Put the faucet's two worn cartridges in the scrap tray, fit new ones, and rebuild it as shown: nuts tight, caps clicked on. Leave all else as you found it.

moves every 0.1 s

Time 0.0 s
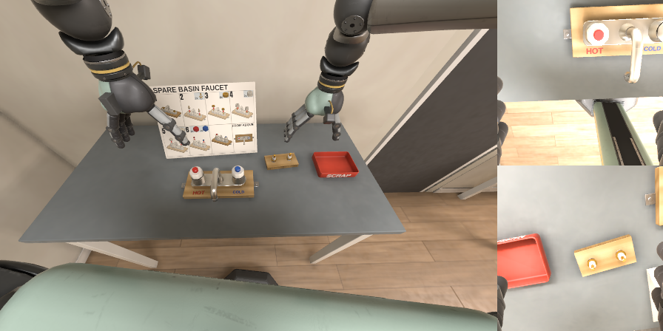C551 R549584352500600500401501512126t500425645i523574647m500574647r477574647e592497293 L442567331500600499599500490126t500576645i523426647m500426647r477426647e388487277

R501499499 L501499499
R500497499 L501497499
R500491498e499492501 L500491498e501491502
R500483498e499483502 L500482498e501482502
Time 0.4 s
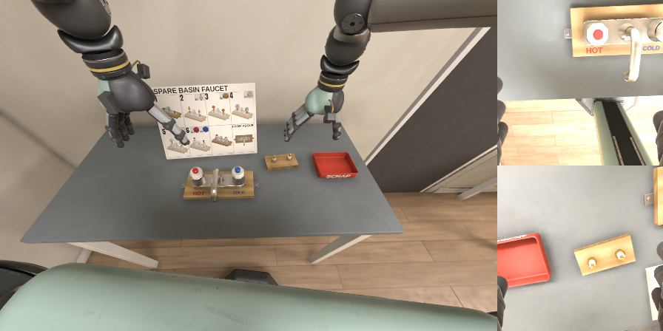C551 R548584352501600499401501512126t500425645i523574647m500574647r477574647e592496292 L442567330500600499599500490126t500576645i523426647m500426647r477426647e388487277

R501476498e499478501 L500476498e501477502
R501473498e498478500 L501473498e503477500
R501473499e498478500 L501473499e503477500
R500478499e498480502 L501478499e502478502
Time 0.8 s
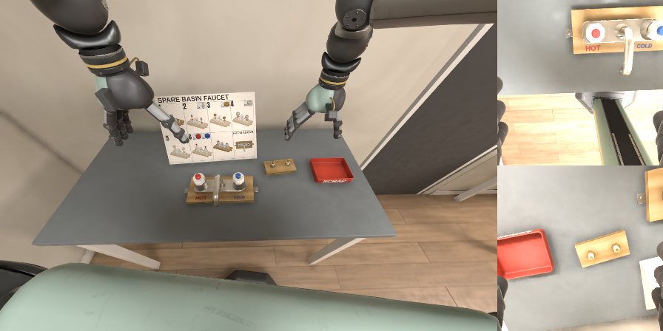C551 R549582352500600500401500511126t500425645i523574647m500574647r477574647e592497292 L442565331500600499599500490126t500576645i523426647m500426647r477426647e389488277

R500479499e498480502 L501479499e501478503
R500480499e499480502 L500480499e501479503
R501483499e500481503 L500482499e500481503
R501490498e500488503 L501490498e500487504
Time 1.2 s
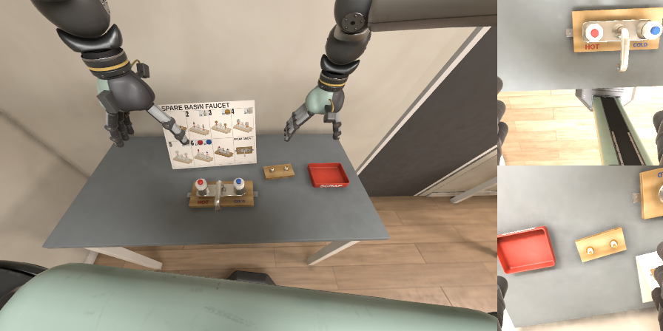C551 R549583353501600500401501512126t500425645i523574647m500574647r477574647e592496293 L442566331500600499599500490126t500576645i523426647m500426647r477426647e388487277

hold
hold
L500499499
hold
hold
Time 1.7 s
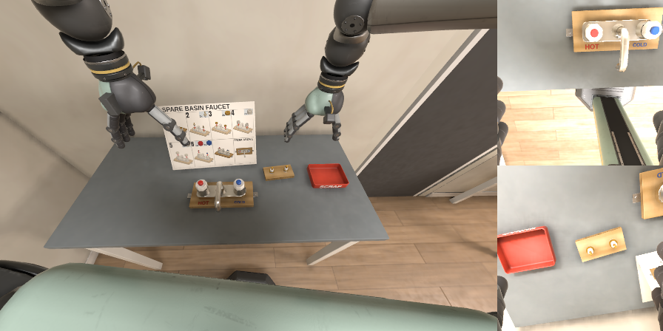C551 R549584352501600500401501512126t500425645i523574647m500574647r477574647e592497293 L442567330500600499599500490126t500576645i523426647m500426647r477426647e388487277

R499501498500498500500t500503500i500496500m500496500r500496500 L491498500501494498500t500496500i500504500m500504500r500504500e494502493
R498503497500495500500t500507500i500493500m500493500r500493500 L476497503503484495500t500493500i500507500m500507500r500507500e483506480
R495506494500492500500t500510500i500490500m500490500r500490500 L465497504504476491500t500490500i500510500m500510500r500510500e474512471
R492508492501488500500t500511500i500490500m500490500r500490500 L462499503504472488500t500489500i500511500m500511500r500511500e470518468
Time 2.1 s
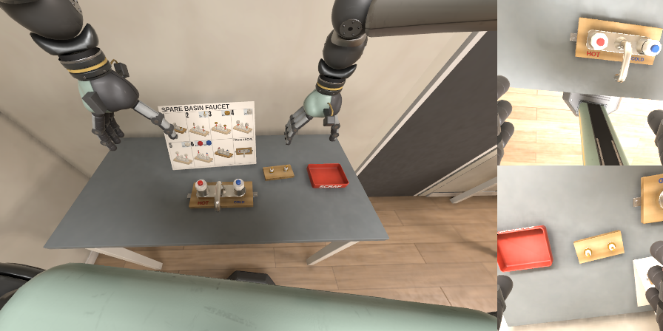C551 R547586351500600499400500504118t500431646i523567647m500567647r477567647e592497293 L433567332508600503599492511118t500569645i523433647m500433647r477433647e380490269

R490511491501485500500t500509500i500490500m500490500r500490500 L463504501502472487500t500490500i500511500m500511500r500511500e472521468
R489514490500481500500t500507500i500489500m500489500r500489500 L467509500501472485500t500492500i500511500m500511500r500511500e470530472
R489517489500478500500t500506499i500491499m500491499r500491499 L474515501499471483500t500494500i500504500m500504500r500504500e466543479
R488519488500476500500t500506499i500496499m500496499r500496499 L481521502497472482500t500494500i500504500m500504500r500504500e469548484
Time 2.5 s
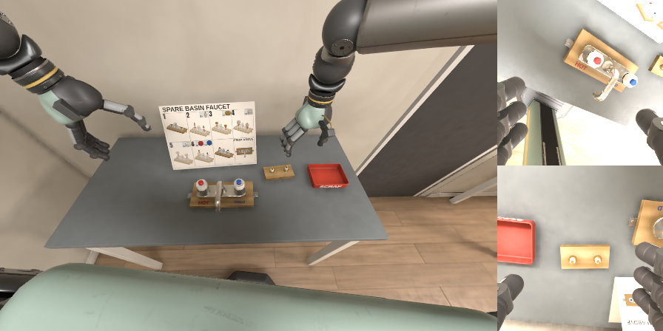C550 R543592348501600500403501477096t500440646i523554647m500554647r477554647e592498295 L419571334528595511581471551096t500559646i523445647m500445647r477445647e366505257

R488519488500476500500t500507500i500497500m500497500r500497500 L491525502495476482500t500494500i500503500m500503500r500503500e474550491
R489517488500478501500t500504501i500496501m500496501r500496501 L502525503494480482500t500498501i500505500m500505500r500505500
R489516488500478501500t500498499i500499500m500499500r500499500 L512527504492482482500t500503499i500501500m500501500r500501500e480565510
R488517488500477500500t500500499 L525529506490484481500t500500499i500501500m500501500r500501500e487565517
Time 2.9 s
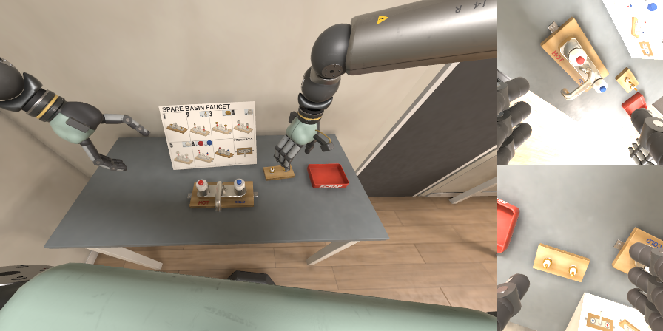C551 R538599344500600500414500449088t500445646i523551647m500551647r477551647e591500297 L419581335546588515554459574090t500556646i523448647m500448647r477448647e356530256

R488518488500476500500t500501500i500501500m500501500r500501500 L536530507488486481500t500499499e494555520
R489517489500479501500t500503500i500501500m500501500r500501500 L541525506488491484500t500488500i500506500m500506500r500506500e500557529
R491515489500481501500 L545520505489494487500t500498500i500501500m500501500r500501500e505555535
R491515490501480500500 L552518504488496490500t500494500i500502500m500502500r500502500e513551540
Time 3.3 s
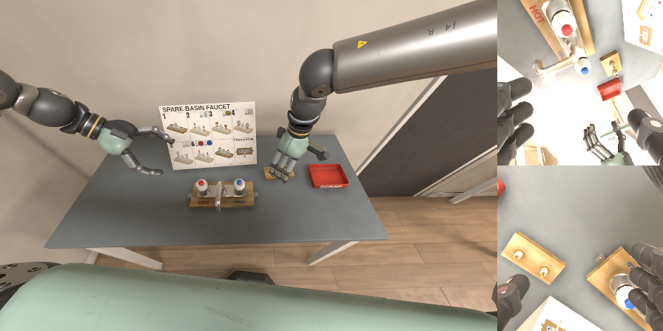C551 R532608339500600500438500421088t500445645i523551647m500551647r477551647e587501299 L437593339567574508528465589082t500551645i523451647m500451647r477451647e356554267

R489516489501478500500 L562515502487499491500t500502500i500497500m500497500r500497500e519541547
R488517488500477500500 L572514498485501493500e525530553
R488517488500478500500 L576512494485502497500e530517556
R490515489500481500500 L574510490487503502500e535507558
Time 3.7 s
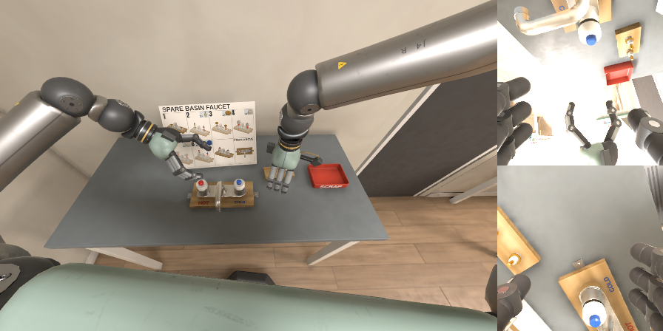C551 R527615335501600500467501405088t500446645i523551647m500551647r477551647e582503302 L466600338573568493526483595086t500552645i523449647m500449647r477449647e367567288

R492512491500484501500 L568511484488504507500e538496556
R494509492500487501500 L560512481490504511500e541486553
R495506493500490500500 L551515479493503515500e543478549
R498504496500494500500 L537517482496502518500e543473542
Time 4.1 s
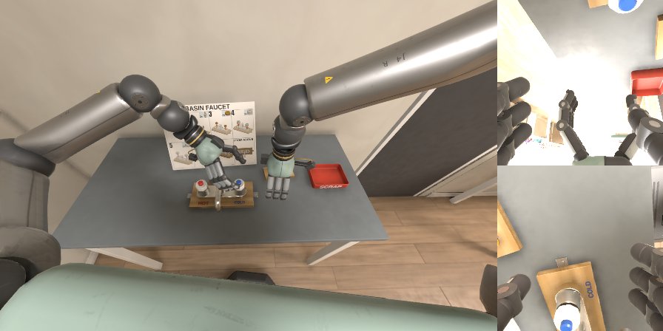C551 R523620332500600500487500401088t500446645i523551647m500551647r477551647e578504304 L492606330560577478532502595086t500553645i523449647m500449647r477448647e384562311

L524519485498500520500e543469537
L513520491501498521500e540468530
L502519497504496522500e537467523
R500499498 L493517503506494522500e536462516
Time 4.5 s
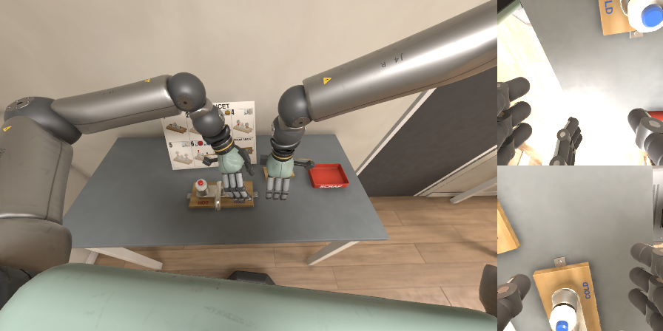C551 R522620332500600500490500401088t500446645i523551647m500551647r477551647e578504304 L498614326538590479529510595086t500553645i523448647m500448647r477448647e401548324

L485514509508493522500e532461512
L479510514510492521500e528461507
L475505518511491518500e524461502
L477502516509493514500e519468499
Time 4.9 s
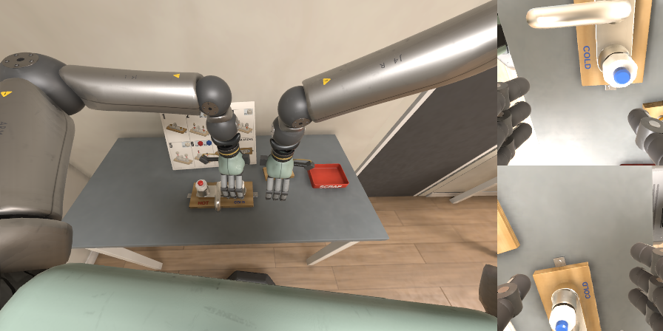C551 R522620331500600500489500401088t500446645i523551647m500551647r477551647e578504304 L490620332510599494516505599086t500553645i523448647m500448647r477448647e412532327

L487499509505496508500e512481499
hold
hold
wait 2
L501500498
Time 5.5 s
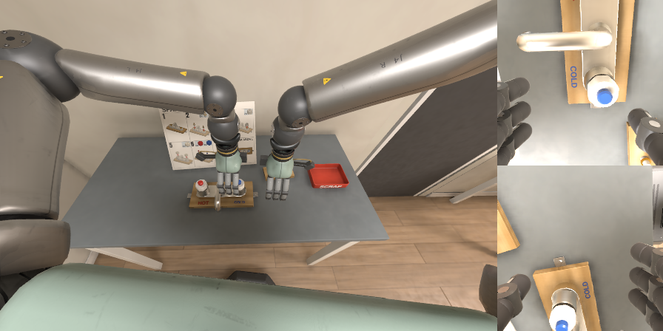C551 R522620331500600500489500401088t500446645i523551647m500551647r477551647e578504304 L485620336500600500511500599086t500553645i523448647m500448647r477448647e415527326

R501499498 L501500497
L501499497
hold
hold
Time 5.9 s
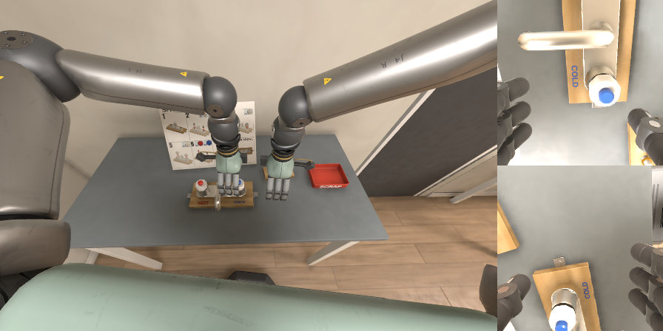C551 R522620331500600500489500401088t500446645i523551647m500551647r477551647e578504304 L485620335500600500511500599086t500553645i523448647m500448647r477448647e415527326

hold
B501503502
R500499498 B506512510
B512527521
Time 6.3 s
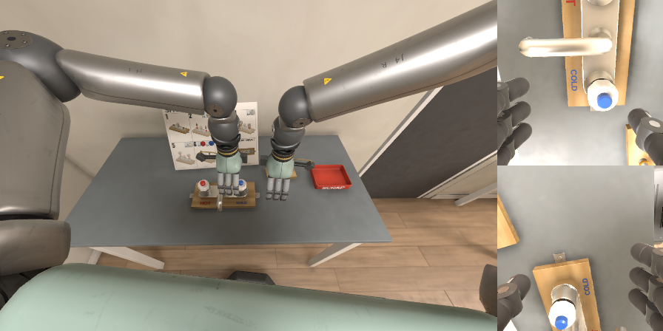C550 R522620332499600500489500401088t500446645i523551647m500551647r477551647e578504304 L484620336499600501511499599086t500553645i523448647m500448647r477448647e415527327

B517539530
B519544534
B518540531
B513530523
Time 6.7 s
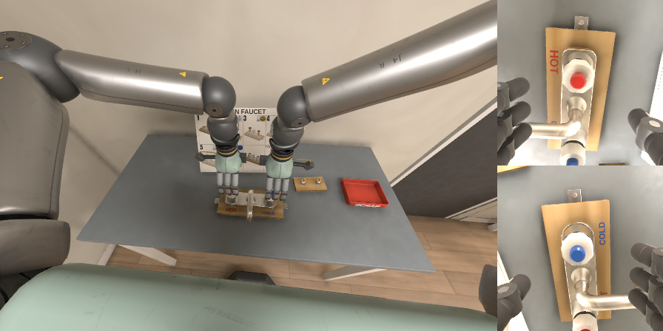C551 R523620331501600500489500401088t500446645i523551647m500551647r477551647e583504301 L486621335501600500510500599086t500553645i523448647m500448647r477448647e420527324

B506514510
L511496492
hold
hold
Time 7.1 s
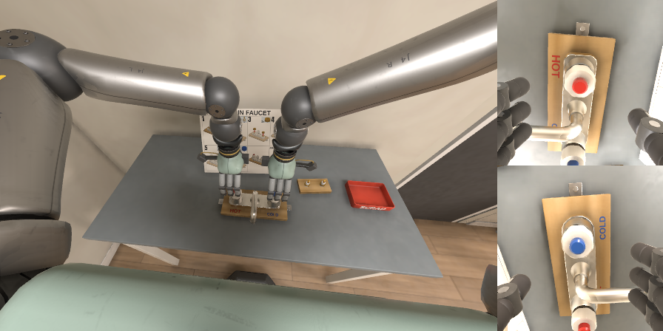C550 R523620331499600500489500401088t500446645i523551647m500551647r477551647e578504305 L485619335499600501511499599086t500553645i523448647m500448647r477448647e415527328

hold
hold
hold
hold
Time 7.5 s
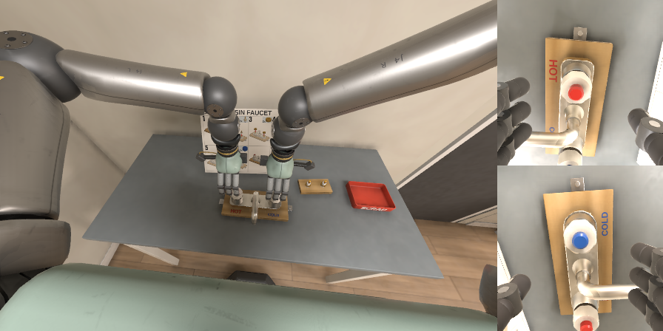C551 R523620331500600500489500401088t500446645i523551647m500551647r477551647e579504303 L485620335500600500511500599086t500553645i523448647m500448647r477448647e417527326

hold
hold
R504510499t500502500i500499500m500499500r500499500 L503510498t500497500i500501500m500501500r500501500e505501502
R505522500t500505500i500495500m500495500r500495500 L503522499t500494500i500504500m500504500r500504500e510503504
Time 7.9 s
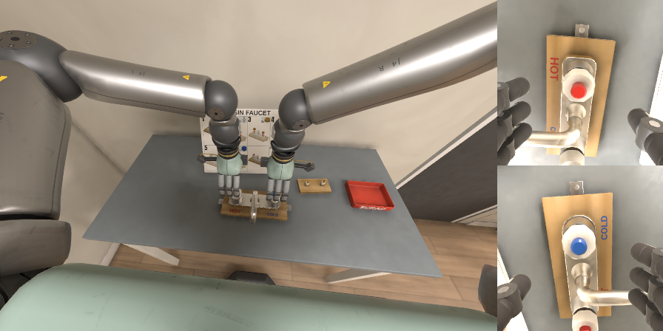C550 R523623331500600500489500401087t500447645i523551647m500551647r477551647e578505305 L485623335500600500511500599085t500552645i523449647m500449647r477449647e416527327

R506530500t500509500i500492500m500492500r500492500 L504530499t500491500i500508500m500508500r500508500e512510506
R506532500t500511500i500489500m500489500r500489500e505528513 L505533499t500490500i500510500m500510500r500510500e511516507
R506532499t500509500i500488500m500488500r500488500e507533514 L504533498i500511500m500512500r500512500
R504530498t500507500i500488500m500488500r500488500 L503530497t500494500i500512500m500512500r500512500
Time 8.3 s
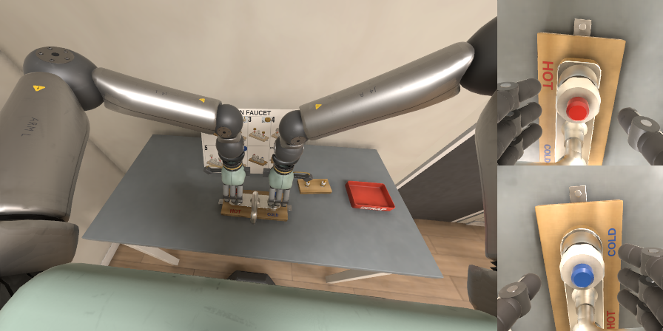C551 R526637331500600500489500401065t500456645i523539647m500539647r477539647e580516310 L487638335500600500511500599065t500543645i523459647m500460647r477460647e421533329

R502522498t500505500i500488500m500488500r500488500 L501521498t500496500i500512500m500512500r500512500
R500512498t500506500i500488500m500488500r500488500 L500512498t500494500i500512500m500512500r500512500
R499505498t500508500i500488500m500488500r500488500 L499505498t500492500i500512500m500512500r500512500
Rt500511500i500488500m500488500r500488500 Lt500490500i500512500m500512500r500512500
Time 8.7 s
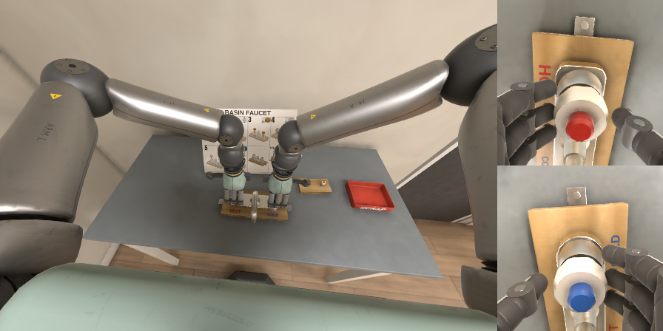C551 R526643331500600500490500401047t500463645i523526647m500528647r477526647e580521312 L487643334500600500511500599047t500537646i523473647m500472647r477474647e422537330

Rt500512500i500489500m500501500r500489500 Lt500488500i500512500m500500499r500512500
Rt500512500i500495500r500495500 Lt500487499i500506499m500499499r500506499
Rt500503500i500499500m500497499r500499500 Lt500499499i500506499r500505499
Rt500507497i500497498m500488497r500496498 Lt500491497i500504498m500512498r500503498
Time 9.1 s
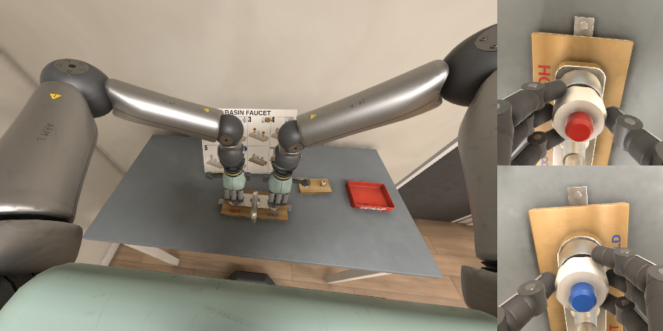C551 R526642331500600500489500401041t500471646i523519647m500530647r477521647e579521312 L487643335500600500511500599041t500529646i523480647m500470647r477482646e422537330

Rt500513495i500493497m500483496r500490496 L500499499t500485495i500510497m500518497r500507498
Rt500518494i500491497m500482496r500488496 Lt500481494m500517496r500507497
Rt500516495i500494498m500484496r500490497 Li500510497r500506498
R500498500t500517495i500496499m500483496r500490497 Lt500481494i500510497m500517496r500504499
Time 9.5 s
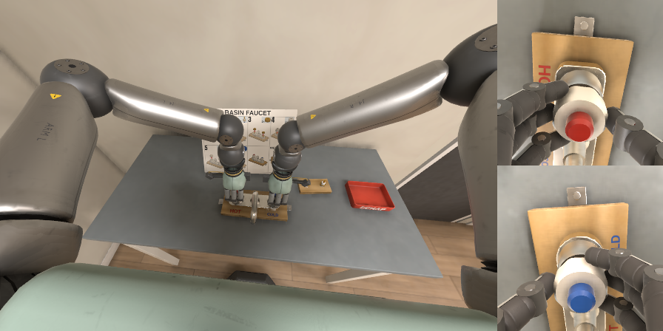C551 R526643331500600500489500401039t500471645i523513645m500527647r477518646e579521312 L487643334500600500511500599038t500529645i523481646m500472647r477487644e422537330

R500496500i500498500 L500497499
R500494500t500519494i500497499m500482495r500489496 L500494499r500502500
R500490499t500521493i500496499m500480495r500488496 L500490499t500480494i500511496m500518495r500503499
R500488499t500523492i500494498m500479494r500486496 L500488499t500482494
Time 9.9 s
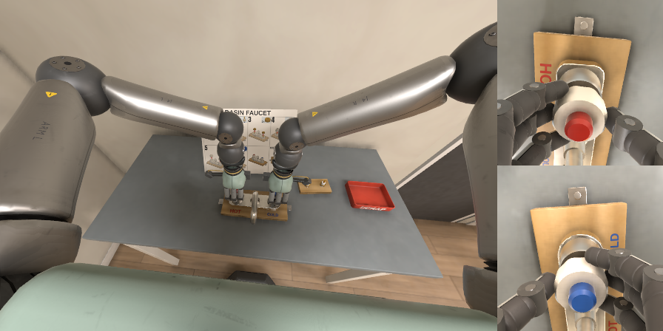C551 R526641331500600500489500401038t500472645i523513645m500528647r477519646e580520312 L487641334500600500511500599038t500528645i523481647m500472647r477487645e421536330

R500485499t500525491m500478494r500486495 L500485499
R501484499t500519494i500497499m500481495r500489496 L499484499
R507489496t500517495i500499500m500482496r500490497 L492489498
R514497493 L484497496t500479493i500512496m500519495r500504499
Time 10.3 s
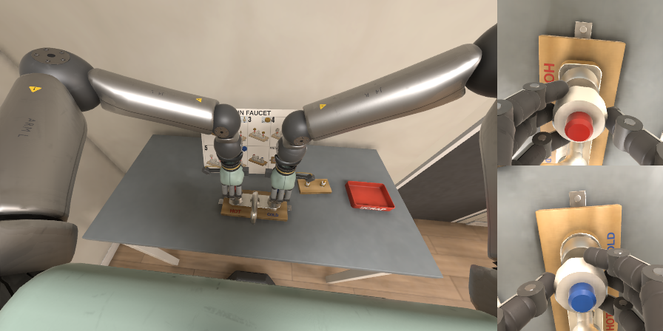C551 R528635330500600500489500401038t500471645i523512645m500527648r477518646e582516309 L485635334500600500511500599038t500528645i523481646m500472647r477487645e419533329

R523507491t500520493i500498499m500481494r500489496 L474507495t500477492i500513495m500520494r500505498
R528516489t500522492i500496498m500479493r500487495e530518496 L468516494t500474491i500515495m500522494r500506498
R531522487t500525491i500495498m500478493r500486495e537531496 L464522494
R533525487e537534494 L463524494m500522493
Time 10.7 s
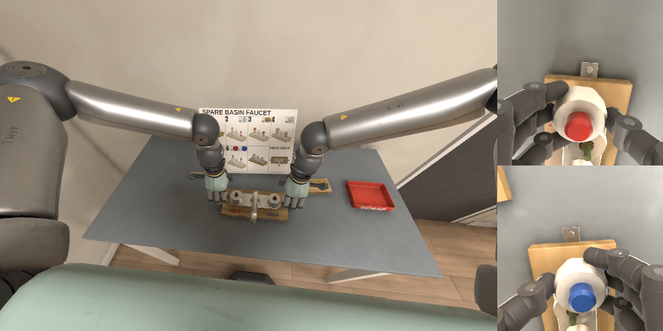C551 R540642326500600500490500401038t500472644i523512645m500527647r477518646e594523307 L471643332500600500511500599038t500528645i523481646m500472647r477489644e407536326

R533526487e536535491 L463526494
R530525488e535536488 L466525493
R525524490e527534489 L472524494
R518521493e520528491 L480521496
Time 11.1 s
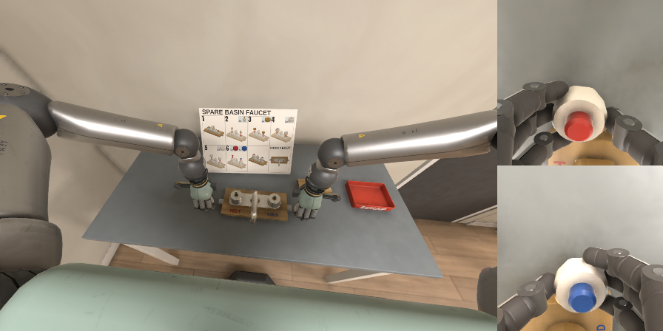C551 R552653321500600500490500401038t500472644i523512644m500527647r477518646e609538302 L457653331500600500511500599038t500528645i523481647m500472647r477489644e395543321

R509519496e511526495 L489519498e495515498
R503518498 L496518499
R500514499 L499514499
R499508500 L500508500
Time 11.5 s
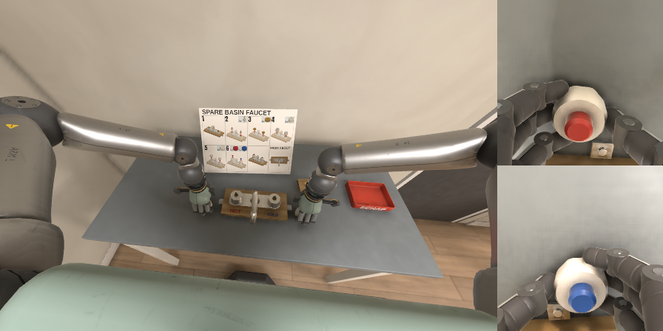C551 R553660321500600500490500401038t500472644i523512644m500527647r477518646e611546301 L456661330500600500511500599038t500528645i523481647m500472647r477489644e394548320

hold
R500500498
hold
hold
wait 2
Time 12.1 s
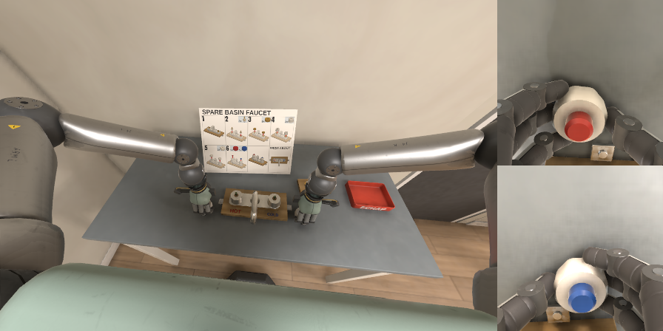C551 R553661321500600500490500401038t500472644i523512644m500527647r477518646e611547301 L456661331500600500511500599037t500528645i523481647m500473647r477489644e394549320

hold
R499500500 L499499500
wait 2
Lt500475491r500503499
hold
Rt500513496i500498499m500489497r500493497 L500500499t500487496i500508497m500512497r500502499
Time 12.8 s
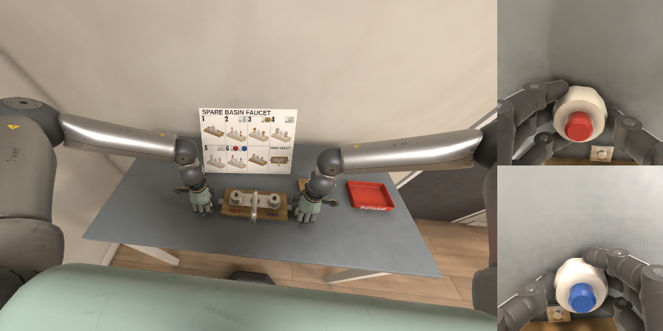C551 R553661321500600500490500401038t500472644i523512644m500527647r477518646e611547302 L455661331500600500511500599037t500528645i523481647m500473647r477489644e394549320

Rt500501500i500499500m500499500r500499500 Lt500499500i500501500m500501500r500501500
Rt500499500i500501500m500501500r500501500 Lt500501500i500499500m500499500r500499500
Ri500501500
Rt500500499i500502500m500501500r500501500 Lt500500499i500499500m500499500r500498500
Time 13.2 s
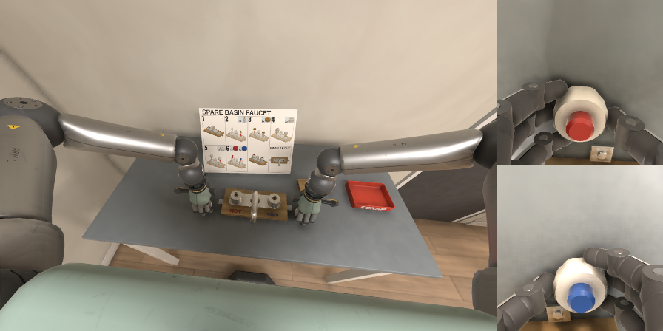C551 R553661321500600500490500401042t500469645i523512645m500529648r477520647e611547302 L455661331500600500511500599042t500530645i523480647m500471647r477488644e394549320

Rt500499500i500502500m500501500r500501500 Li500499500m500499500r500498500
R500497499t500496500i500507501m500505500r500505500 L500497499t500504500i500495500m500495500r500493501
R500493498t500491500i500517501m500508499r500514499 L500493498t500509500i500486499m500492499r500483501
R500486498t500488500i500528501m500509499r500519499 L500486499t500512500i500482499m500491499r500472501
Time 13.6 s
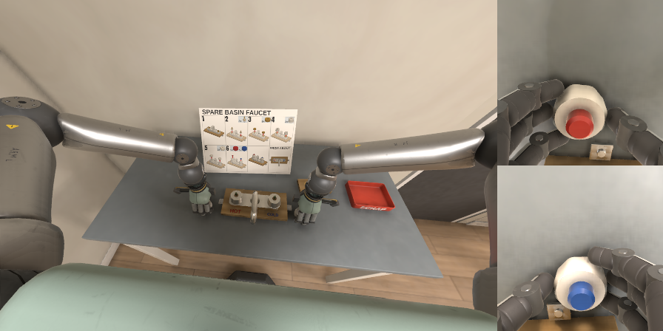C551 R553660321500600500490500401049t500466645i523519645m500533647r477525647e611546301 L455660331500600500511500599048t500533645i523475647m500467647r477482645e394548320

R500480499t500487500i500523501m500509499r500517500 L500479499t500513500i500483499m500490499r500476501
R494476502 L507475500i500489500
R484475505t500495500 L519474501t500505500m500496500
R473474509t500499500 L532475503t500501500m500499500
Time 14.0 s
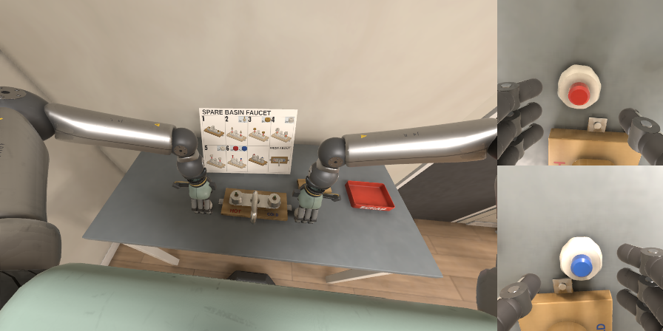C551 R550650322500600500490500401068t500455645i523541646m500541646r477541647e610541302 L459650331500600500511500599069t500544645i523459646m500458646r477459646e395543321

R464475512t500501500 L542476506t500499500e539485519
R458476515t500502500 L548477506m500501500
R458479514e461487519 L548478505
R463482511 L542482504
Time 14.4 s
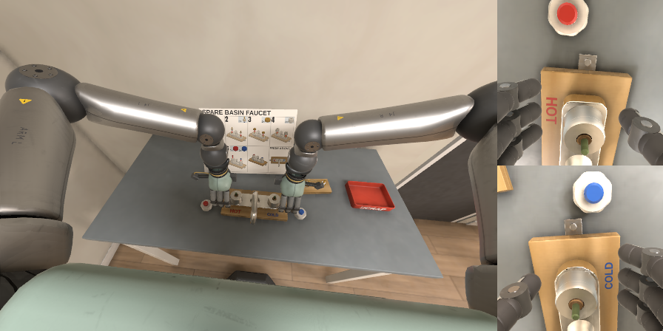C551 R533641328500600500489500401068t500456645i523541646m500541646r477541647e596535310 L478641334500600500511500599068t500544645i523458646m500458647r477458646e412537327

R474487508 L529487503
R485493504 L517492501
hold
hold
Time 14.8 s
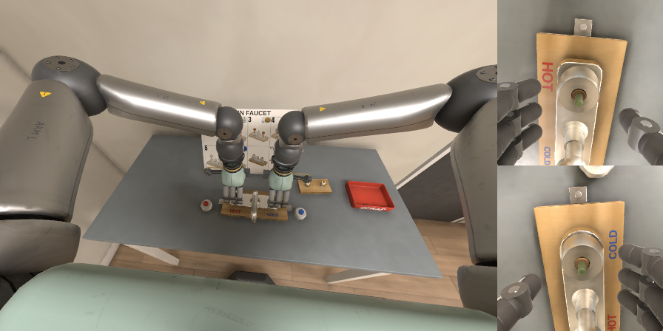C551 R526637331500600500489500401067t500456645i523541646m500541646r477541647e589534312 L487637335500600500511500599068t500544645i523458646m500458647r477458646e420536329

R500499499 L500500499
hold
R500504499t500504500i500496500m500496500r500496500 L500505499t500496500i500504500m500504500r500504500
R500513499t500507500i500493500m500493500r500493500 L499514499t500493500i500507500m500507500r500507500
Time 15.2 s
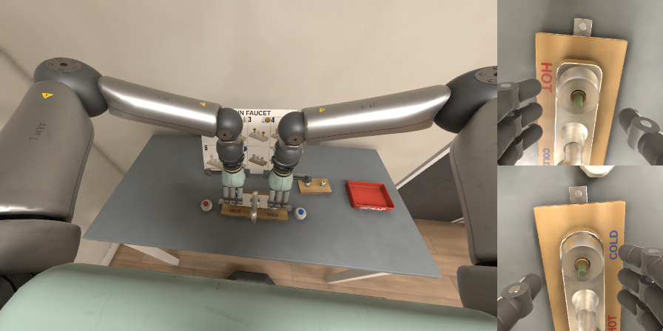C551 R526638331500600500489500401067t500457645i523541646m500541646r477541647e589534313 L487638335500600500511500599067t500543645i523458646m500459647r477459646e420537330

R499521499t500510500i500490500m500490500r500490500 L499521499t500490500i500510500m500510500r500510500
R499523499t500512500i500488500m500489500r500489500 L499523499t500488500i500511500m500511500r500512500
R500519499t500508500i500494500m500494500r500494500 L500519499t500488500i500511500m500511500r500511500
R500512499t500507499 L500512499t500494499i500503500m500503500r500503500
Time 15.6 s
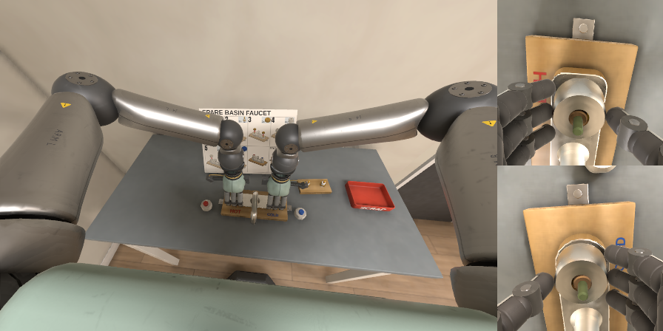C551 R525648331500600500489500401046t500468645i523529646m500532647r477530647e588540314 L487648335500600500511500599045t500531645i523471646m500469647r477472646e421543330

R500507499t500514497i500494499m500492499r500494499 L500507499t500487497i500505499m500507498r500505499
Rt500522492i500489497m500487497r500489497 Lt500479493i500508498m500512497r500508498
Rt500523492i500489497m500485496r500488497 Lt500479493i500509498m500514497r500509498
Rt500522493i500489498m500480496r500489498 Lt500479493i500511498m500520496r500510498
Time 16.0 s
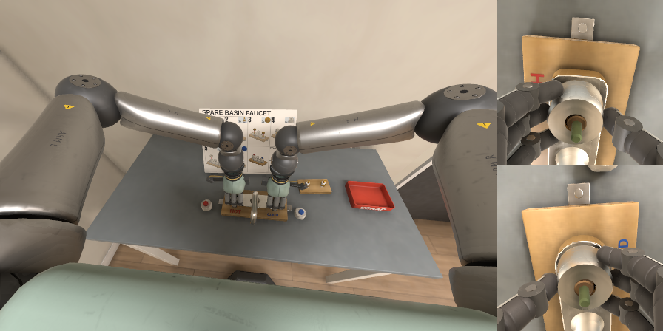C551 R525649331500600500490500401042t500473643i523523645m500533647r477522645e587541314 L487649335500600500511500599042t500527644i523477645m500467647r477477645e421544331

Rt500519495i500492499m500478496r500493499 Lt500481495m500521496
Rt500517495i500493499m500479496r500495499 Lt500483495i500506499m500520496r500506499
R500496498t500515496i500495499m500482496r500497499 L500496499500500500500t500485496i500503499m500518497r500504499
R501489499t500514496i500497499m500486497r500499499 L500489499t500486497i500502500m500514498r500502500
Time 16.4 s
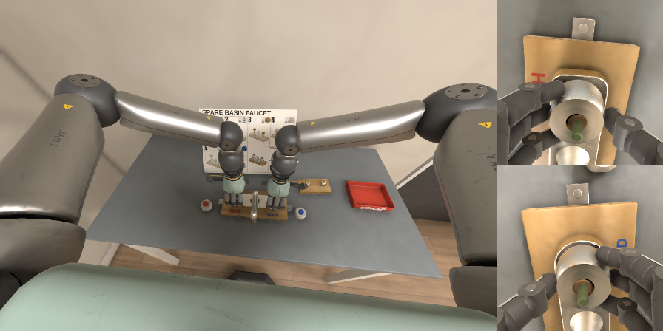C551 R525648331500600500490500401042t500472644i523522645m500532647r477521645e587541314 L487648335500600500511500599042t500528644i523478645m500468647r477478645e421543331

R501476499t500512497i500498500m500487498r500499500 L500476499t500488497i500501500m500513498e498484498
R500464498t500511498i500499500m500488498r500499500 L500464498t500489497m500514497r500501499e496476496
R501466492500506501500t500510498m500485497r500499500 L497466493500494500500t500491498m500513498e493479495
R504481483500517500500t500509498e509490494 L492481484500484500500t500492498i500501499m500512498r500501499e492484495
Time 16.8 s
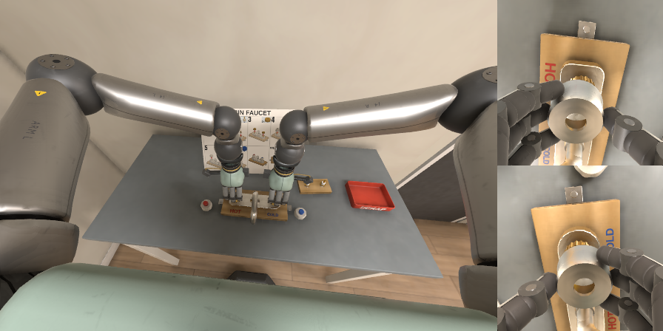C551 R526635329499600500483500402043t500472645i523523646m500533647r477522646e590534312 L486636333500600500504500600043t500528644i523478646m500467647r477477645e419535329

R507499473500530500500t500508498m500488498r500500499e511502496 L486499475500471500500t500493498r500501500e489492495
R510513463500541500500t500507498i500499499m500489498r500501500e514515497 L480513465499459500500i500500499m500515497e484507496
R512522457499547500500m500488498e515523497 L477521461499453500500e481519498
R511527456499547500500m500486497e512527498 L476527460499453500500t500491498i500501500e483525498
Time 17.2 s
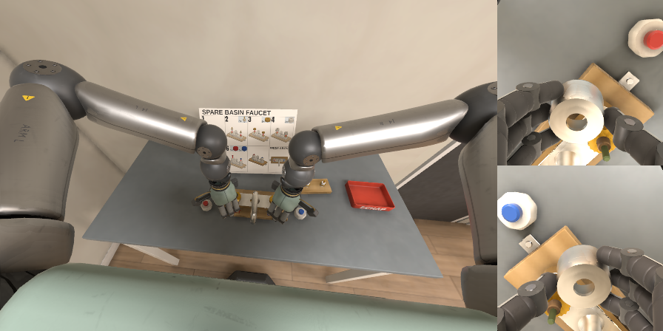C551 R530642313500600500429500429043t500472645i523523645m500533647r477523645e596538310 L477642319500600500446500584043t500528644i523477645m500468647r477478645e412537328

R509530463499539500500i500499500r500499500e509529499 L480530466500461500500
R507533474499528500500t500508498r500498500e504528500 L486533475500472500500t500490498
R504530486500517500500t500510498i500498500m500486497r500497500 L492530486499483500500
R502524494e499512501 L497524495i500502500r500502500e498524500
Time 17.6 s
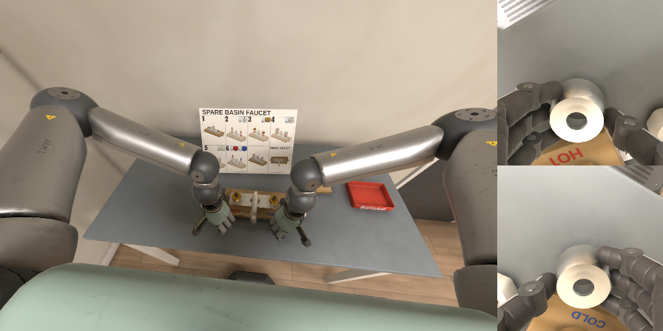C551 R532654304500600500409500459043t500472645i523523645m500532647r477522646e598550310 L472654310500600500420500560042t500528645i523477646m500468647r477478645e409548328

R501517498e499514500 L499517498e497519499
R500511499e501512499 L500511499e500514499
R500505498t500508498m500487498r500499500 L500505499501500500500t500492498i500501500m500512498r500501500e499506500
R500501499i500499500m500489498r500500499 Lm500510498
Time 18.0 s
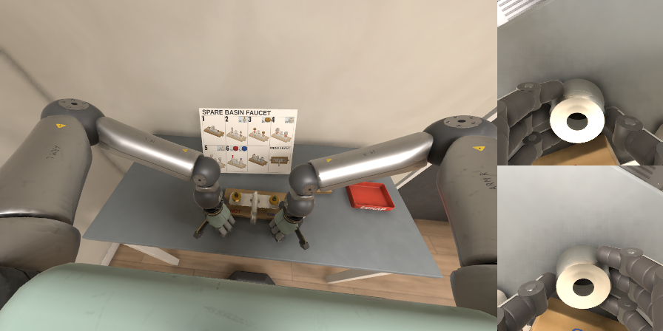C551 R533659304500600500409500459043t500472645i523523646m500532647r477522646e597554311 L471659310500600500419500559042t500528645i523477646m500469647r477478646e408554327

Rt500507498r500501500 Lt500493498r500499500
Rm500488498 Lm500511498
Rm500487498
Rt500504499m500494499 Lt500496499i500500499m500506499
Rt500500501i500499500m500500501 L500501499t500500501i500501500m500500501r500501500
Rt500499500i500501500m500501500 Lt500501500i500499500m500499500r500501500
Rm500501500r500501500 Lr500499500
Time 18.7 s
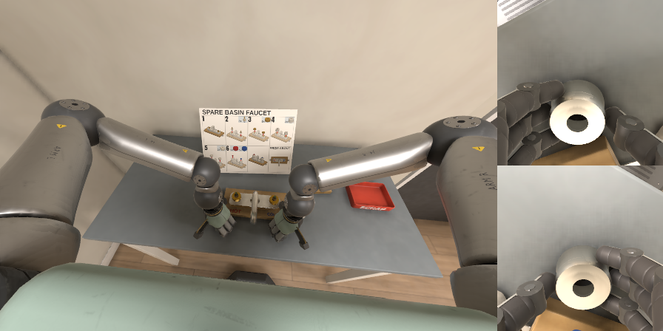C551 R533659304500600500409500459046t500470645i523523646m500533648r477523646e597554311 L471660310500600500419500559045t500530645i523477646m500467647r477477646e408554327

R500497499t500499500i500502500 L501497500t500501499i500498500m500499499
R500493499t500499500i500502500m500501500r500502500 L501493499t500501500i500498500m500499500r500498500
R500486499t500495500i500506500m500505500r500506500 L500487499t500505500i500494500m500495500r500494500
R500480498t500492500i500511501m500508500r500512501 L500480498t500508501i500488501m500492500r500488501
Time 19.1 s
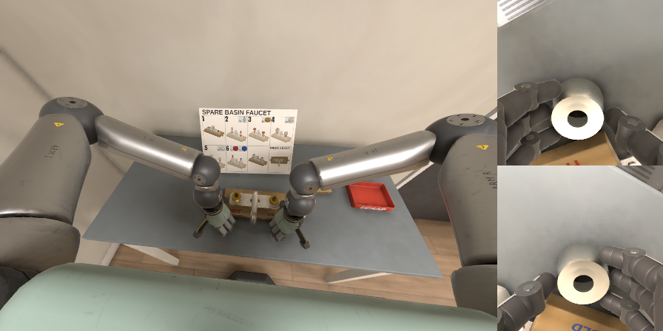C551 R533657304500600500409500460048t500469645i523526646m500535647r477525646e598552310 L471657310500600500419500559048t500531645i523475646m500466647r477475646e408552327

R500478499500502500500t500492500i500511501r500512501 L502477500500509500500i500488501m500493500r500488501
R500479501500504500500m500503499 L504479505500526500500t500506500m500497500
R498480505500509500500i500505500m500500499r500505500 L506483509500541500500m500501500r500495500
R497480509500516500500m500498500e499483500 L507487511500549500500e507483501
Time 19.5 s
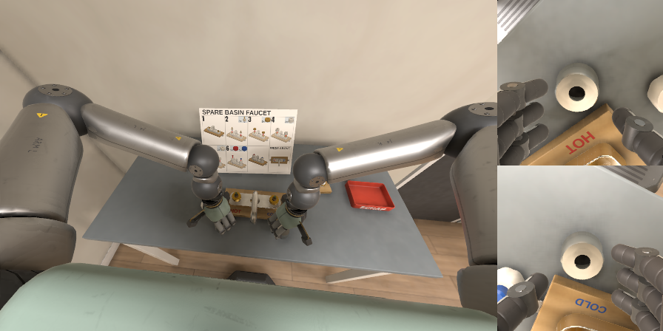C551 R532648305500600500406500466061t500462645i523536647m500540647r477536647e599546310 L473648312500600500445500583061t500539645i523463647m500460647r477464647e408546327

R496482512500522500500m500497500e494476501 L508491511501551500500m500502500
R496485513500525500500e493479501 L508493511501552500500
R496487514499526500500e496488500 L507494510501552501500
R496489515499527500500 L507493511501553500500
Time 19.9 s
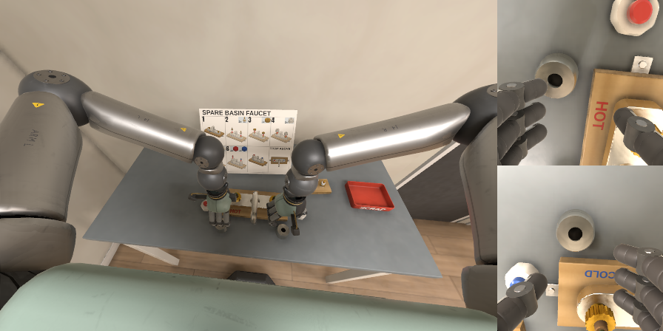C551 R531641311500600500400500501059t500461645i523538647m500538647r477537647e597538310 L476646317500600500518500598060t500539645i523463647m500462647r477463647e412540328

R496490515500527500500 L508493511500553500500
R495491514500526500500e496495501 L508493512500553500500
R495492514500526500500e493487501 L508494511501553500500
R496493515500527500500e493488501 L507494510501552500500
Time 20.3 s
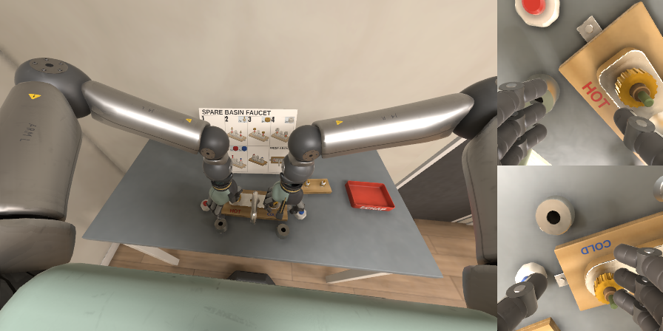C551 R529638317500600500407500536059t500461645i523538647m500538647r477537647e595535310 L479643322500600499577500564060t500539645i523463647m500462647r477463647e415535328

R495493515500527500500e494495502 L507494511501552500500
R496495514500526500500e496500502 L507494511501552500500
R496496514500526500500 L508493511501553500500
R496496514500526500500 L508494510500553501500e512486500
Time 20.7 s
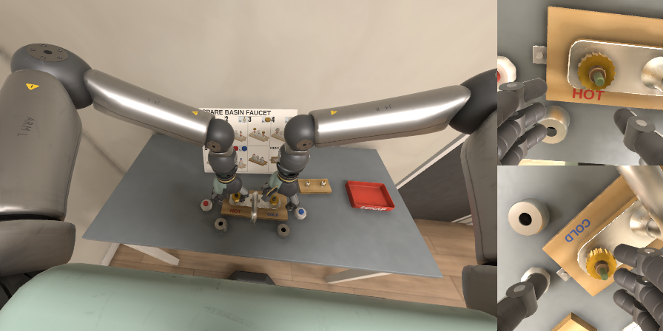C551 R527635324500600500428500570059t500461645i523538647m500538647r477537647e593534311 L482640327500600500600500491060t500539645i523463647m500462647r477463647e419531328

R496498513501524500500 L507494511500552500500e513485499
R497502511501521500500 L507493511501552500500e511487499
R497504507500515500500 L506494509501546500500
R498505503500508500500 L505496507500536500500
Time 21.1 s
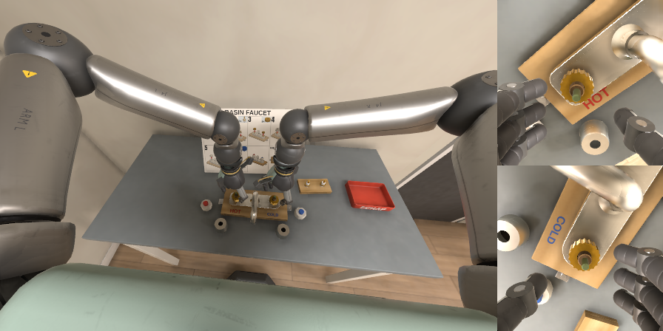C551 R526636330500600500457500591059t500461645i523538647m500538647r477537647e591536312 L486638333500600500559500419060t500539645i523463647m500462647r477463647e424525328

R499504501 L503497504500524500500
hold
L500499499500502500500
hold
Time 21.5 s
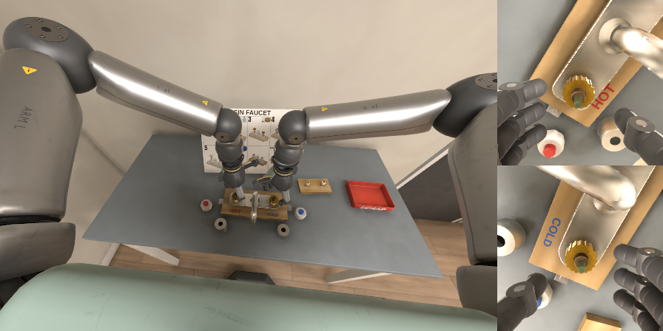C551 R525637330500600500460500592059t500461645i523538647m500538647r477537647e590537312 L487637334500600500541500409060t500539645i523463647m500462647r477463647e425523327

hold
R500509499t500504500i500497500m500496500r500496500 L500508499t500496500i500504500m500504500r500504500
R500518499t500507500i500493500m500493500r500493500 L501517499t500493500i500507500m500507500r500507500
R500521500t500510500i500490500m500490500r500490500 L501522500501500500500t500490500i500510500m500510500r500510500
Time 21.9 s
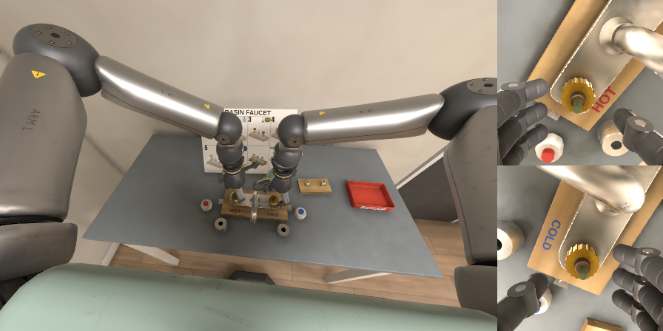C551 R526641330500600500460500591054t500464645i523535647m500535647r477535647e590539313 L487641334500600500540500409055t500537645i523466647m500464647r477465647e426526329

R499520500t500512500i500488500m500489500r500489500 L500521500t500488500i500511500m500511500r500511500
R499515499t500512500i500488500m500488500r500488500 L500515499t500488500i500512500m500512500r500512500
R500509499t500504499i500498499m500498499r500498499 L500508498t500497499i500502499m500502499r500502499
Rt500511497i500495499m500494499r500495499 L500504498t500490497i500505498m500506498r500505498
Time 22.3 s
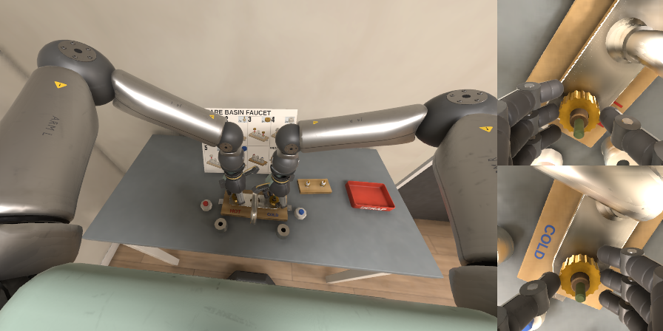C551 R525648330500600500460500591035t500473645i523523647m500526647r477523647e589544314 L487648334500600500540500409035t500526645i523477647m500474647r477477647e427531330

Rt500520492i500492497m500489496r500492497 Lt500484494i500507498m500510497r500507498
R500500499t500526490i500488497m500485496r500488497 Lt500479492i500510497m500513496r500510497
Rt500523490r500490497 L499499499t500482493m500514496
Rt500523491i500493498m500481495r500492498 Lt500480492i500508498m500519495r500508498
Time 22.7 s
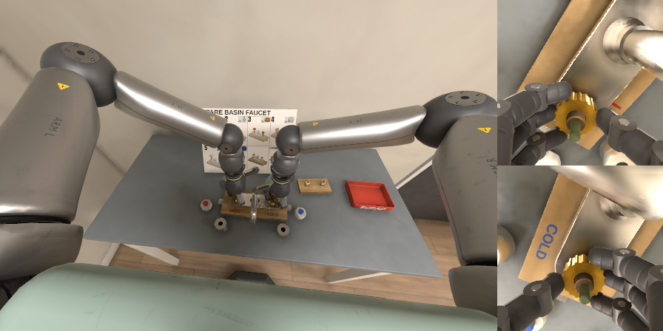C551 R525648330500600500459500591032t500478644i523516644m500528647r477514644e589544314 L487648334500600500540500409032t500522643i523485644m500472647r477482644e427531330

Rm500479494r500496499 Lt500480492m500521495
R498499501500498500500t500520492r500498500 L498499500500497500500
R498499501500493500500t500519493i500496499m500480495r500501501e497495501 L499499500500492500500
R498499501500482500500t500518493 L499499500499482500500t500481493
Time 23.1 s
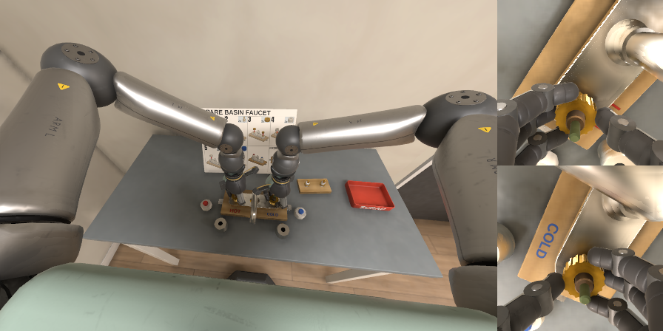C551 R526648330500600500455500589032t500478644i523515644m500527647r477511643e589543314 L487648334500600501545501411031t500522643i523490643m500473647r477483645e427532330

R498499501500470500500t500517494i500497499m500481495 L499499500499471499500t500483494i500499501m500519495r500506499
R499499501501456500500r500501500 L498499500500456499500r500505499
R499499501501446500500t500516495i500499500e495488501 L498499500500446500500t500486496i500498501m500517496r500504499e495509500
R498499501500441500500m500482496r500502501 L499500500499442500500
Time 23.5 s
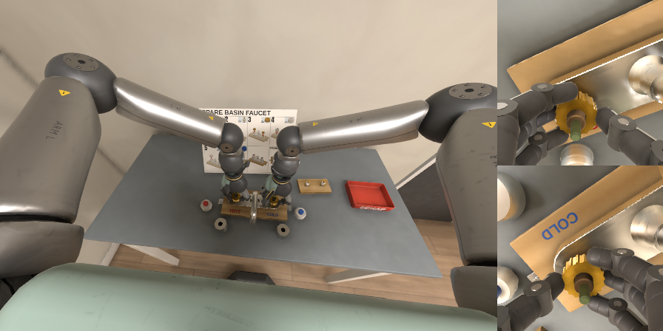C551 R526648330500600500418500558032t500478644i523515644m500527647r477512644e588540314 L487648334500600501582500443032t500522644i523489644m500473647r477483645e425535331

R498499500500439500500t500515495e491486501 L499500499499440499500r500503499
R498499500500440500500m500483496 L499500499500440499500t500487495i500498500m500516496
R498499500501439500500t500514496r500501500e488487501 L499500499500439499500
R498500499501439500500t500513496i500499500m500484496 L499500499499439499500t500489496m500515496r500502499
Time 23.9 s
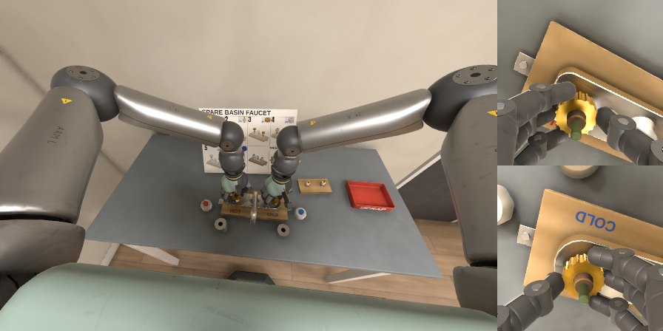C551 R526648331500600500408500462032t500478644i523516644m500527647r477513644e585533314 L487648335500600501592500539032t500522644i523487644m500473647r477483645e422541331

R498499499501439500500e489485500 L499500498499440499500i500498500
R499500499500439500500t500512496r500501500 L499500498499440500500
R499500499500439499500i500499500m500485496 L500499498500440500500t500488496e499511500
R499499498501440499500t500511496e486486500 L500500498500440500500t500486495i500501500m500515496
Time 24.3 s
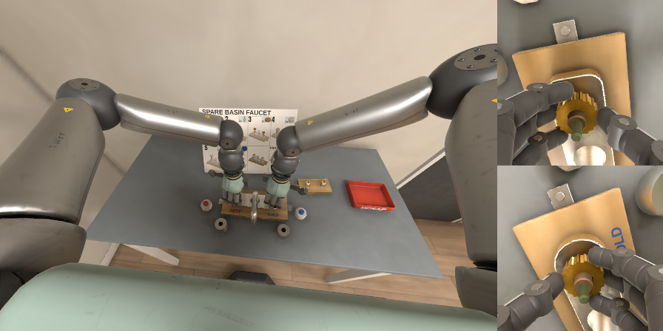C551 R525647331500600500473500404032t500478644i523516645m500527647r477514644e580527314 L487648335500600500527500596032t500523644i523485644m500473647r477483645e420546330

R500500498501441500500i500500499r500502501 L501499498500440499500t500485495i500502500m500516496r500504499e500500500
R500500498500440500500 L501499498500440499500e501497500
R500499498501440500500 L501499499500440500500
R500500498501439500500e495496500 L501499499500439500500e501500500
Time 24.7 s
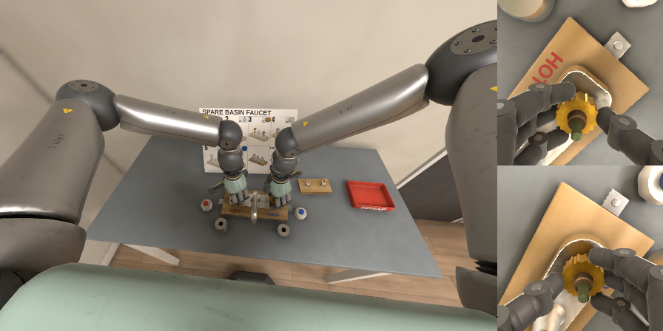C551 R525648331500600500558500419032t500477644i523516644m500527647r477516645e575521313 L486648335500600500442500581032t500523644i523487644m500473647r477484645e420547331

R501500499500439500500t500513496i500497500m500484496r500498499e498501501 L501500499500440499500e501499501
R501500499500440500500e500501501 L502500499500440499500t500487496r500503499
R501500499501440500500 L502499499500439499500e501498500
R501500499501442500500e499499500 L502499500500442500500i500499500
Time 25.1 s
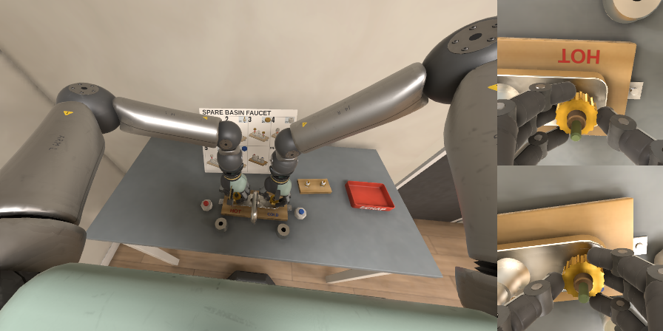C551 R525648331500600500599500484032t500477644i523515644m500527647r477515644e573520314 L486648334500600500401500516032t500523644i523487644m500473647r477484645e419547331

R501499499501442500500 L502499500500442500500t500488496r500502499e500503501
R501500500500442501500i500499500e502502500 L502500500500442500500m500516496e501499500
R501500500500444500500 L501500501500444499500m500515496
R501499500500463500500t500512496i500501500 L501499501500462500500e501503500
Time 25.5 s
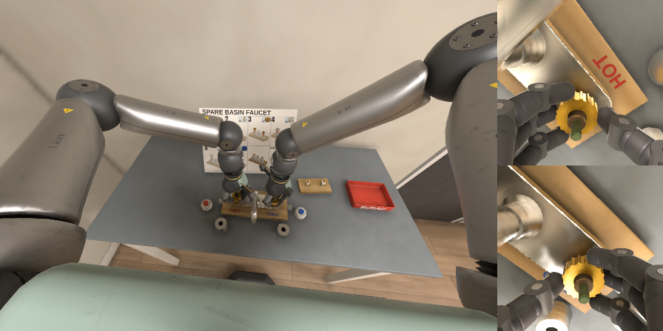C550 R525648331500600500577500564032t500477644i523515645m500527647r477514644e573519314 L487648334500600500423500436032t500523644i523486644m500473647r477484645e420547331

R501500501500484500500 L500500501500483500500
R500500501t500511497r500501500
Rm500485496
Rt500509497m500487497 Lt500489497m500513497
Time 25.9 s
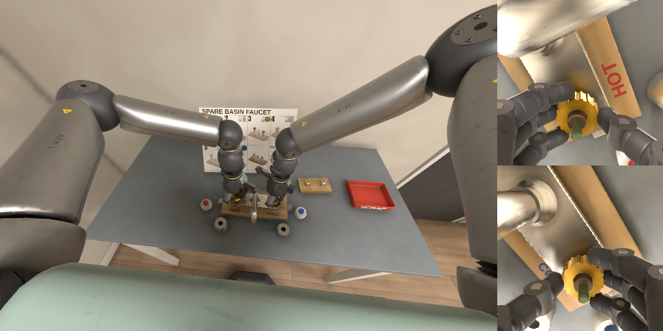C550 R525647331500600500559500581032t500477645i523516645m500527647r477515644e572518313 L487647334500600500441500419032t500523644i523486644m500473647r477484645e420546331

R500500500t500504499m500495499e505504502 Lt500495499m500505499r500501500
Rt500500499m500501500r500499500e508508503 L500500500500501500500t500501500m500499500r500499500
R500500500501503500500t500499500i500501500r500501500 L500500500500504500500i500499500
R500500500501508501500m500501500e509509501 L500500500501508500500i500498500m500499500r500499500
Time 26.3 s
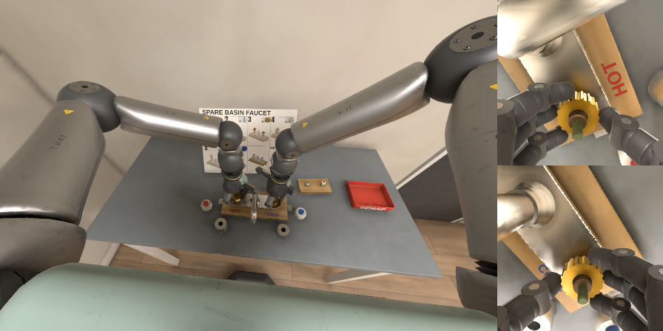C551 R525648331500600500562500579035t500475645i523516645m500528647r477515644e574521313 L487648334500600500438500421036t500525645i523486644m500472647r477483645e420547331

R500499499500524503500t500500499i500502500m500501500e527523501 L499499500501524498500t500500499m500499500r500498500
R500499500499544505500t500499500i500503500m500503500r500503500 L499499500501544495500t500501500i500497500m500498500r500497500
R501500500498555505500t500494500i500509501m500506500r500508501 L500499500502555495500t500506500i500491501m500495500r500492501
R500499500497558503500t500491500i500511501r500513501 L499499500503558497500t500508500i500487502r500490501e496490498
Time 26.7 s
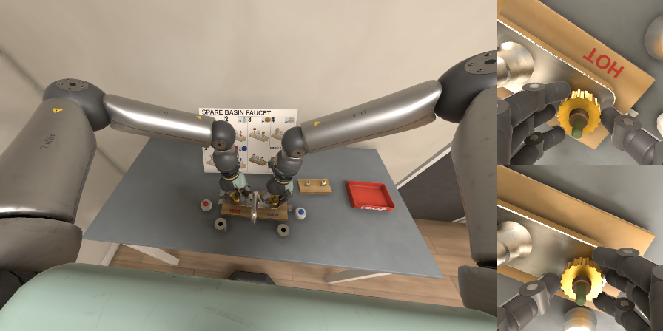C551 R525648331494600501597506524042t500472645i523521645m500532647r477520645e585529313 L486648334506600500403506475041t500528645i523481644m500469647r477478645e416545329

R500499499496558502500t500492500i500510502m500503500r500511502 L499499500504559499500t500508500i500488502m500497499r500490501
R500499499496557501500t500496500i500507501m500500499 L500499500504557500500t500504500m500500499
R501500500496558500500t500499500m500498499r500504501 L501499499504558500500t500501500i500496501m500502500r500496501e508488501
R501500500496556500500t500501500m500497499 L501499499504557500500t500499500m500502500
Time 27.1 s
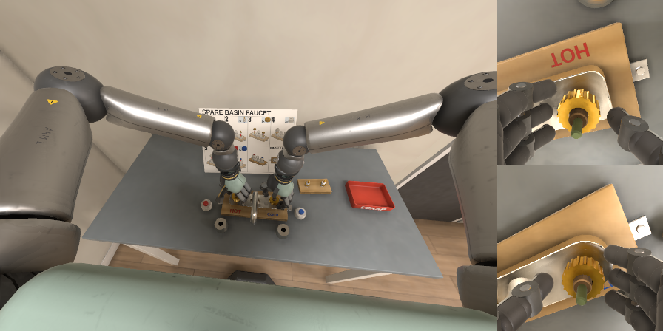C551 R525648331493600501587506451048t500467645i523529646m500533647r477529646e590536312 L486648335507600499413506548047t500533645i523471646m500468646r477471646e417540329

R501500499496557500500m500498500 L500499499504557500500
R500499499496557500500e506512499 L500500499504557500500i500499500e507487500
R500499499496557501500 L501499500505557499500
R500499499496557501500 L501499500505557500500
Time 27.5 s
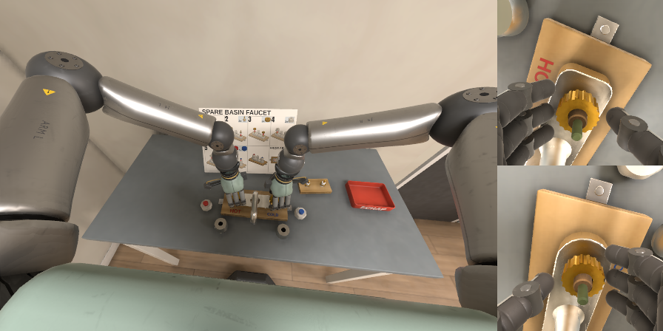C551 R525648331493600501510501400046t500468645i523530646m500531646r477530646e593542312 L486648335507600500490501599045t500533645i523470646m500469647r477470647e420534329

R501499499496557500500e503511500 L501499499504557500500e510488500
R501500499496558500500 L501499499504558500500
R501500499496557500500e501505500 L501499499504557500500e505494500
R501500498496557500500 L500500498504557500500e502499500
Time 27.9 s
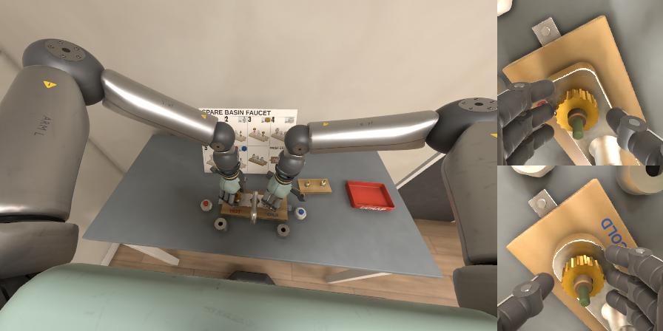C551 R526648331493600501430496428045t500468645i523530646m500531646r477530646e594546312 L487648335507600499570496572045t500532645i523470646m500469647r477470647e423530329

R499498499496558501500 L500499498505558500500
R500499498496556501500 L500499498505556500500e501502501
R501500498495558501500 L501499498505558500500
R500500498495558500500e500510500 L500500498504557500500e499501500
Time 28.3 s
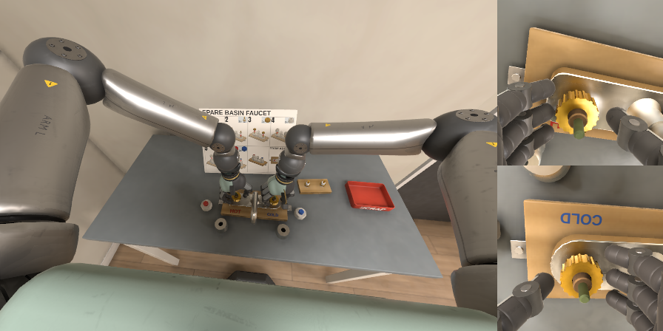C551 R526648331493600500400493507045t500468645i523530646m500531646r477530646e596551311 L487648334506600500600494494045t500532645i523470646m500469647r477470647e424529329

R499500499496557500500e496499502 L500499499504557500500e501501500
R499499499497556499500e495496502 L500499499504557501500e503500501
R499498498497557497500 L499499499503557503500e510500502
R499499498497556495500e485498507 L500500497503556506500
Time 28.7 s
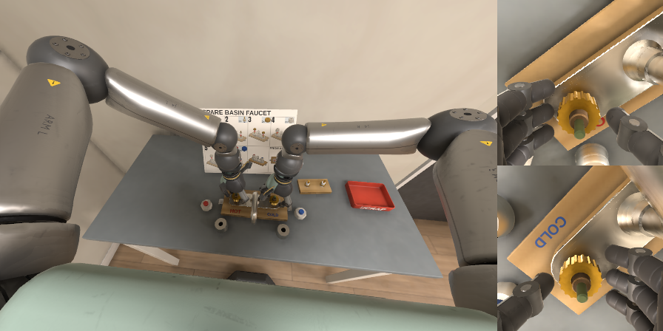C551 R526648330497600501439498579045t500468645i523530646m500531646r477530646e595551312 L487648334503600499561497421045t500532645i523470646m500469647r477470647e426529329

R499499499498539496500e485491506 L501499498502539505500
R499499499500516498500
L499499499500503500500
hold
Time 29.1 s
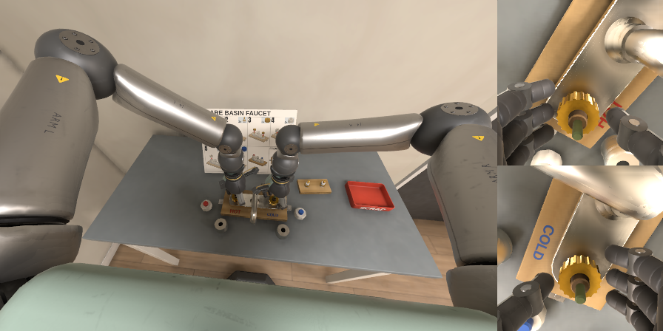C551 R525648331500600500460499592045t500468645i523530646m500531646r477530646e591549313 L487649334500600500540500408045t500532645i523470646m500469647r477470647e430527329

hold
Ri500499500m500499500r500499500 Li500501500m500501500r500501500
Rt500504500i500496500m500496500r500496500 Lt500496500i500504500m500505500r500505500
Rt500508500i500495500m500495500r500495500 Lt500492500i500505500
Rt500505500m500495500r500495500 Lt500495500i500505500m500505500r500505500
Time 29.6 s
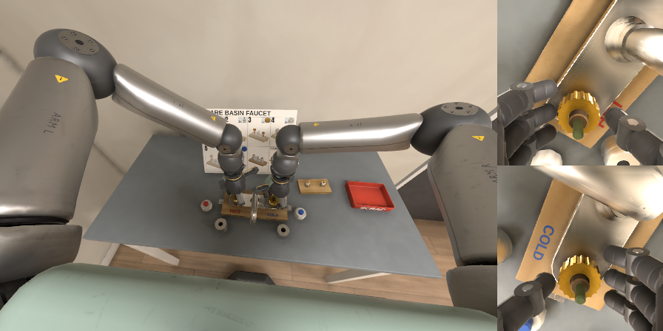C551 R525648331500600500460499592040t500470645i523527646m500528646r477528646e591549313 L487649334501600500540500408040t500530645i523472646m500472647r477473647e430527329

Rt500505500i500496500m500495500r500495500 Lt500495500i500505500m500501500r500505500
Rt500499500i500496500m500495500r500495500 Lt500495500i500505500r500505500
Rt500502500i500499500m500499500r500499500 Lt500497500i500501500m500502500r500501500
Rt500512497i500496499m500495499r500496499 Lt500488496i500504498m500508498r500505498
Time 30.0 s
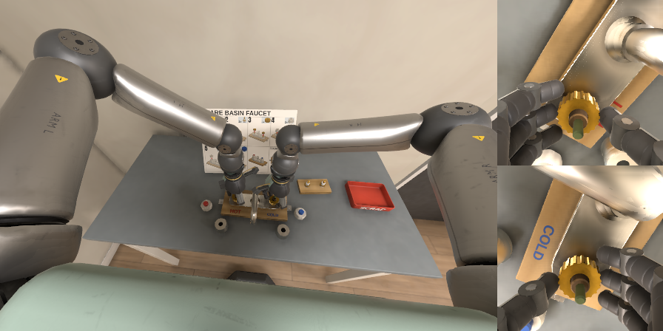C551 R525648331500600501460499592035t500472645i523523646m500525647r477523646e591549313 L487649334501600500540500408035t500526645i523477646m500473647r477478647e430527329

Rt500522492i500491497m500490497r500492497 Lt500480492i500508497m500513497r500509497
Rt500524491i500490497m500488496r500490497
R500499500500498500500t500521492i500491498m500485496r500491498 L499500500500498501500i500507498m500515496r500507498
R499499501500481500500t500517494i500496499r500496499 L499499501500480500500t500485495i500503500m500516496r500504499
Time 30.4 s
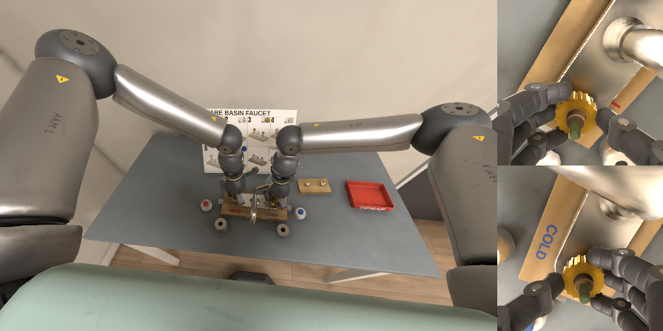C551 R525649330500600500459500591031t500478644i523515644m500527647r477514644e591549314 L487649334500600500541500409032t500522644i523485644m500472647r477483645e430527330

R499499502500458500500t500514495i500499500m500487497r500499500 L499499501500458500500t500486496r500503500
R499499502501444500500t500511497i500501501m500488498r500502501e495488501 L499499501500445499500t500488496i500499501m500515496r500501500
R499499501501441500500t500510497i500502501m500489498r500503501 L499499501500442499500t500489497m500513497
R498499501501441500500t500509498i500503501 L499500500499441500500t500490497i500498501m500510498r500499500
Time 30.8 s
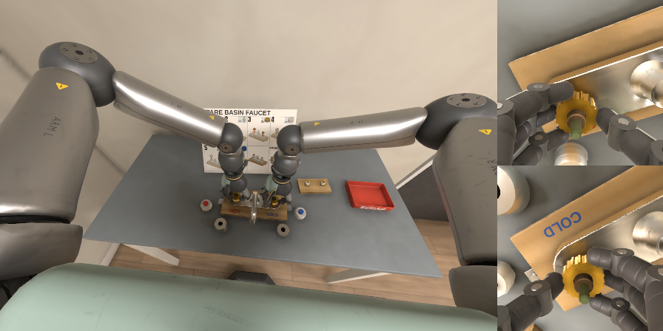C551 R526648331500600500409499541032t500477644i523515645m500527647r477515644e590544314 L487648334500600501591500459032t500522644i523485644m500473647r477484645e426532330

R498499501500441499500t500507498m500490498r500503501e493487502 L499500500499441500500t500491497i500497501
R498499500500442499500m500489498 L499499500500442499500t500492498m500511498r500499501
R499499500501441500500t500506499i500502501m500490498e493486501 L499499499500442499500t500493498r500499500e494512500
R499499499501442500500r500501500 L499499499500442500500i500498500
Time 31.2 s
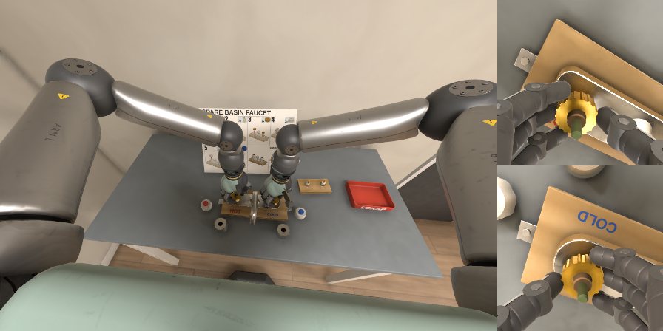C551 R526648331500600500410500456032t500477645i523517645m500526647r477517645e587539314 L487648335500600500590500544032t500523644i523483645m500473647r477483645e423537330

R499499499501441500500r500501500 L499500498499441500500t500494498
R499500499500441500500t500505498i500501500m500491498e491487501 L499500499499442499500m500510497
R500500499500441499500i500501500m500493498r500501500 L499499499500442499500m500509498
R500499499501442499500r500501500 L500499499500442500500t500492498m500510498e498510500
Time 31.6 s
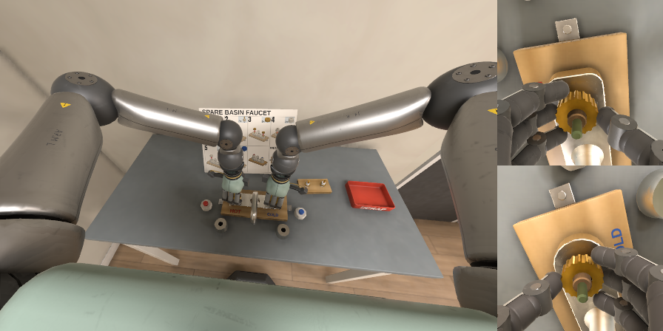C551 R525648331500600500477500403033t500476645i523519646m500526647r477518645e584533314 L487648335500600500524500597032t500523644i523481645m500473647r477482645e421543330

R500499499501442500500m500491498e490487500 L500500498500442500500i500501500r500501500
R500499499500442500500t500507498m500490498 L500499498500442500500t500491497m500511497
R500500499500441500500t500508498i500499500r500499500 L500499498500441500500i500502500e500505500
R500500499501443500500t500509498m500489498e496496500 L500499498499442499500i500501500e501500499
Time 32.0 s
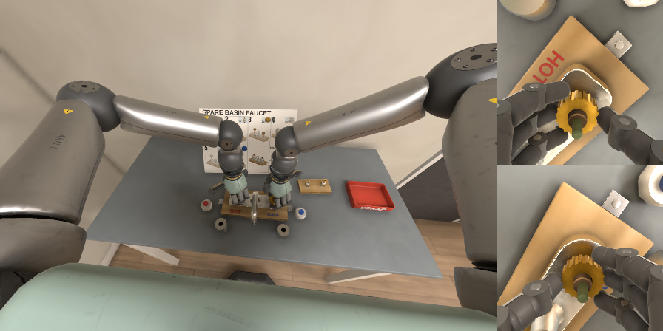C551 R525648331500600500550500414032t500476644i523519646m500526647r477519645e580527314 L486648335500600500450500586032t500523644i523482645m500473647r477483645e420546330

R500499498501442501500i500498500r500498500 L501499498500442499500t500492498
R500499498501442500500m500488497e499499501 L501500499500442500500e501501500
R501499498501441500500t500507498m500490498e500501500 L501499498499441500500e502497500
R501500498500441500500t500506498e501502500 L501499498500441499500
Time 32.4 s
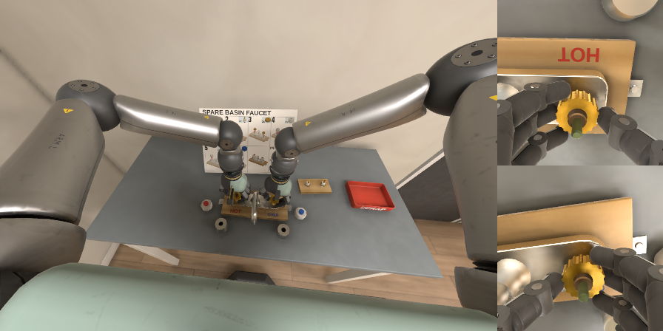C551 R525648331500600500600500493032t500477645i523517646m500527647r477517645e579526314 L486648334500600500400500507032t500523645i523483645m500474647r477483645e420546331

R501500499500441500500t500505499i500501500m500491498r500501500e500501500 L501499499500441499500e500500500
R501499499500442500500t500504499 L501499499499441499500t500492498i500499500m500509498e502497500
R501499499501443500500i500502500m500492498 L501499499499443500500
R500500499501461500500t500504499r500501500 L501499499500461500500r500499500
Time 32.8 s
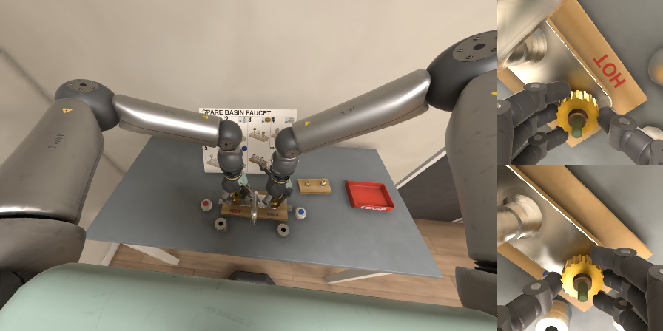C551 R525647330500600500577500564033t500476645i523518646m500526647r477518645e577524314 L486648334500600500423500436032t500524645i523482645m500474647r477483645e419546331

R500500499500484500500m500492498
Rt500505499m500491498 Lt500493498
L501500500500500500500t500494499i500499501r500499501
Rt500506498i500499500 Lt500493498
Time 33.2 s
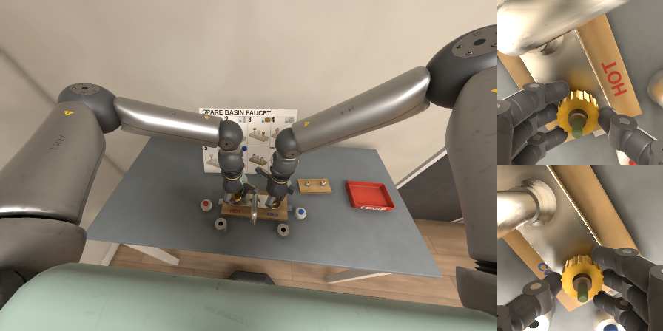C551 R525648330500600500559500581033t500476645i523519646m500526647r477518645e576523314 L487648334500600500441500419032t500524645i523481646m500474647r477482646e419548331

Rt500505499m500492498 L500499499t500493498i500501500m500508498r500501500
Rt500502499i500499500m500497499 Lt500497499i500501499m500503499r500501499
R500499499500501501500t500499500i500501500m500501500 Lt500500499m500499500r500500499
R500499499500503501500r500501500 L500500499500503500500t500501500i500499500
R500500499500507500500t500499500i500502500m500501500 L501500499501508500500t500501500i500498500m500499500r500498500
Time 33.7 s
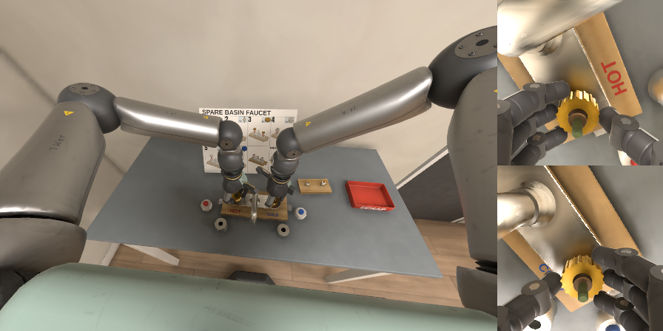C551 R525648330499600500562500579035t500475645i523519646m500528647r477519645e577523313 L487648334500600500438500421035t500525645i523482645m500472647r477482645e419548330

R500500500500524502500t500499500i500502500m500501500r500502500 L500499500501524498500t500501500i500497500m500499500r500498500e496495499
R500499500499544505500t500497500i500504500m500502500r500503500 L499499500501544495500t500502500i500497500m500497500r500497500
R501499500498554505500t500493500i500508501m500506500r500508501 L499499500502554495500t500506500i500492501m500494500r500492501
R501500499497557503500t500493500i500509501r500509501 L499499500503557497500t500507500i500491501m500495500r500490501e497489498
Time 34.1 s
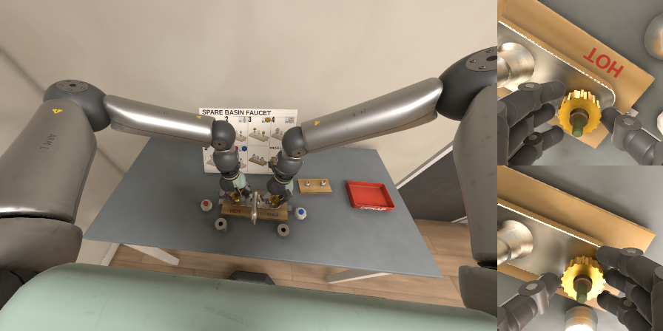C551 R525648331494600500594505535040t500472645i523523646m500530647r477522646e584528313 L487648334506600500407505465040t500527645i523478645m500470647r477479645e416546329

R501499500497558502500t500495500m500503500r500508501 L500499500504558499500t500505500i500492501m500498500
R500499500497556501500m500500499 L500499499504557500500i500495501m500501500
R500500500496556500500i500502500m500498500r500503500e507512500 L500500499504556500500m500502500r500497501
R500499500496557500500 L500500499504557500500e507488500
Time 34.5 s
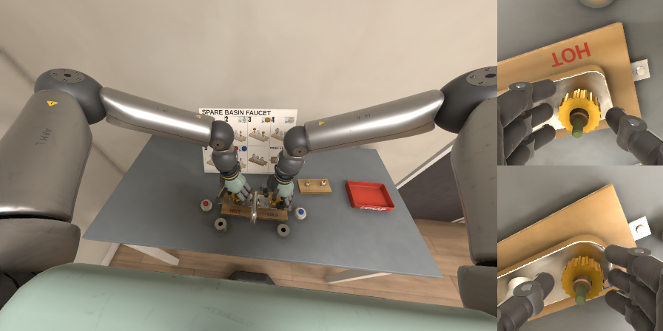C551 R525647331493600501581506442047t500468645i523530647m500532647r477530647e589534312 L486648334507600499419506558046t500532645i523470647m500469647r477470646e416540329

R500499499496557500500i500501500m500498500 L500499500504557500500i500499500
R501499499496557501500 L501498500505557500500
R501500500496558501500e506513500 L501499499505558500500e508487500
R501500499496557501500 L501499499504557500500
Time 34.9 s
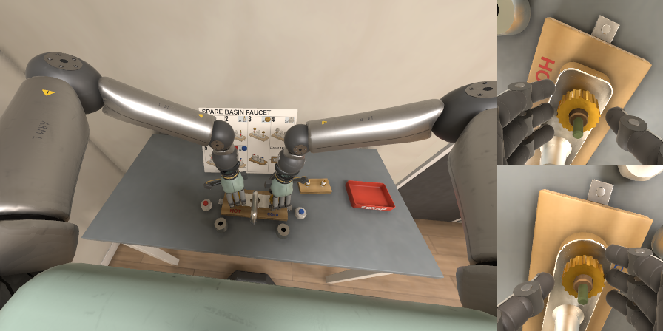C551 R525647331493600501521502402045t500468645i523530647m500531647r477530646e592539312 L487647335507600500479502598045t500532645i523470647m500469647r477470647e419534329

R501499499496558500500 L501499499504558500500
R501499498495557500500e503512500 L501500499504557500500e510489500
R500499499496557501500 L500499499505557500500
R500500499496557501500 L500499499505557500500e503497500
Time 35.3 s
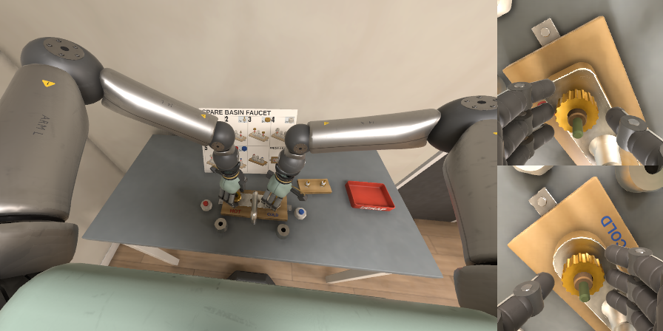C551 R526648331493600501431496428045t500468645i523530647m500531647r477530646e595545311 L487648335507600500569496572045t500532645i523470647m500469647r477470647e423529329

R501500498496557500500 L500499498504557500500
R500499499496557500500e502510499 L500499498504557500500e502498500
R499499498496557501500 L500499499505557500500e500502501
R500499498496557501500 L500500498504557500500
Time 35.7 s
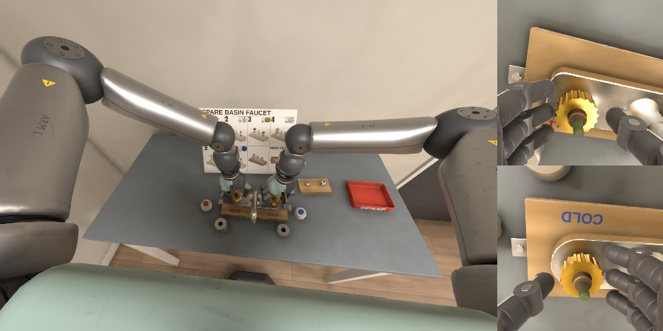C551 R526648331493600501400493494045t500468645i523530647m500531647r477530646e596550311 L487648334507600500600493506045t500532645i523470647m500469647r477470647e423529329

R500500498496558500500e498501501 L500500498504558501500e501502501
R500500498496557499500e494497503 L500499498504557501500e500505501
R498499498496558497500 L500499498503558503500e515491500
R498499499497555495500e484495507 L500499499503555505500
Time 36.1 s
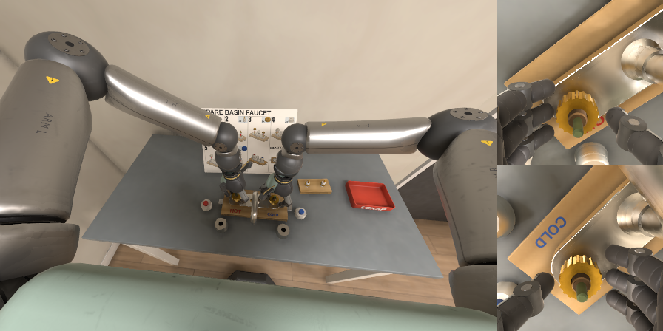C551 R526648330497600500439498579045t500468645i523530647m500531647r477530646e595551312 L487648334503600500561498420045t500532645i523470647m500469647r477470647e427527329

R499499499499538496500 L501499499502538505500
R500498499500516498500 L500499498501515502500
hold
L499499499500500500500
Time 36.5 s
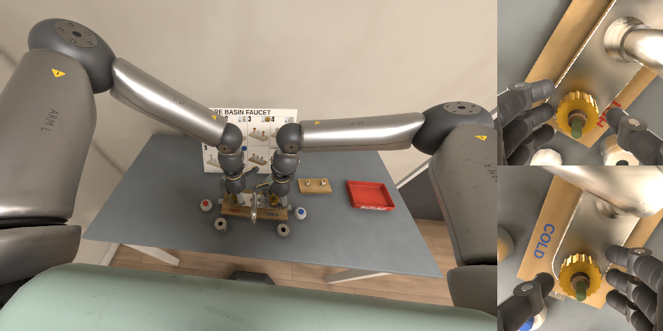C551 R526647331500600500460500592045t500468645i523530647m500531647r477530646e591549313 L487647334500600500540500408045t500532645i523470647m500469647r477470647e431524329

hold
Rt500502500i500499500m500499500r500499500 Lt500499500i500501500m500502500r500501500
Rt500505500i500495500m500495500r500496500 Lt500495500i500504500m500505500r500505500
Rr500495500 Li500505500m500506500
Rt500506500i500495500m500495500 Lt500495500i500505500m500506500r500505500
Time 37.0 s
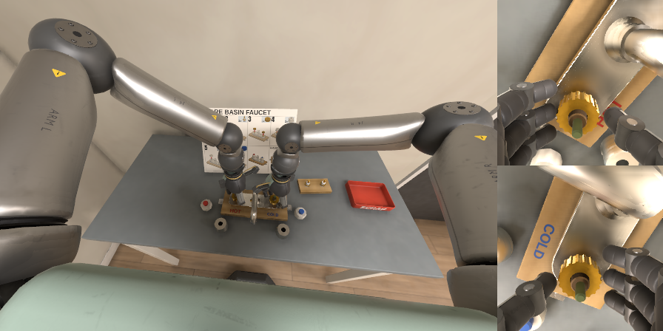C551 R525647331500600500460500592039t500471645i523527647m500527647r477528646e591549313 L487647334500600500540500409039t500529645i523472647m500472647r477473647e432524329

Rt500506500i500495500m500495500r500495500 Lt500495500i500505500m500501500r500505500
Rt500505500i500495500m500495500r500495500 Lt500495500i500505500r500505500
Rt500501500i500499500m500499500r500499500 Lt500498500i500501500m500503499r500501500
Rt500508497i500497499m500496498r500498499 Lt500492497i500503499m500507498r500503499
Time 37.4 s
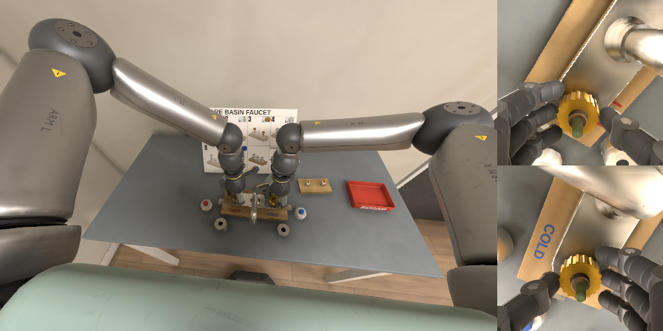C551 R525647331500600500460500592034t500474646i523522647m500525647r477523646e591549313 L487647334500600500540500409035t500525645i523477646m500473647r477478647e432524329

R500500499500498500500t500516494i500494498m500491497r500495498 L500500499500498500500t500485495i500506498m500511497r500506498
R500500499500480500500t500519493i500493497m500490497r500493498e498493501 L500500499500480500500t500484494m500512497r500507498
R500499500500458500500t500516494i500495498 L500499500500458500500t500485495i500507498m500514497r500507498
R499499501501444500500t500515495i500497499m500487497 L500499500500445499500t500487496i500504499
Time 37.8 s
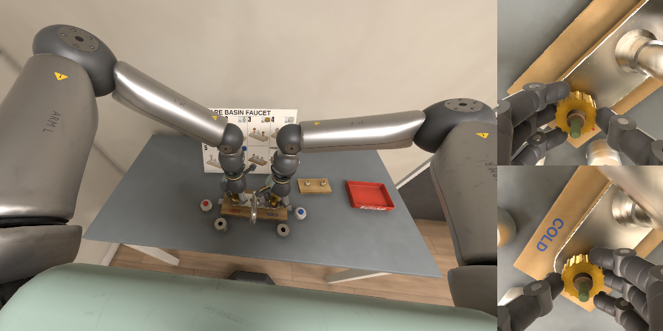C551 R526648330500600500435500576032t500478644i523517644m500527647r477518645e590547314 L487648334500600500566500425031t500522644i523483645m500473647r477483645e430527330

R499499501501441500500t500513496e495488501 L499499500500441499500t500489497i500502500r500502500
R499499501501440500500t500512496 L499499500499441499500t500491497i500499500m500512497r500501500
R498499500500440500500t500511497i500500501m500487497r500501501 L499499500499441500500t500492498i500498501m500512498r500499501
R498498500500442500500t500510497e493487501 L499499499499442500500t500493498i500497501m500510498e495512502
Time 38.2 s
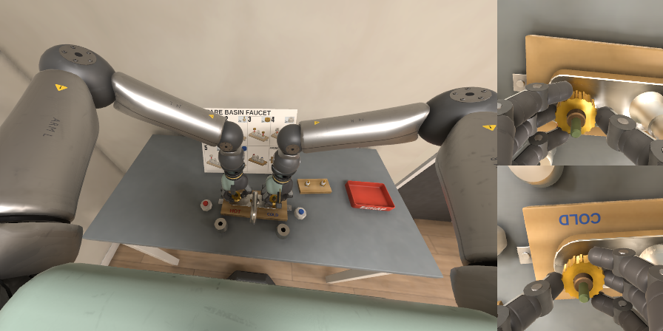C551 R526648331500600500400500498032t500477644i523516644m500526647r477517644e589542314 L487647335500600500600500502032t500522644i523484644m500473647r477484645e426533330

R499499500501441500500t500509497m500488497 L499499499500441500500t500494498r500498500
R499499499501441500500t500508498m500490498r500501500 L499499499500442499500t500495499i500498501
R499499499501442499500t500507498i500501500m500491498r500501500e491487501 L499500498500443499500t500496499m500509498e494513501
R499499499501442499500t500506498r500502500 L499499498500442499500m500510498
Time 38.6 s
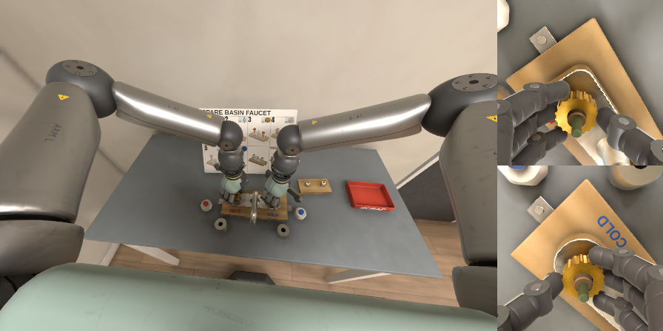C551 R526648331500600500438500422032t500477644i523517645m500527647r477518645e586536314 L487648335500600500562500578032t500523645i523482646m500473647r477482645e423538330

R499499499501442500500i500502500m500490498e491485500 L500499499500442500500i500499500
R500499499500442500500 L500500499499441500500m500509498
R500499499501441500500t500507498 L500499499499441499500t500494498e495510500
R500499499501442500500t500508498i500499500m500489498 L500499499500442499500
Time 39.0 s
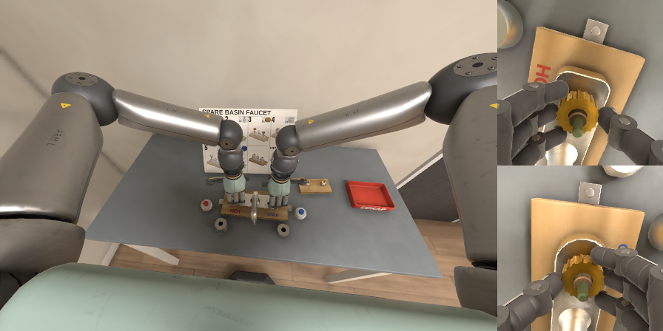C551 R525648331500600500519500402032t500477644i523518645m500527647r477519645e582530314 L487648335500600500481500598032t500524645i523481646m500474647r477482645e421543331

R500499498501441500500r500499500 L500500498500441500500
R500500498501441500500t500509498e493493499 L500500498500441500500t500493498i500501500
R500499498501441500500e496497499 L501499498500441500500t500492498m500510498r500501500e501499500
R501499498501441500500t500508498e499501500 L501499498499441500500e502496500
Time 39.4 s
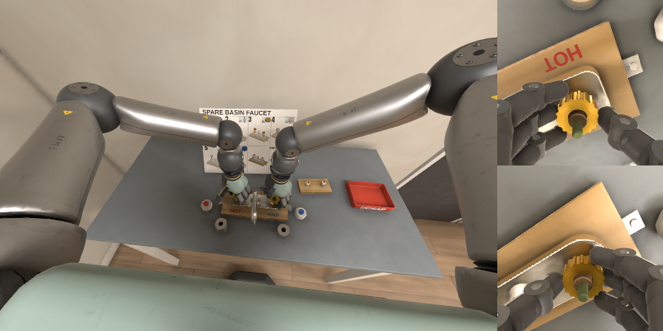C551 R525647331500600500588500453032t500477645i523517645m500527647r477519645e579526314 L487647334500600500412500547032t500524645i523481646m500474647r477482645e420546331

R501499499500443500500t500507498m500490498e500502501 L501499498499443499500
R501500499500441500500t500506498i500501500m500491498r500501500 L501499499500441499500m500509498e500497500
R501500499501441500500t500505498e500501500 L501499498500441500500
R501499499501442500500t500505499 L501499498500442500500t500493498r500499500
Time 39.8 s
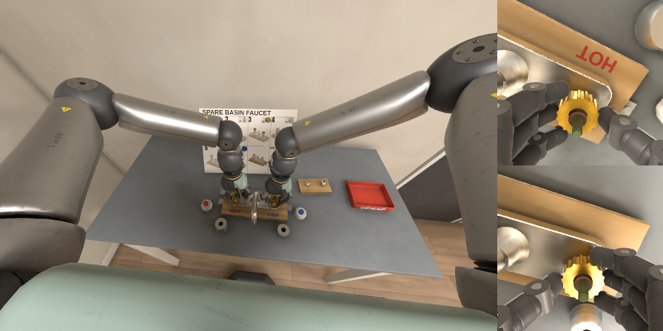C551 R525647331500600500593500536032t500477645i523518645m500527647r477519645e579526314 L487647334500600500407500464032t500524645i523482646m500474647r477483645e420545331

R501499499501443500500m500490498 L501500499499443500500i500499500m500508498e500507500
R500499499500461500500t500506498 L501500499499461499500t500494498
R500499499500484501500t500507498 L501499499500484500500e500498501
hold
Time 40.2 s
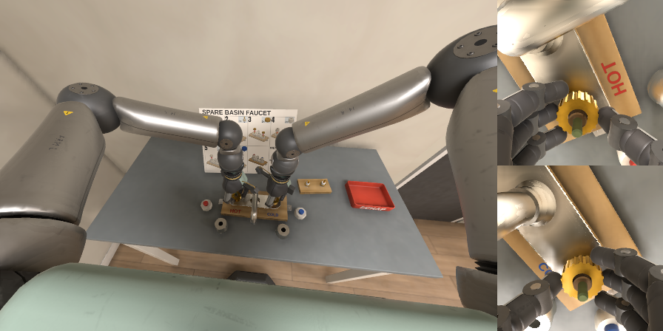C551 R525647330500600500559500580032t500476645i523518645m500526647r477520645e577523314 L487647334500600500441500419032t500524645i523481646m500474647r477482645e420547331

Lt500493498i500501500m500509498
R500500499500500500500t500506498m500492498 Lt500494498m500508498
Rt500502499m500497499 Lt500497499i500501500m500503499
R500500500500501500500t500499500m500501500 Lt500501500i500499500m500499500
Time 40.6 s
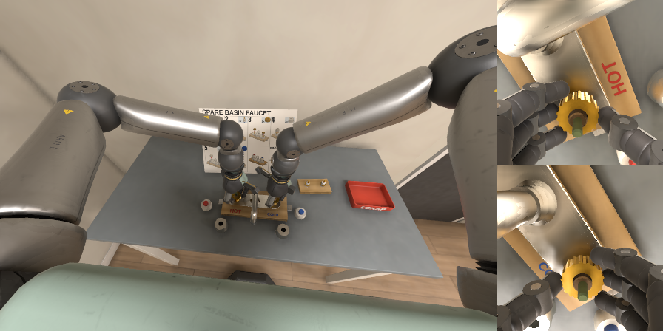C551 R525647330500600500559500581033t500476645i523518645m500526647r477520645e577523314 L487647334500600500441500419033t500524645i523482646m500474647r477482645e420547331

R500499500500503500500i500501500r500501500 L500500499500503500500r500499500
R500499499500507500500t500499500i500502500m500501500r500502500 L500500499501507499500t500501500i500498500m500499500
R500500499500524502500t500499500m500501500 L499499499501524497500t500501500i500498500m500499500r500498500
R500500499499544505500t500498500i500503500m500503500r500503500 L499499500501544495500t500502500i500496500m500497500r500497500e489492496
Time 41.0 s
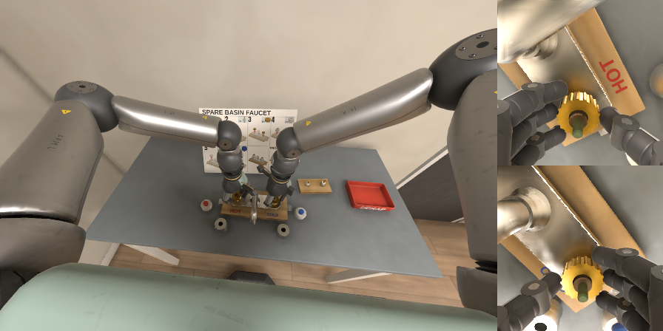C551 R525647330498600500572501569036t500474645i523519645m500528647r477521645e579524313 L487647334502600500428502431036t500526645i523480646m500472647r477481645e418546330

R501499500498554505500t500493500i500508501m500506500r500507501 L499499500502554496500t500506500i500492501m500494500r500492501
R502499499497558504500i500509501m500506500r500508501e518515499 L500499500503558498500t500508500i500491501r500491501
R501498500497557502500i500508501m500503500r500507501 L501498500504557499500t500505500m500498499r500492501
R500500500496557501500t500498500i500505501m500499500 L500500500504557499500m500501499
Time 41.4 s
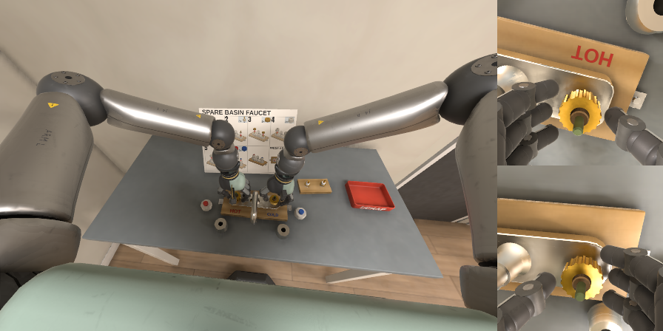C551 R525647331493600501600507493047t500469645i523527646m500533647r477528646e587531312 L487647334507600500400507507047t500532645i523472647m500467647r477473646e416542329

R499501499496558500500m500497499 L499500499504558500500i500498500r500497500
R500499500496558500500i500502500 L500499500504558500500e507488500
R501499500496557500500r500501500e505512500 L500499500504557500500i500499500m500501500r500499500
R501499499496558501500 L501499500505558500500
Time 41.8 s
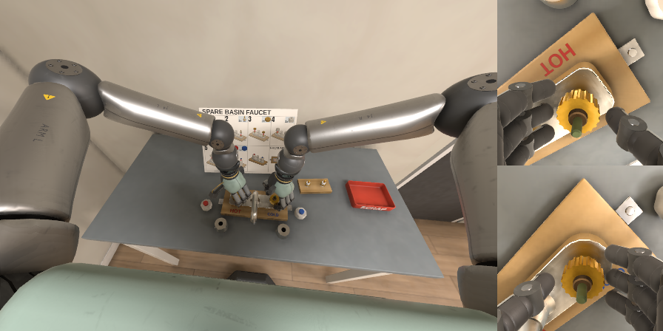C551 R525647331493600501558504419045t500468645i523530647m500531646r477530646e591537312 L486647335507600499441505581046t500532645i523470647m500469646r477470646e418536329

R501499499496556501500 L501499499505557500500
R501500499496557500500e504513500 L501500498504558500500
R500499500496558500500 L501499499504557500500
R500499499496557501500 L501499499505557500500e510485499
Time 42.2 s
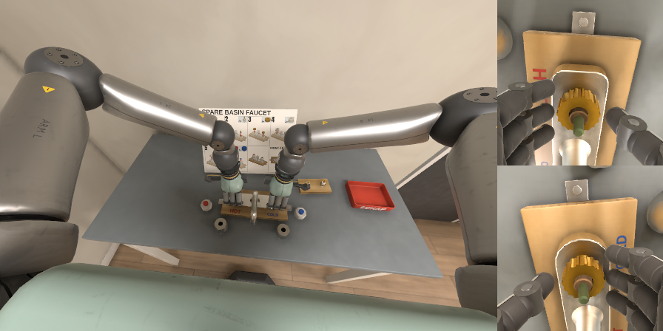C551 R525647331493600501477500403045t500468645i523530646m500530646r477530646e593542312 L487647335507600499523499597045t500532645i523470647m500469646r477470646e421532329

R501500498496557501500e503510499 L500499499505557500500
R501499498495557500500 L501498499504557500500e503497500
R500499498495557500500 L500499498504557500500
R499500499496558501500 L499500498504558500500e499504501
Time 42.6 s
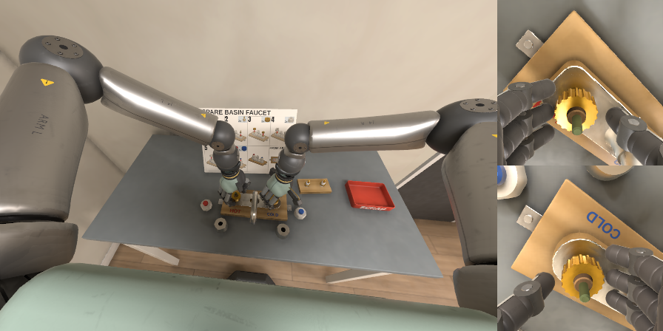C551 R526647331493600500411494454045t500468645i523530646m500530646r477530646e595547311 L487647334507600499589494546045t500532645i523470647m500469646r477470646e423528329

R500499499496557501500 L500499499505557500500
R501499498496557500500 L500500498505557500500e501500500
R500500498496557500500e497501501 L500499498504557501500e501503501
R499500498496557499500e495496502 L500499498504557501500
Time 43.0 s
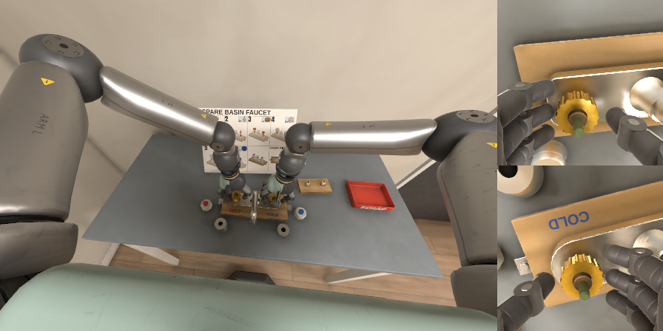C551 R526647331493600501407494537045t500468645i523530646m500530646r477530646e596551311 L487647334506600500593494463045t500532645i523470647m500469646r477470646e424529329

R498499499497558497500 L500499498503558503500e510499502
R498499498497557495500e483495507 L500500498503557506500e507502503
R499499499498538496500 L500500499502537505500e515498502
R500499499500515498500 L500499499501515502500
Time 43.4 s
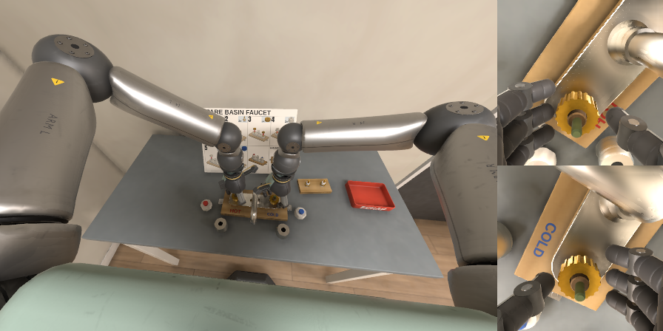C551 R526647331499600500458500591045t500468645i523530646m500530646r477530646e591549313 L487648334500600500543500410045t500532645i523470647m500469646r477470646e429528329

hold
hold
hold
R499499499
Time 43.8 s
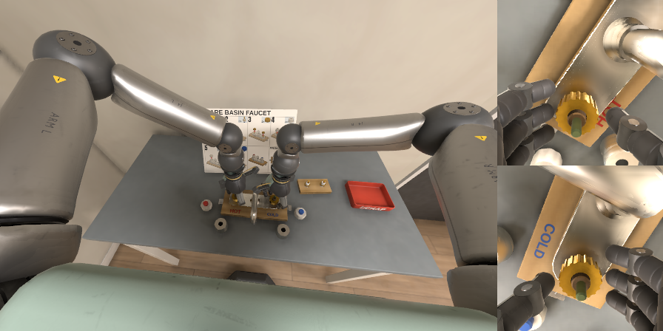C551 R526648331500600500460499592045t500468645i523530646m500530646r477530646e591549313 L487647334500600501540500408045t500532645i523470647m500469646r477470646e429527329

R499499499
R499499499
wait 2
Rt500502500i500499500r500499500 Lt500499500i500501500m500501500
Rt500505500i500496500m500496500r500496500 Lt500495500i500505500m500504500r500504500
Rt500506500i500495500r500495500 Lm500505500
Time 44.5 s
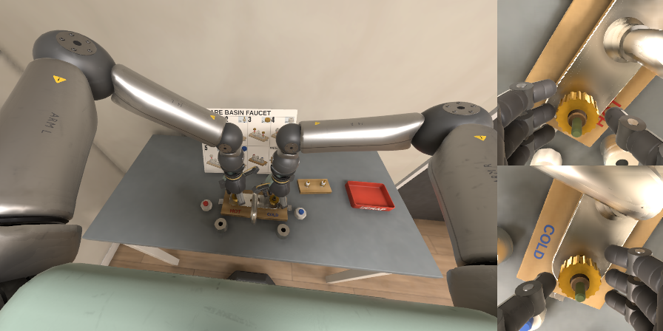C551 R525647331500600500460499592041t500470645i523529646m500529646r477528646e591549313 L487647334500600500540500408041t500530645i523472647m500471646r477471646e429527329

Rt500506500i500495500m500495500r500495500 Lt500495500i500505500m500505500r500504500
Rt500506499i500495500m500496500r500495500 Lt500495500i500505500m500505500r500504500
Rt500501499i500495500m500496500r500495500 Lt500495500i500505500m500499500r500504500
Rm500496500 Lm500499500r500504500
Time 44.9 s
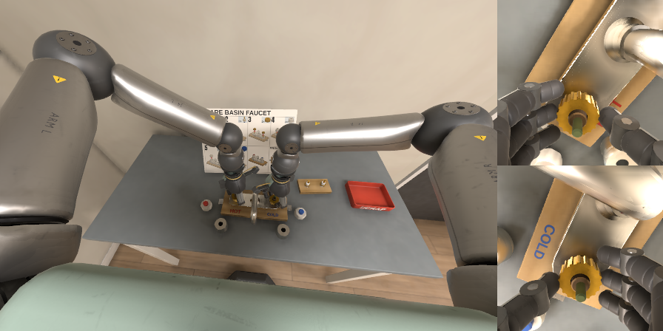C551 R525647330500600500460500592035t500473645i523523646m500525646r477523646e591549313 L487647334500600501540500408035t500525645i523478647m500473647r477476646e429527329

Rt500507498m500498499 Li500501499m500502499r500500501
Rt500516495i500495498m500494498r500495498 Lt500491497i500503499m500507499r500503499
Rt500523492i500492497m500490497r500492497 Lt500485494i500506498m500511498r500506498
R499499499500499500500t500520493 L500500499500498500500t500485494i500506498
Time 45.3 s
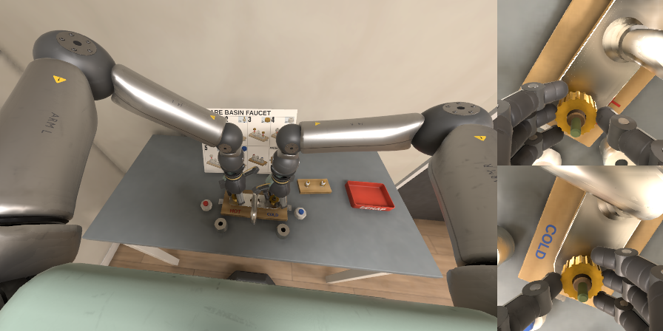C551 R525648330500600500460500591032t500476644i523518645m500526646r477518645e591549313 L487647334500600500540500408032t500523644i523481646m500473647r477479646e429527329

R499498501500480500500t500518494m500488497 L500499500500480500500i500506499m500512498r500505499
R499498502500456500500t500514495i500499500r500499500e497490501 L499499501499456500500t500489497i500503500
R499498502501443500500t500512496i500500501m500488497r500501501 L499499501499443499500t500490497i500501500m500513497r500501500e493511501
R498498502501440500500t500511497i500501501r500502501 L499499501500440499500t500491497i500499500m500512497
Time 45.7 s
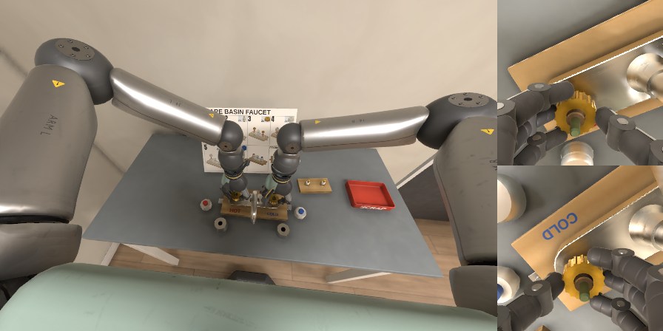C551 R526647330500600500419500559031t500478644i523515644m500527646r477515644e590545314 L487647334500600500582500442032t500522644i523486645m500472647r477482645e427530330

R498498501501439500500t500509498i500501501m500489498r500502501 L499499500500440500500t500492498m500509498r500499501
R498498501501438500500t500508498i500502501m500490498r500502501e494486501 L499499499499440500500t500493498i500498501r500498501
R498498501501439500500t500508498i500503501m500491499r500502501 L499499499499440499500t500494498i500498501
R498498500501439500500t500507498m500493499r500502501 L499499499500439499500t500494499
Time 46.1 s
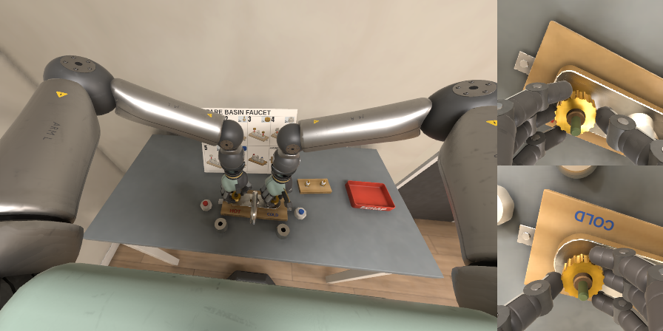C551 R526647331499600500404500473032t500477645i523517645m500527647r477517645e588540313 L487647335500600500596500527032t500522644i523484645m500472647r477481646e424536330

R498498500501439500500t500506498i500503500r500502500e491485501 L499499499500439499500t500495499i500498500
R498498500501439500500t500505498r500502500 L499499498499440500500r500499500
R498499499501438499500t500505499r500502500 L500499498499440500500i500499500m500508498e496510501
R499499499501440499500 L500499498500441499500t500495498
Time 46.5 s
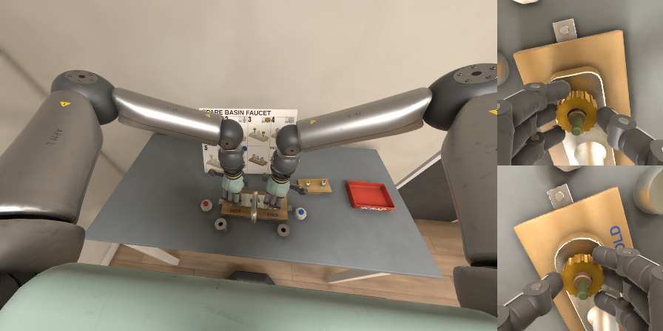C551 R525647331500600500462500408033t500476645i523520645m500527647r477519645e585534314 L487647335500600500539500592032t500523645i523482645m500473647r477480646e421542330

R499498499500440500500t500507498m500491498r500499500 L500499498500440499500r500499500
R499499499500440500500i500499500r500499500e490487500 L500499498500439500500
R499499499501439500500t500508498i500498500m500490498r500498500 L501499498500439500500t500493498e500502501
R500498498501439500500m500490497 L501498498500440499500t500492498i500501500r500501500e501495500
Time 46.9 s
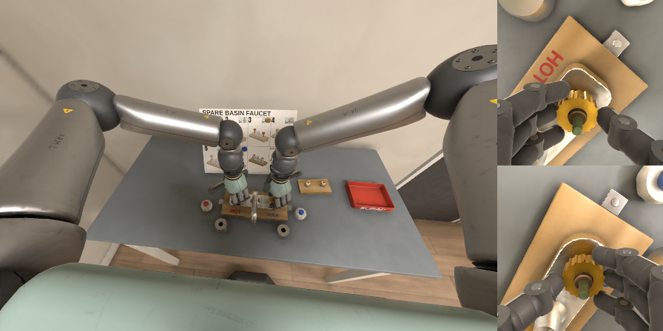C551 R525648331500600500558500419032t500477645i523519645m500527647r477518645e581529314 L487648335500600501442500582032t500523645i523482645m500473647r477479646e420546330

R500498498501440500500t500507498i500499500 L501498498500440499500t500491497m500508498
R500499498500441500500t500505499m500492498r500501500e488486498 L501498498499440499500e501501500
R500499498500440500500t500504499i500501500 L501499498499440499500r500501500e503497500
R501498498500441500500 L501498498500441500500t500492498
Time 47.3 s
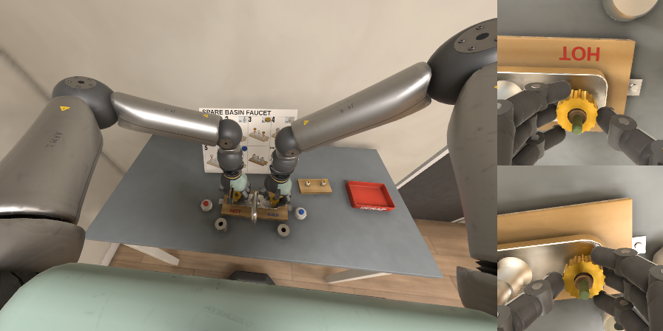C551 R525647331500600500600500495033t500477645i523518645m500527647r477518646e575521313 L486647334500600500400500505032t500523644i523483645m500473647r477481646e420544330

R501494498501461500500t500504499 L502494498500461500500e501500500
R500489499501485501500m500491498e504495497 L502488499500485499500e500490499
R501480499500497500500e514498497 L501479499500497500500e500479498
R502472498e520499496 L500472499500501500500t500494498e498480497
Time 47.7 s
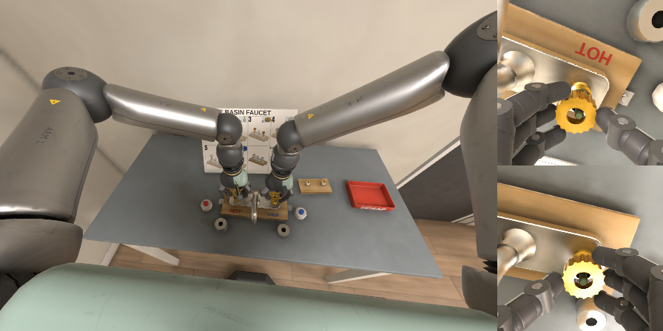C551 R525640331500600500598500519033t500477645i523519645m500527647r477519646e576518311 L487640334500600500402500481032t500522645i523483645m500472647r477481646e420540330

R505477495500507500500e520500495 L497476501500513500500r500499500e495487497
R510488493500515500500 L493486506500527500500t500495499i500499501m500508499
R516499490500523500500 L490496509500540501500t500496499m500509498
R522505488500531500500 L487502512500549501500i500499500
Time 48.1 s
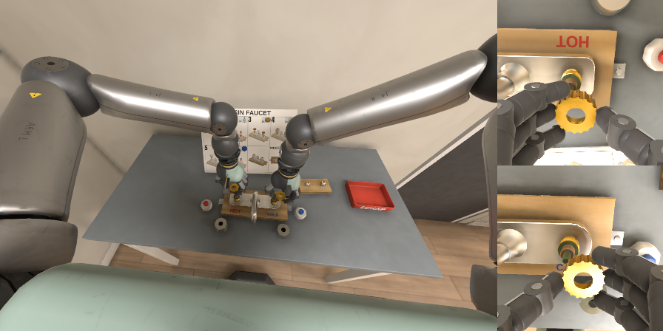C551 R530636328500600501600500493033t500477645i523519645m500527647r477519646e585518309 L484636337500600500404500527032t500522645i523482646m500472647r477480646e417536329

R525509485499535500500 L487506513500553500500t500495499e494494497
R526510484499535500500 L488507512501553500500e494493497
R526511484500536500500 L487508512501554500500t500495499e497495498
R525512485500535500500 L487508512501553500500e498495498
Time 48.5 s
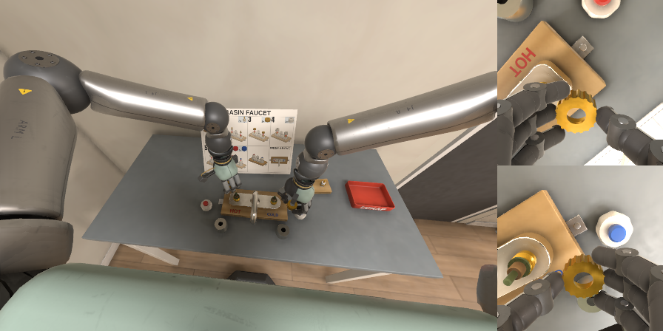C551 R541641321500600500582500443033t500477645i523519645m500527647r477519646e597523306 L478639343500600500451500587032t500523645i523482646m500472647r477480646e414533327

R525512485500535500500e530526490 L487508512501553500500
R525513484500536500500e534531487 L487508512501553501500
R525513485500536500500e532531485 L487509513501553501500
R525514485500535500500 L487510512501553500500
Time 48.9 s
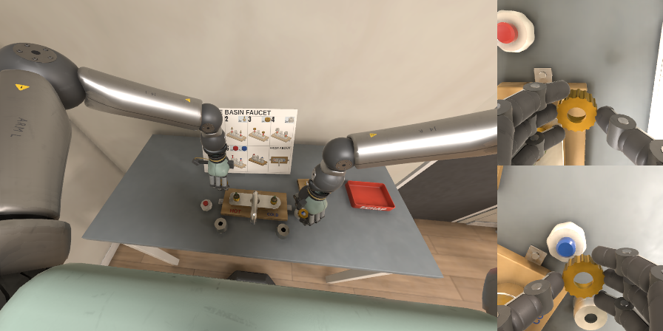C551 R551647315499600500541501409033t500477645i523519645m500527647r477519646e610534300 L472644349500600500528500596032t500523645i523482646m500473647r477480646e414531327

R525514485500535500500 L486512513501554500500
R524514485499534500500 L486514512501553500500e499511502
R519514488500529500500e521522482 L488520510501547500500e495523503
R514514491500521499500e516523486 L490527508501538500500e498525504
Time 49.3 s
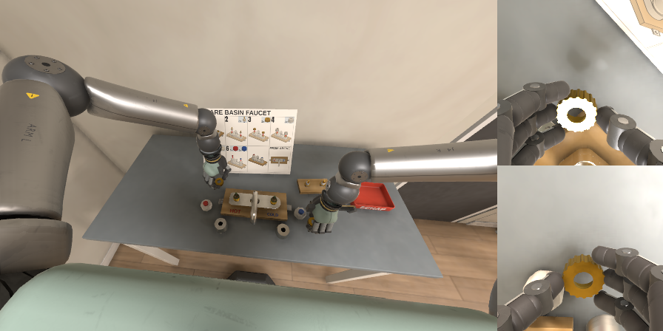C551 R561654309499600500496500400033t500477645i523519645m500527647r477519646e621543292 L467652355500600500585500553032t500523645i523482646m500473647r477480646e412535327

R508515494500512499500e507517494 L493527505501523501500e501524504
R503517498500505500500e499511502 L497521502
R500514499 L499515499500501500500
R499508499 L500509499
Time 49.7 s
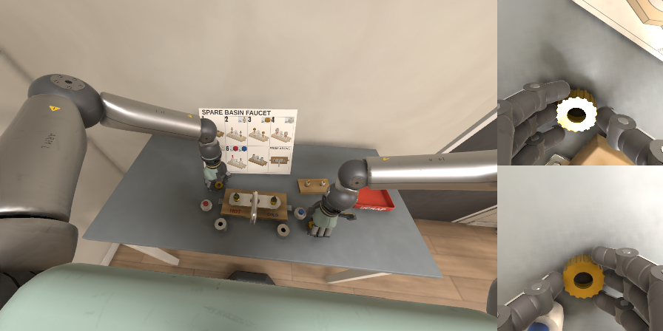C551 R563660308500600500489500401033t500477645i523519645m500527647r477519646e622549290 L466661356500600500591500541032t500523645i523482646m500473647r477480646e413543328

R499504498
L500500498
hold
hold
Rm500492498 Lt500496499m500506499
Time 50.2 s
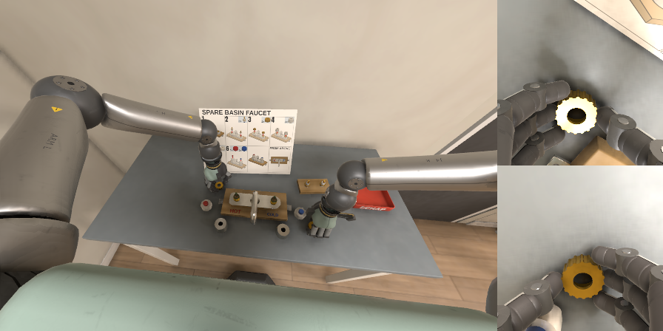C551 R562661308500600500489500401033t500477645i523519645m500527647r477519646e622549291 L466661356500600500591500541032t500523645i523482646m500473647r477480646e413543329

R500500499500499500500t500502499m500497499 L500500499t500498500m500503500
Rt500499500m500501500 Lt500501500m500499500
R500499499500500500500i500501500r500501500 Li500499500r500499500
R499495499t500499500i500502500m500501500r500502500 L500496499t500501500i500498500r500498500
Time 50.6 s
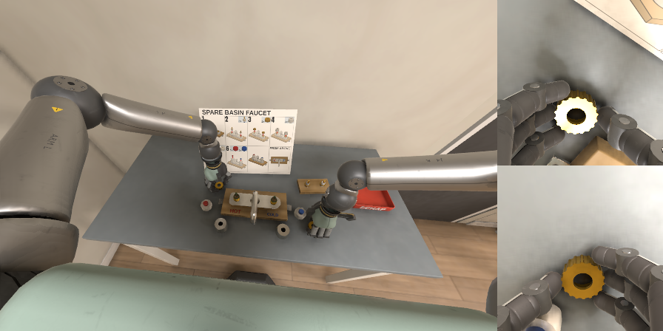C551 R563661308500600500490500401035t500475645i523519645m500528647r477519646e622549291 L466661356500600500591500541035t500524645i523482646m500471647r477480646e413543329

R499490499t500499500m500501500 L500490499500501500500t500501500m500499500
R500483499t500497500i500503500m500502500r500503500 L499482499t500503500i500497500m500498500r500497500
R499478500t500496500i500504500m500503500r500504500 L498477498500498500500t500507500i500492501m500494500r500494501
R490477506i500505501m500501500r500505501 L495477497500485500500t500510500i500488501m500492500r500490501
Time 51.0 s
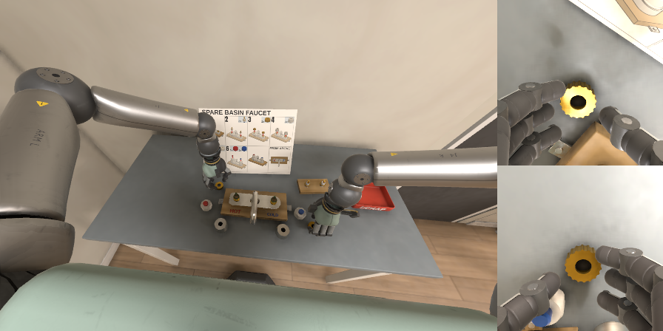C551 R562653309500600500489500401040t500473645i523523645m500530647r477523646e623546289 L466653356500600500590500544042t500528645i523477646m500468647r477475646e411539328

R481478513m500499500r500505501 L491480496500472499500t500512500i500486501m500489500r500487501
R471480521499500500500i500503501m500498500 L486485496500463499500t500510499i500488500r500489500
R464482526498500500500m500497500 L483488496499458500500m500495500
R461483529e461488530 L484490496499457500500m500499500e485501493
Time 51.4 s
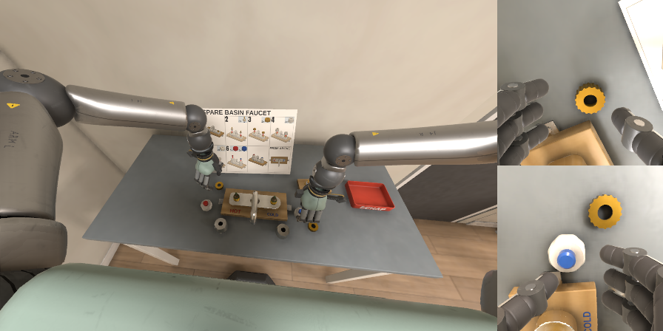C551 R549645319499600498489498401040t500471645i523526646m500528647r477526647e614541298 L460647354500600500552500585061t500538645i523464646m500459647r477464647e403539324

R461485529499500500500i500501500 L486492496500460500500t500502500i500498500m500501500e486500493
R461485528499500500500 L490493496500468500500m500502500r500499500
R462486527498500500500 L493495496500477500500m500503500
R461486528 L496497498500488500500
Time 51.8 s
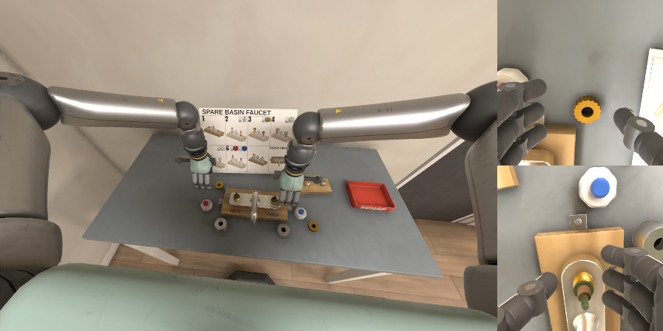C551 R533639332500600496489496401039t500471645i523527647m500527647r477526647e597537309 L456645353500600501511499599060t500539645i523463646m500461647r477463647e398539321

R461486527499500501500 L499499499
R459485524499500501500
R456485520499500500500e453491513
R455486511499500500500e450483509
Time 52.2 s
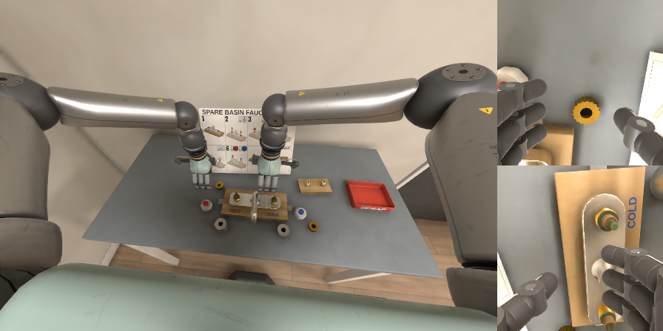C551 R514633342499600494489493401039t500471645i523527647m500527647r477526647e579535316 L456645353500600500511500599060t500539645i523463646m500462647r477463647e398539321

R453486503499500500500e453484505 L500499498500500500500
R453488492
R455492483499500500500
R462502481
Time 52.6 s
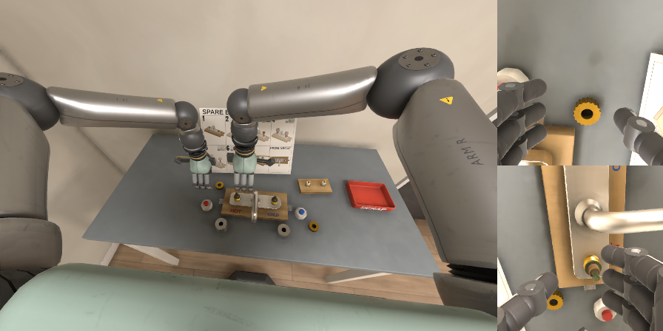C551 R495629339500600492489492401039t500471645i523527647m500527647r477527647e561530318 L456645353500600500511500599060t500539645i523463646m500462647r477463647e398539321

R470512484
R482517490500500501500
R493516496
R500510498
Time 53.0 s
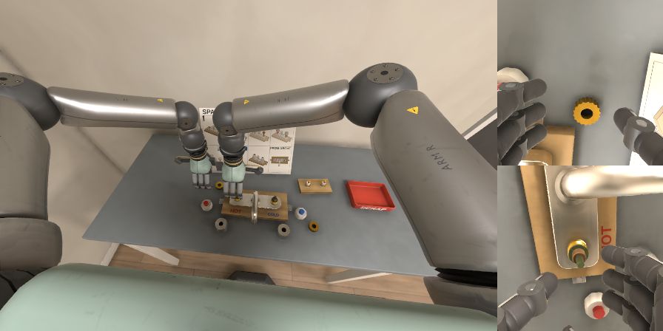C551 R488636336499600491489491401039t500471645i523527647m500527647r477527647e553535319 L456645353500600500511500599060t500539645i523463646m500462647r477463647e398539321

hold
hold
hold
hold
hold
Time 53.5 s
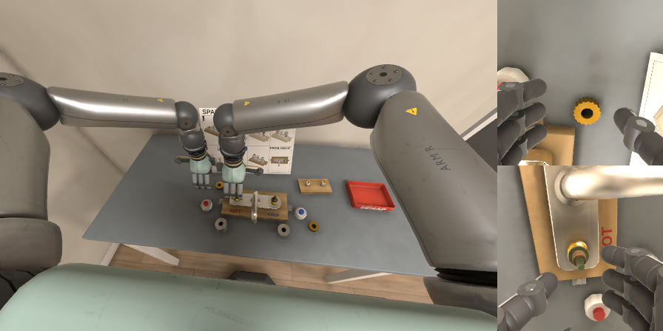C551 R488636336499600492489492401039t500471645i523527647m500527647r477527647e553536319 L456645353500600500511500599060t500539645i523463646m500462647r477463647e398539321

R502499499
R503499499
hold
hold
hold
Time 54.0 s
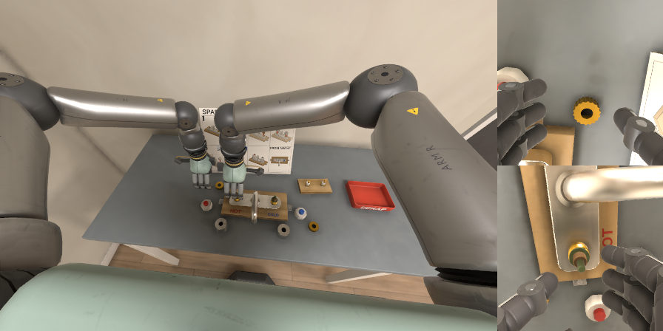C551 R488636336499600492489492401039t500471645i523527647m500527647r477527647e554536319 L456645353500600500511500599060t500539645i523463646m500462647r477463647e398539321

R501507498t500504500i500497500m500496500r500497500
R501515498t500508500i500493500m500493500r500493500
R501519498t500511500i500490500m500490500r500490500
R501517499500500500500t500512500i500488500m500488500r500488500
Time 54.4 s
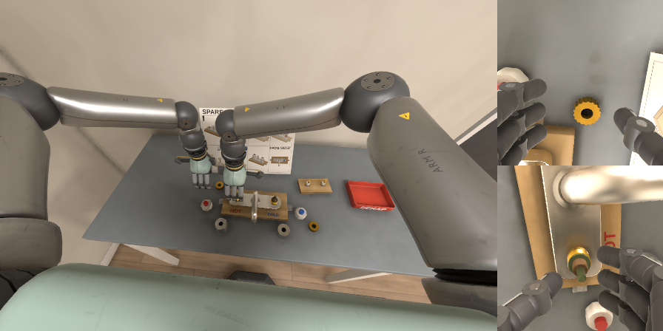C551 R488641336499600491489491401030t500475645i523523647m500523647r477523647e553539319 L456645353500600500511500599060t500539645i523463646m500462647r477463647e398539321

R501513499t500504499i500499500m500498500r500499500
R501507499t500507498i500497499m500496499r500497499
R501503498t500503500i500498500m500499500r500498500
Rt500501500i500499500m500498500r500499500
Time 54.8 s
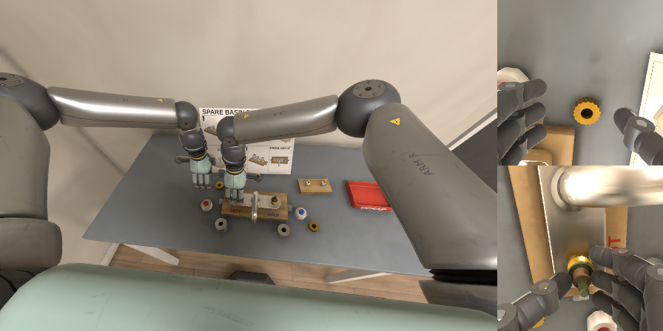C551 R488646335499600491489491401015t500484644i523516646m500517647r477516646e552542320 L456645353500600500511500599060t500539645i523463646m500462647r477463647e398539321

Rt500502499i500499500m500498499r500498500
R501499499t500506498i500498499m500496499r500498499
Rt500507497i500497499m500496498r500497499
R501498499t500507498i500496499m500495499r500497499
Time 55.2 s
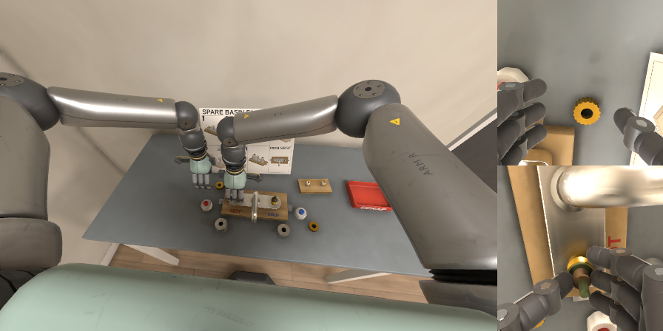C551 R488646335499600491489491401013t500486644i523515646m500516647r477514646e552542320 L456645353500600500511500599060t500539645i523463646m500462647r477463647e398539321

R501495499m500494498r500497499
R501490499m500493498
R501482499m500492498
R503475499i500499500r500499500
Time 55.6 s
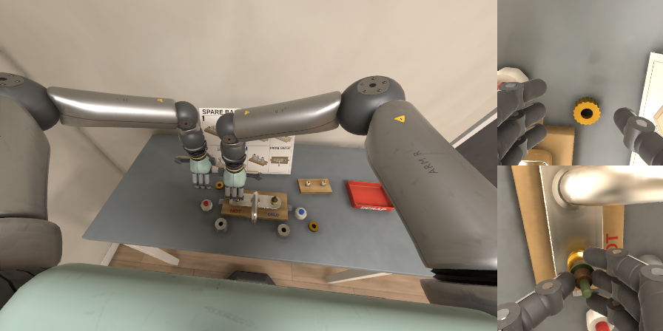C551 R488642335499600491489491401012t500487644i523512645m500517647r477511645e553540319 L456645353500600500511500599060t500539645i523463646m500462647r477463647e398539321

R508468499r500499500e508478497
R516465499t500505498i500499500m500491497
R531471499500499500500r500499500
R546482500499498500500
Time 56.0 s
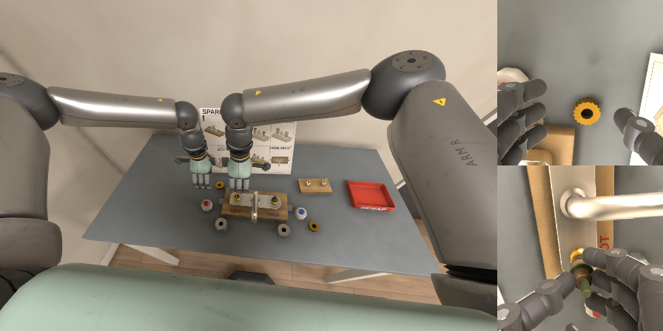C551 R495629336499600492490492401012t500487644i523511645m500517647r477510645e561530318 L456645353500600500511500599060t500539645i523463646m500462647r477463647e398539321

R555493501499498500500
R557501502500498500500
R555505501
R555506501500498500500e541500488
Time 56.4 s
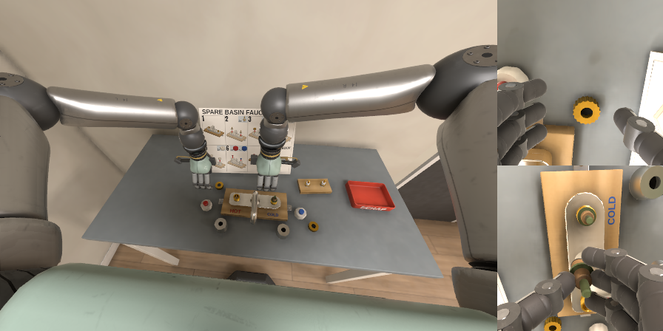C551 R515628336499600491492491401012t500487644i523511645m500516647r477510645e582529314 L456645353500600500511500599060t500539645i523463646m500462647r477463647e398539321

R555506500e541498485
R556506500500498500500
R556507501500498499500
R556507502500498499500
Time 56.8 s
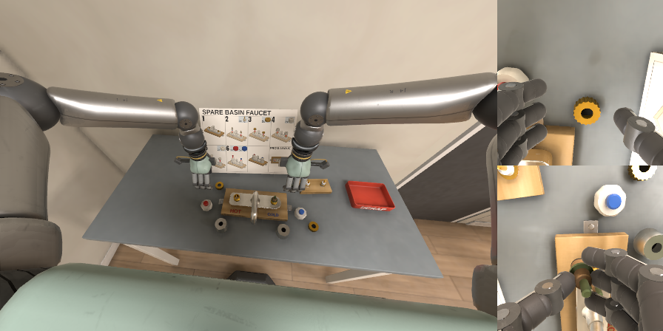C551 R543632337499600491496491400012t500487644i523511645m500516647r477510645e600529306 L456645353500600500511500599060t500539645i523463646m500462647r477463647e398539321

R555506501
R555506501500498500500e530502479
R556507501e527501479
R555506501500498499500
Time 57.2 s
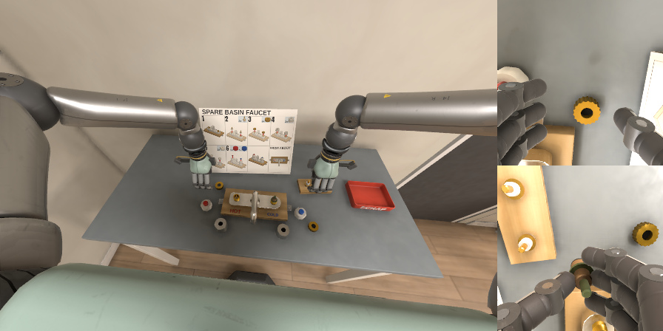C551 R563634337499600491498491400012t500487644i523511645m500516647r477510645e613530296 L456645353500600500511500599060t500539645i523463646m500462647r477463647e397539321

R554506502501498499500
R554507502501498500500
R555507501t500504499
R556506501500498499500
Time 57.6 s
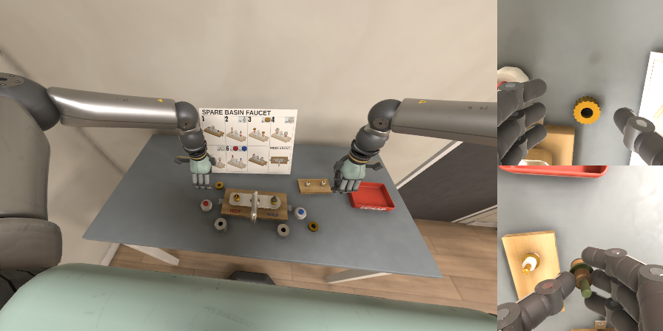C551 R590638338499600491501491400012t500487644i523511645m500516647r477510645e623532287 L456645353500600500511500599060t500539645i523463646m500462647r477463647e397539321

R554506502
R553506501500498500500t500505498e512511487
R554506501e510511489
R555506501501498499500
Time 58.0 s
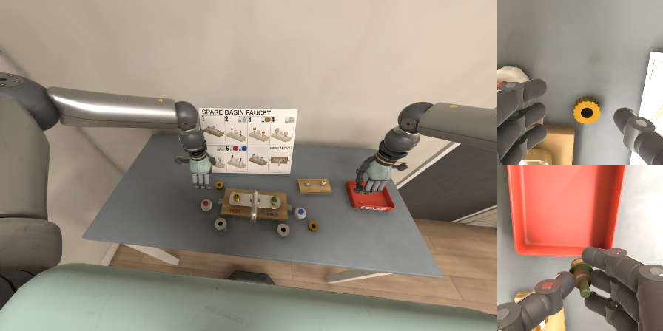C551 R614641338499600491504491401012t500487644i523511645m500516647r477510645e629536280 L456645353500600500511500599060t500539645i523463646m500462647r477463647e397539321

R552506501501498499500e506511494
R548505501t500504498
R536504500500499499500t500504499m500492498
R524502500
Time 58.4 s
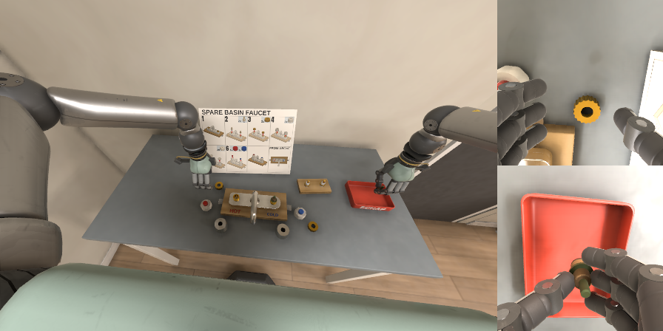C551 R634644339500600491506491401012t500487644i523511645m500516647r477510645e630540278 L456645353500600500511500599060t500539645i523463646m500462647r477463647e397539321

R511500500
hold
hold
Rm500493498r500501501
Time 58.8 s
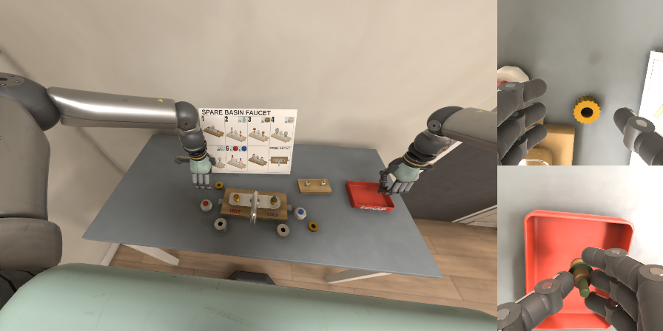C551 R638644339501600491506491401012t500486645i523511645m500516647r477510645e630540278 L456645353500600500511500599060t500539645i523463646m500462647r477463647e397539321

R499499499t500504499i500501501m500494498
Rt500503499
R498499499
R497499499t500502499r500501500
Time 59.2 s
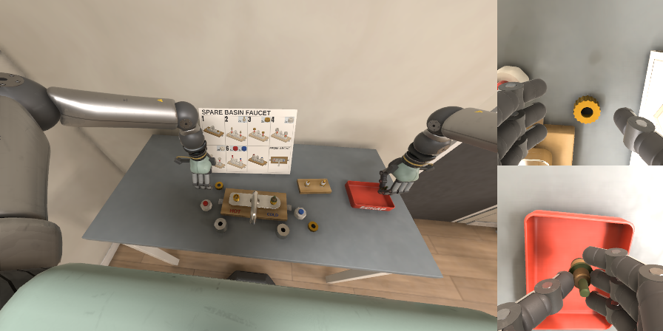C551 R638644339501600491506491401012t500486645i523512646m500516647r477511646e630540278 L456645353500600500511500599060t500539645i523463646m500462647r477463647e397539321

Ri500501500m500495498
Rt500501499
hold
Rt500503499
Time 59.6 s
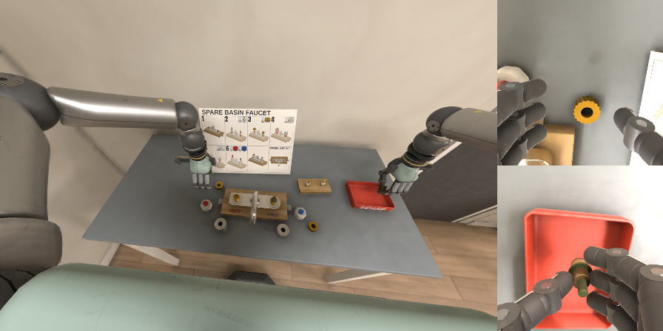C551 R637645339501600491506491401013t500485645i523512646m500515647r477512646e630540278 L456645353500600500511500599060t500539645i523463646m500462647r477463647e397539321

R499503498t500505499i500499500r500499500
R498511495t500507497i500498499m500494498
R499518494r500498499e502515500
R499521496501499500500t500505498r500499500
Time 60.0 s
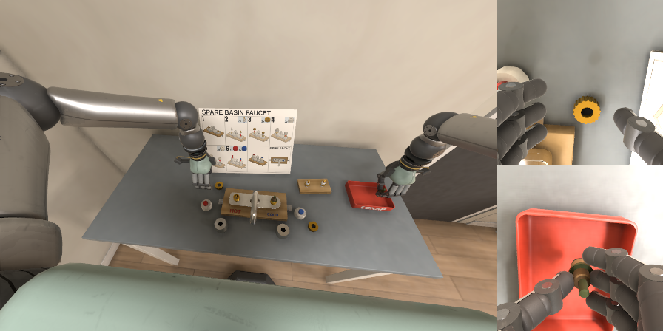C551 R637649338501600491506491401012t500486644i523511646m500516647r477511646e631543278 L456645353500600500511500599060t500539645i523463646m500462647r477463647e397539321

R500519497
R499511498
R499504499500500500500m500493498
R498500499
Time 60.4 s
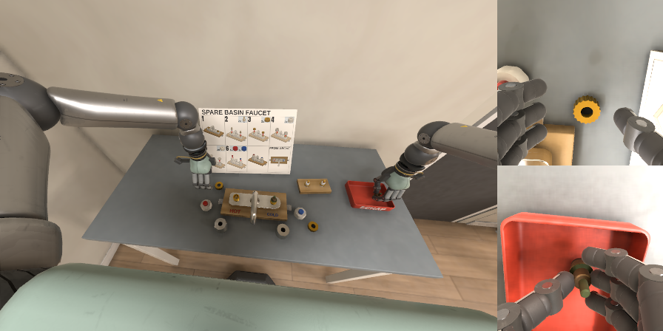C551 R637655337501600491507491401012t500486644i523511645m500516647r477511646e631547279 L456645353500600500511500599060t500539645i523463646m500462647r477463647e397539321

hold
R499499499
hold
Rt500502500m500496499
Rt500501500m500499500
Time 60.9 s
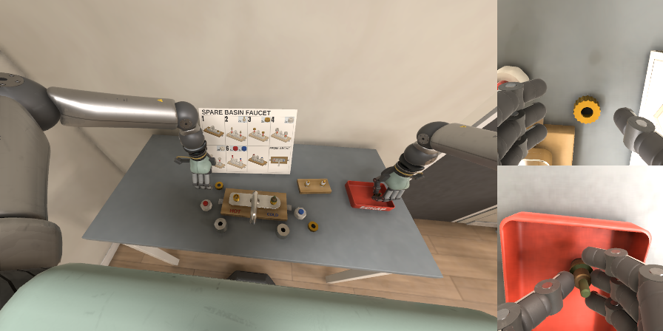C551 R637655337501600491507491401012t500486644i523511645m500516647r477511646e631547279 L456645353500600500511500599060t500539645i523463646m500462647r477463647e397539321

Rt500499500i500501500m500501500r500501500
hold
R499496499t500499500i500502500m500501500r500502500
R499492499t500498500i500502500m500501500r500502500
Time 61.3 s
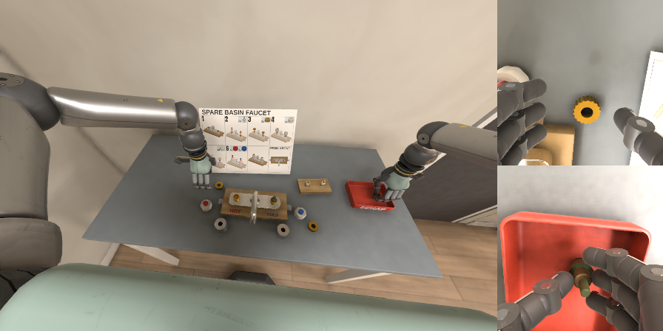C551 R637655337501600491507491401015t500485645i523511645m500518648r477511646e631547279 L456645353500600500511500599060t500539645i523463646m500462647r477463647e397539321

R499486499t500495499i500506500m500505499r500506500
R499480498t500491500i500510501m500507499r500510500
R493477498t500488500i500513501m500509499r500513500
R481480497500501500500r500511501
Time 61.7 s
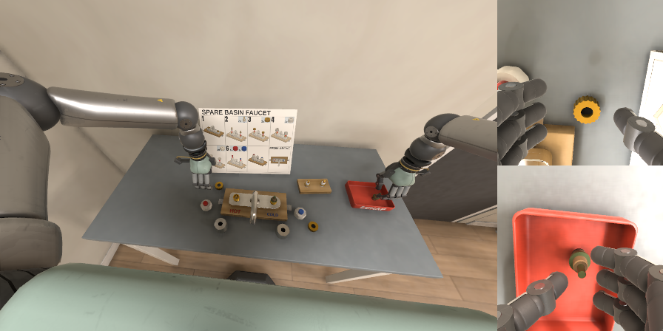C551 R636648337501600492507492401028t500478645i523520646m500523647r477520646e632543276 L456645353500600500511500599060t500539645i523463646m500462647r477463647e397539321

R467485496500502500500
R455489495499502500500i500503500m500501500
R448491496499502500500t500498500
R446494496500503500500
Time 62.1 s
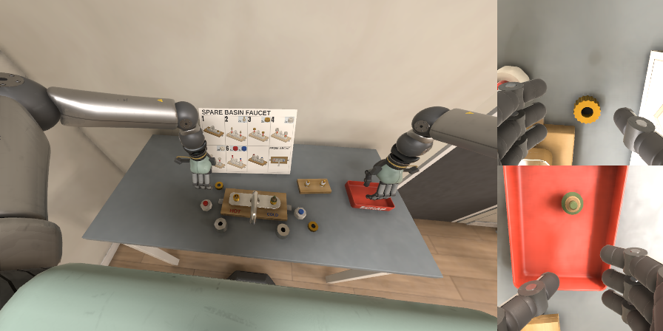C551 R619643336501600491504491400037t500472645i523526646m500527647r477527647e632542277 L456645353500600500511500599060t500539645i523463646m500462647r477463647e397539321

R447495495e492497512
R446495494500502501500e489496516
R446495495499503501500e487497519
R446496495e483499523
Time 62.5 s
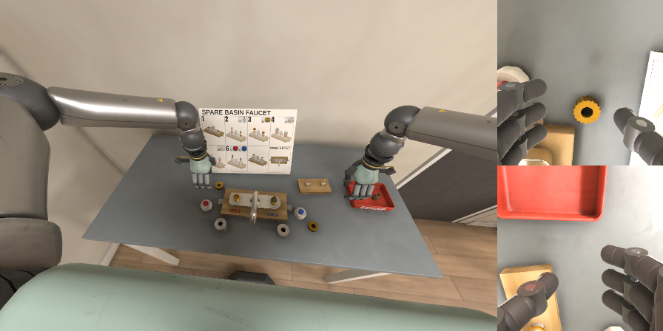C551 R596641335500600492500492400038t500471645i523527646m500527647r477527647e628540282 L456645353500600500511500599060t500539645i523463646m500462647r477463647e397539321

R446496495500502500500e482498523
R447495495500503500500e479490524
R447496495e475489526
R447495495500502501500e473496526
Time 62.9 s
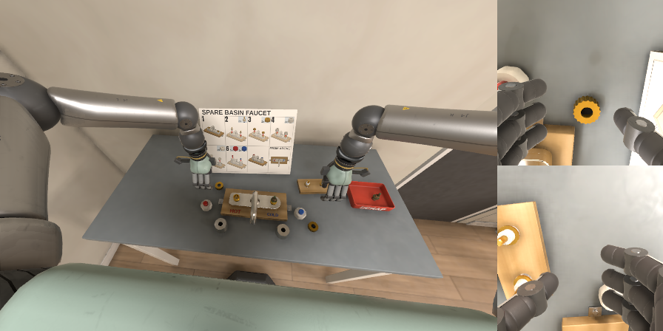C551 R573640334500600491497491400038t500471645i523527646m500527647r477527647e619537292 L456645353500600500511500599060t500539645i523463646m500462647r477463647e397539321

R448496495500503501500e474500524
R448496495
R447496495500502500500
R448495494500503500500e465499524
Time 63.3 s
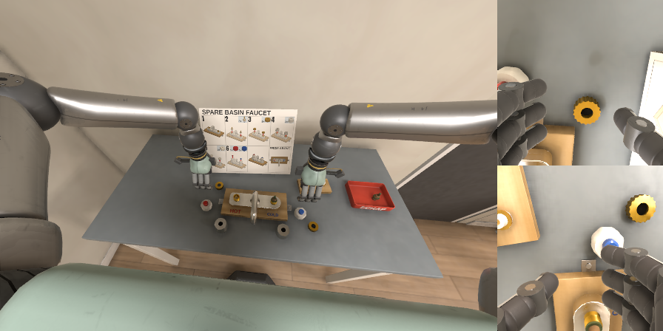C551 R550638333500600491493492401038t500471645i523527646m500527647r477527647e607537303 L456645353500600500511500599060t500539645i523463646m500462647r477463647e398539321

R449496495e461490522
R451496496500502501500e461490519
R459496496
R472497496500501500500
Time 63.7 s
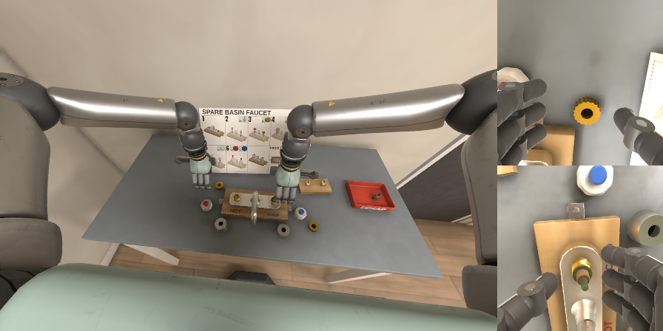C551 R530636331499600492490492401038t500471645i523527646m500527647r477527647e592534311 L456645353500600500511500599060t500539645i523463646m500462647r477463647e398539321

R485498497
R495499498500501501500
hold
hold
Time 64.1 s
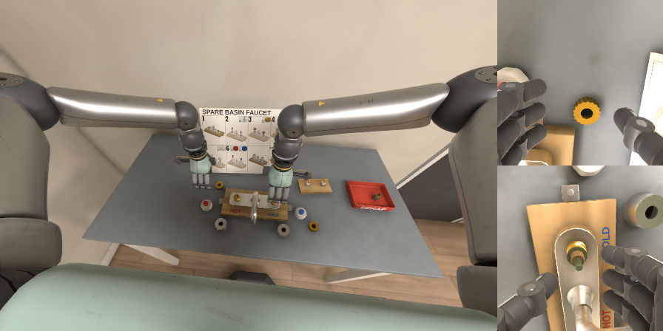C551 R525636331499600491489491401038t500471645i523527646m500527647r477527647e589534313 L456645353500600500511500599060t500539645i523463646m500462647r477463647e398539321

hold
R500499499
hold
R501499499
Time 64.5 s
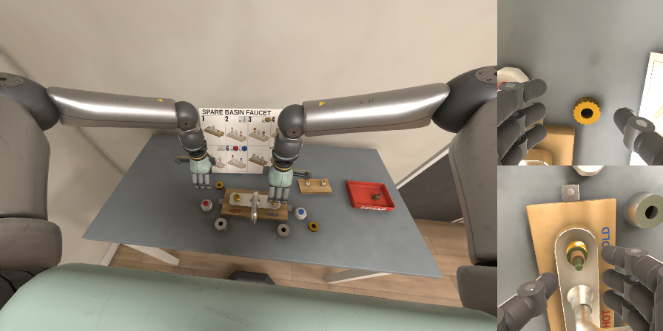C551 R525636331499600491489491401038t500471645i523527646m500527647r477527647e589534313 L456645353500600500511500599060t500539645i523463646m500462647r477463647e398539321

hold
hold
hold
R501507499t500501500i500499500m500498500r500498500
R501515499t500505500i500495500m500495500r500494500
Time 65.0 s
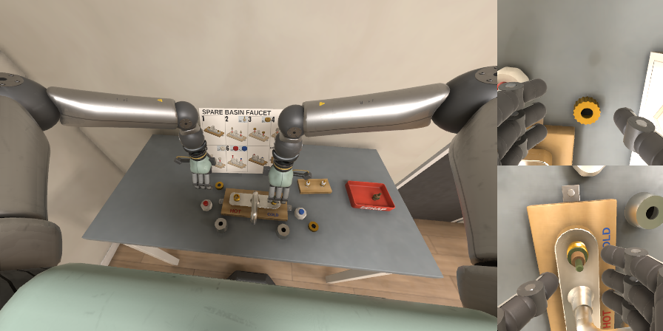C551 R526637331499600491489491401038t500471645i523527646m500527647r477526647e589535313 L456645353500600500511500599060t500539645i523463646m500462647r477463647e398539321

R501519499t500508500i500492500m500492500r500491500
R500518500t500511500i500489500m500489500r500489500
R500514499t500511500i500489500m500489500r500494500
R501508499t500505500i500495500m500495500r500494500
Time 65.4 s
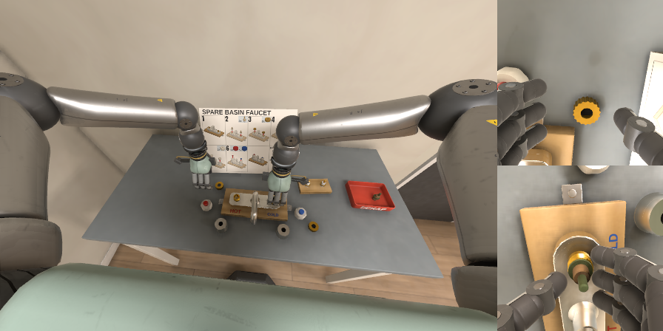C551 R525644331499600491489491401022t500479645i523518646m500518647r477518647e588540314 L456645353500600500511500599060t500539645i523463646m500462647r477463647e398539321

Rt500505500i500496500m500499500r500496500
Rt500501499i500501500m500498499r500498499
Rt500504498i500499499m500496498r500498498
Rt500506497i500498499m500495498r500497498
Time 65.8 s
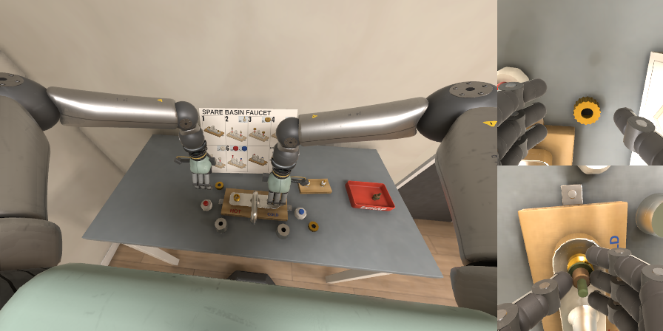C551 R526646331499600491489491401014t500484645i523514646m500516647r477513646e588540314 L456645353500600500511500599060t500539645i523463646m500462647r477463647e398539321

Ri500497499
Rt500506498m500495499
R500495499m500494498
R500489499r500499500
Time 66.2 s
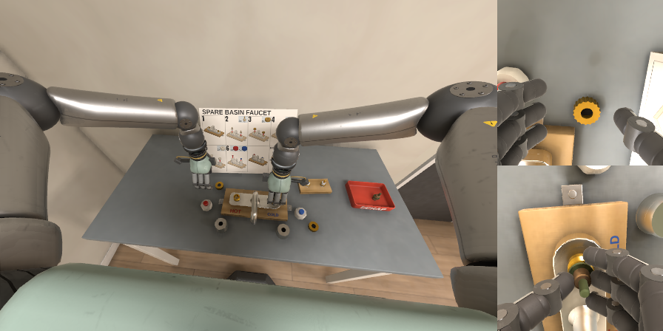C551 R526645331499600491489491401012t500486643i523512645m500516647r477511645e588540314 L456645353500600500511500599060t500539645i523463646m500462647r477463647e398539321

R501482498i500499500m500493498
R503477498r500499500
R512480500500499500500i500499500m500492498e508485494
R524487501500498499500r500499500
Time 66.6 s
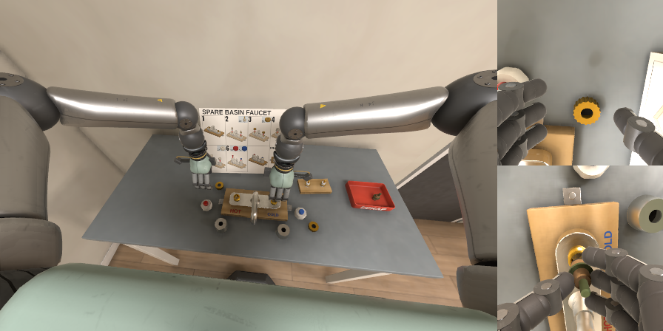C551 R526638331499600492489492401012t500487643i523511645m500516647r477510645e591535312 L456645353500600500511500599060t500539645i523463646m500462647r477463647e398539321

R538493503500498500500i500499500
R547499504500498500500
R552502504500498500500
R552504504500497500500
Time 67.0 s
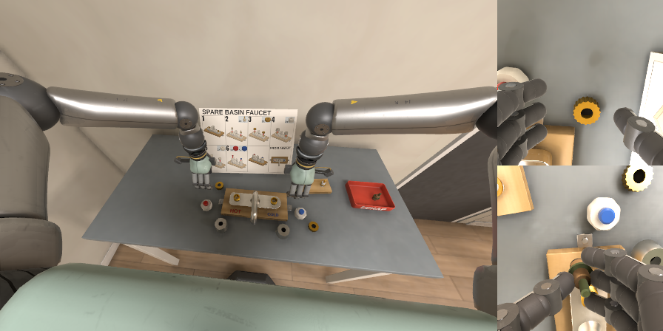C551 R546636333499600492493491401012t500486643i523510645m500516647r477509645e604533304 L456645353500600500511500599060t500539645i523463646m500462647r477463647e398539321

R551504504500497500500e528499480
R551504504500497499500e526499480
R550504504500497499500e523501481
R550505504500498500500e521502481
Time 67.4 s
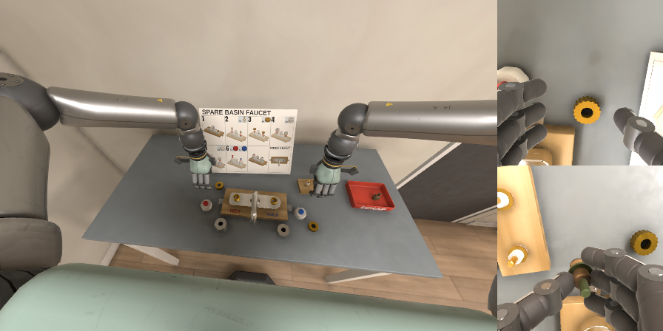C551 R569639335500600491497491400012t500486643i523510645m500516647r477509645e616533295 L456645353500600500511500599060t500539645i523463646m500462647r477463647e398539321

R550504504500498500500
R551504504501497499500
R550504504501497499500
R550504504500498500500
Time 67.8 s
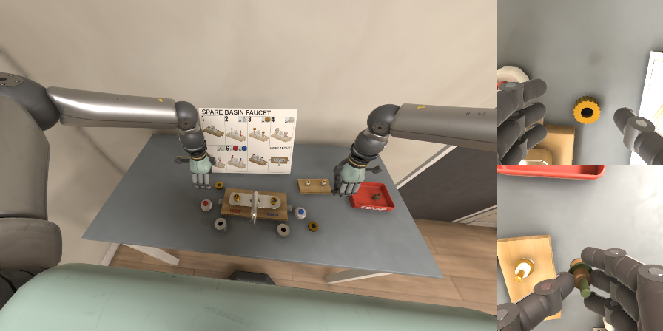C551 R590641337500600491501491400012t500486643i523510645m500516647r477509645e624534286 L456645353500600500511500599060t500539645i523463646m500462647r477463647e397539321

R550504504500498500500
R550504504501497499500
R548504504501497499500
R544503504500498499500t500504499m500491497
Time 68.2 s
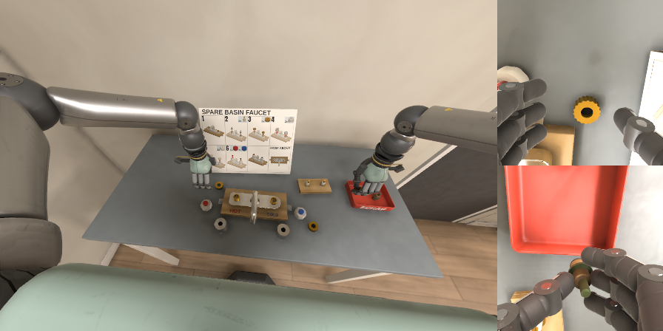C551 R612643338500600491505491400012t500486643i523510645m500516647r477509645e629537281 L456645353500600500511500599060t500539645i523463646m500462647r477463647e397539321

R532502502
R520501501500499500500
R509500500
hold
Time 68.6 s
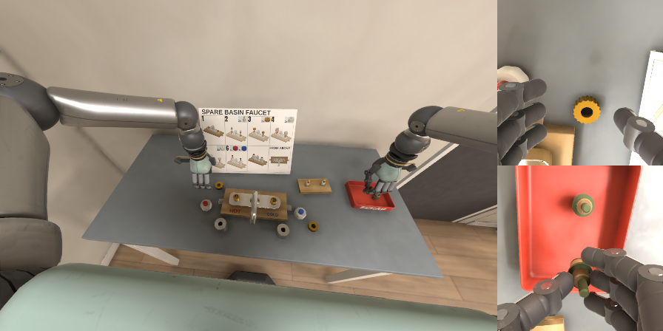C551 R622644339500600491507491401012t500486644i523510645m500515647r477509645e629538280 L456645353500600500511500599060t500539645i523463646m500462647r477463647e397539321

R499498499501500499500
hold
hold
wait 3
R498499499
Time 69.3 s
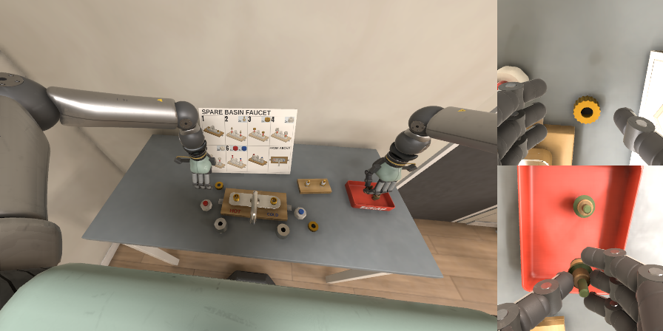C551 R622644339501600492507492401012t500486644i523510645m500515647r477509645e629537279 L456645353500600500511500599060t500539645i523463646m500462647r477463647e397539321

hold
hold
hold
R500508498
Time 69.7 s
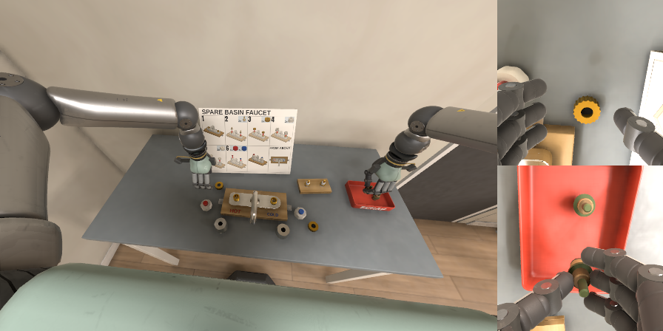C551 R622644339501600492507492401012t500486644i523510645m500515647r477509645e629538279 L456645353500600500511500599060t500539645i523463646m500462647r477463647e397539321

R501517497e499516505
R501522497e499521505
R500522498e498517505
R499516499
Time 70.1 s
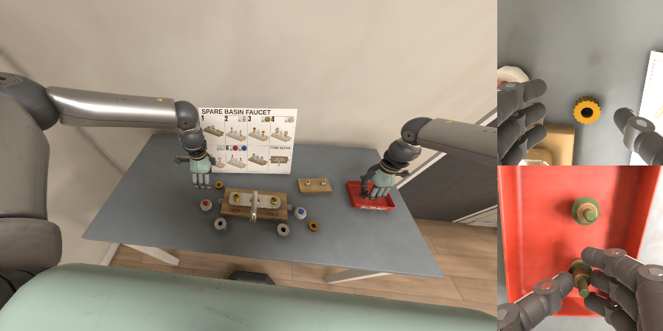C551 R623653339501600491507491401012t500486644i523510645m500515647r477509645e629543280 L456644353500600500511500599060t500539645i523463646m500462647r477463647e397538321

R499507499
R499502499
hold
hold
hold
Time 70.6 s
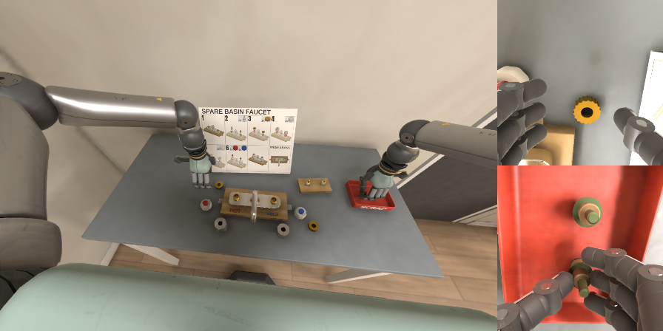C551 R623654339501600492507492401012t500486644i523510645m500515647r477509645e629545281 L456644353500600500511500599060t500539645i523463646m500462647r477463647e397539321

R499499499500499500500t500503499m500495498
Rt500501500m500499500
Rt500499500i500501500m500501500r500501500
R499498499m500501500
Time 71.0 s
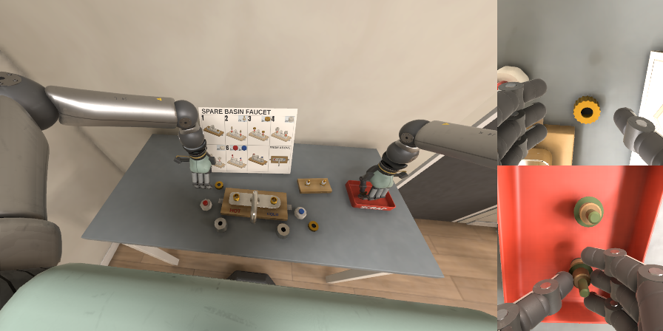C551 R623654339501600491507491401014t500485644i523510645m500517647r477510645e629545281 L456644353500600500511500599060t500539645i523463646m500462647r477463647e397539321

R499494499500501500500t500498500i500502500m500501500r500502500
R499489499i500502500m500501500r500502500
R500483498500500500500t500495500i500506500m500504499r500506500
R497478499t500491500i500511501m500507499r500511501
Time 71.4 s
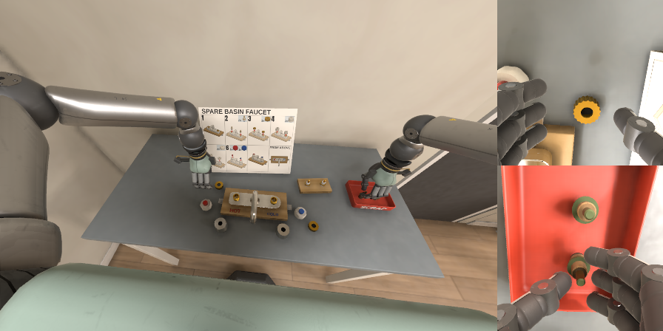C551 R623651339501600491507491401017t500483644i523513645m500518647r477512645e630543280 L456644353500600500511500599060t500539645i523463646m500462647r477463647e397539321

R486479502500501500500t500488500i500514501m500509499r500514501
R473484506500502500500
R459490510499503500500r500507501
R449494512499505500500
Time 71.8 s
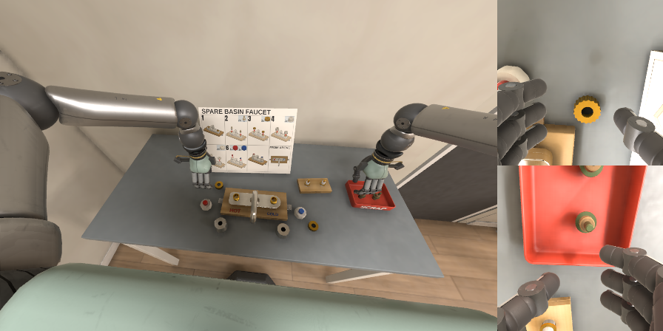C551 R612644342500600491504491400036t500473644i523526646m500526646r477525646e627540283 L456644353500600500511500599060t500539645i523463646m500462647r477463647e397539321

R445497513500505500500
R445498513500505500500r500501500
R445499512500505500500e473499529
R447499512500504500500
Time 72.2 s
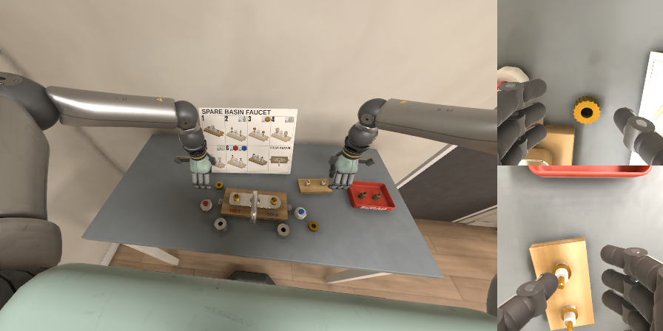C551 R589644348500600491496491400038t500471644i523527646m500527646r477526646e618541294 L456644353500600500511500599060t500539645i523463646m500462647r477463647e397539321

R449499512500504500500
R452500511500504501500
R463499508500503501500
R475499505500502500500
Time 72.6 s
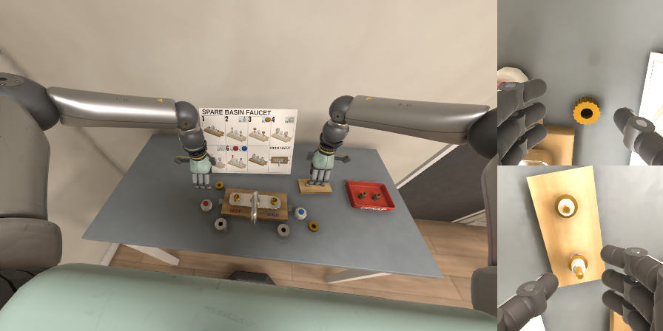C551 R568644354499600491490491401038t500471644i523527646m500527646r477527646e608542303 L456645353500600500511500599060t500539645i523463646m500462647r477463647e398539321

R488499502
hold
hold
hold
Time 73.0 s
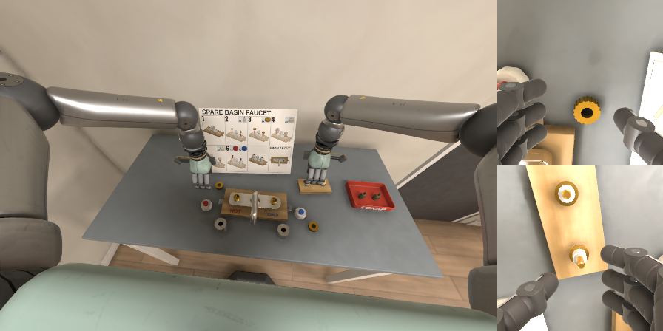C551 R566644354499600491490491401038t500471644i523527646m500527646r477527646e605543305 L456645353500600500511500599060t500539645i523463646m500462647r477463647e397539321

R500499499
R500499499
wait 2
R501508498t500502500i500497500m500497500r500497500
R502516497501501500500t500506500i500493500m500494500r500493500
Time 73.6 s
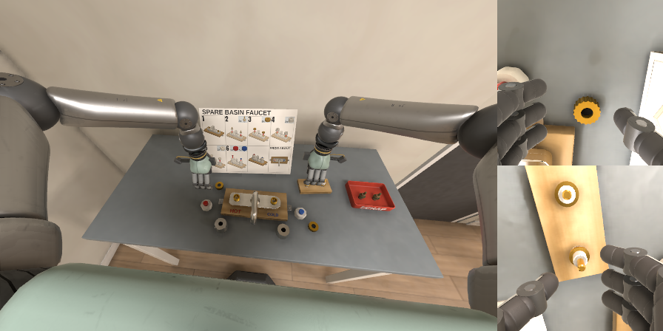C551 R566647354499600491490491401036t500472644i523525646m500526646r477526646e605543305 L456645353500600500511500599060t500539645i523463646m500462647r477463647e398539321

R502521497t500509500i500490500m500490500r500490500
R501519499t500511500i500489500m500489500r500489500
R500514499t500510500i500495500m500494500r500495500
R500508499t500504500i500495500m500495500r500495500
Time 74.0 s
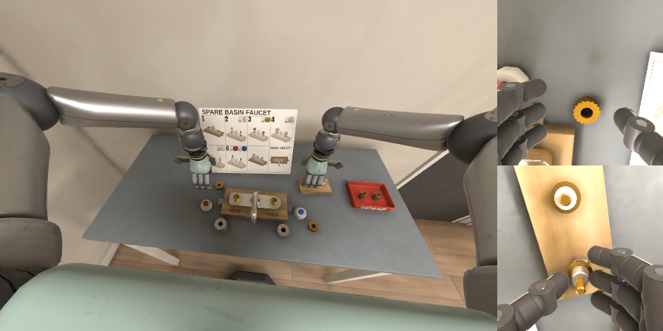C551 R567653354499600491489491401017t500481644i523516647m500516646r477516647e605548306 L456645353500600500511500599060t500539645i523463646m500462647r477463647e397539321

R500503498t500504500i500497500m500496500r500497500
Rt500501500i500499500m500499500r500499500
Rt500504499i500498499m500498499r500498499
Rt500506498i500497499m500497499r500497499
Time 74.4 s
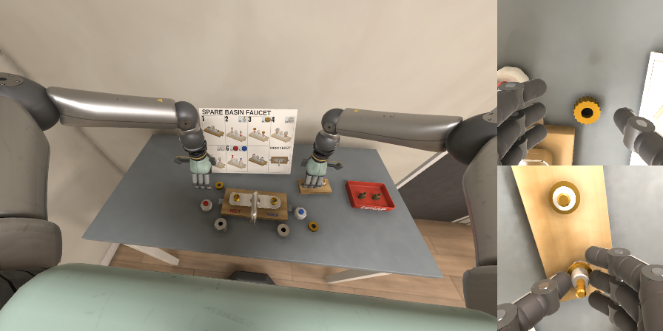C551 R567654354499600492489492401014t500484645i523514646m500515647r477514646e605549306 L456645353500600500511500599060t500539645i523463646m500462647r477463647e398539321

Rt500507498
Ri500497499m500494498r500497499
R500496499t500506498i500497499m500493498r500497499
R500491498m500492497
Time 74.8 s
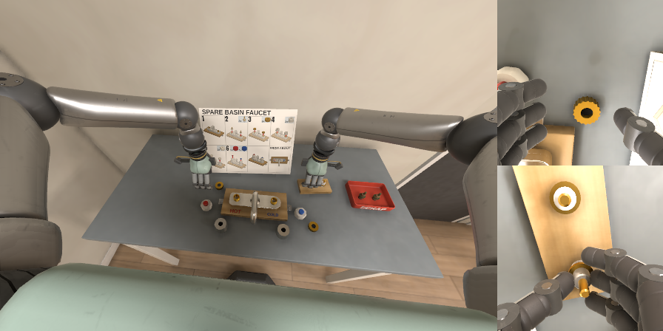C551 R567654354499600492489492401012t500486644i523510645m500516647r477510645e605549306 L456645353500600500511500599060t500539645i523463646m500462647r477463647e398539321

R500485498
R499480498
R491479494
R482480489e495486502
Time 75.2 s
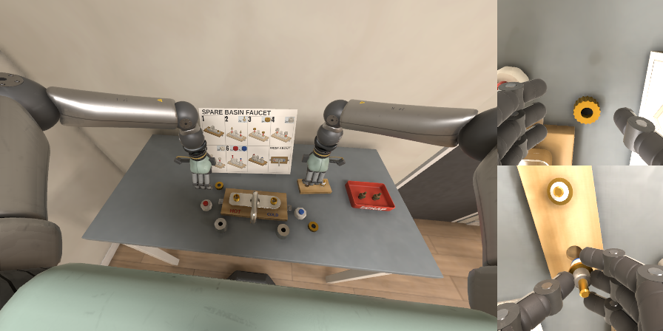C551 R564646352499600492489492401012t500486644i523509645m500516647r477509645e606545305 L456645353500600500511500599060t500539645i523463646m500462647r477463647e397539321

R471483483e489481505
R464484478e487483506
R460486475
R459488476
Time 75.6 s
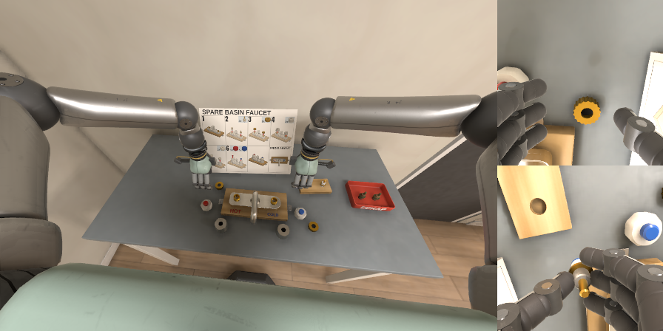C551 R549640344500600492489492401011t500486644i523509645m500516647r477509645e602538307 L456645353500600500511500599060t500539645i523463646m500462647r477463647e398539321

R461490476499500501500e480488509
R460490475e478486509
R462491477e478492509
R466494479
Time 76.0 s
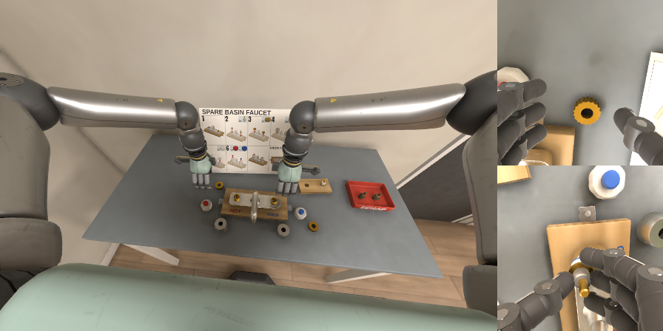C551 R531636334499600492489492401011t500486644i523509645m500516647r477509645e594534310 L456645353500600500511500599060t500539645i523463646m500462647r477463647e398539321

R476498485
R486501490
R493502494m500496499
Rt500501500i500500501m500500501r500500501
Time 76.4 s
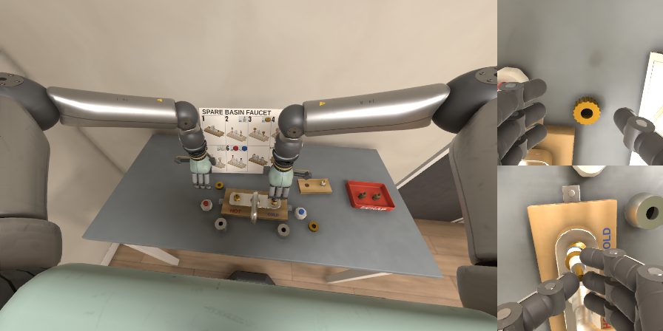C551 R525636331499600492489491401002t500490642i523509645m500510645r477509645e589534313 L456645353500600500511500599060t500539645i523463646m500462647r477463647e398539321

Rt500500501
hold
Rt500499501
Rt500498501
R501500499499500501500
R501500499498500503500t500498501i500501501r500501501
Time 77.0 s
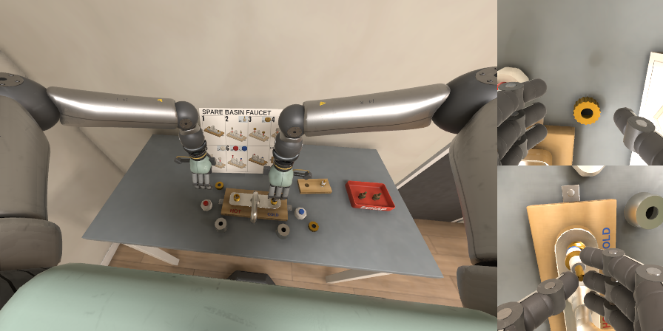C551 R526636331498600491489491401003t500489644i523509646m500510646r477509646e590535312 L456645353500600500511500599060t500539645i523463646m500462647r477463647e398539321

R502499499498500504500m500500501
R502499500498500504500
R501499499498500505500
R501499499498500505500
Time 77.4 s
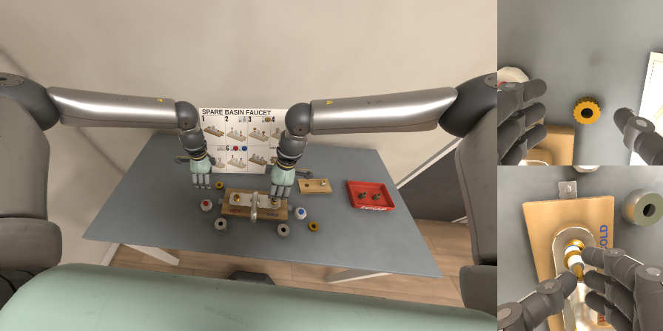C551 R526636331493599488490487401005t500488644i523510647m500511647r477510647e593536311 L456645353500600500511500599060t500539645i523463646m500462647r477463647e398539321

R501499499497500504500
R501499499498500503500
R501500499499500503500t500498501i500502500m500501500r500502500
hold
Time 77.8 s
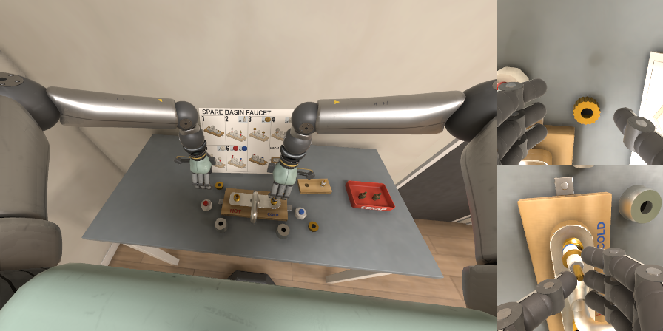C551 R526636331487598485491483402005t500488644i523510647m500511647r477511647e596537310 L456645353500600500511500599060t500539645i523463646m500462647r477463647e398539321

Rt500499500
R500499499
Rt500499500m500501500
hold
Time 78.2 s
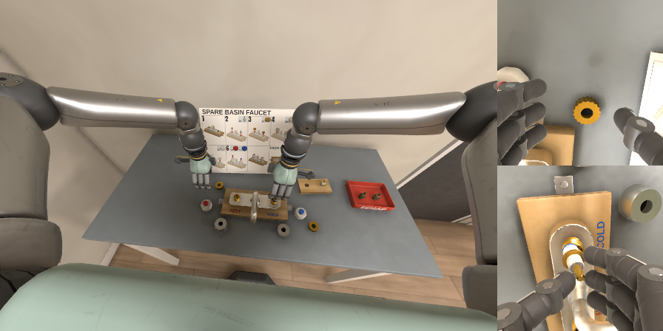C551 R526636331486598485491483402007t500487645i523512647m500512647r477512647e597537310 L456645353500600500511500599060t500539645i523463646m500462647r477463647e398539321

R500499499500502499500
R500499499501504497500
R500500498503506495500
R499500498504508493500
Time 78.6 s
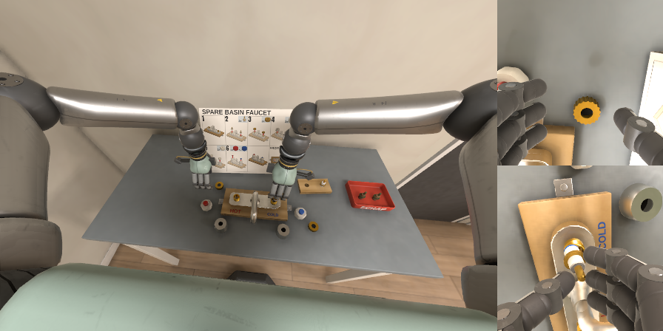C551 R526636331489599487485485402009t500486645i523512647m500512647r477512647e595537310 L456645353500600500511500599060t500539645i523463646m500462647r477463647e398539321

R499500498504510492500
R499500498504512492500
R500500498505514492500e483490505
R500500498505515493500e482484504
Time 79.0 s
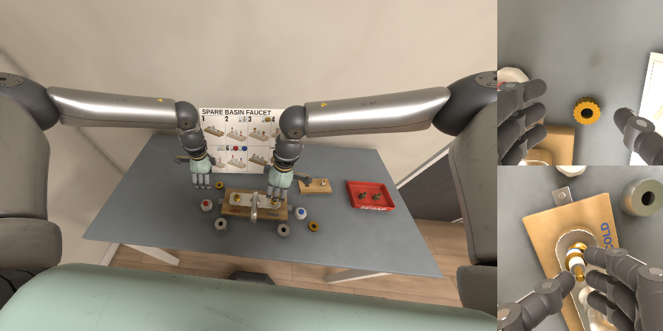C551 R526637331500600494467494406009t500486645i523512647m500513647r477512647e589535312 L456645353500600500511500599060t500539645i523463646m500462647r477463647e398539321

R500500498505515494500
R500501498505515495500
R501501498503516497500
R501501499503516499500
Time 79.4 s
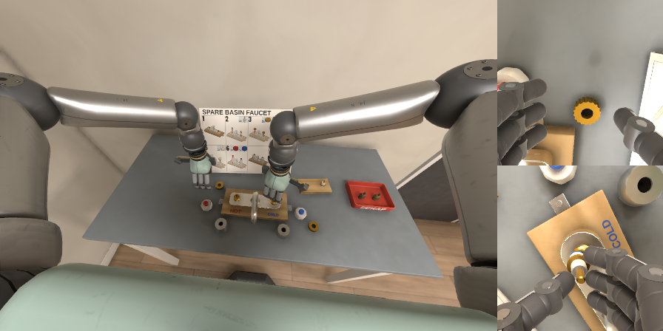C551 R526637331506600500446503416009t500486645i523512647m500513647r477512647e585533314 L456645353500600500511500599060t500539645i523463646m500462647r477463647e398539321

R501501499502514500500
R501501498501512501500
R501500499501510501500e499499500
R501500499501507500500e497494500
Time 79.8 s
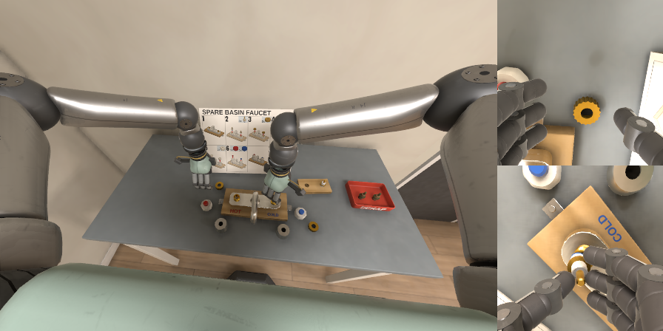C551 R526638331506600501431505428009t500486645i523512647m500513647r477512647e585534314 L456645353500600500511500599060t500539645i523463646m500462647r477463647e398539321

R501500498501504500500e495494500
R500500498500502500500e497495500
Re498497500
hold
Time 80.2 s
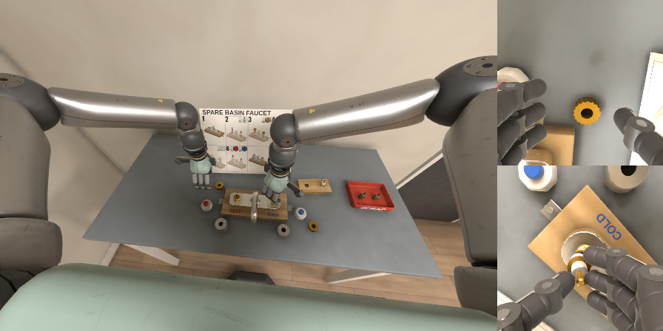C551 R526638331506600501428505431009t500486645i523512647m500513647r477512647e584531314 L456645353500600500511500599060t500539645i523463646m500462647r477463647e398539321

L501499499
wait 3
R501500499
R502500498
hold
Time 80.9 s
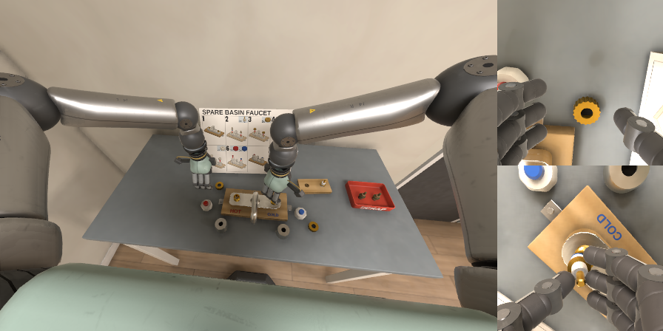C551 R526638331506600501428505431009t500486645i523512647m500513647r477512647e584531314 L456645353500600500511500599060t500539645i523463646m500462647r477463647e398539321

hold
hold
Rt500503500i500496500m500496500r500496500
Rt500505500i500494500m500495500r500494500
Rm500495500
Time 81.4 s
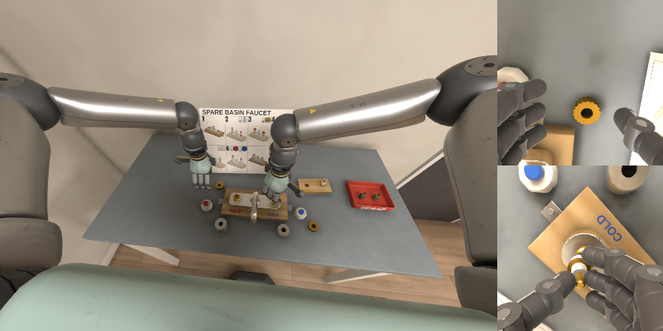C551 R526638331506600501428505431006t500488645i523510647m500511647r477510647e584531314 L456645353500600500511500599060t500539645i523463646m500462647r477463647e398539321

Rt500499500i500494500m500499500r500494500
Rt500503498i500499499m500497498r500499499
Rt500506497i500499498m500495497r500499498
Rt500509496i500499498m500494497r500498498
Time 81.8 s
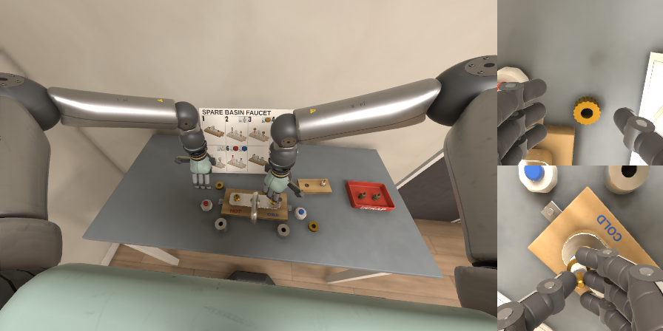C551 R526638331506600501428505431005t500488645i523506646m500511647r477506646e584531314 L456645353500600500511500599060t500539645i523463646m500462647r477463647e398539321

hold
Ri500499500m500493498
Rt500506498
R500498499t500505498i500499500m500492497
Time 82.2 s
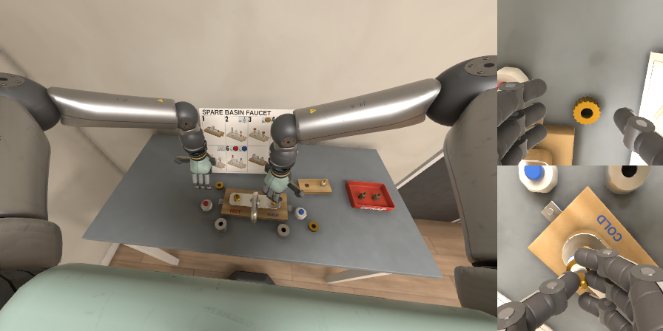C551 R526638331506600501428505431003t500491644i523505645m500512647r477504645e584531314 L456645353500600500511500599060t500539645i523463646m500462647r477463647e398539321

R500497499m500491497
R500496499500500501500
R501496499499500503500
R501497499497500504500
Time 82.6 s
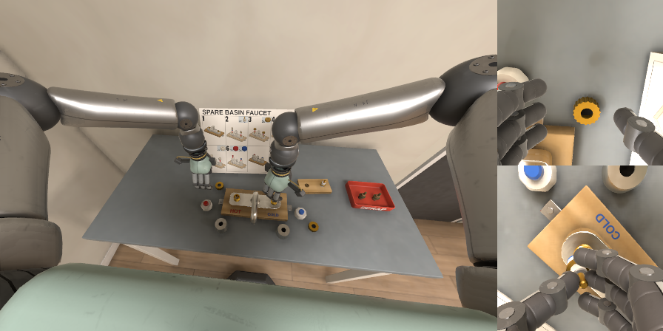C551 R526637331504600500428503431003t500491644i523504645m500512647r477504645e586531313 L456645353500600500511500599060t500539645i523463646m500462647r477463647e398539321

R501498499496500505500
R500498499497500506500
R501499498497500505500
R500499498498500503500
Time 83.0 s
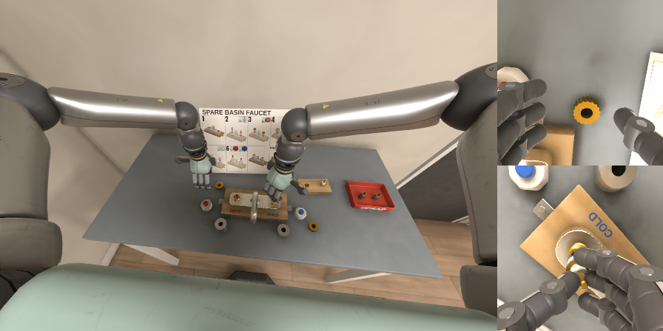C551 R526637331497600496428495431003t500491644i523504645m500512647r477504645e591532311 L456645353500600500511500599060t500539645i523463646m500462647r477463647e398539321

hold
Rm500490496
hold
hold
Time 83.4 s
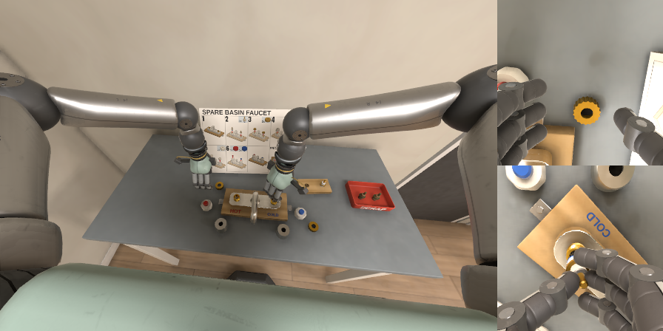C551 R526637331496600494428493431003t500491644i523504645m500512647r477504645e591533311 L456645353500600500511500599060t500539645i523463646m500462647r477463647e398539321

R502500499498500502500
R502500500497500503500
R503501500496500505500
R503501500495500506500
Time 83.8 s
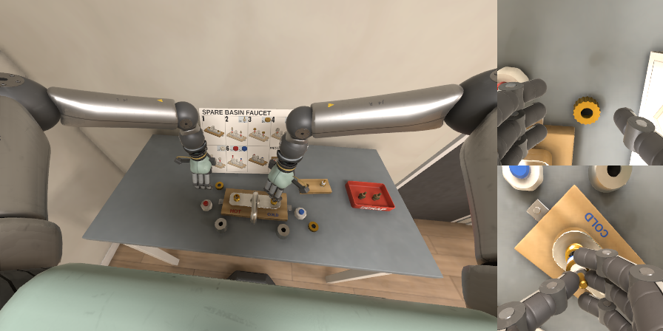C551 R526637331492599490429487431003t500491644i523504645m500511647r477504645e594534310 L456645353500600500511500599060t500539645i523463646m500462647r477463647e398539321

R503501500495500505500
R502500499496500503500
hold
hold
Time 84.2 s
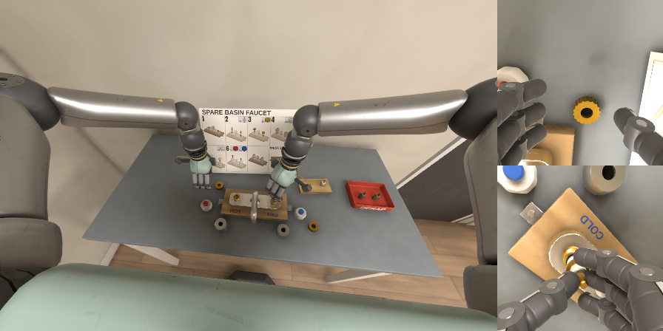C551 R527638331487598485429480432003t500491644i523504645m500511647r477504645e596536310 L456645353500600500511500599060t500539645i523463646m500462647r477463647e398539321

hold
R500499499
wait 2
R500500499
R500503499
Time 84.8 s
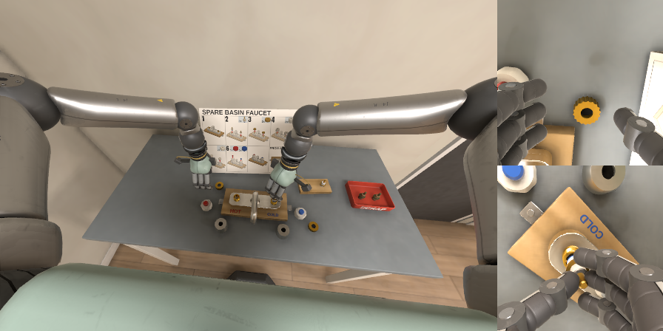C551 R526638331487598485429480432003t500491644i523504645m500511647r477504645e596536310 L456645353500600500511500599060t500539645i523463646m500462647r477463647e398539321

R500507499
R500510499
R500511499e494504503
R500508498
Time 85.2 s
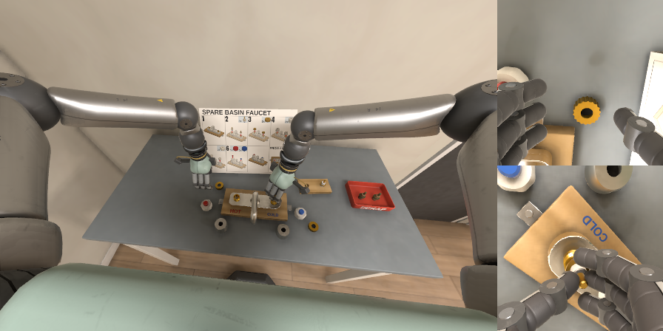C551 R526642331487598485429480432003t500491644i523504645m500511647r477504645e595538310 L456645353500600500511500599060t500539645i523463646m500462647r477463647e398539321

R501504499
hold
Rt500504499m500489496
hold
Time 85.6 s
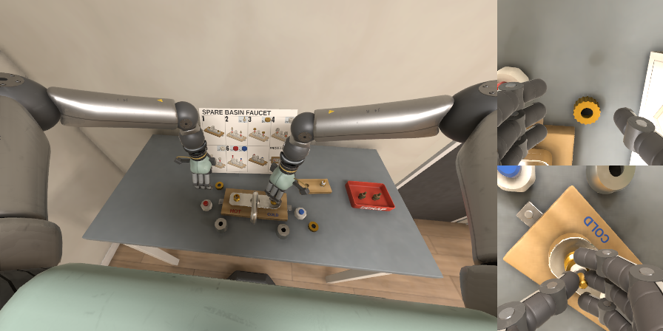C551 R526643331487598485429480432003t500490644i523504645m500511647r477504645e595538311 L456645353500600500511500599060t500539645i523463646m500462647r477463647e398539321

hold
Rt500502499m500495498
R500500498t500501499m500501500
Rt500500499i500501500r500501500
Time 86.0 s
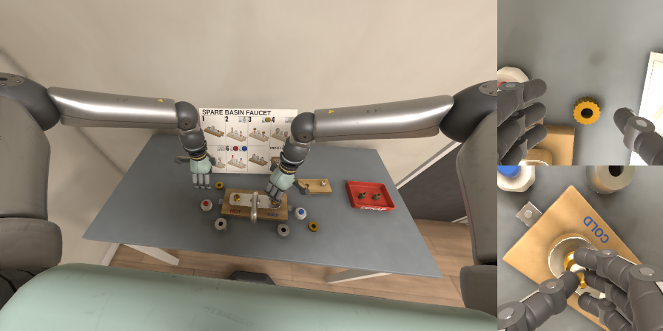C551 R526643331487598485429480432004t500490644i523504645m500512647r477504645e595538311 L456645353500600500511500599060t500539645i523463646m500462647r477463647e398539321

Rt500499500m500501500
Ri500502500m500501500r500502500
R500499499t500498500i500502500r500502500
R500495499t500494500i500506500m500505499r500506500
R501490499t500490500i500512501m500507499r500512501
R501483499t500488500i500515501m500509499r500515501
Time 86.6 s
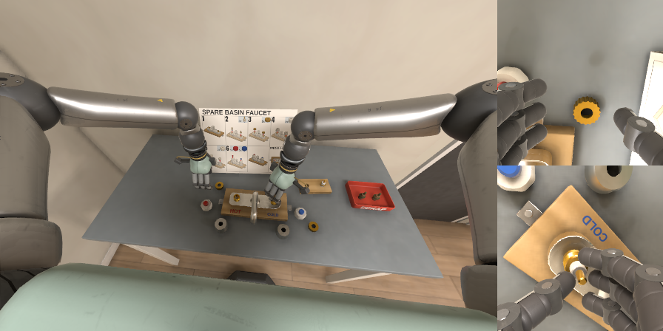C551 R526641331487598485429480432014t500485644i523510645m500516647r477509645e595537310 L456645353500600500511500599060t500539645i523463646m500462647r477463647e398539321

R502479499t500487501i500516502m500510500r500516502
R511482503501497499500t500490501i500512501m500508500r500512501
R521489508501492499500
R534497513502488499500t500496500i500504500r500504500
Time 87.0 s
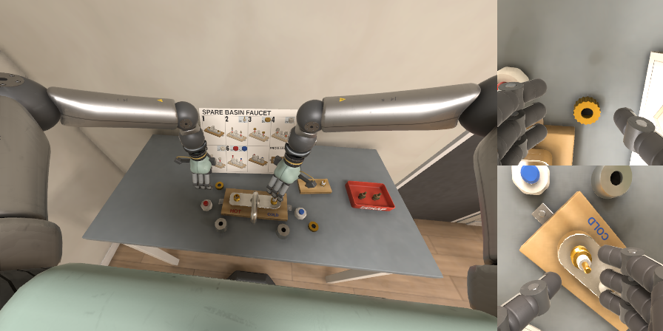C551 R529635332488598485432481430034t500474645i523524647m500525647r477524647e598533308 L456645353500600500511500599060t500539645i523463646m500462647r477463647e398539321

R543503517502486499500
R546507518502484499500e510495493
R546508519503484498500e508495494
R545509518503484498500e507497495
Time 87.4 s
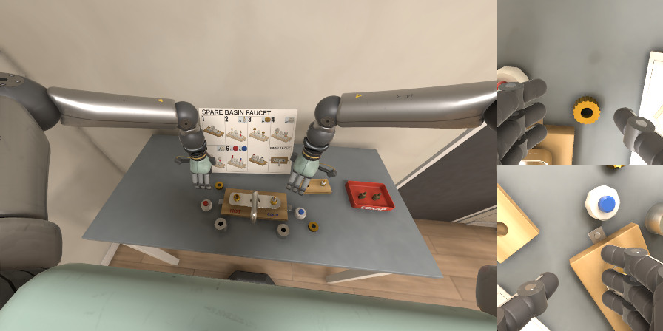C551 R550637340493599486451484414038t500471645i523527647m500527647r477527647e603530304 L456645353500600500511500599060t500539645i523463646m500462647r477463647e397539321

R545509518503484499500e508500495
R545509518503484499500e511509495
R545509518503485499500e512513495
R543509516503485499500e511515496
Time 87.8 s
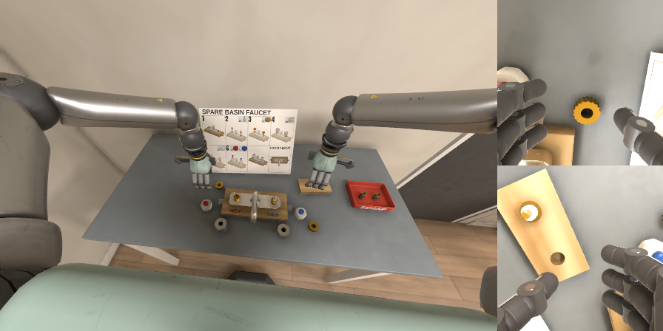C551 R570641348497599488472488405038t500471645i523527647m500527647r477527647e608533302 L456645353500600500511500599060t500539645i523463646m500462647r477463647e398539321

R540507515503486499500e508511497
R530505511502489500500
R519503508502493500500
R508501503e500506501
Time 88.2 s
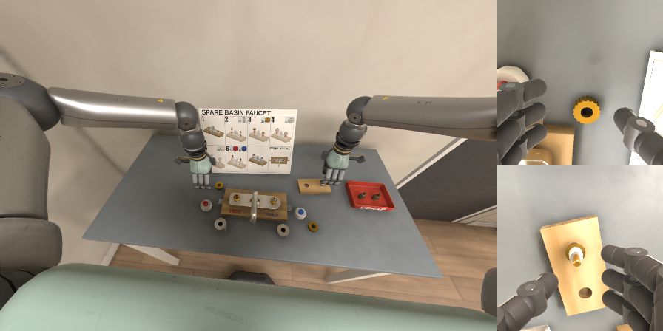C551 R583644354499600491488491401038t500471645i523527647m500527647r477527647e611536300 L456645353500600500511500599060t500539645i523463646m500462647r477463647e397539321

R502500500
hold
hold
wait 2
R499499499
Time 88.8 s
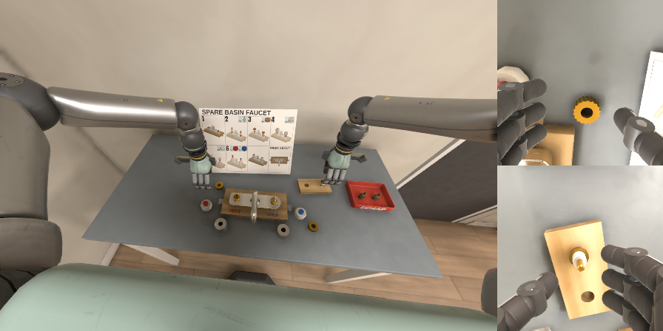C551 R584644354499600491489491401038t500471645i523527647m500527647r477527647e611537300 L456645353500600500511500599060t500539645i523463646m500462647r477463647e397539321

R498498499
hold
hold
hold
R500508499t500504500i500496500m500496500r500497500
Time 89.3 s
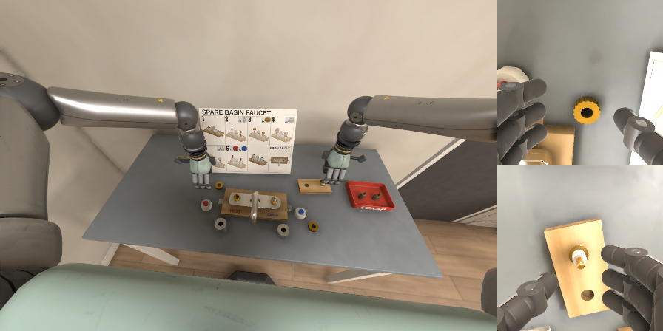C551 R584644354499600491489491401038t500471645i523527647m500527647r477527647e611537300 L456645353500600500511500599060t500539645i523463646m500462647r477463647e398539321

R500517499t500507500i500493500m500493500r500493500
R501521498t500510500i500490500m500490500r500490500
R500519498t500512500i500488500m500488500r500488500
R500514498t500503499i500498499m500498499r500499499
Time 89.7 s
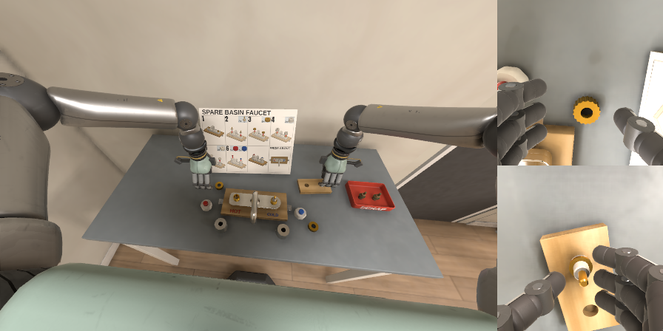C551 R584652354499600491489491401021t500479645i523518647m500518647r477518647e610542301 L456645353500600500511500599060t500539645i523463646m500462647r477463647e397539321

R500508499t500506498i500496499m500496499r500497499
R500504499t500502500i500498500m500498500r500498500e498509502
Rt500504501i500496501m500496501
Rr500496501
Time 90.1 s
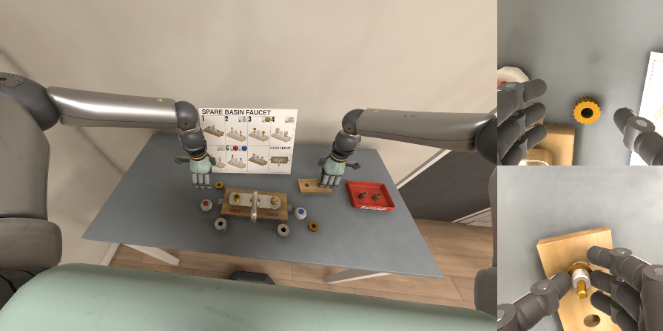C551 R584655354499600491489491401014t500484645i523515647m500515647r477515646e611544301 L456644353500600500511500599060t500539645i523463646m500462647r477463647e397539321

Rt500500499i500500499m500499500r500501500
Rt500503498i500499499m500498498r500500499
R499499499t500504497i500499498m500496497r500499498
R499495499t500505498m500496498
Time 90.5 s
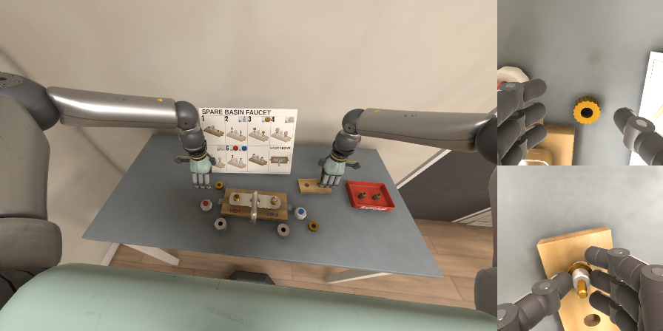C551 R584655354499600491489491401013t500485644i523513646m500515647r477514646e610544301 L456644353500600500511500599060t500539645i523463646m500462647r477463647e397539321

R500491499t500505498i500498499
R500485498t500505498i500498500m500495499r500498500
R497480498r500499500
R487479498m500494498
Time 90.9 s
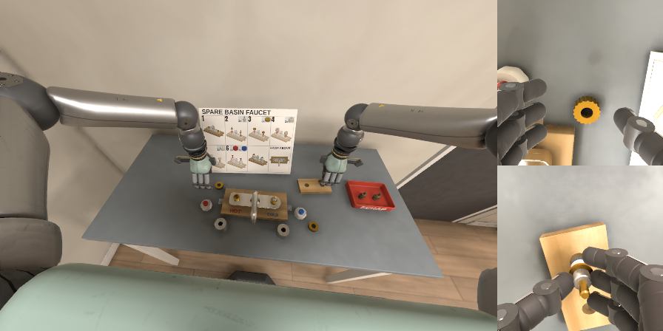C551 R583649354499600492489491401012t500486643i523511645m500516647r477512645e611541300 L456644353500600500511500599060t500539645i523463646m500462647r477463647e397539321

R475481499m500493498r500499500
R460483499t500504499
R451486498
R446489498e471495518
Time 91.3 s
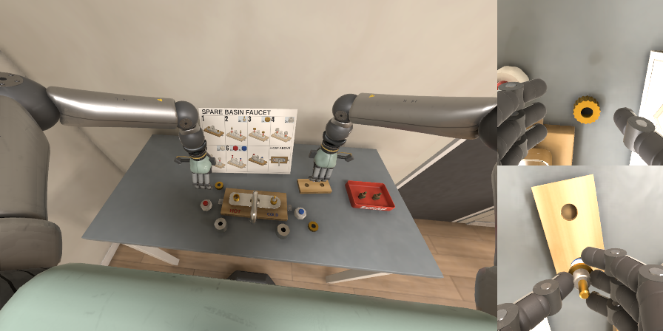C551 R568642354499600492489492401012t500486644i523510645m500515647r477511645e606538304 L456644353500600500511500599060t500539645i523463646m500462647r477463647e397539321

R446491498t500505499i500499500
R447491497500499500500
R448491495m500493498r500499500
R448491492t500505498i500499500m500492498
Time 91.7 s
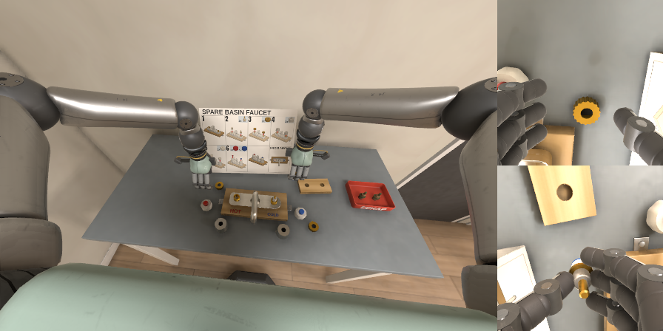C551 R545638354500600492489492401012t500486644i523510645m500516647r477511645e593537311 L456645353500600500511500599060t500539645i523463646m500462647r477463647e398539321

R448491489
R449491487r500499500e466496511
R448491484e465491509
R450491481
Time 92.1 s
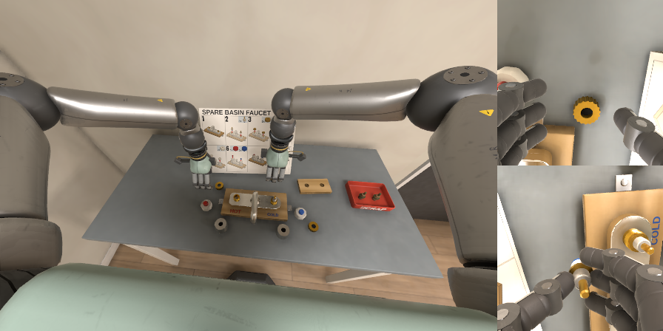C551 R522635349499600492490492401012t500487644i523509645m500516647r477510645e579535316 L456645353500600500511500599060t500539645i523463646m500462647r477463647e398539321

R452491479t500504499e466492505
R452492478e461491504
R452494478e461494503
R455499478
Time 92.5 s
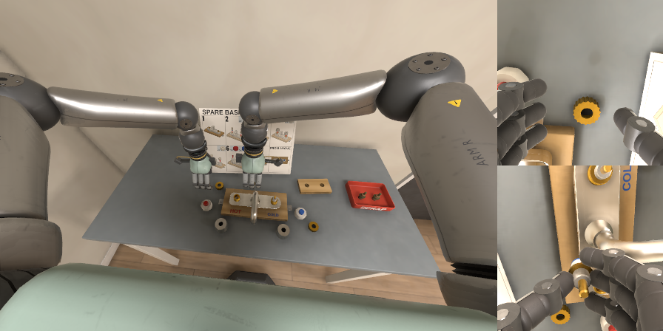C551 R501632341500600492489492401012t500486644i523509645m500515647r477510645e564531318 L456645353500600500511500599060t500539645i523463646m500462647r477463647e398539321

R459504480t500504499r500501501
R473510487m500493498
R487513493t500503499i500501501m500494498
R497509497
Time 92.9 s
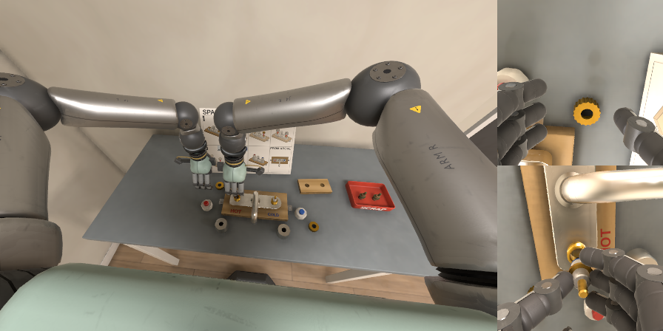C551 R488636335500600492489492401012t500486645i523509645m500515647r477511646e554535319 L456645353500600500511500599060t500539645i523463646m500462647r477463647e399539321

R500502498500500501500t500502499
Ri500501500m500495498r500501500
Rt500501500
hold
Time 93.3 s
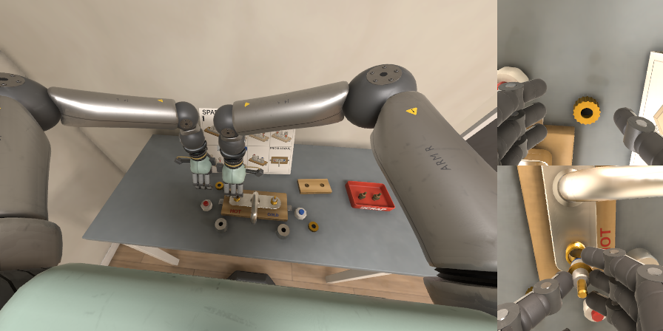C551 R488637335499600492490492401012t500485645i523510646m500515647r477511646e553536319 L456645353500600500511500599060t500539645i523463646m500462647r477463647e398539321

hold
R502500499t500503499
R503500499
hold
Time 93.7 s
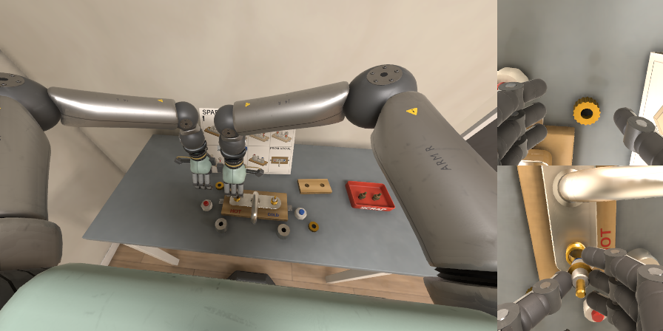C551 R488637335499600492490491401013t500484645i523511646m500515647r477512646e554536319 L456645353500600500511500599060t500539645i523463646m500462647r477463647e398539321

hold
hold
R501501498504500499500
R501503497507500498500
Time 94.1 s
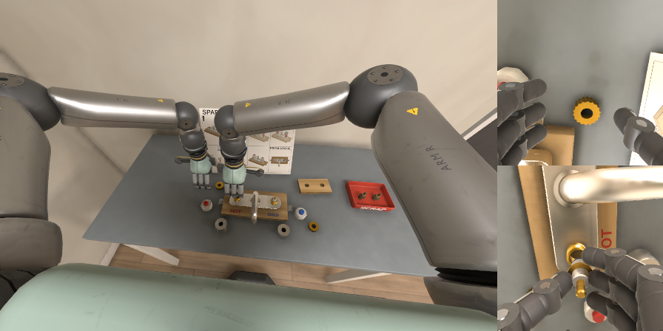C551 R488637335499600494489494401012t500485645i523511646m500515647r477512646e554536319 L456645353500600500511500599060t500539645i523463646m500462647r477463647e398539321

R500507497505500499500
R501510498502500500500
R501510499
R501508500
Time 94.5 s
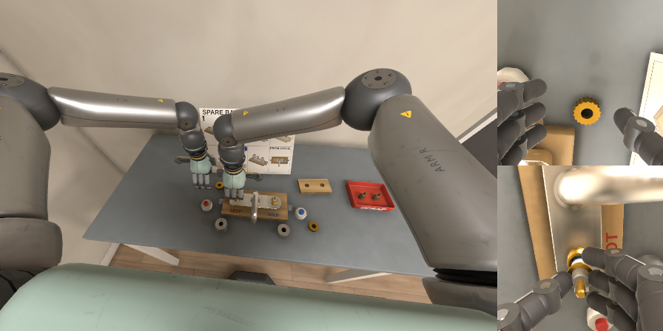C551 R488641335500600498490498401012t500485645i523511646m500515647r477512646e553538319 L456645353500600500511500599060t500539645i523463646m500462647r477463647e398539321

R501510499
R501511499
R501508499
R501504499
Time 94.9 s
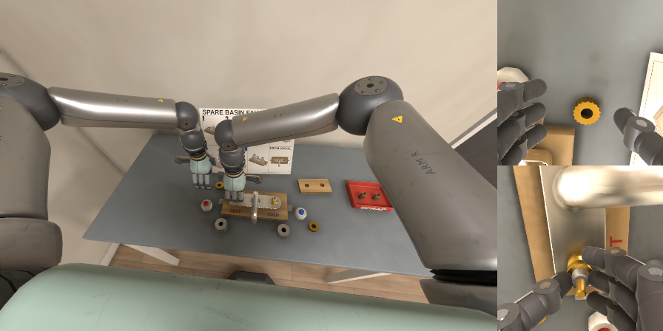C551 R488646335501600498490498401012t500485645i523511646m500515647r477512646e552541319 L456645353500600500511500599060t500539645i523463646m500462647r477463647e398539321

R501501498
R501500498
hold
hold
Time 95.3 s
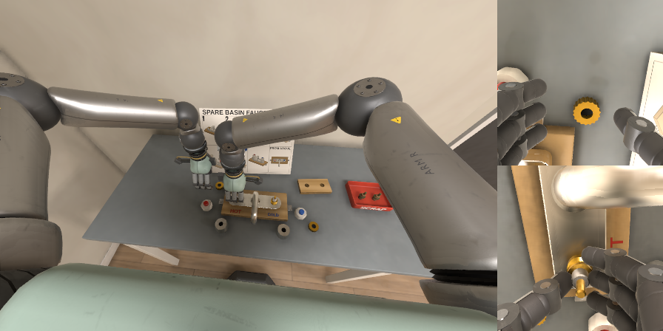C551 R488646335500600498490498401012t500485645i523511646m500515647r477512646e552541319 L456645353500600500511500599060t500539645i523463646m500462647r477463647e398539321

Rt500502499m500498499 L502499499500502500500
Rt500501500m500500501 L502500499500504500500
Rt500499500i500501500m500501500r500501500 L503500499500505500500
Rm500501500 L503500499500506500500
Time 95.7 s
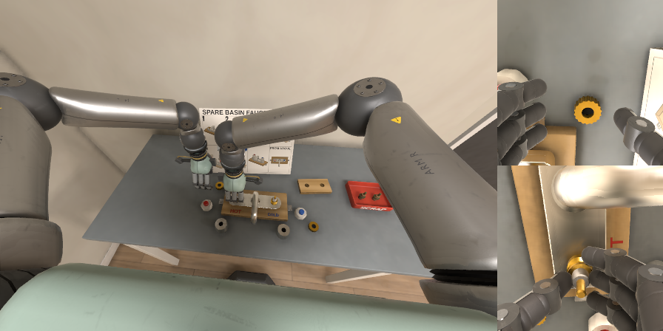C551 R488646335500600498490498401014t500484645i523511646m500515647r477512646e552541319 L457645353500600500516500599060t500539645i523463646m500462647r477463647e399539321

R501495499t500498500i500502500m500501499r500502500 L504501500500508500500
R501490499t500498500i500502500m500502500r500502500 L504501500500510500500
R501483499t500495500i500506500m500505500r500505500 L504501500501512500500
R502476498t500492500i500510501m500508500r500509501 L505501499501513500500
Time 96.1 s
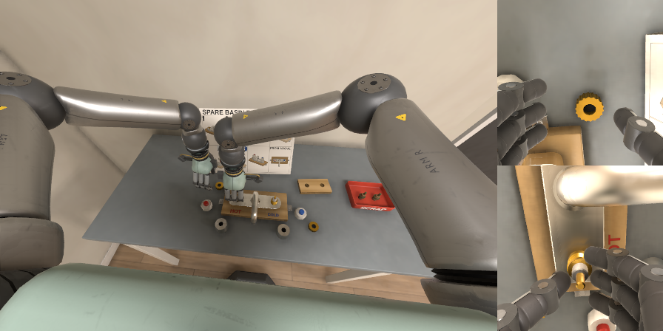C551 R488642335500600498490498401018t500482645i523513646m500517647r477514646e553539319 L458646354501600500530500596060t500539645i523463646m500462647r477463647e400539322

R504466498t500490500i500513501m500510500r500512501 L506501499500514501500
R508459496t500489499i500514500m500511499r500513500e511473495 L506502500500514501500
R521463492t500488500i500513500m500511500r500513500e521472494 L506502500500514500500
R535470487t500487500i500513500m500512500r500513500e532468491 L506501500500514500500
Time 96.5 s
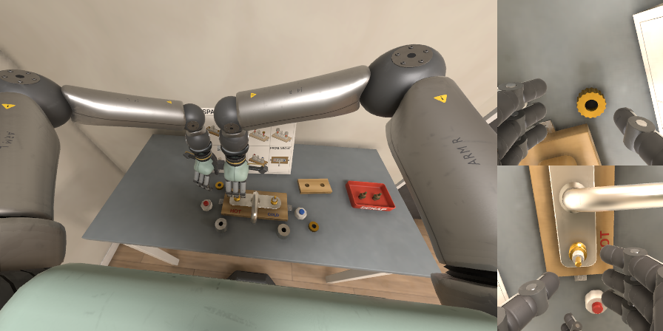C551 R492627333500600498489499401041t500471645i523528647m500529647r477528647e559528317 L460647354500600500549500587060t500539645i523463646m500462647r477463647e403539324

R545487483500500500500t500490500e540478491 L506501500501515500500
R550503482e544495493 L506502500501514500500
R552513482500500500500e546505493 L506502500500514500500
R551516483e545507491 L506502501500514500500
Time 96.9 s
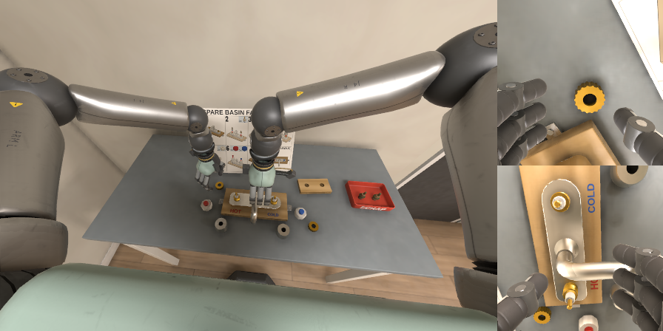C551 R513626326500600499489499401058t500462645i523537647m500537647r477537647e578523313 L462648355500600500567500574060t500539645i523463646m500462647r477463647e405538325

R549518482e544508489 L505502500500514500500
R550518481 L505501500500514500500
R551518481e547517484 L505501500500514500500
R550518482501500500500e548518480 L505501500501513500500
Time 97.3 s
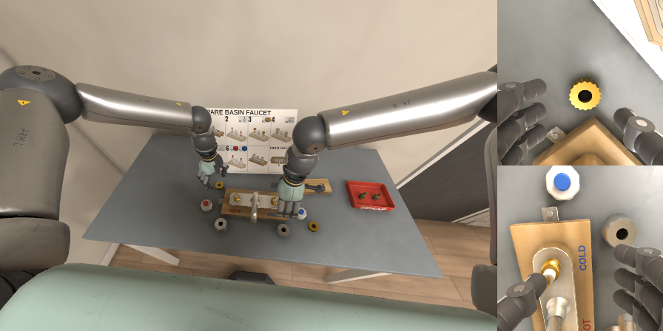C551 R534634318500600499490499401059t500461645i523537647m500537647r477537647e598527307 L464649355500600500581500559060t500539645i523463646m500462647r477463647e408538326

R550518483 L505501500501511500500
R549518483 L504501500500510500500
R547520483 L502501499500508500500
R541522485 L501501499500507500500
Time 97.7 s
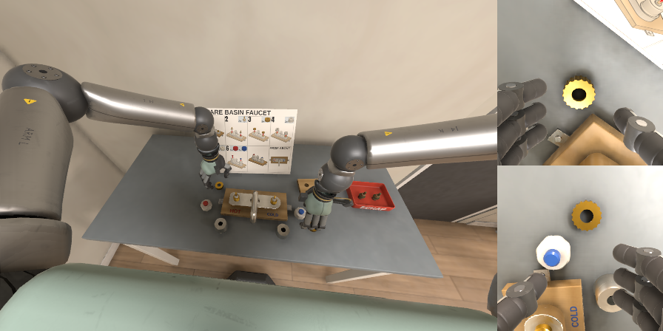C551 R555643311500600500490500401059t500461645i523537647m500537647r477537647e616534295 L466650355500600500589500546060t500539645i523463646m500462647r477463647e409538327

R528521489 L501500499500505500500
R516517494 L501500500500503500500
R507509497 L500500500500502500500
L499500499
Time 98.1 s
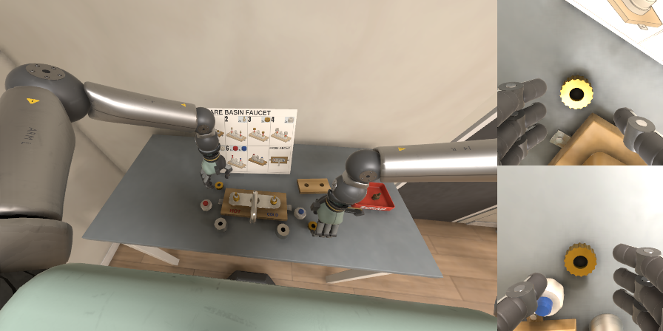C551 R563650308500600499490499401059t500461645i523537647m500537647r477537647e623540289 L466650356500600500591500540060t500539645i523463646m500462647r477463647e410538327

hold
R499499499
hold
hold
R499499500
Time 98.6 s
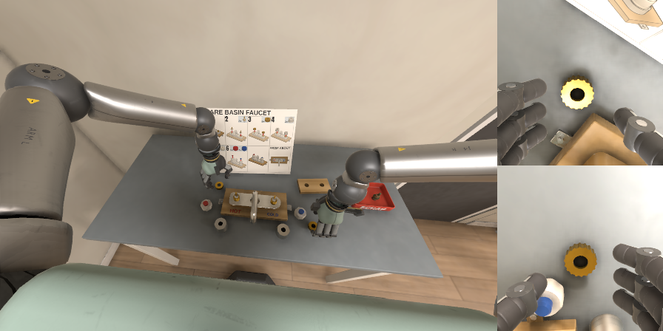C551 R563650308500600500490500401059t500461645i523537647m500537647r477537647e623540289 L466650356500600500592500540060t500539645i523463646m500462647r477463647e410538327

R498499500
hold
hold
hold
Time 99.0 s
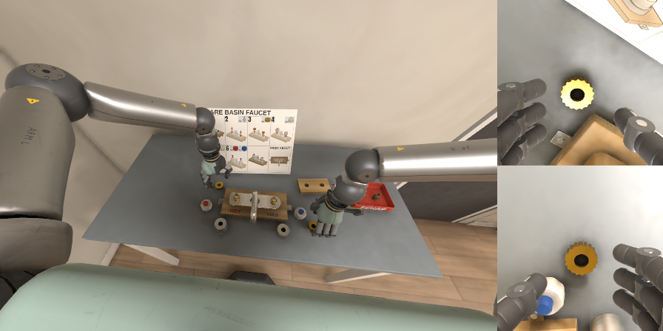C551 R563650308500600500490500401059t500461645i523537647m500537647r477537647e623540289 L466650356500600500591500540060t500539645i523463646m500462647r477463647e410538327

R500508499t500504500i500496500m500496500r500496500 L499508499t500496500i500503500m500504500r500503500
R499517499501500500500t500507500i500493500m500493500r500493500 L499516499t500493500i500507500m500507500r500507500e505508503
R499521499t500510500i500490500m500490500r500490500 L499521499t500490500i500510500m500510500r500510500e507510504
R499519500t500512500i500488500m500488500r500488500e500520502 L499519499t500488500i500512500m500512500r500512500
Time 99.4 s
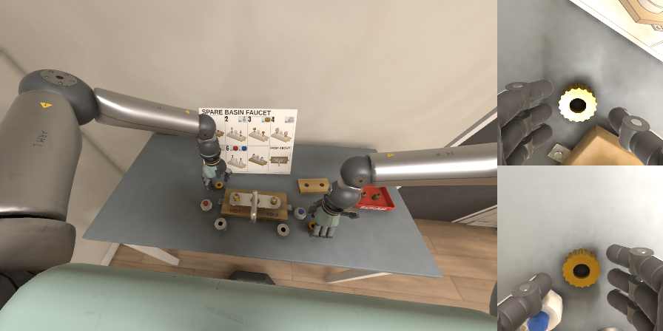C551 R563657308500600500490500401045t500467645i523530647m500530647r477530647e622544291 L466658356500600500592500540046t500533645i523470647m500469647r477470647e411541328

R499515499t500506500i500497500m500496500r500497500e502521500 L499515499t500488500i500511500m500511500r500511500
R500509498t500508498i500496499m500496499r500496499e502514499 L500508499501500500500t500493499i500503500m500504499r500504500
R500503499t500509498i500495499m500495499r500495499e501506500 L500503499t500486495i500506498m500508497r500507498
Rt500509498i500494499m500494499r500494499 Lt500481493i500508497m500511496r500508497
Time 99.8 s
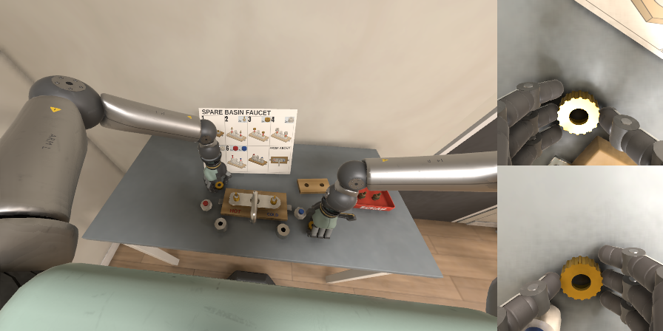C551 R563661308500600500490500401034t500475644i523524646m500526647r477524646e622550290 L466661356500600500592500540032t500524644i523478646m500474647r477478646e412543328

Rt500508498i500495499m500494499r500495499 Lt500484494
Rt500508498i500495499m500491498r500496499 Lt500485495i500507498m500516496r500507498
Rt500509497i500496499m500490497r500496499 Lt500487496i500504500m500520495
Rt500510497m500489497 L499499499t500488496
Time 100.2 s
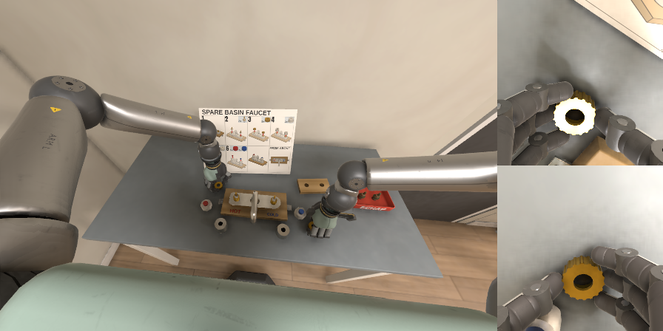C551 R563661308500600500490500401032t500477644i523519645m500527647r477519645e623550290 L466661356500600500592500540031t500521643i523485644m500472647r477484644e412543328

R500496499t500510497i500497499m500488497r500497499 L499496499t500489497r500502500
R500491499t500511497m500487497r500497500 L500491499t500490497i500500501m500514497r500501500
R499485499t500511497i500497500m500486497 L500485499t500491497i500499500m500513497r500500501
R498480499500499500500r500498500 L500480498500497500500t500492498m500512498r500499501
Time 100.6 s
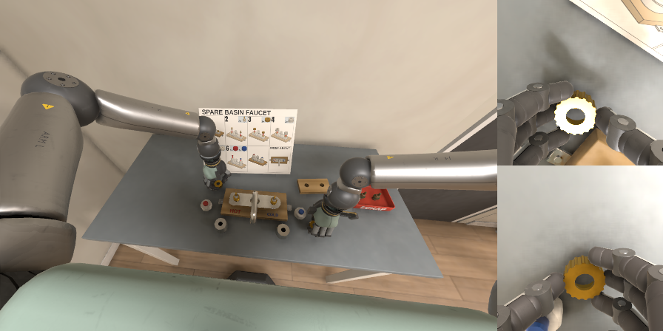C551 R563656308500600500490500401032t500479644i523516645m500528647r477516645e623548289 L466657356500600501591500541031t500522644i523485645m500472647r477484645e411541328

R494479501500489500500t500509497m500487497 L503477495500482500500t500494499i500498501m500511498r500498501
R489481506500478500500t500508498i500499500m500488498 L507477492500465500500t500495499i500497501m500512498r500499500
R484484508500469499500t500506499i500501500m500489498r500499500 L509481489499454500500t500496499m500511498
R481487510500464499500t500504499i500502500r500501500e481487518 L509485489499449499500t500497499i500498500m500510498r500498500e499502500
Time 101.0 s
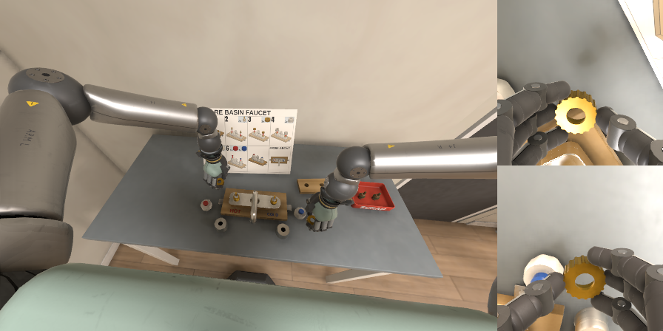C551 R558649311500600500525500403032t500478644i523516645m500528648r477516645e620543292 L469648352500600500557500582032t500522644i523482645m500473648r477483645e409539327

R479489510500462500500t500503499i500503501m500490498r500502501e480487518 L510487488500446499500t500498499i500498500e501502500
R479489510500461500500t500502500m500491498r500503501 L510487488500446500500
R480490509500461500500i500502501 L511488487499446500500t500495499i500500501m500512497r500500501
R481490510500462500500 L511488488499446499500t500493498i500502500m500512497r500502500e505503502
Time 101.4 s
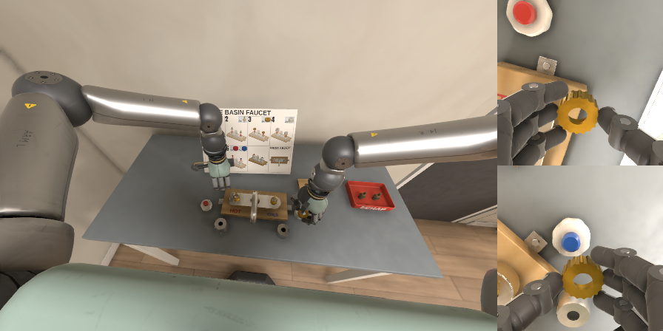C551 R550645315500600500570500428033t500476645i523518646m500527648r477518646e612538299 L473643348500600501490499599032t500524644i523481646m500474647r477481645e409541327

R481491510500462500500t500503499i500501500 L510489488500447499500t500491498m500512497e508494502
R480491510501461500500t500503499i500501500m500493498r500501500 L510489488500446500500e508492502
R480491510501461500500 L511489487499445499500t500492498m500511497e508489501
R481490510500462500500t500503499i500501500r500501500 L511488488499445499500t500494499m500510498e507490501
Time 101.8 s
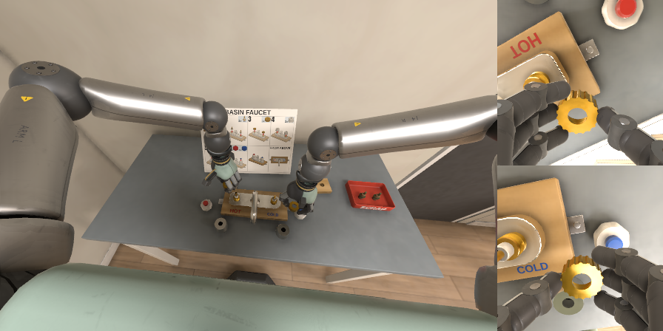C551 R541641321500600500599500485033t500475645i523519646m500526647r477519646e604534305 L478638343500600501416500554032t500523645i523483646m500474647r477483645e412537327

R481490509500462500500t500504499m500493498 L510488489499446500500t500495499i500499500m500509498r500499500e511488502
R480491510500461500500t500505498m500492498 L511488488499446500500t500496499e510491502
R480492510500461500500t500506498i500499500r500499500 L511490488500446499500t500496499i500498500r500498500e509491501
R480493509500461500500t500507498 L511492488500445499500t500497499m500508498e509492501
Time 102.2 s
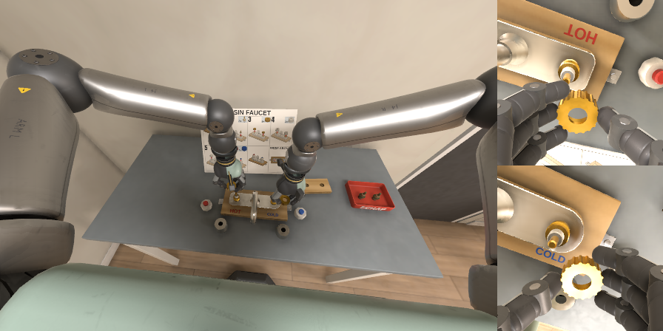C551 R532638326500600500591500542033t500476645i523519646m500526647r477519646e595529309 L483634338500600501403500476032t500524645i523482646m500474648r477482645e415533328

R481493509501463500500m500491498 L510495488499447499500e509498502
R483494509501465500500t500507498i500499500r500499500 L510499488499449500500t500496499m500510497
R487498507500473500500 L507507491500462500500t500494499i500501500r500501500
R491501504500482500500 L504512494500477500500t500493498m500511497
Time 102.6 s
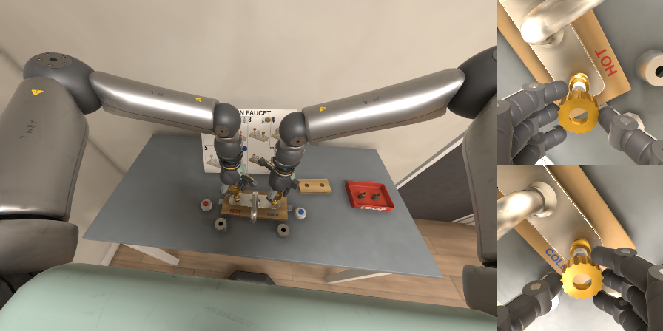C551 R526637330501600500563499578032t500476645i523518646m500526647r477518646e587526312 L486636334500600500437500423032t500525645i523481646m500475647r477482645e419535329

R496501501500492501500 L502509497500490500500
R499500500500498501500t500505499m500492498
Lm500509498
hold
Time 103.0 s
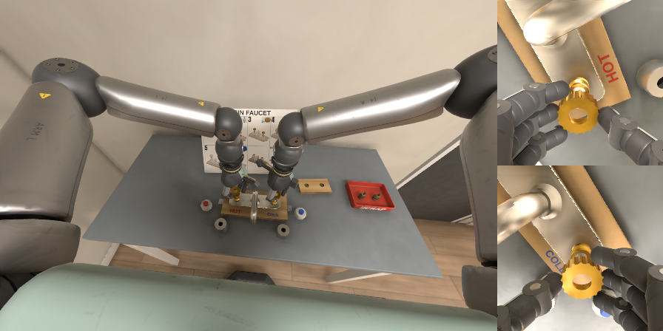C551 R525637330500600500559500581033t500476645i523518646m500526647r477518646e586526312 L486637334500600500441500419032t500524645i523482646m500474647r477482645e419537329

R500499498 Lt500494498
Rr500501500 Lt500495499
Rt500505499i500501500 L500499499
R500499498m500493498
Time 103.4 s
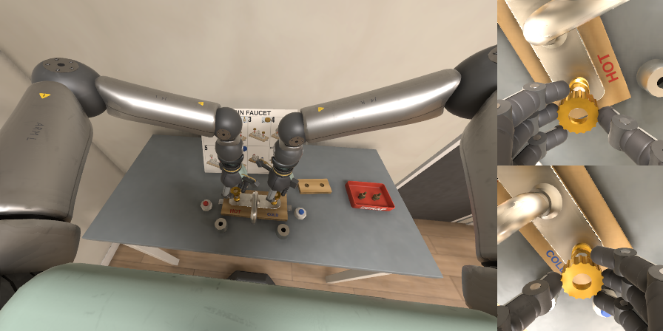C551 R525637330500600500559500580033t500476645i523518646m500526647r477519646e586526312 L487637334500600500441500420032t500524645i523482646m500474647r477482645e419537329

Rm500492498 L500499498500499500500r500499500
Li500499500
L500499499
hold
R501500499 L500500499
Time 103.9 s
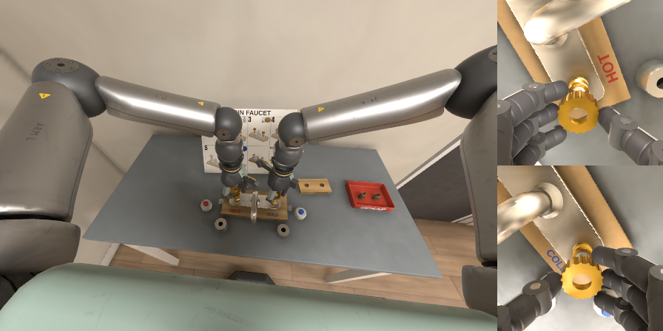C551 R525637330500600500559500580033t500476645i523519646m500526647r477519646e586526312 L486637334500600500441500419032t500525645i523481646m500474647r477481645e419537329

R501502500 L500502499
R501505500 L500505499
R500509499 L500509500
R500512498 L500512500
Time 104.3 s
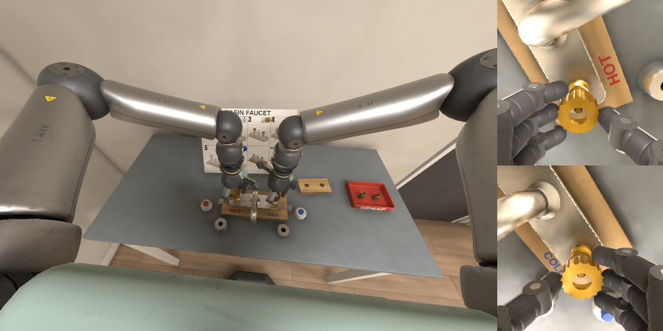C551 R525639330500600500560500580033t500476645i523519646m500526647r477519646e586528312 L486640334500600500441500419032t500525645i523481646m500474647r477481645e420538330

R500513499 L500512499
R500511499 L500511499
R500510499 L500510499
R500507499 L500506499
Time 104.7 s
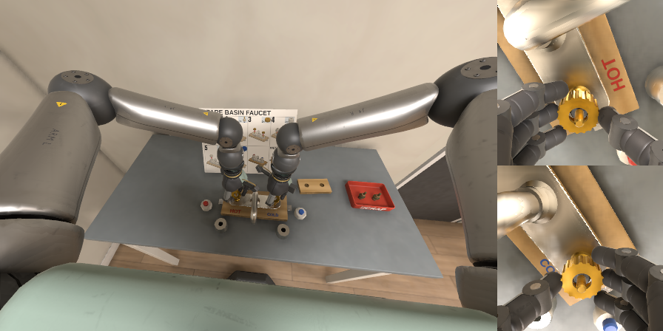C551 R525645330500600500559500580033t500476645i523519646m500526647r477519646e585532313 L486645334500600500441500419032t500525645i523481646m500474647r477481645e420542330

R500504499 L500503498
R500502498 L500503499
R500503499 L500504499
R500503499 L500503499
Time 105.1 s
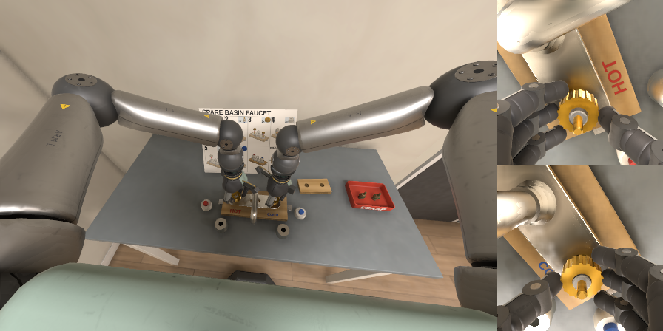C551 R525647330500600500559500580033t500476645i523519646m500526647r477519646e585533314 L487647334500600500441500419032t500525645i523481646m500474647r477481645e421543331

Le502498500
Re498497500
hold
hold
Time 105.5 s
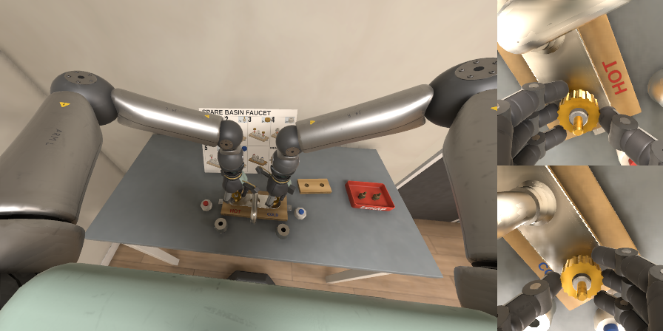C551 R525647330500600500560500580033t500475645i523519646m500526647r477519646e584532314 L487647334500600500441500419032t500525645i523481646m500475647r477481645e421542331

hold
R500500499500516500500 L500500499500517500500
R500500499500534500500 L499500499501535500500
R500500499500547500500 L500500499501547500500
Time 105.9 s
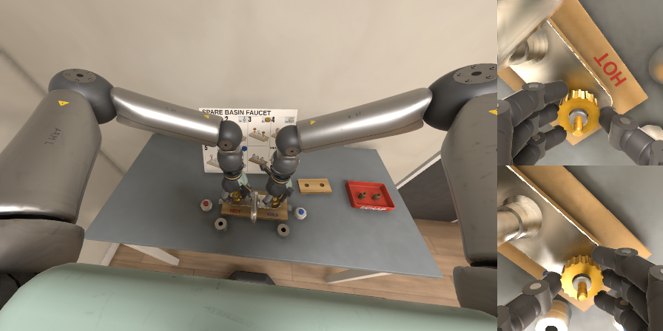C551 R525647330500600500583500556033t500476645i523519646m500526647r477519646e585534314 L486647334500600501417501444032t500525645i523481646m500475647r477481645e421541330

R500500500500556500500 L500500500501556501500e507488500
R500499500500559500500 L500500500500559501500
R500499500500560500500 L500499500500560500500
R500500500500561500500 L500500500500560500500e506487499
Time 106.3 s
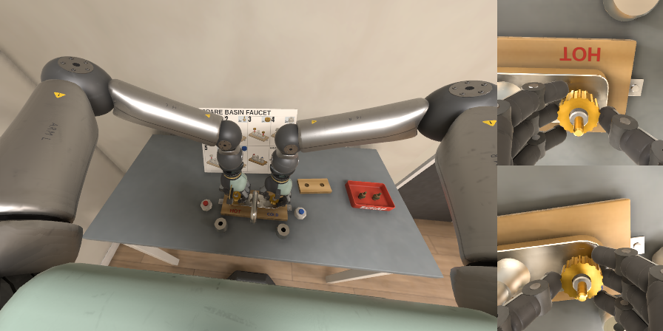C551 R525647331500600500596500472033t500475645i523519646m500526647r477519646e587540314 L486647334501600500404501528032t500525645i523481646m500475647r477481645e423536330

R500500500500560500500 L500500500501559500500
R501499500500559500500e502510500 L501499500501560501500
R501499500500560500500 L501500500501561501500
R500500500500559500500e500502500 L501500500501559500500e510488499
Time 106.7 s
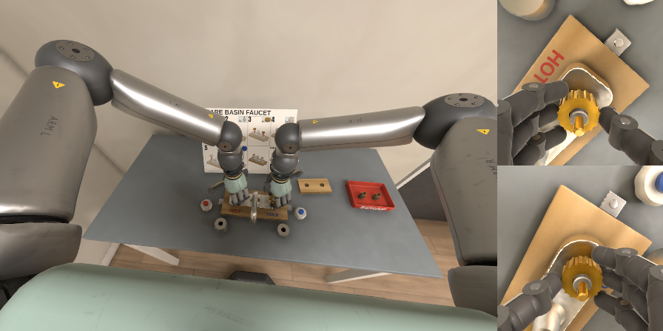C551 R525647331501600500538500407033t500476645i523519646m500526647r477519646e589545314 L487647335500600500462500593032t500525645i523481646m500475647r477481645e427530330

R501500500500560500500e499499500 L501500500501559500500
R501499500500559500500e499502500 L501500499501560500500
R500499500500560500500e500499500 L501500499501561501500
R501500500500560500500 L501500499501559501500
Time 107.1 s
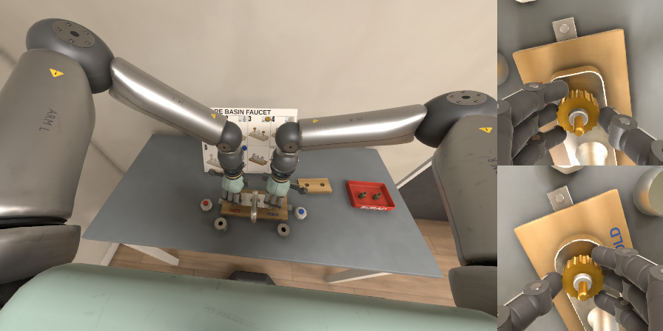C551 R526646331501600500451500413033t500476645i523519646m500527647r477519646e589543314 L487646335500600500549499587032t500524645i523481646m500474647r477481645e431523329

R501499499501559500500e501503500 L501499499500559500500e505496500
R500499499501560500500t500503499m500493499e498497501 L501499499500560500500
R500500499500560500500 L501500499501560500500e501502502
R500499499500559501500e502502499 L500500498501559500500
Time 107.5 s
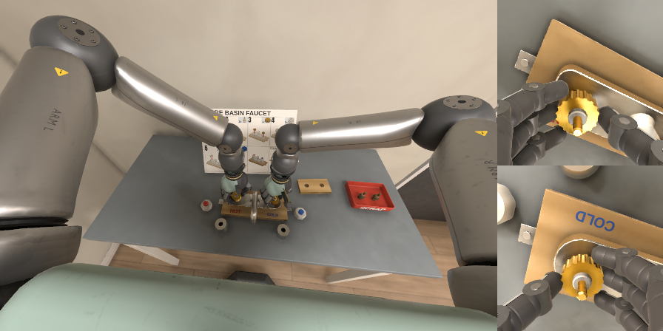C551 R526647331501600500401501483033t500476645i523519646m500526647r477519646e589546314 L487648335500600500598500517032t500524645i523481646m500474647r477481645e433523329

R500499499500560501500m500492498e500498500 L500499498501560500500e497504500
R500499499500561500500 L500499498501561500500
R499500498500560500500t500505499m500492498e498499501 L500500499501560500500e503499501
R500499498500559500500t500506498e498497501 L500500499501559500500e501500500
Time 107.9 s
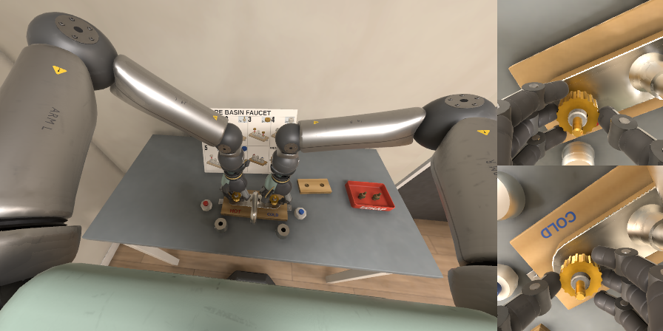C551 R526647331501600500426500567033t500475645i523519646m500525647r477519646e590546314 L487648334500600500574500433032t500524645i523481646m500474647r477481645e433522328

R499499498500556500500t500507498i500499500r500499500 L500499498501556500500
R499500499500534500500 L500499499501535500500t500496499m500509498
R500499499500512501500
L500499499500502500500
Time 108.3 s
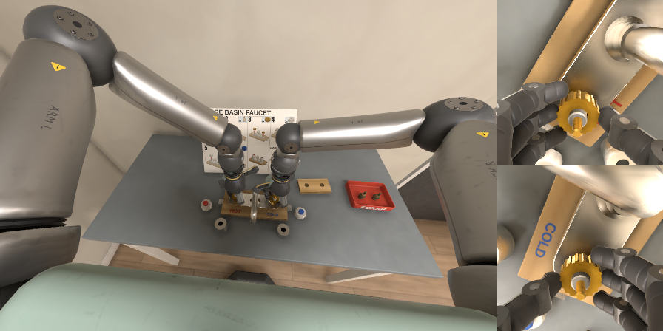C551 R526647331500600500460500592033t500475645i523518646m500525647r477518646e590547314 L487647334500600501540500408032t500524645i523481646m500474647r477481645e434521328

hold
hold
hold
Rt500503499m500496499 Lt500498499m500505499e497507502
R499499499500499500500t500499500m500499500 L500500499500499500500t500499500m500501500
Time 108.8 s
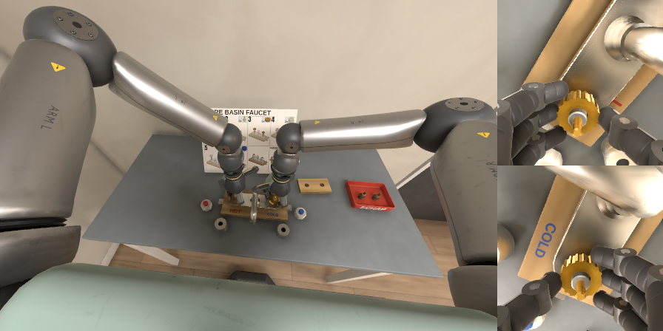C551 R526647331500600500459500591033t500475645i523518646m500526647r477518646e590547313 L487647334500600500540500408033t500524645i523481646m500474647r477481645e434521328

R499499499500496499500i500501500m500501500r500501500 L500500499500496500500t500501500i500499500m500499500r500499500e494510503
R500499499501490500500 L500499499500490499500t500501500e491513503
R501500499501472503500t500499500i500502500m500501500r500502500 L500500500499472497500t500501500i500498500m500499500r500498500
R501499500502453505500i500502500m500502500r500502500e511492495 L499499500498453495500t500502500i500498500m500499500r500498500
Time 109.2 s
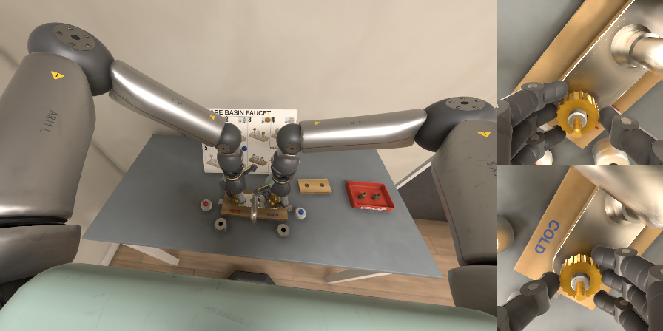C551 R526647330499600500442499581036t500473645i523519646m500527647r477519646e591546313 L487648334502600500558499418036t500526645i523480646m500472648r477480646e429526329

R501499500503444504500t500495500i500506500m500505500r500506500 L499499499497443495500t500506500i500494500m500495500r500494500
R501499500503443502500t500492499i500510500m500507499r500510500 L499499499496443497500t500507500i500491501m500494499r500491501
R500499499503443501500t500495499m500504499e498488500 L499500500496443499500m500496499e491513501
R500499500504442500500m500501500 L500500500496442500500t500503500i500494501m500500499r500494501
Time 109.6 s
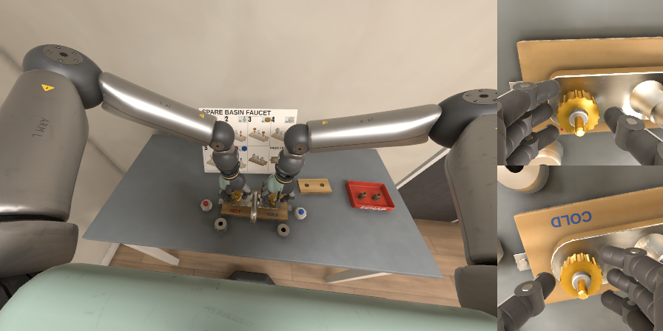C551 R526647331494600501401494510047t500468645i523527646m500532647r477527646e593541312 L487648334507600499599493490046t500531645i523473646m500467647r477473646e421532329

R501500499504442499500i500503500m500498500r500503500 L501499500496442500500
R501500499504442499500e493488501 L500500499496443500500m500502500r500498500
R499499500504442500500 L499499500496442500500
R499499499504442500500 L498499499495442500500e495511500
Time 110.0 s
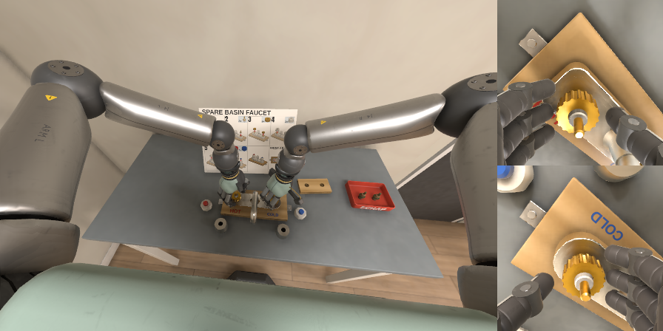C551 R526647331494600501428496431046t500467644i523530646m500531647r477530646e590536312 L487647335507600500572495569046t500532645i523470647m500469647r477470647e418538329

R499499499504442499500 L499499499495442500500
R500499499504442499500e489486501 L500500499496442500500
R499499499504444499500 L499500499496443500500
R499499499504443500500 L499499499496443500500e498509500
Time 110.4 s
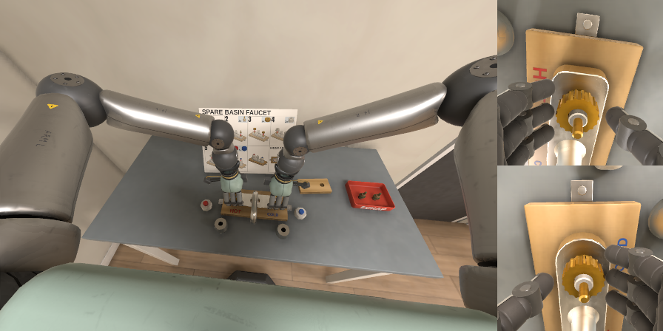C551 R526647331494600501505501400046t500467644i523530646m500531647r477530646e587530312 L487647335507600499495501600045t500532645i523470647m500469647r477470646e415543329

R499499498504442500500 L499499499496443500500
R500499499504443499500e496497500 L500499498496443500500e500505501
R501500498504443499500 L500500497495443500500
R500499498504443500500e501503500 L500499499496443500500
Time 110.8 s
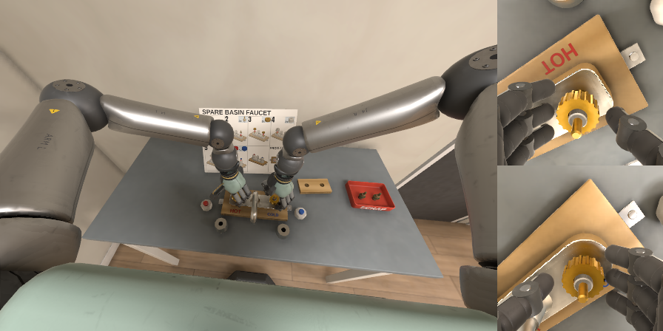C551 R525647331494600501579505439046t500467644i523530646m500531647r477530646e584527312 L486647334507600499421506561045t500532645i523470647m500469647r477470646e414546329

R500499498504442500500 L499499499496442500500
R500499498504443499500e500503501 L500500498496443500500e499509500
R500499498504443499500 L500500498496443501500
R500499498503442498500e495499501 L501499497496442501500e504504501
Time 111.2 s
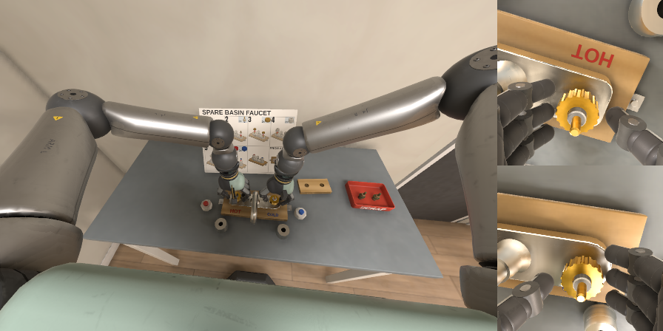C551 R525647331494600501598506520046t500467644i523530646m500531647r477530646e585527312 L486648334506600500402506480045t500532645i523470647m500469647r477470646e413550329

R500500498502442495500e489498503 L501499497497442503500
R499499498501446494500e490501504 L502499498498446505500e519492506
R500499499500466496500e484494503 L501499499499466504500
R501500499500488498500 L501499499500487502500
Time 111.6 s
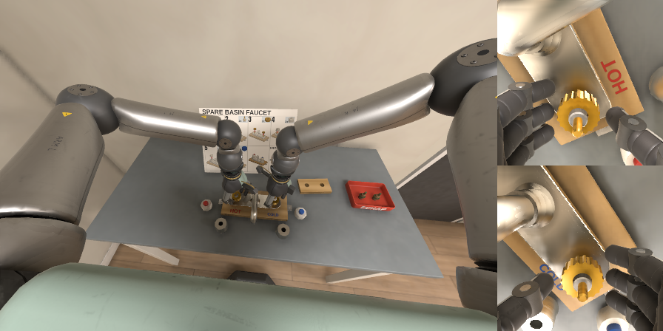C551 R525647330500600500560500580046t500467644i523530646m500531647r477530646e579525314 L487647334501600500440500420045t500532645i523470647m500469647r477470646e418548330

hold
hold
Rt500501501i500499501m500498500r500499501 L500499499t500497499i500502500m500502500r500502500
Rt500504501i500496501m500495500r500496501 Lt500494499i500505500m500505500r500505500
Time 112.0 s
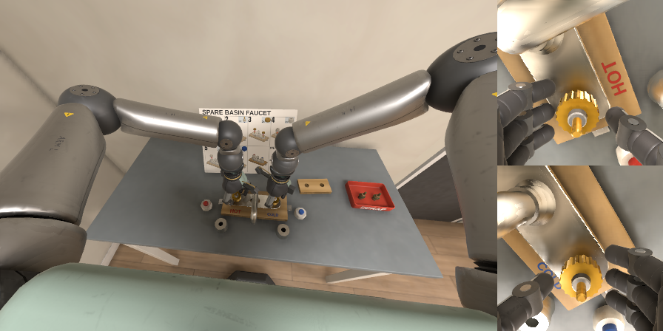C551 R525647330501600500559499581045t500467645i523530646m500530647r477530646e578525314 L487648334500600500441500419045t500532645i523470647m500470647r477470646e419548330

Rt500508500m500495500 Lm500505500
Rt500505500i500495500m500495500r500495500 Lt500495500i500505500m500505500r500505500
Rt500506500i500494500m500495500r500494500 Lt500495500i500505500m500501500r500505500
Rt500502500i500498500m500499500r500498500 Lt500496500i500505500r500505500
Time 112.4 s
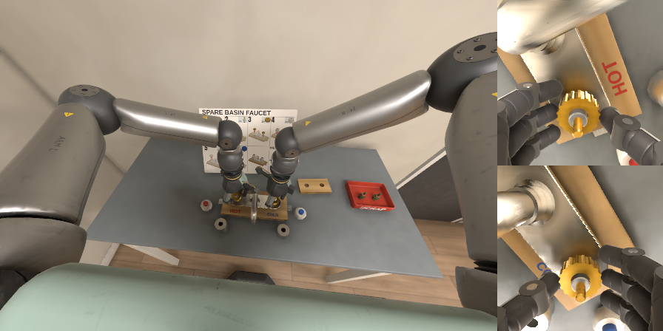C551 R525647330501600500559499581035t500473645i523524647m500526647r477524647e578525314 L487648334500600500441500419035t500526645i523477647m500473647r477476646e419548330

Rt500509498i500496499m500495499r500496499 Lt500498499i500501499m500502499r500500499
Rt500518493i500492497m500491497r500492497 Lt500491497i500504498m500507498r500503499
R500499499500504500500t500521492i500491497m500488497r500491497 L500499499501504500500t500484494i500507497m500511497r500506498
R500499499500524500500t500516494i500494498r500494498 L500499500501525500500t500484494m500512497r500507498e503494500
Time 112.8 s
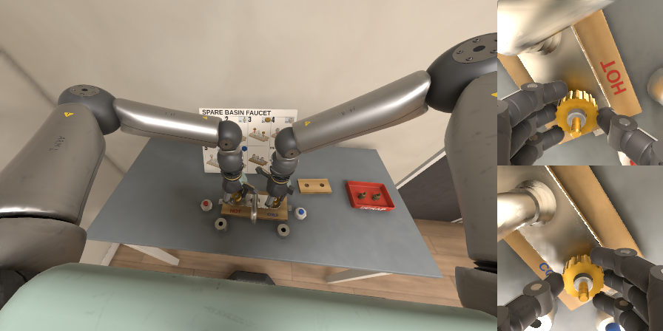C551 R525647330501600500564500577032t500478644i523516644m500527647r477516644e578525314 L486648334500600500435500424032t500522644i523482645m500473647r477481645e419548330

R501499501500546500500i500496499m500485496r500496499 L500499500501546500500t500484495i500507499m500514497r500507499
R501499502500556500500t500512496i500498500m500486497r500499500 L501499501500556500500t500486496i500504500e504489501
R501499502500559500500t500511497i500499500m500487497 L501499501500559501500t500487496m500516497
R502499501501558500500t500510498i500501501m500489498r500501501 L502499500501558501500t500489496i500501500m500514497r500501500
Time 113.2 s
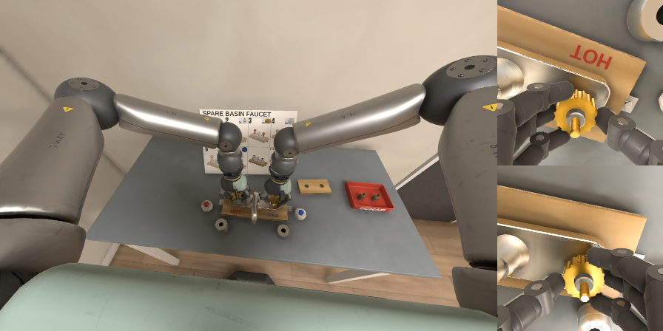C551 R525649331501600500600499506032t500478644i523515644m500527647r477515644e582532315 L486649334500600500400500495031t500522644i523485645m500473647r477485645e420545331

R502500500501559500500t500508498i500502501m500490498r500502501 L502499500501558500500t500491497i500499500m500511498r500498500e506489500
R502500500500560500500t500507498i500503501 L502499500500559500500t500493498i500498501m500510498r500497501
R502499500500559500500t500506498m500491498r500502501e508512499 L502499499500559501500t500495499i500498501m500509498r500497501
R502499500500559500500t500504499i500503501m500492498r500503501 L502499499501559501500t500496499i500497501m500508498r500497501e509488500
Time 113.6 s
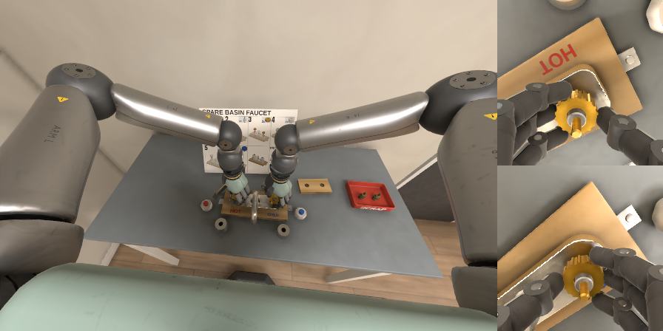C551 R525647331501600500568500427033t500477645i523517645m500527647r477517645e586536314 L486647335500600500432500573032t500523645i523484645m500473647r477483645e422538330

R502499500501559500500 L502499499501559500500t500496499
R501500499501559500500t500504499 L502500499501559500500r500498500e509488500
R501500499500557500500m500491498 L502500499501558501500
R501500499500558500500 L501499498501558501500
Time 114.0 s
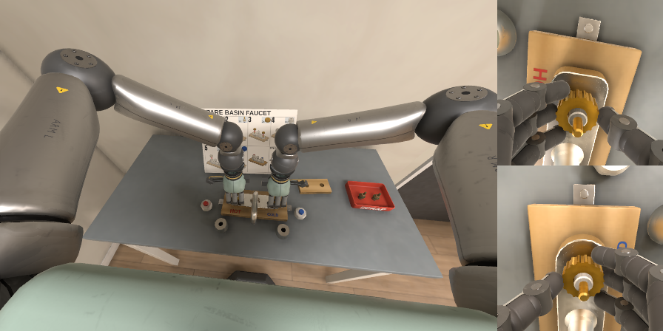C551 R526647331501600500488500401033t500476645i523519646m500527647r477519646e588542314 L487648335500600501513499599032t500523645i523482646m500473647r477481646e426533330

R501500499500559500500t500504499 L501499498500559500500t500494498m500508498e509486498
R501499499500558501500e505510498 L501500498500558500500m500509498r500501500
R501499499500559501500e500499500 L501499498501558500500t500492498i500501500
R500499499500558500500 L500499498501558500500e503498501
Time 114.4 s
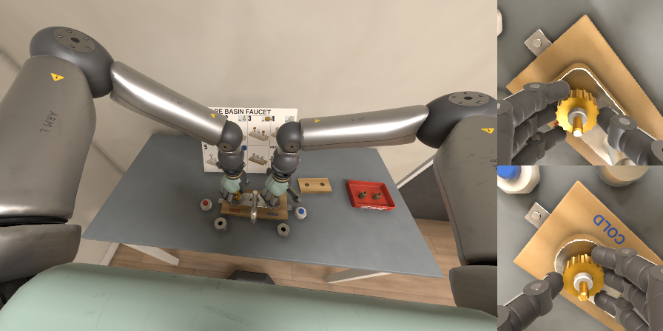C551 R526647331500600500416500446033t500477645i523519646m500527647r477519646e590545314 L487648335500600500584500554032t500523645i523482646m500473647r477481645e429528329

R500500499500559500500e500504500 L500500499501559500500r500501500
R500501499500559500500e499499500 L499500498501559501500e499505501
R500499499500559500500 L499499498501559501500
R499500499500558500500e498500501 L499500499500559500500e501501501
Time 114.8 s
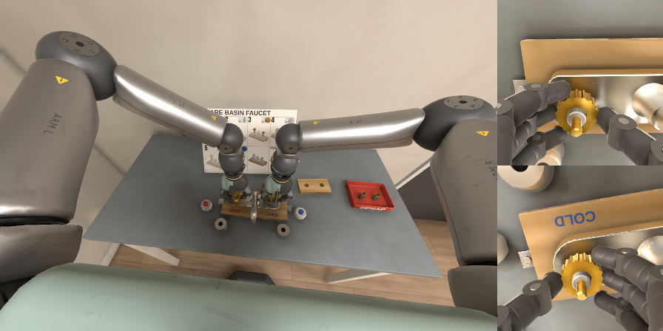C551 R526648331500600500405500530033t500476645i523519646m500526647r477519646e590546314 L487648334500600500595500470032t500523645i523483646m500473647r477482645e430528330

R500500499500558500500e498497501 L499500499500558500500t500495498e499502500
R499499499500559500500 L499499499501558500500i500499500m500508499r500499500
R499500499500555500500t500506498e503507500 L499499500501555500500t500495499
R500500499500534500500 L500500500500534500500m500509498
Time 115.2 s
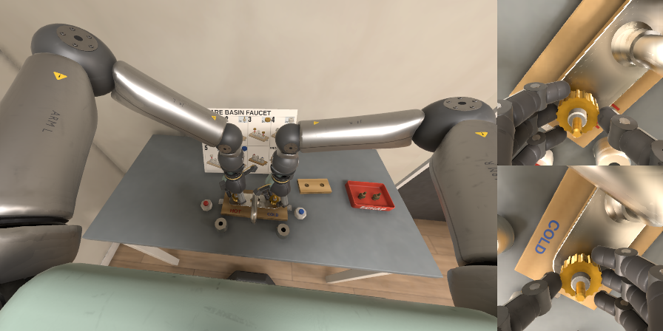C551 R526647331501600500455500589033t500475645i523519646m500526647r477519646e590547314 L487648334500600500545500410032t500524645i523482646m500474647r477481645e431525329

Rt500507498 L501500500500512500500t500493498
R499500500500502500500 Li500501500r500501500
Rt500507498
Rt500506499m500494499 Lt500495499m500506499
R500499500t500502500m500498500 Lt500498500i500499500m500502500r500499500
R500499500501499500500t500499500m500501500 L500499500t500501500m500499500
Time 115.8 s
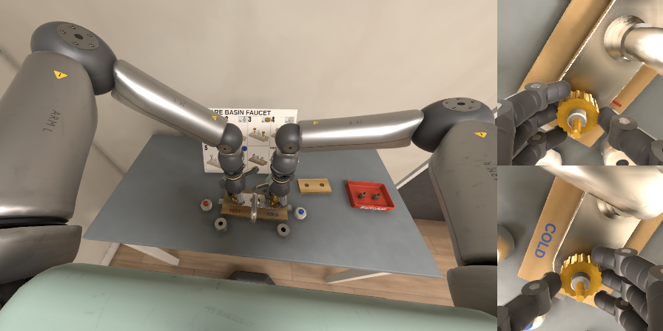C551 R526647331501600500459501591033t500475645i523519646m500526647r477519646e590547314 L487648334500600500540500408033t500524645i523483646m500473647r477482645e431525329

R500500499501496500500i500501500r500501500 L500499500500496500500i500498500r500498500
R500500499500490501500t500499500i500502500m500501500r500502500 L500500500500490499500t500501500i500498500m500499500r500498500
R501499499501472503500m500502500 L500500499499471497500t500501500i500498500m500499500r500498500
R501499500502453505500t500497500i500504500m500503500r500504500 L499499499498453495500t500503500i500496500m500497500r500496500
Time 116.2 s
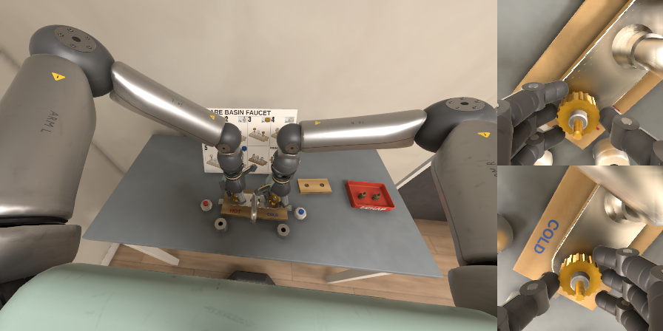C551 R526647331500600500449500586036t500473645i523520646m500527647r477520646e591546313 L487648334501600500551499414036t500526645i523481646m500472647r477480646e429527329

R501499499503444504500t500493499i500509500m500506499r500509500e507489496 L499499500497444495500t500507500i500491501m500494500r500492501
R500499499503442502500i500509500m500504499 L499499500497442497500i500490501r500491501
R499499499503442500500t500496500m500502500r500507501 L500499500496442499500m500497500e492514501
R500499500503443500500t500499500 L500500499496443500500m500500499
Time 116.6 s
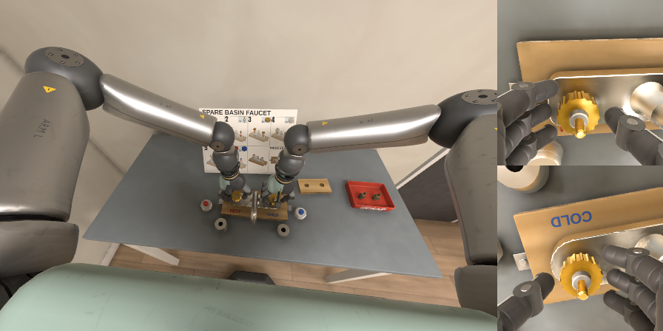C551 R526647331494600501401494510046t500467645i523529646m500531646r477529646e593542312 L487648334507600499599493490047t500532645i523472647m500467647r477472646e421533329

R501499500504442500500m500499500 L500500500496443500500t500501500m500502499r500498500
R500499500504442500500r500501500e494487501 L500499499496442500500e495512500
R500500499504442499500 L500499499495442500500
R500499499504443499500 L499499499496443500500m500501500
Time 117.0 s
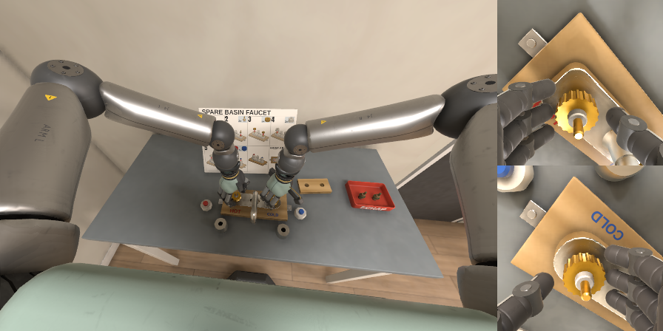C551 R526647331494600501421496439046t500467645i523530646m500531647r477530647e591536312 L487648335507600500579495561046t500532645i523470647m500469646r477470646e418538329

R499499499504442499500e492486501 L499500499496442500500
R499499499504442500500 L499500499496442500500
R499499499504442500500 L499499499495442500500e498509500
R500500499504444499500 L500499499495444500500
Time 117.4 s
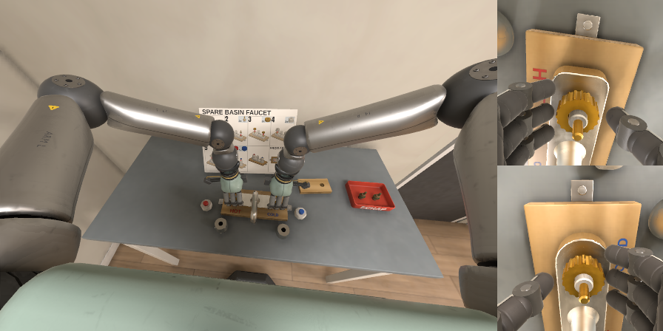C551 R526647331494600501506501400046t500467645i523530646m500531647r477531647e587531312 L487648335507600499495501600045t500532645i523470647m500469646r477470646e416543329

R500499499504443499500e487486501 L500499499496443500500
R499499498504442500500e495495500 L499500498496441500500
R499499498504442500500 L499500498496442500500
R500500497504442499500e501505501 L499500498495442500500
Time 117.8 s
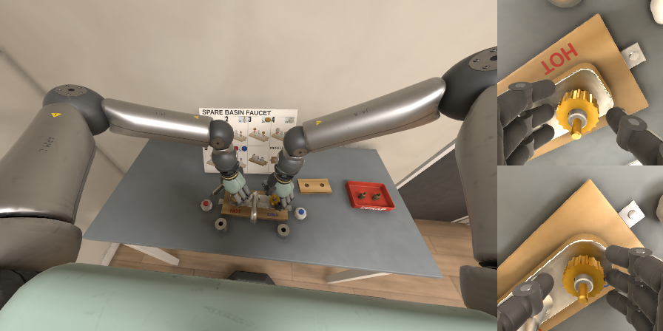C551 R525647331494600501579505439046t500467645i523530646m500531647r477531647e585527313 L486648334507600500421506562045t500532645i523470647m500469646r477470646e414548329

R500499498504442499500 L500499499496442500500
R501499498504442500500e500501500 L500499498496442501500e500508500
R501499498503442499500e500499500 L500499498496443501500e504498501
R500500498503442498500 L501499498496442501500e506497503
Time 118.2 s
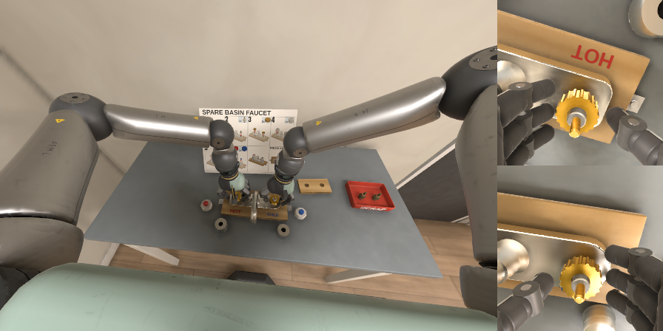C551 R525647331494600501598505521046t500467645i523530646m500531647r477531647e585527313 L486648334506600500402506480045t500532645i523470647m500469646r477470646e413551329

R500499498502443496500e488499503 L502499498498442503500
R499499498501446494500e494503503 L501499498499446505500e518494505
R500500498501467496500e487498503 L501500498499467504500e515489504
R500499499500487498500
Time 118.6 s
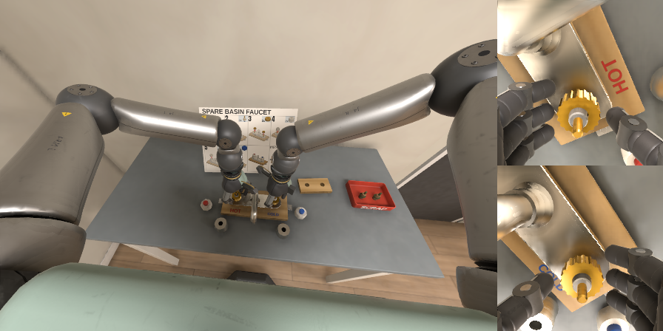C551 R525647330500600500562500578046t500467645i523530646m500531647r477531647e580526314 L487647334501600500437501422045t500532645i523470647m500469646r477470646e419548330

hold
L499500498500500500500
hold
Rt500502500i500499501m500498500r500498500 Lt500498500i500502500m500501500r500502500
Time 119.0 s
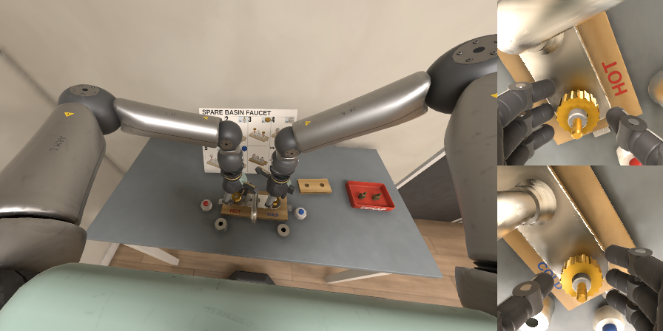C551 R525647330501600500559500581046t500467645i523530646m500531647r477531647e578525314 L487648334500600500441500419045t500532645i523470647m500469646r477470646e419548330

Rt500505500i500496501m500495500r500495500 Lt500494500i500505500m500505500r500505500
Lm500508500
Rt500505500i500495500m500495500r500495500 L500499499t500494500i500505500m500505500r500505500
Rt500505500i500494500m500495500r500495500 Lt500494500i500505500m500499500r500505500
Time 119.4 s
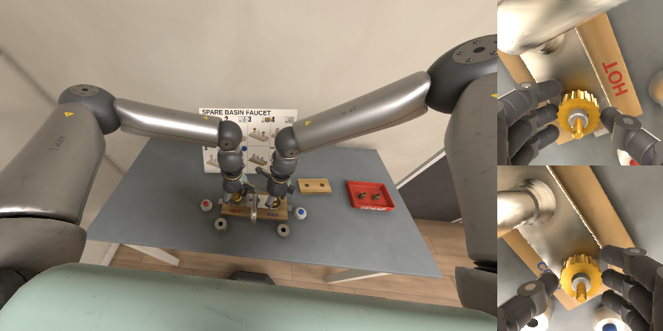C551 R525647330501600500559500581038t500471645i523526647m500527647r477526647e578525314 L487648334500600500441500419036t500527645i523475647m500474647r477474646e419548330

Rt500505500m500501500r500495500 Lm500499500r500505500
Rt500501500i500499500m500499500r500499500 Lt500494498i500502499m500504499r500502499
Rt500508498i500497499m500495499r500497499 Lt500487495i500505498m500509498r500504498
Rt500515495i500493498m500489498r500494498 Lt500483494i500507498m500511498r500506498
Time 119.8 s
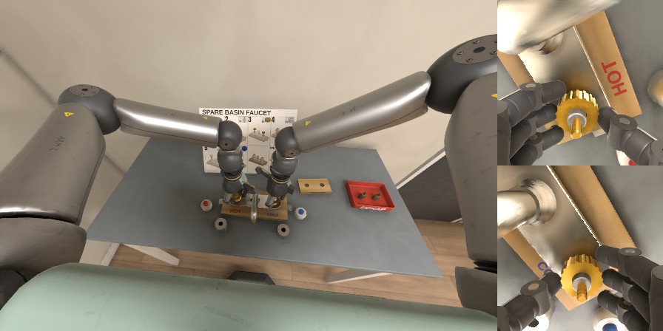C551 R525647330501600500559500581034t500475645i523522647m500526647r477522646e579525314 L486648334500600500441500419032t500523644i523480645m500473647r477480645e419548330

Rt500517494i500492497m500488497r500492497 Lt500486495i500505499r500504499
R501500500501504500500t500514495m500489497r500495498 L501499500500504500500t500486495i500504499m500512497r500504499
R501500501501525500500i500496499m500486497r500496499 L501499501501524500500t500488496m500513497r500502500
R501499501500546501500t500511496i500499500m500487497r500499500 L501499501501546500500t500490497i500501500m500512497r500501500e503491500
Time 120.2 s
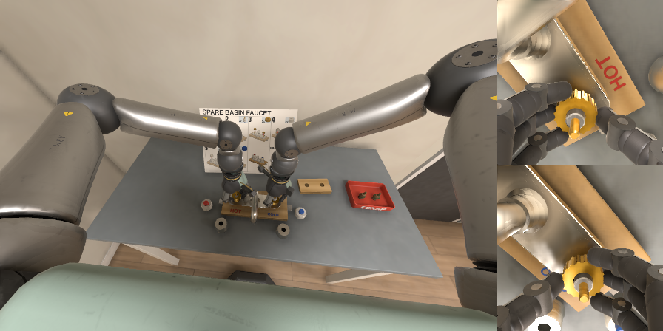C551 R525647330501600501570499571032t500477644i523515644m500527647r477516644e580527314 L486648334500600500430500429032t500522644i523484645m500472647r477484644e419548331

R501499501500556501500t500510497r500500501e510514501 L501499501501557500500t500491497
R501499501500559500500t500509498m500489498 L502498501500559501500t500492498i500499501m500511498r500499501
R501500501500560500500t500508498i500501501r500501501 L502499501500559501500m500510499r500498501
R502500501500560500500t500508498i500502501m500490498 L502499500501559500500t500493498i500498500m500510498
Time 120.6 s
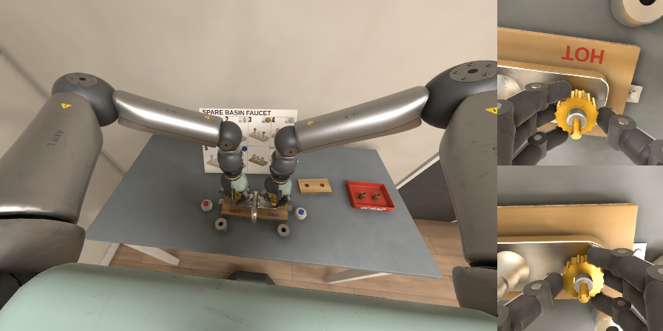C551 R525648331500600500599500483032t500477645i523515645m500527647r477516645e584533314 L486648335500600500402500517032t500523645i523483645m500473647r477483645e421543331

R502499501500559500500t500506498m500491498r500501500e507513500 L502499499501558500500t500493498i500498500m500508498r500498500e505489500
R502500501500558500500i500502500m500492498r500502500 L502499499501558501500t500494498m500508498
R502500500501559500500t500505498 L502499499500559501500t500495499
R502500500501559500500t500504499i500502500m500492498 L502499499500559500500t500494498e508489500
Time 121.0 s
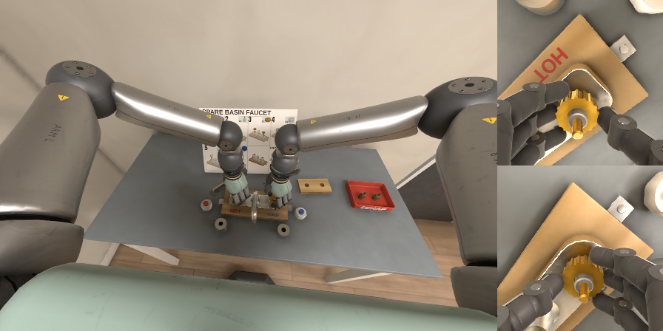C551 R525647331501600500551500414033t500476644i523517645m500527647r477518645e587539314 L487648335500600500449500586033t500524645i523482645m500473647r477481645e423538330

R501500500500558500500m500490498 L502499499501558500500t500493498m500508498
R501500500500559500500t500506498i500499500e504512500 L501499499501559500500t500492497e510486499
R501499499500558500500t500507498m500489497r500499500 L501499499501558501500i500501500m500509498
R501499499500558500500m500488497 L501499499501558501500r500501500
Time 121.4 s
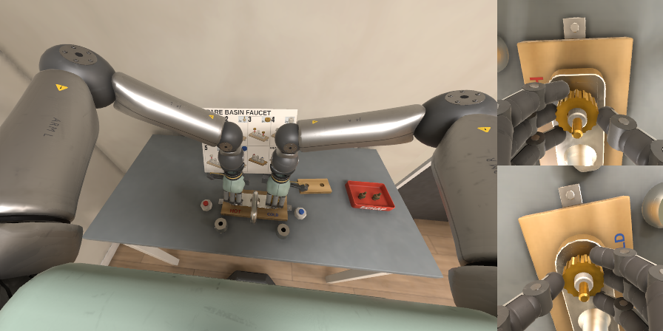C551 R526647331501600500466500406033t500477644i523517645m500527647r477518645e589544314 L487648335500600500534500594032t500523645i523482645m500473647r477481645e427532330

R501500499500559500500t500507498e504510499 L501499498500559500500t500492498e510489499
R501500499501558500500e501499500 L501499498500558500500
R500499499501559500500m500490498e500499500 L500499498501559500500m500510498e504498500
R500499499500558500500t500506499e499499500 L500499498501559500500
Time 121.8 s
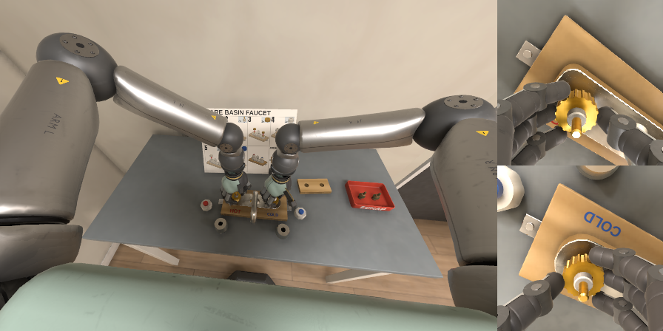C551 R526648331501600500410501456033t500477644i523517645m500527647r477517645e590546314 L487648335500600500590500544032t500523645i523482645m500473647r477482645e429528330

R500500499500558500500e499498500 L499500499501558500500e500501500
R500499499500559500500m500489497 L499499499501558500500t500493498m500509498r500499500e500499500
R499499499500558500500t500505498m500491498r500501500e499499500 L499499499501558500500t500494498i500499500e500500501
R499500499500559500500t500505498i500501500e499498499 L499500499501559500500e500503501
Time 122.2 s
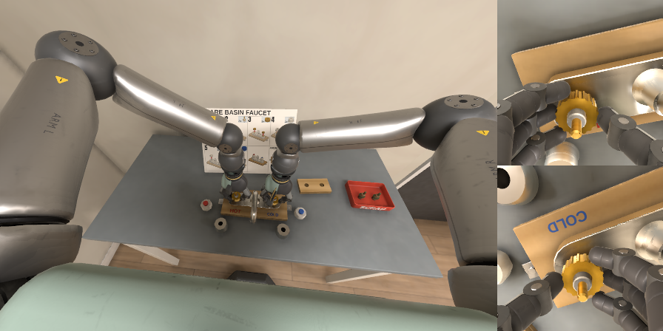C551 R526648331501600500413501550033t500476645i523517645m500527647r477517645e590546314 L487648334500600500587500450032t500523645i523482645m500473647r477481645e430528330

R499500500501559500500t500504499 L499500499501559500500
R499500500501554500500t500505499m500490498 L499499500500554500500
R500499500500535501500t500507498e503506499 L500499500500535500500t500493498
R500499500500512501500t500509498i500499500r500499500 L501499500500512500500t500492498i500501500
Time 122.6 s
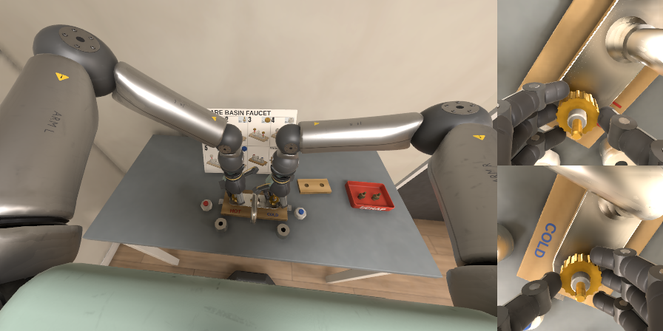C551 R526648331500600500459500591033t500475645i523518645m500525647r477518645e590549314 L487649334500600500541500409032t500524645i523482645m500473647r477481645e431526329

R500500500500502500500 Lm500509498r500501500
L500499500501500500500
Rt500508498m500492498
hold
Rt500506498i500501500m500494498r500501500 Lt500494498m500506498
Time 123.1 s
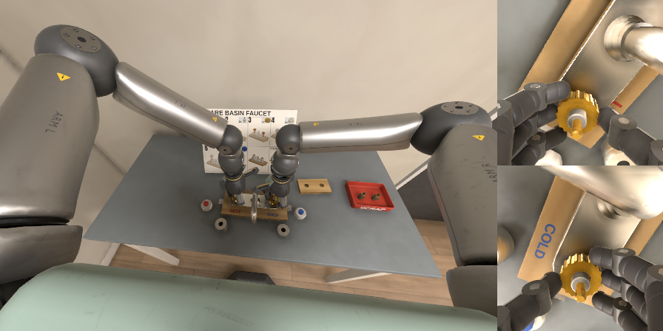C551 R526648331500600500460500592033t500475645i523517645m500525647r477517645e591549314 L487649334500600500540500408032t500524645i523483645m500474647r477482645e432526329

Rt500502499i500501500m500498499r500501500 L500499500500499500500t500498500m500502500
R500499500501498500500t500499500m500501500 L500499500500498500500t500501500m500499500r500499500
R500499500501496500500 L500499500500496500500i500499500
R500500500500490500500t500499500i500501500m500501500r500501500 L500500500500490499500t500501500i500498500m500499500r500498500
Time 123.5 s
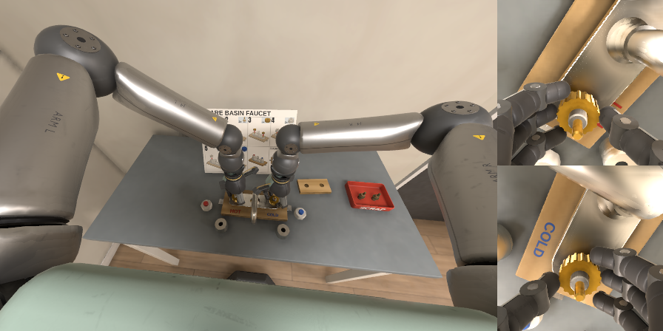C551 R526648331500600501458500591035t500473645i523517645m500526647r477518645e591549314 L487649334500600500542500409035t500525645i523482645m500472647r477481645e431526329

R500500499501471503500i500502500m500501500r500502500 L500500500499472497500m500499500r500498500
R501499499502453505500t500497500i500504500m500503500r500504500e510492495 L500499500498453495500t500503500i500496500m500497500r500496500
R501499499503445504500t500494500i500510501m500506500r500509501 L499499500497444495500t500507500i500491501m500493500r500492501
R500499499503442502500i500510501r500510501 L499499499496442497500t500507499i500490501m500495500r500491501
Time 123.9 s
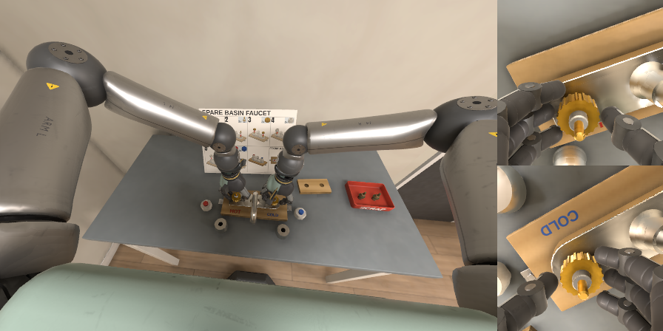C551 R526648331495600501414495550040t500471645i523521645m500529647r477521645e594545312 L487649335506600500586495450040t500528646i523478645m500470647r477478645e423531329

R500499500503443500500t500496500i500509501m500502500 L500499499496443499500t500505499m500497500e491512500
R500499500504443500500t500499500r500505501e494487501 L500499500496443500500i500495501m500501500r500495501
R500499499504443500500 L500500499496443500500m500502500
R500499499504442499500 L500499499496442500500
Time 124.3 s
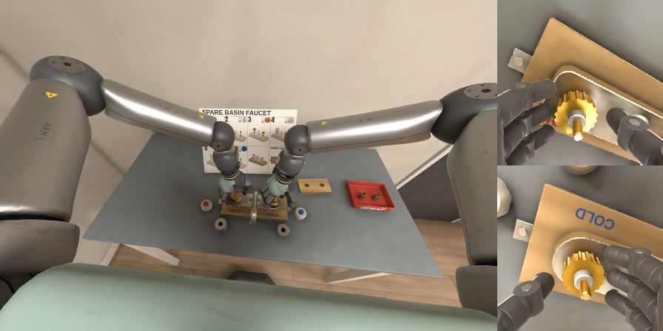C551 R526648331494600501405494468046t500468645i523530646m500531647r477529647e592540312 L487648335507600500594493532047t500533645i523470647m500468647r477470647e419536329

R500500499504442499500r500501500e493487501 L499500499495442500500
R499499499504442500500 L499499500496443500500
R499499499504442499500 L499500499496443500500e496511500
R499499499504442499500 L500499499496442500500
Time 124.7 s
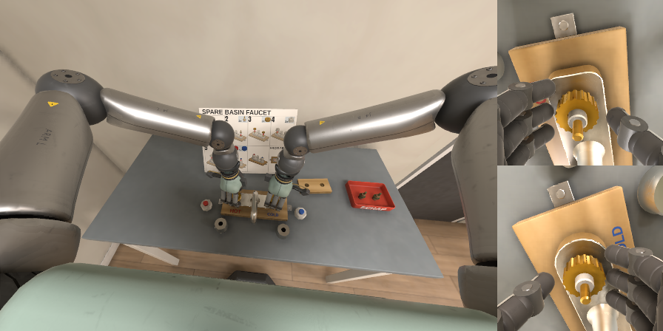C551 R526647331494600501474500403046t500468645i523530646m500531647r477530647e589534312 L487648335507600500526499596046t500533645i523470647m500469647r477470647e417541329

R500499499503443499500e491487501 L499499499496443500500
R500499499503443500500 L499500499495443500500
R499499499504442500500 L499500499495442500500
R499500498504443500500 L499499499496443500500e498511499
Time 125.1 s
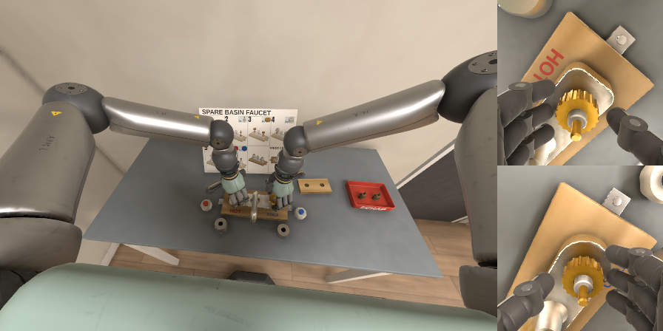C551 R525648331494600501556504417046t500468645i523530646m500531647r477530647e586529312 L486648335507600499444505583046t500533645i523470647m500469647r477470647e414547329

R500499498504442499500e495497501 L500499498496442500500
R500499498504443499500 L500500498496443500500
R500500498504443500500e501502500 L500500498496443500500e499509500
R500499499504444500500e502502500 L500499498496444500500
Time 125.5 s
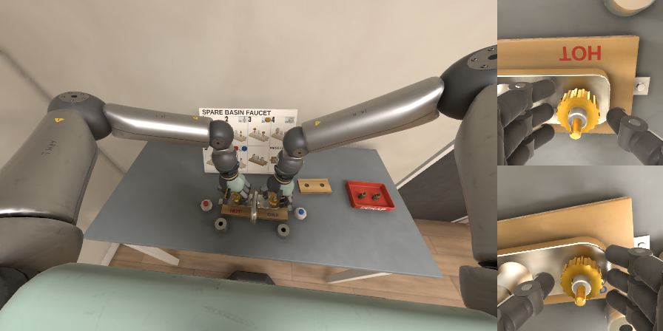C551 R525648331494600501597506478046t500468645i523530646m500531647r477530647e584527313 L486648335507600500403507523046t500533645i523470647m500469647r477470647e413551329

R500499498504442499500e500504501 L500499498495442501500e503498501
R500499497503443498500e499501501 L501499498496442502500e506497502
R500499497502443496500e483489502 L501499498498443504500
R500500498501446494500 L501500497499446505500e516496505
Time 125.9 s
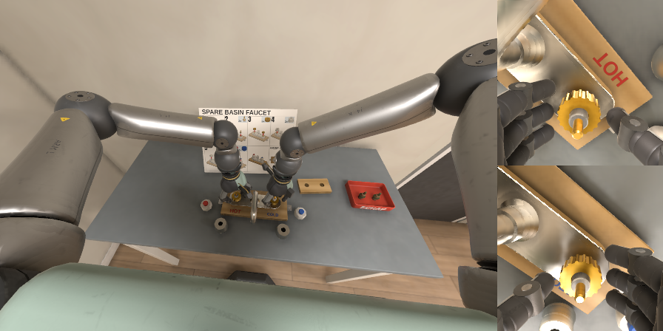C551 R525647330498600501574501568046t500468645i523530646m500531647r477530647e581526313 L486648334502600500426502433046t500533645i523470647m500469647r477470647e415551329

R500499500501466496500 L501499498499466503500e513489504
R500499499500488499500 L500499499500488501500
hold
L501499499
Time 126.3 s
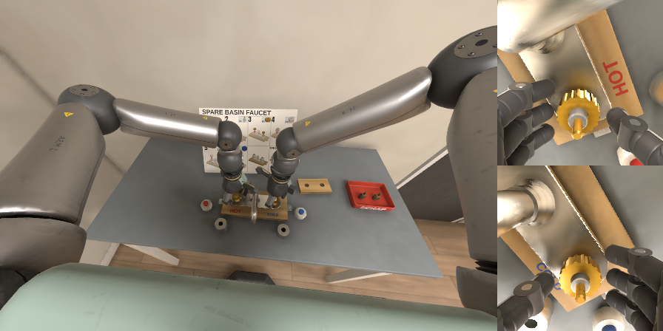C551 R525647330500600500559500581046t500468645i523530646m500531647r477530647e577523313 L486648334500600500441500419046t500533645i523470647m500469647r477470647e419548330

hold
hold
Rt500504500i500497500m500496500r500496500 Lt500497501i500504500m500504500r500504500
Rt500508500i500493500m500492500r500493500 Lt500494501i500507500m500508500r500507500
Ri500490500m500489500r500490500 Lt500490500i500505500m500511500
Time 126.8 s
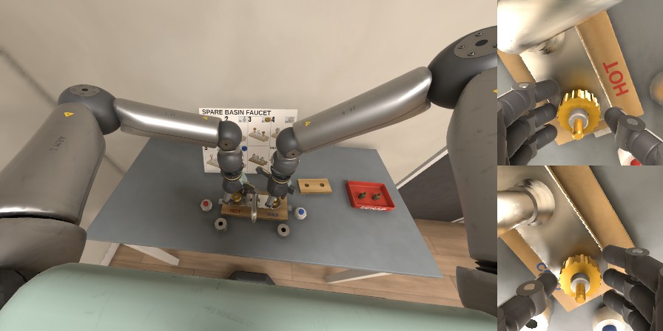C551 R525647330500600500559500581037t500472645i523526646m500527647r477526647e577523313 L487648334501600500441501419039t500530645i523474647m500473647r477474647e419548330

Ri500495500m500494500r500495500 Lt500494500i500505500m500506500r500505500
Rt500501499i500495500m500499499r500495500 Lt500494500i500505500m500501500r500505500
Rt500506498i500499499m500496498r500498499 Lt500495498i500502499m500504498r500502499
Rt500516495i500494498m500490497r500494498 Lt500486495i500506498m500510497r500506498
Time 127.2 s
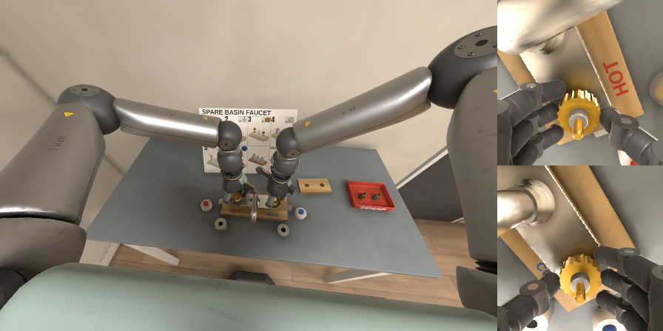C551 R525647330500600500559500581034t500474645i523521646m500525647r477521646e577523313 L487648334501600500441501419033t500525645i523479646m500474647r477479646e419548330

Rt500524491i500491497m500485496r500490496 Lt500479492i500509497m500515496r500509497
R500499499500513500500t500523491i500491497m500484496 L500499499500513500500
R500499501500537500500m500483495r500493498 L501499500500537500500i500506498m500517495r500507498
R501499502500554500500t500518493i500497499m500480494r500497500 L501499501501554501500t500483494i500504499m500519495
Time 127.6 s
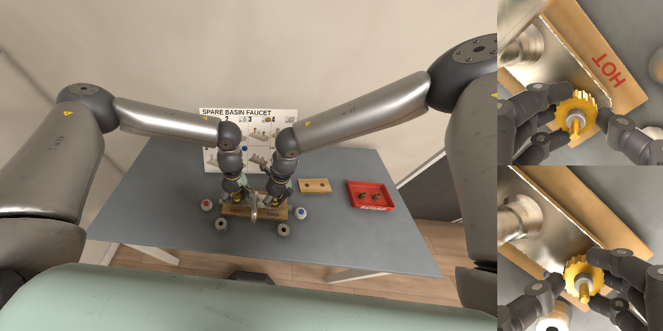C551 R525648330500600500577500564031t500478644i523514644m500527647r477513643e579525314 L486648334501600500422501437031t500522644i523485644m500473647r477486644e419548331

R501499502500560500500t500516494i500499500m500481494r500499500 L502499501501559501500t500485495i500503500r500501500e507488501
R502499502500562500500t500515495m500482495r500500501e509513501 L502499501500561501500t500486496i500502500m500516496r500499501
R502499502501561500500t500514495i500500501m500484496 L502499500500561501500t500487496i500501500m500515496
R502499502501560500500t500513496i500501501r500501501 L502499500501559500500t500488496i500499500m500513497r500498501
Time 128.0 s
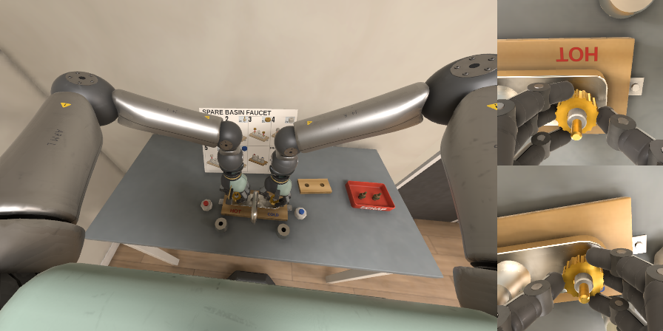C551 R525648331501600500596500470032t500477644i523514644m500527647r477514645e582531314 L486648335500600500405500531031t500523645i523485645m500473647r477486645e421542331

R502499501500561500500t500513496m500485497 L502499500501560500500t500490496m500512497e506488500
R502499501500562500500t500512496m500486496 L502499499500561501500t500491497i500498500r500498500
R503499501500561500500t500511497i500501500m500486497 L502499499501560501500t500492497
R503500500501560500500t500509497m500488497r500500499e506513501 L502499499501560500500m500514496e509486499
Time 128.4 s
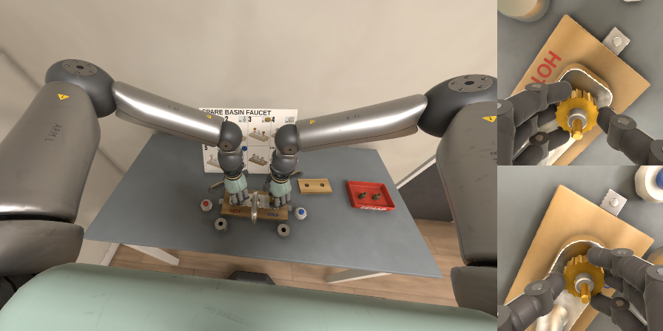C551 R525648331500600500545500411032t500478644i523515645m500527648r477515645e586538314 L487648335500600500455500589032t500523645i523484645m500473647r477485645e423537330

R502500500501560500500t500508497i500501500 L502499499501560500500t500491497
R502499500500560500500t500508498m500487497r500501500 L501499499501560501500t500489497i500501500m500514497
R502499499500559500500m500484496e507512499 L501499499501559501500t500488496r500501500
R502500499500561500500t500509497r500499500 L501499499501560501500i500502500e511487499
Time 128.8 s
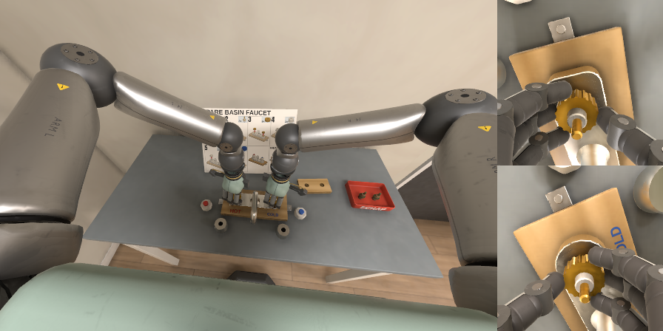C551 R526648331501600500458500409032t500478645i523516645m500528648r477515645e589543314 L487648335500600500542500591032t500523645i523484645m500473647r477484645e427532330

R501499499501560500500 L501499498501559500500m500515496
R501499499501560500500t500508497m500486496r500501500e503510499 L501500498501561500500t500489497i500501500e511486498
R500499499500560500500e501501500 L500499499501560500500
R500499499500561500500e501501500 L500499499501561500500t500491497m500513497
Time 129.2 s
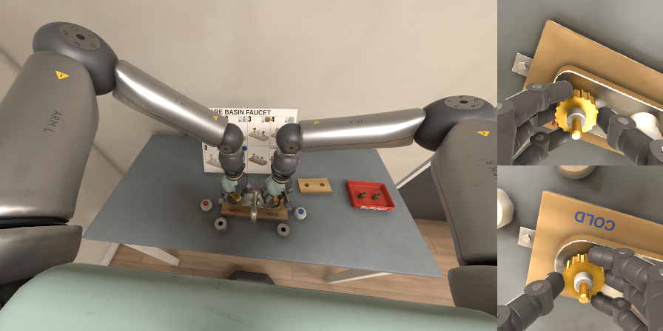C551 R526647331500600500401500486032t500478645i523516645m500528648r477516645e590546314 L487648335500600500599500514032t500523645i523484645m500473648r477485645e432525329

R500499499500559500500m500485496e499498501 L500500499501560500500r500499500e503497500
R499499499500561500500t500510497m500484496r500499500e498497501 L500499499500561500500t500491497m500513497
R499500500500561500500t500510497i500498500 L499500499500560500500i500499500m500515496e501499501
R499501499500548500500t500511497 L499500499501548500500t500493498m500513497e497505501
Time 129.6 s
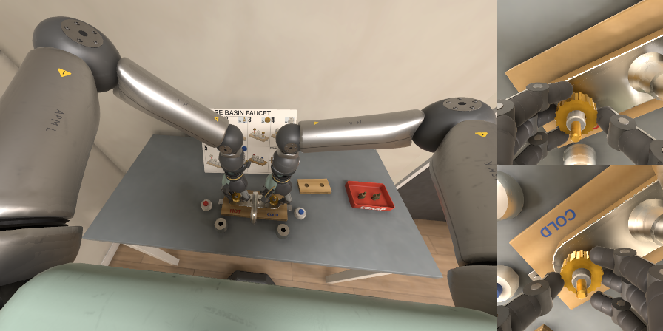C551 R526648331501600500420501560031t500476645i523517645m500525647r477516645e590547314 L487649334500600500580500440032t500523645i523485645m500473648r477484645e434523329

R498500498500524500500t500512496i500497499m500487497r500499500 L499499499501524500500t500491497m500515496r500501500
R499499499501506500500
R500500500i500501500 Lt500490497i500501500
Lr500501500
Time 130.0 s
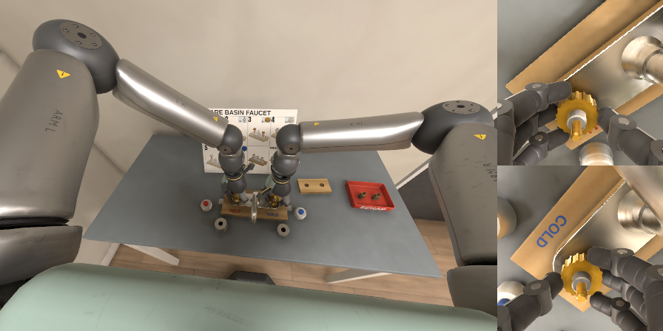C551 R526648331500600500434500575032t500476645i523515645m500526647r477515645e591548314 L487649334500600500566500425032t500523645i523484645m500474648r477484645e433524329

R500499500500505500500t500510497r500501500e497495501 L500499499500505500500e498504501
R500499500500514500500e496490501 L500499500500515500500e494509502
R499500500500516500500 L500499500500516500500
R499500500500509500500 L500500499500509500500
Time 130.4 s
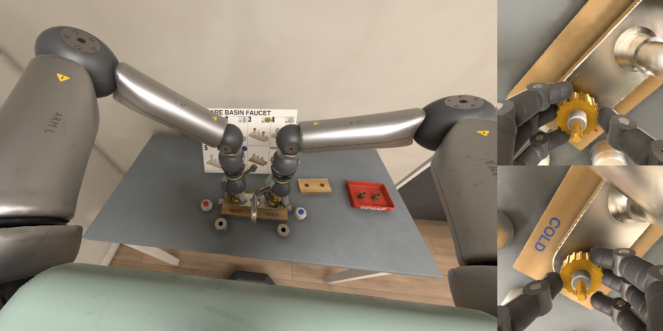C551 R526648331501600500448500585032t500476645i523517645m500525647r477516645e590546314 L487649334500600500552500415032t500523645i523485645m500474647r477484645e431526329

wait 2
Rt500508498i500498500m500491498 Lt500493498i500499500m500510498
Rt500503499i500499500m500497499 Lt500498499i500499500m500504499r500501500
Rt500499500i500501500m500501500 Lt500501500m500499500r500499500
R499498499r500501500 L499499499
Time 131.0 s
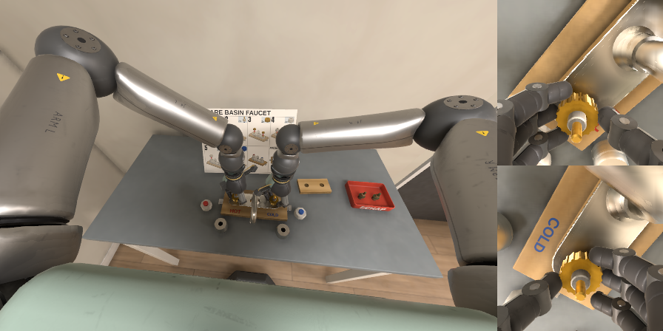C551 R526648331501600500448500586033t500475645i523517645m500526648r477516645e590546314 L487649334500600500552500414034t500524645i523484645m500473648r477484645e431526329

R499495499i500502500m500501500r500502500 L499495499t500501500i500499500m500499500r500499500
R499490499t500499500i500502500m500501500e498490500 L500490499t500501500i500498500m500499500r500499500
R499483498t500498500i500503500m500503500r500504500e499480499 L500483499t500503500i500496500m500497500r500497500
R499478497500499500500t500494500i500509501m500506500r500510501e498476498 L499478498500498500500t500506500i500490501m500494500r500490501
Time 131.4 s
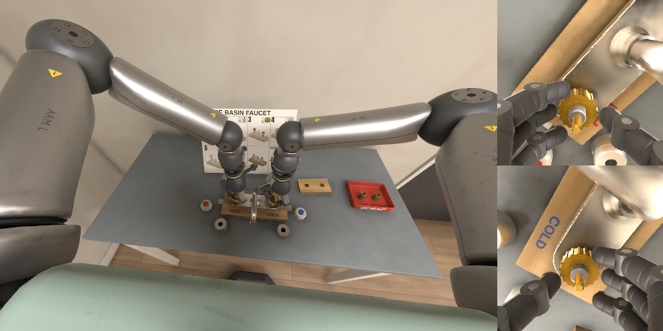C551 R526644331500600500448500586036t500473645i523519645m500527648r477518645e590541313 L487645334500600500551500414037t500526645i523482645m500471648r477482645e430523328

R500481495500495500500t500491500i500513501m500508499r500514501e501480497 L497481495500484500500t500509500i500486501m500492499r500487501
R502487492500490500500t500489500i500515501m500510499r500516501 L495486491500469500500t500511500i500485501m500491499r500485501
R504493488500483500500t500488500i500514501m500510499r500515501 L493493488500457500500t500512499i500485500m500490499r500485500
R504495485500477500500t500490500i500511501m500508500r500512501 L492498487499451500500t500510499i500488500m500491499r500488500
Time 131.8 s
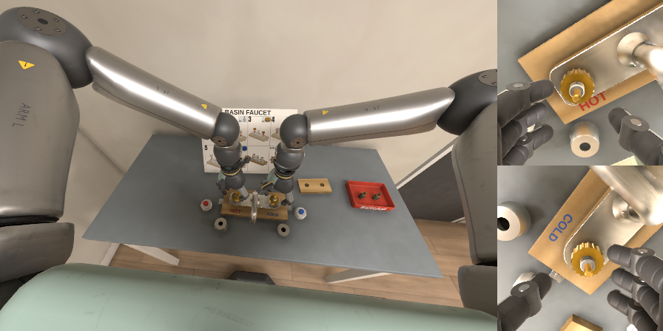C551 R527638328500600501436500577056t500464645i523534647m500537647r477534646e591535312 L485638331500600500581500442056t500536645i523467646m500462647r477467647e425521327

R505497483500474499500i500507500 L492501487499449500500t500507500m500495500r500492500e489509501
R505498482500474499500m500502500r500504500 L492502487500448500500m500499500e490509501
R504499482500475500500 L492503486500449500500r500498500e490511501
R504500482499475500500i500501500 L492503486500448500500e490511501
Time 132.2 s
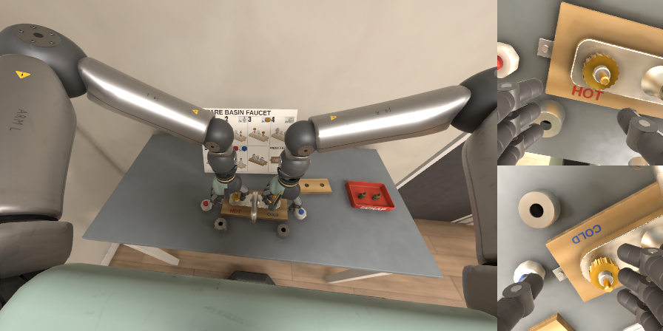C551 R528637322501600501414500551066t500458645i523540647m500541647r477541647e593533310 L482639327500600500600500505067t500542645i523460646m500457647r477459647e420526327

R505501482499474500500 L493503486499448499500e490511500
R505502482500474500500 L492503487499448499500e490509499
R505502482500474500500 L492503487499448500500e491511500
R504503483500475500500e504504499 L493503486500449500500e492511500
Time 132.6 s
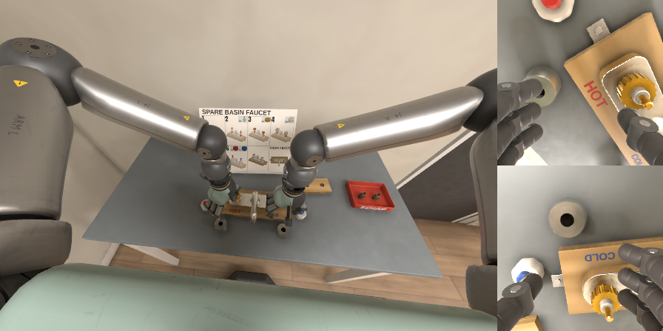C551 R530638313500600500400500509066t500457645i523541647m500541647r477541647e595532310 L478641321501600500560500580067t500543645i523459646m500458647r477459646e415530327

R505505483500474500500e504507500 L492503486500448500500e492510499
R505508483500474500500 L492504486499448500500e492510500
R504511484500478500500 L492504487499449500500e493510499
R503515486500481500500 L492505487500448500500e493511499
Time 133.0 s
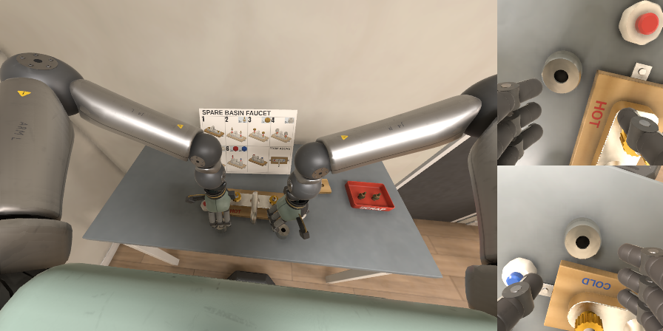C551 R532642307500600500404500472066t500457645i523541647m500541647r477541647e596534310 L475643315500600500486500599067t500543645i523459646m500458647r477459646e412534327

R502514491500487499500 L493506487500449500500e493512500
R502513494500493499500 L493508488499450500500e494513500
R501510497500497500500 L494512490499463500500e497512501
R500507499 L496514493500475500500
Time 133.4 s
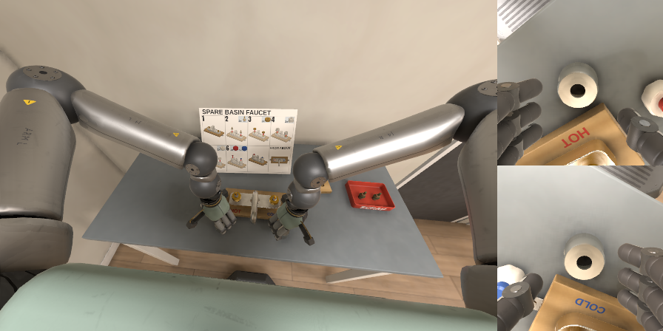C551 R533648304501600500409501459067t500457645i523541647m500541647r477541647e595538311 L472647311500600500427500568067t500543645i523459646m500458647r477459646e410539327

R500503499 L499509496500487500500
hold
L500499499
hold
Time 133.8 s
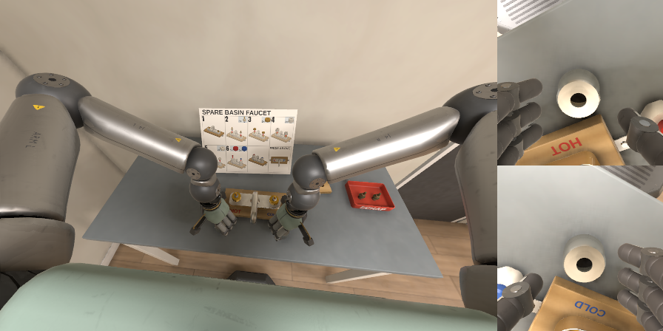C551 R533649304501600500409501459067t500457645i523541647m500541647r477541647e595539311 L471649310500600500419500559067t500543645i523459646m500458647r477459646e410542327

R500500499t500502500i500498500m500498500r500498500 L500500499t500498500i500502501m500502500r500502500
R499508499t500505500i500495500m500495500r500495500 L500508499t500495500i500505501m500505500r500505500
R499516499t500509500i500491500m500491500r500491500 L500516499t500491500i500509500m500508500r500509500
R499519500500500501500t500511500i500489500m500489500r500489500 L500519499t500489500i500511500m500511500r500511500
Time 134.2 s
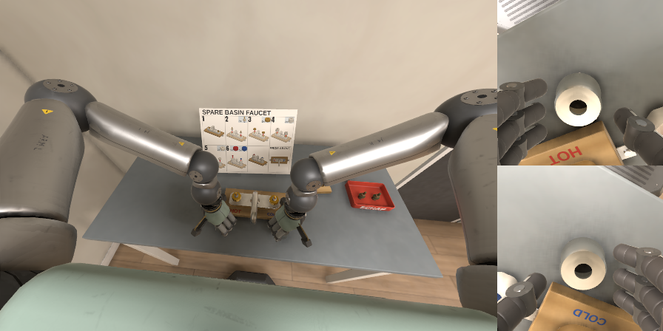C551 R533653304501600500409500459056t500462645i523536647m500536647r477536647e594542312 L471654310500600500419500559057t500538645i523465647m500463647r477464646e410544328

R499519499t500512500i500488500m500488500r500488500 L500519500t500488500i500511500m500512500r500512500
R499515498t500507498i500496499m500496499r500497499 L500514499t500497499i500502500m500502500r500501500
R500509499t500501500i500499500m500499500r500499500 L500508499t500488497i500506499m500506499r500506499
Ri500498500r500498500 Lt500479493i500510497m500511497r500510497
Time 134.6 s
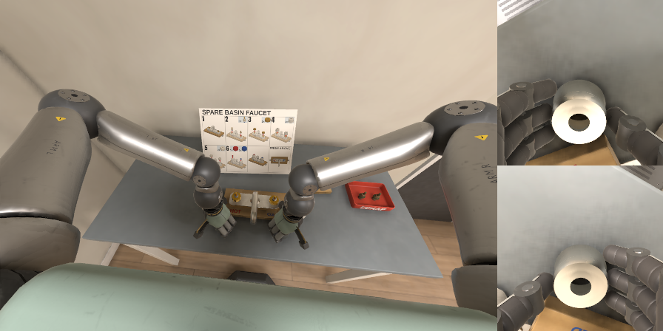C551 R532659304500600500409500460045t500468645i523529647m500531647r477530646e594547312 L471659310500600500420500559043t500530644i523472646m500469647r477472646e411549328

R500501499t500506499i500497500m500496500r500497500 L500501499t500475492i500514497m500514497r500514497
Rt500516496i500491498m500491498r500492498 Lt500480494i500510498m500515497r500510498
Rt500525492i500488497m500486497r500489497 Lm500519496
Rt500522493 Lt500485496i500506499m500517497r500505499
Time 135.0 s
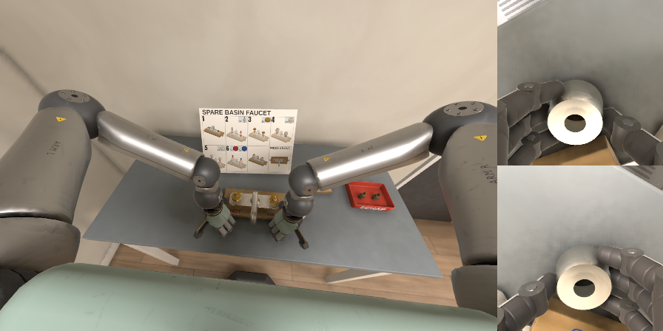C551 R532659304500600500409500460041t500473644i523523646m500532647r477522645e594548312 L471659310500600500420500559041t500526644i523478645m500468647r477477645e411550328

R500499499t500518494i500492498m500482496 L500499499t500487496i500504499m500514497r500504499
R500496499t500514496i500493499m500486498r500497500 L500496499t500489497i500503499m500512498r500503499
R500491499t500511497i500495499m500488498r500499500 L500492499t500490498i500502500m500511499r500502500
R500485499t500510498m500489498 L500485499t500491498m500512498r500501500
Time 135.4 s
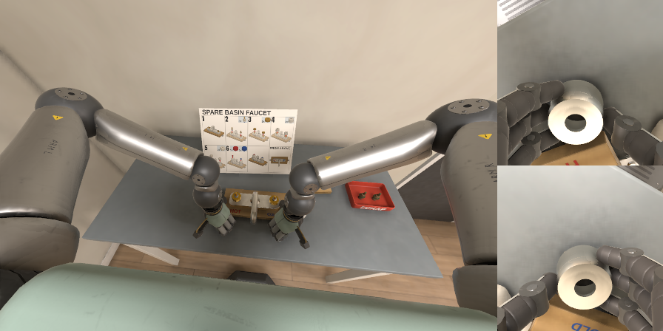C551 R533657304500600500409500460041t500473644i523523646m500532647r477522645e594546312 L471657310500600500419500559041t500527644i523477646m500468647r477477645e410548328

R500480499501499500500t500508498i500496499m500489498r500499500 L501479499501501500500i500502500m500513498
R498472504501494500500t500507498i500497499m500490498r500501500 L504472504501506500500t500492499i500502500m500512498e500476499
R497467511500486500500t500506498 L507468510500514500500t500493498i500501499m500511498r500501500
R493467524500472500500t500506499i500498499e497470496 L514467522500528500500t500494498m500510498
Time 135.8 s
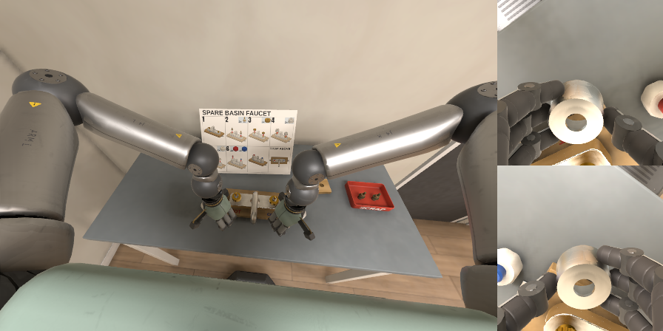C551 R532647307500600501413500450042t500473644i523523646m500532647r477523645e595538311 L473647312501600501426500567042t500527645i523478646m500468647r477477646e410540327

R490470536500460499500t500506499m500488498e492470498 L520469533500540501500t500494498i500500499m500508498r500500501
R488473543500453499500t500507499e486475500 L524473539500548501500m500510498
R488479543500452500500i500498500r500499500e484481502 L525479539500548500500m500511498r500501500
R489488536500458500500t500508498m500490498e484487503 L522488533501541500500t500493498
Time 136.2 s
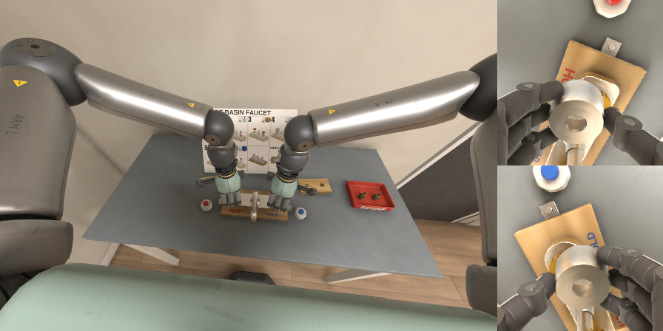C551 R527635324500600500461500408042t500472645i523523646m500531647r477523645e590527310 L483636328500600500482500598042t500528644i523477645m500468647r477476647e417529327

R493497525501470500500i500499500e485495504 L515497523501530500500r500502499
R496507513501483500500 L508507512501517500500i500501500
R498514504t500507498m500491498 L502514503
R500514499r500501501 L499514499
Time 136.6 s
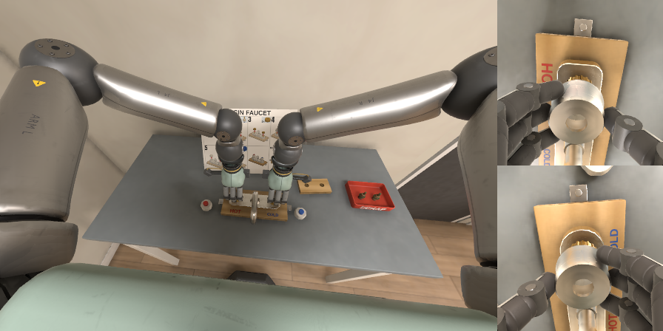C551 R525638331500600500489500401042t500472645i523523646m500531647r477522645e586527312 L487638335500600500511500599042t500528644i523477645m500468647r477477646e422530329

R500509498t500506499 L500508499t500492498m500511498
L500504499
hold
hold
hold
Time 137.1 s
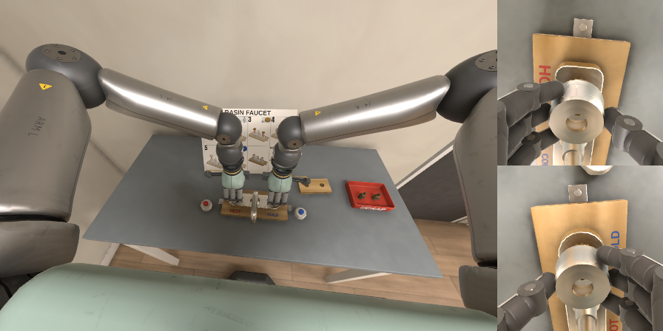C551 R525640331500600500489500401042t500471645i523523646m500531647r477524646e586529313 L487641335500600500511500599042t500528644i523477645m500468647r477477646e422532329

R500501499t500506499i500499500 L500500499
R500503499i500499500 L500502500
R500506499i500500499m500492499 L501506499
R500509499i500500499 L501509499
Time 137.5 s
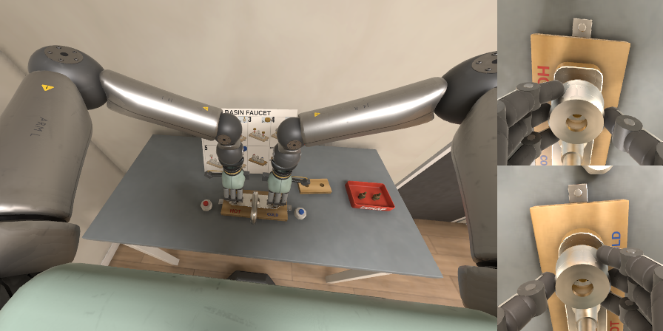C551 R525642331500600500489500401042t500471645i523523646m500531647r477524646e585530313 L487642335500600500510500599042t500528644i523477645m500468647r477477646e423533330

R500514499 L500513499
R500516499 L500516499
R500512499 L500512499
R500506499 L500506499
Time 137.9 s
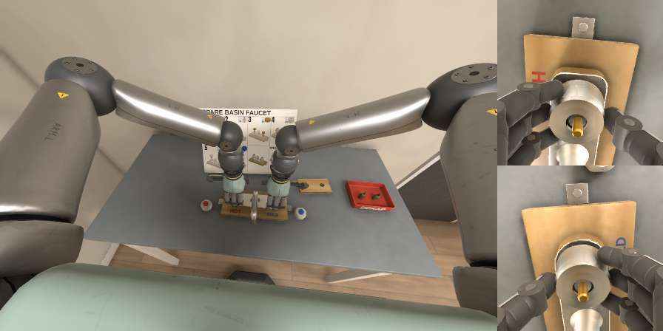C551 R525648331500600500489500401042t500471645i523524645m500532647r477524646e584534314 L487648335500600500510500599042t500528644i523477645m500468647r477477646e424537330

hold
Rt500505499i500499501m500490498
hold
hold
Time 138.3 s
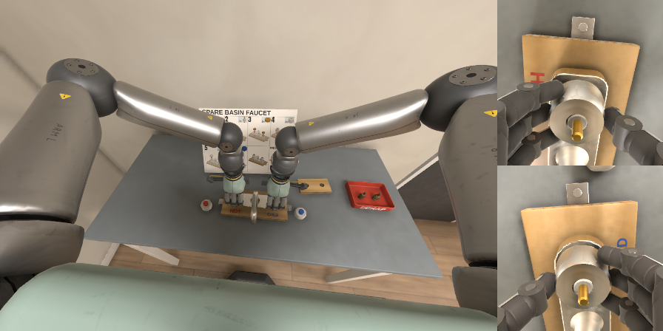C551 R525649331500600500489500401042t500471645i523524646m500531647r477524646e584535314 L487649335500600501510499599042t500528644i523477645m500468647r477477646e424537331

Rt500503499m500495499 Lt500496499m500506499
R500499499500499500500t500501500i500500499m500500501 Lt500501500i500500501m500501500r500501500
Rt500499500i500501499m500501500r500501500 Li500499500m500499500r500499500
R500499499500500500500i500502499m500501500
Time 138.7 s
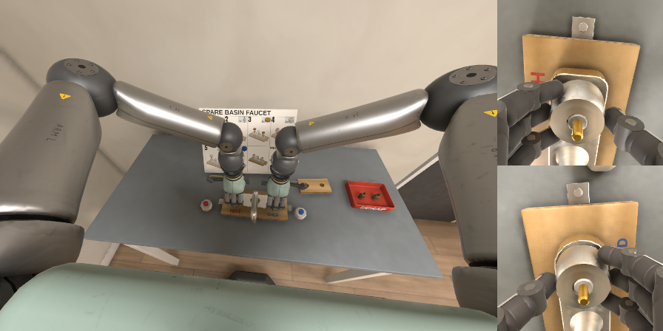C551 R525648331500600500490500401045t500470645i523524646m500533648r477524646e584535314 L487649335500600500510500599044t500530645i523477646m500467647r477477646e424537331

R500495499t500499500m500501500r500502500 L500495499t500501500i500498500m500499500r500498500
R500490499t500498500i500502500m500501500r500502500 L500490499i500498500m500499500r500498500e500492499
R500483499t500494500i500506501m500505500r500506500 L500483499t500505500i500494500m500495500r500494500e499486497
R502479498t500492500i500510501m500507499r500511500e504485495 L498479498t500509500i500489500m500492499r500489500
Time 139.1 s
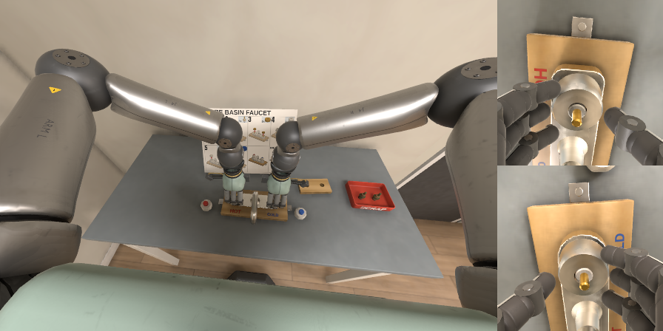C551 R525643331500600500489500401050t500468645i523528646m500535648r477528646e585532313 L487643335501600501510499599049t500532645i523473646m500465647r477473646e424533330

R511485494t500490500i500513501m500510499r500513500 L487484496t500512501i500486501m500490500r500486501
R522493491t500491499i500511500m500507499r500511500 L475493496500501500500m500493500
R534505487i500507500m500503499 L461505495t500506500i500493500m500497500r500493500
R541513486t500497500 L452513494m500501500
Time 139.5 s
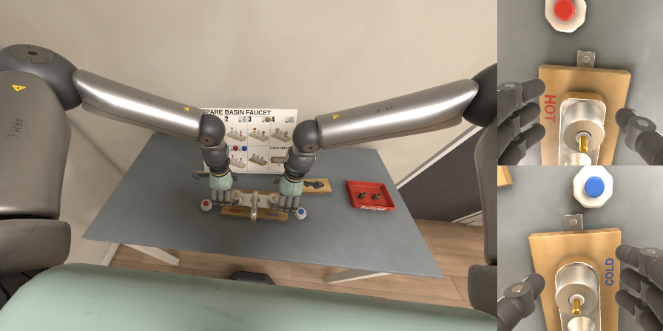C551 R536642327500600500489500401067t500459645i523539646m500543646r477539646e594529309 L474642334501600500511499599067t500541645i523461646m500457647r477461647e413531327

R542517485m500498500 L451517493i500498500m500502500
R540516486e538518482 L454516493m500502500
R530512489e529517485 L465512494e469517486
R521509492 L476509496e478516489
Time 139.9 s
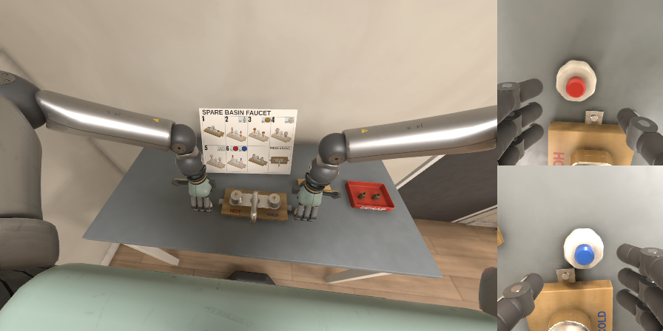C551 R551649322500600500489500401066t500458645i523540646m500541646r477540646e609535302 L457649332501600500511500599066t500542645i523460646m500459647r477460646e396537320

R510505496 L488505497e491508495
R503501498 Le498503499
L500499499
L500499499
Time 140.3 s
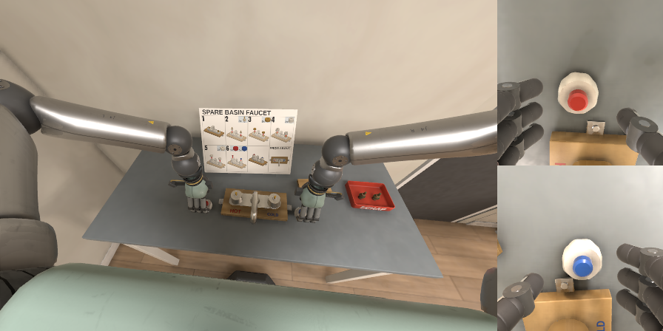C551 R553650321500600500489500401065t500458645i523540646m500541646r477540646e611536300 L455650331501600500511500599066t500542645i523460646m500459647r477460646e393539318

R500501499t500502500i500498500m500498500r500498500 L500500499t500498500i500502500m500502500r500502500
R500508499t500505500i500495500m500495500r500495500 L500508499t500495500i500505500m500505500r500505500
R499516499t500508500i500491500m500491500r500491500e498517504 L500516499500500501500t500491500i500509500m500508500r500509500
R499520499t500511500i500489500m500489500r500489500e501524503 L499520500t500489500i500511500m500511500r500511500e503516504
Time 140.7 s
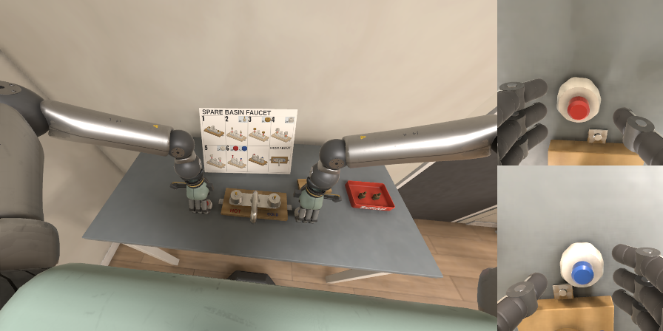C551 R552654322500600500489500401055t500463645i523534646m500535647r477534647e610539302 L455654332500600500511500599055t500537645i523465647m500464647r477465646e394541319

R500519499t500512500i500488500m500488500r500488500e500522502 L499519500t500488500i500512500m500512500r500512500e500521502
R500514499t500504499i500498500m500498500r500498500 L500514499t500497500i500501500m500502500r500501500e500518501
R499508499t500512497i500494499m500494499r500494499 L500508498t500490498i500504499m500504499r500504499e501510501
R500504499t500519494i500492498m500491498r500492498 L500503499t500480494i500510498m500511497r500509498e501504501
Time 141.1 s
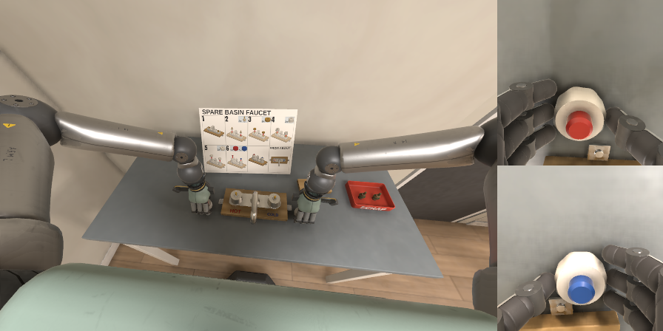C551 R552660321500600500489500401041t500471644i523527646m500530646r477527646e610546302 L455660331500600500511500599041t500529645i523472646m500470647r477472646e394548320

Rt500521493i500489497m500488497r500489497 Lt500475491i500514497m500515496r500514497e502502501
Rt500518494m500486497 Lt500478492
Rt500516495i500493499m500480496r500494499 Lt500482494i500507498m500521495r500508498
Rt500514496i500494499m500481496r500497500 Lt500485496i500504500m500516498r500506499
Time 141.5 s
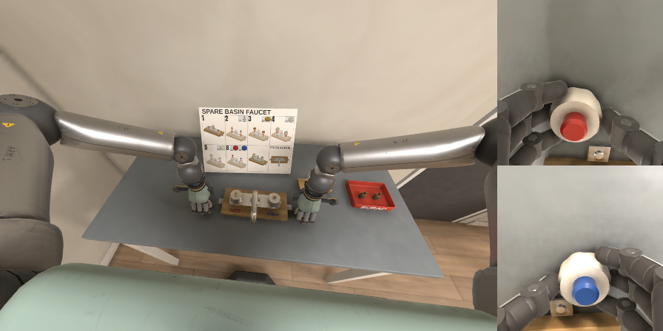C551 R552659322500600500489500401039t500475643i523522645m500531646r477520644e610546302 L455659331500600500511500599038t500525643i523480645m500469647r477479645e394547320

R500499499t500512497i500495499m500483497r500498500 Lt500487497i500502500m500514498r500505499
R500496499t500511497i500497499m500488498r500499500 L500496498t500489497i500501500m500513498r500503499
R500492499t500510498i500498500m500489498r500501500 L500492498t500491498i500500499m500512498r500502500
R500485499t500509498i500499500m500490498 L500485499t500493498i500499500m500511498r500501500
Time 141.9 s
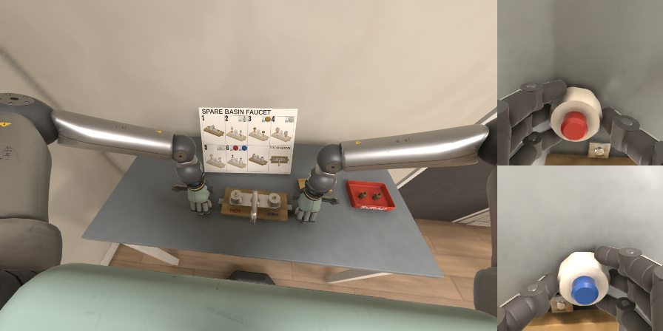C551 R552657321500600500490500401039t500474644i523522646m500531647r477520645e611545302 L454657331500600500511500599039t500525644i523480645m500468647r477478646e393547319

R500479499t500508498m500489498r500501500 L501479499t500494499m500510498
R496474500t500507499 L505473500t500495499i500499501r500501500
R492472501t500506499i500499500 L512470500i500499500
R481471505m500488498 L523470502t500495499m500511498r500501500e520482510
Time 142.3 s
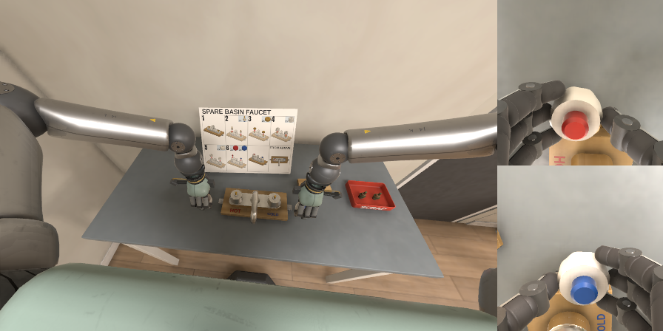C551 R551648322500600500489500401040t500474645i523522646m500531647r477520645e611539301 L457648332500600500511500599040t500526645i523478646m500469647r477478646e393541319

R472472509t500506499m500489498r500501501 L535472504t500496499m500510498r500500499e531480516
R466476512t500505499i500500499m500491499 L540477504e538480517
R463480512i500501500m500492499e464483517 L543481504m500509498r500499500e540485516
R464484511t500504499r500501500e464484516 L542485504m500511498e539491513
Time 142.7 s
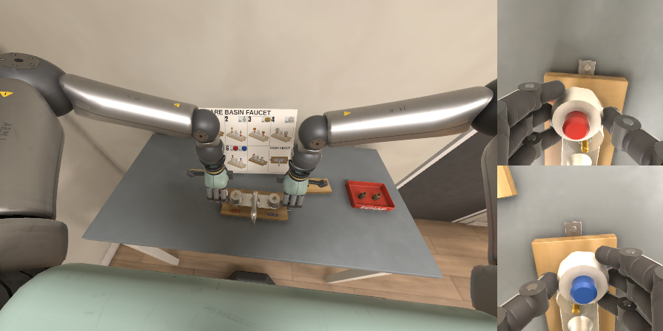C551 R537638327500600500489500401040t500473645i523522645m500531647r477522646e599532307 L473638333499600500511500599040t500527645i523478645m500469647r477478645e408533325

R466487510m500492498 L539488503r500500501e535495512
R475494506t500503499r500501500 L528494502t500494498r500501500e526499508
R484499504m500491498 L519498501i500501500r500502500e518500505
R493501501t500504499 L509501500
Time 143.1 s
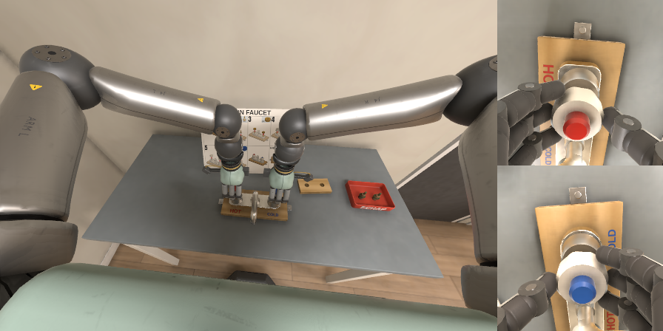C551 R525635331500600500489500401040t500472645i523522646m500530647r477522646e589530312 L487635335499600500511500599040t500527645i523478645m500470647r477478646e420532329

Rt500506499m500491498 L503500499500499499500
Ri500499500r500499500
L499499499500500500500
Rt500507498i500498500m500490498
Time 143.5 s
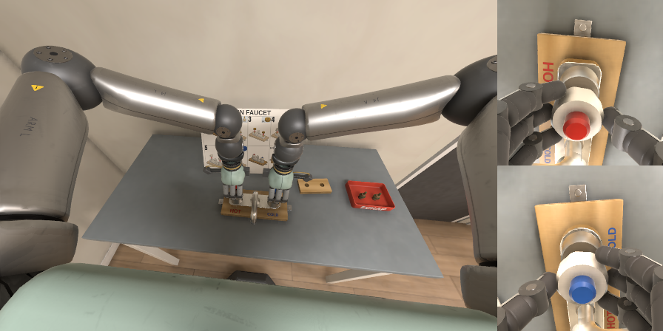C551 R525635331500600500489500401040t500472645i523522646m500530647r477522646e588530312 L487636335500600500511500599040t500527645i523479645m500470647r477478646e420532329

Ri500499500r500499500
Rt500506499
R500500499m500492498 L499501499
R500503499t500505499 L499504499
R500507499t500505499r500501500 L500507499
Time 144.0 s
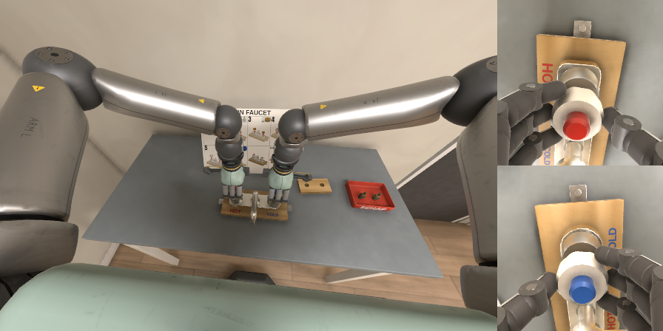C551 R525636331500600500489500401040t500472645i523521646m500530647r477521646e588530312 L486637335500600500511500599040t500527645i523479645m500470647r477478646e420533329

R500509499i500501500 L500509499
R501509499t500504499 L500509499
R501507499 L500507499
R500504499m500491498 L500503499
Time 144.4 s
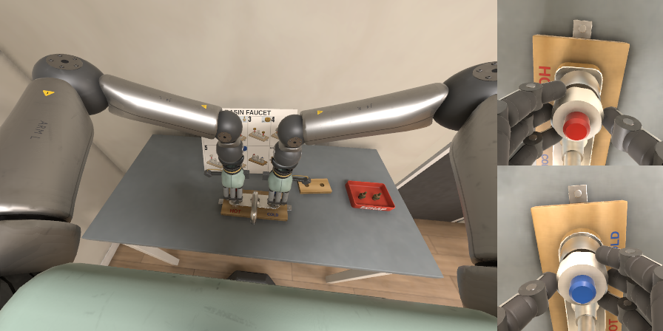C551 R525640331500600500489500401040t500472645i523522646m500530647r477522646e588533313 L487641335500600500511500599040t500527645i523479645m500470647r477478646e421535330

Rt500505499 L500501499
Ri500499500m500490498
hold
hold
Rt500503499m500495499 Lt500497500m500505499
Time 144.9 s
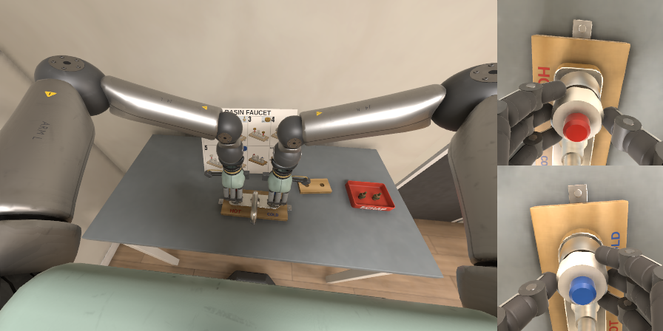C551 R525641331500600500489500401040t500472645i523522646m500530647r477522646e588533313 L487641335500600500511500599040t500527645i523479645m500470647r477478646e421536330

Rt500499500i500501500m500500501 L500499499500499500500t500501500m500501500
Rm500501500r500501500 Li500499500m500499500r500499500
Rt500499500i500502500 L500498499500500500500
R500493499t500499500i500502500m500501499r500502500 L500492499500501500500t500501500i500498500m500499500r500498500
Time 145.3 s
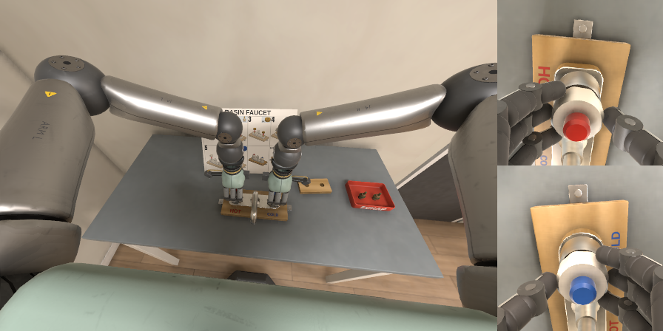C551 R525641331500600500489500401043t500471645i523523646m500532647r477522646e588533313 L487641335500600500510500599043t500529645i523479645m500468647r477478646e421536330

R500485499t500498500i500502500r500502500 L500485499t500501500i500498500m500499500r500498500
R500478500t500495500i500506500m500505500r500506500 L500478500t500505500i500494500m500495500r500494500
R501476503t500492500i500510501m500508500r500511501 L500476502t500508500i500489501m500492499r500489500
R501482511i500510501m500506500 L501482511t500507500i500489501m500495499
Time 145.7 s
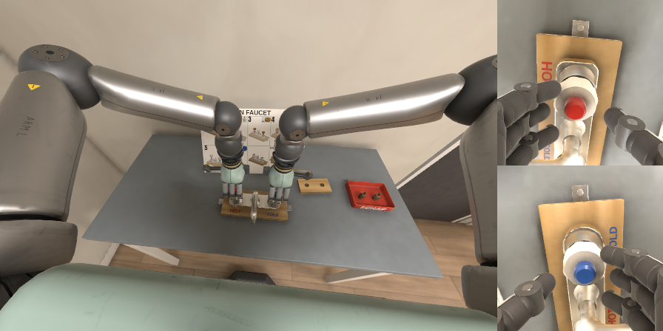C551 R525633332500600500489500401050t500468645i523528646m500535647r477528646e589529311 L487633336500600500511500599050t500532645i523473646m500464647r477473646e420531329

R502491518t500496500m500502500 L502490518m500499500
R502500517m500498500 L502499517m500502500
R502505512m500497500r500502500 L501505512m500503500
R501508505 L501509504i500499500r500499501
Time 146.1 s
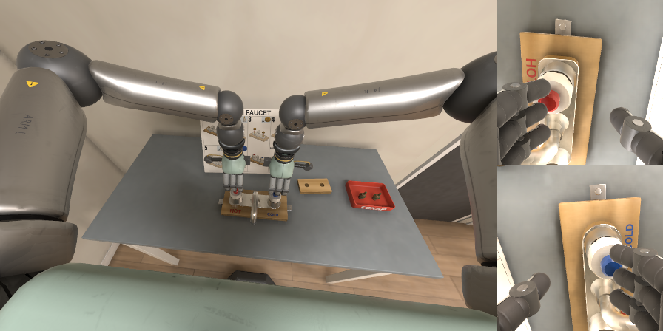C551 R526632339500600500489500401055t500464645i523534647m500537647r477534647e588528311 L487632343500600499511501599055t500536645i523466646m500463647r477466646e421531328

R500508500 L501508499
R500506498 L500506498
R500506498 L500506499
Rm500500501
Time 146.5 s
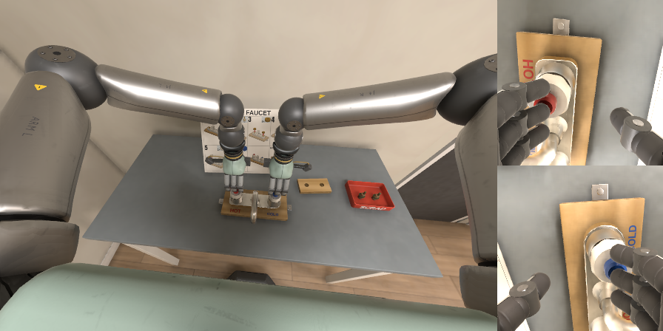C550 R526634340500600500489500401053t500464645i523534647m500534646r477535647e587530313 L488634344500600499511501599053t500536645i523466646m500466645r477465647e422532330

R500503500 L500503500
R500495500 L500495500m500499502e500494499
R500485500 L500485499
R500475497 L499475497
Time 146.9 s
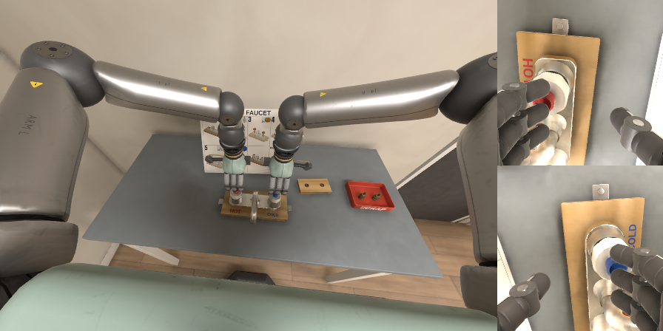C551 R526631339500600500489499401053t500464645i523534647m500535647r477535647e587528311 L488632343500600499511501599054t500536645i523465646m500465647r477465647e422530328

R501471492e503481493 L498470493
R503468484 L495468486e494473490
R506467478 L491468480e490468486
R508471474e509476485 L488471477
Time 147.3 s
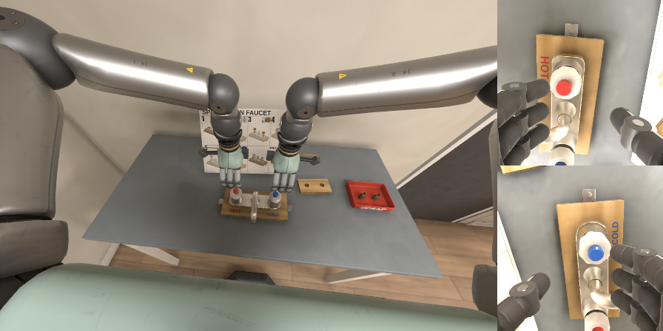C551 R528618334500600500489500401053t500464645i523534647m500535647r477535647e592520307 L485618339500600500511500599054t500536645i523465646m500465647r477465647e418519324

R508478473e509475484 L488477476
R506486479 L490485481
R504491486 L494491487e495490493
R502496493 L497495494
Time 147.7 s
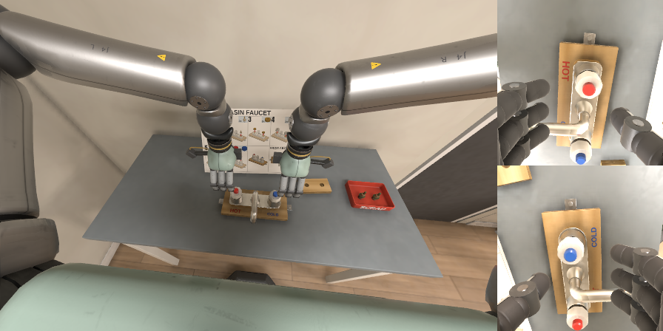C550 R530611326500600501489501401053t500464645i523534647m500535647r477535647e596512302 L481611331500600500511500599054t500536645i523465646m500465647r477465647e412513320

hold
R500499499
hold
hold
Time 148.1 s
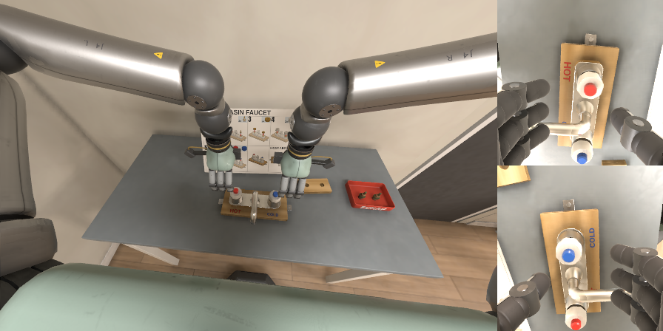C551 R530610325500600500489500401053t500464645i523534647m500535647r477535647e596512301 L481610330500600500511500599054t500536645i523465646m500465647r477465647e412512319

hold
hold
hold
hold
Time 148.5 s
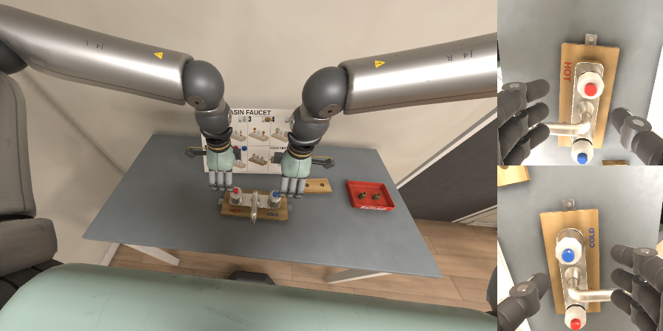C551 R530610325500600500489500401053t500464645i523534647m500535647r477535647e596512301 L481610330500600500511500599054t500536645i523465646m500465647r477465647e412512319

hold
hold
hold
hold
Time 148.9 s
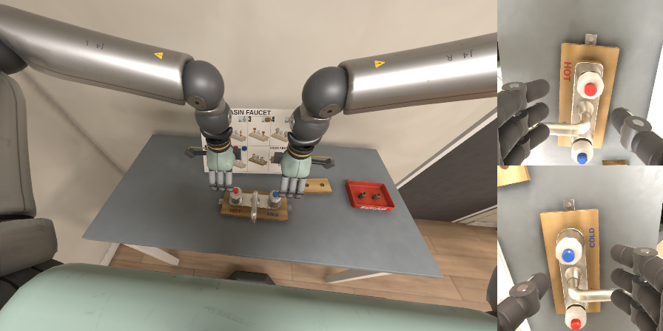C551 R530610325500600500489500401053t500464645i523534647m500535647r477535647e596512301 L481610330500600500511500599054t500536645i523465646m500465647r477465647e412512319

done
